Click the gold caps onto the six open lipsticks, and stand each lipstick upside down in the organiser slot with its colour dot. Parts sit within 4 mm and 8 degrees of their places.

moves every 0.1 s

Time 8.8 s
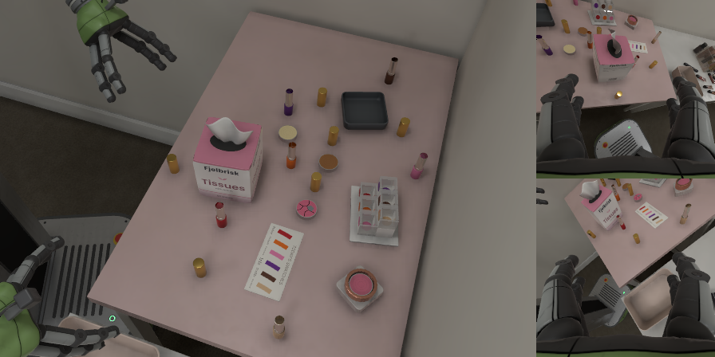C556 R433669314544567560557531424126t518426647i518574647m482574647r482426647e375620346 L441669420558562447454470416126t518574647i518426647m482426647r482574647e330638440

Lt500499500i500501500m500501500r500499500
R503500498t500506500i500494500m500494500r500506500 L506500502t500494500i500506500m500506500r500494500
R507501493500499500500t500512500i500489500m500489500r500511500 L515500503t500488500i500512500m500512500r500488500
R512503493501498500500t500511500i500489500m500489500r500511500 L523500505497499501500t500489500i500512500m500512500r500488500
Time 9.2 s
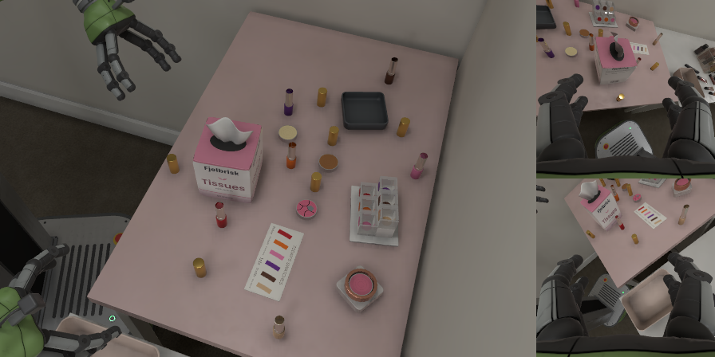C556 R434669312544566561558531424119t518432647i518568647m482568647r482432647e376621344 L444669421558562447454470416119t518568647i518432647m482432647r482568647e333640440

R516504497502497500500t500509499i500490499m500490499r500511499 L530501506492497502500t500491500i500511500m500511500r500489500
R519505503502496500500t500506500i500489500m500489500r500511500 L533501507488495502500t500494500i500511500m500511500r500489500
R521505508503495499500t500505500i500489500m500489500r500511500 L532501507486494503500t500495500i500511500m500511500r500489500
R521506515503494499500t500506500i500488500m500488500r500512500 L530502507485494503500t500495500i500511500m500511500r500489500
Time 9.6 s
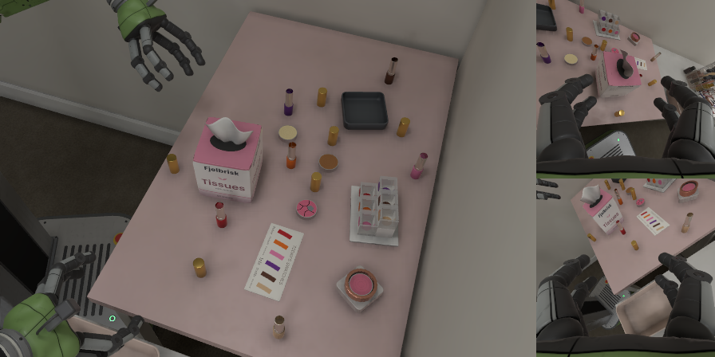C556 R443672314539563567564534431093t518443647i518552647m482552647r482448647e380622338 L460669423559553440462453421092t518557647i518448647m482448647r482552647e347645441

R519507523502493499500t500507500i500489500m500489500r500511500 L528502507485494503500t500493500i500511500m500511500r500489500
R516507527502493499500t500508500i500489500m500489500r500511500 L526503506485493503500t500492500i500511500m500511500r500489500
R514507529503492499500t500508500i500488500m500488500r500512500 L525503506484493503500t500491500i500512500m500512500r500488500
R512509530503492500500t500508500i500488500m500488500r500512500 L524503505484494503500t500491500i500512500m500512500r500488500
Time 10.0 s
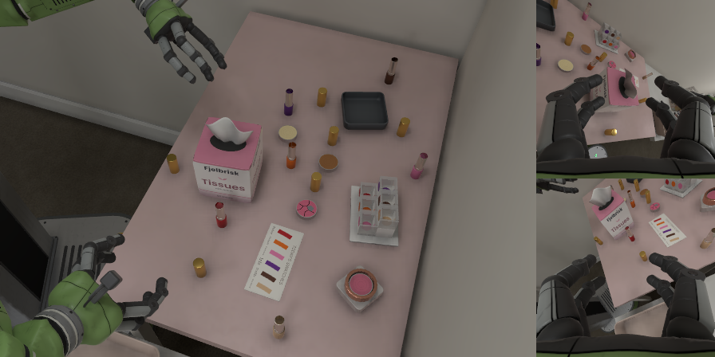C556 R451676326531560574572536440070t518453647i518539647m482539647r482461647e382624338 L472670425563541434472433432069t518547647i518461647m482461647r482539647e358647444

R511509530502492499500t500509500i500488500m500488500r500512500 L524503504485494503500t500491500i500512500m500512500r500488500
R509509530502492499500t500509500i500489500m500489500r500511500 L524503504485493503500t500492500i500511500m500511500r500489500
R505509531501492499500t500511500i500495500m500495500r500505500 L524503504485493503500t500490500i500506500m500506500r500494500
R502509531501492498500t500512500i500496500m500496500r500504500e498509507 L525503504485494503500t500488500i500504500m500504500r500496500e510500503
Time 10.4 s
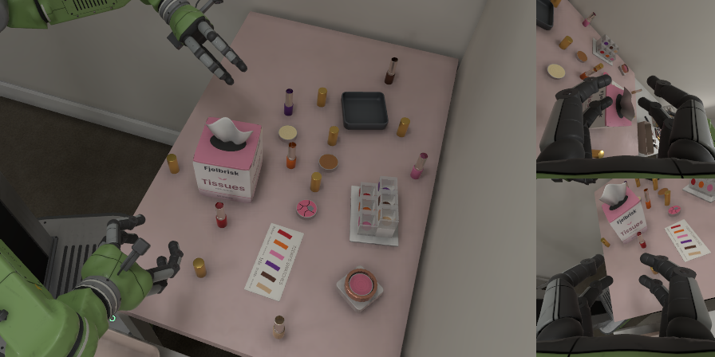C556 R454680340522559578579537451047t518465647i518528647m482528647r482472647e384626340 L484672427568529432482417447047t518535647i518472647m482472647r482528647e367648446

R501509532501492499500t500505500 L526503504485494503500t500495499e522501507
R500509532501492499500t500503499i500491498m500491498r500508498 L526504503486494503500t500497499i500508498m500508498r500492498e522501507
R499510532501492499500t500503500i500499500m500499500r500501500 L526503503487495503500t500497500i500501500m500501500r500499500e521500506
R497510531500492498500i500498499m500498499r500503499 L522503502490496502500t500497500i500503499m500503499r500497499
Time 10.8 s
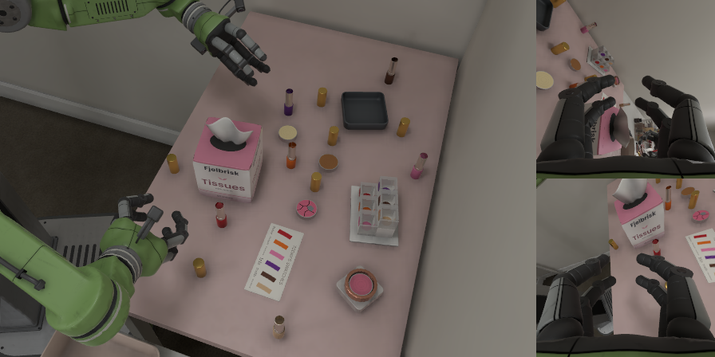C556 R454685354512558581585536462036t518471646i518524646m482524646r482476646e383630342 L496673428572517432489407465036t518529646i518477646m482477646r482523646e376649449

R495511531499492498500t500506499i500495499m500495499r500506499 L518502501493497502500t500493499i500506498m500506498r500494498
R493511531499492498500t500501500i500501500m500501500r500498500 L511501501496498501500t500499500i500498500m500498500r500502500
R492510531499492497500t500501500i500503501m500503501 L504499501t500499500i500496501m500496501r500504501
R491510530499492497500r500495501 L499499500500499500500
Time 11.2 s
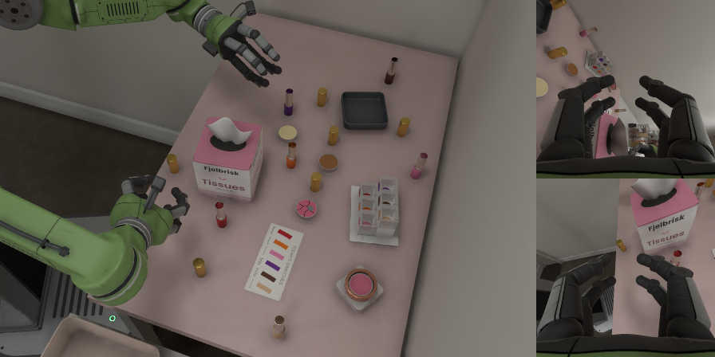C556 R452689366505559581590533471033t518474646i518523646m482523646r482477646e380632345 L500674429573515433491405470033t518526646i518477646m482477646r482523646e382648450

R490511530499492497500
R490511530498492497500
R490510530497493496500
R490510529496494495500
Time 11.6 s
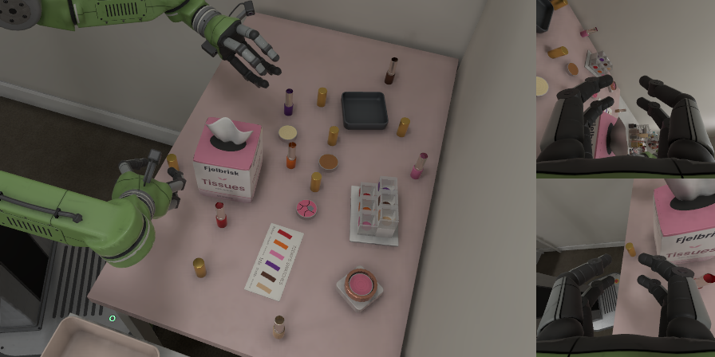C556 R447695381498562578595526482035t518474646i518526647m482526647r482474646e377634348 L500674429573515434492405469036t518526646i518474647m482474647r482526647e381648450

R490509528495494493500
R492508528495494492500
R494507527495495491500 L499499500
R498505524495498491500
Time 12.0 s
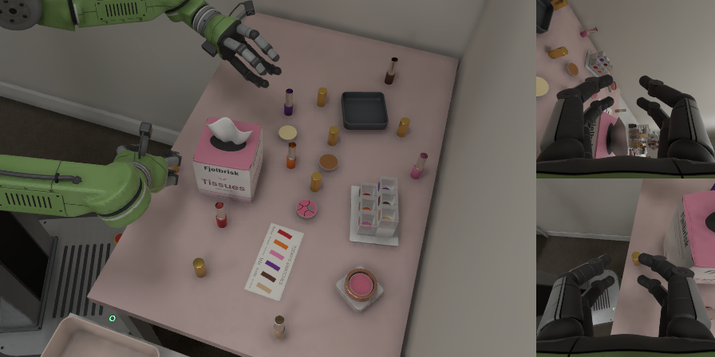C556 R444699393499569573598513488036t518474646i518526647m482526647r482474647e371635348 L500674429573515434492405469036t518526646i518474647m482474647r482526647e381648450

R504501519496501492500
R507501515497503493500
R507502512498503494500
R506503509499502495500
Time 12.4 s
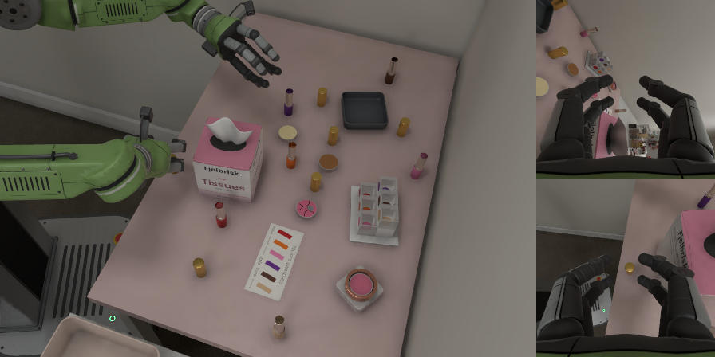C556 R447700399508572569599504485036t518474646i518526647m482526647r482474647e368636347 L500674429573515434492405469036t518526646i518474647m482474647r482526647e381648450

R505503507499502496500
R503503505
R501502502
R499501501
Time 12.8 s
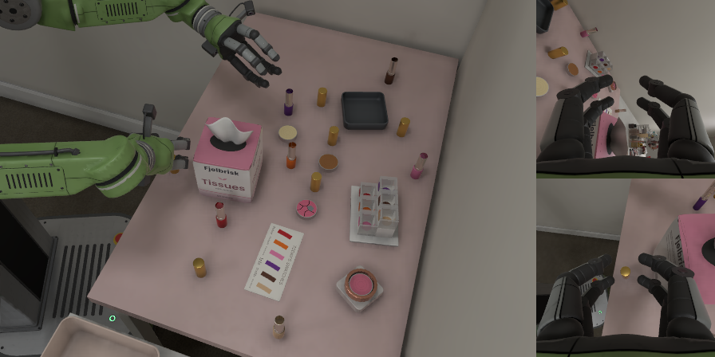C556 R449701402511572568599501483036t518474646i518526647m482526647r482474647e368637347 L500674429573515434492405469036t518526646i518474647m482474647r482526647e381648450

R499500500500500499500
hold
hold
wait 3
R498499500
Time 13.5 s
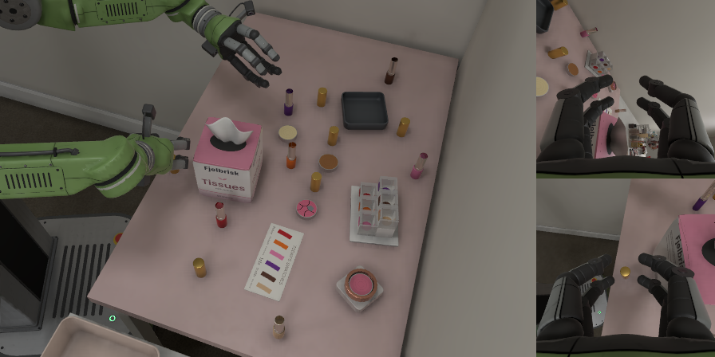C556 R449701402512572568599500483036t518474646i518526647m482526647r482474647e368637347 L500674429573515434492405469036t518526646i518474647m482474647r482526647e381648450

L498499499
hold
hold
R499501500
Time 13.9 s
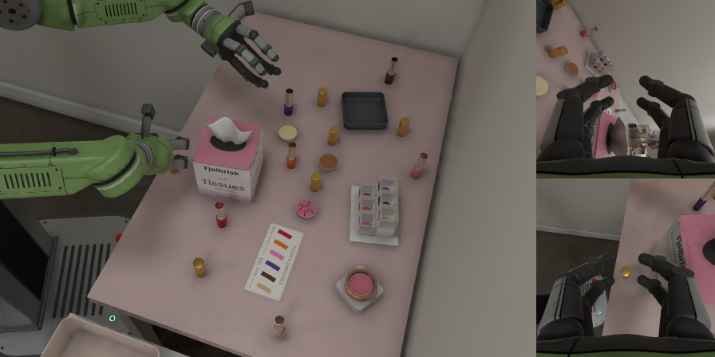C556 R449701402512572568599500483036t518474646i518526647m482526647r482474647e368637347 L500674428573515434492405469036t518526646i518474647m482474647r482526647e381648450

R500507503
R500514507
R500519509
R500520509t500502500i500497500m500497500r500503500 L499499500
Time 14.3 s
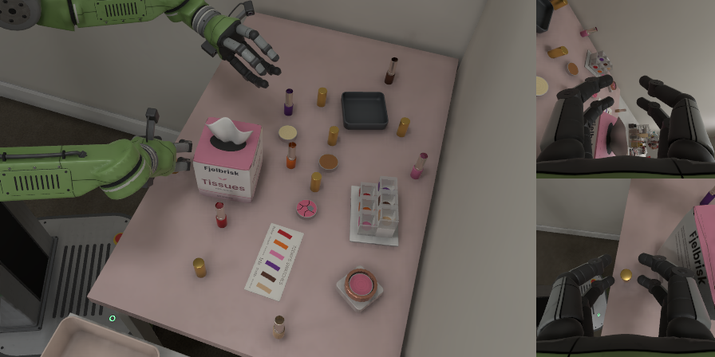C556 R449708405511572568599500483035t518474646i518526647m482526647r482474647e370638347 L500674428573515434492405469036t518526646i518474647m482474647r482526647e381648450

R500517507t500508500i500491500m500491500r500508500
R500512505t500512500i500488500m500488500r500512500 L499499500
R499506503t500512500i500488500m500488500r500512500
Rt500503499i500495498m500495498r500505498
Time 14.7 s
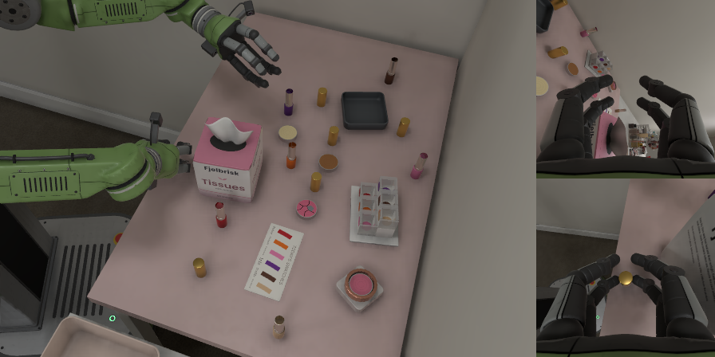C556 R450713407512572568599500483011t518486646i518514647m482517648r482483647e372640348 L500674429573515434492405469036t518526646i518474647m482474647r482526647e381648450

R499500500501500500500t500502498i500493497m500492496r500507497
Rt500501498r500507496
Rm500492497
hold
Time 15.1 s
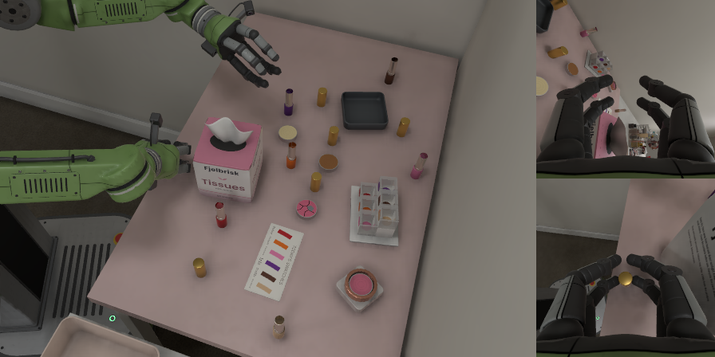C556 R450713407512571569599500483005t518487644i518509644m482516646r482483646e372640348 L500674429573515434492405469036t518526646i518474647m482474647r482526647e381648450

hold
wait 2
R499488498
R500476497
R501467497
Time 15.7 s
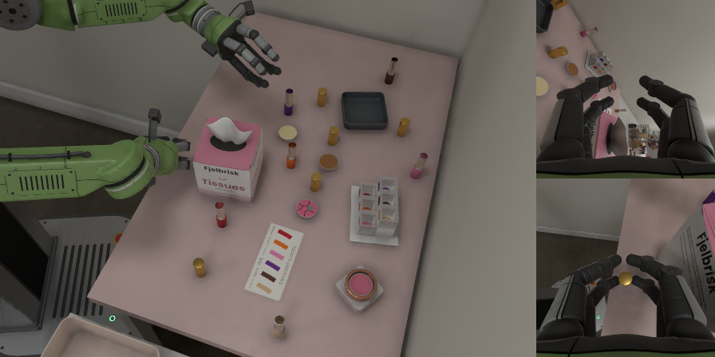C556 R450708406512571569599500483005t518487644i518509644m482516646r482483646e371639347 L500674429573515434492405469036t518526646i518474647m482474647r482526647e381648450

R502461497
R505456496501501500500
R508453496502502500500
R511453497503502500500
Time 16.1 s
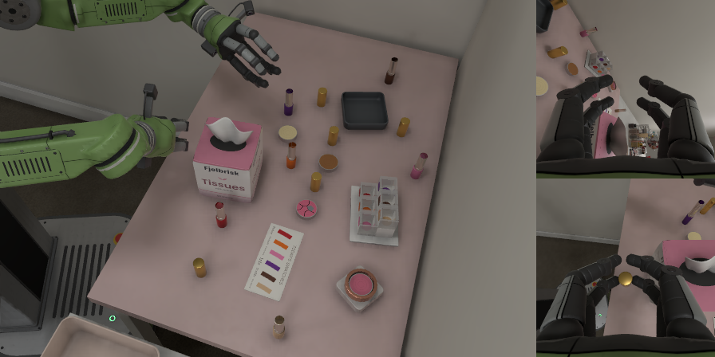C556 R452689405513571570598500481005t518487644i518509644m482516646r482483646e369634347 L500674429573515434491405469036t518526646i518474647m482474647r482526647e381648450

R515454497504503499500
R518455497504503499500
R520456497504503499500
R523457497505504499500
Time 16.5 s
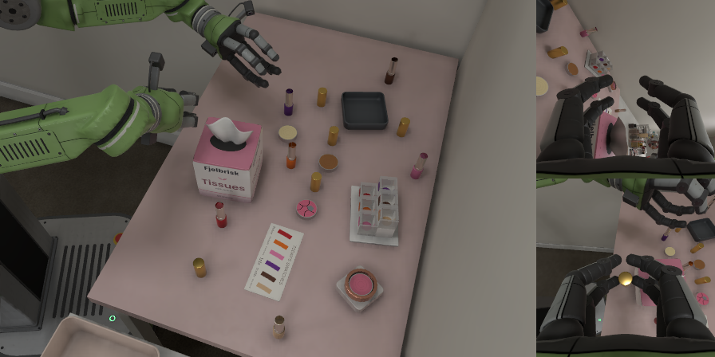C556 R460669404518566573597500477005t518487644i518509644m482516646r482483646e373631348 L500674429573515434492405469036t518526646i518474647m482474647r482526647e381648450

R526459496505504499500
R528462494505504499500
R530464491505504499500
R532469487505504499500
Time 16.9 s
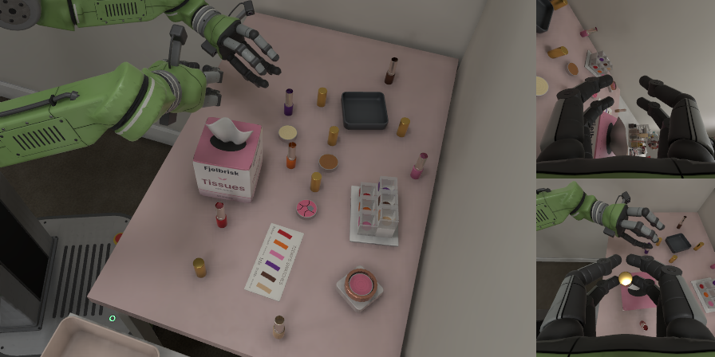C556 R473652401523560576596501471005t518487644i518509644m482516646r482483646e383627349 L500674429573515434492405469036t518526646i518474647m482474647r482526647e381648450

R533476481504504498500
R524494471504504498500
R513512463505504499500
R501525463505504499500
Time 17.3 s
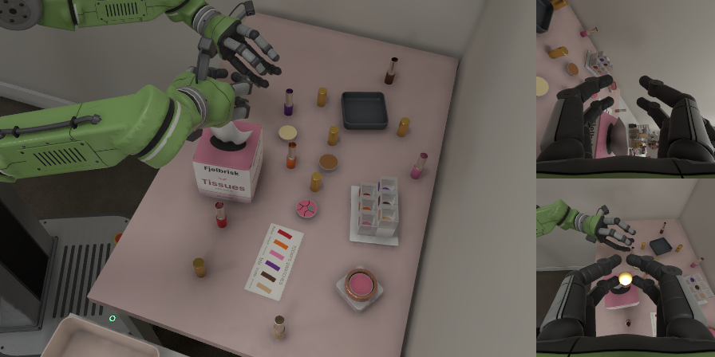C556 R484647391528555579594501466005t518487644i518509644m482516646r482483646e390626347 L500674429573515434492405469036t518526646i518474647m482474647r482526647e381648450

R491533467504504499500
R485538472503504499500
R484539477503504499500
R486538483502503499500
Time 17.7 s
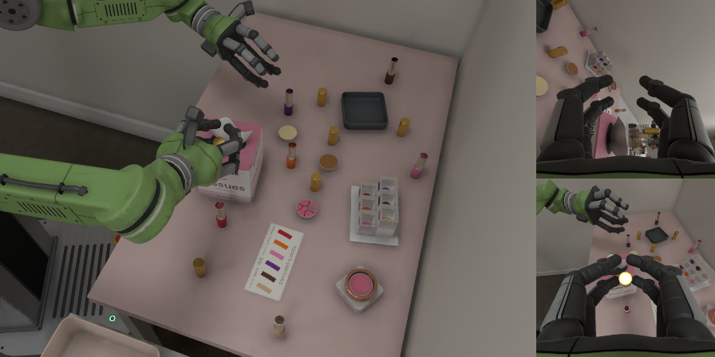C556 R480664376534549580592502460005t518487644i518509644m482516646r482483646e384631346 L500674428573515434491405469036t518526646i518474647m482474647r482526647e381648450

R490535488502502499500
R494527493
R497519496
R498511499
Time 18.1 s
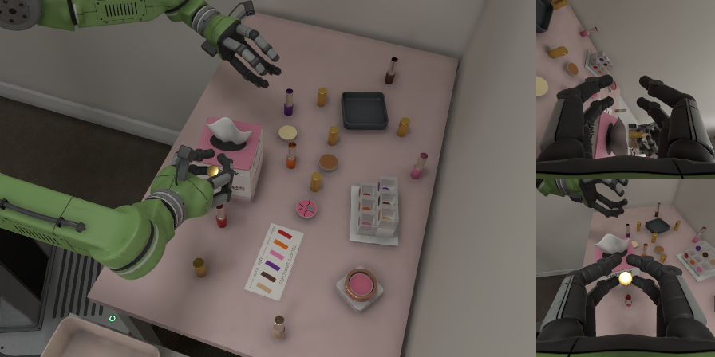C556 R477676373535547581591503459005t518487644i518509644m482516646r482483646e382634345 L500674428573515434492405469036t518526646i518474647m482474647r482526647e381648450

R498504500
hold
hold
hold
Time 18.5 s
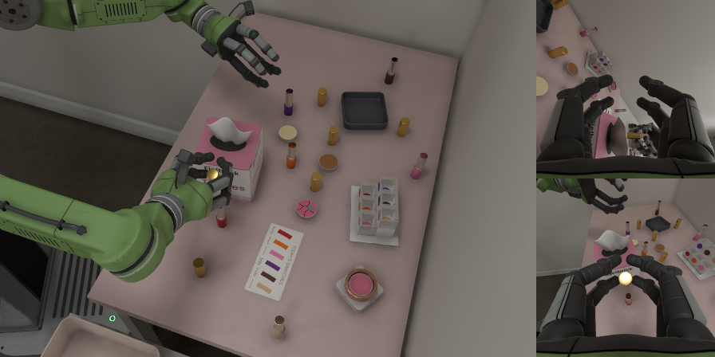C556 R477678373535547581591502459005t518487644i518509644m482516646r482483646e382635345 L500674428573515434492405469036t518526646i518474647m482474647r482526647e381648450

hold
hold
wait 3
R498506495
R496514490
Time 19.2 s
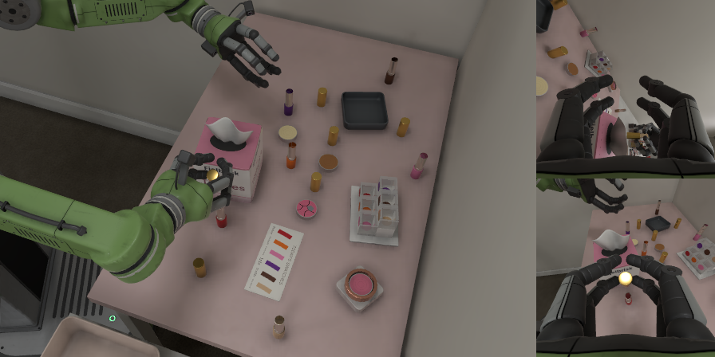C556 R477679372535547581591502459005t518487644i518509644m482516646r482483646e383635345 L500674429573515434492405469036t518526646i518474647m482474647r482526647e381648450

R495519489499500499500
R496520490
R497519493
R498518497
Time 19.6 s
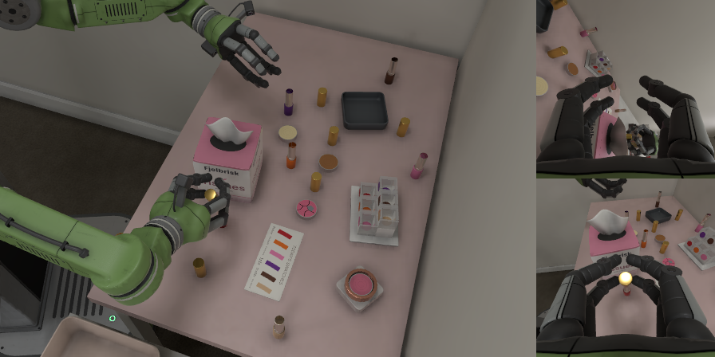C556 R475688368536548580591501459005t518487644i518509644m482516646r482483646e384637344 L500674428573515434492405469036t518526646i518474647m482474647r482526647e381648450

R499514501
R500509503
R501506503
R500504503
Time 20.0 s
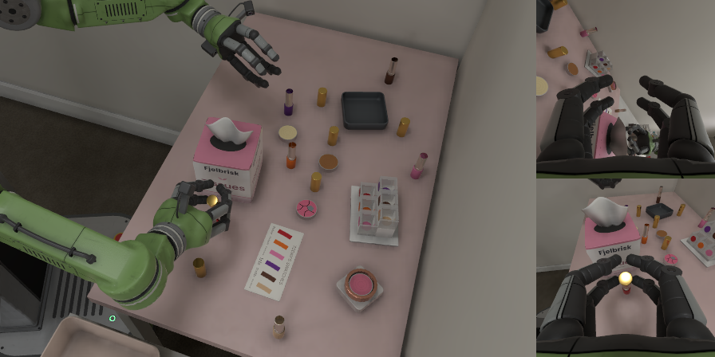C556 R476693368536548580591501459005t518487644i518509644m482516646r482483646e385638344 L500674428573515434492405469036t518526646i518474647m482474647r482526647e381648450

R500503503
R501501504
R501500504499500500500
R501501504498500501500
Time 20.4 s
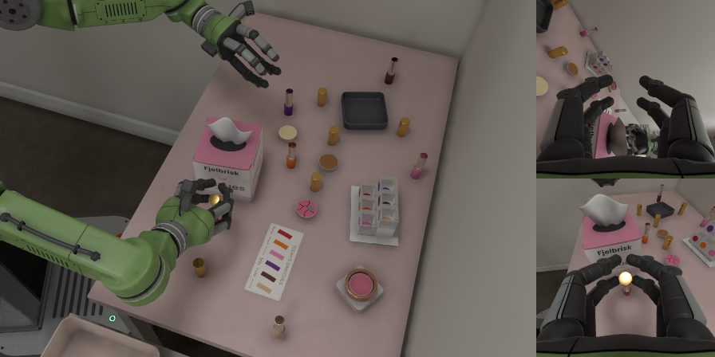C556 R476694370536548580591501459005t518487644i518509644m482516646r482483646e385638344 L500674428573515434492405469036t518526646i518474647m482474647r482526647e381648450

R501501505495500502500
R502501505491500504500
R501502506489500505500
R501501505489500505500
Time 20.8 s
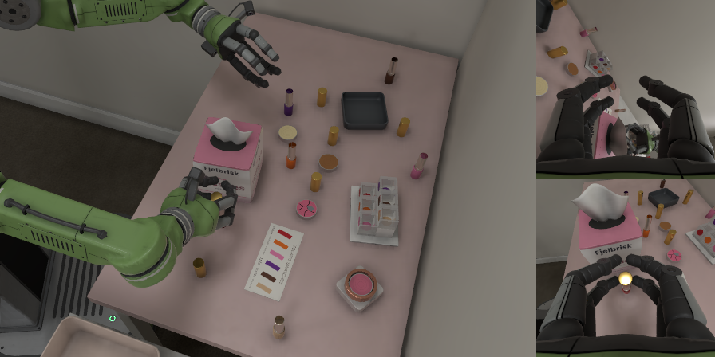C556 R477695372533557575591501459005t518487644i518509644m482516646r482483646e385637345 L500674428573515434492405469036t518526646i518474647m482474647r482526647e381648450

R500500503492500503500
hold
R499500500
hold
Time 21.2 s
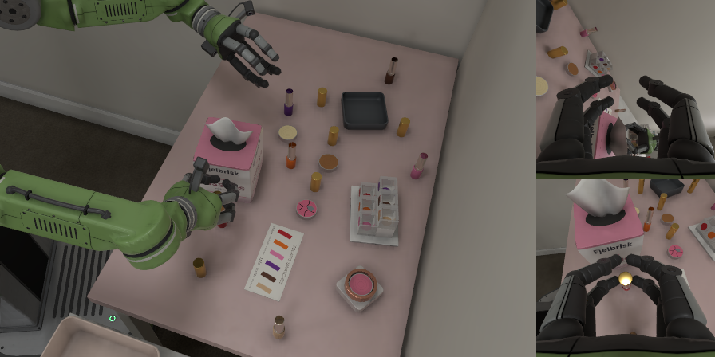C556 R477696373531565569591501459005t518487644i518509644m482516646r482483646e385636346 L500674428573515434492405469036t518526646i518474647m482474647r482526647e381648450

hold
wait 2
R499503501499500500500
R499507501498500500500
R499510501498500500500
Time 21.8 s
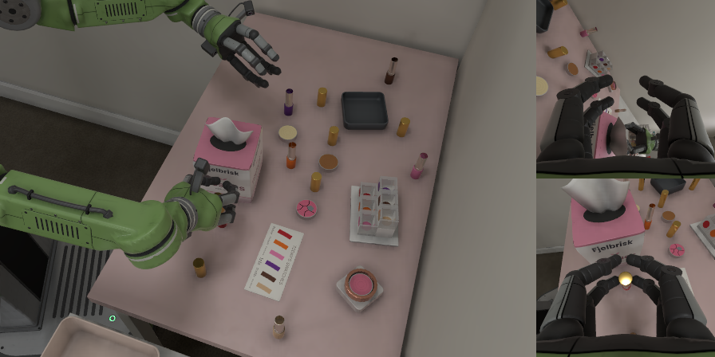C556 R477698373531566568591500459005t518487644i518509644m482516646r482483646e385637346 L500674429573515434492405469036t518526646i518474647m482474647r482526647e381648450

R499512500r500507498
R500510500t500498501i500503501m500496499r500504499
R499508500t500493502i500509502m500502500r500498500
R499506500t500491502i500513502m500506500r500495500
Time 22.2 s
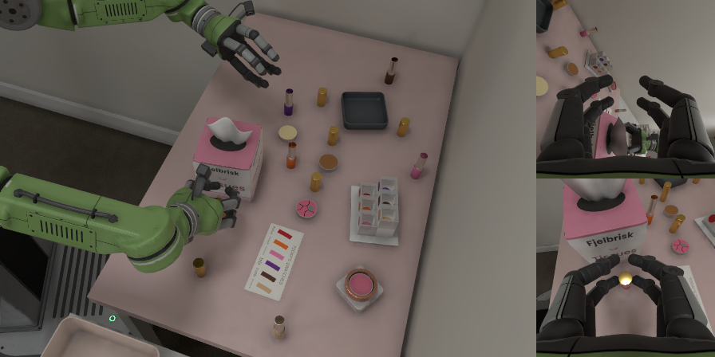C556 R478702373531567568591500459010t518485645i518511645m482517646r482483646e386638346 L500674428573515434492405469036t518526646i518474647m482474647r482526647e381648450

R499504500t500492501m500506500r500494500
R499502500i500507501r500495501
R499500500500500499500r500498500
R499496499
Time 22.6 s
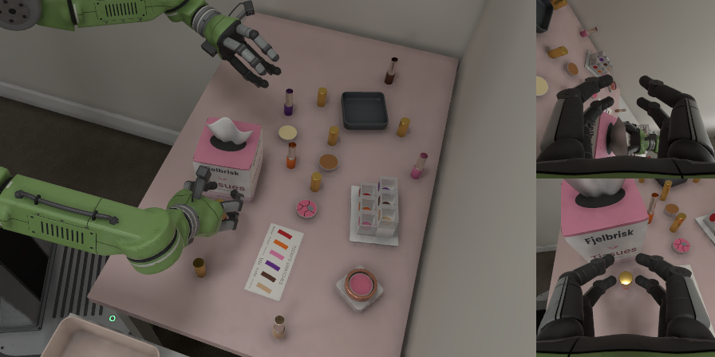C556 R477703373531566568591500459028t518477646i518522646m482522646r482477646e386638346 L500674428573515434492405469036t518526646i518474647m482474647r482526647e381648450

R499491499
R499486500
R499484501t500502500i500497500m500498500r500502500
R499487500t500504500i500495500m500496500r500504500
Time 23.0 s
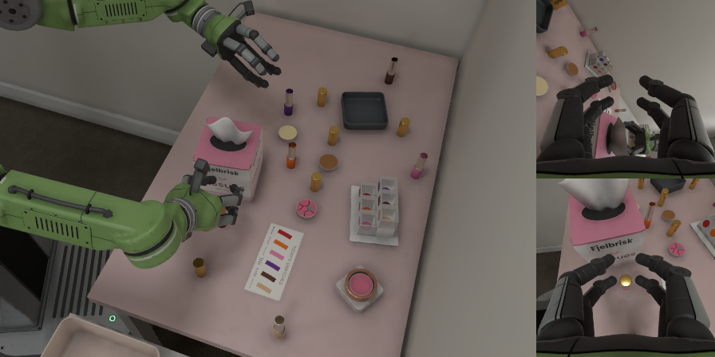C556 R478698373531567568591499458028t518478646i518522647m482522646r482478646e385637346 L500674428573515434492405469036t518526646i518474647m482474647r482526647e381648450

R499491500t500504500m500496500
R499495500t500504500i500495500m500496500r500504500
Rt500504500i500495500m500496500r500504500
Rt500504500i500495500m500496500
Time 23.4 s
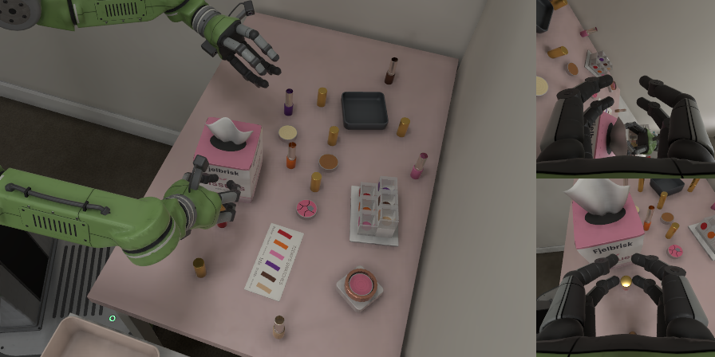C556 R477696373531566568591500459015t518484646i518515647m482517646r482483646e384636346 L500674428573515434492405469036t518526646i518474647m482474647r482526647e381648450

Rt500504500i500495500m500496500r500504500
Rt500504500i500495500m500496500r500504500
Rt500504500i500495500m500496500
Rt500504500i500495500m500496500r500504500
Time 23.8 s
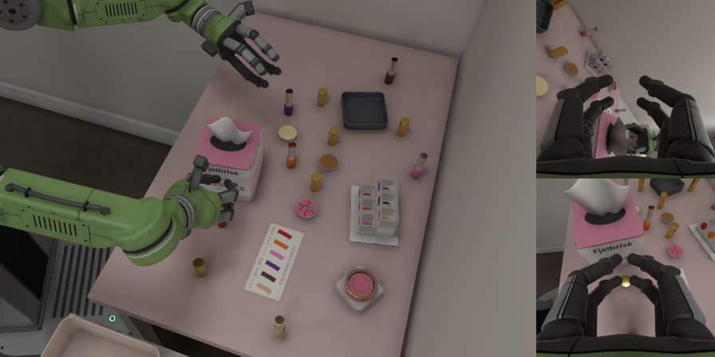C556 R477696373531566568591500459005t518489646i518510647m482512646r482487646e384636346 L500674428573515434492405469036t518526646i518474647m482474647r482526647e381648450

Rt500504500i500495500m500496500r500504500
R500500500t500504500i500495500m500495500
R500501501t500504500m500495500r500504500
Rt500504500m500495500r500504500
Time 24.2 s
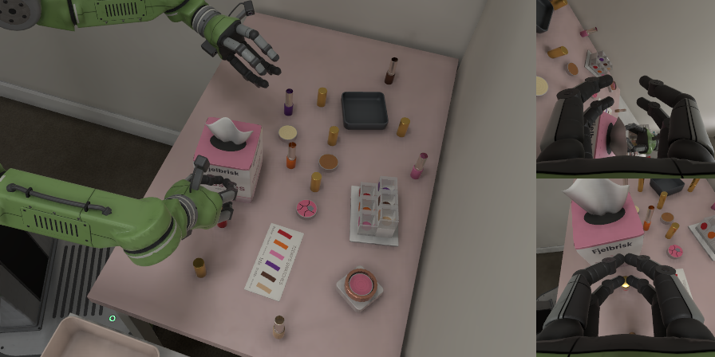C556 R478697373531566568591500459000t518492647i518506647m482507647r482491646e385637346 L500674428573515434492405469036t518526646i518474647m482474647r482526647e381648450

R499501500t500504500m500496500r500504500
R499502500r500504500
R499502500t500504498i500492497m500494498r500505498
R499503500t500505497m500493497r500506497
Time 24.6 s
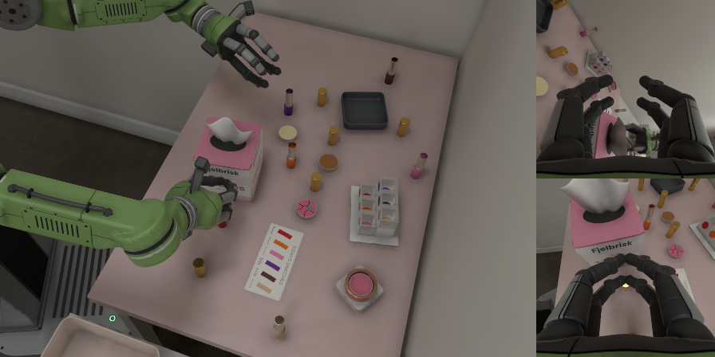C556 R478698373531566568591500459000t518494647i518506648m482506647r482493647e385637346 L500674428573515434492405469036t518526646i518474647m482474647r482526647e381648450

R499505500t500505498m500494497r500505498
R499507500m500494497r500505498
R499508500
R497513499t500504498i500493497
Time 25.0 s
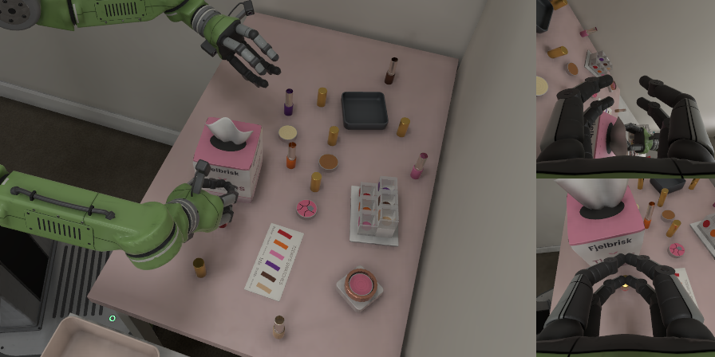C556 R478699373532566568591499458000t518494647i518506648m482505646r482493646e386637346 L500674429573515434491405469036t518526646i518474647m482474647r482526647e381648450

R496517499
R495520500499500502500i500494497m500495498r500504499
R494521501
hold
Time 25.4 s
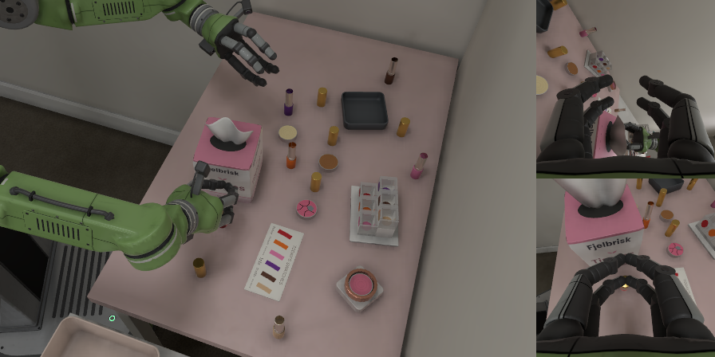C556 R478700373533566568591498458000t518494647i518506647m482506646r482493645e386637346 L499673429573514434491405470036t518526646i518474647m482474647r482526647e381648450

Rt500503498
hold
hold
R494521501i500495497
R494522501
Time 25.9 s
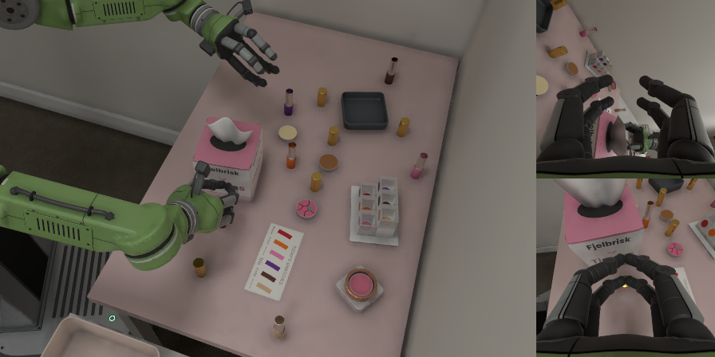C556 R478700373533566568591498458000t518493647i518506647m482506646r482493645e386638346 L499673429573514434491405469036t518526646i518474647m482474647r482526647e381648450

hold
Ri500495498r500504500
hold
hold
R494518501i500495498m500496499
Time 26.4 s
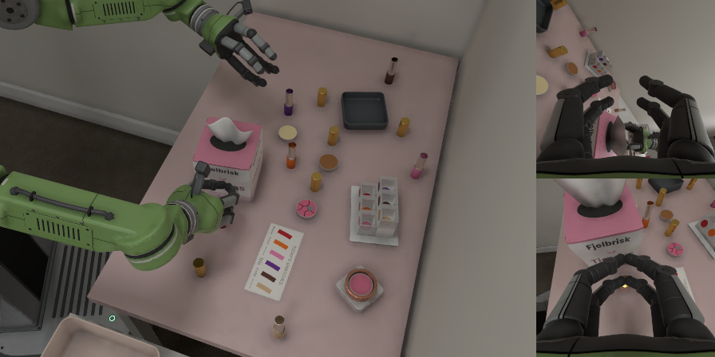C556 R479700373533566568591498458000t518493646i518506647m482505645r482493645e386638346 L499673429573514434491405469036t518526646i518474647m482474647r482526647e381648450

R494514501
R496509501t500502499
R497505501
R497501501t500502498
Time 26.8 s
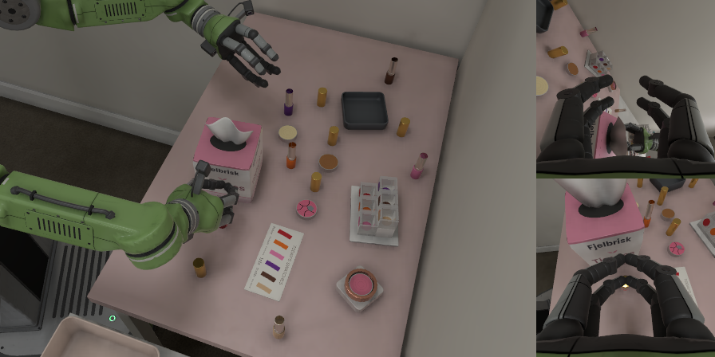C556 R478700373532567567591499458000t518493646i518506647m482506646r482493645e386637346 L499674429573515434491405469036t518526646i518474647m482474647r482526647e381649450

R497499501i500496498r500503499
R498497500t500497499i500502499m500502499r500498499
R499496500t500487501i500513501m500512501r500488501
R499496500t500482501i500520501m500519501r500482501
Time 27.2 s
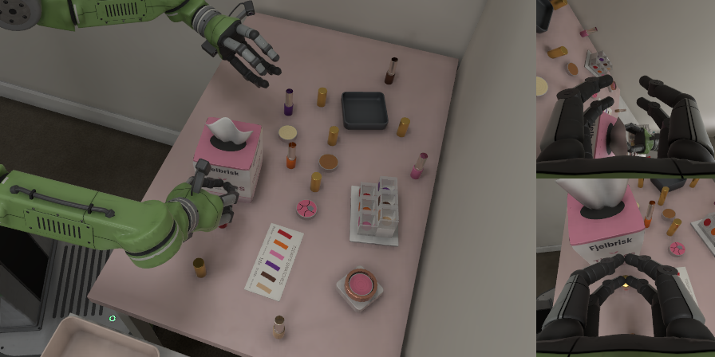C556 R478699373531567567591500458003t518489646i518508646m482508646r482490645e385637346 L500674428573515434492405469036t518526646i518474647m482474647r482526647e381648450

Rm500517501
hold
Rt500498500
R499501500i500501500m500501500r500499500
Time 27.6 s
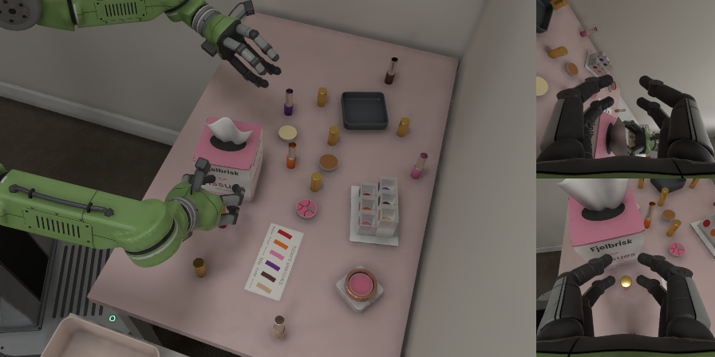C556 R478698373531567568591500458034t518475647i518525647m482524647r482475647e385637346 L500674428573515434492405469036t518526646i518474647m482474647r482526647e381648450

R499502500t500501500
R499504500r500501500
R499507500i500499499
R499510500t500501500m500499500
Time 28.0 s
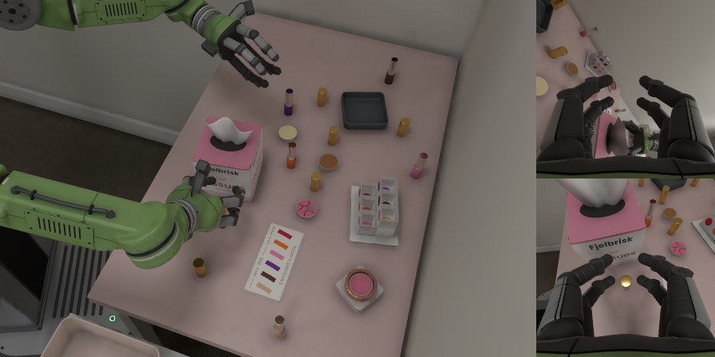C556 R478700373531567568591500458034t518475647i518525647m482525647r482475647e385637346 L500674429573515434492405469036t518526646i518474647m482474647r482526647e381648450

R499511499t500503500i500496500m500497500r500503500
R499509499t500508500i500491500m500491500r500508500
R499507500t500512500i500488500m500488500r500512500
R499505500t500502499i500496499m500496499r500504499
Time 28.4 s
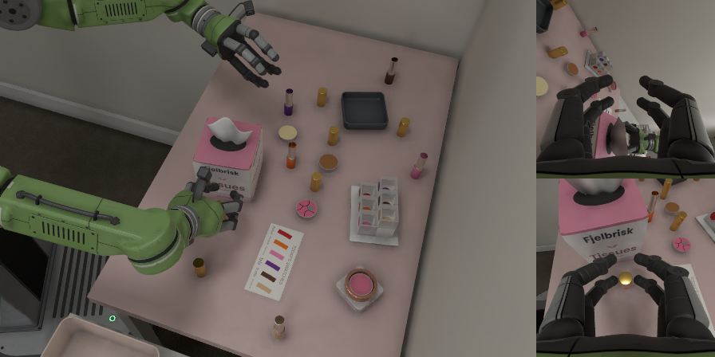C556 R478704373531567568591500459023t518481647i518520647m482520647r482480647e387638346 L500674428573515434492405469036t518526646i518474647m482474647r482526647e381648450

Rt500505498i500492497m500491497r500509497
R499501500501500500500t500504498i500493497r500509496
R499500500m500492497r500509497
hold
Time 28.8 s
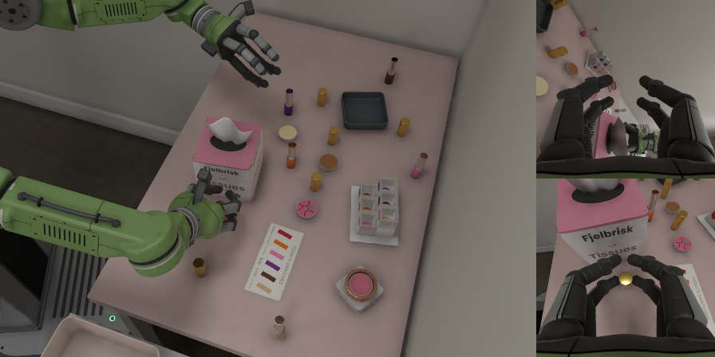C556 R478705373531566568591500458005t518488645i518510644m482516646r482484646e387638345 L500674429573515434492405469036t518526646i518474647m482474647r482526647e381648450

hold
hold
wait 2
R500490498500501500500 L504495496497499500500
R502480496502502501500 L509491492495498501500
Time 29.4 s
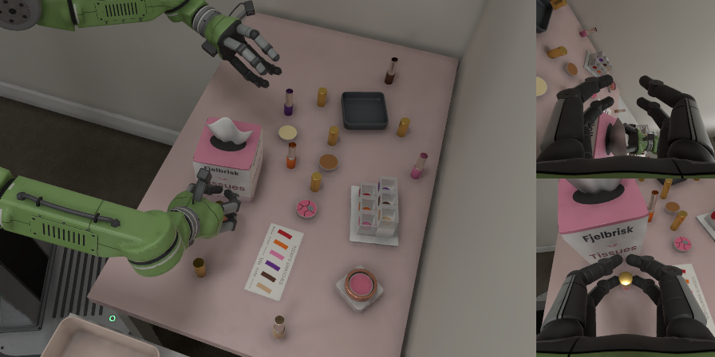C556 R478704373531566568591500458004t518489645i518509644m482516646r482484646e386638345 L501673428574514434492405471036t518526646i518474647m482474647r482526647e381648450

R505476494506504504500 L511488490493497502500
R509476492510505506500 L512487489490496502500
R513478490512507508500 L514486487488496502500
R515480490513508509500 L515486485487495503500
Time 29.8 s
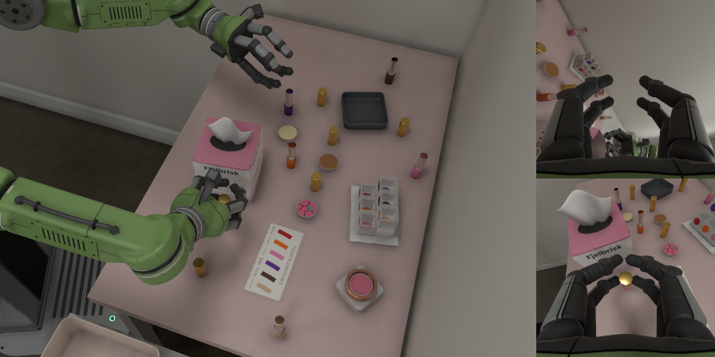C556 R482693370532560574586514452004t518489645i518509644m482516646r482484646e390635344 L507667423577507436496401485036t518526646i518474647m482474647r482526647e384648450

R515483491513508509500 L513488482488495503500
R515484492514508509500 L509491480490496502500
R515486493514509509500 L505494481494497501500
R514487494513509509500 L502497484497499500500
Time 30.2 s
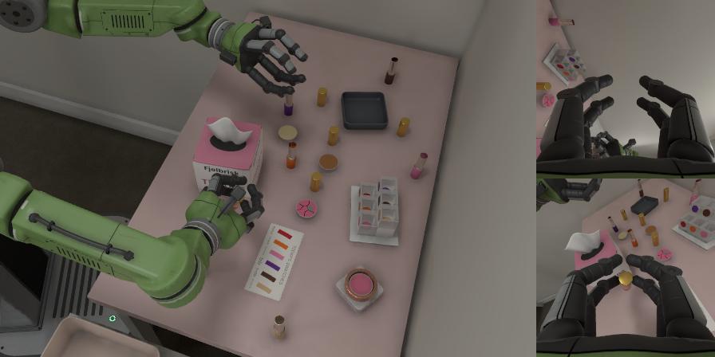C556 R489686366534548581576537446004t518489645i518509644m482516646r482484646e398633340 L512663415580501441500400499036t518526646i518474647m482474647r482526647e386648448

R514487495513508509500 L500498491
R514488496513508509500 L499499498500500500500
R514489497513509509500
R514489498513509509500
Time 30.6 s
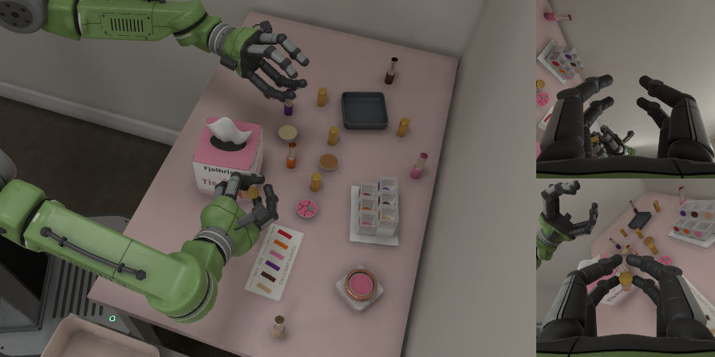C556 R496681364538536585562558447004t518489645i518509644m482516646r482484646e404631337 L512663412581500441500400500036t518526646i518474647m482474647r482526647e386647447

R514489499514508509500
R513490500514508509500
R513490501513509509500
R513490502513509509500
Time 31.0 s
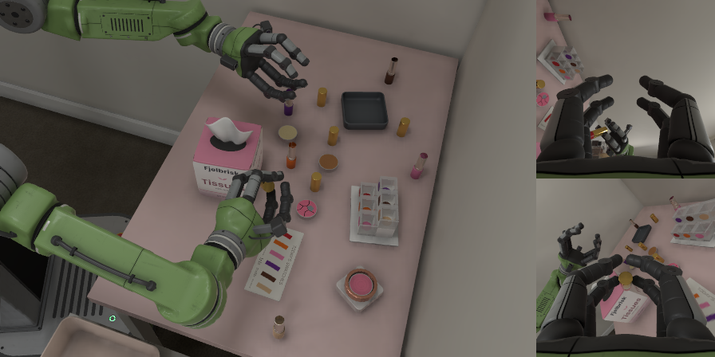C556 R503676364545524586546576454004t518489645i518509644m482516646r482484646e408630335 L512663412580500441500400500036t518526646i518474647m482474647r482526647e386648447

R512490503513509508500
R512490504513508508500
R512490506513508509500
R512490507513509509500
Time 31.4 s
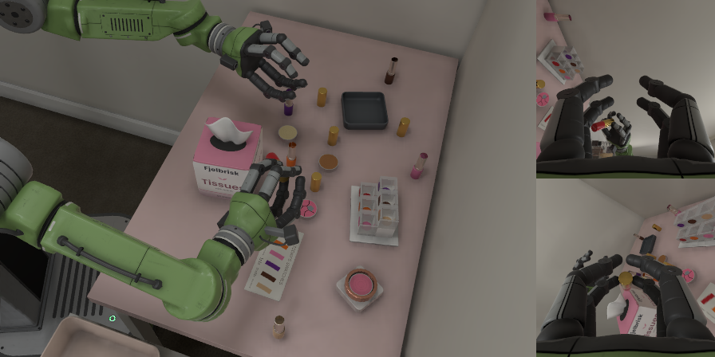C556 R509672365553514584530589466004t518489645i518509644m482516646r482484646e410630336 L512663412580500441500400500036t518526646i518474647m482474647r482526647e386648447

R512491508514509509500
R512490510514508509500 L499499500
R511489512513508509500
R510489514513509509500
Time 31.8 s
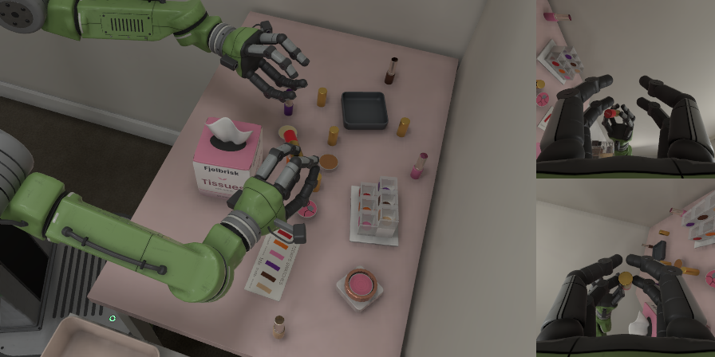C556 R515668370562506578513598483004t518489645i518509644m482516646r482484646e409630339 L512663412580500441500400500036t518526646i518474647m482474647r482526647e386647447

R510490516512508508500
R508490517511507507500
R505493516508505505500
R502495513504503502500
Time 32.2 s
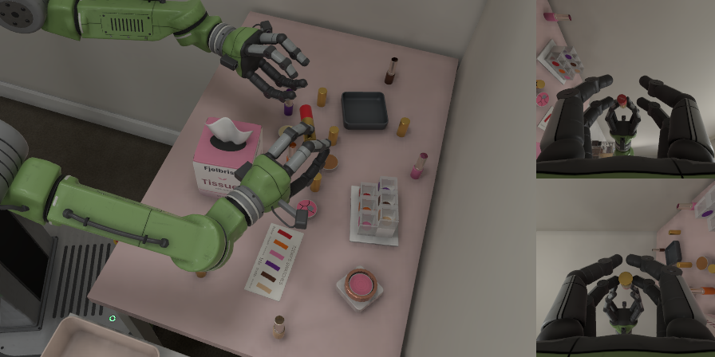C556 R519664376569501572501600497004t518489645i518509644m482516646r482484646e407630343 L512663412580500441500400500036t518526646i518474647m482474647r482526647e386647447

R500497508502502501500
R500498504
hold
hold
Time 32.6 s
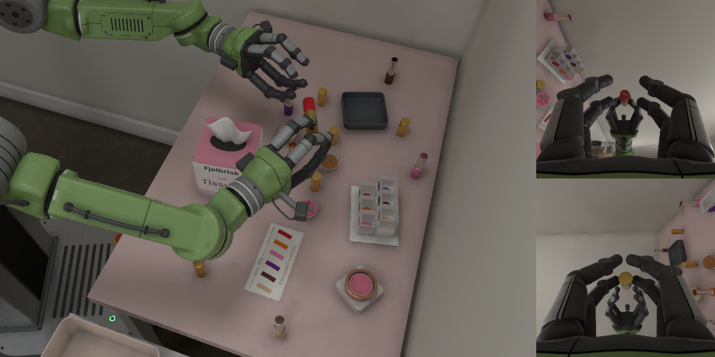C556 R520663379571500571500600500004t518489645i518509644m482516646r482484646e406630344 L512663412580500441500400500036t518526646i518474647m482474647r482526647e386647447

hold
hold
hold
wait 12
L504500493
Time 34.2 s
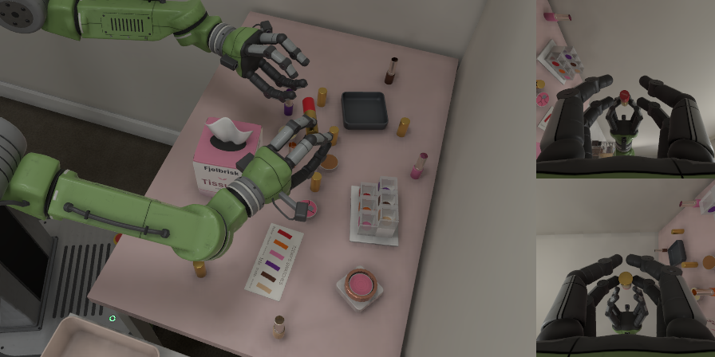C556 R520663379571500571500600500004t518489645i518509644m482516646r482484646e406630344 L512663412580500441500400500036t518526646i518474647m482474647r482526647e386647447

L509500486499501500500
L511500481
L511500479499501500500t500498500i500503500m500503500r500497500
L509499482t500493500i500508500m500508500r500492500
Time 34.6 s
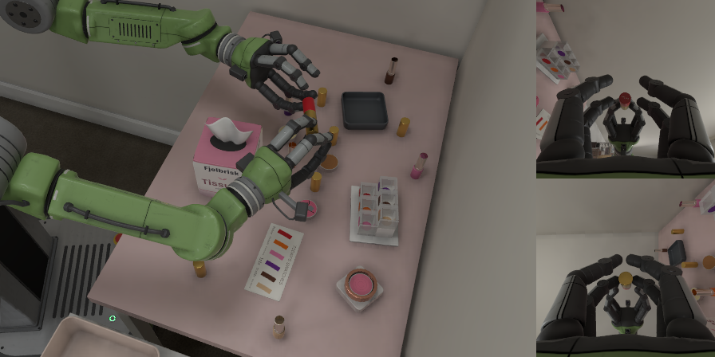C556 R520663379571500571500600500004t518489645i518509644m482516646r482484646e406630344 L517663404580499439500400501035t518526646i518475647m482475647r482525647e392646446

L506500487t500489500i500512500m500512500r500488500
L502500493t500489500i500512500m500512500r500488500
L500498499500499500500t500499500i500504499m500504499r500497499
Lt500498499i500506497m500507497r500493497
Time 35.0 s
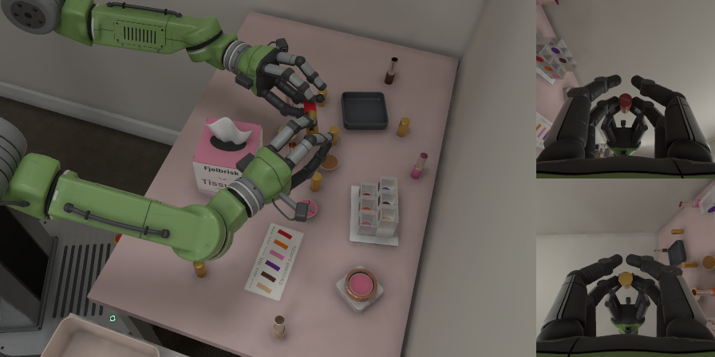C556 R520663378571500571500600500004t518489645i518509644m482516646r482484646e406630344 L519663401580499440500400502012t518515646i518486647m482483648r482517648e394646445

Lt500499498m500508496r500492496
Lt500495499i500506498m500510497r500489497
Lt500496499r500490497
hold
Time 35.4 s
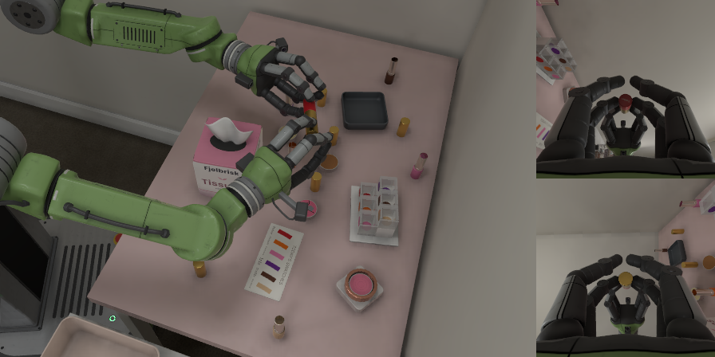C556 R520663379571500571500600500004t518489645i518509644m482516646r482484646e406630344 L519663401580499440500400501004t518512645i518492644m482484647r482516647e394646445

hold
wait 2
L498499501
hold
hold
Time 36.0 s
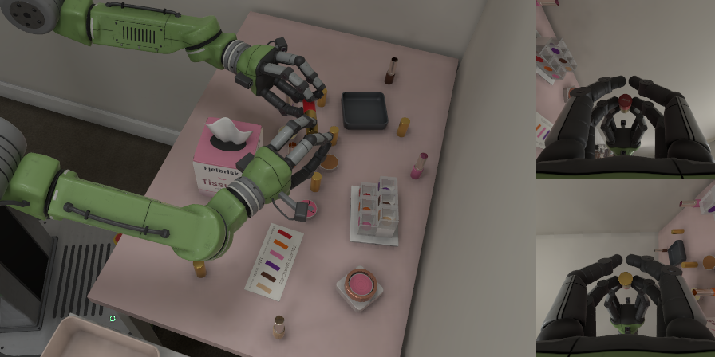C556 R520663379571500571500600500004t518489645i518509644m482516646r482484646e406630344 L519663401580499440500400501002t518511644i518493644m482484647r482516647e394646445

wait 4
Rt500499500i500501500m500493498r500507498
Rt500494501i500507501m500499499r500501499
R498499500500501500500t500488502i500514503m500507500r500493500
Rt500487502i500516503m500509501r500491501
Rm500509501r500491501
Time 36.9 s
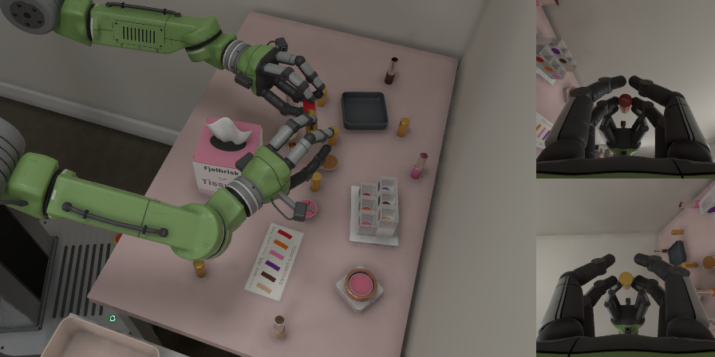C556 R520663378571500570500600500025t518478646i518520646m482521646r482479646e406630344 L519663401580499440500400501002t518511644i518493644m482484647r482516647e394646445

R499500499 L498499501
R499499492m500502500r500498500 L498500506502500500500
R499498483 L497502511504500499500
R498497474 L495504507509501499500
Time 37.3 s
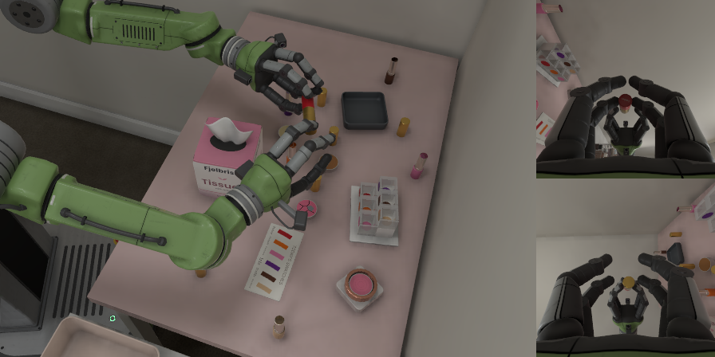C556 R520663373571500570500600500035t518474647i518526647m482526647r482474647e406630343 L518664404580502440500400497002t518511644i518493644m482484647r482516647e393646445

R497495469 L494505499513502499500
R494490468 L494503494516502499500
R491488471 L494504492518502499500
R491489478 L495502492518502498500
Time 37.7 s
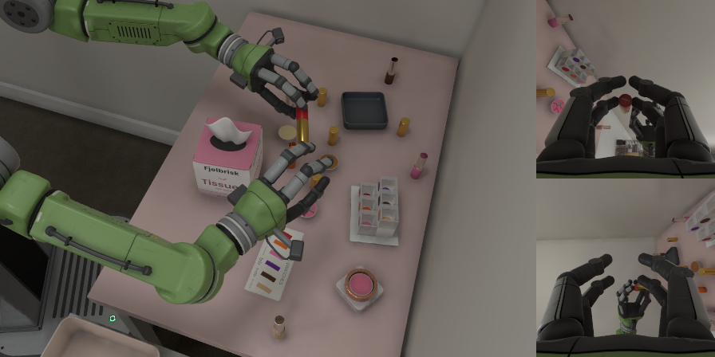C556 R517659360571500570500600500035t518474647i518526647m482526647r482474647e405629338 L516667401578516440497404472002t518511644i518493644m482484647r482516647e391645445

R493490485 L496502492518502498500
R496495493 L496502492518502499500
R498498498 L496502492518502499500
L496502491518502498500
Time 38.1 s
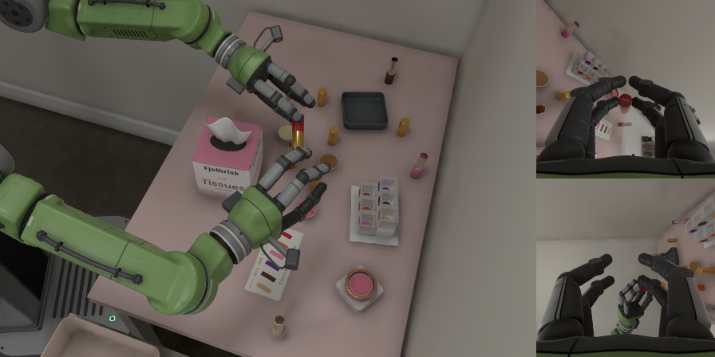C556 R516658357571500570500600500035t518474647i518526647m482526647r482474647e404628337 L515668398577529443494414449002t518511644i518493644m482484647r482516647e390644444

L497501491518502498500
L496502491519502499500
L496502491519502499500
L496502491518502499500
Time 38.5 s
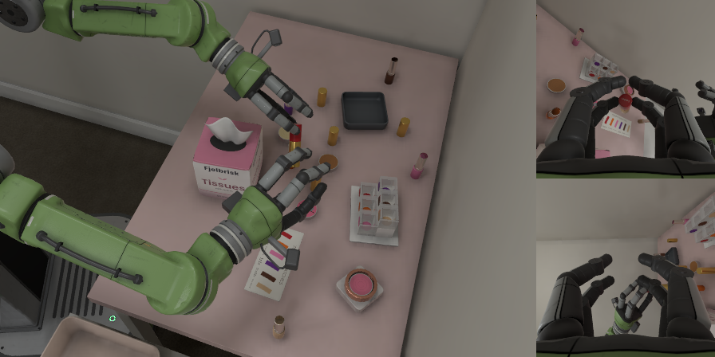C556 R516658357571500570500600500035t518474647i518526647m482526647r482474647e404628337 L514670393576543452490434425002t518511644i518493644m482484647r482516647e390642442

L496502490518502499500
L496502490518502498500
L496503490518502498500
L495503490518502499500
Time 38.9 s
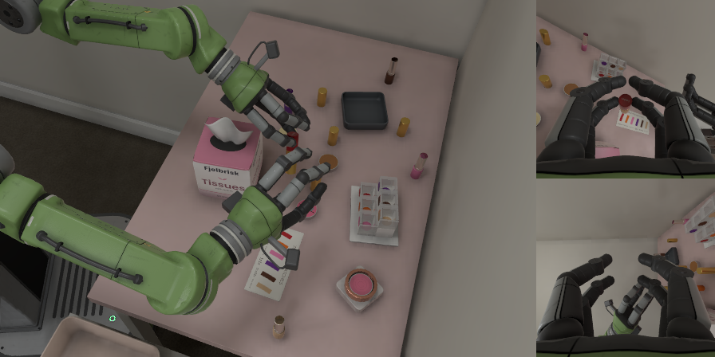C556 R516658357571500570500600500035t518474647i518526647m482526647r482474647e404628337 L512672389576554463486458410002t518511644i518493644m482484647r482516647e392640439

L495503489518502499500
L495504489518502499500
L496504488518502498500
L495505488517502498500
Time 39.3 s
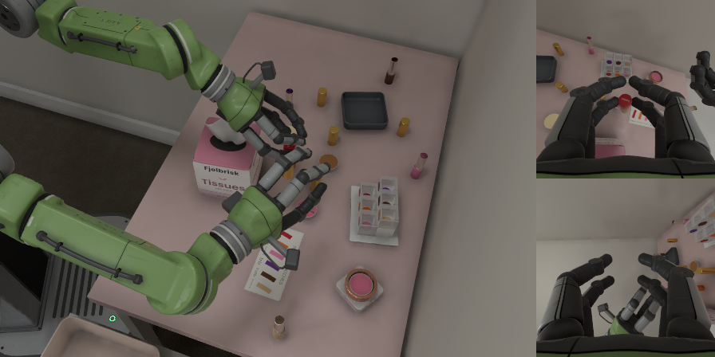C556 R516658357571500570500600500035t518474647i518526647m482526647r482474647e404628337 L511674384576560477483484403002t518511644i518493644m482484647r482516647e394639434

L495505490515502499500
L496504492511501500500
L496504494508501500500
L497502497
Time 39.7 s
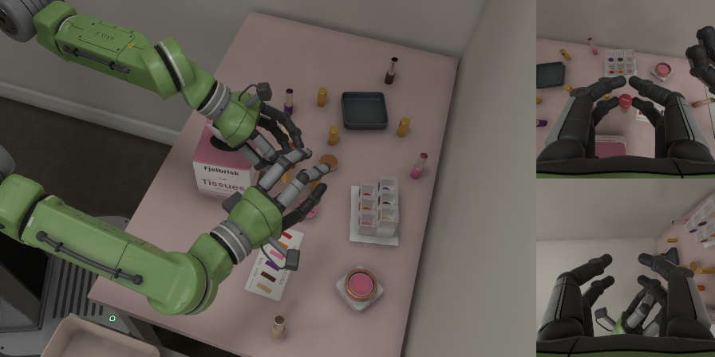C556 R516658356571500570500600500035t518474647i518526647m482526647r482474647e404628337 L509676380576563485481500402002t518511644i518493644m482484647r482516647e395638430

L498500500
hold
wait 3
R499498501
R499498502
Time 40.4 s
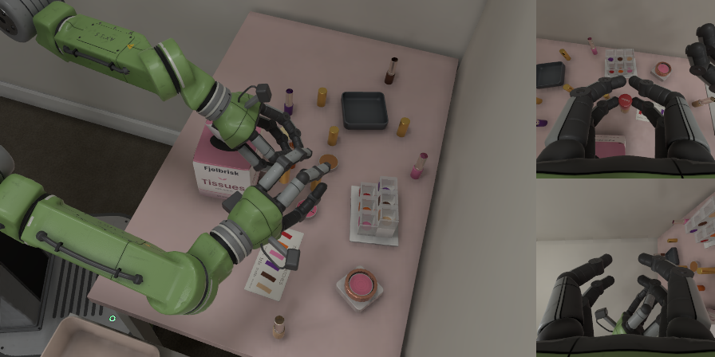C556 R516657357571500570500600500035t518474647i518526647m482526647r482474647e404628337 L509676380576563485481500402002t518511644i518493644m482484647r482516647e395638430

hold
L499499501
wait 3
B501501499
B505506495
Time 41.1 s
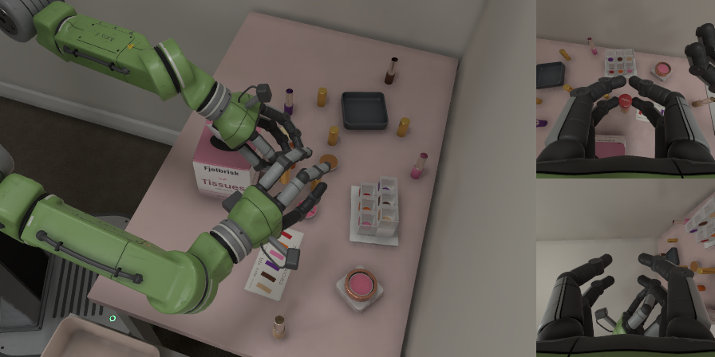C556 R516657357571500570500600500035t518474647i518526647m482526647r482474647e404628337 L509676380576563485480500402002t518511644i518493644m482484647r482516647e395638430

B510514489
L501500503500500500500 B517523482
B523531475
B528538470
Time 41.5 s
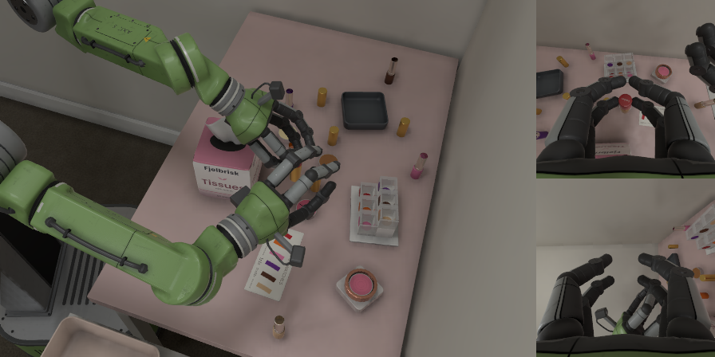C556 R520657357575500566500600500035t518474647i518526647m482526647r482474647e407628344 L514676381575563481475500403002t518511644i518493644m482484647r482516647e404638437

B532542466
B536547462
B539550459
B540551457
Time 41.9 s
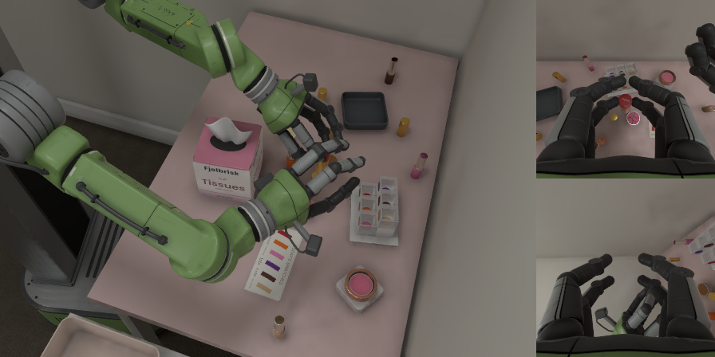C556 R531657360583500556500600500035t518474647i518526647m482526647r482474647e416628359 L529676384572563471463500407002t518511644i518493644m482484647r482516647e423638452

B541551457
B540551458
B538549460
B535546462
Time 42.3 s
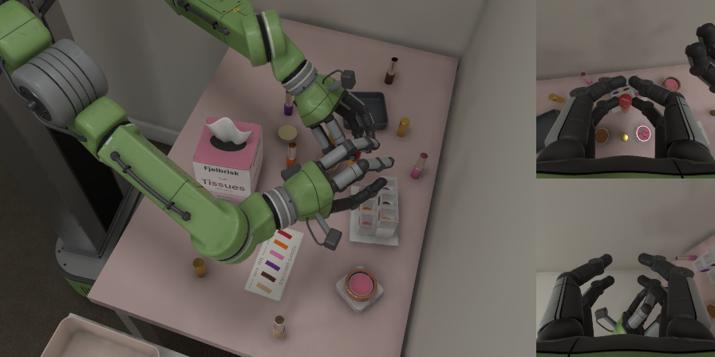C556 R540657360589500546500600500035t518474647i518526647m482526647r482474647e427628374 L541677385568563463453500412002t518511644i518493644m482484647r482516647e446638465

B532542466
B527535471
B522528476
B516522482
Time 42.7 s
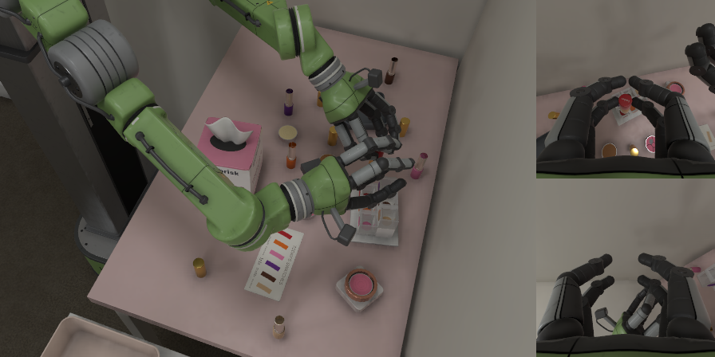C556 R548657360593501538499600500035t518474647i518526647m482526647r482474647e436628384 L551677384564563457445499417002t518511644i518493644m482484647r482516647e464638473

B510514489
hold
hold
hold
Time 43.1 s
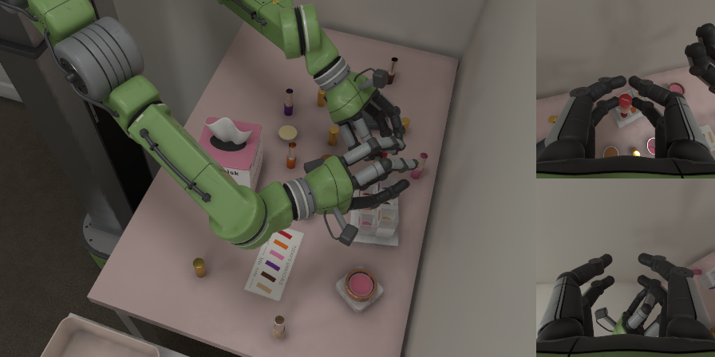C556 R549657360593500536500600500035t518474647i518526647m482526647r482474647e438628386 L553676384564563455443500418002t518511644i518493644m482484647r482516647e467638475

hold
hold
hold
hold
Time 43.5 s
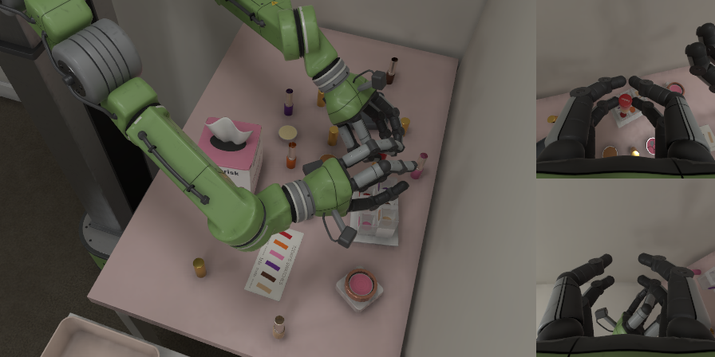C556 R549657359593500536500600500035t518474647i518526647m482526647r482474647e438628386 L552677383564563456443500418002t518511644i518493644m482484647r482516647e467638474

hold
hold
hold
hold
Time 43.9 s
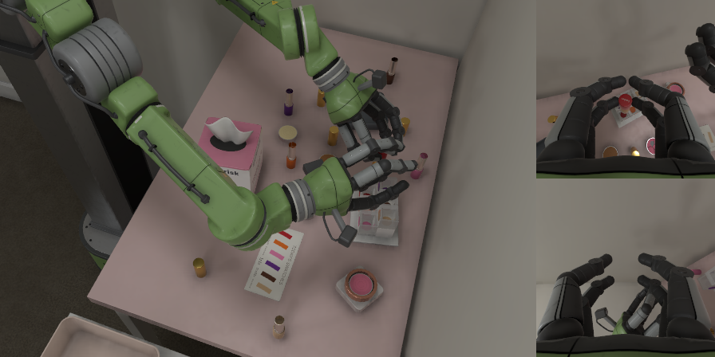C556 R549657359593500536500600500035t518474647i518526647m482526647r482474647e438628386 L552676383564563456443500418002t518511644i518493644m482484647r482516647e467638474

L500507501
L501515501
L501516501
L500513501500501499500
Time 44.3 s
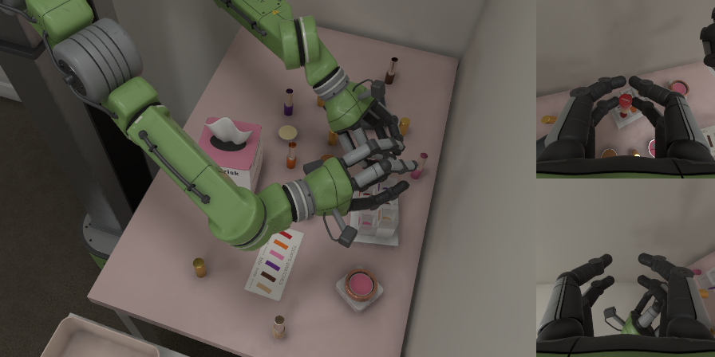C556 R549657359593500536500600500035t518474647i518526647m482526647r482474647e438628386 L553682383564563456443500418002t518511644i518493644m482484647r482516647e468638474

L499508501
L498504502
hold
hold
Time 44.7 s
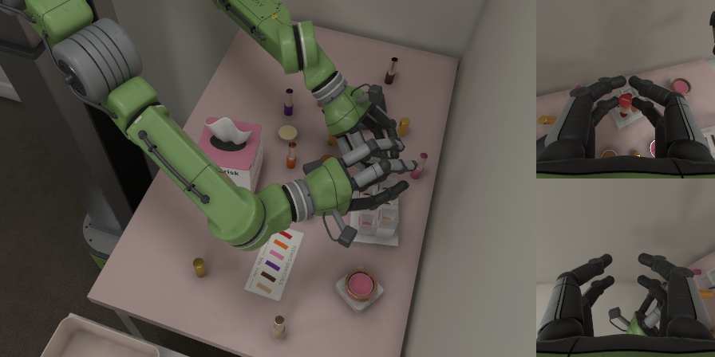C556 R549657359593500536500600500035t518474647i518526647m482526647r482474647e438628386 L552684383564562455442500418002t518511644i518493644m482484647r482516647e468639474

L500499501
hold
hold
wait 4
L499506503
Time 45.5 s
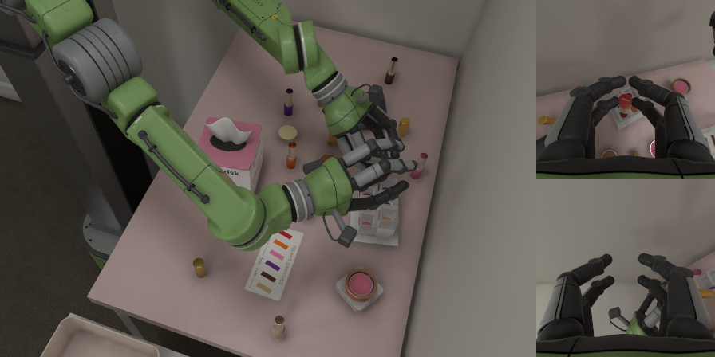C556 R549657359593500536500600500035t518474647i518526647m482526647r482474647e438628386 L553684383564563455442500418002t518511644i518493644m482484647r482516647e468639474

L498512504
L498514504500499499500
L499513502
L499511501
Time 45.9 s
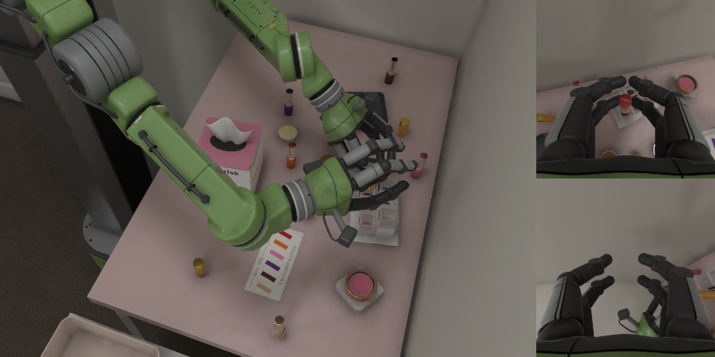C556 R549657359593500536500600500035t518474647i518526647m482526647r482474647e438628386 L552689384565562456443501418002t518511644i518493644m482484647r482516647e467640474

L499508502
L499507502
L499508501
L499509501
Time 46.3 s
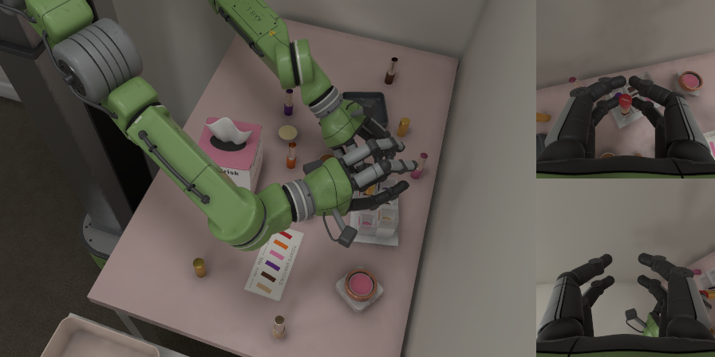C556 R549657359593500536500600500035t518474647i518526647m482526647r482474647e438628386 L552694384565562456443501418002t518511644i518493644m482484647r482516647e468640474

L499510501
L499510502
L499509501
L500506501
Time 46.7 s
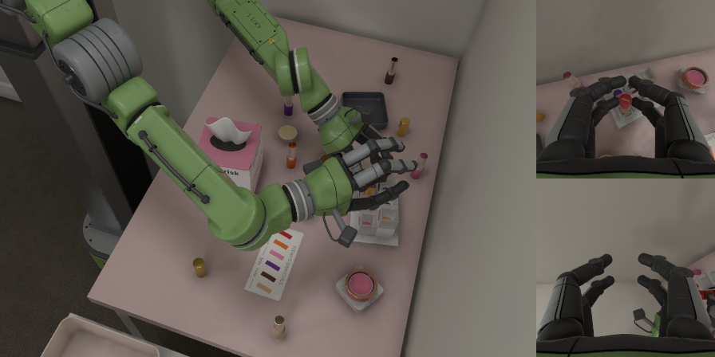C556 R549657359593500536500600500035t518474647i518526647m482526647r482474647e438628386 L552698384565562456443501418002t518511644i518493644m482484647r482516647e468640473

L499504501
hold
hold
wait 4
Lt500501500i500498500m500508497r500492497
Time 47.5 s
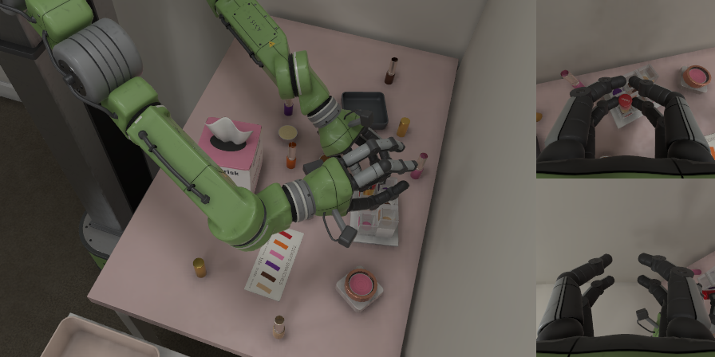C556 R549657359593500536500600500035t518474647i518526647m482526647r482474647e438628386 L552700384565562456443501418002t518511644i518493644m482484647r482516647e468641473

Lt500506502i500493502m500502499r500498499
L500499501499500499500t500510502i500487503m500496500r500504500
Lt500510502i500487503m500494500r500506500
L499499502m500494500r500506500
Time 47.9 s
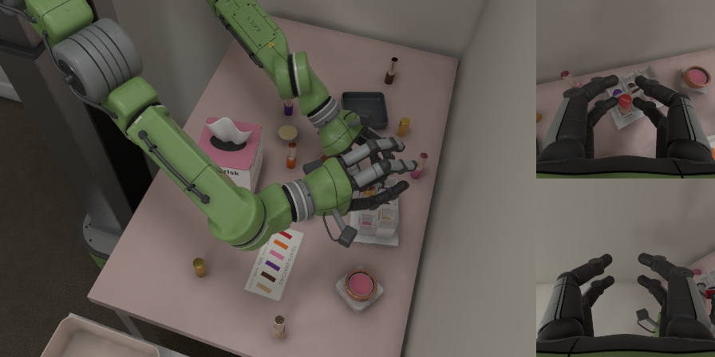C556 R549657359593500536500600500035t518474647i518526647m482526647r482474647e438628386 L552700384565561455443501418024t518521647i518481646m482480647r482520647e468641473

L498498502m500496500r500504500
L495491503i500498500m500499500
L492483505500501500500
L485476504501506501500
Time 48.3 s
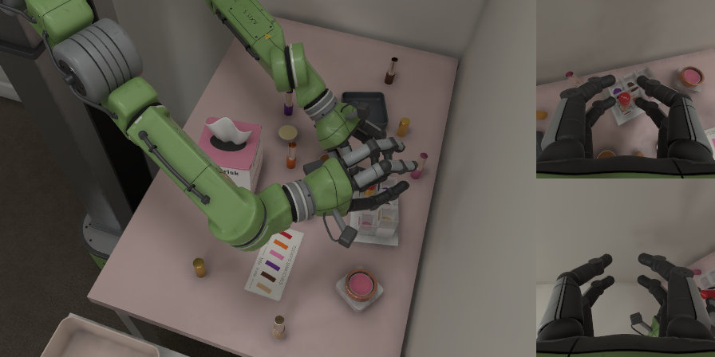C556 R549657359593500536500600500035t518474647i518526647m482526647r482474647e438628386 L550695385564562454442501419029t518523647i518478647m482477647r482523647e466641475

L478476503502510502500t500502500i500497500m500498500r500502500
L471486507503513503500t500503500i500496500m500497500r500503500
L467499512503515504500
L466507517504516504500
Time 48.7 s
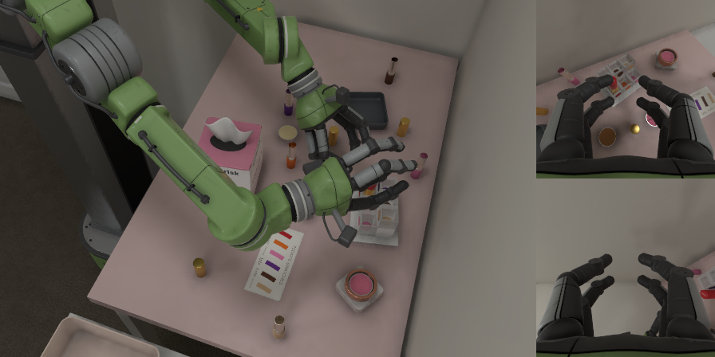C556 R549657359593500536500600500035t518474647i518526647m482526647r482474647e438628386 L538691388553566447428501430034t518525647i518475647m482475647r482525647e461642484

L468510520504516504500
L471512520503515504500
L475515517502512503500
L485516510501507502500
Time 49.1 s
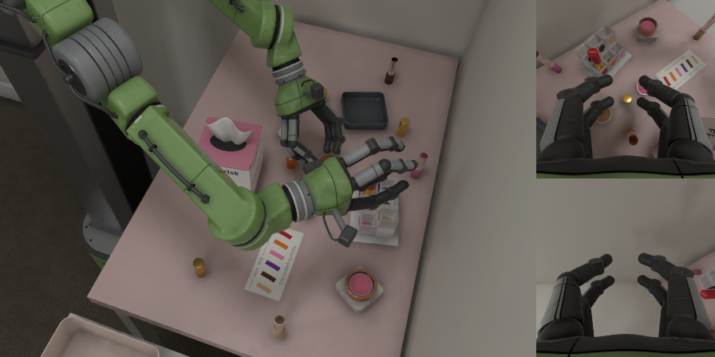C556 R549657359593500536500600500035t518474647i518526647m482526647r482474647e438628386 L525696395537571440415500447035t518526647i518474647m482474647r482526647e455643493

L494515503501503501500
L498510500
L499505500
hold
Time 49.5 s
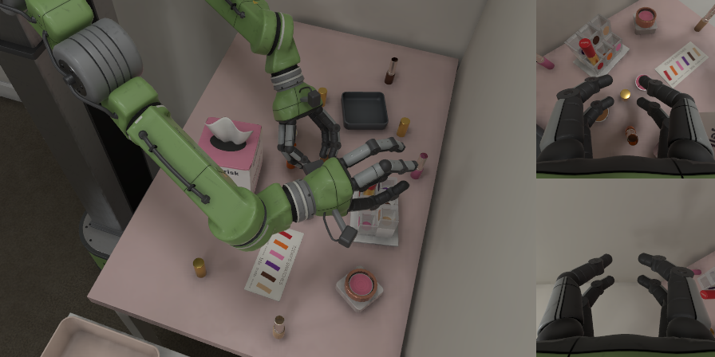C556 R549657359593500536500600500035t518474647i518526647m482526647r482474647e438628386 L524701396535572440414500449035t518526647i518474647m482474647r482526647e454644494

hold
hold
L499499501
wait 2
L501508498500501500500
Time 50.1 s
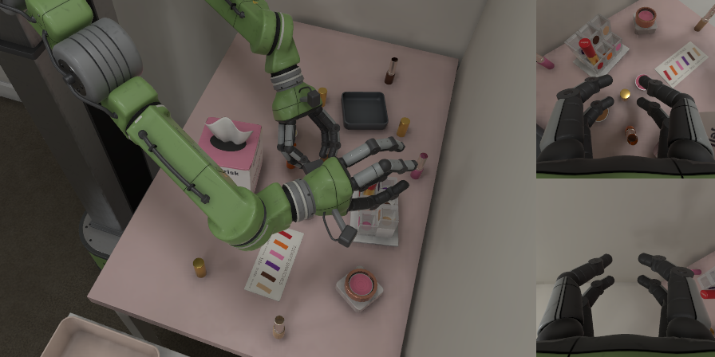C556 R549657359593500536500600500035t518474647i518526647m482526647r482474647e438628386 L523701396535572440414500449035t518526647i518474647m482474647r482526647e454644494

L502516495
L503519493
L503520493t500497500i500503500m500504500r500497500
L503517494t500491500i500509500m500509500r500491500
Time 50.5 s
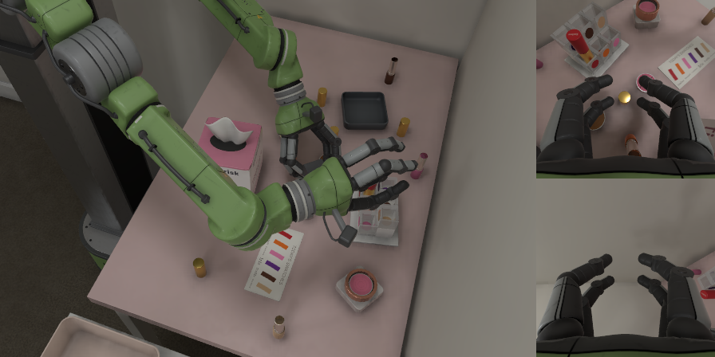C556 R549657359593500536500600500035t518474647i518526647m482526647r482474647e438628386 L525710393535572440413500450035t518525647i518474647m482475647r482526647e458645489

L502511496t500487500i500512500m500513500r500488500
L501505499499500500500t500491500i500509500m500508500r500491500
L500502501t500495499i500507498m500507498r500493498
Lt500496498i500507497m500509496r500492497
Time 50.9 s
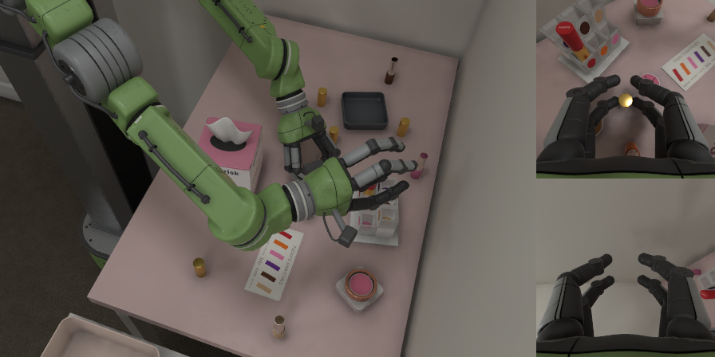C556 R549657359593500536500600500035t518474647i518526647m482526647r482474647e438628386 L526713391535572439413500450012t518513647i518485647m482483647r482517647e459645488

Lt500497498
Lr500492497
hold
hold
L499499501
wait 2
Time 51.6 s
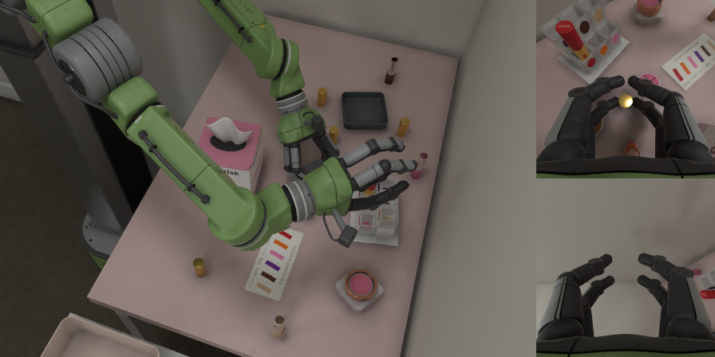C556 R549657359593500536500600500035t518474647i518526647m482526647r482474647e438628386 L526713391535572439413500450004t518510645i518491644m482484647r482517646e459645488

hold
L499490502
L498480503499502500500
L496476505498507500500
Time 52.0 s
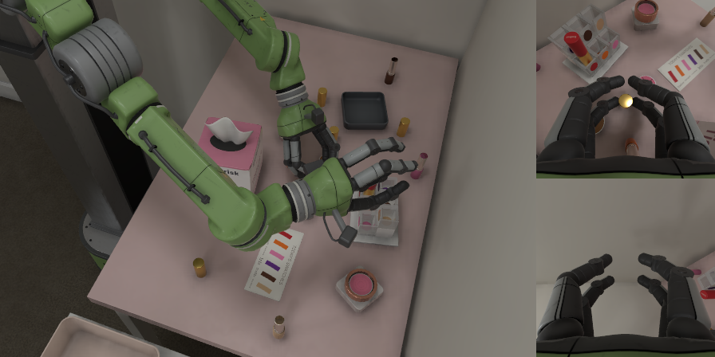C556 R549657359593500536500600500035t518474647i518526647m482526647r482474647e438628386 L525708392533571438412499452004t518510645i518491644m482484647r482517646e458645489

L495476507496511500500
L496477508495514499500
L495478508494516499500
L494479509494517500500
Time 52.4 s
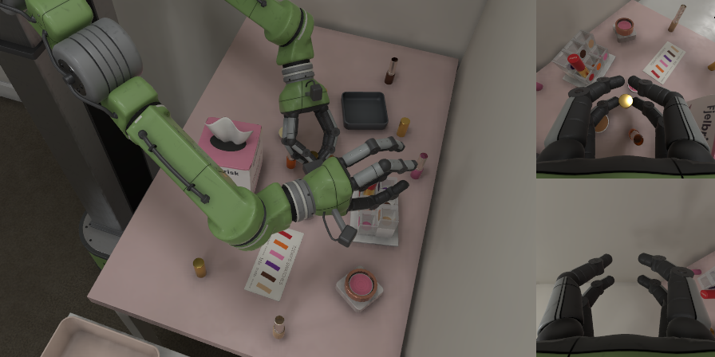C556 R549657359593500536500600500035t518474647i518526647m482526647r482474647e438628386 L523698395519566427404497473004t518510645i518491644m482484647r482517646e456645494

L494480509494517500500
L493482509494516500500
L493483510494516500500
L493483510494517500500
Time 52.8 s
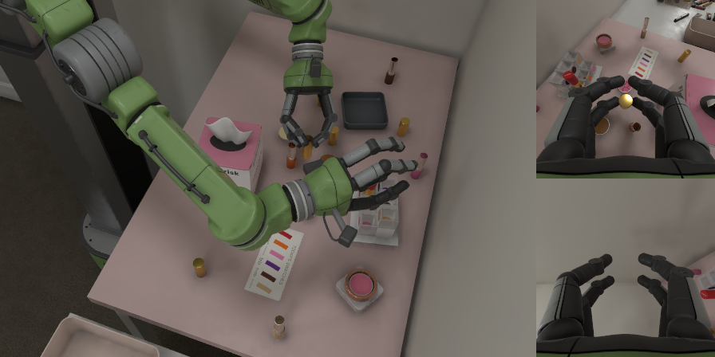C556 R549657359593500536500600500035t518474647i518526647m482526647r482474647e438628386 L519689399500559419400497498004t518510645i518491644m482484647r482517646e457644495

L493483510494517500500
L492482511494517500500
L492482511494516500500
L492483512495515500500
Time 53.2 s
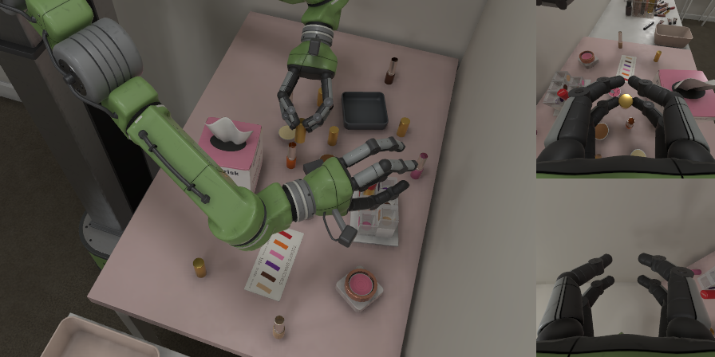C556 R549657359593500536500600500035t518474647i518526647m482526647r482474647e438628386 L515682403480551417403498522004t518510645i518491644m482484647r482517646e461643494

L491485512496513500500
L492491510497509500500
L494497507498506500500
L496500504
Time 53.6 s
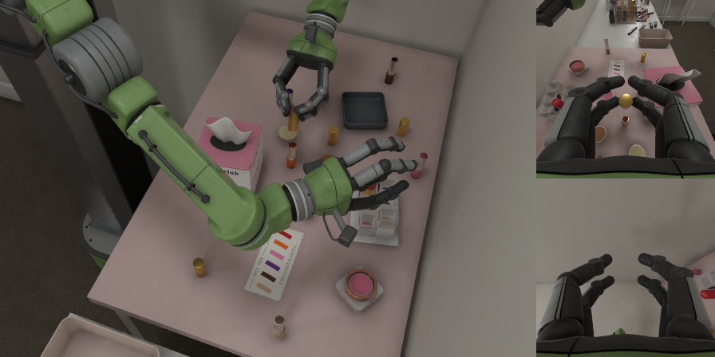C556 R549657359593500536500600500035t518474647i518526647m482526647r482474647e438628386 L512678407470548417406500534004t518510645i518491644m482484647r482517646e462643494

L498500502
hold
hold
L499500501
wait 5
L500500502
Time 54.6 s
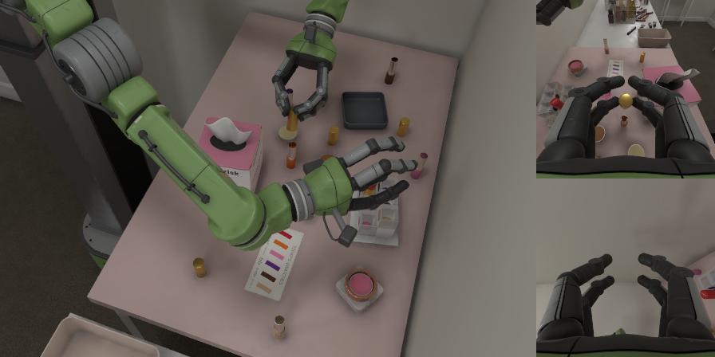C556 R549657359593500536500600500035t518474647i518526647m482526647r482474647e438628386 L512678407470548418406500534004t518510645i518491644m482484647r482517646e462643494

L501506506
L503513510
L503518511
L503520510500500501500
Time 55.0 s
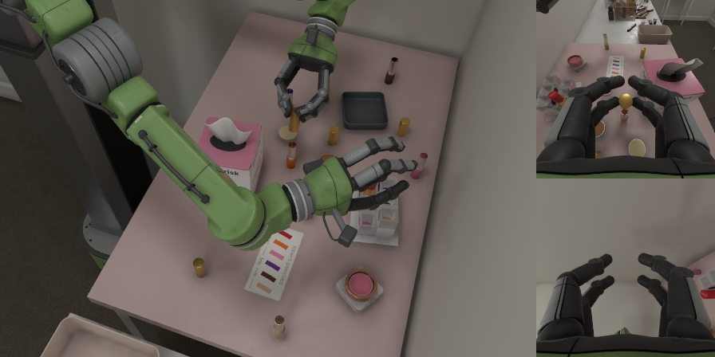C556 R549657359593500536500600500035t518474647i518526647m482526647r482474647e438628386 L513684410470548418406500534004t518510645i518491644m482484647r482517646e463643494

L502520507
L501517503
L499514500
L498509498
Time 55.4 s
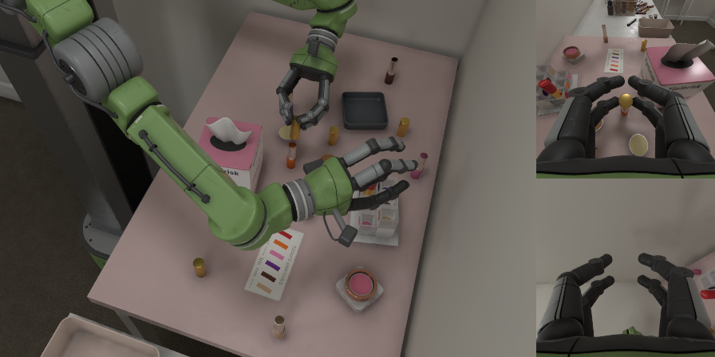C556 R549657359593500536500600500035t518474647i518526647m482526647r482474647e438628386 L514691412469547418406499534004t518510645i518491644m482484647r482517646e465644494

L497506498
L498504498
L498502498
L498501497
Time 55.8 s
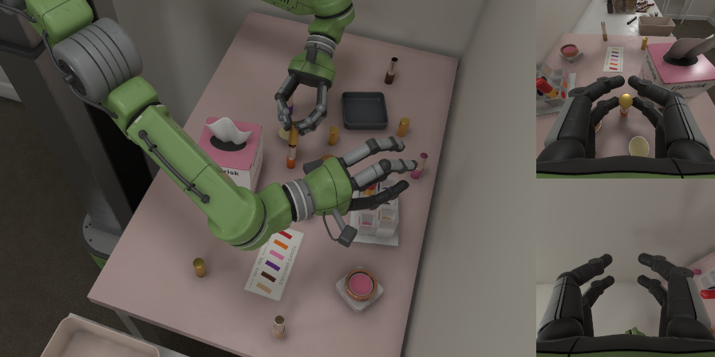C556 R549657359593500536500600500035t518474647i518526647m482526647r482474647e438628386 L513694410469548418406499534004t518510645i518491644m482484647r482517646e465644493

L498501496501500499500
L498501496502500499500
L497501496505500498500
L497501496509500496500
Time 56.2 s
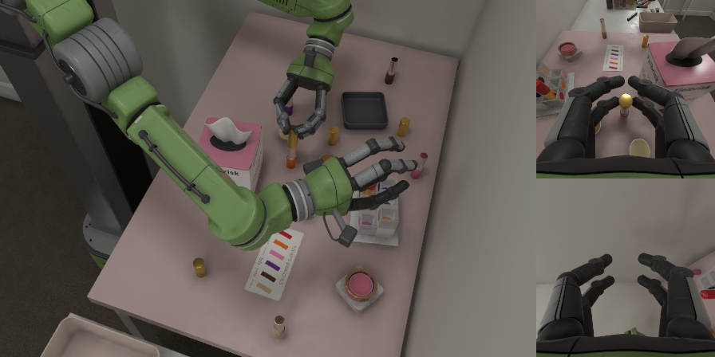C556 R549657359593500536500600500035t518474647i518526647m482526647r482474647e438628386 L513695408470552420406499534004t518510645i518491644m482484647r482517646e464644493

L497501496512500495500
L497502496512500496500
L498501497507500498500
L499500500
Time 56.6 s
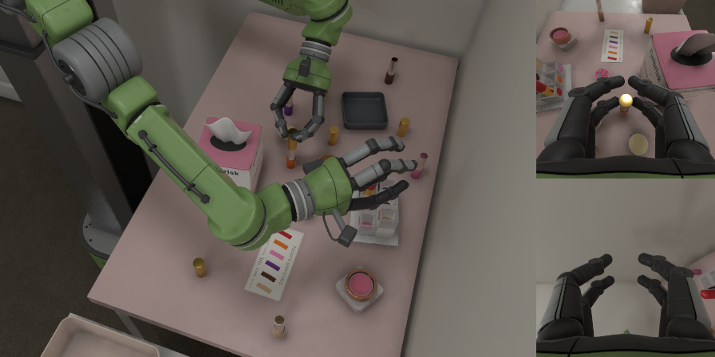C556 R549657359593500536500600500035t518474647i518526647m482526647r482474647e438628386 L512696407473565429406499534004t518510645i518491644m482484647r482517646e464643492

hold
hold
hold
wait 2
L499500500501500499500
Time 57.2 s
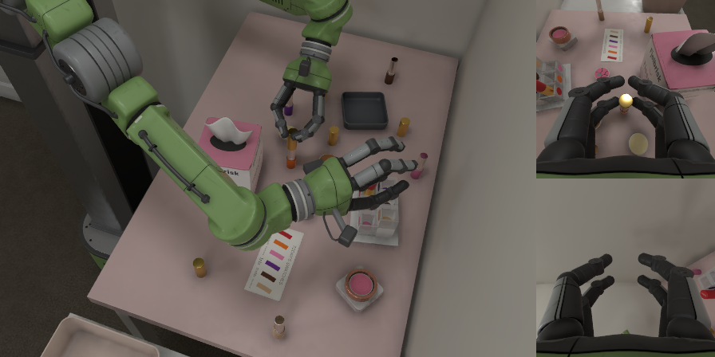C556 R549657359593500536500600500035t518474647i518526647m482526647r482474647e438628386 L512696407473565429406499534004t518510645i518491644m482484647r482517646e464643492

L499503499504500498500
L499506498507500498500
L499509498
L499512500
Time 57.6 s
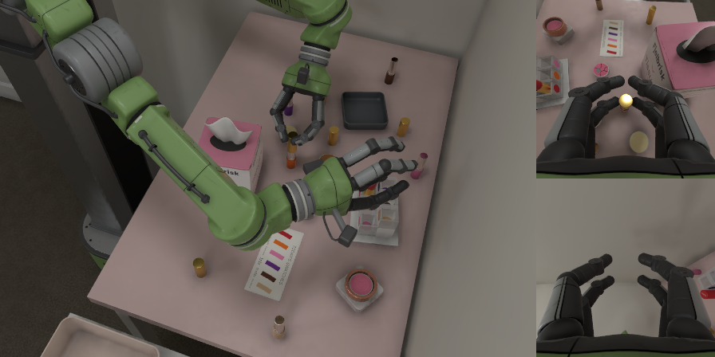C556 R549657359593500536500600500035t518474647i518526647m482526647r482474647e438628386 L512698406475570433406499534004t518510645i518491644m482484647r482517646e464643490

L499511501t500503501i500497501m500505498r500496498
L499509501t500508501i500491502m500498499r500501499
L499506501t500511501i500488502m500494500r500505500
L499504501t500509501i500489502m500493500r500506500
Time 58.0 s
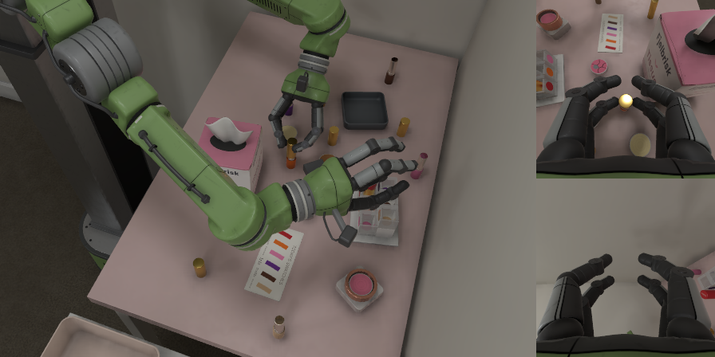C556 R549657359593500536500600500035t518474647i518526647m482526647r482474647e438628386 L512703406474570433406499534017t518517646i518484646m482482646r482518646e465644490

L500502501
L499500501r500502500
L499495501i500499500
L498491501m500501500
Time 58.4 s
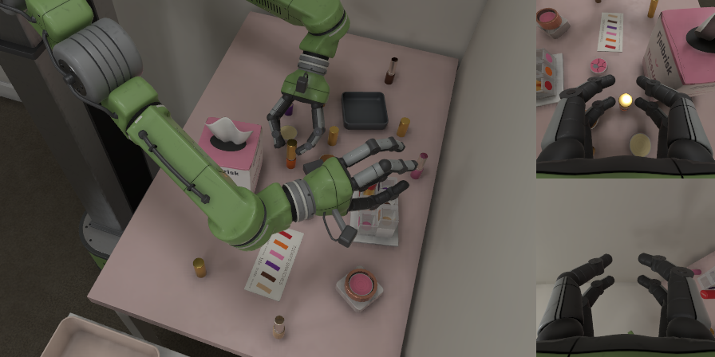C556 R549657359593500536500600500035t518474647i518526647m482526647r482474647e438628386 L512704406475570433406499534028t518522646i518478647m482477646r482523646e465644490

L498486501m500501500
L499484501t500498500i500503500m500502500r500498500
L500487501t500495500i500505500m500504500r500496500
L500491501m500504500
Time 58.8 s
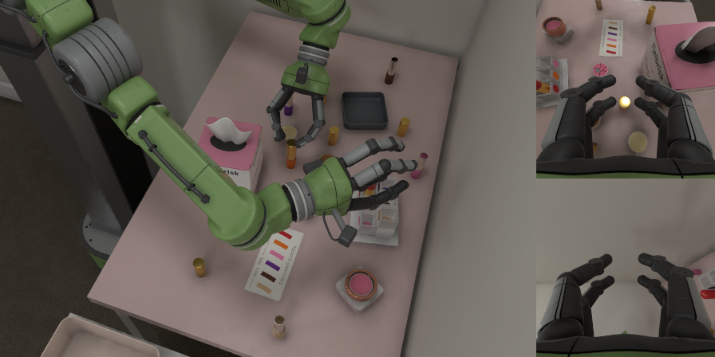C556 R549657359593500536500600500035t518474647i518526647m482526647r482474647e438628386 L512698406475570433406499534024t518520646i518480647m482479646r482521646e464643491

Lt500495500i500505500m500504500r500496500
Lt500495500i500505500m500504500r500496500
L499499501t500495500i500505500m500504500r500496500
Lt500495500i500505500m500504500r500496500
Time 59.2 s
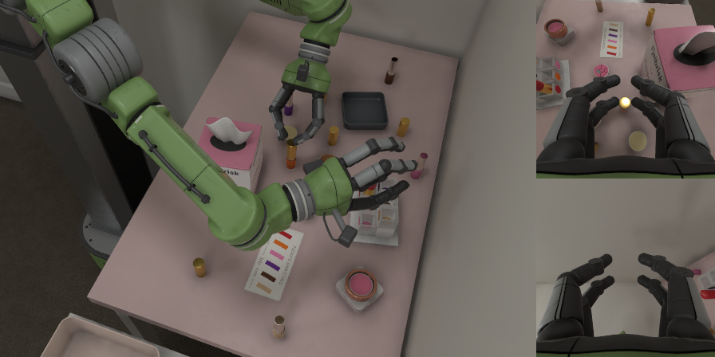C556 R549657359593500536500600500035t518474647i518526647m482526647r482474647e438628386 L512696406475570433406499534012t518514646i518485647m482484646r482517646e464643491

Lt500495500i500505500m500504500r500496500
Lt500495500i500505500m500504500r500496500
Lt500495500i500505500m500504500r500496500
Lt500495500i500505500m500504500r500496500
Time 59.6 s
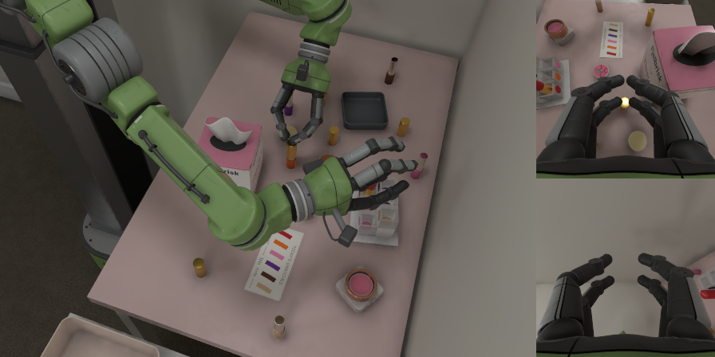C556 R549657359593500536500600500035t518474647i518526647m482526647r482474647e438628386 L512696406475570433406499534001t518508646i518491647m482488646r482512646e464643491

L499500500i500505500m500505500r500496500
L499501500m500505500r500496500
L499501500m500505500r500496500
L499501500m500504500r500496500
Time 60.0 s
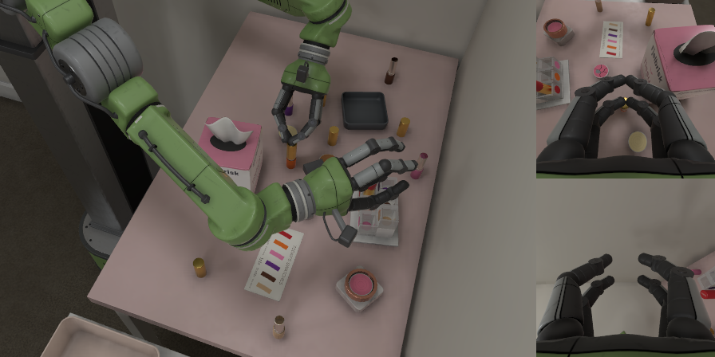C556 R549657359593500536500600500035t518474647i518526647m482526647r482474647e438628386 L512697406475570433406499534000t518506647i518493648m482493647r482508647e464643491

L499501501t500496498i500506497m500503498r500497498
L499501501t500494498i500509497m500505498r500495498
L499503501
L499505501i500508497
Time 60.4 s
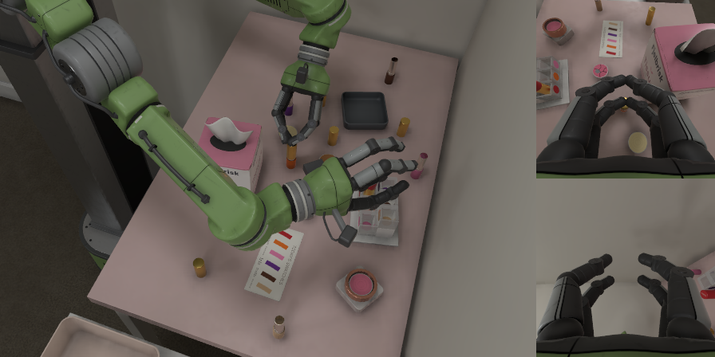C556 R549657359593500536500600500035t518474647i518526647m482526647r482474647e438628386 L511698406475570433406499534000t518505647i518494648m482494646r482507646e464643491

L499506501
L500508501t500496498i500507497m500504498
L499511502i500506497r500496498
L497517504501500500500
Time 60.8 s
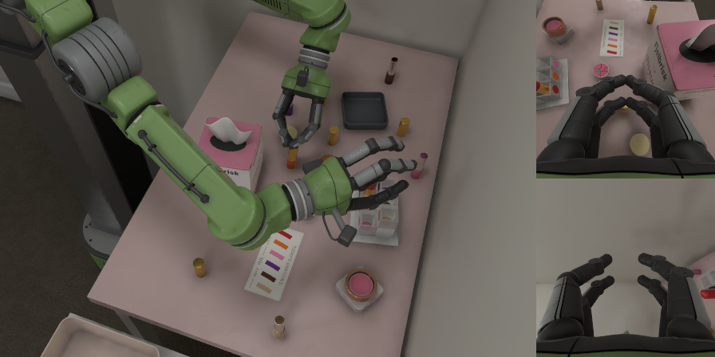C556 R549657359593500536500600500035t518474647i518526647m482526647r482474647e438628386 L512700405475569432406500534000t518506647i518494648m482494646r482507646e465643490

L496519504
L496520505
Lt500496498
L496520505
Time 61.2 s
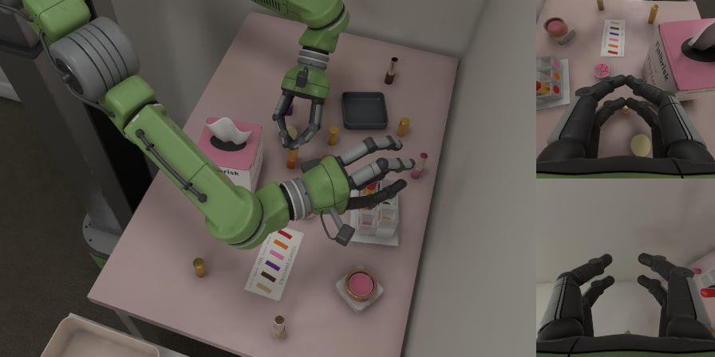C556 R548657359593500536500600500035t518474647i518526647m482526647r482474647e439628386 L512700405476569432406500534000t518506647i518493647m482494645r482508645e465643490

Lt500497498i500506497r500495500
Lm500505499
Lt500497498
hold
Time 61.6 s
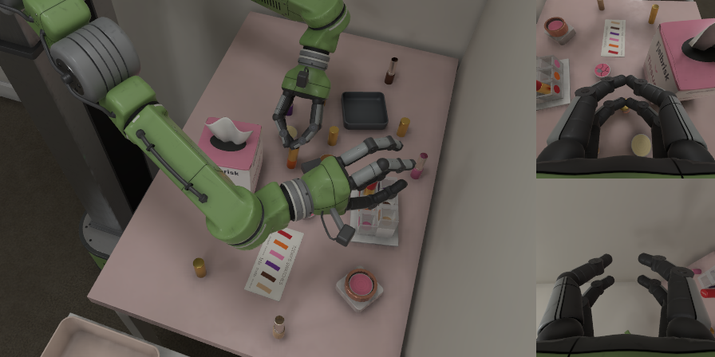C556 R548657359593500536500600500035t518474647i518526647m482526647r482474647e439628386 L512700405476569432406500534000t518506647i518494647m482494645r482507645e465643490

L495518505
L495514505i500505498
L496510504t500497498
L497506503502501501500
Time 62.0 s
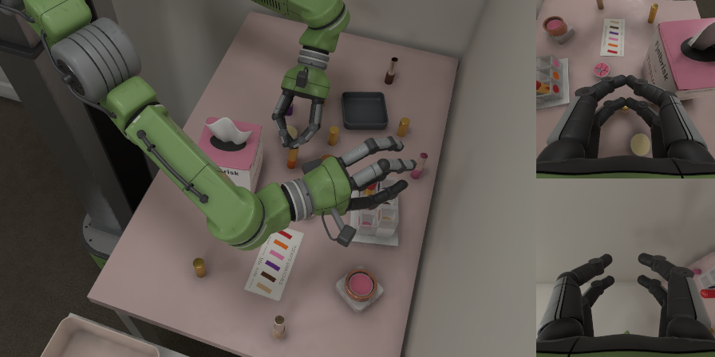C556 R549657359593500536500600500035t518474647i518526647m482526647r482474647e439628386 L512700405476570433406500534000t518506646i518494647m482494646r482507645e465643490

L497502503
L497500503i500504498m500504499
L497498502t500500499i500501498m500501499r500499499
L498496501t500510500i500490500m500491500r500508500
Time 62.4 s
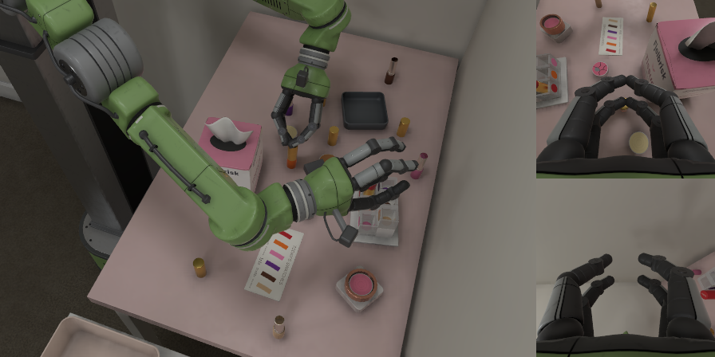C556 R549657359593500536500600500035t518474647i518526647m482526647r482474647e438628386 L512700406475571434406499534000t518507646i518494647m482494646r482507646e464643490

L499495501t500518500i500481500m500483500r500516500
Lt500518501i500481501m500483501r500516501
Lt500511500
Lt500503500i500495500
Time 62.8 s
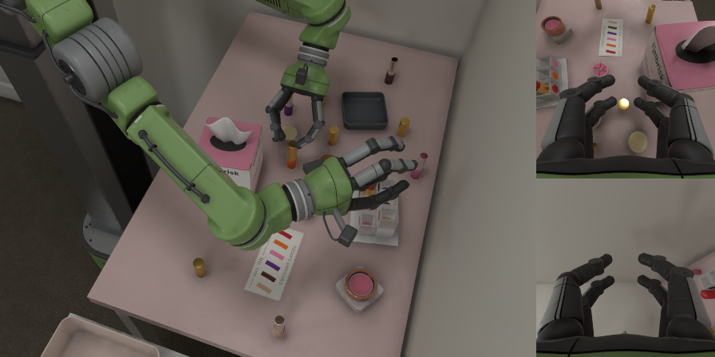C556 R549657359593500536500600500035t518474647i518526647m482526647r482474647e438628386 L511698406475571434406499535034t518525646i518476647m482478647r482522647e464643490

L500501501m500498500
L500502501
L499504500t500499500i500501500
L499506500
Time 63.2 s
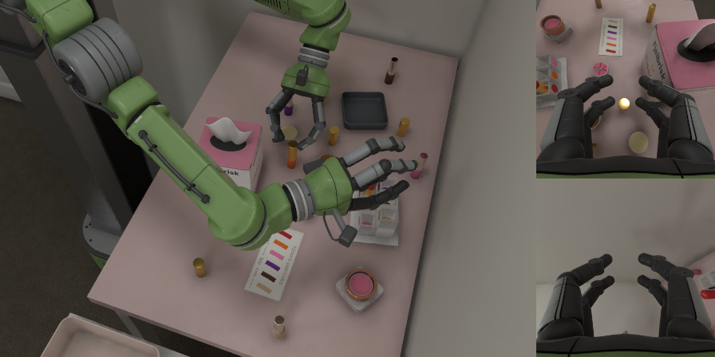C556 R549657359593500536500600500035t518474647i518526647m482526647r482474647e438628386 L512699406475571434406499535035t518525646i518475647m482476647r482524647e464643490

L499508501
L499510502i500501500m500502500r500499500
L499510502t500494500i500507500m500507500r500493500
L500508501t500489500i500512500m500512500r500488500
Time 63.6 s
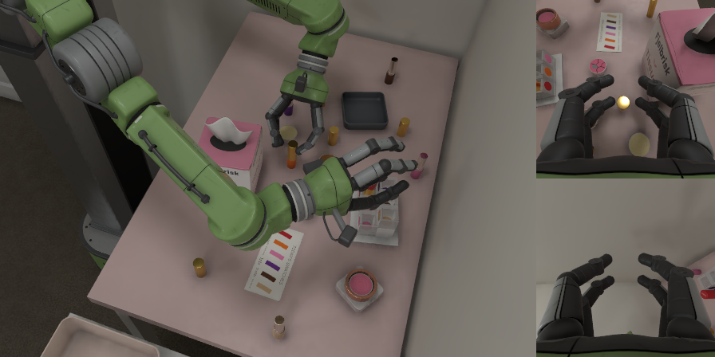C556 R549657359593500536500600500035t518474647i518526647m482526647r482474647e438628386 L511704406474571434406498535031t518524646i518477647m482478647r482522647e465643490

L500505500t500489500i500512500
L499503501499500500500t500496500i500506500m500506500r500494500
Lt500498500m500503499r500497499
Lt500498499i500505498m500508497r500492497
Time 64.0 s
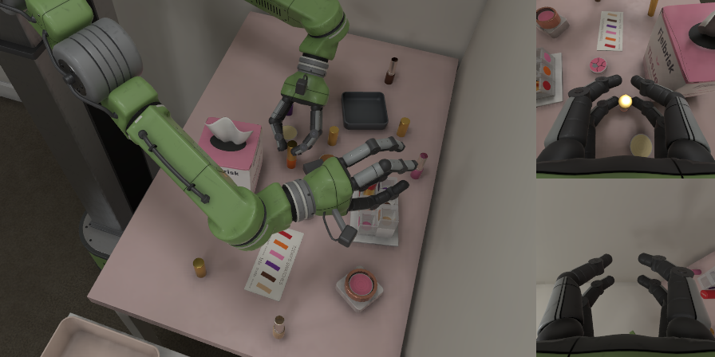C556 R549657359593500536500600500035t518474647i518526647m482526647r482474647e438628386 L512705406475570433406499535011t518514646i518487647m482483648r482516648e465644490

Lt500495498i500508496m500512495r500489495
Lt500496498r500489496
Li500504498m500511496r500490496
hold
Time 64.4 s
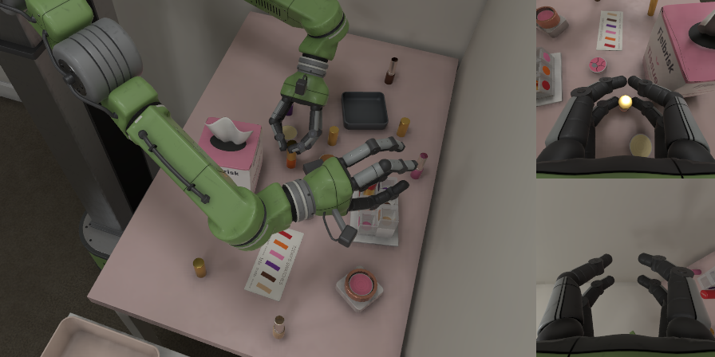C556 R549657359593500536500600500035t518474647i518526647m482526647r482474647e438628386 L512705406475570433406499535000t518510645i518494643m482484647r482516647e465644490

R496504503 L500493502500499501500
R490511505 L502483502
R484520508 L505480502497497504500
R479526510 L506482503495493509500
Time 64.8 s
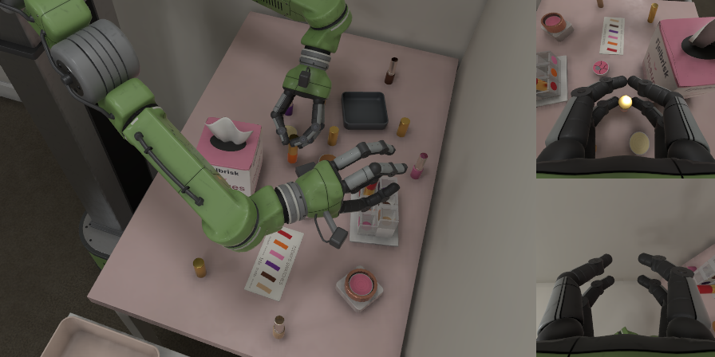C556 R545663361593500536500600500035t518474647i518526647m482526647r482474647e436630387 L513700406474568432405496532000t518510644i518494643m482484647r482516647e465643490

R475531512500501500500 L508486503495491512500
R473535514 L510487502494490513500
R476534517 L511488502493490513500
R482528519 L511491502493490513500
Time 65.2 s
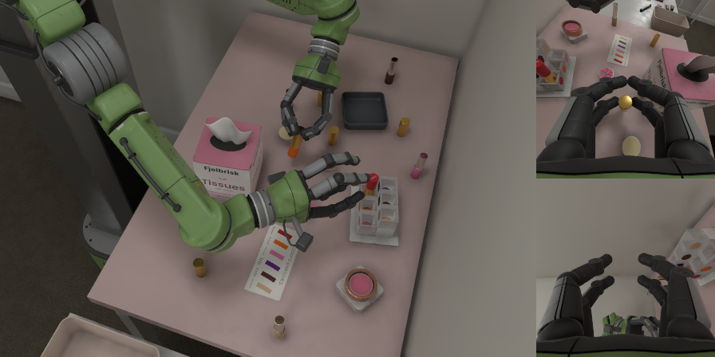C556 R535677367594500535500600500035t518474647i518526647m482526647r482474647e431635392 L517694407473557422404480519000t518510644i518494643m482484647r482516647e467642491

R489520520 L512492502494489513500
R497510520 L511493502494489513500
R501503514 L511494502493490513500
R500500506 L511495502493490513500
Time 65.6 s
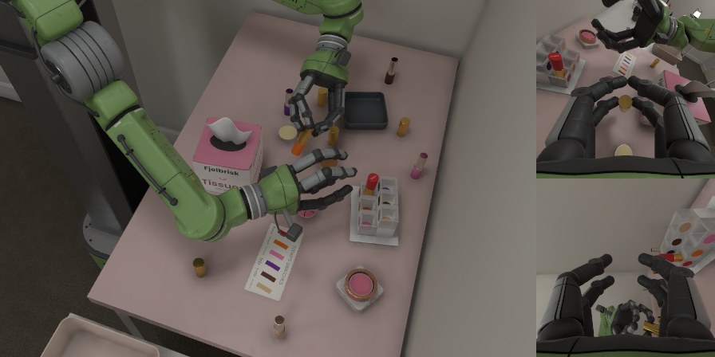C556 R532683374594500535500600500035t518474647i518526647m482526647r482474647e428637395 L522691407476543413408462507000t518510644i518494643m482484647r482516647e469642492

R499499501500501499500 L511496502494489514500
L510496501494489514500
R499499501500500500500 L510496502494489513500
L510497502494489513500
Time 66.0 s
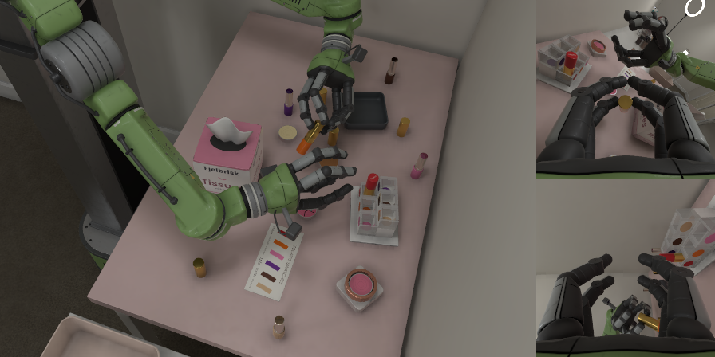C556 R532683374594500534500600500035t518474647i518526647m482526647r482474647e428637396 L528689408483530406418443497000t518510644i518494643m482484647r482516647e471643492

L510497502493490513500
L510497502493490513500
L509498502494489513500
L509498501494489513500
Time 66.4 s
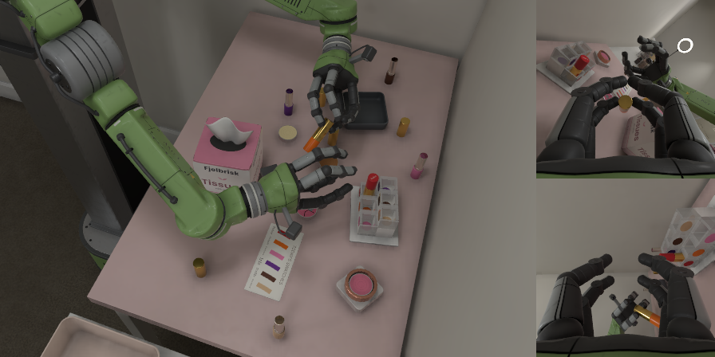C556 R532683374594500534500600500035t518474647i518526647m482526647r482474647e428637396 L533687408493518402432427491000t518510644i518494643m482484647r482516647e471643493

L509498501494490513500
L509498501494490513500
L508499501493489513500
L508498501493489514500
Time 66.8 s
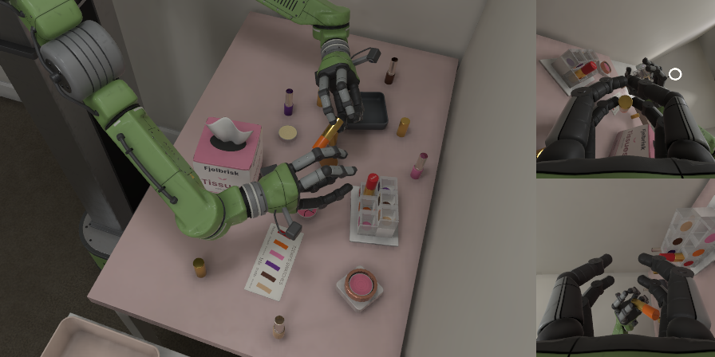C556 R532683374594500534500600500035t518474647i518526647m482526647r482474647e428637396 L537687408504510401447416489000t518510644i518494643m482484647r482516647e470644493

L509498501494489513500
L509498501494489513500
L509497500494489513500
L510497500493489513500
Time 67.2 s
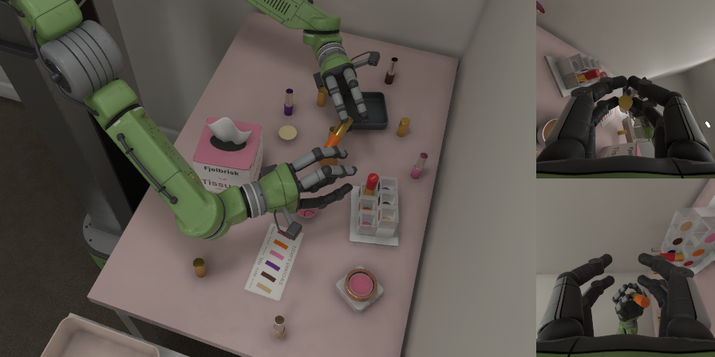C556 R532683374594500534500600500035t518474647i518526647m482526647r482474647e428637396 L542686408520503402468406491000t518510644i518494643m482484647r482516647e467645494

L510497499493490513500
L510497499494490514500
L510496498494490513500
L509496496495491511500
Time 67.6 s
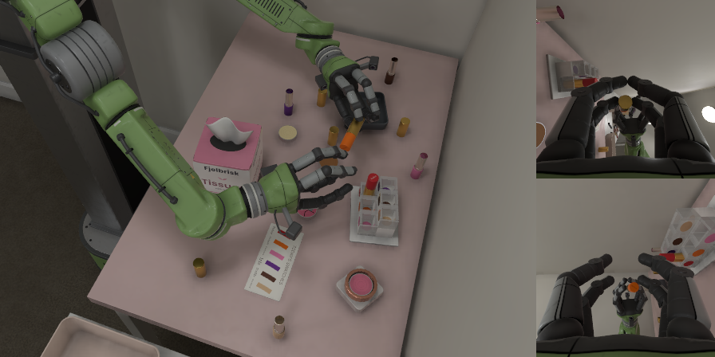C556 R532683374594500534500600500035t518474647i518526647m482526647r482474647e428637396 L548684407536499407492400498000t518510644i518494643m482484647r482516647e465645493

L506497495496493508500
L502497493497495505500
L500498494
L500499497500499501500
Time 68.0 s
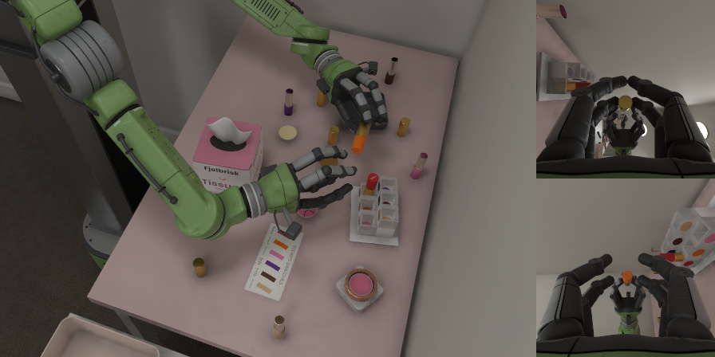C556 R532683374594500534500600500035t518474647i518526647m482526647r482474647e428637396 L550684405543498410500400502000t518510644i518494643m482484647r482516647e464645493

hold
hold
hold
hold
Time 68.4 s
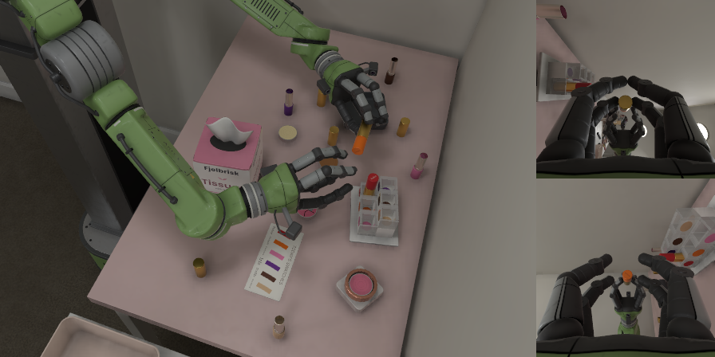C556 R532683374594500534500600500035t518474647i518526647m482526647r482474647e428637396 L550684404544499410501400502000t518510644i518494643m482484647r482516647e464645493

hold
R505501507
R511502513
R514501517500501500500
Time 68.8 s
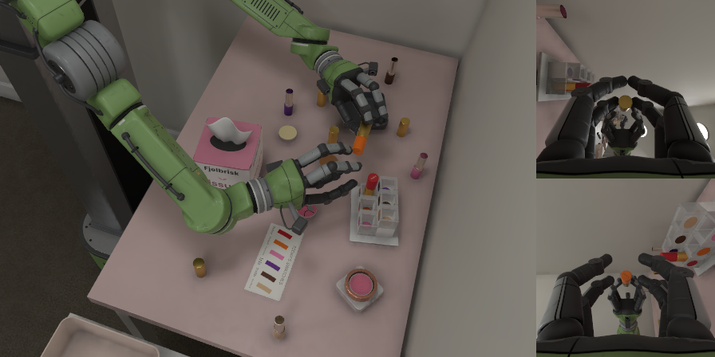C556 R536684378594500534500600500035t518474647i518526647m482526647r482474647e429638396 L550684404544499410501400502000t518510644i518494643m482484647r482516647e464645493

R515500517t500503500i500497500m500497500r500503500
R512500515t500509500i500491500m500491500r500509500
R509499511t500513500i500487500m500488500r500513500
R504500506t500509500i500491500m500491500r500509500
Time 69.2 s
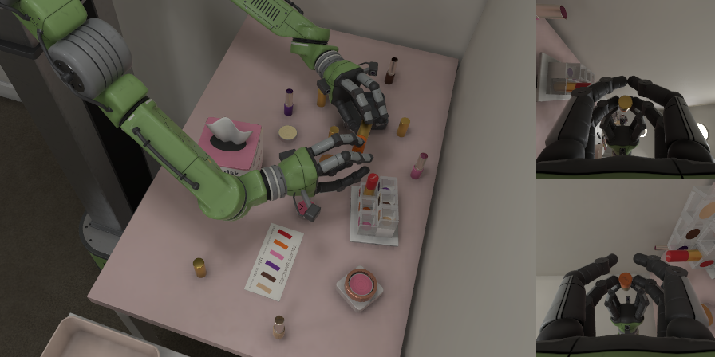C556 R541684383594500533500600500020t518482647i518519647m482519647r482481647e430638397 L550684405544499410501400502000t518510644i518494643m482484647r482516647e464645493

R500499502500501500500t500505499i500493498m500493498r500507498
R499499501t500504497i500493496m500491496r500508496
Rt500503498i500494497
Rm500492497r500508497
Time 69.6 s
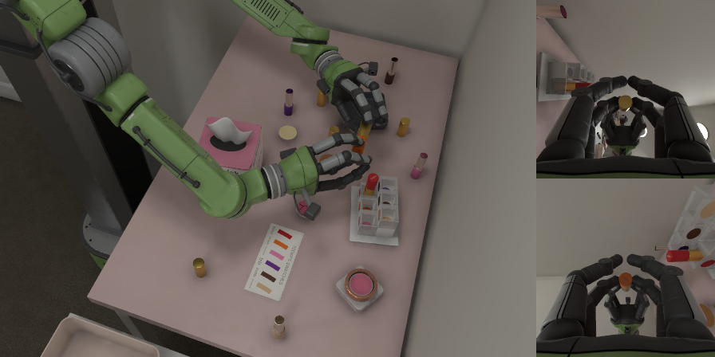C556 R541684384595500533500600500004t518489645i518510644m482516646r482483646e430638398 L550684405544499410501400502000t518510644i518494643m482484647r482516647e464645493

L499499500
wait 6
L499499501500499500500t500504501i500495502m500506498r500495498
Lt500511502i500486503m500497499r500504499
Lt500515502i500481503m500491500r500509500
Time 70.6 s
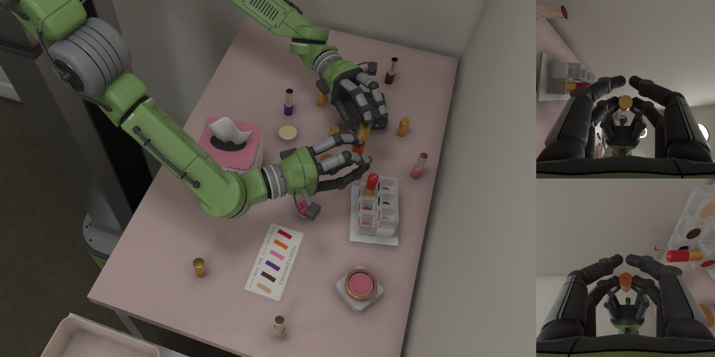C556 R541684384595500533500600500003t518489645i518508644m482516646r482483646e430638398 L550684405544499410501400501008t518514645i518490645m482483647r482517647e463645493

L500499500499499500500i500484502m500490500r500510500
R499499499 L500499502m500492500
R498499495498500499500 L501500510501500499500m500497500r500503500
R497498491495498499500 L502500518502501498500t500501500
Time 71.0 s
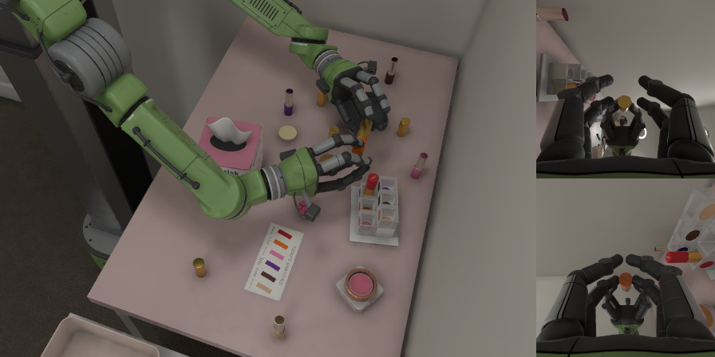C556 R541684382595500533500600499003t518489645i518508644m482516646r482483646e430638397 L550684406545499411500400501035t518525646i518475647m482474647r482526647e463645493

R498497492492496500500 L500500521504504494500
R500497493489495499500 L496501521506507491500
R502496494486494499500 L493501520508508489500
R503496495484494499500 L491502518509509488500
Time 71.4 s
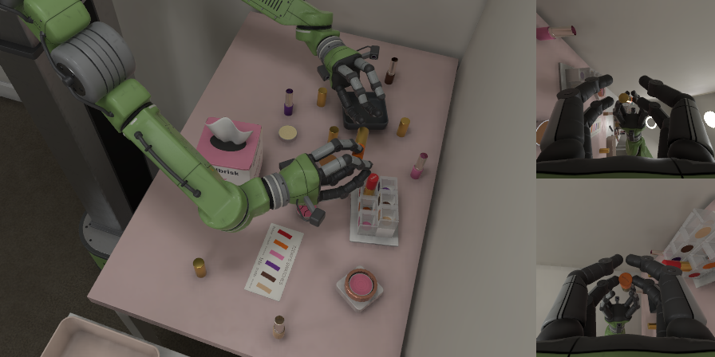C556 R541683380592504538502599486003t518489645i518508644m482516646r482483646e433637394 L549684414538501408491401495036t518526646i518474647m482474647r482526647e462645496

R503495496484493498500 L490502516509509487500
R503495497484493499500e509493491 L490502515509509487500
R504494497484493499500 L491502515509509487500e501501503
R504495498484493499500e507494494 L492501514509510487500e500503503
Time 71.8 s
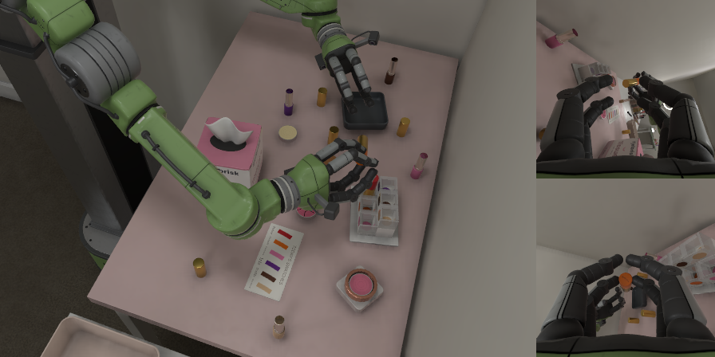C556 R543681378588512546507593463002t518489645i518508644m482516646r482483646e436635391 L545685421527508404470406484036t518526646i518474647m482474647r482526647e462645498

R505496499484494499500 L491501513509510488500
R505494499483493498500 L492500513509509488500
R505495500483493498500 L492501513509509487500
R504495500484493499500 L493501513509509487500
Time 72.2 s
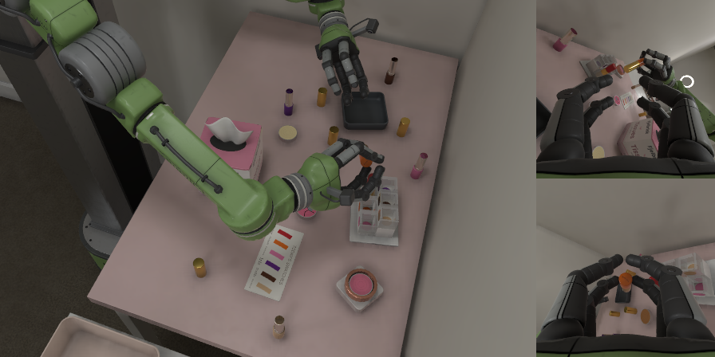C556 R545680377583523551515578439002t518489645i518508644m482516646r482483646e438633389 L541687427514519403447418476036t518526646i518474647m482474647r482526647e461645499

R504496500484493499500 L493501512510510487500
R505496500484493499500 L493501512510510487500
R505496501484494499500 L493501513509509488500
R504496501484494499500 L494501513509509488500
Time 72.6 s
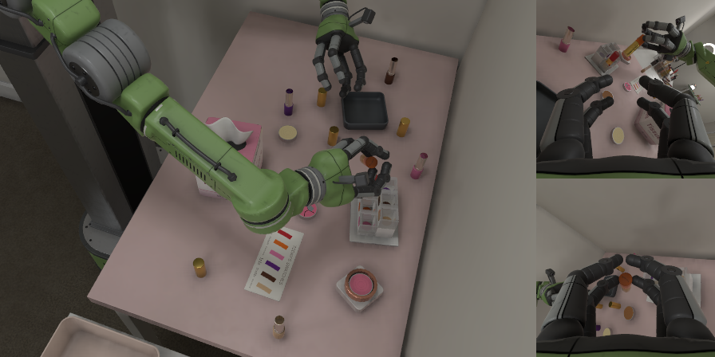C556 R547679377578535552523561424002t518489645i518508644m482516646r482483646e440631389 L538688433506532405429434474036t518526646i518474647m482474647r482526647e461644500

R503497502484493499500 L494502513509509487500
R504497502484493499500 L494502513509509488500
R504497501484493499500 L494502513509509488500
R504498501484493498500 L495502514509510487500
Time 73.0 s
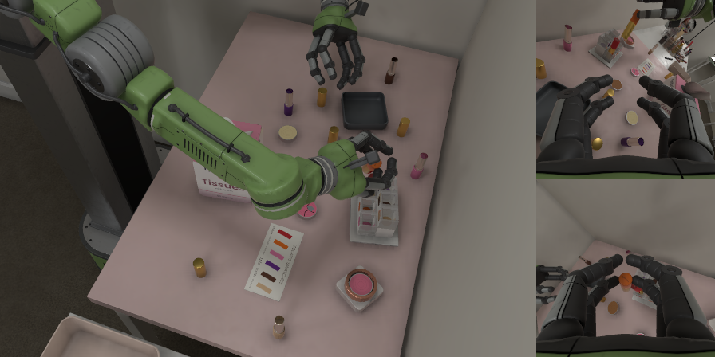C556 R549679378574545550531543415002t518489645i518508644m482516646r482483646e442630389 L536689438501543410417450476036t518526646i518474647m482474647r482526647e460644500

R504500502484493498500 L495503514510510487500
R504500502484493499500 L494504514510509488500
R504501501484494499500 L495504515509509488500
R503503502485494499500 L496504516509509487500
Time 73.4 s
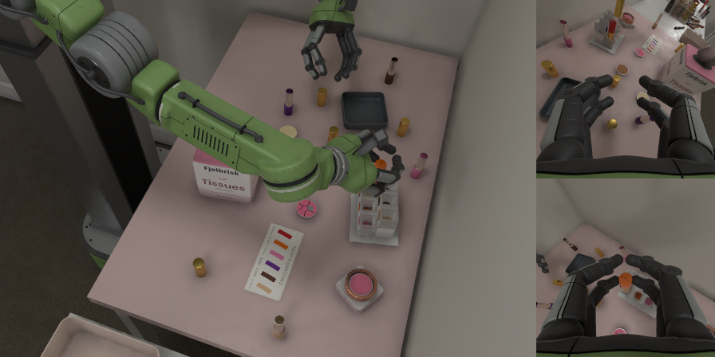C556 R551679378570556544542518411002t518489645i518508644m482516646r482483646e443629390 L533692445498557418405474484036t518526646i518474647m482474647r482526647e459644500

R501504503486494499500 L495506517509509487500
R500505502487495499500 L495508518509509488500
R500508502491496499500 L497510517509508489500
R500510501495498499500 L497512514508507490500
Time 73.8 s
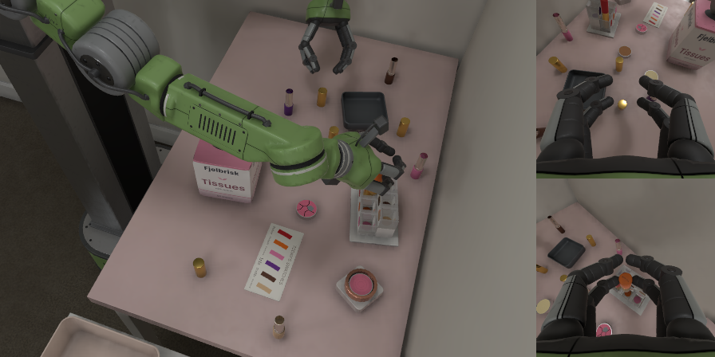C556 R552682379567563539550501413002t518489645i518508644m482516646r482483646e444630392 L532696453499568427400493495036t518526646i518474647m482474647r482526647e456644501

R500507500 L498513508505505494500
L499513503502502497500
L499509501501501499500
L499503500
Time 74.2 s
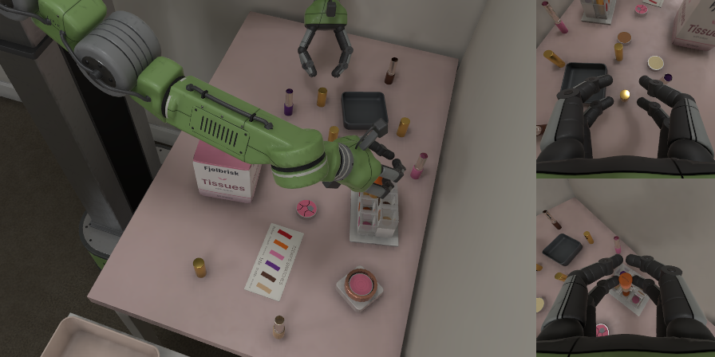C556 R552684378567563538550499413002t518489645i518508644m482516646r482483646e444630392 L532701456500571430400500500036t518526646i518474647m482474647r482526647e455645501

L499501500
hold
hold
hold
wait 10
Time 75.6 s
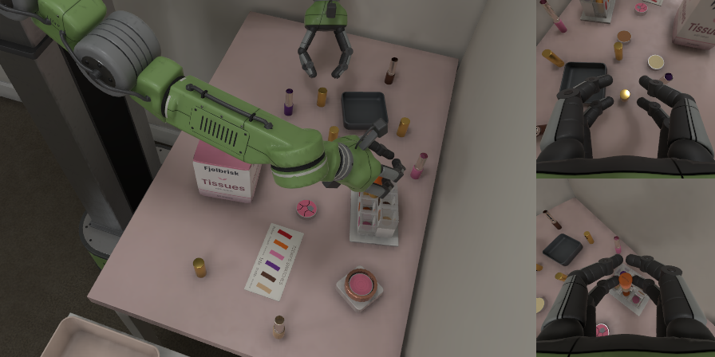C556 R552684378567563538550499413002t518489645i518508644m482516646r482483646e444630392 L532702456500572430400500500036t518526646i518474647m482474647r482526647e455645501

R497506499 L499507498
R496513498 L499515494
R497515499 L499519492500500499500
R498514499 L499520491t500497500i500503500m500503500r500497500
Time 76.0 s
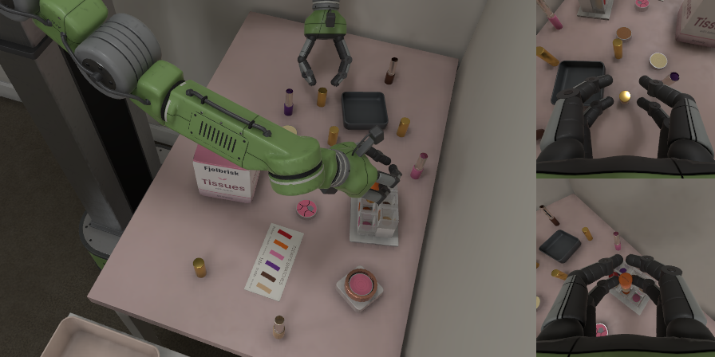C556 R552689378567563538550499413002t518489645i518508644m482516646r482483646e444631391 L532707453500572430400500500036t518526646i518474647m482474647r482526647e456646500

R498511500 L500517493t500492500i500509500m500509500r500491500
R499508500 L499512495t500488500i500512500m500513500r500488500
R499507500 L499506498t500489500i500512500m500512500r500488500
R499507500 Lt500496499i500506498m500506498r500494498
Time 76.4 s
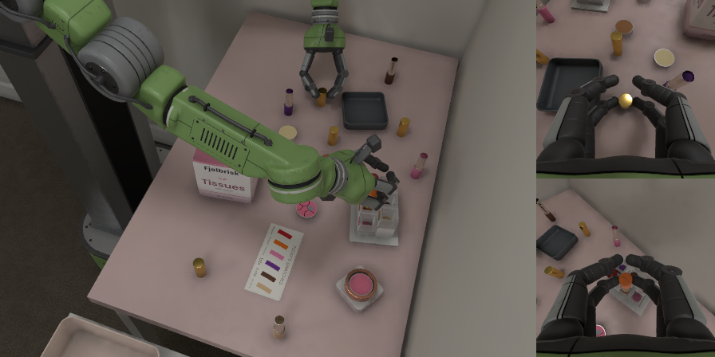C556 R552693378567563538550499413002t518489645i518508644m482516646r482483646e445632391 L532713451500572430400500500018t518516647i518483647m482483647r482518647e458646500

R499509500 Lt500497498i500507497m500508496r500492497
R499511501 Lr500492496
R499511501
R499508500 L499499500i500501499
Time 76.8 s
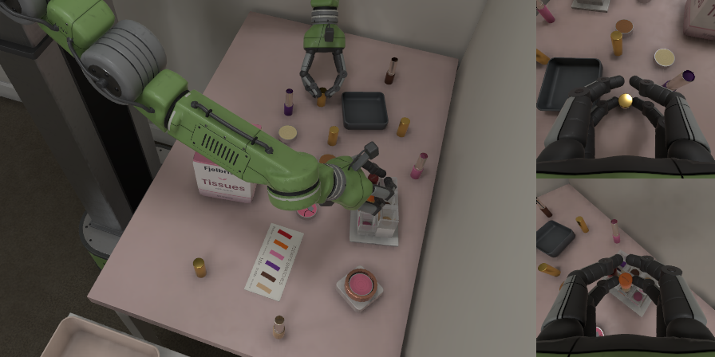C556 R551698378567563538550499413002t518489645i518508644m482516646r482483646e446633390 L532713451500572430400500500005t518512645i518491644m482484646r482516646e458646500

R499506500
R499504500 L499499500
hold
hold
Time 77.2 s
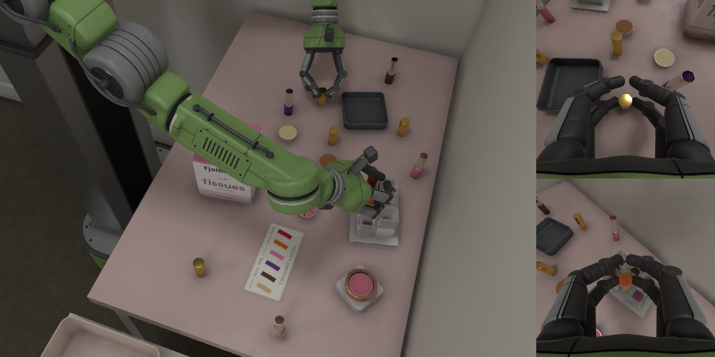C556 R551700378567563538550499413002t518489645i518508644m482516646r482483646e446633390 L532713451500572430400500500005t518512645i518491644m482484646r482516646e457646500

R499500501
hold
hold
L500500500
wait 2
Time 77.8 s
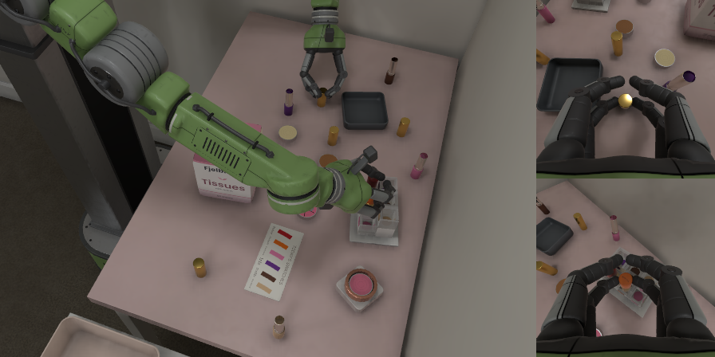C556 R551700378567563538550499413002t518489645i518508644m482516646r482483646e446634390 L532713451500572430400500500005t518512645i518491644m482484646r482516646e458646500

hold
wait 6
R499500500501500499500t500499500i500501501m500493498 L501489501499499500500
Rt500496501i500505502m500498499r500503499 L504480502499497500500
Rt500491502i500511503m500504500r500497500 L508477503499492499500
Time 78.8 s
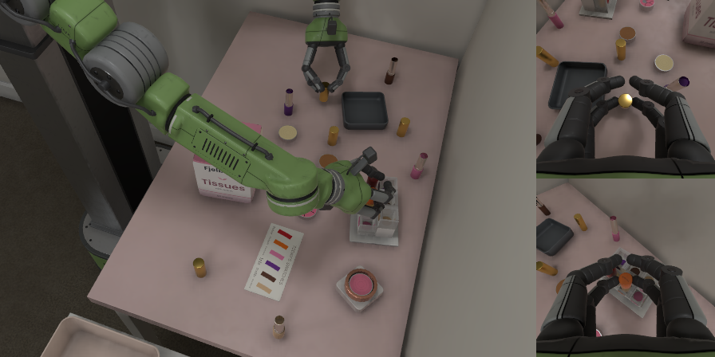C556 R551701378568562539550500413007t518487645i518511645m482517646r482483646e446634390 L533708451503571430400501496005t518512645i518491644m482484646r482516646e457646500

R499500501500500499500t500489501i500513502m500506500r500494500 L512479504498487498500
Rt500492501m500506500r500494500 L515482503498484497500
R499497500 L516484503498482497500
R499492500r500499500 L516486503497482497500
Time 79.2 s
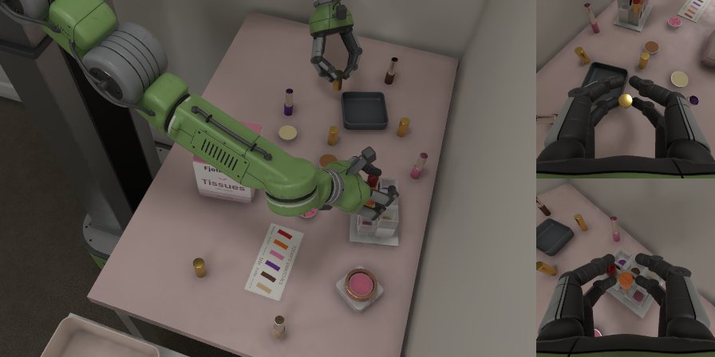C556 R551700378568562539550499413028t518478647i518522647m482523646r482477646e446634390 L541700453523569431404504471005t518512645i518491644m482484646r482516646e451645501

R499486500 L516487503497482497500
R498481500 L516489504498482497500
R498479499t500497500i500503500m500503500r500497500 L515490504498481497500
R498481500500499501500t500496500i500504500 L514490504497481496500
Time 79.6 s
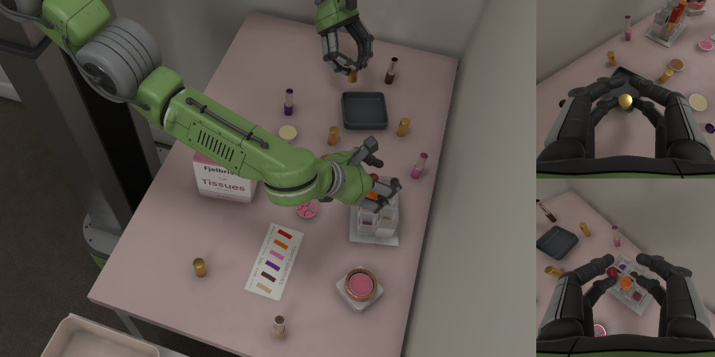C556 R551692377568562539550499413031t518476647i518524647m482524646r482476646e444633391 L549695454545565438416506446005t518512645i518491644m482484646r482516646e446645501

R499485500t500497500 L514490504497482496500
R499492500 L514491504497482497500
Rr500499500 L514491504498481497500
L514492505498481497500
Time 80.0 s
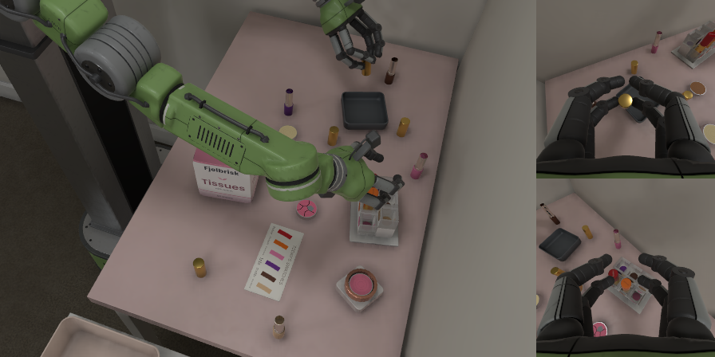C556 R551689377567563539550500414036t518474647i518526647m482526646r482474646e444632391 L556691456563560451435507424005t518512645i518491644m482484646r482516646e442645502

L513491505498482497500
R499499501 L513490505498482497500
L513491506498482497500
L513491506498483497500
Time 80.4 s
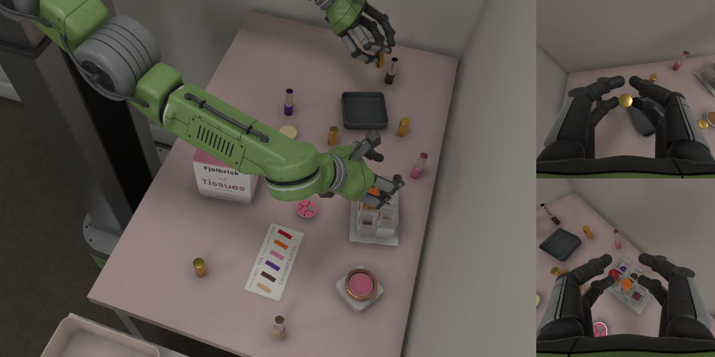C556 R551689377567563539550500414036t518474647i518526647m482526646r482474646e444632391 L563687459577556468458506410005t518512645i518491644m482484646r482516646e442644503

L512491507498484497500
L512491508498484497500
L512490508497483497500
L513488509497483498500
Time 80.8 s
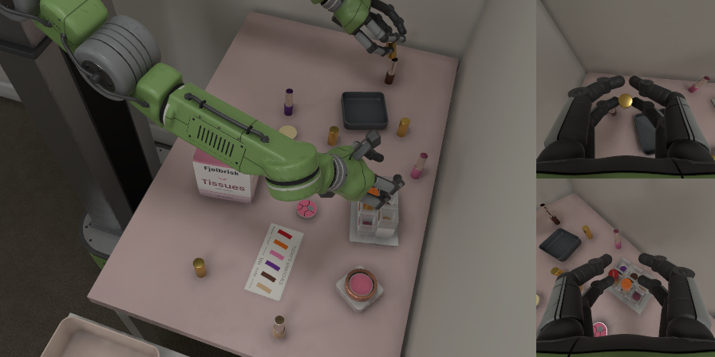C556 R551689377567563539550500414036t518474647i518526647m482526646r482474646e444632391 L569683463584552486481504402005t518512645i518491644m482484646r482516646e445644502

L514488512498482498500
L513488514498483497500
L510489514498485497500
L507493513499489498500
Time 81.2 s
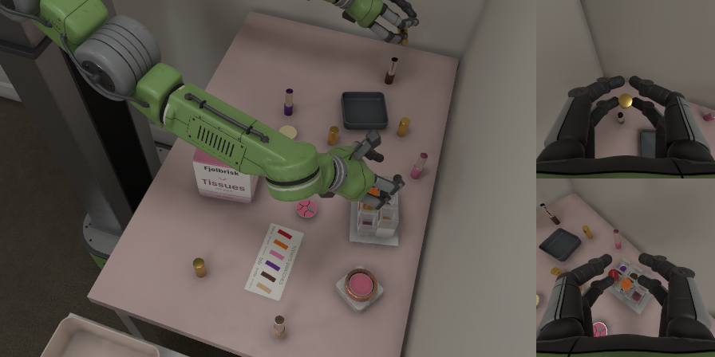C556 R551689377567563539550500414036t518474647i518526647m482526646r482474646e444632391 L574678468587549503502501400005t518512645i518491644m482484646r482516646e450645500

L504499511499493499500
L501501507
L500500503500499500500
hold
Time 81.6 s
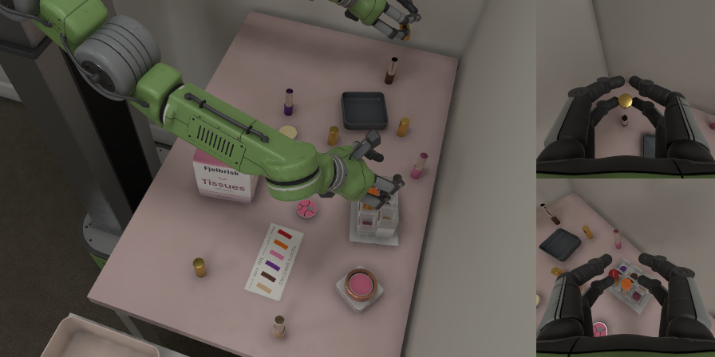C556 R551689377567563539550500414036t518474647i518526647m482526646r482474646e444632391 L576678471587548508509500400005t518512645i518491644m482484646r482516646e451645500

L499500501
hold
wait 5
L494506500
L490513499
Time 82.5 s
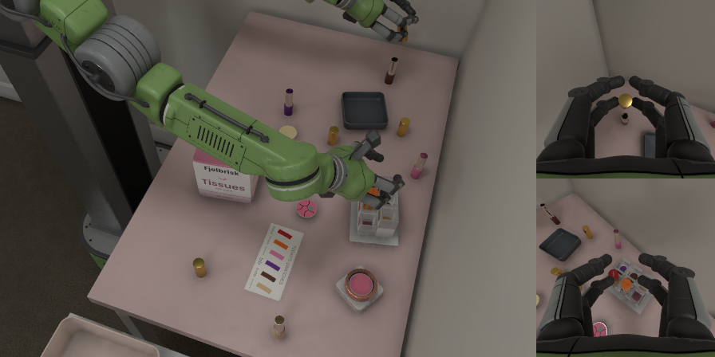C556 R551689377567563539550500414036t518474647i518526647m482526646r482474646e444632391 L575680471587548508509501400005t518512645i518491644m482484646r482516646e450645500

L488518499
L489521499
L493520500
L497517500
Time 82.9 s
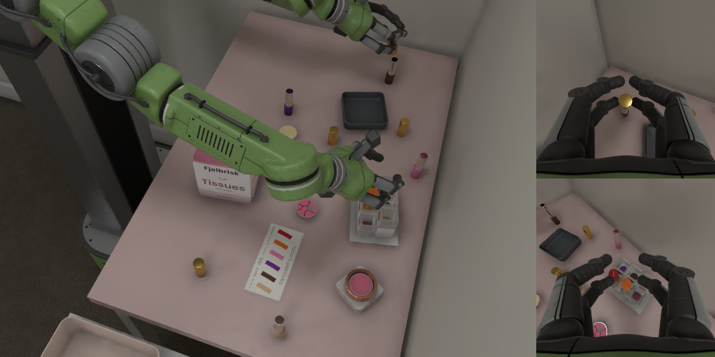C556 R551689377567563539550500414036t518474647i518526647m482526646r482474646e444632391 L571688471587548508509501400005t518512645i518491644m482484646r482516646e448646501

L500513500
L502510501
L503506502
L502504501
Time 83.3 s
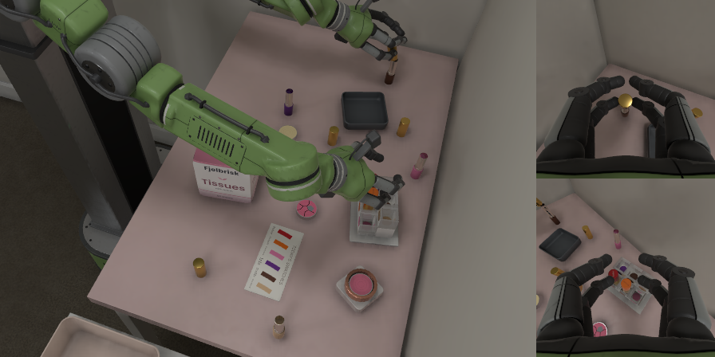C556 R551689377567563539550500414036t518474647i518526647m482526646r482474646e444632391 L572693471587548508509501400005t518512645i518491644m482484646r482516646e450647500

L502502501
L503501501
L504501500
L504501500500500502500
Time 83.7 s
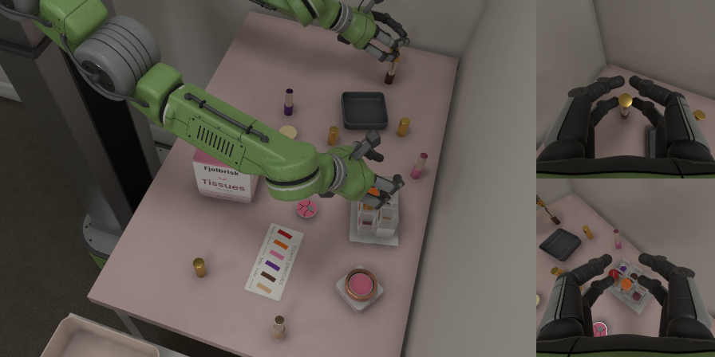C556 R551689377567563539550500414036t518474647i518526647m482526646r482474646e444632391 L573694471587548508509500400005t518512645i518491644m482484646r482516646e451647500

L504501501499499506500
L505501502499499510500
L505502501499500512500
L504502500499501512500
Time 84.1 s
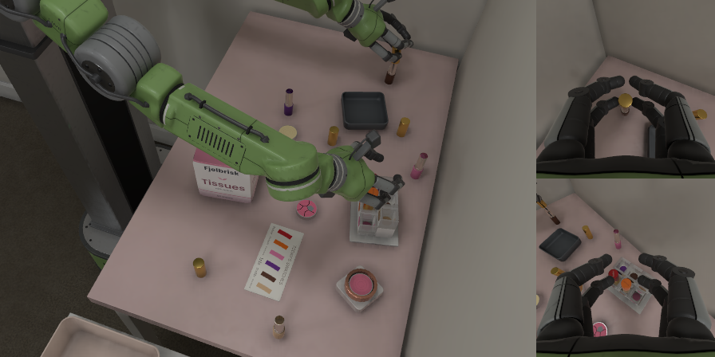C556 R551689377567563539550500414036t518474647i518526647m482526646r482474646e444632391 L576696471579561508509500400005t518512645i518491644m482484646r482516646e456645498

L502500500499500508500
L500499501
hold
hold
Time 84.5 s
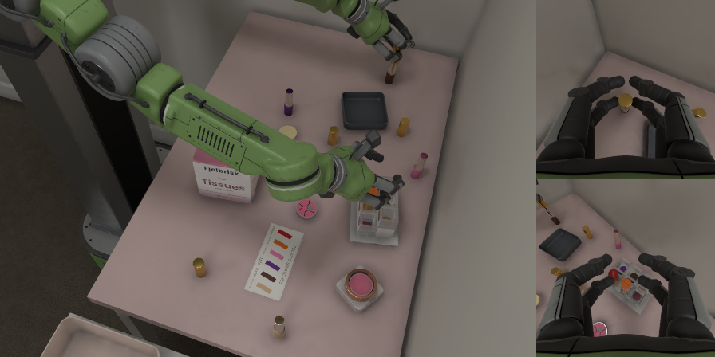C556 R551689377567563539550500414036t518474647i518526647m482526646r482474646e444632391 L576696471576565507509500400005t518512645i518491644m482484646r482516646e458645497

hold
hold
hold
hold
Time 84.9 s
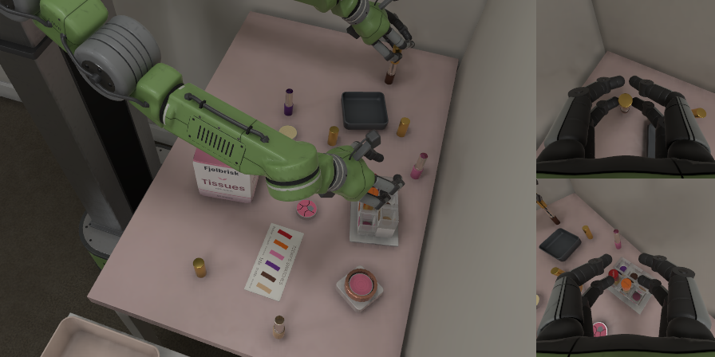C556 R551689377567563539550500414036t518474647i518526647m482526646r482474646e444632391 L576696471576565507509500400005t518512645i518491644m482484646r482516646e458645497

hold
L501503501500500504500
L502507501499501507500
L502510500499501505500
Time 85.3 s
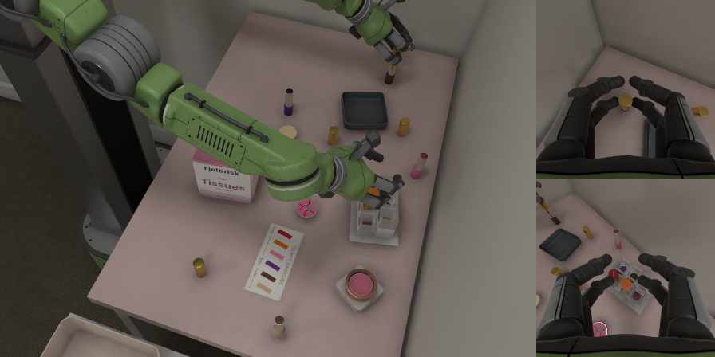C556 R551689377567563539550500414036t518474647i518526647m482526646r482474646e444632391 L577698471572569507509500400005t518512645i518491644m482484646r482516646e460644496

L500512500
L499511500t500503500i500497501m500504498r500496498
L499508500t500507502i500491503m500498500r500502500
L499505501t500510502i500487503m500495500r500506500
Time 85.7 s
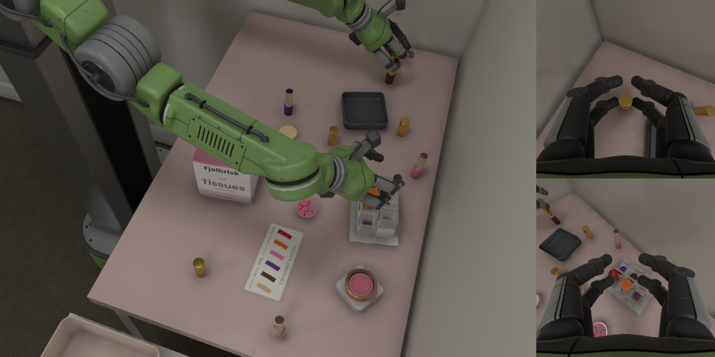C556 R551689377567563539550500414036t518474647i518526647m482526646r482474646e444632391 L577703471571570506509500400014t518516646i518486645m482482646r482518646e462644496

L498504501m500494501r500506501
hold
Lm500498500
L500496501
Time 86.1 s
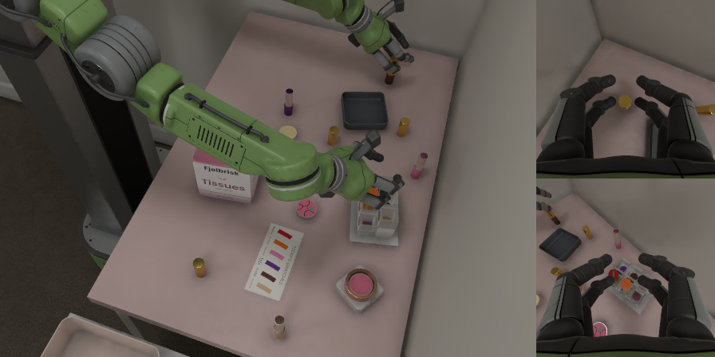C556 R551689377567563539550500414036t518474647i518526647m482526646r482474646e444632391 L577704471571570506509500400028t518522647i518478647m482478647r482522647e462645496

L499491501
L499486501
L499484501t500497500i500503500m500503500r500497500
L500486500t500495500i500505500m500505500r500494500
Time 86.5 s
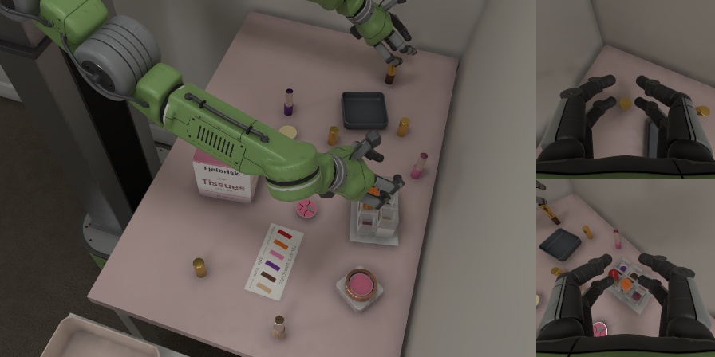C556 R551689377567563539550500414036t518474647i518526647m482526646r482474646e444632391 L577698472571570506509500400026t518521647i518479647m482479647r482522647e461644496

L499491500t500495500i500505500
Lt500495500i500505500m500505500r500494500
Lt500495500i500505500m500505500r500494500
Lt500495500i500505500m500505500r500494500
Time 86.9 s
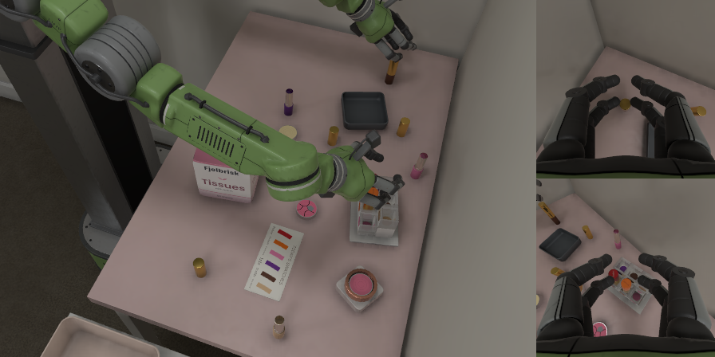C556 R551689377567563539550500414036t518474647i518526647m482526646r482474646e444632391 L577697471571570506509500400013t518514647i518485647m482485647r482514647e461644496

Lt500495500i500505500m500505500r500494500
Lt500495500i500505500m500505500r500494500
Lt500495500i500505500m500505500r500494500
Lt500495500i500505500m500505500r500494500
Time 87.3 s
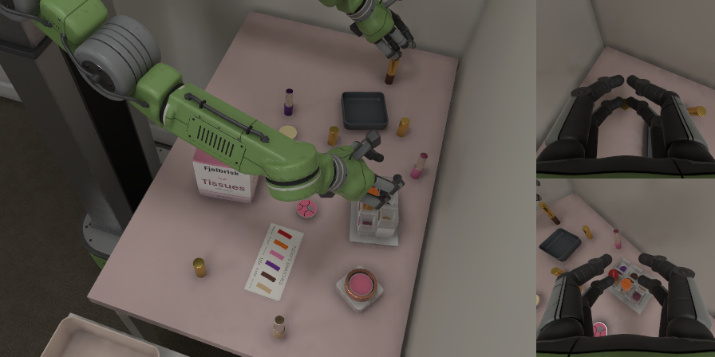C556 R551689377567563539550500414036t518474647i518526647m482526646r482474646e444632391 L577697471571570506509500400003t518509647i518490647m482490647r482508647e461644496

L499500501t500495500i500505500m500505500
L498501501t500499500i500502500m500501500r500498499
L498502501t500495498i500508497m500507497r500492496
L499502500t500494497i500509496m500509496r500491496
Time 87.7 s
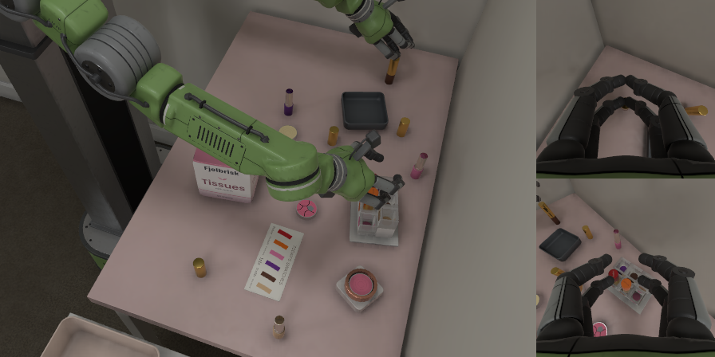C556 R551689377567563539550500414036t518474647i518526647m482526646r482474646e444632391 L577697472571570506509500400000t518506647i518493647m482493647r482505647e461644496

L500503500t500495498i500507497m500507497r500493497
L499504500m500506498
L499506501
L499508501
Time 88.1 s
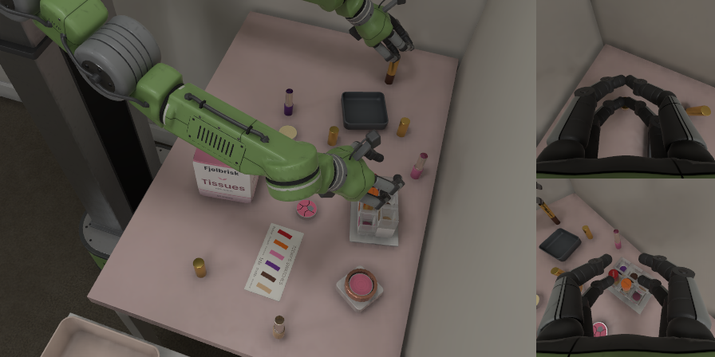C556 R551689377567563539550500414036t518474647i518526647m482526646r482474646e444632391 L577699471572570506509500400000t518505647i518493647m482493647r482505647e461644496

L498510501
L496514501t500497499i500505498r500495498
L496517502m500505498
L496521502t500497498
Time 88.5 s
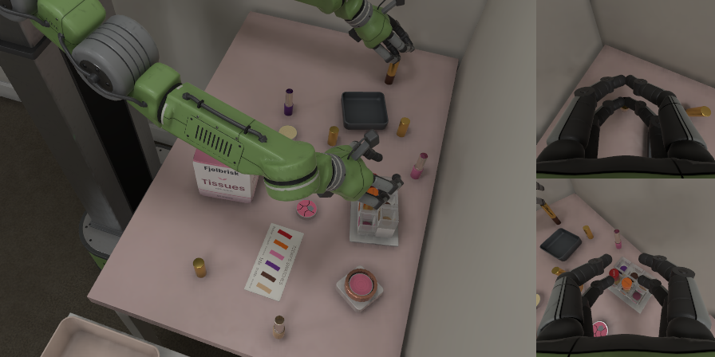C556 R550689377568562539550500414036t518474647i518526647m482526646r482474646e444632391 L577700471573568506509500400000t518506647i518493647m482492646r482505646e461644496

L496523503
L495525503
hold
hold
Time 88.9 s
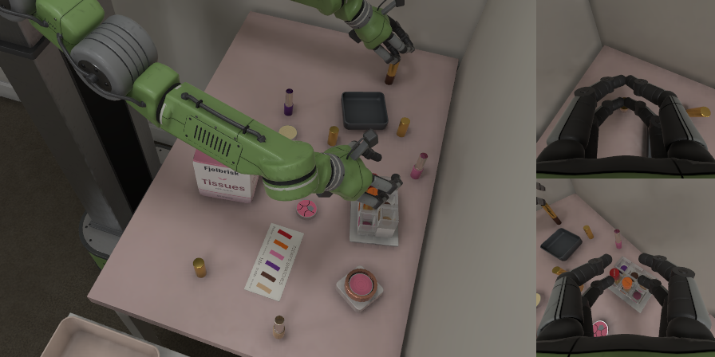C556 R550689377568562539550500414036t518474647i518526647m482526646r482474646e444632391 L577700471573568506508500400000t518506646i518493647m482492645r482504645e462644495

Lm500505499r500497499
Li500504498
hold
L495520504t500497499
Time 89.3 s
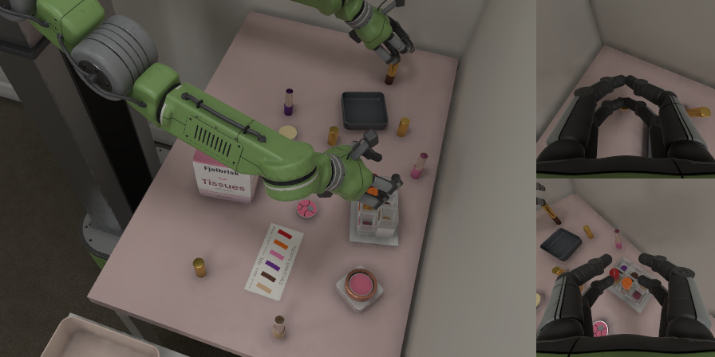C556 R550689377568562539550500414036t518474647i518526647m482526646r482474646e444632391 L577700471573568506508500400000t518506646i518493647m482492645r482504645e462644495

L496516504
L497511504m500504500
L497506503
L498502503r500497499
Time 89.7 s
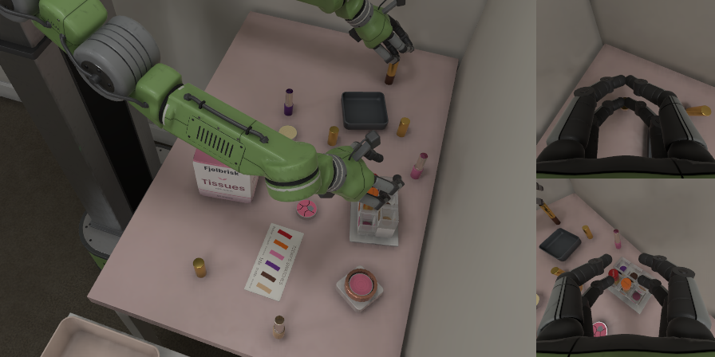C556 R551689377567562539550500414036t518474647i518526647m482526646r482474646e444632391 L577700471572569506508500400000t518506647i518493647m482492645r482504645e461644496

L498499502t500498498m500503499r500498499
L498497502t500502499i500499499m500498500r500503500
L499496501t500512500i500489500m500489501r500513501
L499496501t500518500i500482500m500482501r500520501
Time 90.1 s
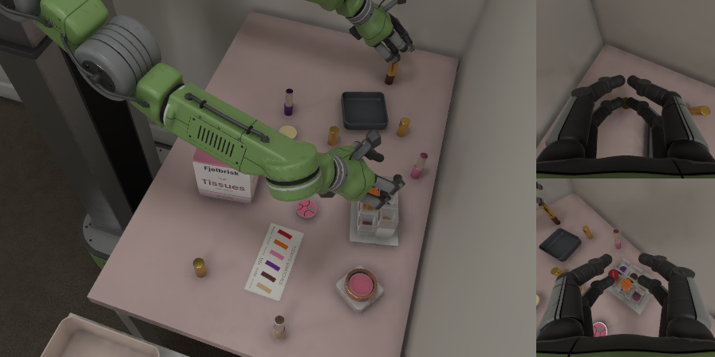C556 R551689377567563539550500414036t518474647i518526647m482526646r482474646e444632391 L577699471571570506509500400008t518513646i518489646m482487646r482511646e461644496

L499497500t500516501i500483501r500518501
Lt500509500
L499500500i500496500r500504500
L499501501m500499500
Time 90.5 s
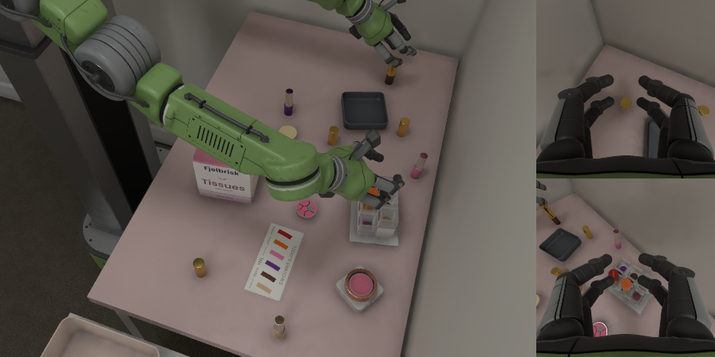C556 R551689377567563539550500414036t518474647i518526647m482526646r482474646e444632391 L577699471571570506509500400034t518525646i518475647m482474647r482526647e461644496

L499502501t500499500
L499504501m500501500r500499500
L499507500
L499509500
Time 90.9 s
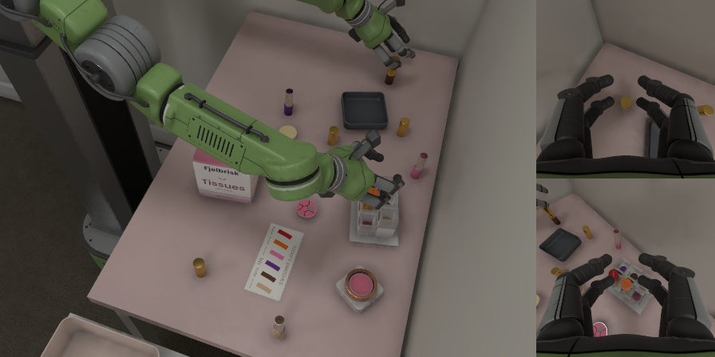C556 R551689377567563539550500414036t518474647i518526647m482526646r482474646e444632391 L577701471571570506509500400033t518524646i518475647m482475647r482525647e461644496

L499510500t500499500i500502500m500502500r500498500
L499509501t500493500i500508500m500508500r500492500
L499508501t500489500i500512500m500512500r500488500
L499505500t500491500i500509500m500509500r500491500
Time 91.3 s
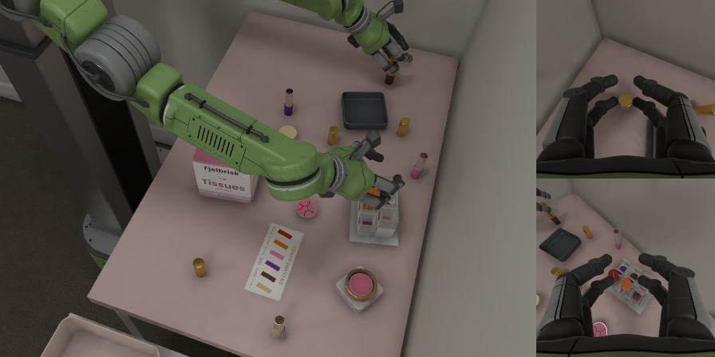C556 R551689377567563539550500414036t518474647i518526647m482526646r482474646e444632391 L577705472571570506509500400021t518518646i518481647m482481647r482519647e462645496

Lt500497499i500506498m500506498r500494498
L499500501t500498498i500506497m500508496r500492496
L499500501t500498498
Lt500498499r500492497
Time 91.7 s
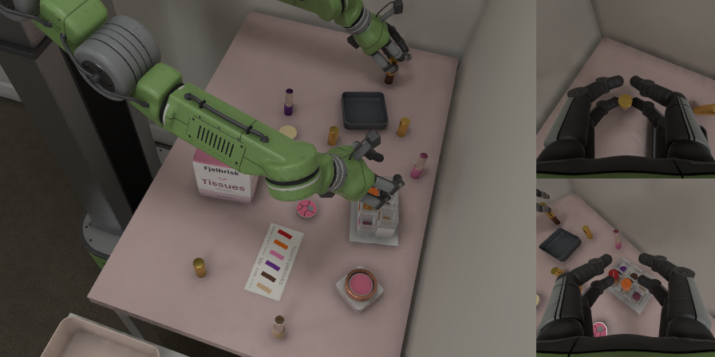C556 R551689377567563539550500414036t518474647i518526647m482526646r482474646e444632391 L577705472571570506509500400007t518513644i518490644m482484646r482516646e462645496

hold
hold
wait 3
R500497500503501501500 L497490498499500499500
R500494501506502502500 L495480495498500499500
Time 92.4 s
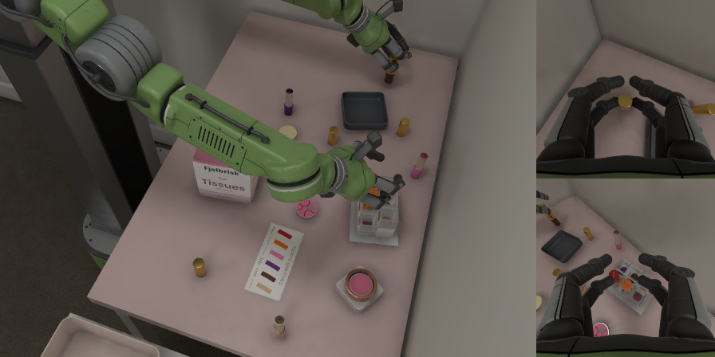C556 R551689377567562540549503413036t518474647i518526647m482526646r482474646e444631391 L576702471572569506509499400006t518512644i518490644m482484646r482516646e461645496

R500492501509503502500 L493477491493500500500
R500491500512504502500 L492477486487501500500
R501491499515505503500 L492480483483502500500
R501491499516505504500 L492484482482502500500
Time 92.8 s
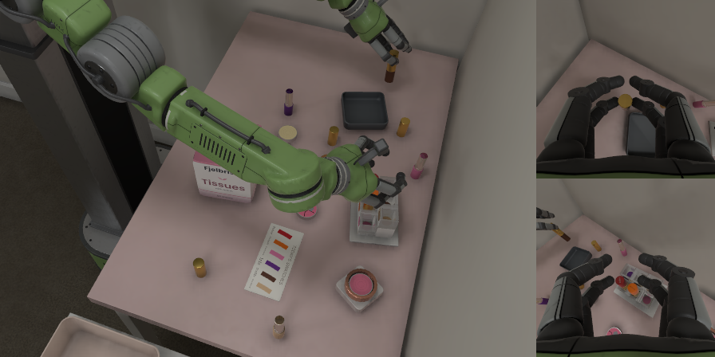C556 R551685377568557547544519412036t518474647i518526647m482526646r482474646e446630388 L573694465572569493507483402006t518512644i518490644m482484646r482516646e457644498

R501492500516504504500 L493487482482502500500
R501493500516505504500 L493489483481502500500
R500494500517505504500 L493490483481502500500
R499494500517505503500 L492492483481502500500
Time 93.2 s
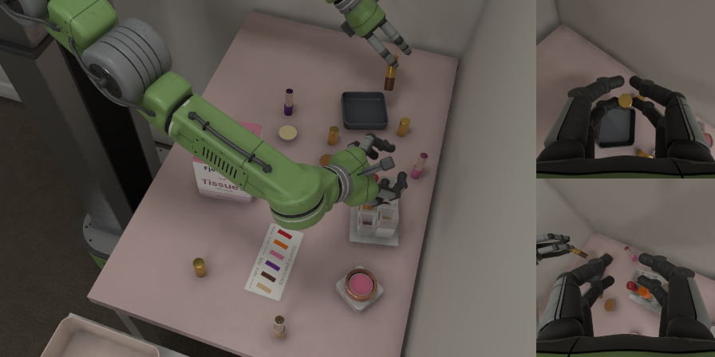C556 R552682377568547556535547419036t518474647i518526647m482526646r482474646e449628385 L570689455571564470504453412006t518512644i518490644m482484646r482516646e453643499

R500493500516505503500 L493492483481502500500
R500494500516505504500 L493493484482502500500
R500494500516505504500 L494493484482502500500
R500495500516505504500 L495493484481502500500
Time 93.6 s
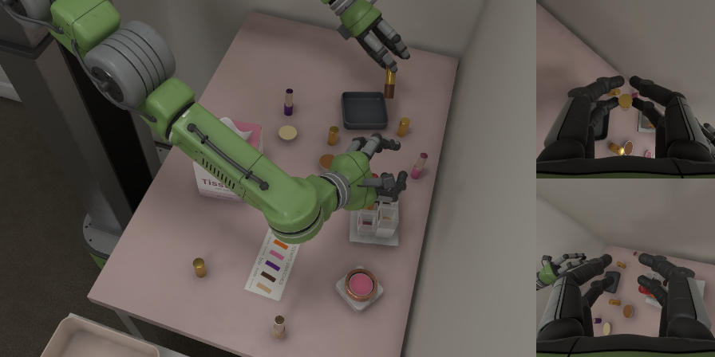C556 R553680377570538561526565429036t518474647i518526647m482526646r482474646e451626382 L567686448570554454503433426006t518512644i518490644m482484646r482516646e450644500

R500495501516505503500 L495493484481502500500
R500495501516505503500 L494494483481502500500
R500495501517504504500 L494494482481502500500
R499496502517504504500e502505497 L494493482481502499500e501502500
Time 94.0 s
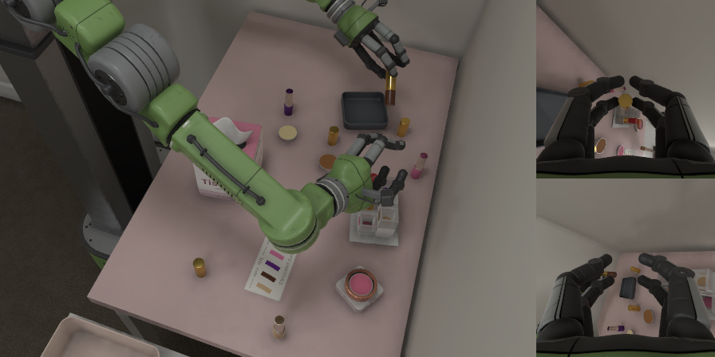C556 R553677378573525564516584449036t518474647i518526647m482526646r482474646e453626379 L565682439568536437501413451006t518512644i518490644m482484646r482516646e449646501

R499495502516505503500 L495492481481502499500
R499495503516505503500 L495492480481502500500
R499495504516505504500 L495490478481502500500
R500496505516505504500 L495489478482502500500
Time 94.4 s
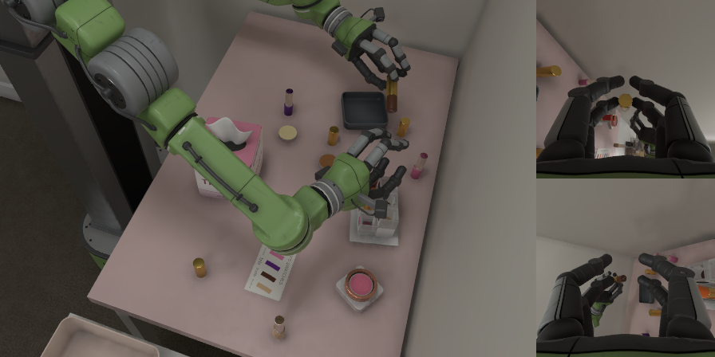C556 R553675379577514563508595470036t518474647i518526647m482526646r482474646e452628380 L563678429567517427500403477006t518512644i518490644m482484646r482516646e451648500

R500496506516505503500 L497488478483502500500
R499496507516505503500e495510507 L498488479485502500500e506502497
R499497508515505503500e495507505 L498490481489501500500e508504495
R499498509513504503500 L499493485493501500500
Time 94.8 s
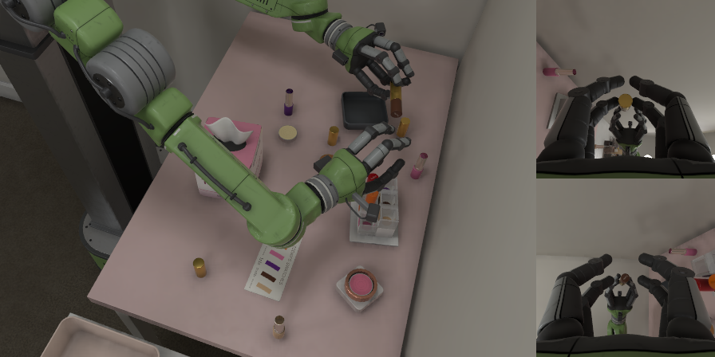C556 R554674381581503559501600493036t518474647i518526647m482526646r482474646e450630382 L563674420565503424500400496006t518512644i518490644m482484646r482516646e454650498

R499498511509502502500e495507508 L499496492e505500497
R499498511505501501500e495507508 L499498498
R500498508502501500500
R500499505
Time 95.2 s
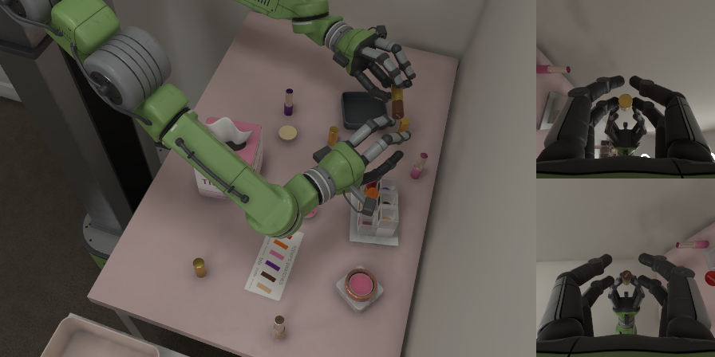C556 R554673385582501557500600500036t518474647i518526647m482526646r482474646e448632386 L563673419565502424500400498006t518512644i518490644m482484646r482516646e455650498

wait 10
R499499501
hold
hold
hold
hold
hold
hold
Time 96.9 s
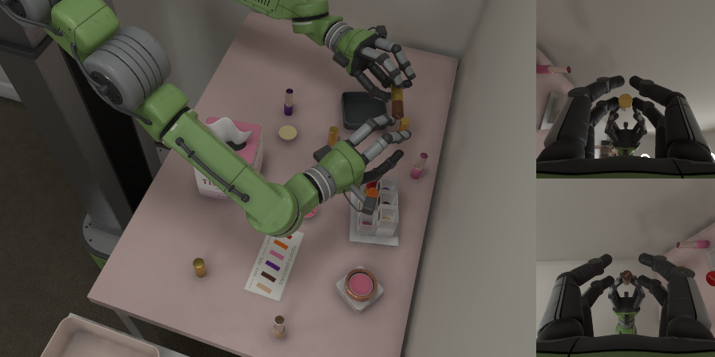C556 R554673385582501557500600500036t518474647i518526647m482526646r482474646e448632386 L563673419565502424500400498006t518512644i518490644m482484646r482516646e455650498

R502500508501501500500
R506501516
R509501521502501500500
R510501522t500503500i500497500m500498500r500503500
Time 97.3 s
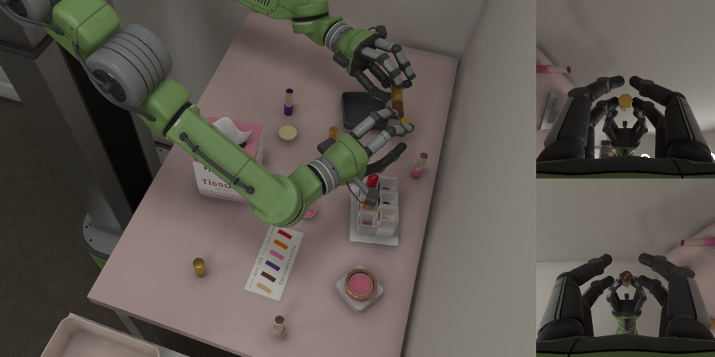C556 R556674389582500557500600501036t518474647i518526647m482526646r482474646e448633388 L563673418565502424500400497006t518512644i518490644m482484646r482516646e455650498

R509500518501501500500t500509500i500492500m500492500r500508500
R506499513t500512500i500488500m500489500r500512500 L499499500
R502499507t500511500i500488500m500489500r500512500
R500499502500501499500t500505500i500495500m500495500r500505500
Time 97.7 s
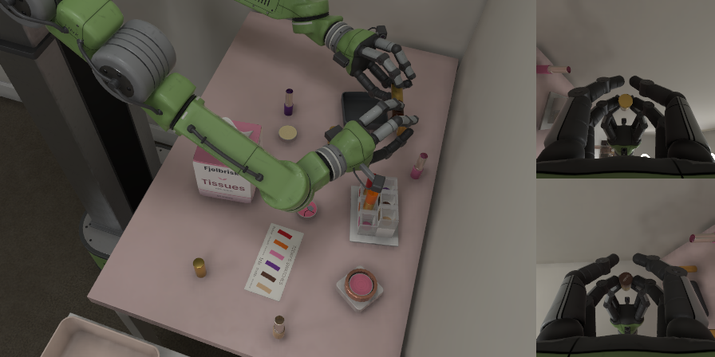C556 R560674396583499556499600502014t518485647i518516647m482517647r482483647e449633391 L563673418565502424500400498006t518512644i518490644m482484646r482516646e455650498

Rt500501500i500498500m500499500r500501500
R499499501500501500500t500502499i500496498m500494498r500506498
R499499501t500505498i500493497m500491497r500510496
Rm500491497
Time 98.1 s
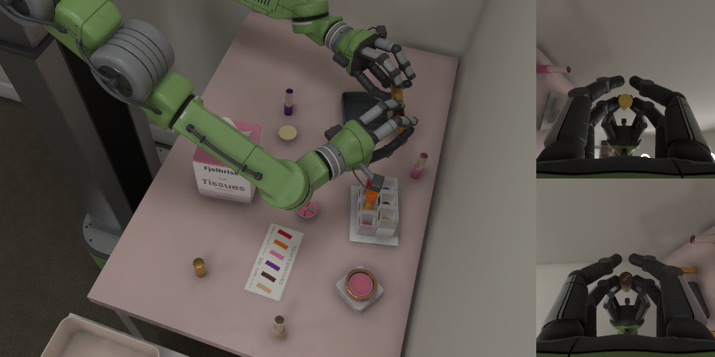C556 R560674396584499555500600502008t518488646i518512646m482517647r482484647e449634391 L563673418565502424500400497006t518512644i518490644m482484646r482516646e455650498

hold
hold
R499499500
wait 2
Lm500507498r500493498
L499499501500499500500t500504501i500496501m500503499r500497499
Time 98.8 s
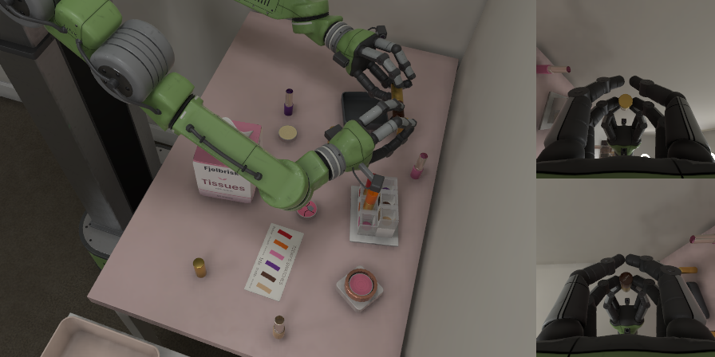C556 R560674396584499555500600502000t518492645i518508644m482517647r482484647e449634391 L563673418565502424500400497006t518512644i518490644m482484646r482516646e455650498

Lt500510502i500488502m500495500r500505500
Lt500513502i500484503m500491501r500509501
L499499500499499500500i500487502m500491500r500510500
R499499500 L499500502r500506501
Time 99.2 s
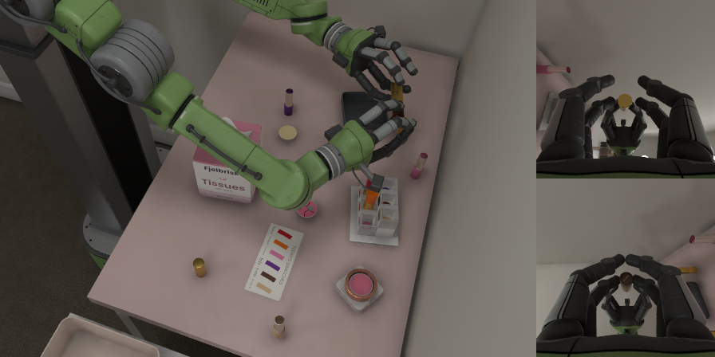C556 R560674396584499555500600502000t518492645i518508644m482517647r482484647e449634391 L563673418566501425500400498033t518525647i518476647m482476646r482525647e455650498

R499499494498500500500 L500500510501500499500m500497500r500503500
R499498489496500500500 L502500517503501499500
R500497489492500501500 L502500518507502497500
R501496491488501502500 L502501516511502495500
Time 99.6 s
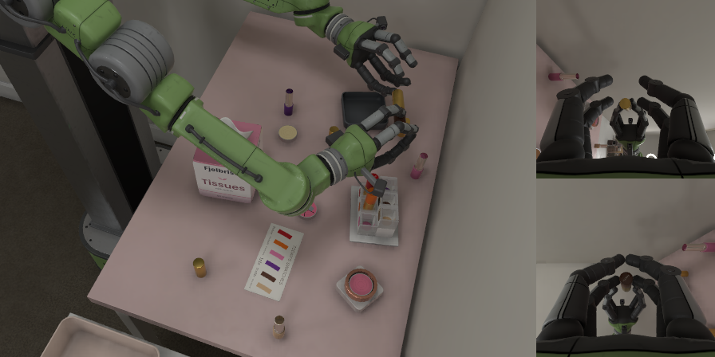C556 R560674392584505554499600493000t518492645i518508644m482517647r482484647e449633390 L564674425565505424496401490035t518526647i518474647m482474646r482526647e454649499

R501495492485501502500 L503502513513503494500
R500495493483500502500 L503503512515504494500
R500495493483501502500 L503505510516504494500
R500495493483501503500 L503506508516504494500
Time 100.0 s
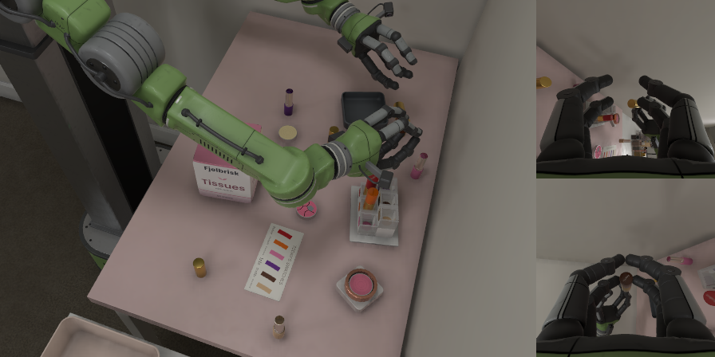C556 R561672388584521550495595469000t518492645i518508644m482517647r482484647e445631391 L565676430561517423486406468036t518526647i518474647m482474646r482526647e454648499

R499496494483501503500 L503506507516504494500
R499496494483501502500 L502506506516504494500
R499496495483500502500 L502507505516504494500
R499496495483500502500 L502507504516503493500
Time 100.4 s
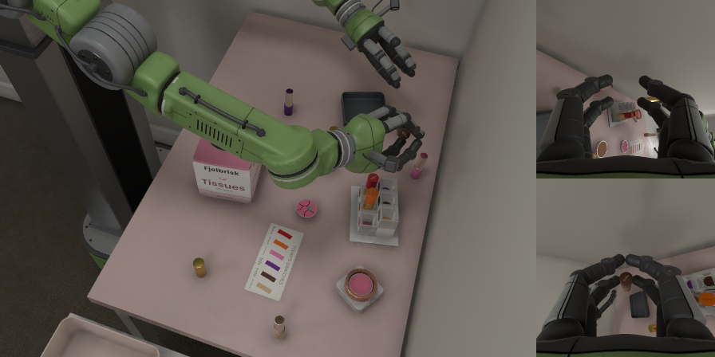C556 R561671385583536542492583445000t518492645i518508644m482517647r482484647e443628393 L567680432559530425475418448036t518526647i518474647m482474646r482526647e456647499

R499497495482501502500 L502507503516503493500
R499497496482501502500 L502506502516504494500
R499497496483501502500 L502506502516504494500
R499497496483501502500 L501507502516504494500
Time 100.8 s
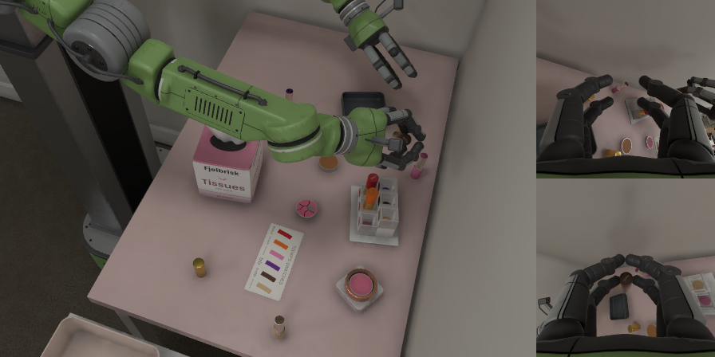C556 R561671383583548529489565425000t518492645i518508644m482517647r482484647e440627396 L568683433558542430464436432036t518526647i518474647m482474646r482526647e458646498

R499498497483501503500 L501508501515504494500
R499499496483501503500 L501508501515504494500
R499499496483501502500 L502508501516504494500
R499500496483501502500 L502509500516504494500
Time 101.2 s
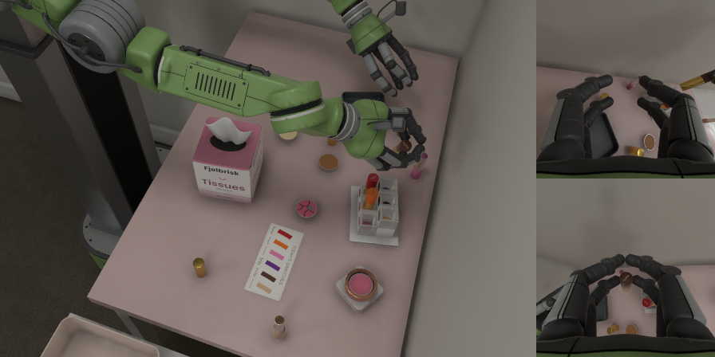C556 R561671380581557514486543411000t518492645i518508644m482517647r482484647e438625399 L569688434558552438454458422036t518526647i518474647m482474646r482526647e459646497

R499500497483501502500e499494505 L502509500516504493500e503500498
R498501496482501502500 L502510500516504493500e504500496
R498502496482501502500 L502511499516504494500
R499503496483501503500 L502513499515503494500
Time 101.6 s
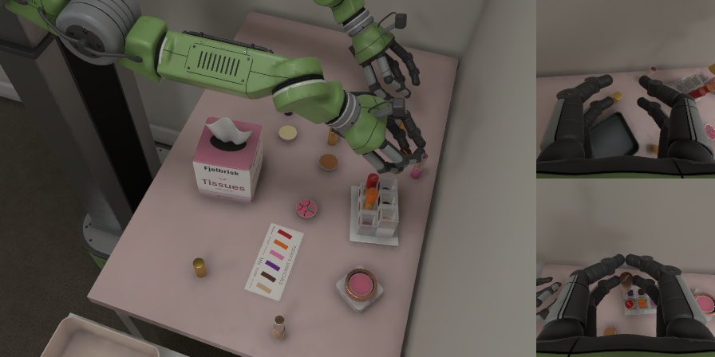C556 R560672378579561499484520403000t518492645i518508644m482517647r482484647e437623401 L570692434560560447447480418036t518526647i518474647m482474646r482526647e461645496

R499504496485501502500 L502513498514503494500
R499505497487500502500 L503513497512503495500
R498509498491500501500 L503513497508502497500
R499510498495501500500 L503511497504501499500
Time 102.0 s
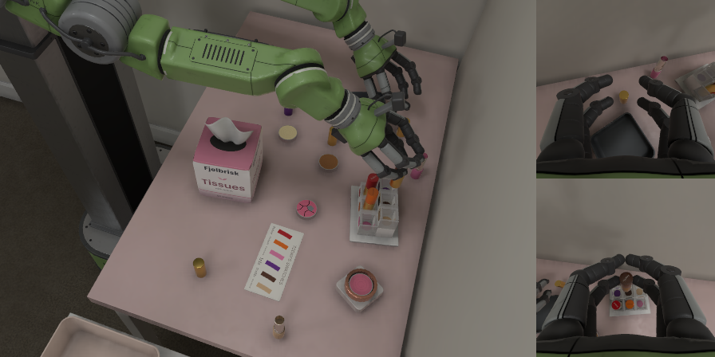C556 R560675376578562487483501401000t518492645i518508644m482517647r482484647e437624402 L572699433563564455443498418036t518526647i518474647m482474646r482526647e464645493

R499508498 L502508499
R499503499499500500500 L501503500
hold
hold
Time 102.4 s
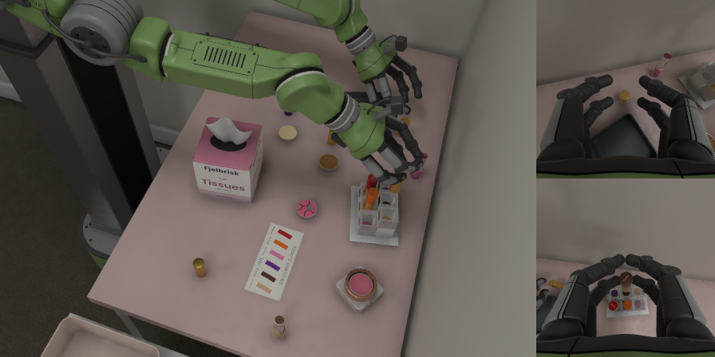C556 R560677376577562485483499402000t518492645i518508644m482517647r482484647e438625403 L573701432562564456443499418036t518526647i518474647m482474646r482526647e465645493

L499499500500500499500
hold
hold
R499500500
hold
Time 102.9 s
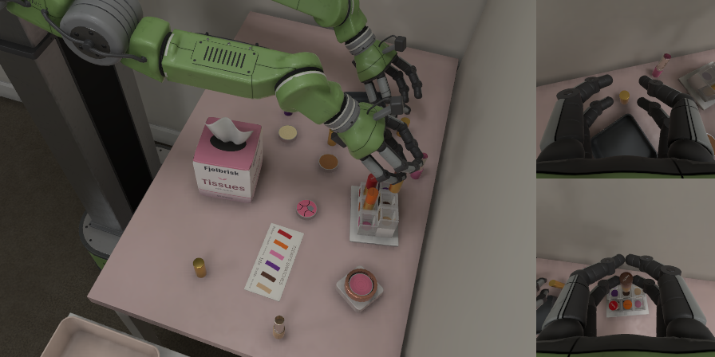C556 R560677376577562485483499402000t518492645i518508644m482517647r482484647e438625403 L573701432563564456443500418036t518526647i518474647m482474646r482526647e465645493

hold
R498505501 L502507499
R497512501 L505515497
R498515501 L507519496501500500500
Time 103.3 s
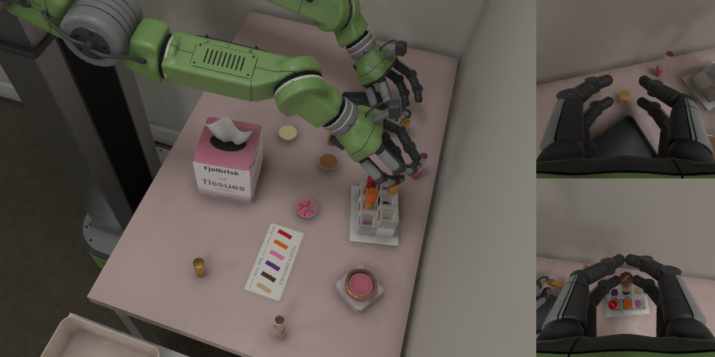C556 R560680376577562486482499402000t518492645i518508644m482517647r482484647e438626403 L574704431563564456443500418036t518526647i518474647m482474646r482526647e467645492

R498515500 L508520495t500497500i500503500m500502500r500497500
R499511500 L506517496t500492500i500509500m500508500r500491500
R499508500 L503512497t500488500i500512500m500512500r500488500
R498507501 L501505499t500489500i500512500m500512500r500488500
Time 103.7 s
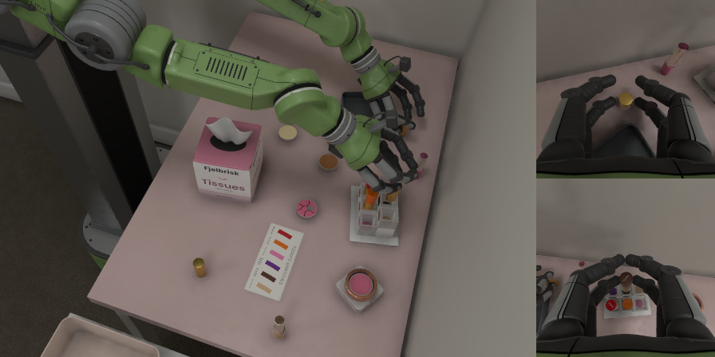C556 R560686376577562486483499402000t518492645i518508644m482517647r482484647e438627402 L577712429563564456443500418022t518518647i518481647m482480647r482520647e473645489

R498507501 Lt500495500i500506500m500505500r500494500
R499508501 Li500502499m500502499r500497499
R499511501 L499500500t500498498i500505497m500507496r500493496
R499511500 Lt500496498i500506497m500509496r500491496
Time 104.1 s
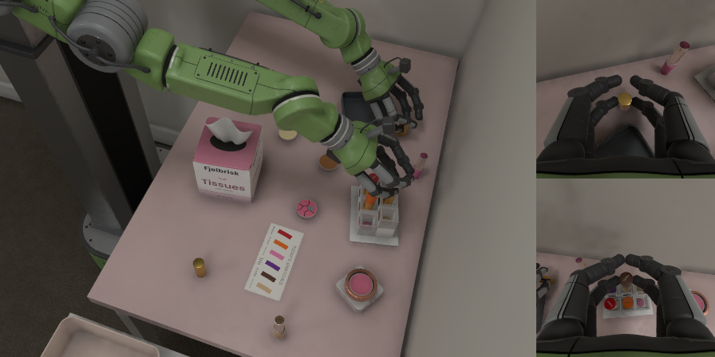C556 R560690376577562485483499402000t518492645i518508644m482517647r482484647e439628402 L577713429563564456443500418009t518513646i518488646m482483647r482516647e473645489

R499510500
R499506500
R499503501
R499502501
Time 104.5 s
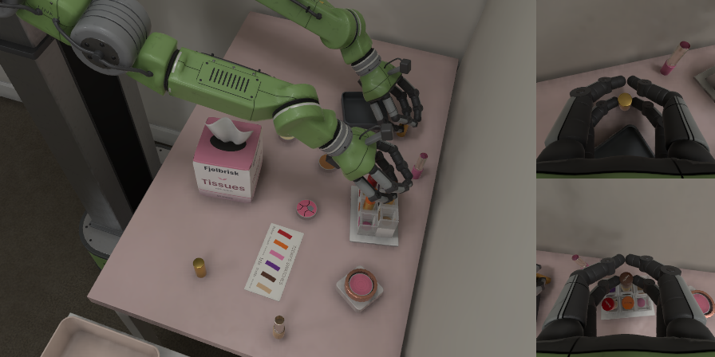C556 R560693376577562485482499402000t518492645i518508644m482517647r482484647e440629402 L577713429563564456443500418001t518509645i518492644m482483646r482516646e473644489

hold
hold
hold
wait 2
R499500499
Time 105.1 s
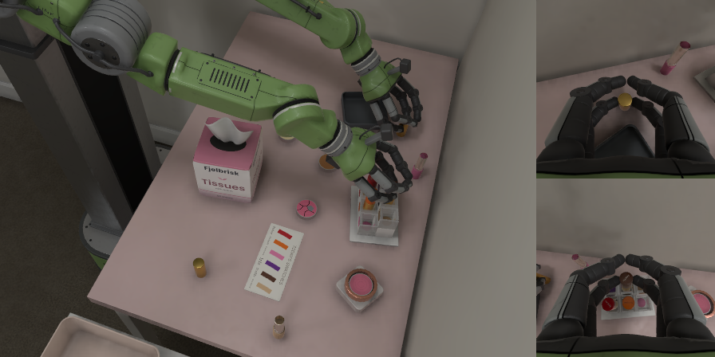C556 R560694376577562485483499402000t518492645i518508644m482517647r482484647e440629402 L577713429563564456443500418001t518509645i518493644m482483646r482516646e473644489

hold
hold
hold
hold
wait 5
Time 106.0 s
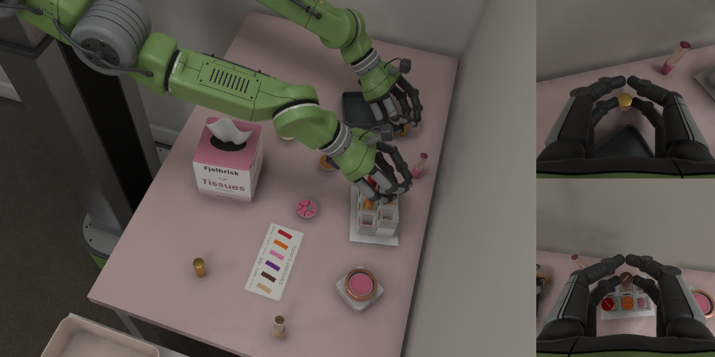C556 R560694376577562486482499402000t518492645i518508644m482517647r482484647e440629402 L577713429563564456443500418001t518509645i518493644m482483646r482516646e473644489

Rt500499500m500492497r500508497 L498489500499500500500
R499500500500500499500t500495500i500505501m500497498r500503498 L498479499
Rt500489501i500512502m500503499r500496499 L497471496498502498500
R499500500499500499500t500487501i500514502m500506500r500494500 L497465490497503495500
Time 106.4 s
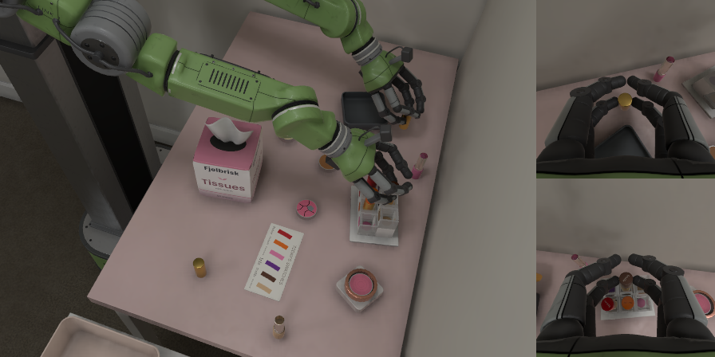C556 R560694376578561486483499402009t518487645i518512645m482518646r482483646e440630402 L577705428563563454442500419001t518509645i518493644m482483646r482516646e470645490

R499499500t500491502i500511502r500494501 L498462481495505493500
R499497501500500499500 L499461473493506492500
R498490501 L501463469493507491500
R498481500502500499500 L501466467493507491500
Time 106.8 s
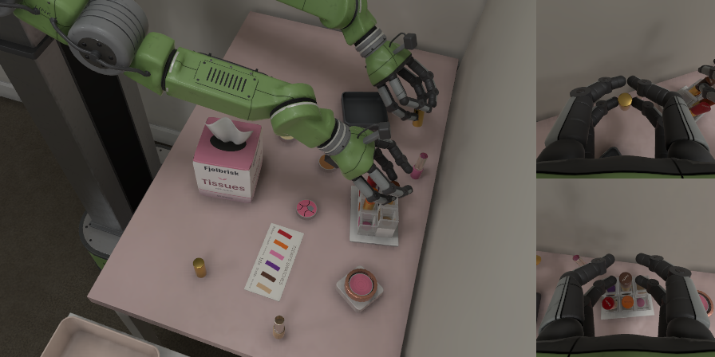C556 R559691376578560485483499402028t518478647i518522647m482522646r482478647e439629402 L577686415566549443434500425001t518509645i518493644m482483646r482516646e469644490

R498475500506501498500 L500471468494506493500
R496475500511501498500t500498500i500502500m500502501r500498500 L500476472495505495500
R495475500515501497500t500496500i500504500m500504501r500497500 L500487479496503496500
R495477502516500496500m500503500r500497500 L500496485
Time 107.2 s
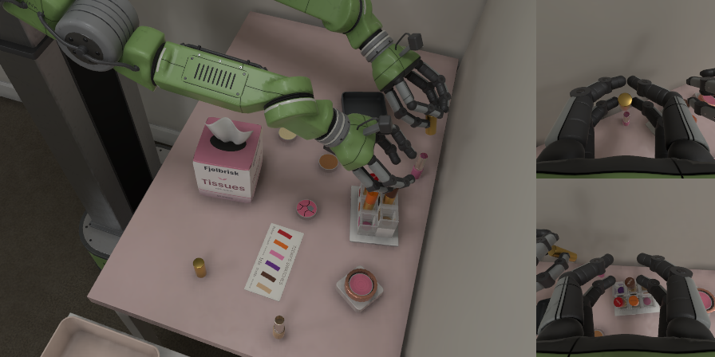C556 R558680376581559495481518403033t518475647i518525647m482525647r482476647e435627402 L577678404565540436430500429001t518509645i518493644m482483646r482516646e472643486

R494479504515500497500 L500500492499501499500
R493482505513501497500
R494485506510501498500
R496488505506500499500
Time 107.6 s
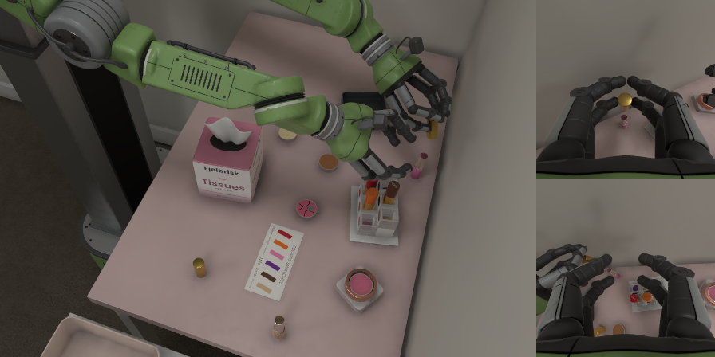C556 R556673378583556504481535408036t518474647i518526647m482526647r482474647e432626402 L578678402565539435429500429001t518509645i518493644m482483646r482516646e473643485

R497494503503500499500
R498497502502500499500
hold
hold
hold
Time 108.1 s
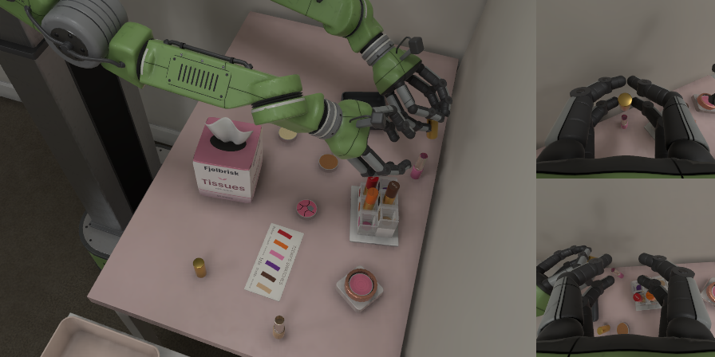C556 R555672379583555506482537409036t518474647i518526647m482526647r482474647e431625402 L578678402565540435429500429001t518509645i518493644m482483646r482516646e473643485

hold
hold
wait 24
L497506502
L495514504
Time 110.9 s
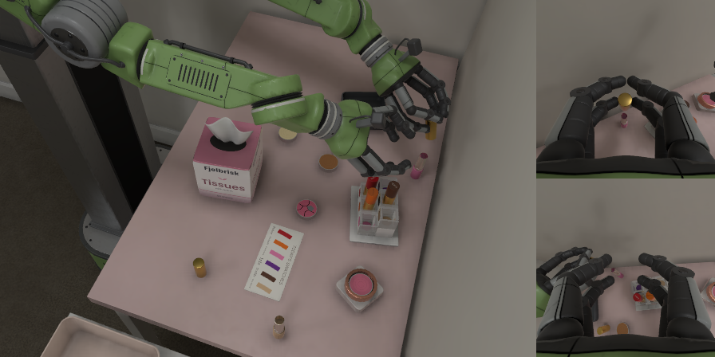C556 R555672379583555506482537409036t518474647i518526647m482526647r482474647e431625402 L577680403565539435429500429001t518509645i518493644m482483646r482516646e473643485

L495519505
L496521505500499499500
L497519503
L498516501
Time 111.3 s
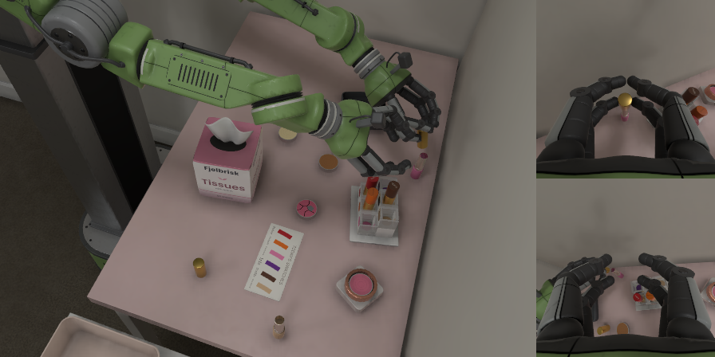C556 R555672379583555506482537409036t518474647i518526647m482526647r482474647e431625402 L576689404566539436430501429001t518509645i518493644m482483646r482516646e472644486

L500512500
L501509499
L502506498
L502503498
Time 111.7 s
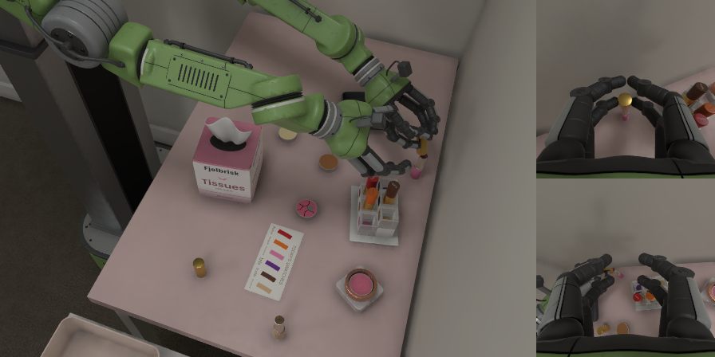C556 R555672379583555506482537409036t518474647i518526647m482526647r482474647e431625402 L577693404566539436430501429001t518509645i518493644m482483646r482516646e474645484

L501502498
L501502498
L502501497
L503500497501501502500
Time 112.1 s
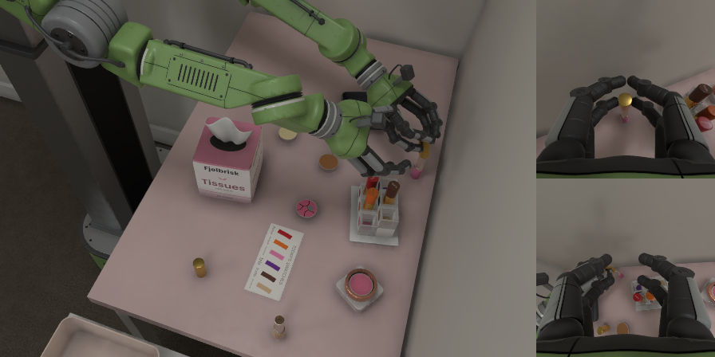C556 R555672379583555506482537409036t518474647i518526647m482526647r482474647e431625402 L578694402566539436430501429001t518509645i518493644m482483646r482516646e476644483

L503501497504501505500
L503501496507500507500
L503501496509500509500
L503501497509500509500
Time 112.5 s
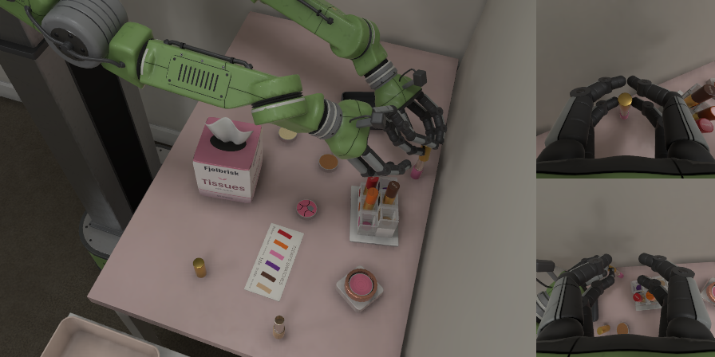C556 R555672379583555506482537409036t518474647i518526647m482526647r482474647e431625402 L580696400560553440429500429001t518509645i518493644m482483646r482516646e480640480

L502500499506500505500
hold
hold
hold
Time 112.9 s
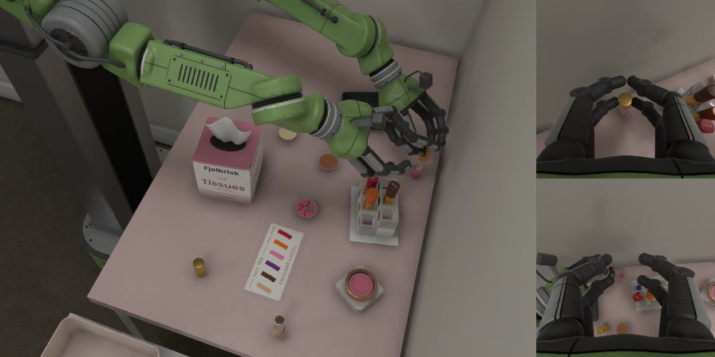C556 R555672379583555506482537409036t518474647i518526647m482526647r482474647e431625402 L580696400558557442429501429001t518509645i518493644m482483646r482516646e482638478

hold
hold
hold
hold
L500503499503500503500
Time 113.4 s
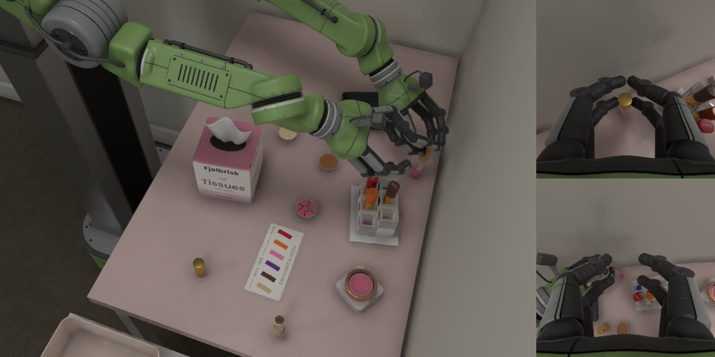C556 R555672379583555506482537409036t518474647i518526647m482526647r482474647e431625402 L580696400558557442429501429001t518509645i518493644m482483646r482516646e482638478

L501506498505499505500
L501508499504499504500
L499511501
L499511501t500503500i500496501m500505498r500495498
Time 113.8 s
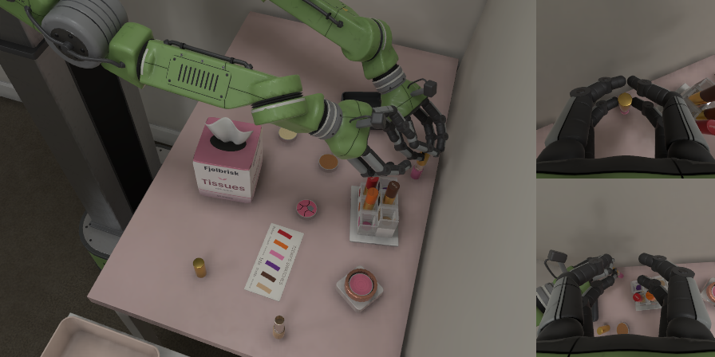C556 R555672379583555506482537409036t518474647i518526647m482526647r482474647e431625402 L580700400556563446430501429001t518509645i518493644m482483646r482516646e485636476

L499508501t500509501i500490502m500499499r500502499
L499505501t500512502i500486503m500495501r500506501
L499503501t500510502i500488502m500494501r500507501
L499502501
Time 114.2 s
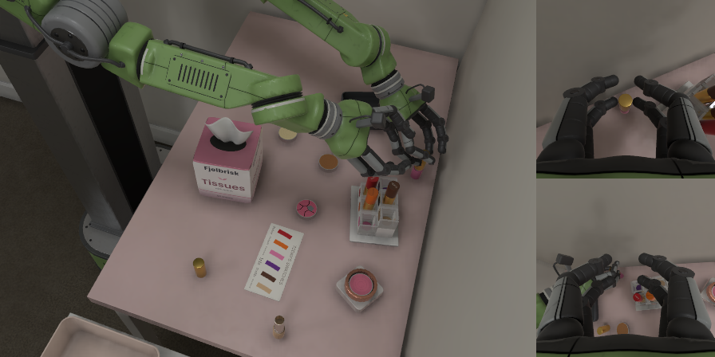C556 R555672379583555506482537409036t518474647i518526647m482526647r482474647e431625402 L581703400556563446430501429024t518520646i518481646m482480647r482520647e486636475

L499500501499500500500t500502500m500498500
L499495501r500501500
L499490501
L499486501
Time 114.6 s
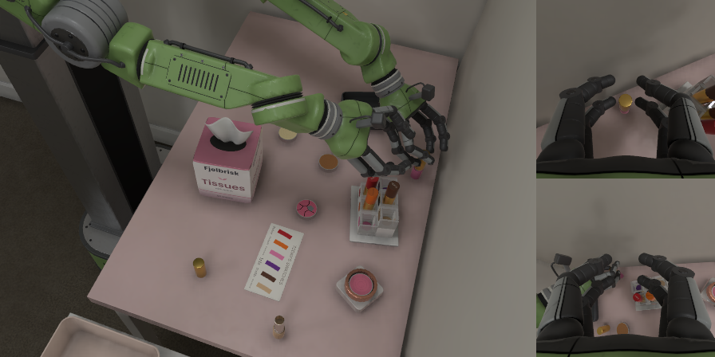C556 R555672379583555506482537409036t518474647i518526647m482526647r482474647e431625402 L580702400556563445430500429029t518522647i518477647m482478647r482523647e486636475

L500483500t500497500i500503500m500503500r500496500
L499487501t500495500i500505500m500505500r500494500
L499491500i500505500m500505500
L499495500t500495500i500505500m500505500r500494499
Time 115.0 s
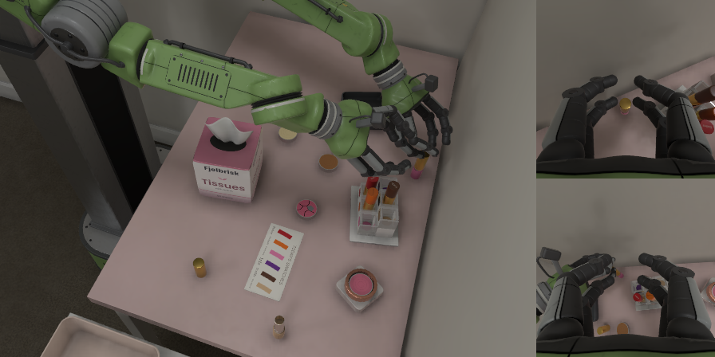C556 R555672379583555506482537409036t518474647i518526647m482526647r482474647e431625402 L580697400556563445430500429022t518519646i518480647m482481647r482519647e484636476

Lt500495500i500505500m500505500r500494499
Lt500495500i500505500m500505500r500494500
Lt500495500i500505500m500505500r500495500
L499499501t500495500i500505500m500505500r500495500
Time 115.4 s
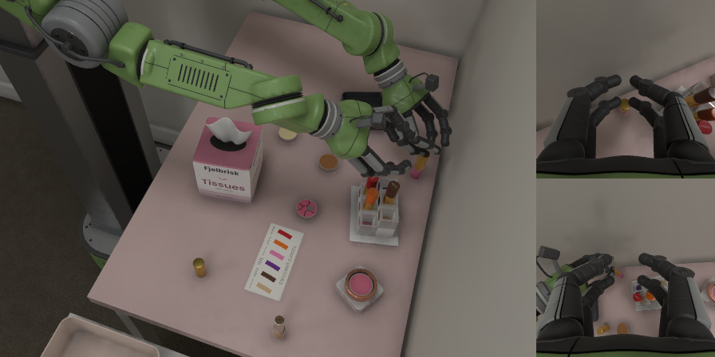C556 R555672379583555506482537409036t518474647i518526647m482526647r482474647e431625402 L580696400556563445430500429009t518512646i518487647m482487647r482512647e484636476

Lt500495500i500505500m500505500r500495500
Lt500495500i500505500m500505500r500495500
Lt500495500i500505500m500505500r500495500
L499500501t500499500i500501500m500501500r500499500
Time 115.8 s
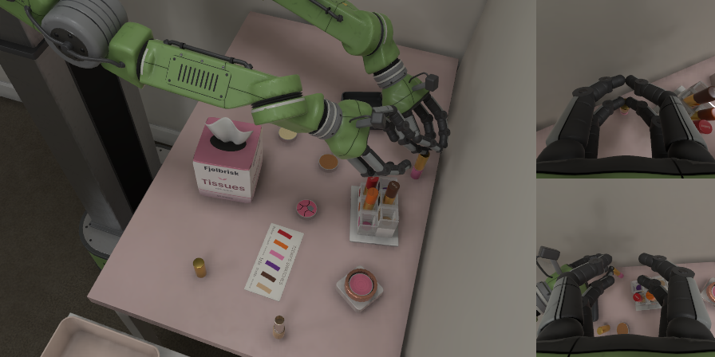C556 R555672379583555506482537409036t518474647i518526647m482526647r482474647e431625402 L580696400556563445430500429000t518506647i518492647m482492647r482507647e484636476

L499501500501501500500t500496498i500507497m500507497r500493497
L500502500t500491496i500514494m500514494r500486494
L500502501t500487493i500520490m500520490r500481490
L499504501t500493497i500511495m500511495r500489495
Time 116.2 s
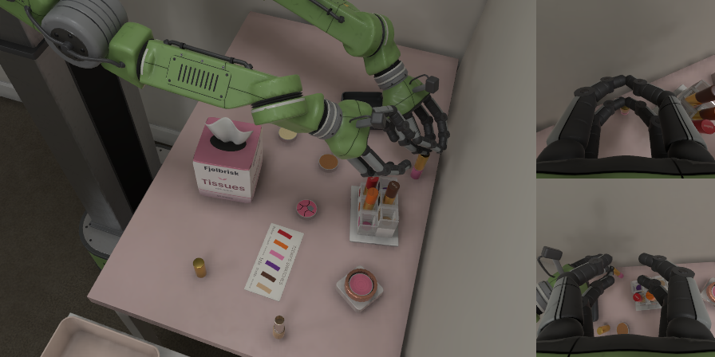C556 R555672379583555506482537409036t518474647i518526647m482526647r482474647e431625402 L581697400555563445429501429000t518505646i518494646m482494646r482505646e485636476

L499504501t500497499i500505498m500505498r500495498
L498506501t500498499i500504498m500504498r500496498
L498508501m500504498
L498511501r500496498
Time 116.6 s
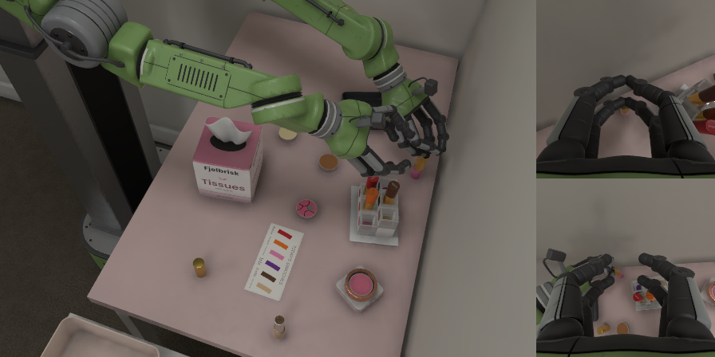C556 R555672379583555506482537409036t518474647i518526647m482526647r482474647e431625402 L581699400556563445429501429000t518506646i518493646m482494646r482505646e486635476

L497514502i500504498m500504498
L496517503r500497498
L495521504501500501500
L494524505t500498499m500504499r500497499
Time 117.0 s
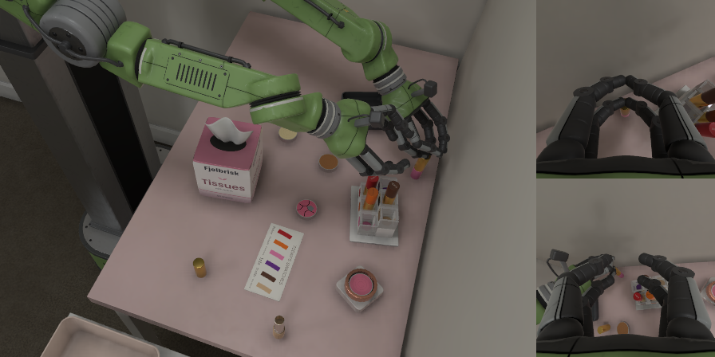C556 R555672379583555506482537409036t518474647i518526647m482526647r482474647e432625402 L581700399557561444429501429000t518506646i518493646m482493645r482506645e487635475

L493528505m500503499
L493530505
L492532505
hold
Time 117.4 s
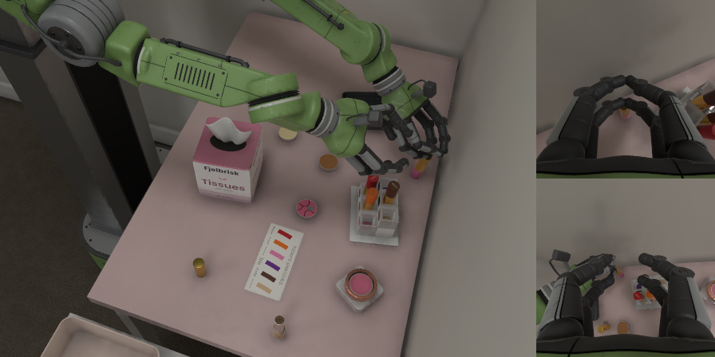C556 R554671379583555506482537409036t518474647i518526647m482526647r482474647e432625402 L582700399558559444430502429000t518506646i518493646m482493645r482505644e488635474

L491532506
hold
Lr500498500
hold
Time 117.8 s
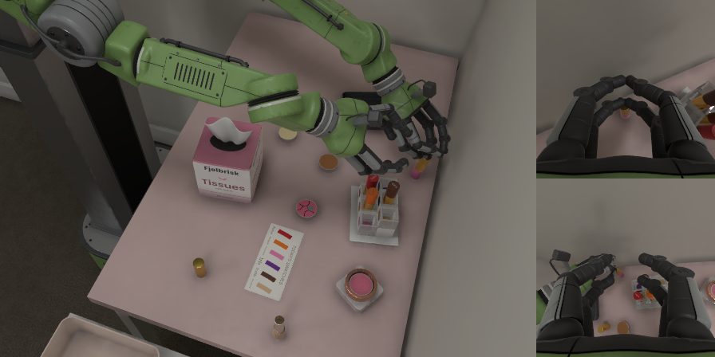C556 R554671379583555506482537409036t518474647i518526647m482526647r482474647e432625402 L582700399558559444430502429000t518506646i518493646m482493644r482506644e488635474

L492527506
L492521505
L494514504
L496507502
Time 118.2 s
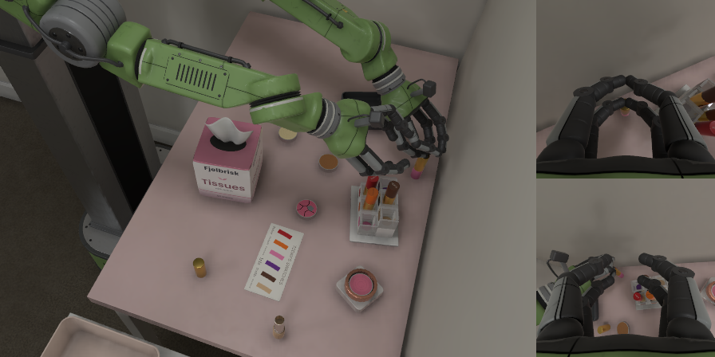C556 R555672379583555506482537409036t518474647i518526647m482526647r482474647e432626402 L581700400556562445429501429000t518506646i518493646m482493645r482506644e486635475

L497503502m500503500
L497498502
L497496502t500503499i500499499m500498500r500502500
L498495501t500512500i500489500m500488501r500512501
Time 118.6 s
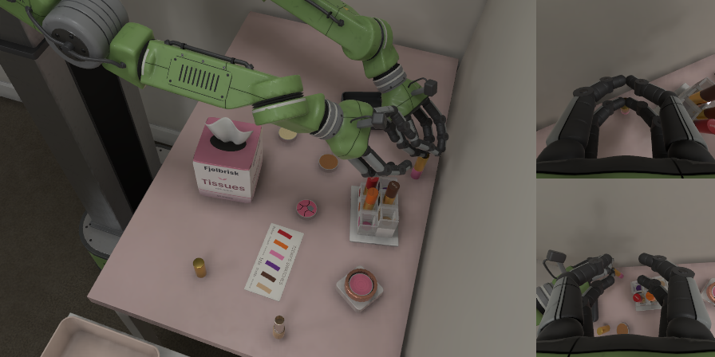C556 R555672379583555506482537409036t518474647i518526647m482526647r482474647e431625402 L581699400555563446429501429000t518508646i518493646m482492645r482507645e485636476

L498495500t500518500i500482500m500482501r500519501
L499496500t500516500i500483501m500483501
Lt500509500i500490501m500490501
L500500501t500503500
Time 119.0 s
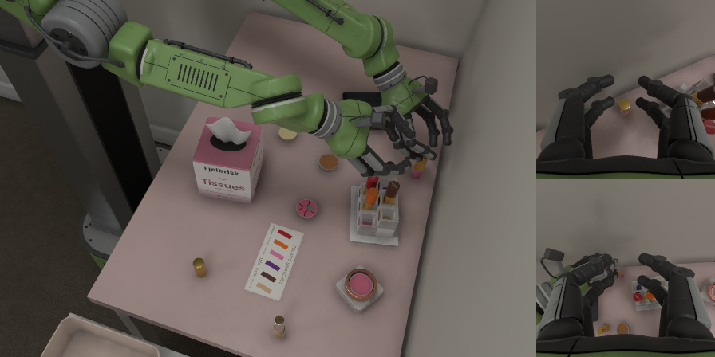C556 R555672379583555506482537409036t518474647i518526647m482526647r482474647e431625402 L581698400555563445429501429033t518525646i518476647m482475647r482525646e485636476

L499502501i500499500m500499500r500501500
L499502500t500499500
L499503500m500501500
L499506501r500499500
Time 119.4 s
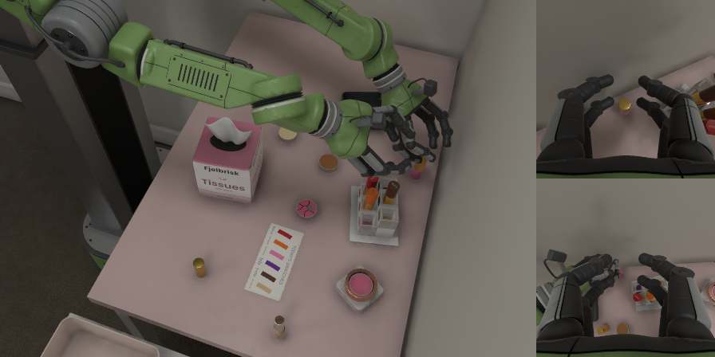C556 R555672379583555506482537409036t518474647i518526647m482526647r482474647e431625402 L581699400556563445429501429033t518525646i518475647m482475647r482525646e485636476

L498509501i500501500
L498511501t500499500i500502500m500502500
L499509501t500493500i500508500m500508500r500493500
L499507501t500489500i500512500m500512500r500489500
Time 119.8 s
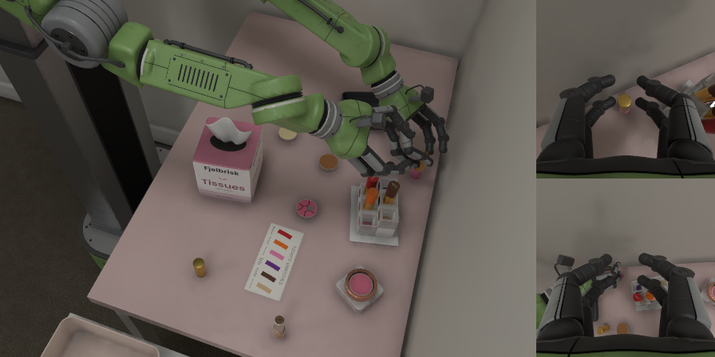C556 R555672379583555506482537409036t518474647i518526647m482526647r482474647e431625402 L580704400555563445429501429029t518523646i518478647m482477647r482523646e486635475

L499504501t500489500i500511500m500511500r500489500
Lt500496500i500505500m500506500r500495500
L499500501m500503499r500499499
Lt500498499i500505498m500508497r500494498
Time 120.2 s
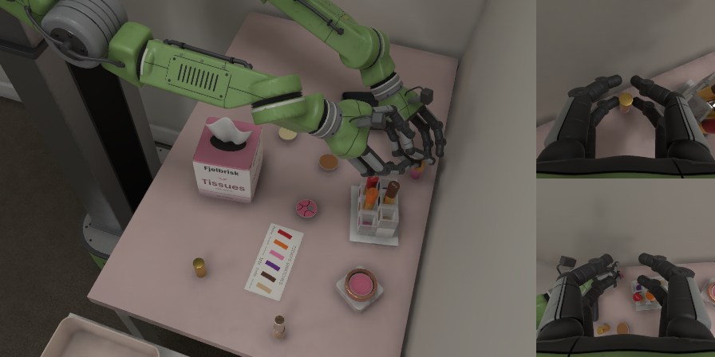C556 R555672379583555506482537409036t518474647i518526647m482526647r482474647e431625402 L580705400556563445429501429011t518514646i518487647m482484648r482518647e487635475

Lt500496498i500507496m500511495r500491496
Li500507497m500510496r500490497
hold
hold
hold
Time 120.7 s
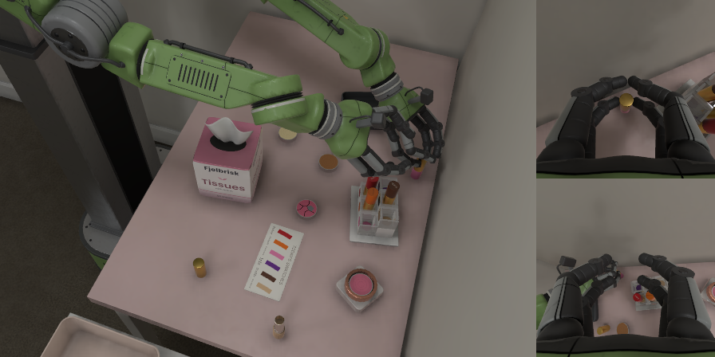C556 R555672379583555506482537409036t518474647i518526647m482526647r482474647e431625402 L581705400555563445429501429000t518510644i518494643m482485647r482517647e487635474

R497500499503500499500 L498490502499500500500
R495502496507500499500 L497481503497499501500
R493503494510501498500 L497479503493498504500
R492503494512501497500 L496484503489498507500
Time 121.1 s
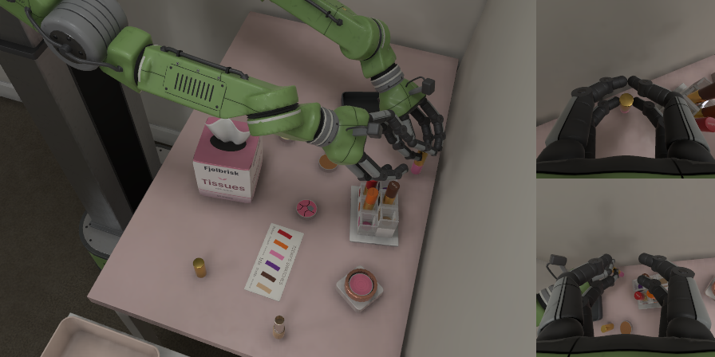C556 R554673377584553511482546413036t518474647i518526647m482526647r482474647e431626401 L580699401554562443430495428000t518510644i518494643m482485647r482517647e484636477

R492504493514501496500 L496487504487497508500
R493504492515501496500 L496488504486496509500
R493505493516501496500 L495489504485496509500
R492505493516501496500 L495489504485497509500
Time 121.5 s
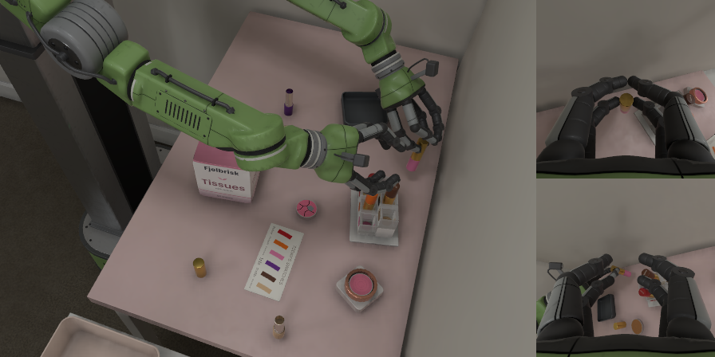C556 R551675374587545520484566426036t518474647i518526647m482526647r482474647e431629399 L578694402550556434437471428000t518510644i518494643m482485647r482517647e482638481

R492505493516501496500 L494491504485497509500
R493505494517501496500 L494492504485496509500
R493505495517501495500 L493494504485496509500
R493505495516501495500 L493494503485497509500
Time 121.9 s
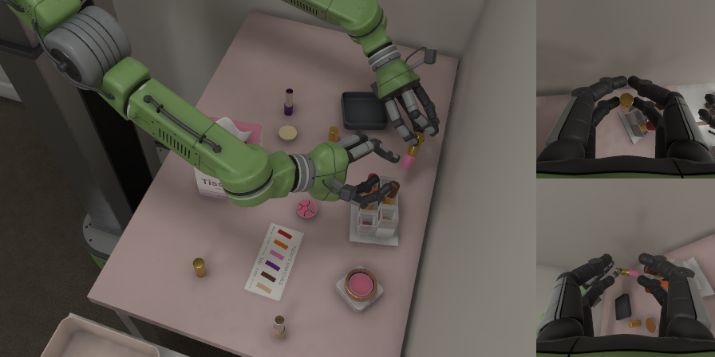C556 R548677371590532529488583446036t518474647i518526647m482526647r482474647e432632396 L575690403547546425446447434000t518510644i518494643m482485647r482517647e480640485

R493505494516501496500 L492496504485497509500
R493505495516501496500 L492495503485497509500
R492506495516502496500 L492495503485497509500
R492507495516502496500 L492496503485496510500
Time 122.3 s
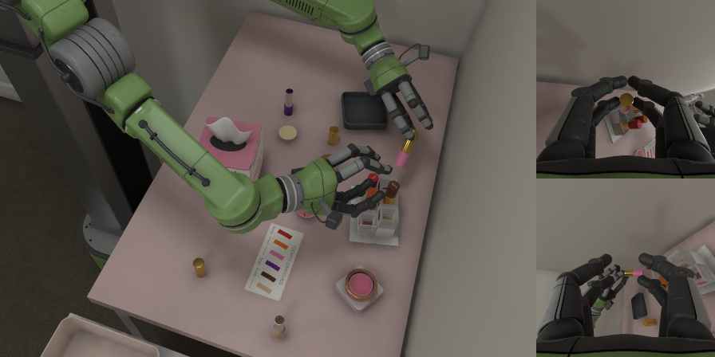C556 R545679369592519533492595468036t518474647i518526647m482526647r482474647e433635393 L572688404545535418458427446000t518510644i518494643m482485647r482517647e477643487

R492506496516501496500 L491496503485496509500
R492506497516501496500 L491497502485497509500
R493507500514501496500 L491497502486497509500
R495506504512501497500 L490497502486496509500
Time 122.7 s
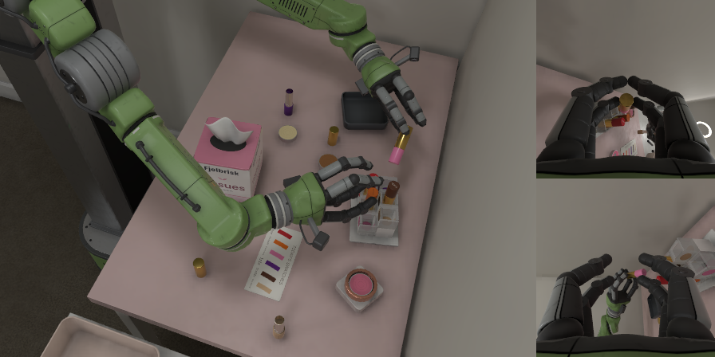C556 R542682367594505535498600492036t518474647i518526647m482526647r482474647e435637389 L569687405546523414473411462000t518510644i518494643m482485647r482517647e475645489

R498503508508500498500 L489497501485496509500
R500501512504500499500 L488497501485497509500
R501500509 L488496500485497509500
L488496500485496509500
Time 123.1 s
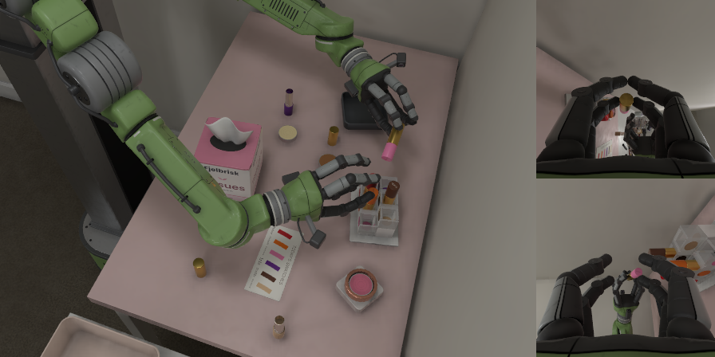C556 R542683371594500534500600500036t518474647i518526647m482526647r482474647e435638390 L564685405548510413488402482000t518510644i518494643m482485647r482517647e471647490

R499500501500500500500 L489496499486497508500
R499500500 L489497496488497507500
L491498494492498505500
L493498494495499503500
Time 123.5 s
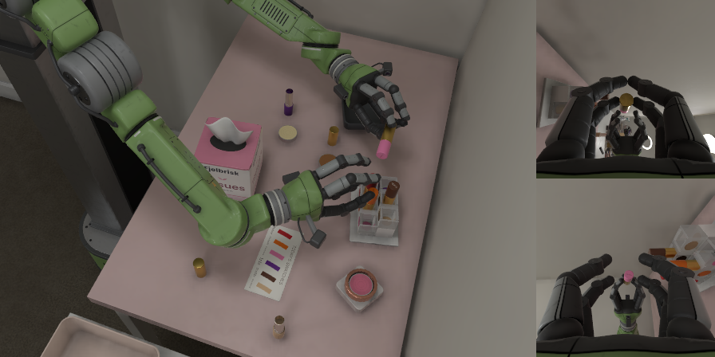C556 R542683371594500534500600500036t518474647i518526647m482526647r482474647e436638390 L560684403551501414499400498000t518510644i518494643m482485647r482517647e468648490

L495498496
L497498498499500500500
hold
hold
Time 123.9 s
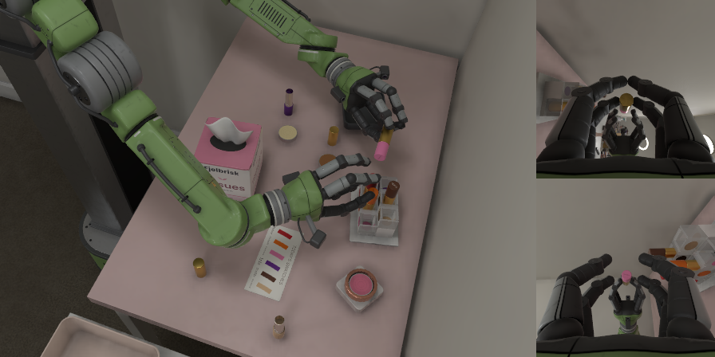C556 R542683371594500534500600500036t518474647i518526647m482526647r482474647e436638390 L559684402552499414500400501000t518510644i518494643m482485647r482517647e467648490

hold
hold
hold
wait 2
R500498502
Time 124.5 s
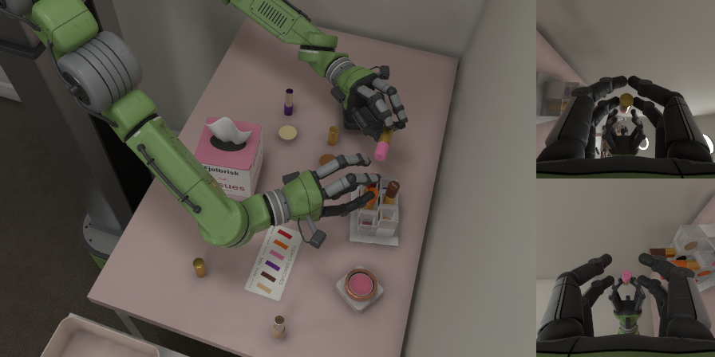C556 R542683371594500534500600500036t518474647i518526647m482526647r482474647e436638390 L559684402552499414500400501000t518510644i518494643m482485647r482517647e467648490

hold
hold
hold
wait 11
R504500507
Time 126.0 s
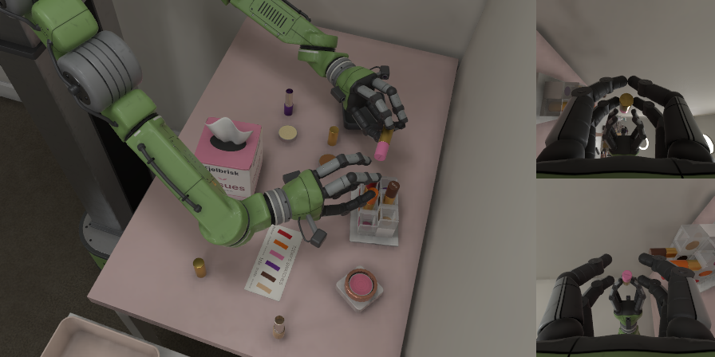C556 R543683371594500534500600500036t518474647i518526647m482526647r482474647e435638391 L559684401552499414500400501000t518510644i518494643m482485647r482517647e467648490

R510501513501500499500
R514501517502501499500
R515500517t500504500i500497500m500497500r500504500
R513500515501500500500t500510500i500491500m500492500r500509500
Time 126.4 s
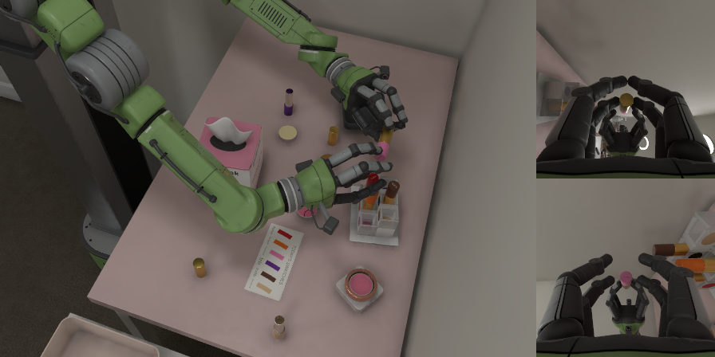C556 R548684377594499534500600502035t518475647i518526647m482525647r482475647e438639392 L559684401552499414500400501000t518510644i518494643m482485647r482517647e467648490

R509499511t500513500i500488500m500488500r500513500
R504499506t500506500i500488500m500488500r500511500
R500499502500501500500t500506500i500494500m500495500r500506500
Rt500503499i500498499m500497499r500504498
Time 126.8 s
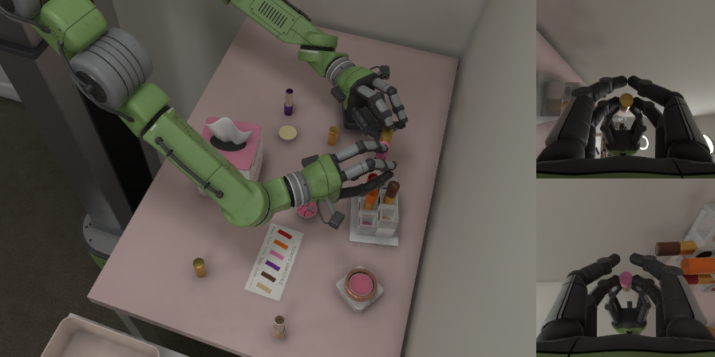C556 R551684380594499533500600503011t518486647i518513647m482517648r482483648e439639393 L559684402552499414500400501000t518510644i518494643m482485647r482517647e467648490

R499499501t500506497i500495497m500492496r500509496
Rt500505498i500494497m500490496r500511496
Rt500504498r500510496
hold
hold
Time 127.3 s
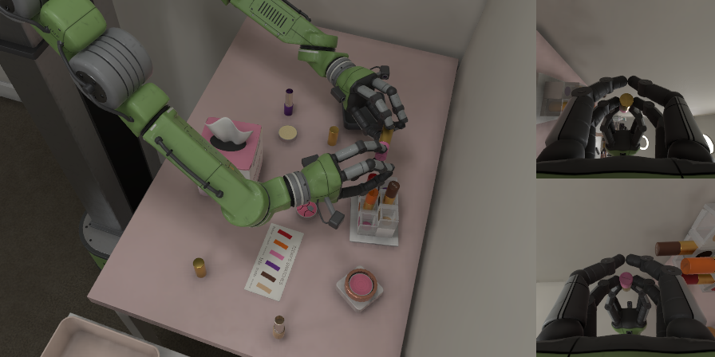C556 R551684380594499533500600503000t518492644i518508644m482517647r482484647e439639393 L559684402552499414500400501000t518510644i518494643m482485647r482517647e467648490

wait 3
Lt500501500i500498500m500507497r500492497
L499499500500499500500t500507502i500491502m500500499r500499499
Lt500513502i500483503m500492500r500506500
L499499501t500514502i500482503m500490500r500509500
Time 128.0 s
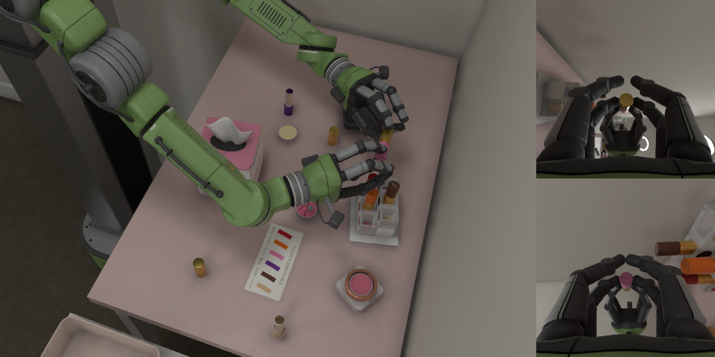C556 R551684380594499533500600503000t518493644i518508644m482517647r482484647e439639393 L559684401552499415500400501008t518514645i518490644m482484646r482518646e467648490

L499499501500499500500m500490500r500509500
R499499500 L500500503m500494500r500505500
R496498495498500499500 L502500511m500498500
R493498491495499499500 L506499519
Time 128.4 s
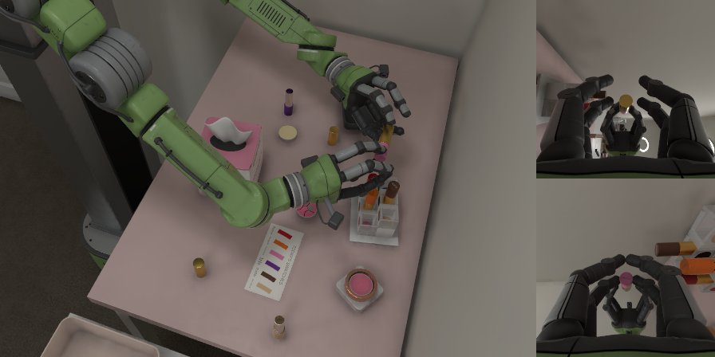C556 R550684379594499533501600502000t518493644i518508644m482517647r482484647e439639392 L559684403553499415500400501035t518526647i518475647m482474647r482526647e467648491

R493498492491497499500 L507499522499501500500
R493497494488495499500 L506499520499502500500
R493496495486494499500 L503499512500501500500
R493496496485494499500 L501499504
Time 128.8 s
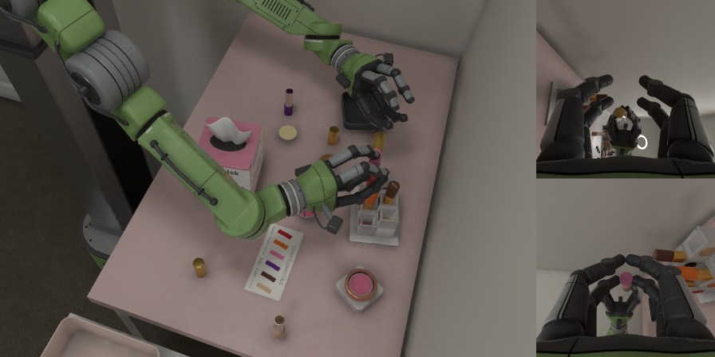C556 R547683376592504539503599485000t518493644i518508644m482517647r482484647e438638390 L562683411552499414501400502035t518526647i518474647m482474647r482526647e467648493

R493495496484493499500
R493495497484493499500
R494495497484493498500
R494495498484493498500
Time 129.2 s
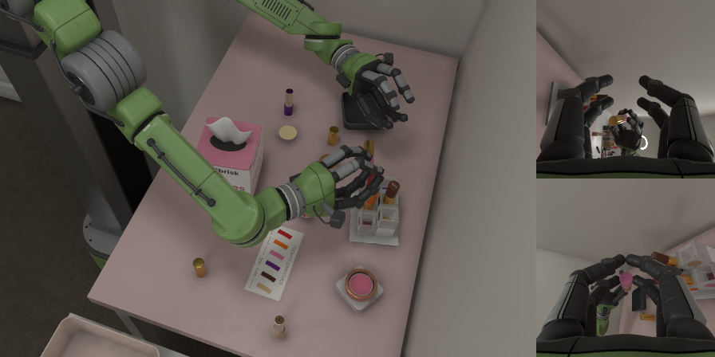C556 R545682374588512546508592462000t518493644i518508644m482517647r482484647e438637389 L562684411552499415501400502035t518526647i518474647m482474647r482526647e467648493

R494494499484493499500
R495495498483493499500
R496495497484493498500e502494497
R497494497484493498500e502494497
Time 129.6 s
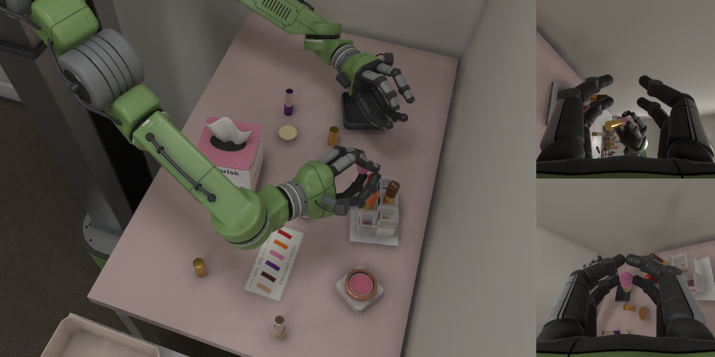C556 R543680374584521550514581443000t518493644i518508644m482517647r482484647e437635388 L562684411552499415501400502035t518526647i518474647m482474647r482526647e467648493

R500494497484494499500e503495497
R502495497484494499500e505495497 Le499503500
R503496497484493498500
R504496498484493498500
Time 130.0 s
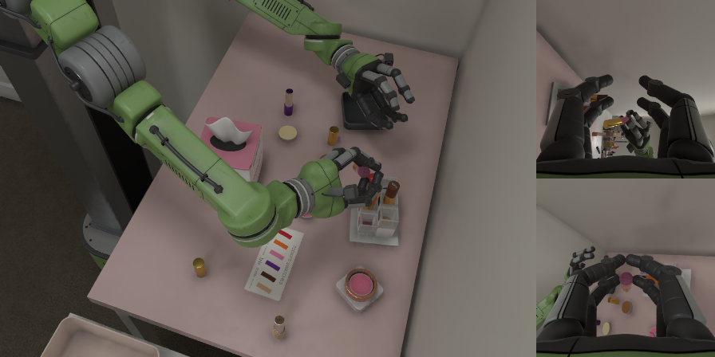C556 R543679372579532552522564427000t518493644i518508644m482517647r482484647e439633387 L562684411552499415501400502035t518526647i518474647m482474647r482526647e467649493

R505496499484493499500
R505497499483493499500
R506498499483494498500
R506499500484494498500
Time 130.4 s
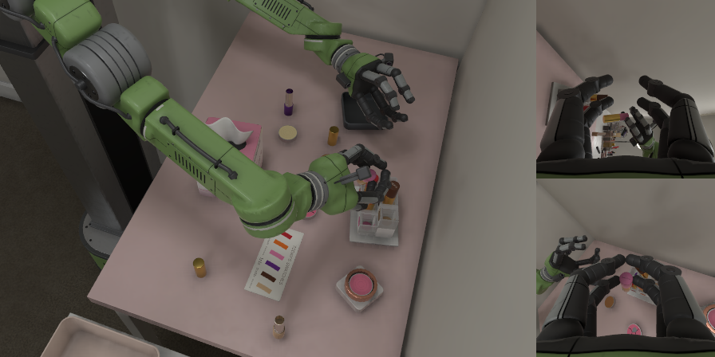C556 R545678371575543551532544416000t518493644i518508644m482517647r482484647e441631387 L562684411552499415501400502035t518526647i518474647m482474647r482526647e467649493

R506499500484493499500
R506500500484493499500
R506502500484494499500
R505503500484494499500
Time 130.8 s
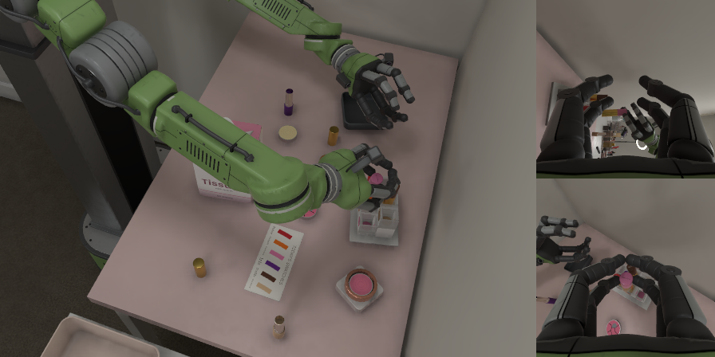C556 R549679370570555545542519411000t518493644i518508644m482517647r482484647e443631387 L562684411552499415501400502035t518526647i518474647m482474647r482526647e467649493

R505503501485494499500
R504505501488495499500
R503507500492497499500
R502509500495498499500
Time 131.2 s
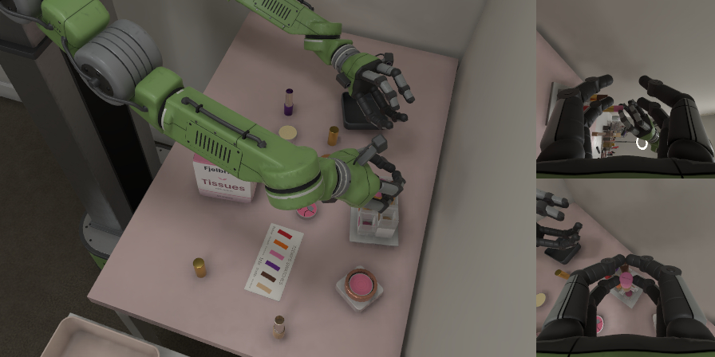C556 R551682370568562540549502413000t518493644i518508644m482517647r482484647e445631388 L562684411552499415501400502035t518526647i518474647m482474647r482526647e467649493

R501507500
R500503500
hold
hold
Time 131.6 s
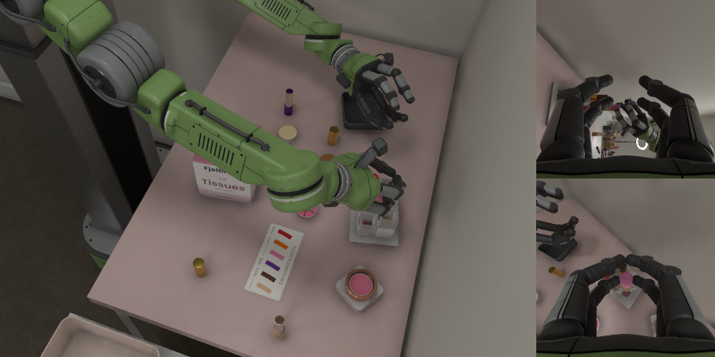C556 R551684370568562539550500413000t518493644i518508644m482517647r482484647e445631388 L562684411552499415501400502035t518526647i518474647m482474647r482526647e467649493

R499499501
hold
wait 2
R497506500
R495512500499500500500
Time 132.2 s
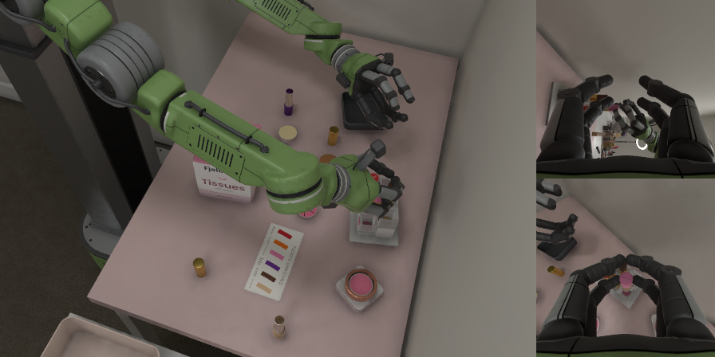C556 R551686370568562539550500413000t518493644i518508644m482517647r482484647e445632388 L562684411552499415501400502035t518526647i518474647m482474647r482526647e467649493

R495514500
R497514500
R499511500
R499508501
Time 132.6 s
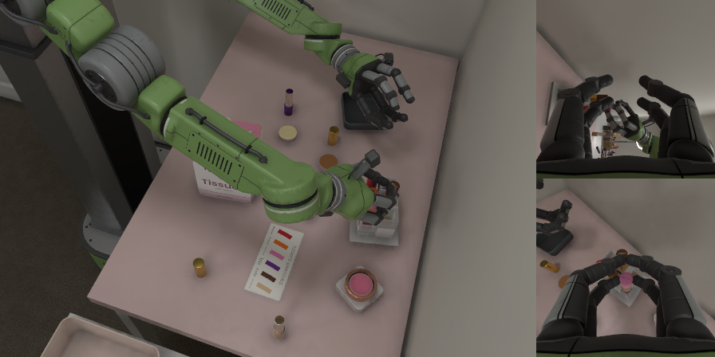C556 R550692369568563539550500413000t518493644i518508644m482517647r482484647e446633387 L562684411552499415501400502035t518526647i518474647m482474647r482526647e467649493

R499507501
R499508501
R499509501
R499510501
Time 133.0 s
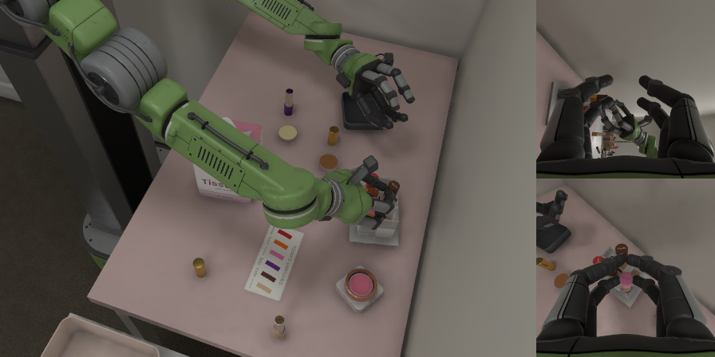C556 R550696370568563539550500413000t518493644i518508644m482517647r482484647e446634387 L562684411552499415501400502035t518526647i518474647m482474647r482526647e467649493

R499510500
R499509500
R499507501
R500503501
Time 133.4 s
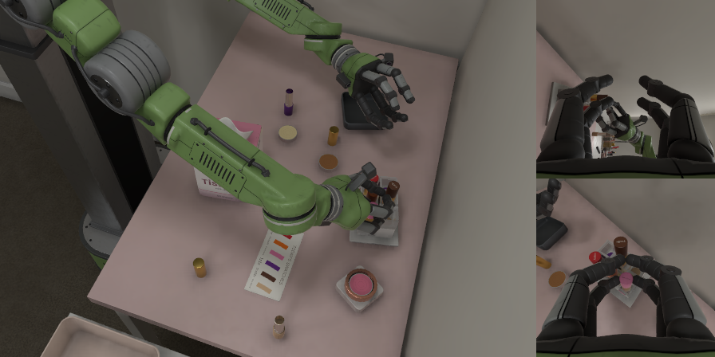C556 R550700369568563539550500413000t518493644i518508644m482517647r482484647e447634386 L562684411552499415501400502035t518526647i518474647m482474647r482526647e467649493

R499502501
hold
hold
hold
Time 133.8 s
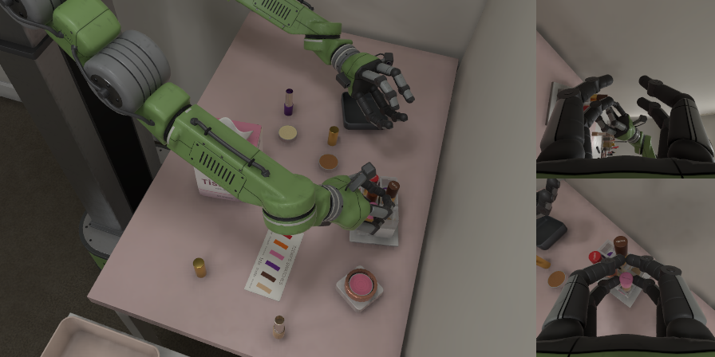C556 R550700369568562539550499413000t518493644i518508644m482517647r482484647e447634386 L562683411552499415501400502035t518526647i518474647m482474647r482526647e467649493

Rm500491497 L499497508
Rt500496501i500503501m500494498r500506498 L498493517
R498500501500500499500t500490502i500510502m500501499r500499499 L497490526501501500500
Rt500486503i500514503m500505500r500494500 L496488533
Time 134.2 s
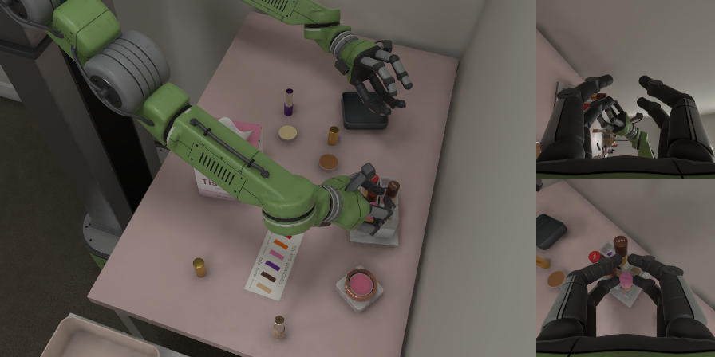C556 R550700369568562539550499413010t518486646i518513645m482518646r482483646e447634386 L562680420551500414501400500035t518526647i518474647m482474647r482526647e463649495

R499500501501500499500t500489502i500512502m500506500r500493500 L496488534500501500500
R500497501m500505500 L496488532500501499500
R498489501t500498500m500502500r500497500 L497490526500501499500
R496481505500501500500 L498493519
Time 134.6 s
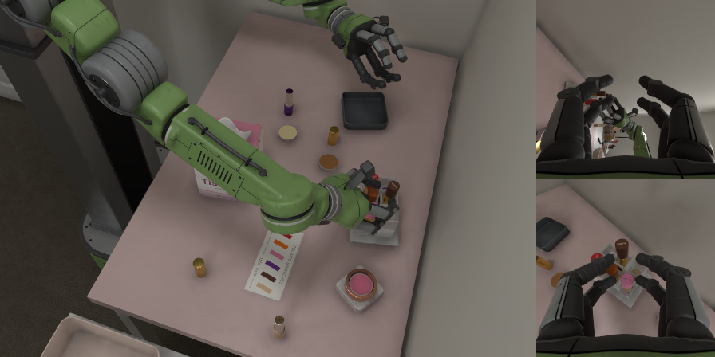C556 R550698370569561539550499413028t518478647i518522647m482523647r482477647e446634386 L560676432550500414500400500035t518526647i518474647m482474647r482526647e457649499

R492478518500505501500 L498496510
R487479531499509502500t500497500i500502500m500502500r500498500 L498498504500500500500
R483486542499512503500t500496500i500503500m500503500r500497500
R482494549500515503500i500503500 L499499501
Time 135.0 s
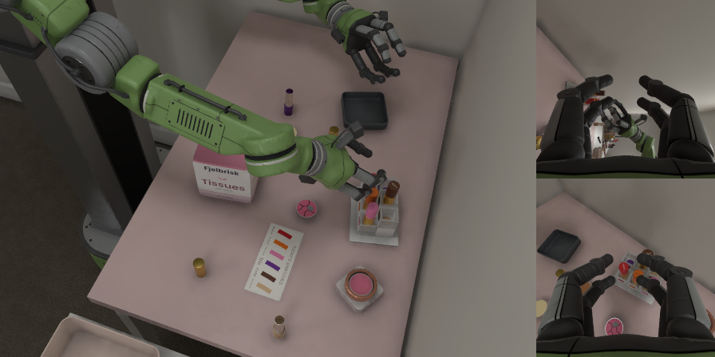C556 R544691384571565527536500407033t518475647i518524647m482525647r482475647e433636398 L560676434550500413500400500035t518526647i518474647m482474647r482526647e457649500

R483499549500516503500
R485502545500515503500
R487504539500514503500
R488504534500512503500
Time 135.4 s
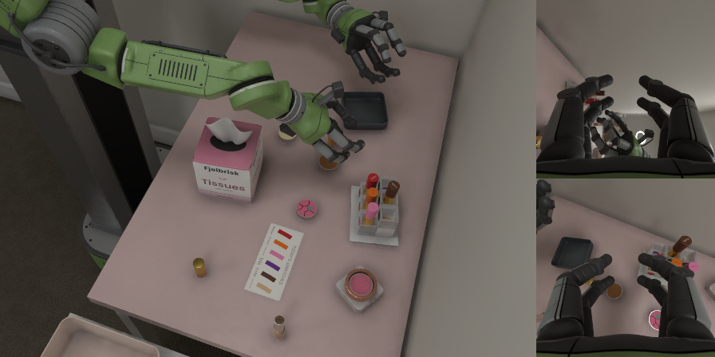C556 R538692401572568512516501401035t518474647i518526647m482526647r482474647e419635407 L560676434550500413500400500035t518526647i518474647m482474647r482526647e457649499

R489503530500510502500
R490504528500509501500
R490505528500509502500
R491506528500509502500
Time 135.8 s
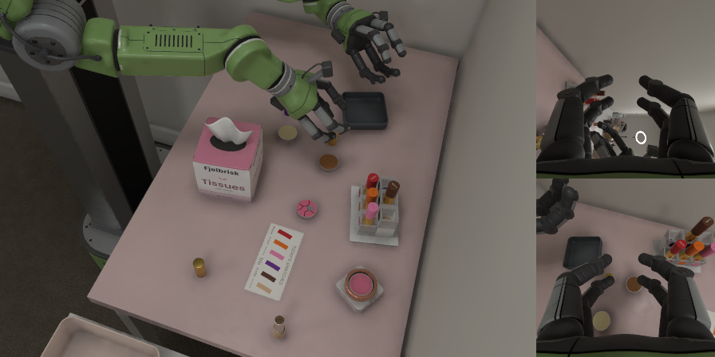C556 R534694415571571500500500400036t518474647i518526647m482526647r482474647e414633408 L560676434550500413500400500035t518526647i518474647m482474647r482526647e457649499

R493510527500508502500
R495513524500506502500
R499513516500504501500
R502513509
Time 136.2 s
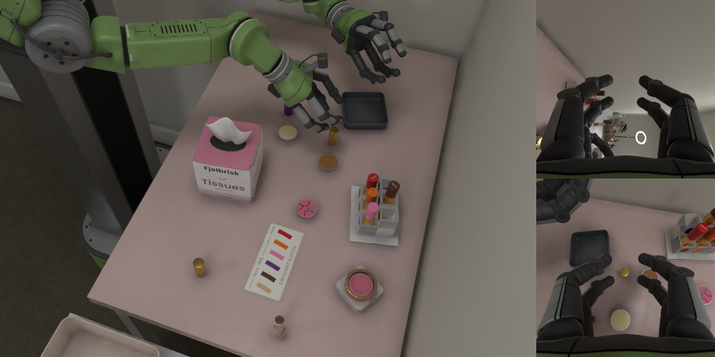C556 R533700424569572494491500400036t518474647i518526647m482526647r482474647e417634408 L560676434550500414501400500035t518526647i518474647m482474647r482526647e457649499

R502509504
R500504501500500500500
R499501500
R499500500
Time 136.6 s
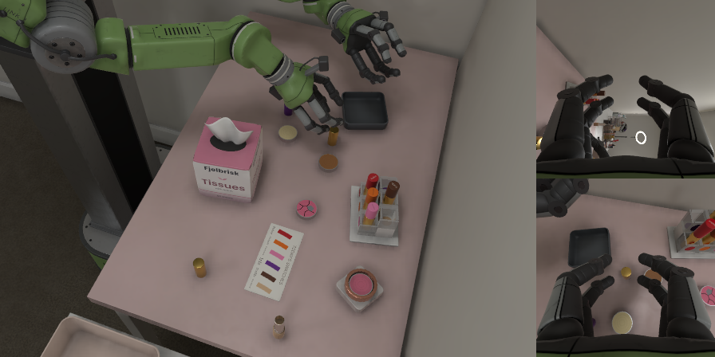C556 R533702424569572494491500400036t518474647i518526647m482526647r482474647e418635409 L560676434550500413500400500035t518526647i518474647m482474647r482526647e457649499

hold
hold
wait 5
R502507499
R505515499
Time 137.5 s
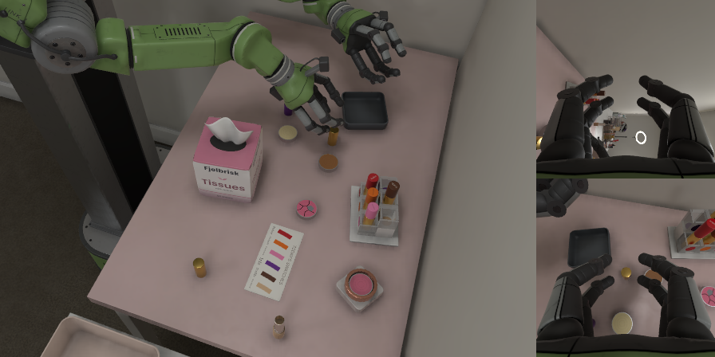C556 R534703424569572494491500400036t518474647i518526647m482526647r482474647e419636409 L560676434550500413500400500035t518526647i518474647m482474647r482526647e457649499

R507520498
R508520499t500504500i500497500m500497500r500503500
R507517499t500509500i500491500m500492500r500509500
R505512499t500513500i500487500m500488500r500512500
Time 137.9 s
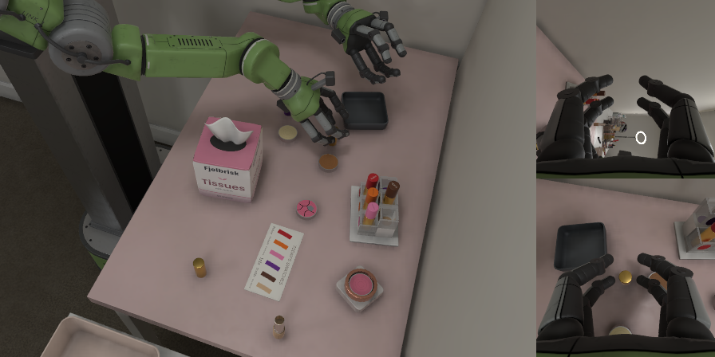C556 R538711424569572494491500400029t518478647i518523647m482523647r482477647e424638410 L560676434550500414501400500035t518526647i518474647m482474647r482526647e457649499

Rt500508500i500491500m500491500r500509500
R499501500t500505498i500493498m500493498r500506498
R499499501500500499500t500504498i500493497m500492497r500508497
Rt500504498i500494497
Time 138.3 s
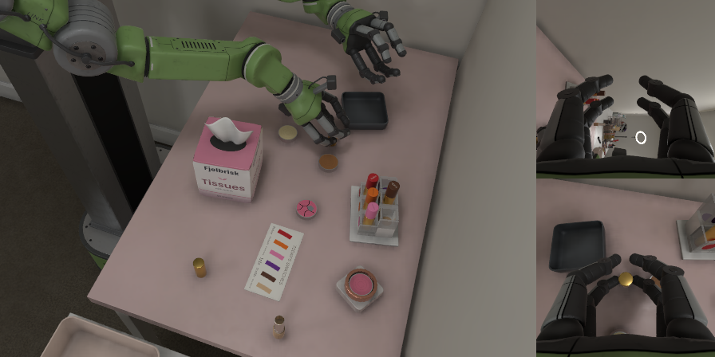C556 R538713424570572494491500400008t518487645i518512645m482516647r482483647e425638410 L560676434550500413500400500035t518526647i518474647m482474647r482526647e457649499

Rr500508497
hold
hold
hold
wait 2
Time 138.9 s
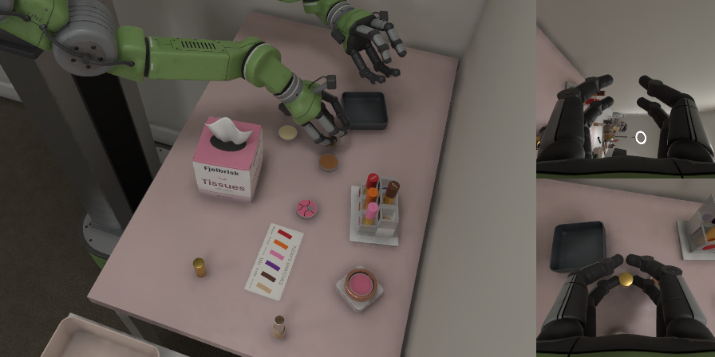C556 R538713424570571494491500400002t518490645i518508644m482516646r482484646e425639410 L560676434550500413501400500035t518526647i518474647m482474647r482526647e457649499

R497490501
R495480503501498500500
R493479506501493499500
R492482508501488498500
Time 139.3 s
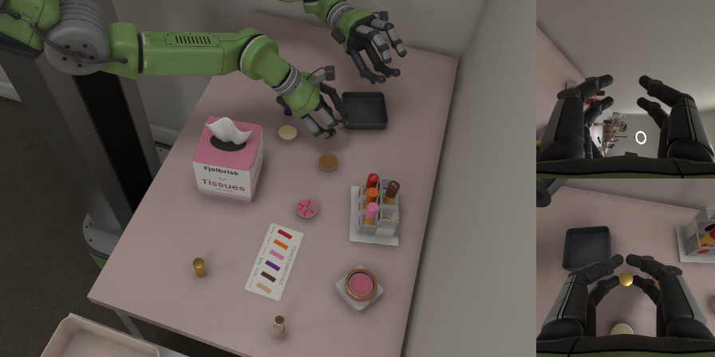C556 R537707425570571498496501400002t518490645i518508644m482516646r482484646e422637409 L560676434550500413500400500035t518526647i518474647m482474647r482526647e457649499

R492484509502485497500
R493485509502485496500
R492487510502485497500
R492489510502484497500
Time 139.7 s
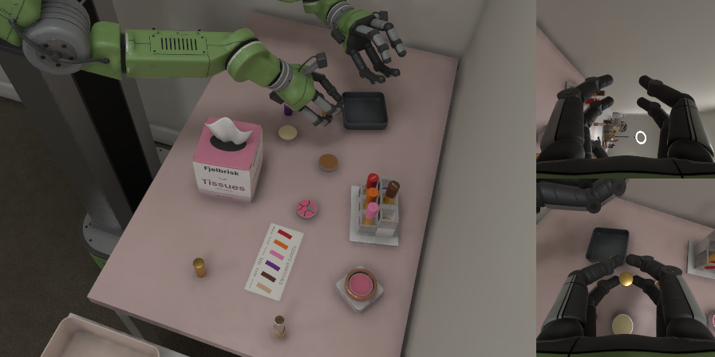C556 R533700430572568516518503402002t518490645i518508644m482516646r482484646e416635408 L560676434550500413500400500035t518526647i518474647m482474647r482526647e457649499

R492489510503483497500
R491490510503483497500
R492490511502482496500
R491490511502481496500
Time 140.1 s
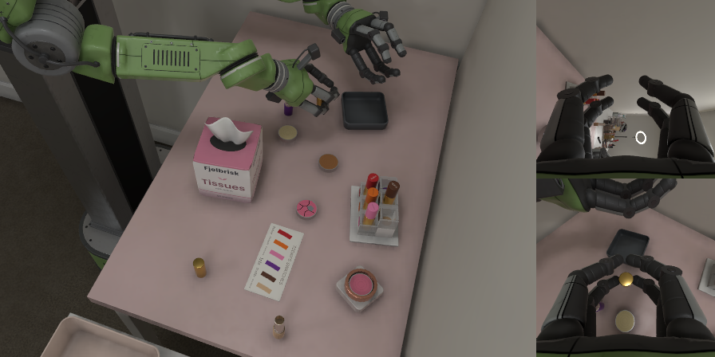C556 R530696435568564536543505410002t518490645i518508644m482516646r482484646e413636408 L560676434550500413500400500035t518526647i518474647m482474647r482526647e457649499

R491489511503482496500
R491489510503482496500
R491490510503481497500
R491490510503481497500
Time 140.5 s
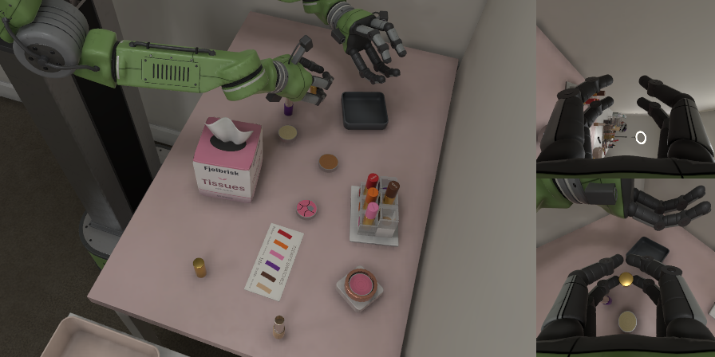C556 R526691440559558556567505426002t518490645i518508644m482516646r482484646e414637408 L560676434550500413500400500035t518526647i518474647m482474647r482526647e457649499

R490490509503482497500
R490490509502482497500
R490488509502482496500
R489487508503482497500
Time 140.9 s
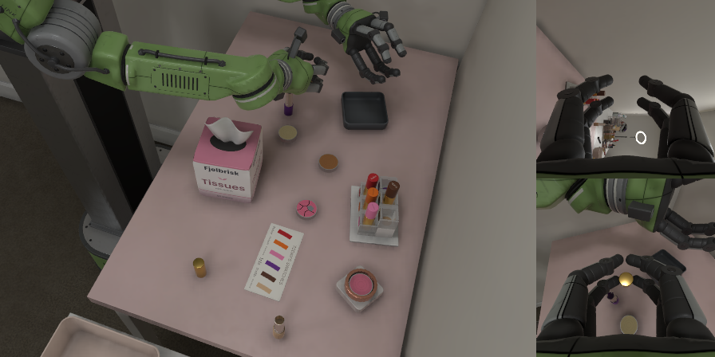C556 R521686445544553572584503446002t518490645i518508644m482516646r482484646e419637407 L560676434550500413501400500035t518526647i518474647m482474647r482526647e457649499

R488487507503482497500
R488485506502482497500
R487485504502483497500
R488487501502485498500
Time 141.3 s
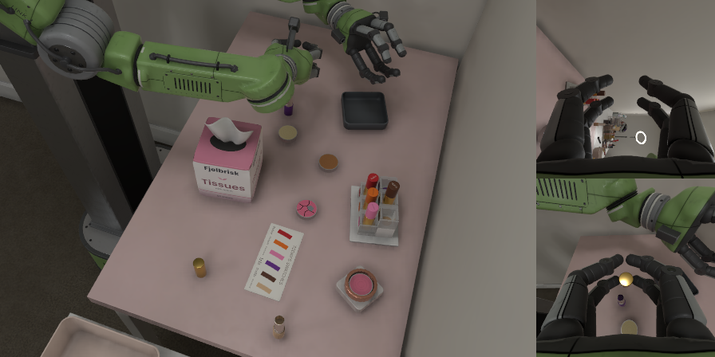C556 R516680447526549584596500471002t518490645i518508644m482516646r482484646e424636406 L560676434550500413501400500035t518526647i518474647m482474647r482526647e457649499

R490492499502490499500
R492497498501494499500
R495500498
R497500499500498500500
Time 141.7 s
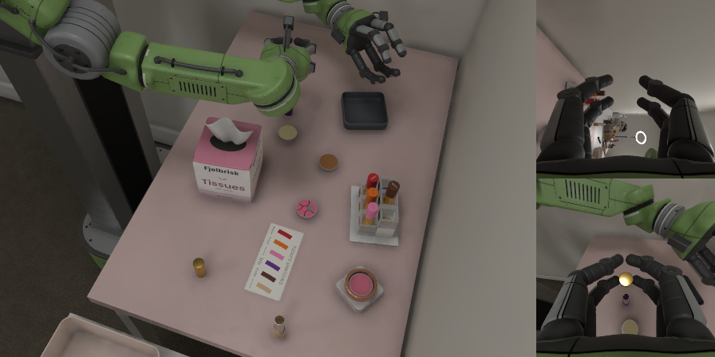C556 R512678447518547587598499481002t518490645i518508644m482516646r482484646e426636406 L560676434550500413500400500035t518526647i518474647m482474647r482526647e457649499

hold
hold
hold
hold
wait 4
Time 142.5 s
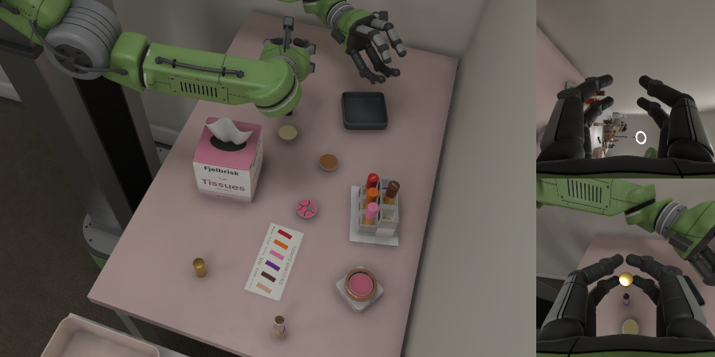C556 R512678447516547587598499482002t518490645i518508644m482516646r482484646e427636406 L560676434550500413500400500035t518526647i518474647m482474647r482526647e457649499

R498506495
R498514490499501499500
R497519489498501498500
R496521490497500498500
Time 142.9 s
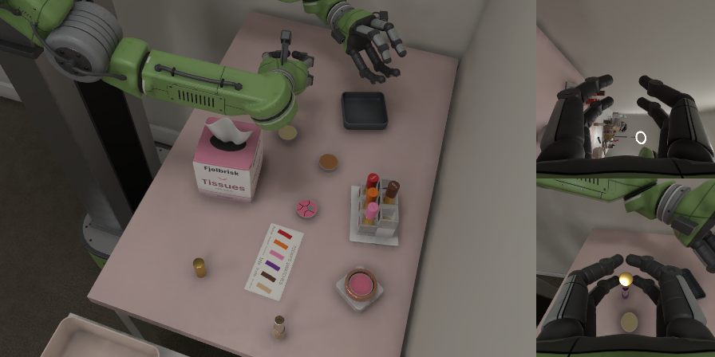C556 R511685443518548586598497481002t518490645i518508644m482516646r482484646e427637405 L560676434550500413501400500035t518526647i518474647m482474647r482526647e457649499

R498520494
R499518498
R499513501
R500508503
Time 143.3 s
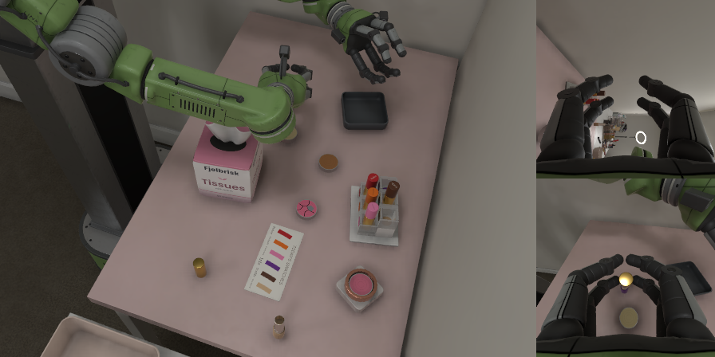C556 R511692442518549585598496482002t518490645i518508644m482516646r482484646e428638405 L560676434550500414501400500035t518526647i518474647m482474647r482526647e457649499

R499506504
R499504503
R500503503
R500502504
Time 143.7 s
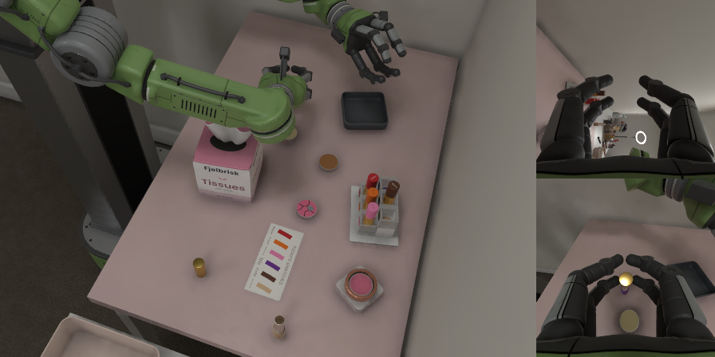C556 R512694443518549585598496482002t518490645i518508644m482516646r482484646e429639405 L560676434550500413500400500035t518526647i518474647m482474647r482526647e457649499

R500501504499501500500
R500501505497501500500
R500501506494500501500
R500501506490500502500
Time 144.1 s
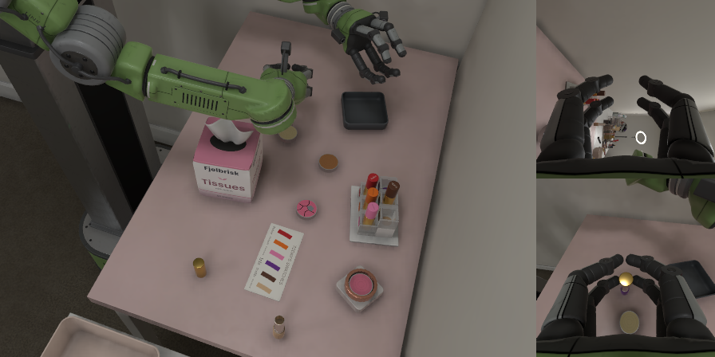C556 R512695445518553583598496481002t518490645i518508644m482516646r482484646e428639406 L560676434550500413500400500035t518526647i518474647m482474647r482526647e457649499

R500501506488500502500
R500502505488500502500
R499501503492500501500
hold
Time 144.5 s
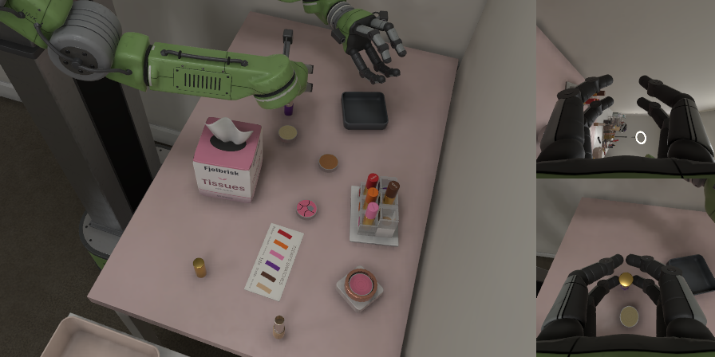C556 R512696447516567573598496482002t518490645i518508644m482516646r482484646e427638407 L560676434550500413500400500035t518526647i518474647m482474647r482526647e457649499

hold
hold
hold
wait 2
R500503502495500501500
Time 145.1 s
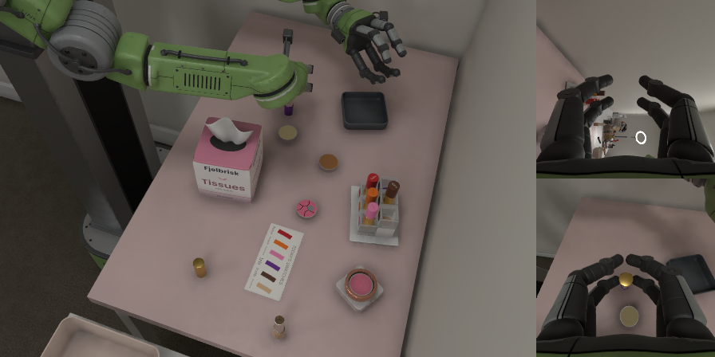C556 R512696447516567573598496482002t518490645i518508644m482516646r482484646e427638407 L560676434550500413500400500035t518526647i518474647m482474647r482526647e457649499

R500507504491500501500
R499509503494500501500
R499511501
R499511500t500497500i500504501m500496498r500504498
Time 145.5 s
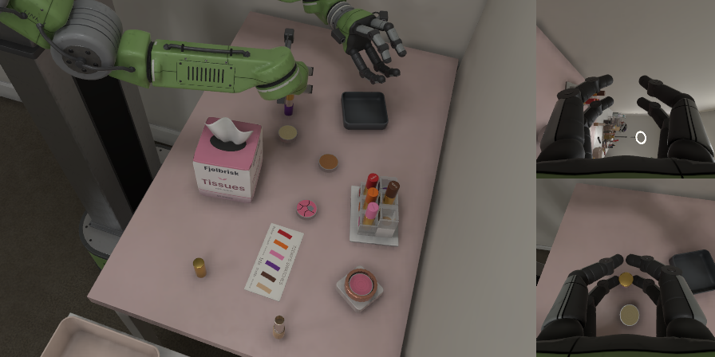C556 R512700448515572567598496482002t518490645i518508644m482516646r482484646e428638408 L560676434550500413500400500035t518526647i518474647m482474647r482526647e457649499

R498509500t500492501i500510502m500502499r500498499
R499506500t500488502i500513503m500506500r500494500
R499505500i500511502r500494501
Rm500505501
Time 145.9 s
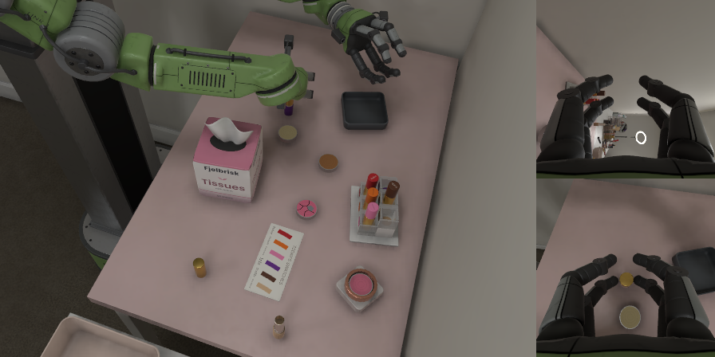C556 R512704448515572567598496482024t518479646i518520646m482521646r482479646e428639408 L560676434550500413500400500035t518526647i518474647m482474647r482526647e457649499

Rm500502500
R499495500m500501500
R499491500
R499487500
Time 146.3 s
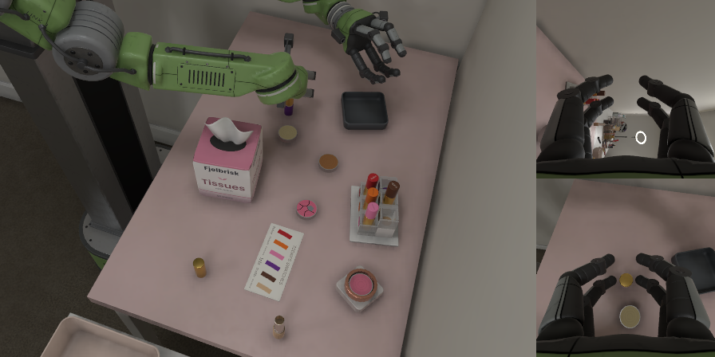C556 R512702448515573567598496482028t518478647i518522647m482523646r482477647e428638408 L560676434550500413500400500035t518526647i518474647m482474647r482526647e457649499

R499485500t500503500i500497500m500498500r500503500
R499486500t500505500i500495500m500495500r500506500
R499491500t500505500
Rt500505500i500495500m500495500r500506500
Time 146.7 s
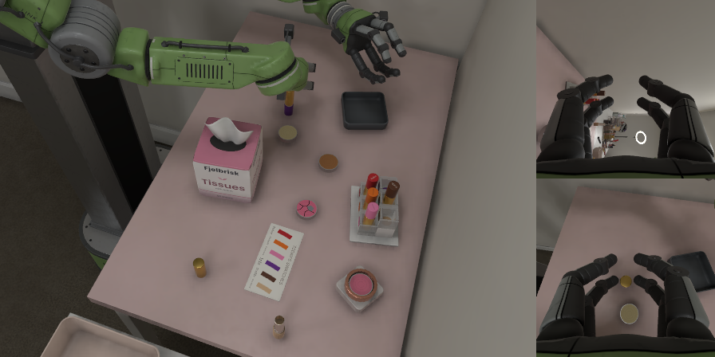C556 R512697448515573567598496482020t518482647i518519647m482519646r482482647e427637408 L560676434550500413500400500035t518526647i518474647m482474647r482526647e457649499

R499499500t500505500i500495500m500495500r500506500
Rt500505500i500495500m500495500r500506500
Rt500505500i500495500m500495500r500506500
Rt500505500i500495500m500495500r500506500
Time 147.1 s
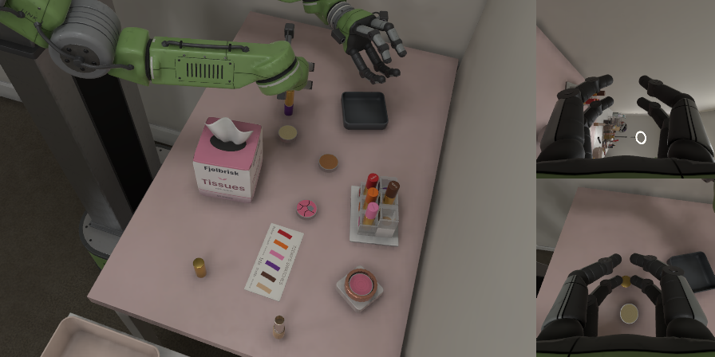C556 R512697448515573567598496482009t518488647i518513647m482514646r482488647e427637408 L560676434550500413501400500035t518526647i518474647m482474647r482526647e457649499

Rt500505500i500495500m500495500r500506500
Rt500505500i500495500m500495500r500506500
Rt500505500i500495500m500495500
R499500500i500495500m500495500
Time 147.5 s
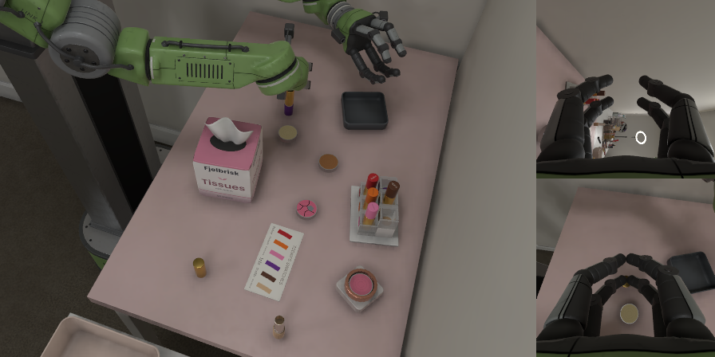C556 R512697448515572567598496482000t518494647i518508647m482509647r482494647e427637408 L560676434550500413500400500035t518526647i518474647m482474647r482526647e457649499

R499501500t500502499i500496499m500496499r500505498
R499502500t500506497i500491496m500491496r500509496
R499503500t500505498i500494497m500494497r500507497
R499504500i500494497
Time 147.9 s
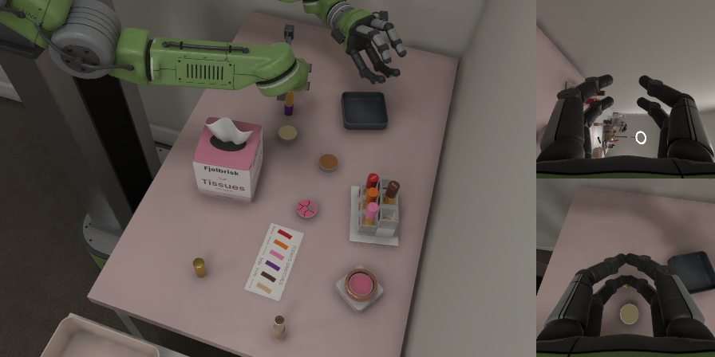C556 R512698448515572567598496482000t518495647i518507647m482507647r482495647e427637408 L560676434550500413501400500035t518526647i518474647m482474647r482526647e457649499

R499505500
R499508500
R498512500
R498512499t500504498r500505498
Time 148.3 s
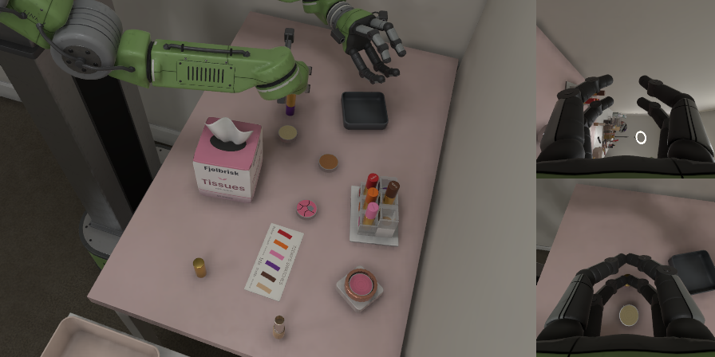C556 R513700448516572567598495482000t518495647i518507647m482508647r482496646e428638408 L560676434550500413500400500035t518526647i518474647m482474647r482526647e457649499

R496516499
R496518500499499501500t500503498m500494498
R495519500i500494498r500504499
Rm500495498
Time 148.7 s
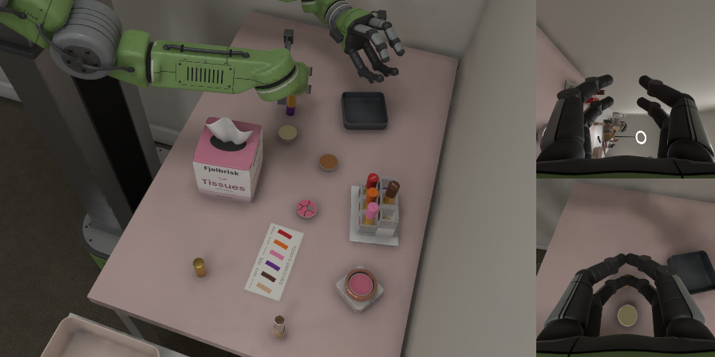C556 R513700448517572567598494482000t518495647i518507647m482508646r482496645e428638408 L559675434550500413500400500035t518526647i518474647m482474647r482526647e457649499

R495519500
Ri500495498
Rr500503500
Rt500503498
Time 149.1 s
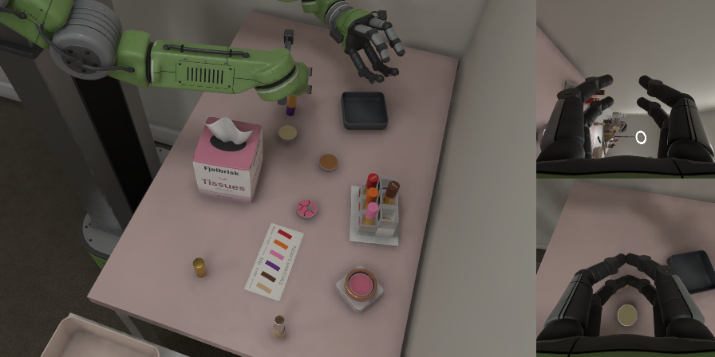C556 R513700448517572567598494482000t518494646i518507647m482509645r482496644e428638408 L559675434550500413500400500035t518526647i518474647m482474647r482526647e457649499

hold
R495514501
R495511501
R497507501i500496498
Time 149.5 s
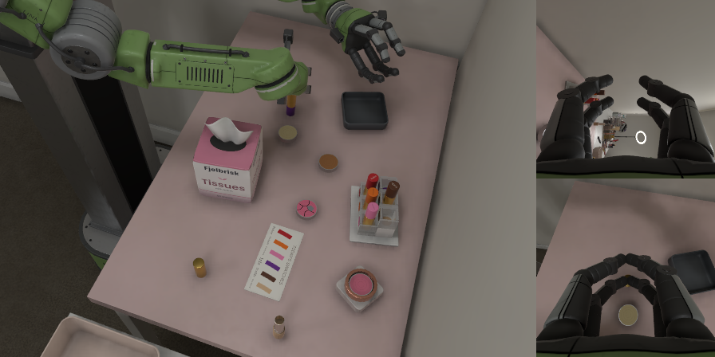C556 R513700448516573567598494483000t518494646i518507647m482509645r482496644e428638408 L560675434550500413500400500035t518526647i518474647m482474647r482526647e457649499

R497504500m500495499
R497501500t500503499
R498498501t500502499i500497498m500496499r500502500
R498497501t500495500i500504499m500503500r500495500
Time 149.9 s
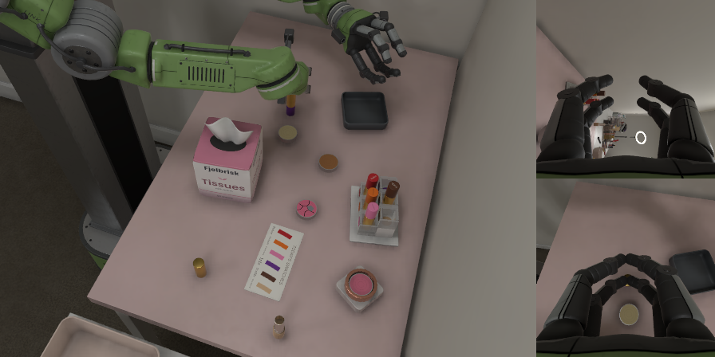C556 R512700448515573567598496483000t518494646i518507647m482508646r482496646e428638408 L560676434550500413501400500035t518526647i518474647m482474647r482526647e457649499

R499496500t500485500i500514500m500513501r500484501
R499496500t500481501i500518501m500517501r500479501
Rt500486500r500483501
Rr500491500
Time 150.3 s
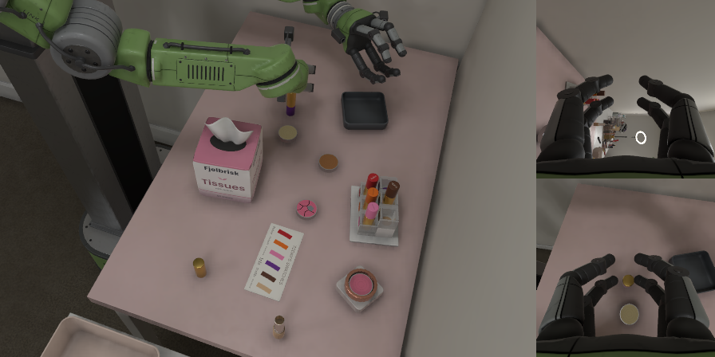C556 R512699448515573567598496483026t518478647i518520647m482521647r482480647e427637408 L560676434550500413500400500035t518526647i518474647m482474647r482526647e457649499

R499500500i500503500
R499501500m500500499
R499503500
R499505500t500501500r500501500
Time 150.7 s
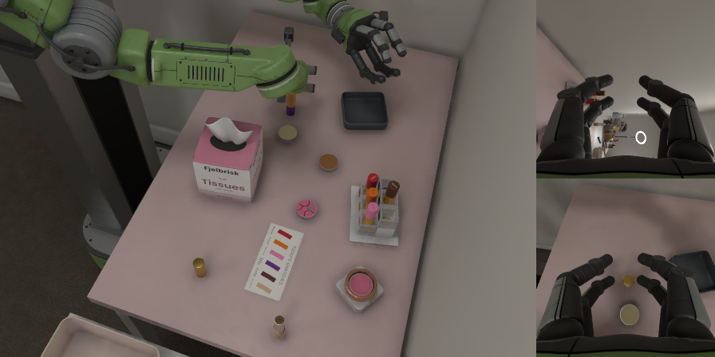C556 R512699448515573567598496483034t518475646i518525647m482525647r482475646e427637408 L560676434550500413501400500035t518526647i518474647m482474647r482526647e457649499

R499507500i500499499m500499500
R499510500
R499511500t500502500i500495499m500497500r500503500
R499509500t500508500i500490500m500492500r500509500
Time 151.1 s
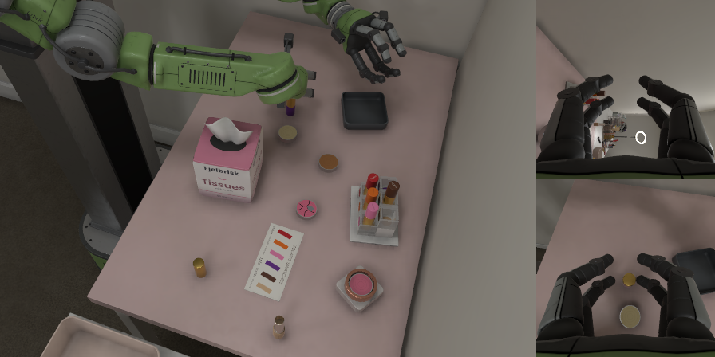C556 R512703448515573567598496483032t518476646i518524646m482524646r482476646e428638408 L560676434550500413500400500035t518526647i518474647m482474647r482526647e457649499

R499507499t500511500i500489500m500489500r500512500
R499504499t500508500i500493500m500493500r500508500
R499501500t500502499i500495498m500495498r500505498
Rt500502499i500495498m500492497r500507497
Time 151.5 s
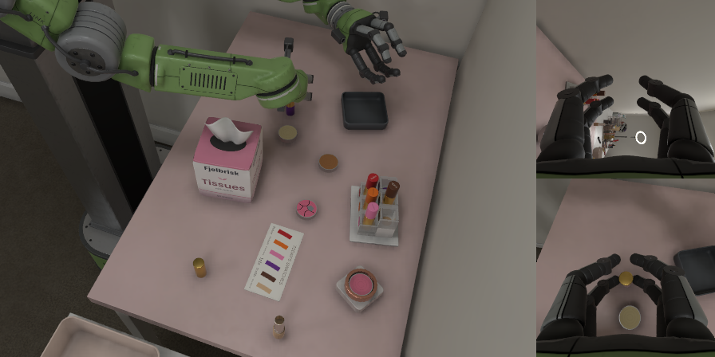C556 R512705448515573567598496483011t518486646i518514646m482517647r482484647e429639408 L560676434550500413500400500035t518526647i518474647m482474647r482526647e457649499

Rt500501499r500507497
Ri500497499
hold
hold
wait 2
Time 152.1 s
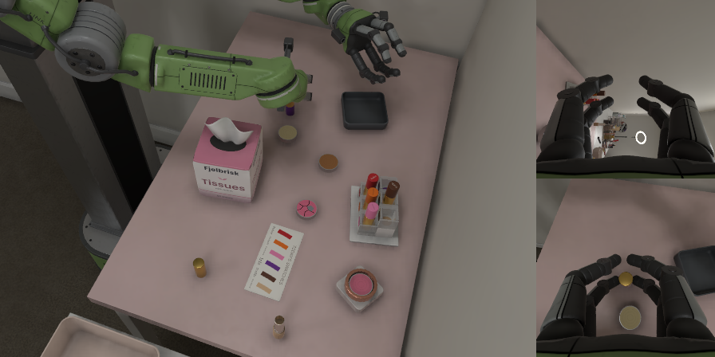C556 R512705448515573567598496483006t518487645i518510644m482517646r482484646e429639408 L560676434550500413500400500035t518526647i518474647m482474647r482526647e457649499

R500491497501501500500
R501481494502502501500
R503478490505504503500
R504481487509507505500
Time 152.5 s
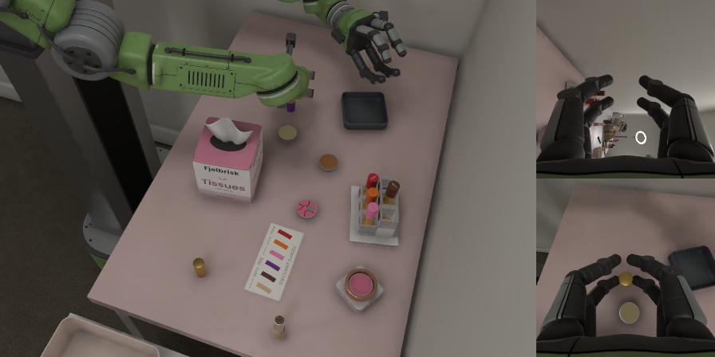C556 R513699446516570569598499479006t518487645i518509644m482517646r482484646e428637407 L560676434550500413500400500035t518526647i518474647m482474647r482526647e457649499

R506485483511509506500
R508487481512510506500
R509489480512511507500
R508491481512511507500
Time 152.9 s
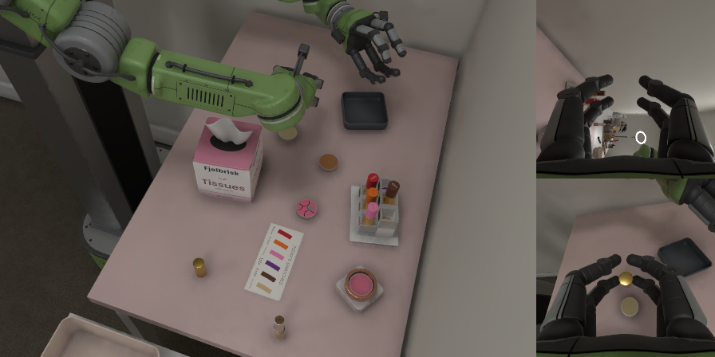C556 R517693438521559578593513465006t518487645i518509644m482517646r482484646e431636404 L560676434550500413501400500035t518526647i518474647m482474647r482526647e457649499

R507493482512511507500
R507494482512511507500
R507495482513511507500
R506495482512511507500
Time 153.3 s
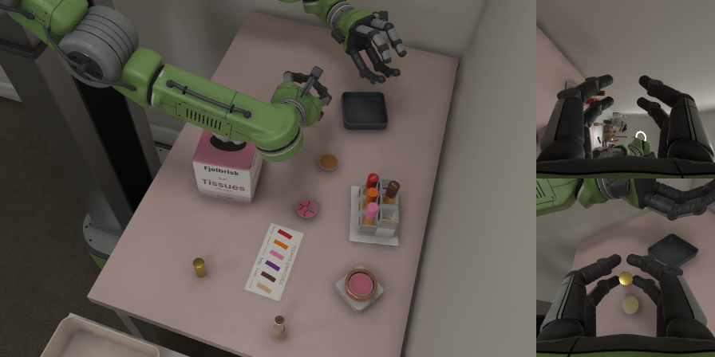C556 R521690430528546584584531455006t518487645i518509644m482517646r482484646e434636401 L560676434550500413500400500035t518526647i518474647m482474647r482526647e457649499

R506497483512511507500
R506497484512511507500
R506497484512511507500
R506497484512510507500
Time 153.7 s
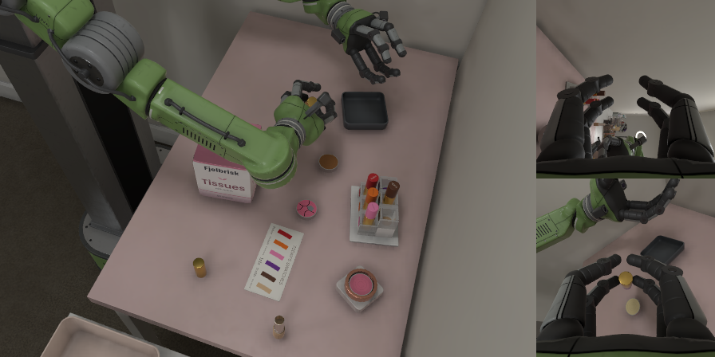C556 R524688422538534586571549449006t518487645i518509644m482517646r482484646e436636398 L560676434550500413501400500035t518526647i518474647m482474647r482526647e457649499

R506497483512511507500
R505498484512511507500
R505498485512511507500
R505498484512511506500
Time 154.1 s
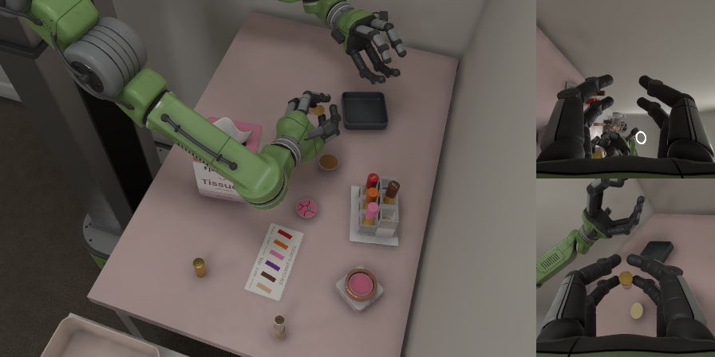C556 R527687415549523584556565449006t518487645i518509644m482517646r482484646e437636395 L560676434550500413500400500035t518526647i518474647m482474647r482526647e457649499

R505499484512511506500
R505498484512511507500
R505498485512511507500
R504499485512511507500
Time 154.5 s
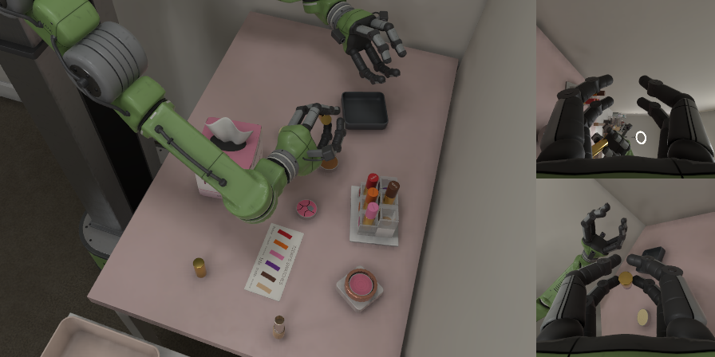C556 R530686408559514579543578454006t518487645i518509644m482517646r482484646e437637394 L560676434550500413500400500035t518526647i518474647m482474647r482526647e457649499

R505498485512511507500
R505498484512511507500 L498500499
R505499484512511507500 L495503496
R505498484512511507500 L490507491
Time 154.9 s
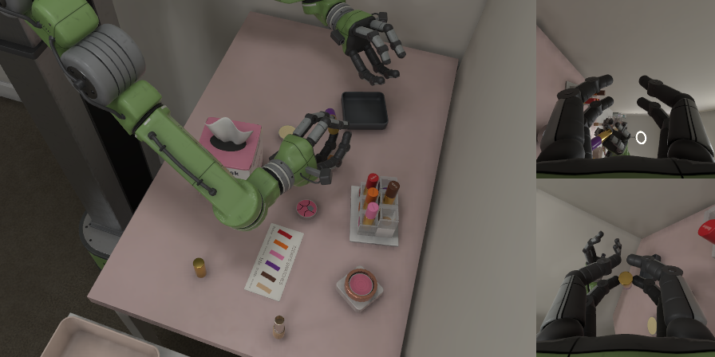C556 R533686400572507569525591466006t518487645i518509644m482517646r482484646e436637393 L559676433550500413500400500035t518526647i518474647m482474647r482526647e456649499

R505498484512511507500 L484511486
R506497483512511507500 L481513482
R507497483512511507500 L482511479
R507497483512511507500 L484508478
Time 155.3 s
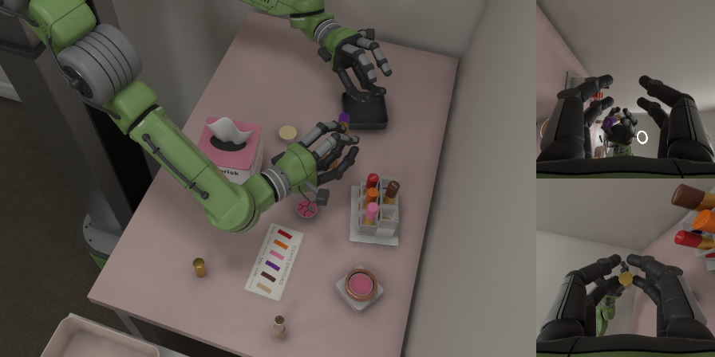C556 R537685392582503557509598481006t518487645i518509644m482517646r482484646e435637393 L552682425550500414500400500035t518526647i518474647m482474647r482526647e453650499

R508497483511510506500 L487505481
R508497485509509505500 L491502485
R508496490506506504500 L496500492
R507497496504504502500
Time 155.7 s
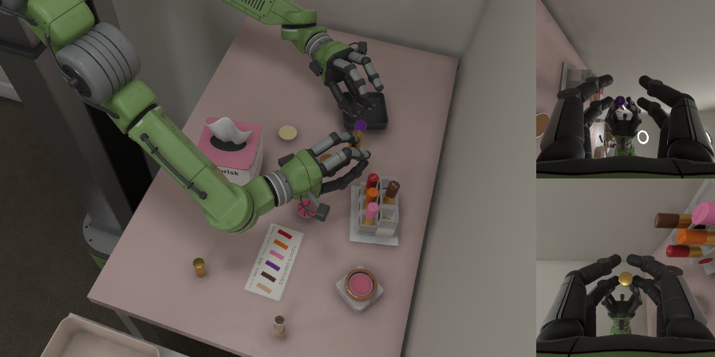C556 R541684385588503547500600494006t518487645i518509644m482517646r482484646e435636393 L549683418550500414500400500035t518526647i518474647m482474647r482526647e452650499

R505498499502502501500
L499499501
R500498501
hold
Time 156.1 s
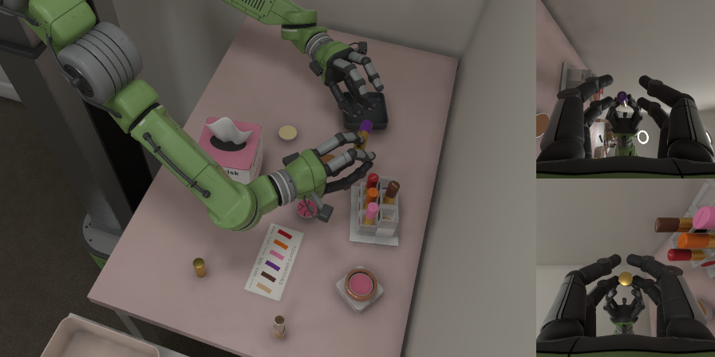C556 R542683384589503545498600496006t518487645i518509644m482517646r482484646e436636393 L549683418550500414501400500035t518526647i518474647m482474647r482526647e452650499

hold
hold
hold
hold
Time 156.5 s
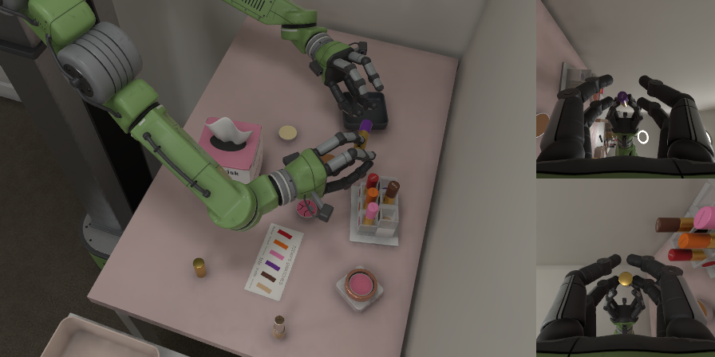C556 R542683385589503545499600496006t518487645i518509644m482517646r482484646e436636393 L549683418550500413500400500035t518526647i518474647m482474647r482526647e452650499

hold
hold
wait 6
L500501492
L500504483499500500500
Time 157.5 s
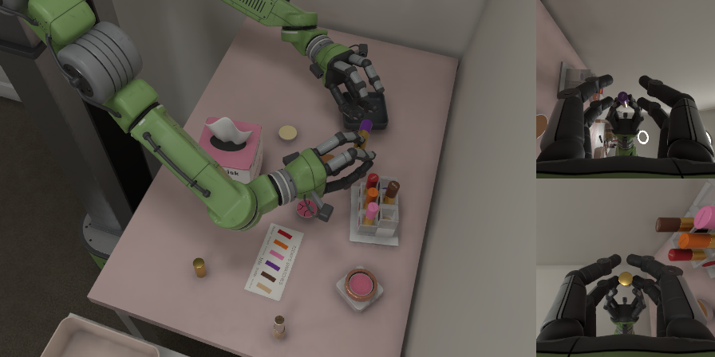C556 R542683385589503545499600496006t518487645i518509644m482517646r482484646e436636393 L549684416550500413500400500035t518526647i518474647m482474647r482526647e453650499

L500504478
L501502477499500500500t500497500i500503500m500503500r500497500
L501501481t500491500i500509500m500508500r500492500
L500500486t500488500i500512500m500512500r500488500
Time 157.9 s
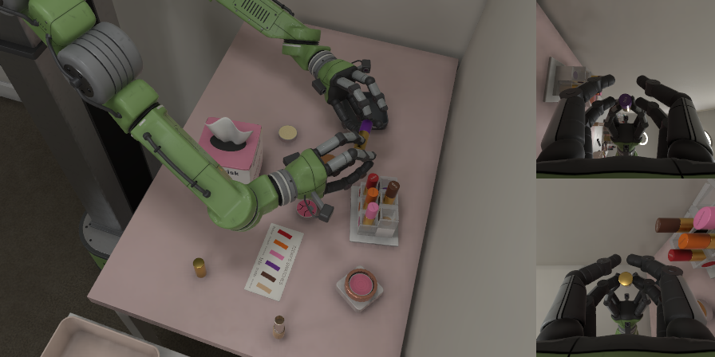C556 R542683384589503545498600496006t518487645i518509644m482517646r482484646e436636393 L550685407550499414500400502025t518520647i518479647m482478647r482522647e458650495

L499500494500499500500t500489500i500511500m500512500r500488500
L499499499t500494500i500506500m500505500r500495500
Lt500499499i500502499m500502499r500498499
Lt500497498i500505497m500507497r500493497
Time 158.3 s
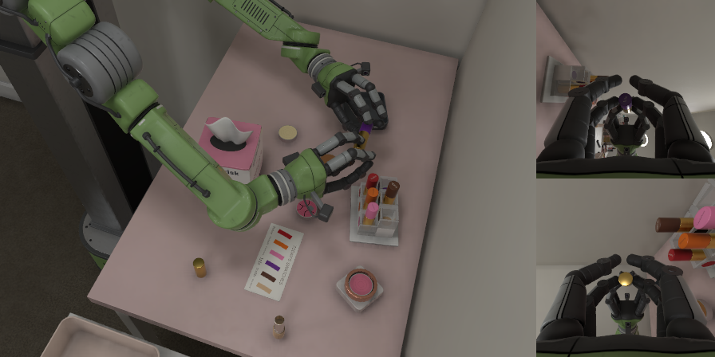C556 R542683385589503545499600496006t518487645i518509644m482517646r482484646e436636393 L549685406551499414501400502009t518512646i518487646m482483647r482517647e459650495

Lt500496498i500507497m500509496r500491496
hold
Li500503499
hold
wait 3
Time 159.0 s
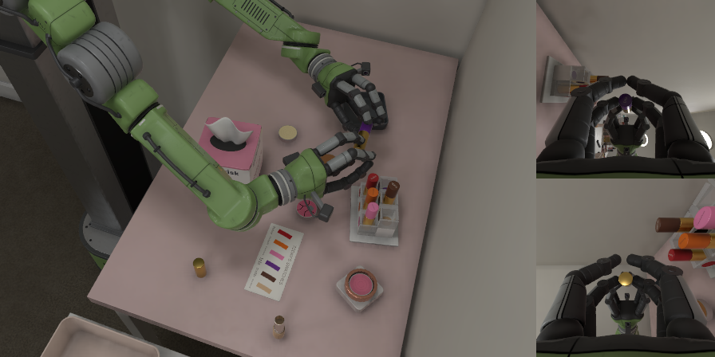C556 R542683385589503545499600496006t518487645i518509644m482517646r482484646e436636393 L550685406551499414500400502000t518509645i518493644m482484646r482517646e459650495

Rm500493498
R499499500500501500500t500497501i500505501m500498499r500502499
Rt500491501i500512502m500505500r500495500
R499499501500501500500t500488501i500516502m500509500r500491500
Rm500509501r500490501
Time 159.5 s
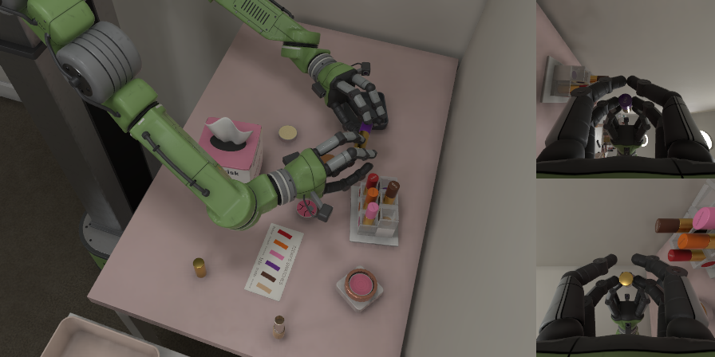C556 R542683384590503544498600496023t518479646i518519646m482520646r482480646e435636394 L550685406551499414501400502000t518509645i518493644m482484646r482517646e459650495

R498499500i500507501r500493501 L500499502
R495500492m500502500r500497500 L503498506501500499500
R489500483498500500500 L506496509503501498500
R482500476493498500500 L507494505507502495500
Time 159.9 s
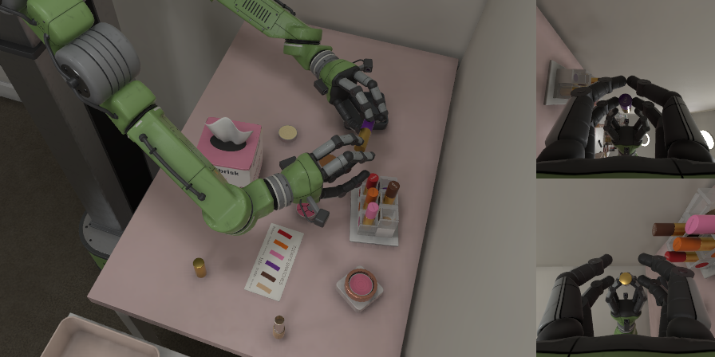C556 R541683382590503544498600496035t518475646i518526647m482526647r482474647e435636392 L551685407551499414499400500000t518509645i518493644m482484646r482517646e459650495

R476500473488496500500 L508492499510503492500
R473500473485495501500 L507491494512504490500
R472500476484495501500 L506490492514505489500
R472500479483495501500 L505491492515505489500
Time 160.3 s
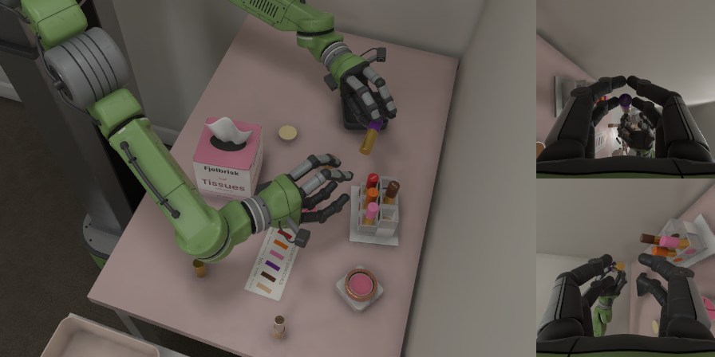C556 R529684369587514548499597474035t518474646i518526647m482526646r482474646e431635389 L554681405546509411484403482000t518509645i518493644m482484646r482517646e461649494

R472500481483494501500 L504491492514505489500
R473500483482494501500 L503491491514505489500
R474500485482494501500 L503492491514505490500
R474501487483494501500 L502492492514505490500
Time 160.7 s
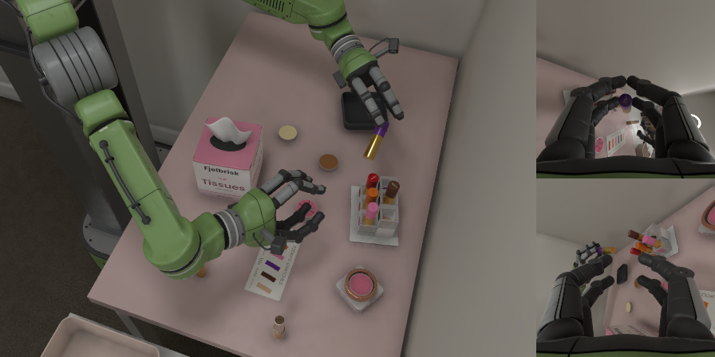C556 R517685361582528549500586450035t518474646i518526647m482526646r482474646e428633389 L556678401541521411467413464000t518509645i518493644m482484646r482517646e464647492

R475500487483494501500 L502493492514505489500
R475501488483494501500 L502493491514505489500
R475501489483495501500 L502493491514505489500
R475501490483495501500 L501493491515505489500
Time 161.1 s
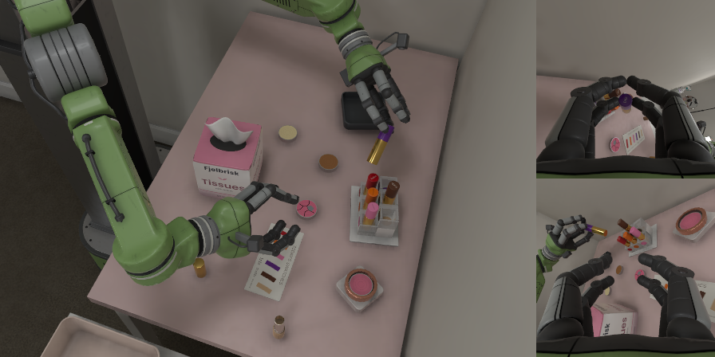C556 R506686355578542546504570429035t518474646i518526647m482526646r482474646e424633390 L557676397539533414450430450000t518509645i518493644m482484646r482517646e467644490

R474501491483494501500 L501493491514505489500
R473502491483494501500 L501494491514505489500
R473503492483494501500 L501495490514505489500
R473503492483494501500 L502494490514505489500
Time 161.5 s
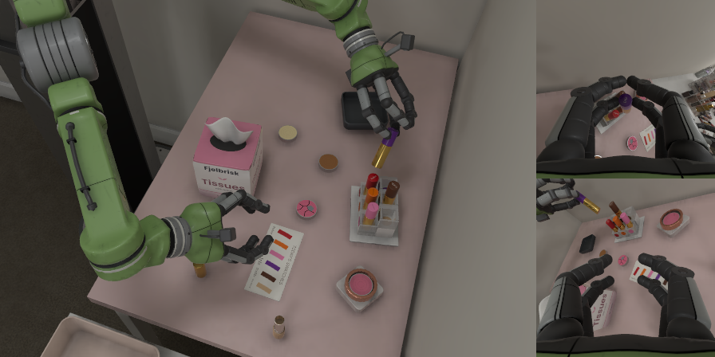C556 R495687351574553541509553416035t518474646i518526647m482526646r482474646e421633394 L558674393539543419437449442000t518509645i518493644m482484646r482517646e470642486

R472504493483494501500 L501494490514505490500
R470504493483495501500 L501495490514505490500
R468505494483495501500 L501496489514504489500
R466507495483494501500 L501496488514505489500
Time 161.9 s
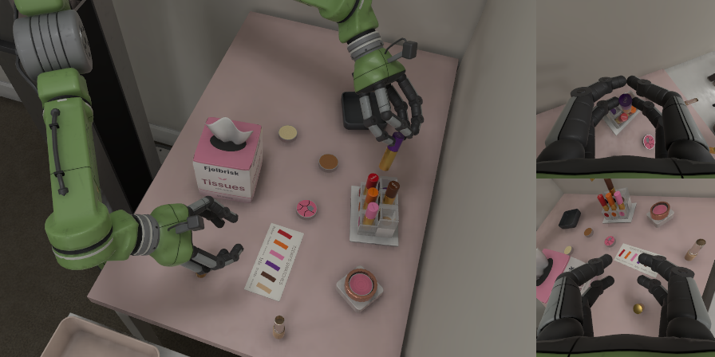C556 R481690346570565530517526405035t518474646i518526647m482526646r482474646e417633400 L559672388542555428425476438000t518509645i518493644m482484646r482517646e473639482

R465510496483494501500 L501499488514505489500
R466514497485495501500 L501502489513504490500
R471518500488496501500 L501505491511504491500
R483518502492497500500 L501509495508503494500
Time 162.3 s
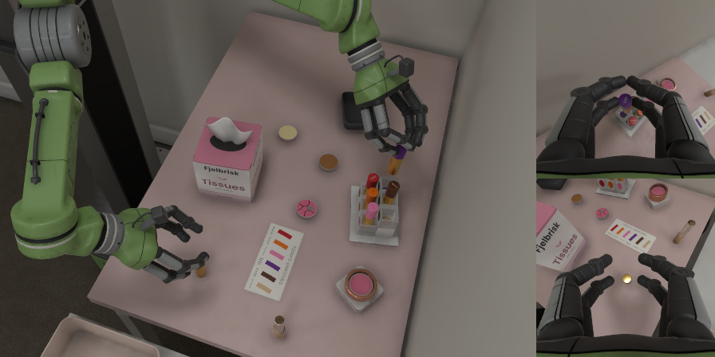C556 R466696344567571520525504403035t518474646i518526647m482526646r482474646e415635407 L560674383546561436419500442000t518509645i518493644m482484646r482517646e475636476

R494516503496499500500 L500511498504501497500
R499510502 L499508500
R500504502 L499503500
L499500501500500500500
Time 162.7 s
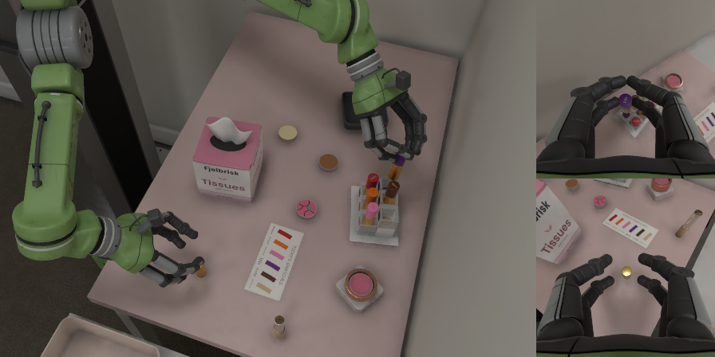C556 R465701345567572518526501403035t518474646i518526647m482526646r482474646e415637408 L560677382547563438418505443000t518509645i518493644m482484646r482517646e475636475

hold
hold
L500500501
R500500501
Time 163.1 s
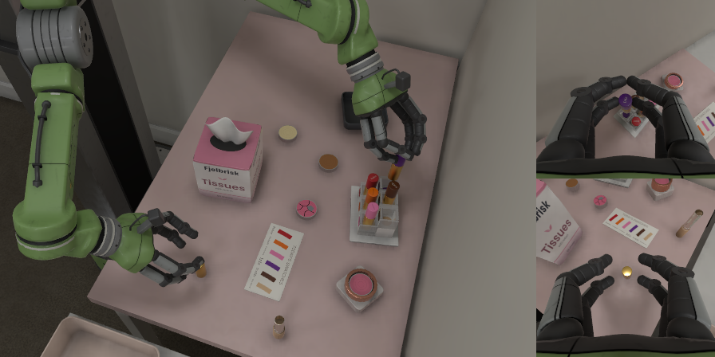C556 R465701345567572518526501403035t518474646i518526647m482526646r482474646e415637408 L560677382547563438418505443000t518509645i518493644m482484646r482517646e475636475

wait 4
R499499501
R499499502 L499498502
hold
hold
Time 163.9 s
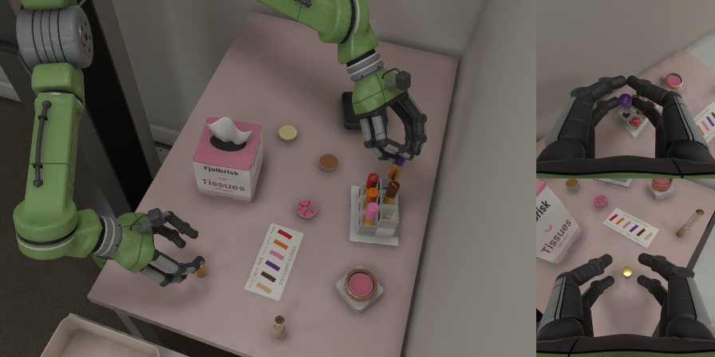C556 R465702345567572518526501403035t518474646i518526647m482526646r482474646e415637408 L560677382547563438418505443000t518509645i518493644m482484646r482517646e475636475

hold
R503506501499500500500 L499506503
R507514502 L498513505500500499500
R509519503 L498515505
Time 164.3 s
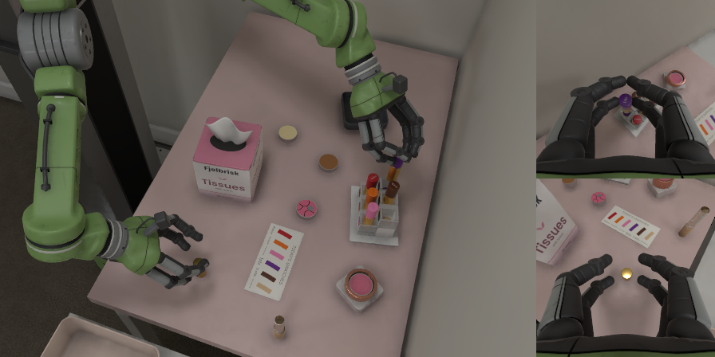C556 R467706345567572518526500403035t518474646i518526647m482526646r482474646e415638407 L560681383548562438418505443000t518509645i518493644m482484646r482517646e475637475

R509520503t500502500i500497500m500498500r500502500 L499514503
R507516502t500507500i500492500m500492500r500508500 L500511501
R505512502t500511500i500488500m500488500r500512500 L500508501
R503506502t500511500i500488500m500488500r500512500 L499508501501500500500
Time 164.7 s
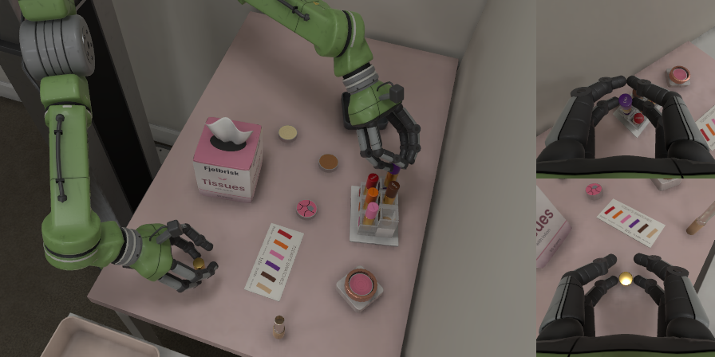C556 R470712346567572518526500403022t518481646i518519647m482520647r482480647e416640406 L560686383548562438418506443000t518509645i518493644m482484646r482517646e475638475

Rt500502500i500496499m500496499r500504499 L499507501
Rt500503499i500493497m500493497r500507497 L499508501
Rt500502498m500492496r500508496 L499511502
Rt500505498i500493498m500490497r500510497 L499511502
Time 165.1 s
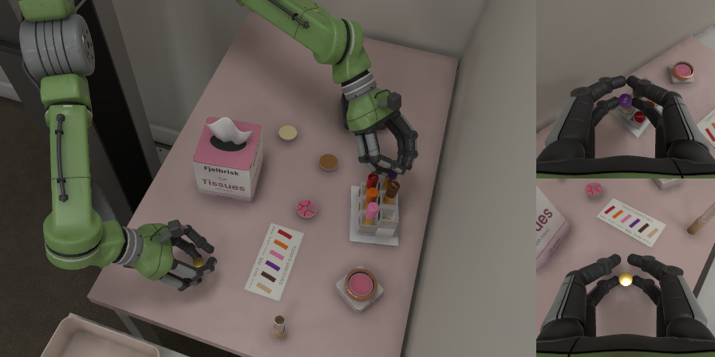C556 R470713346567572518526500403008t518487645i518511645m482516646r482483646e416640406 L560690383548563439418506443000t518509645i518493644m482484646r482517646e475638475

L499509501
Rt500502500 L499507501
R499499501 L500504501
hold
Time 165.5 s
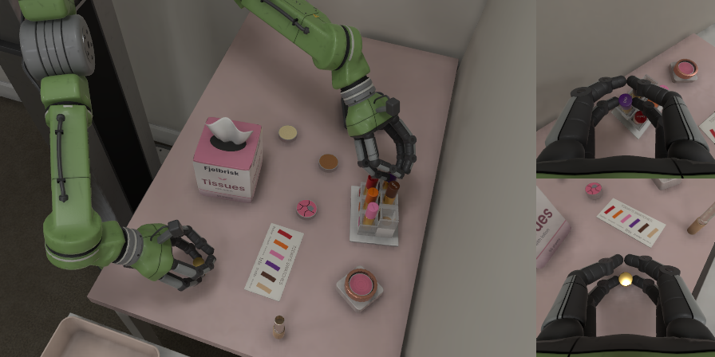C556 R470713346567572518526500403001t518490644i518506644m482516647r482484646e416640406 L560693383548563439418506443000t518509645i518493644m482484646r482517646e476638474

hold
hold
L499500501
hold
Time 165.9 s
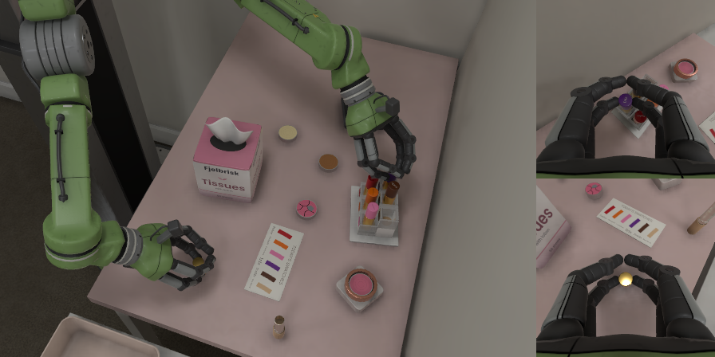C556 R470713346567572518526500403000t518490645i518506644m482516647r482484646e416640406 L560693383548563439418506443000t518509645i518493644m482484646r482517646e476638474

hold
hold
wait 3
R500489499 L500500501499500499500
R502479496500501499500 Lt500502500i500497500m500506498r500494498
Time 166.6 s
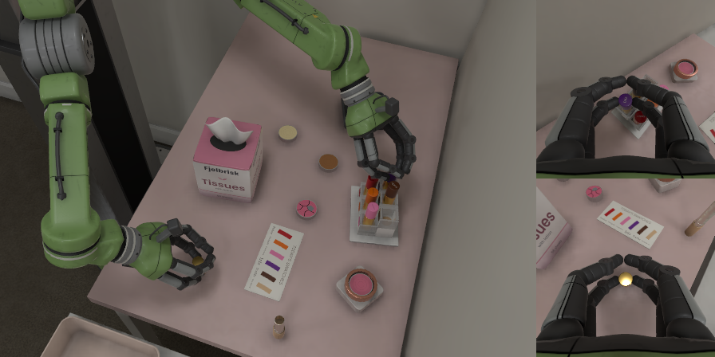C556 R470711346567572518525500403000t518490645i518506644m482516647r482484646e416639406 L560693383548562438418506443000t518509645i518493644m482484646r482517646e476639475

R509473490500504497500 Lt500508501i500491502m500500499r500500499
R516470484500507495500 Lt500513502i500486503m500495500r500505500
R523471478500511493500 L499500501499501500500i500487502m500494500r500506500
R529473474500514492500 L499498501t500507501m500494501
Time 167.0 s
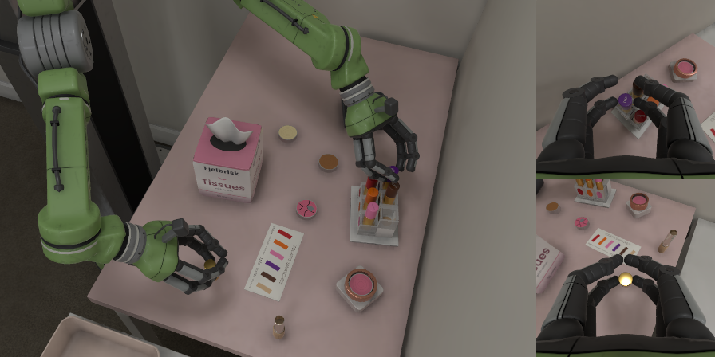C556 R477699339573567510515499401000t518490645i518506644m482516647r482484646e416638405 L560694383548562438418506443022t518520646i518482646m482480646r482520646e476639475

R530474472500515491500 L500492501499500499500
R530475473500516490500 L500485501m500499500
R531475475499516490500 L498480502500500500500
R532475476499515490500 L498478502501500501500t500503500i500497500m500497500r500502500
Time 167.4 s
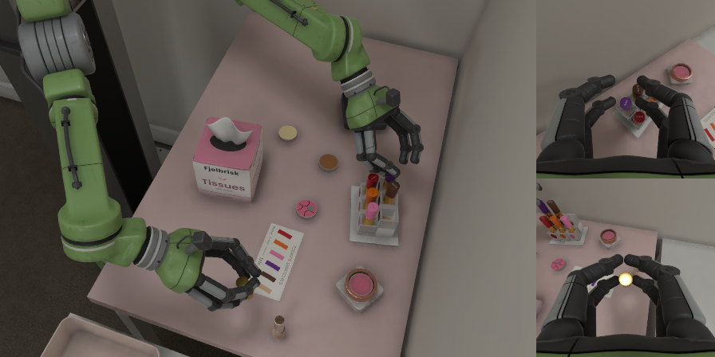C556 R491688326582557492492499400000t518490645i518506644m482516647r482484646e417637403 L560689383548561437418506443029t518523647i518478646m482478646r482523646e475639476

R530475479499513492500 L499481502i500496500r500503500
R526477483500511494500 L499485502t500503500
R519485489500507495500 L500492502
R512493495499504497500 L500496501
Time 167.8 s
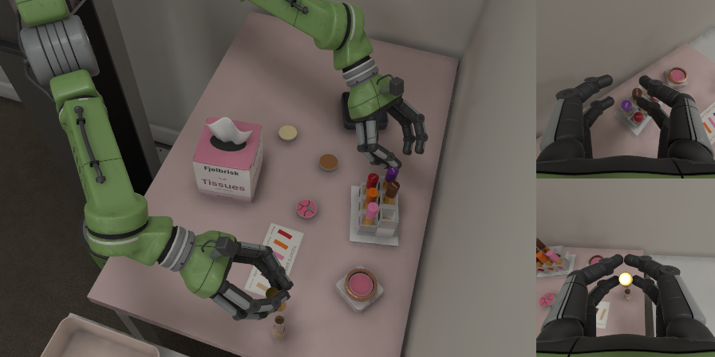C556 R504679317585548479476501403000t518490645i518506644m482516647r482484646e419637400 L560682384548562438418506443036t518526647i518474646m482475647r482526646e474638476

R506497498
hold
hold
hold
R500499501
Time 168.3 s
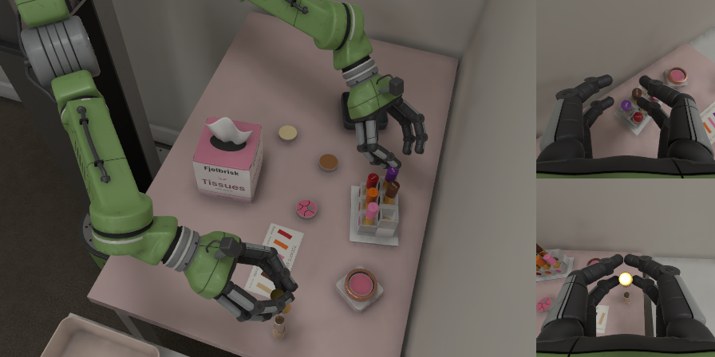C556 R505678317585548478475500403000t518490645i518506644m482516647r482484646e419637400 L559682384548562438418506443036t518526647i518474646m482475647r482526646e474638476

hold
hold
hold
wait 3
R495506502
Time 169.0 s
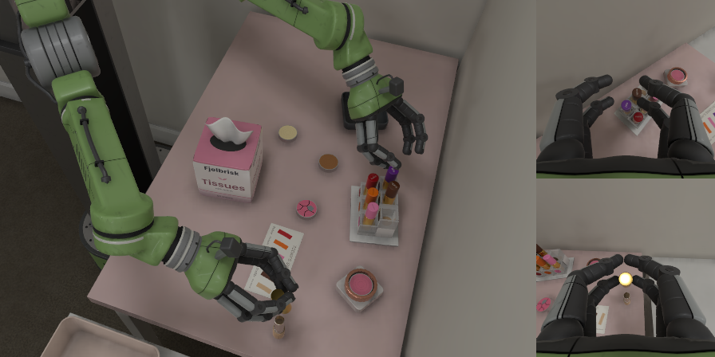C556 R505679317585548478475500403000t518490645i518506644m482516647r482484646e419637400 L560682384548562438418506443036t518526647i518474646m482475647r482526646e474638476

R490513503
R489518504
R490520503500501500500
R494520502
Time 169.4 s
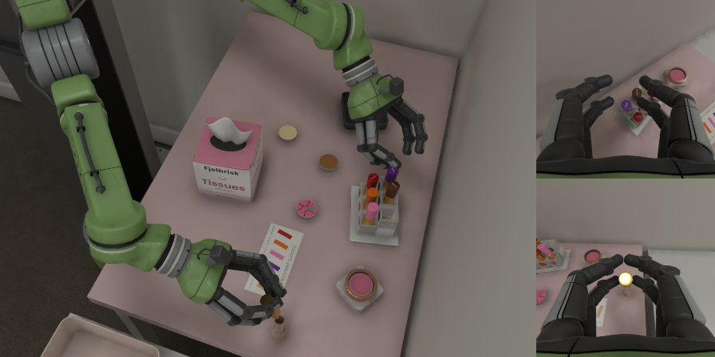C556 R501687317585548477474500403000t518490645i518506644m482516647r482484646e418639401 L560682384548562438418506443036t518526647i518474646m482475647r482526646e474638476

R498517502
R500512501
R502509501
R503505500
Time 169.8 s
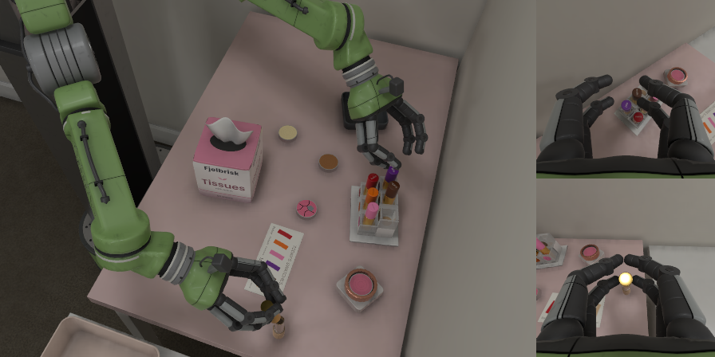C556 R501693317585548477474500403000t518490645i518506644m482516647r482484646e419640400 L560682384548562438418506443036t518526647i518474646m482475647r482526646e474638476

R503503500
R502502501
R503501500
R504501500
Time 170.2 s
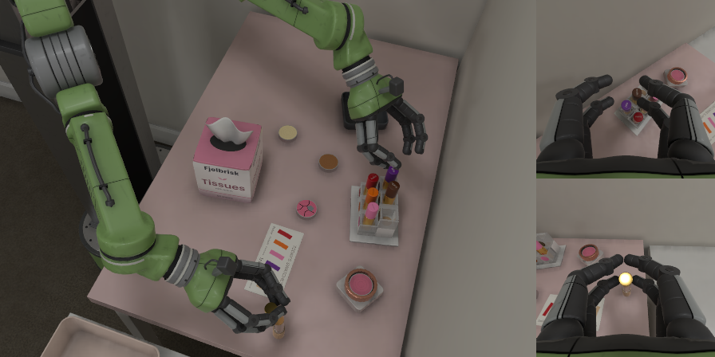C556 R503694317585548477474500403000t518490645i518506644m482516647r482484646e419641399 L560682384548562438418506443036t518526647i518474646m482475647r482526646e474638476

R504500500501500502500
R504501500502500506500
R505501500502500510500
R505501500503500512500
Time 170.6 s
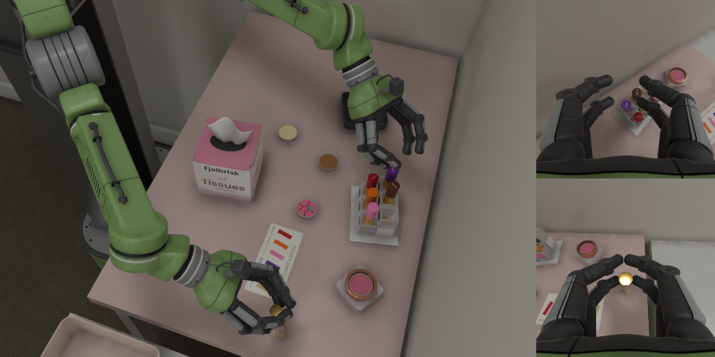C556 R505695316579557479474500403000t518490645i518506644m482516647r482484646e421639397 L560682384548562438418506443036t518526647i518474646m482475647r482526646e474638476

R505501500503500512500
R503500500502500508500
hold
hold
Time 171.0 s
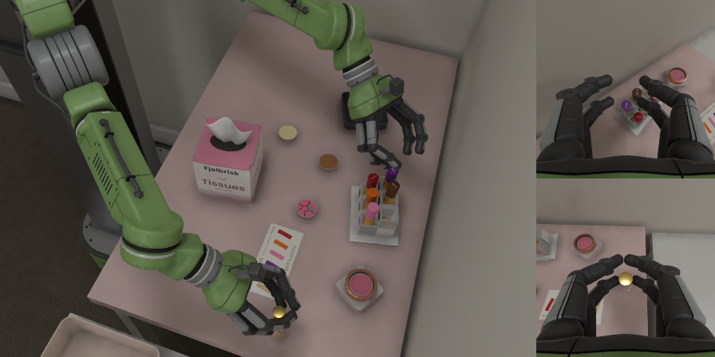C556 R506696316573565480474500403000t518490645i518506644m482516647r482484646e423637394 L560682384548562438418506443036t518526647i518474646m482475647r482526646e474638476

hold
hold
R499499501
hold
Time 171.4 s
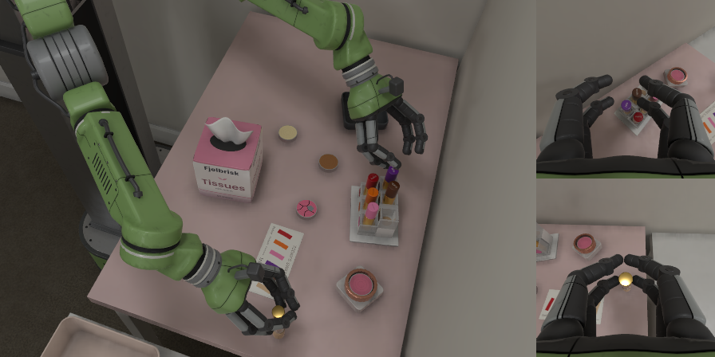C556 R506696316573565480474500403000t518490645i518506644m482516647r482484646e423637394 L560682384548562438418506443036t518526647i518474646m482475647r482526646e474638476

R500500501500500502500
R502502501500500505500
R502505501500500505500
R501509501
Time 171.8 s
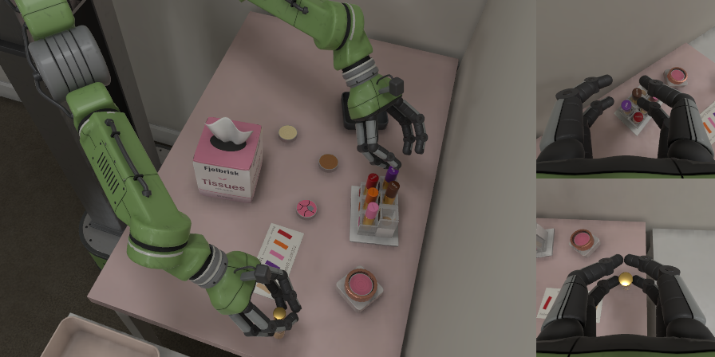C556 R507698316570569480474499403000t518490645i518506644m482516647r482484646e424636393 L560682384548562438418506443036t518526647i518474646m482475647r482526646e474638476

R500510501t500499500i500502500m500492497r500508497
R499509501t500495501i500508502m500498499r500502499
R499507501t500490502i500514503m500504500r500496500
R499505502t500489502i500514503m500506500r500494500
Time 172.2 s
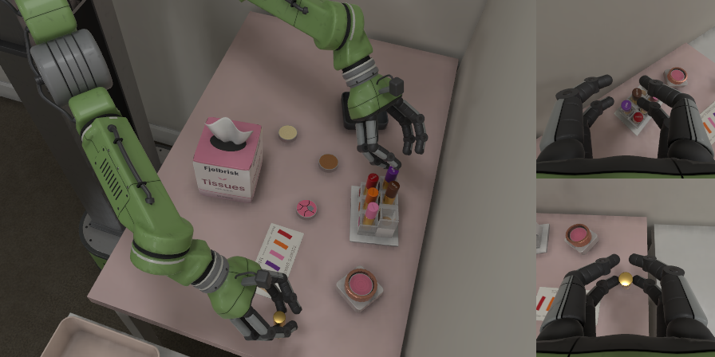C556 R507703316570569481474499403016t518483646i518515646m482518647r482482646e425637392 L560682384548562438418506443036t518526647i518474646m482475647r482526646e474638476

R500502501m500506500r500494500
R500500501r500496500
R500498501m500502500r500499500
R499496501
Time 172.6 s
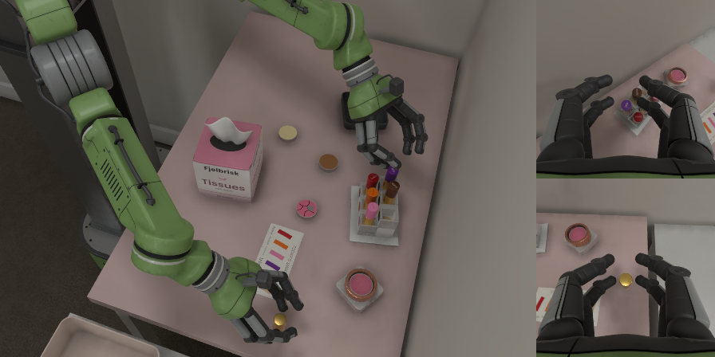C556 R507703316570569480474499403028t518478647i518522647m482523647r482477646e425637392 L560682384548562438418506443036t518526647i518474646m482475647r482526646e474638476

R499491501
R500486501
R500485501t500506500i500494500m500495500r500505500
R499488502
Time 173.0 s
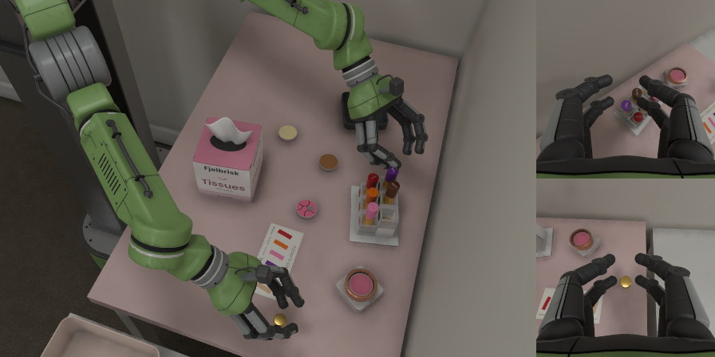C556 R507698316570569480474499403023t518480647i518520647m482521647r482479647e424636393 L560682384548562438418506443036t518526647i518474646m482475647r482526646e474638476

R499493501t500506500i500494500m500495500r500505500
Rt500506500i500494500m500495500r500505500
Rt500505500i500494500m500495500r500505500
Rt500505500i500494500m500495500r500505500
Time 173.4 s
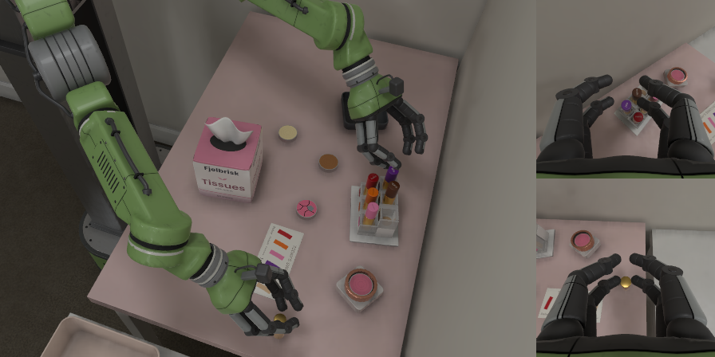C556 R507697316570569480474499403009t518487647i518512647m482515647r482485647e424636393 L560682384548562438418506443036t518526647i518474646m482475647r482526646e474638476

Rt500505500i500494500m500495500r500505500
Rt500505500i500494500m500495500r500505500
Rt500505500i500494500m500495500r500505500
Rt500505500m500495500r500505500
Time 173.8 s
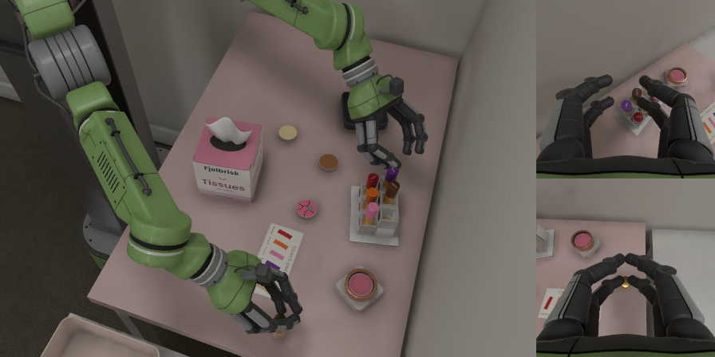C556 R507697316570569480474499403000t518493647i518507648m482509647r482491647e424636393 L560682384548562438418506443036t518526647i518474646m482475647r482526646e474638476

Ri500497499m500495500r500505500
R500500501t500503499i500495498m500497499r500502499
R500502501t500506497i500492496m500494497r500505497
R499502501t500505498i500492497m500495498r500505498
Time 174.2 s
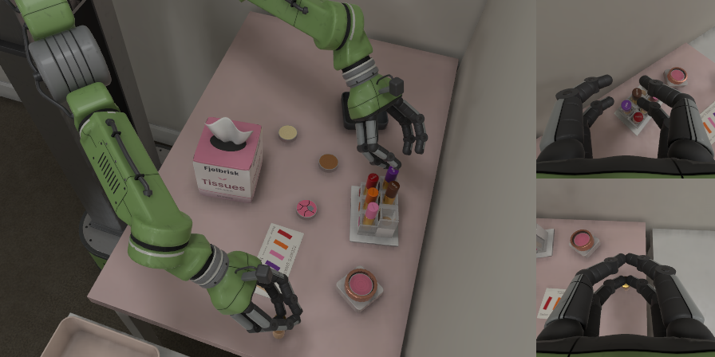C556 R507698316570569481474499403000t518494647i518506647m482506646r482493646e424636393 L560682384548562438418506443036t518526647i518474646m482475647r482526646e474638476

R499503501t500505498i500492497m500495498r500505498
R499505501t500505498
R499507502
R499508502i500493497
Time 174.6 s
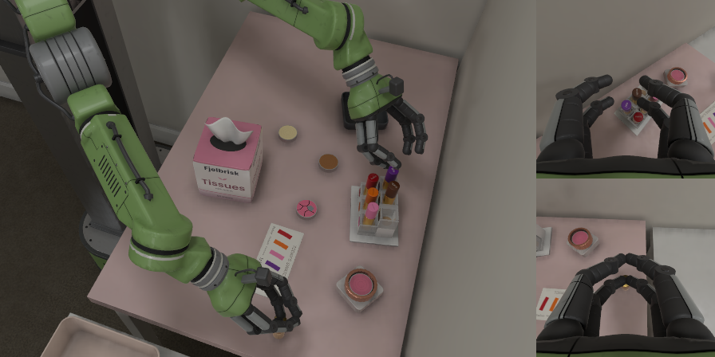C556 R507699316570569480474499404000t518494647i518506648m482506646r482494646e424637392 L559682384548562438418506443036t518526647i518474646m482475647r482526646e474638476

R499510503
R498513503501500501500t500504498
R498517504
R497520504i500494497
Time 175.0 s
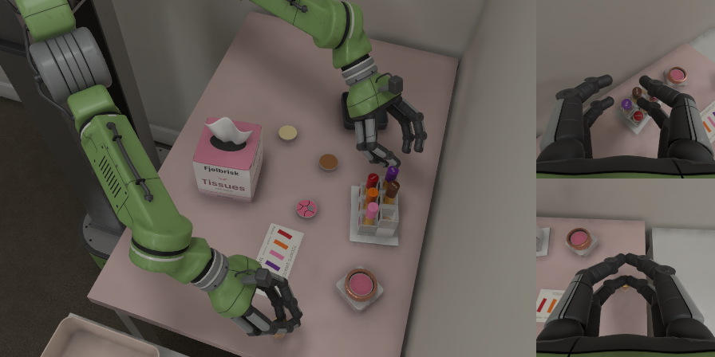C556 R507700315570568479473498404000t518494647i518506648m482507646r482494645e425637392 L559682384548562438418506443036t518526647i518474646m482475647r482526646e474638476

R497522505
R497523506
R497523506
Rt500503498
hold
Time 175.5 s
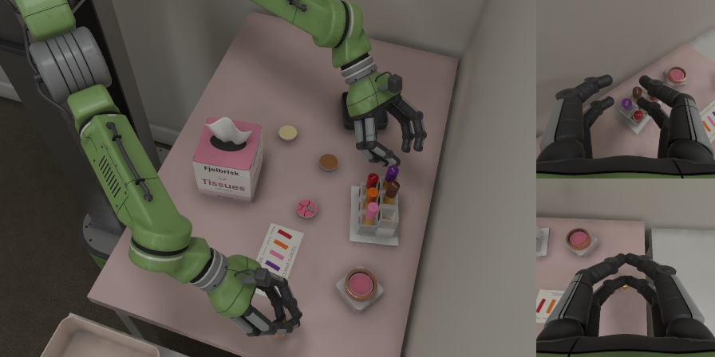C556 R507700315571568479473498404000t518494647i518506647m482506645r482493645e425637391 L559682385548562438418506443036t518526647i518474646m482475647r482526646e474638476

hold
R497519505i500495497
R498514505
R499510504
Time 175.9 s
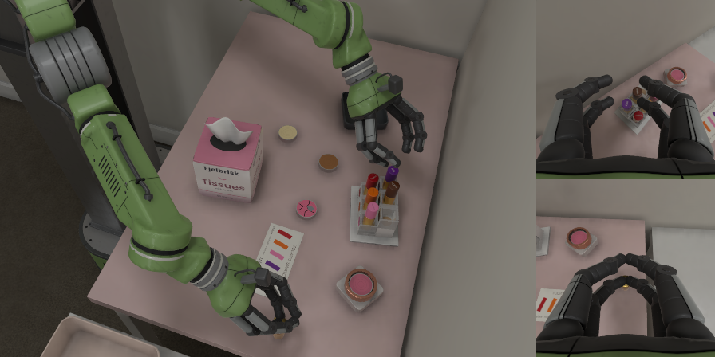C556 R507700316570568479473498404000t518494647i518506647m482506646r482493645e425637392 L559682384548562438418506443036t518526647i518474646m482475647r482526646e474638476

R499505503t500503498i500495498
R499501503
R499498503t500502498i500496498m500496499r500504499
R499497502t500497500i500502500m500501500r500499500
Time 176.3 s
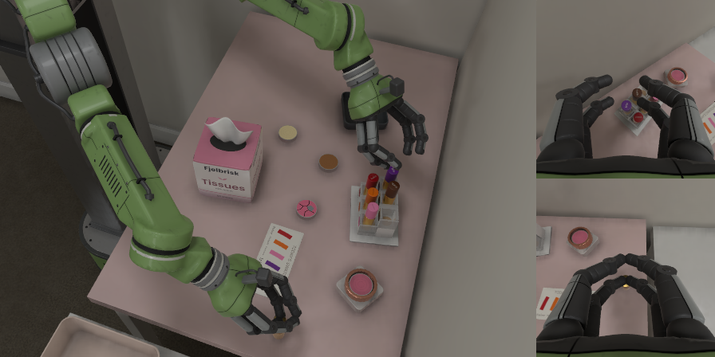C556 R507700316569570481474499404000t518493646i518506646m482506646r482493646e425637392 L560682384548562438418506443036t518526647i518474646m482475647r482526646e474638476

R499495501t500487500i500513500m500511500r500489500
R499495501t500481501i500520501m500517501r500483501
R499497502m500516501
Rt500492500i500510500
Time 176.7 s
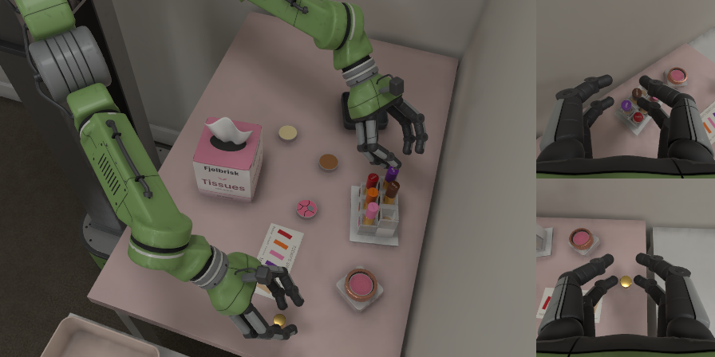C556 R507698316569569481474499404033t518475647i518524647m482522647r482478647e424636393 L560682384548562438418506443036t518526647i518474646m482475647r482526646e474638476

R500500501m500504500r500496500
R500501501
R500502501t500501500i500499500
R499504501i500499500
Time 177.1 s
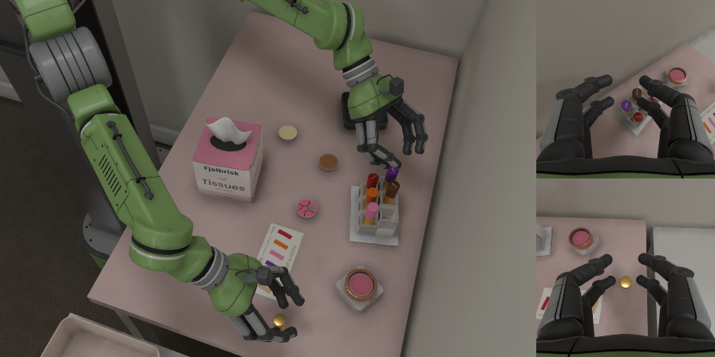C556 R507699316569569481474499403034t518475646i518525647m482524647r482476647e425637392 L560682384548562438418506443036t518526647i518474646m482475647r482526646e474638476

R499506501
R499508501
R499510502t500502500i500497500m500496500r500503500
R499509502t500508500i500491500m500491500r500509500
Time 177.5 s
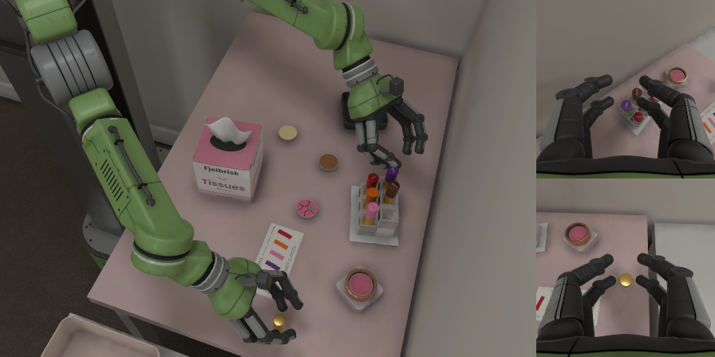C556 R506704316569569481474499404031t518477646i518524647m482522647r482477647e425637392 L560682384548562438418506443036t518526647i518474646m482475647r482526646e474638476

R500506501t500512500i500488500m500488500r500512500
R500504501t500510500i500492500m500494500r500506500
Rt500505500i500494499m500498499r500501499
Rt500500499m500494498r500505498
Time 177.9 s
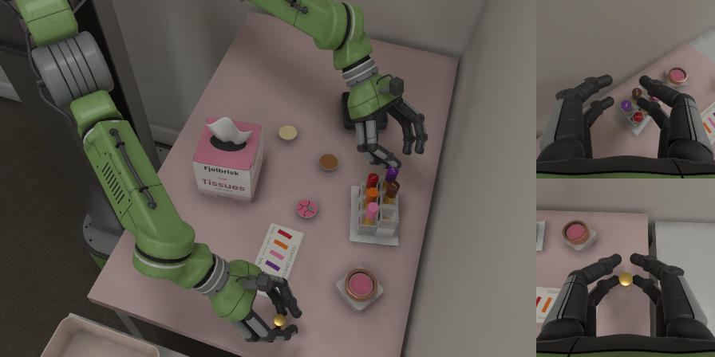C556 R507705316569569481474499404010t518487646i518514647m482517647r482483647e425638391 L560682384548562438418506443036t518526647i518474646m482475647r482526646e474638476

R499500501t500503498i500493497m500489496r500511496
Ri500493497m500489496
Rm500489496
Ri500498499
hold
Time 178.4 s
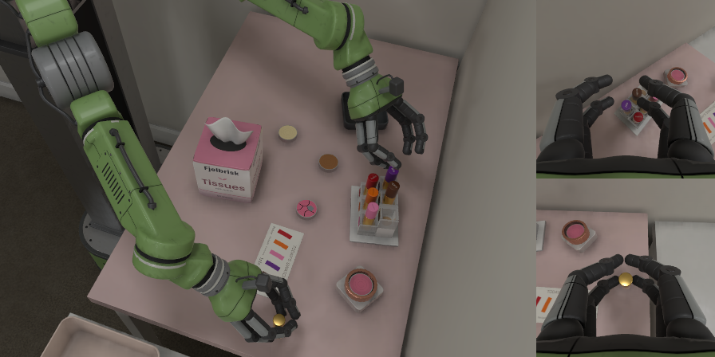C556 R507705316569569481474499404001t518490645i518507644m482516647r482484647e425638391 L560682384548562438418506443036t518526647i518474646m482475647r482526646e474638476

hold
R500490504500500499500 L500498503498499502500
R501481506501500499500 L500496505495498505500
R504477511506501497500 L500495507492498507500
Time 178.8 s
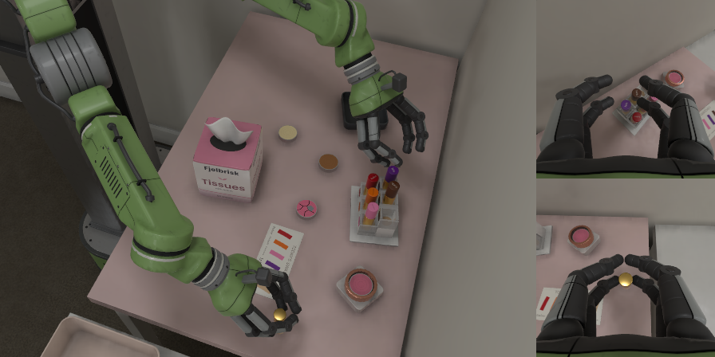C556 R507700317570569482473502404001t518490645i518507644m482516647r482484647e424637393 L560681385546561436419499441036t518526647i518474646m482475647r482526646e474638477

R508477515511502495500 L501495509490498509500
R510479517513502493500 L502494509489497511500
R512483518515502493500 L502494509488496511500
R512486518516503493500 L501495509487496511500
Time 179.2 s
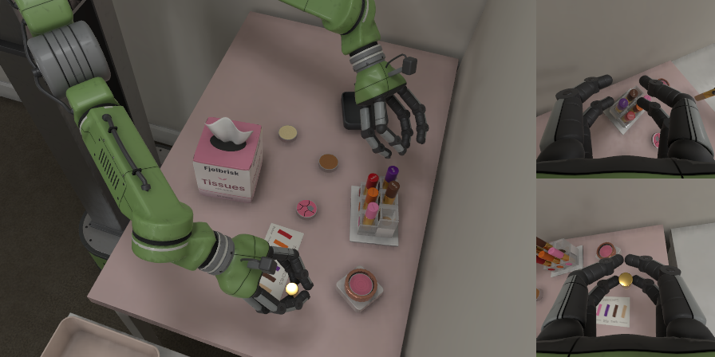C556 R511693324575565491471521407001t518490645i518507644m482516647r482484647e424635393 L560679388540557429423479439036t518526647i518474646m482475647r482526646e475639480

R512489518516503492500 L501496508487497512500
R511490518516502492500 L501496508487497512500
R511491517516502492500 L501496509487496512500
R511492516515503492500 L501497509487496512500
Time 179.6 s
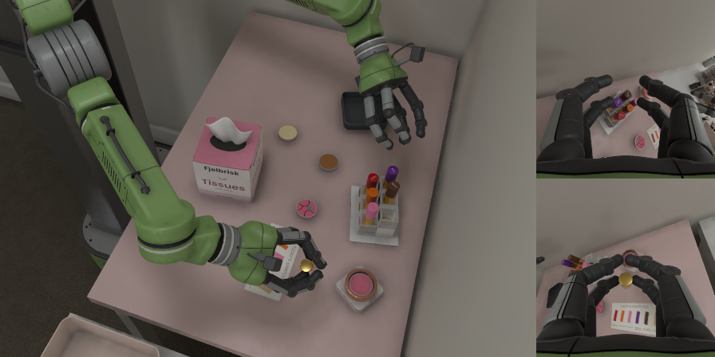C556 R518688333583555504471549418001t518490645i518507644m482516647r482484647e425634393 L561677391534548419434451443036t518526647i518474646m482474647r482526646e475640483

R510493516515503493500 L501498508487497511500
R510494516516502493500 L501498508487497511500
R511493515516502492500 L501497507487496511500
R511493515516503492500 L500498507487496512500
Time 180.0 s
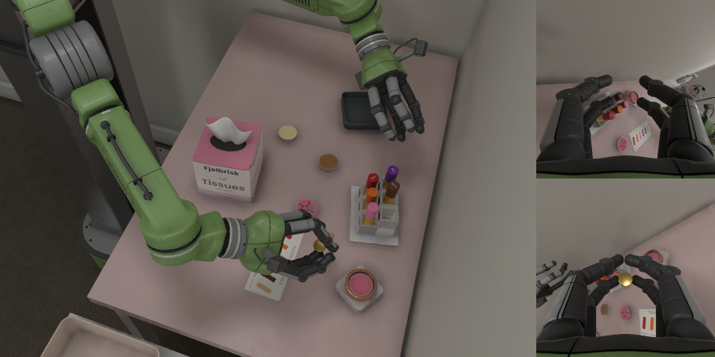C556 R523685339589544513475570434001t518490645i518507644m482516647r482484647e425634393 L562676394532537413448430451036t518526647i518474646m482474647r482526646e475641486

R510494516515503493500 L500498507487497512500
R510494516515503493500 L500498508487497512500
R511494517516503492500 L499498507487496511500
R512493517516503492500 L499498507487496511500
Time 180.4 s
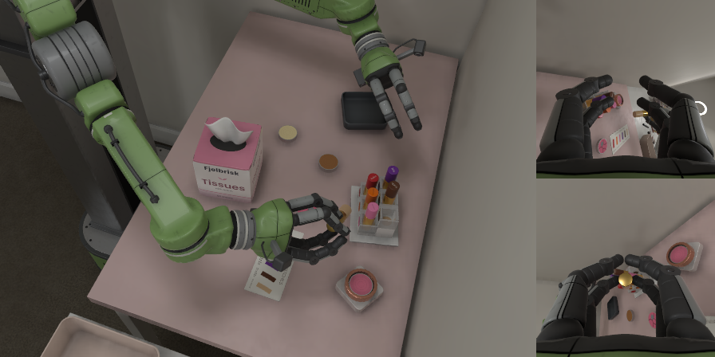C556 R528682347594530517481587454001t518490645i518507644m482516647r482484647e426635393 L562676396531525408464414465036t518526647i518474646m482474647r482526646e475642487

R511493517515502492500 L499499507487496512500
R512493518515502492500 L499498507487496512500
R513493519516503493500 L498498506487497511500
R514491519516503493500 L497497505487497511500
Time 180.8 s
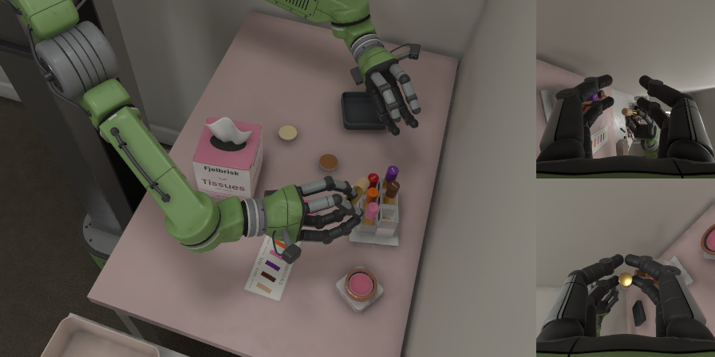C556 R534679354597515519489597477001t518490645i518507644m482516647r482484647e427637395 L561675399532512406483403481036t518526647i518474646m482474647r482526646e474643489

R514491520515503492500 L496496504487496511500
R514489520514503493500 L494497502488497511500
R514489518512502494500 L493498499490498509500
R512492516508501496500 L493498495493498506500
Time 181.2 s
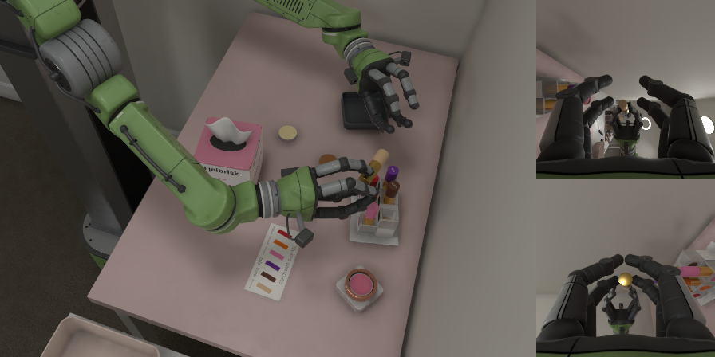C556 R541674362599503517498600497001t518490645i518507644m482516647r482484647e427638397 L559673399536502407498400497036t518526647i518474646m482474647r482526646e472645489

R508495513505501497500 L493499493
R504497508 L494499495499500501500
R501498504 L496499498499500501500
hold
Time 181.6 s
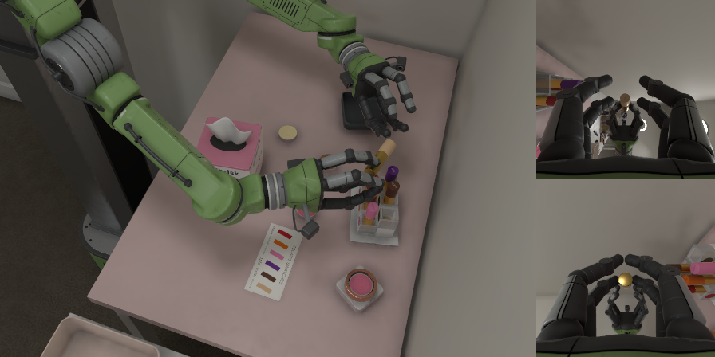C556 R543673365599500516500600500001t518490645i518507644m482516647r482484647e427638398 L558673397536501407501400499036t518526647i518474646m482474647r482526646e471645489

R500499501
hold
hold
hold
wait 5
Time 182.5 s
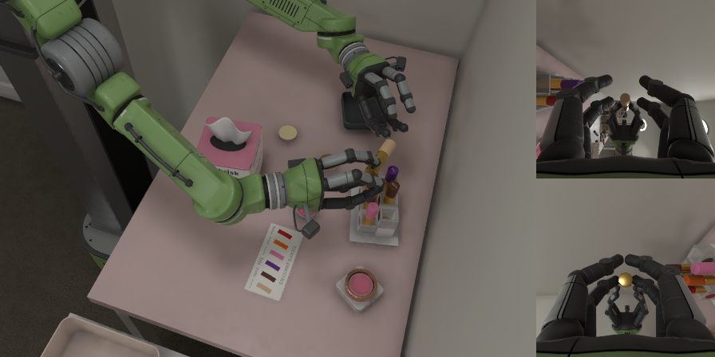C556 R543673365599500516500600500001t518490645i518507644m482516647r482484647e427638398 L558673397536501407500400499036t518526647i518474646m482474647r482526646e471645489

hold
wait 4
L498500492
L497500484499499500500
L496499479
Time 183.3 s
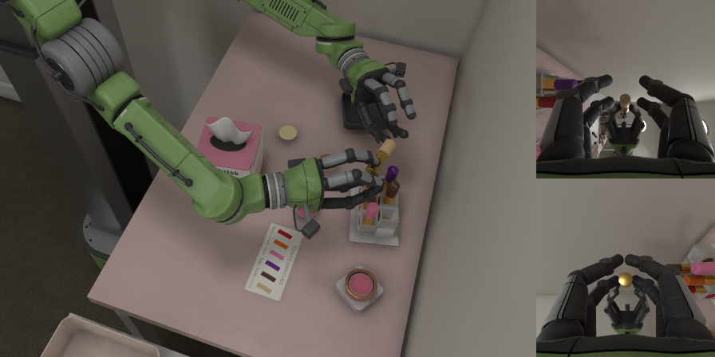C556 R543673365599500516500600499001t518490645i518507644m482516647r482484647e427638398 L557673392537500407500400500036t518526647i518474646m482474647r482526646e472645487

L495500478499500501500t500497500i500502500m500503500r500498500
L496500481t500491500i500508500m500508500r500492500
L497499487t500487500i500511500m500512500r500489500
L497499494t500489500i500511500m500511500r500489500
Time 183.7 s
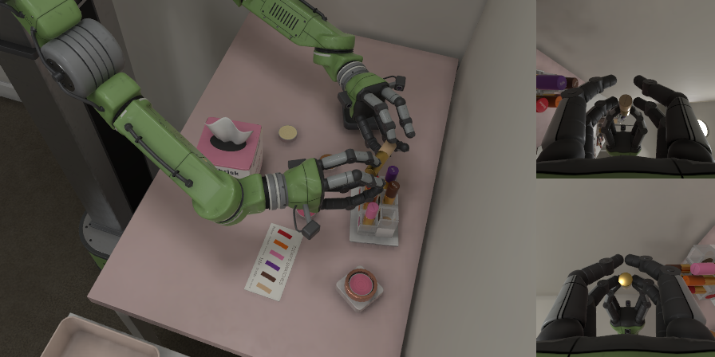C556 R543673365599500516500600500001t518490645i518507644m482516647r482484647e427638398 L556674384537500407501400501018t518516647i518481646m482483647r482518646e474644483

L498499499500499500500t500494500i500505500m500505500r500495500
Lt500497500i500505500m500500499r500501500
Lt500498499i500502499m500505498r500496498
Lt500495497i500507497m500511496r500490496
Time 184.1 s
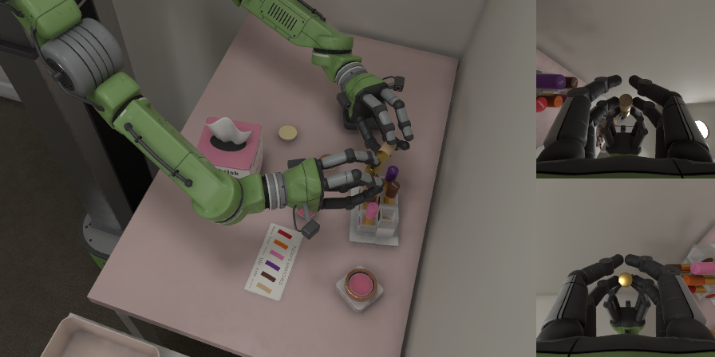C556 R543673365599500516500600499001t518490645i518507644m482516647r482484647e427638398 L556674384537500407502400501009t518512647i518486646m482483647r482518647e474644483

Lt500495498r500489497
Lr500490497
hold
Li500501500
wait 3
Rt500498500i500503500m500492497r500508497
R499499501500501500500t500491501i500510502m500501499r500500499
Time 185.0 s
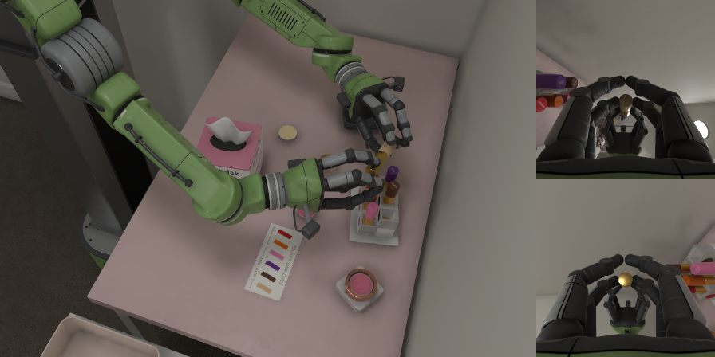C556 R543673365599500516500600500001t518490645i518507644m482516647r482484647e427638398 L556674384537500407502400501000t518507645i518492644m482485647r482517647e474644483

Rt500486502i500517503m500508500r500492500
Rt500487502i500516503m500510500r500490500
R498499500500501500500t500492501m500509500r500491500 L500499502
R493499493m500505500r500495500 L504498505501500498500
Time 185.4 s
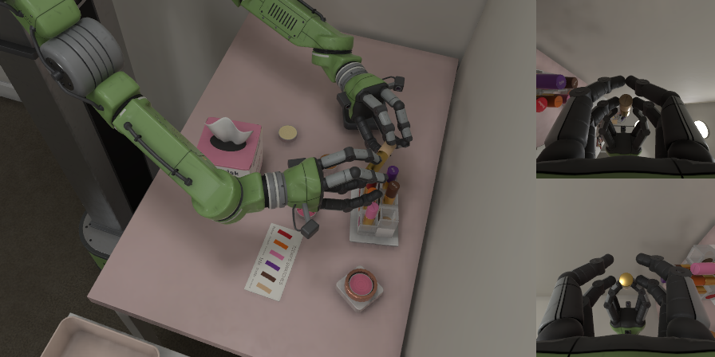C556 R543673365599500515500600500032t518475647i518524647m482525647r482475647e427638399 L556674384537500407502400501000t518507645i518492644m482485647r482517647e474644483

R487498485r500499500 L507498508503501496500
R481493481500499500500 L508498506505502493500
R478488482 L507497500507504490500
R481484490500499500500 L505496495509505488500
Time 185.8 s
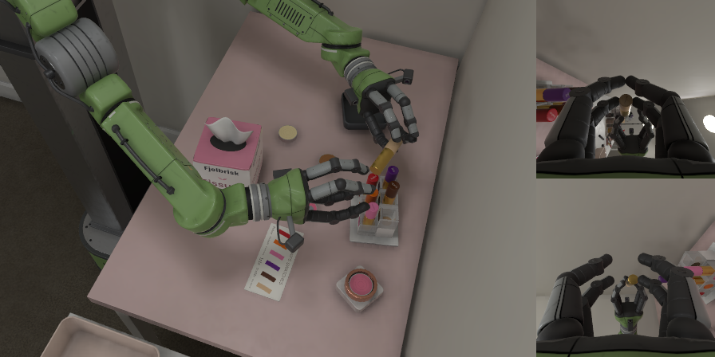C556 R537671358599501515500600500035t518474647i518525647m482526647r482474646e425638398 L559673386535502406493400495000t518507645i518492644m482485647r482517647e477643483

R486484498 L502496493511505487500
R493489502500499499500 L501495493511505487500
L501495493510505486500
L501496492510505486500
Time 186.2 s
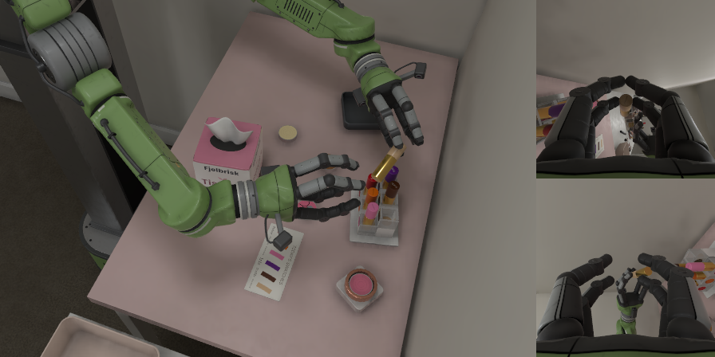C556 R532666357599500516500600500035t518474647i518525647m482526647r482474646e423637400 L560672382529511405470407480000t518507645i518492644m482485647r482517647e480641481

R500499500 L500496492511505486500
L499496492511505487500
L499496493510505487500
L499495493510505486500
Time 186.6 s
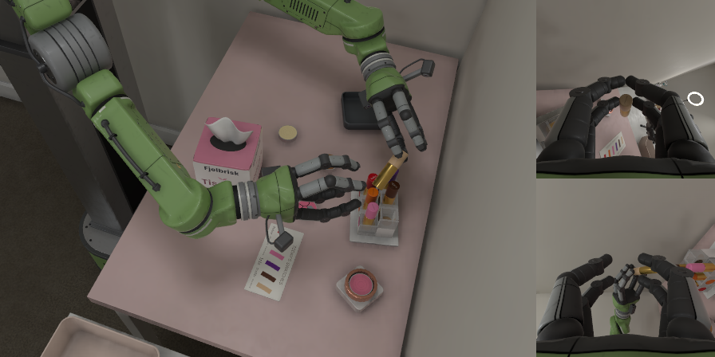C556 R532666357599500516500600500035t518474647i518525647m482526647r482474646e423637400 L560671378525521405450419469000t518507645i518492644m482485647r482517647e482638479

L499496493511505486500
L499497493511505487500
L498497492510506487500
L498498492510506486500
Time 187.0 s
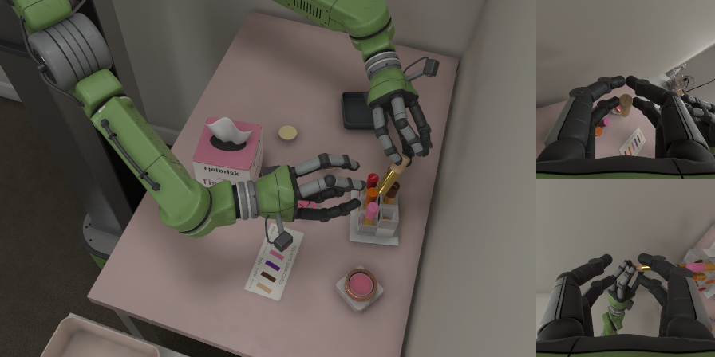C556 R532666357599500516500600500035t518474647i518525647m482526647r482474646e423637400 L560670375522532408432438462000t518507645i518492644m482485647r482517647e483636476

L498498492511505486500
L498498492511505487500
L498498493510505487500
L498499493510505486500
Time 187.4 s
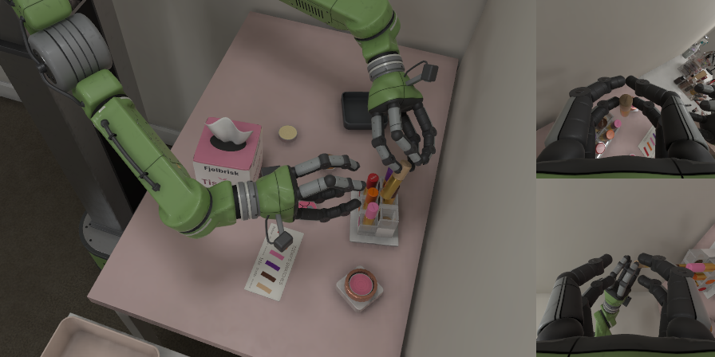C556 R532666357599500516500600500035t518474647i518525647m482526647r482474646e423637400 L560670371523541411419457460000t518507645i518492644m482485647r482517647e484634473

L497501492511505486500
L497503493511505486500
L497504493510505487500
L497505495509504488500
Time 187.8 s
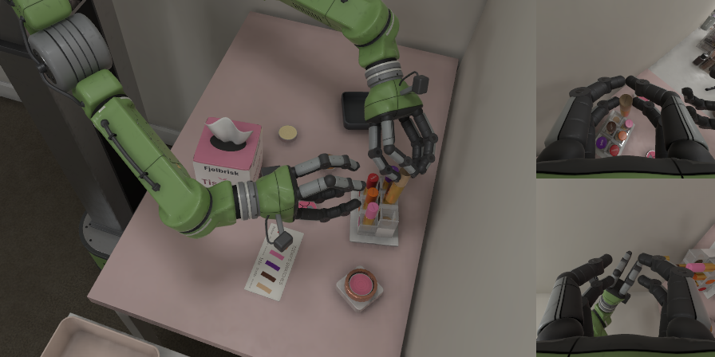C556 R532666357599500516500600500035t518474647i518525647m482526647r482474646e423637400 L559672367526550418409485462000t518507645i518492644m482485647r482517647e484632470

L497506496508504489500
L498509498506503493500
L499510499503501496500
L499507500
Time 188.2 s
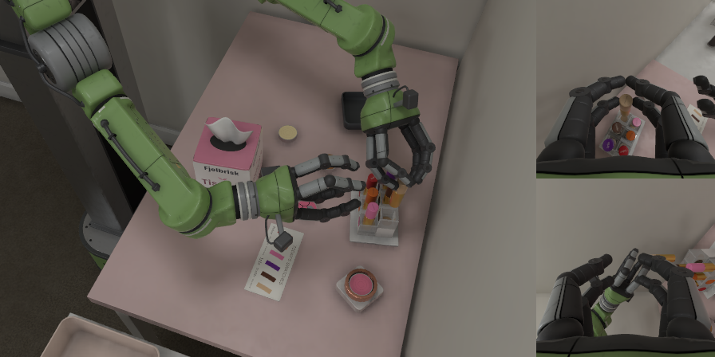C556 R532666357599500516500600500035t518474647i518525647m482526647r482474646e423637400 L558676366529554421406499465000t518507645i518492644m482485647r482517647e484632468

hold
L499500501500500500500
hold
hold
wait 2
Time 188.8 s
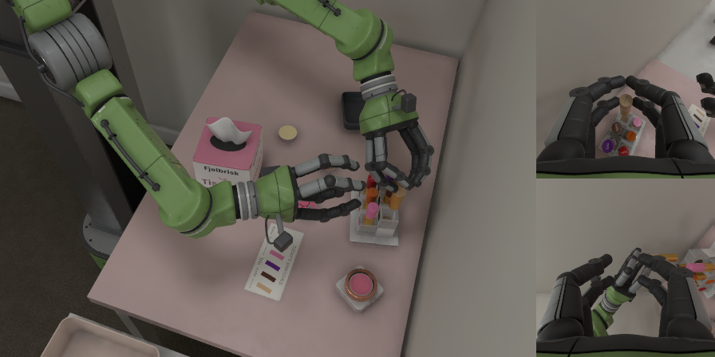C556 R532666357599500516500600500035t518474647i518525647m482526647r482474646e423637400 L558677366529554421406500465000t518507645i518492644m482485647r482517647e484632468

L499506502501501500500
L499513502502501500500
L500515502
L499514501501500501500
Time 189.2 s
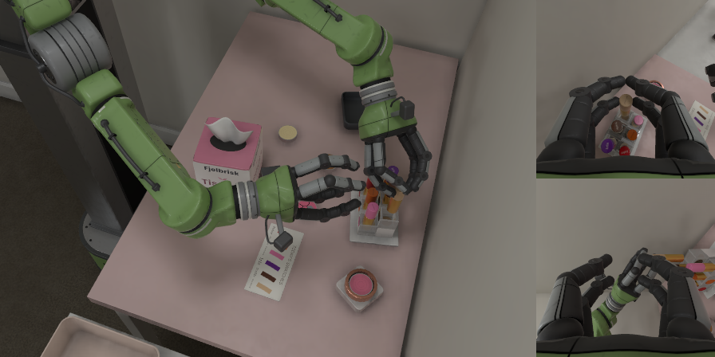C556 R532666357599500516500600500035t518474647i518525647m482526647r482474646e423637400 L558681366528556422406500466000t518507645i518492644m482485647r482517647e485632467

L499510501
L499507501
L499507502
L499508502
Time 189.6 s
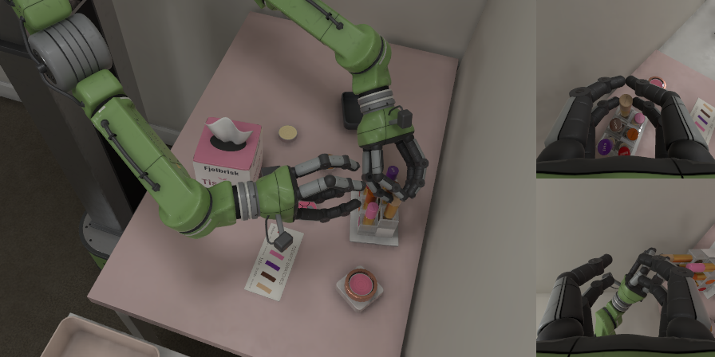C556 R532666357599500516500600500035t518474647i518525647m482526647r482474646e423637400 L558687366528557422406500466000t518507645i518492644m482485647r482517647e486632466

L499509501
L499510501
L500510502
L500509502
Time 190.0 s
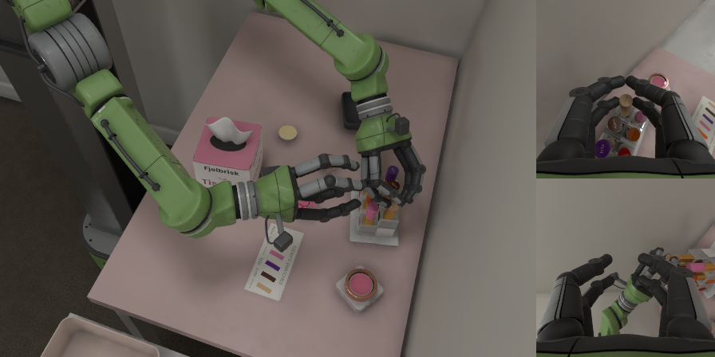C556 R532666357599500516500600500035t518474647i518525647m482526647r482474646e423637400 L558691366528557422406500466000t518507645i518492644m482485647r482517647e487631465

L499506501
L499503501
hold
hold
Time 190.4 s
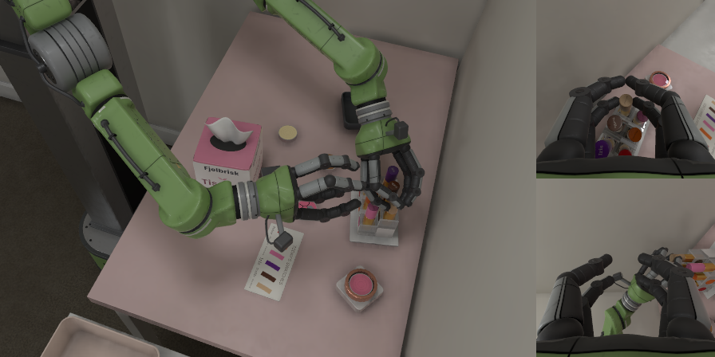C556 R532666357599500516500600500035t518474647i518525647m482526647r482474646e423637400 L558693366528557422406500466000t518507645i518492644m482485647r482517647e488631464

hold
L499500501
Lt500501500i500499500m500508497r500492497
Lt500507501i500494502m500502499r500497499
L499500501499500499500t500513502i500488503m500495500r500503500
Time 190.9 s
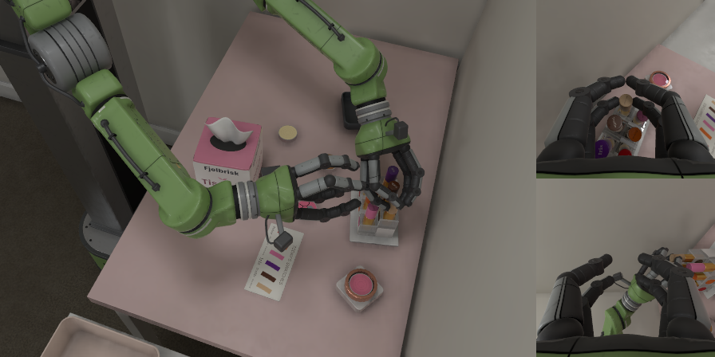C556 R532666357599500516500600500035t518474647i518525647m482526647r482474646e423637400 L558693366528557422406500466002t518509645i518491644m482484647r482517646e488631464

Lt500514501i500487502m500493500r500505500
L499499501499500500500t500509501m500493500r500506500
L499498501t500504500m500496500r500504500
L498494504m500499500
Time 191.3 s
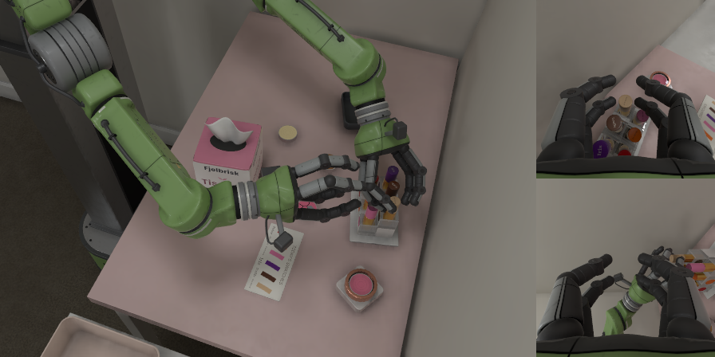C556 R532666357599500516500600500035t518474647i518525647m482526647r482474646e423637400 L558694366528556422406500466028t518522647i518478646m482477647r482523647e487632465

L496485508
L494476514
L490469520
L486465526t500504500i500496500m500497500r500503500
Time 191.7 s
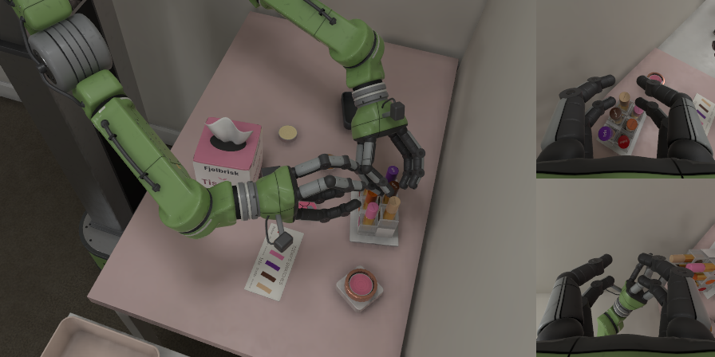C556 R532666357599500516500600500035t518474647i518525647m482526647r482474646e423637400 L555684371528556422406500466029t518522647i518478646m482477647r482523647e481635472

L481464531500500500500e475513526
Re501497499 L479467532t500503500m500497500e486509515
L479473530501500500500e478508522
L482479525e481506518
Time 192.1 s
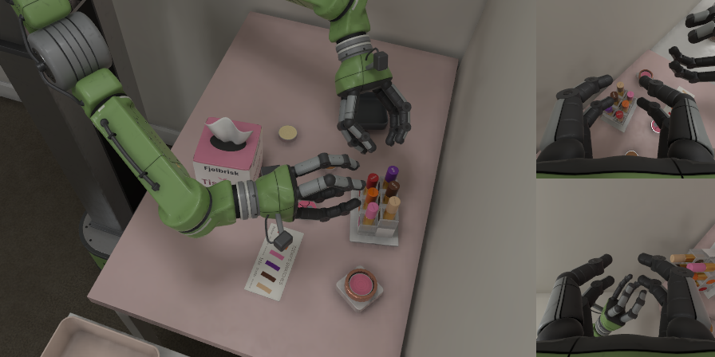C556 R532666357599500516500600500035t518474647i518525647m482526647r482474646e423636399 L547670385529556422406500466036t518526647i518474646m482474647r482526647e470640483

Re500501500 L487486518e487503513
L492490511
L496495506
L498498502
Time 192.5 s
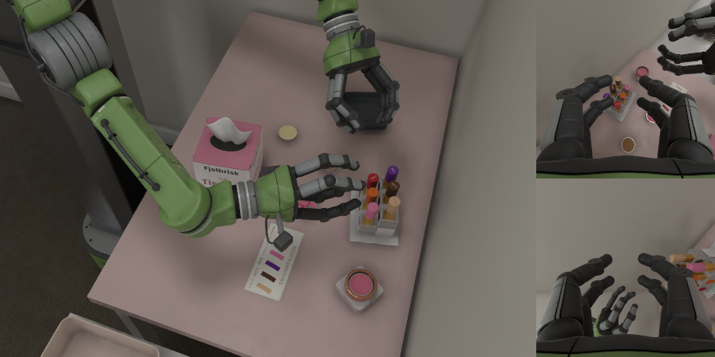C556 R532666357599500516500600500035t518474647i518525647m482526647r482474646e423636399 L543666390529557423406500466036t518526647i518474646m482474647r482526647e466641487

hold
L499499501
hold
hold
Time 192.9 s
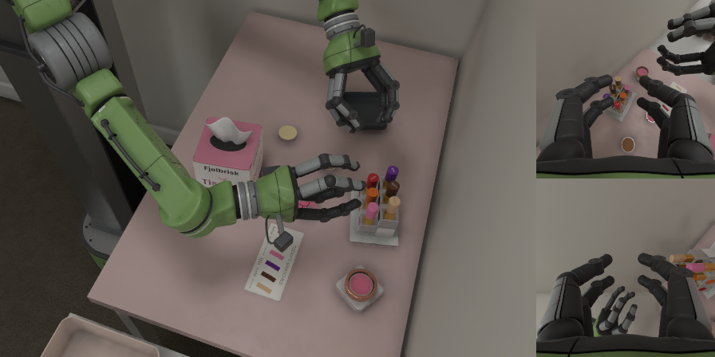C556 R532666357599500516500600500035t518474647i518525647m482526647r482474646e423636399 L543666390528557423406500466036t518526647i518474646m482474647r482526647e466641487

hold
hold
hold
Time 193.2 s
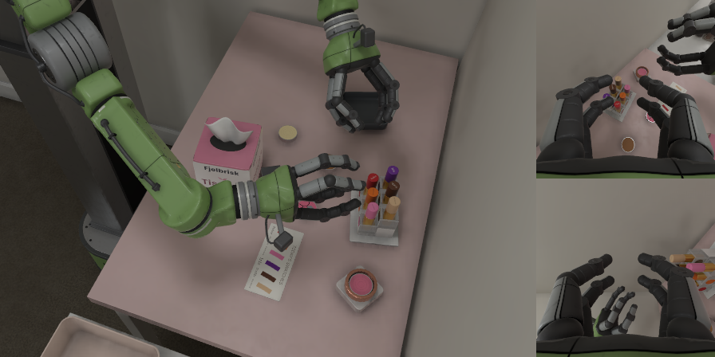C556 R532666357599500516500600500035t518474647i518525647m482526647r482474646e423636399 L543666390528556423406500466036t518526647i518474646m482474647r482526647e466641487

hold
hold
hold
hold
hold
L499499501
done
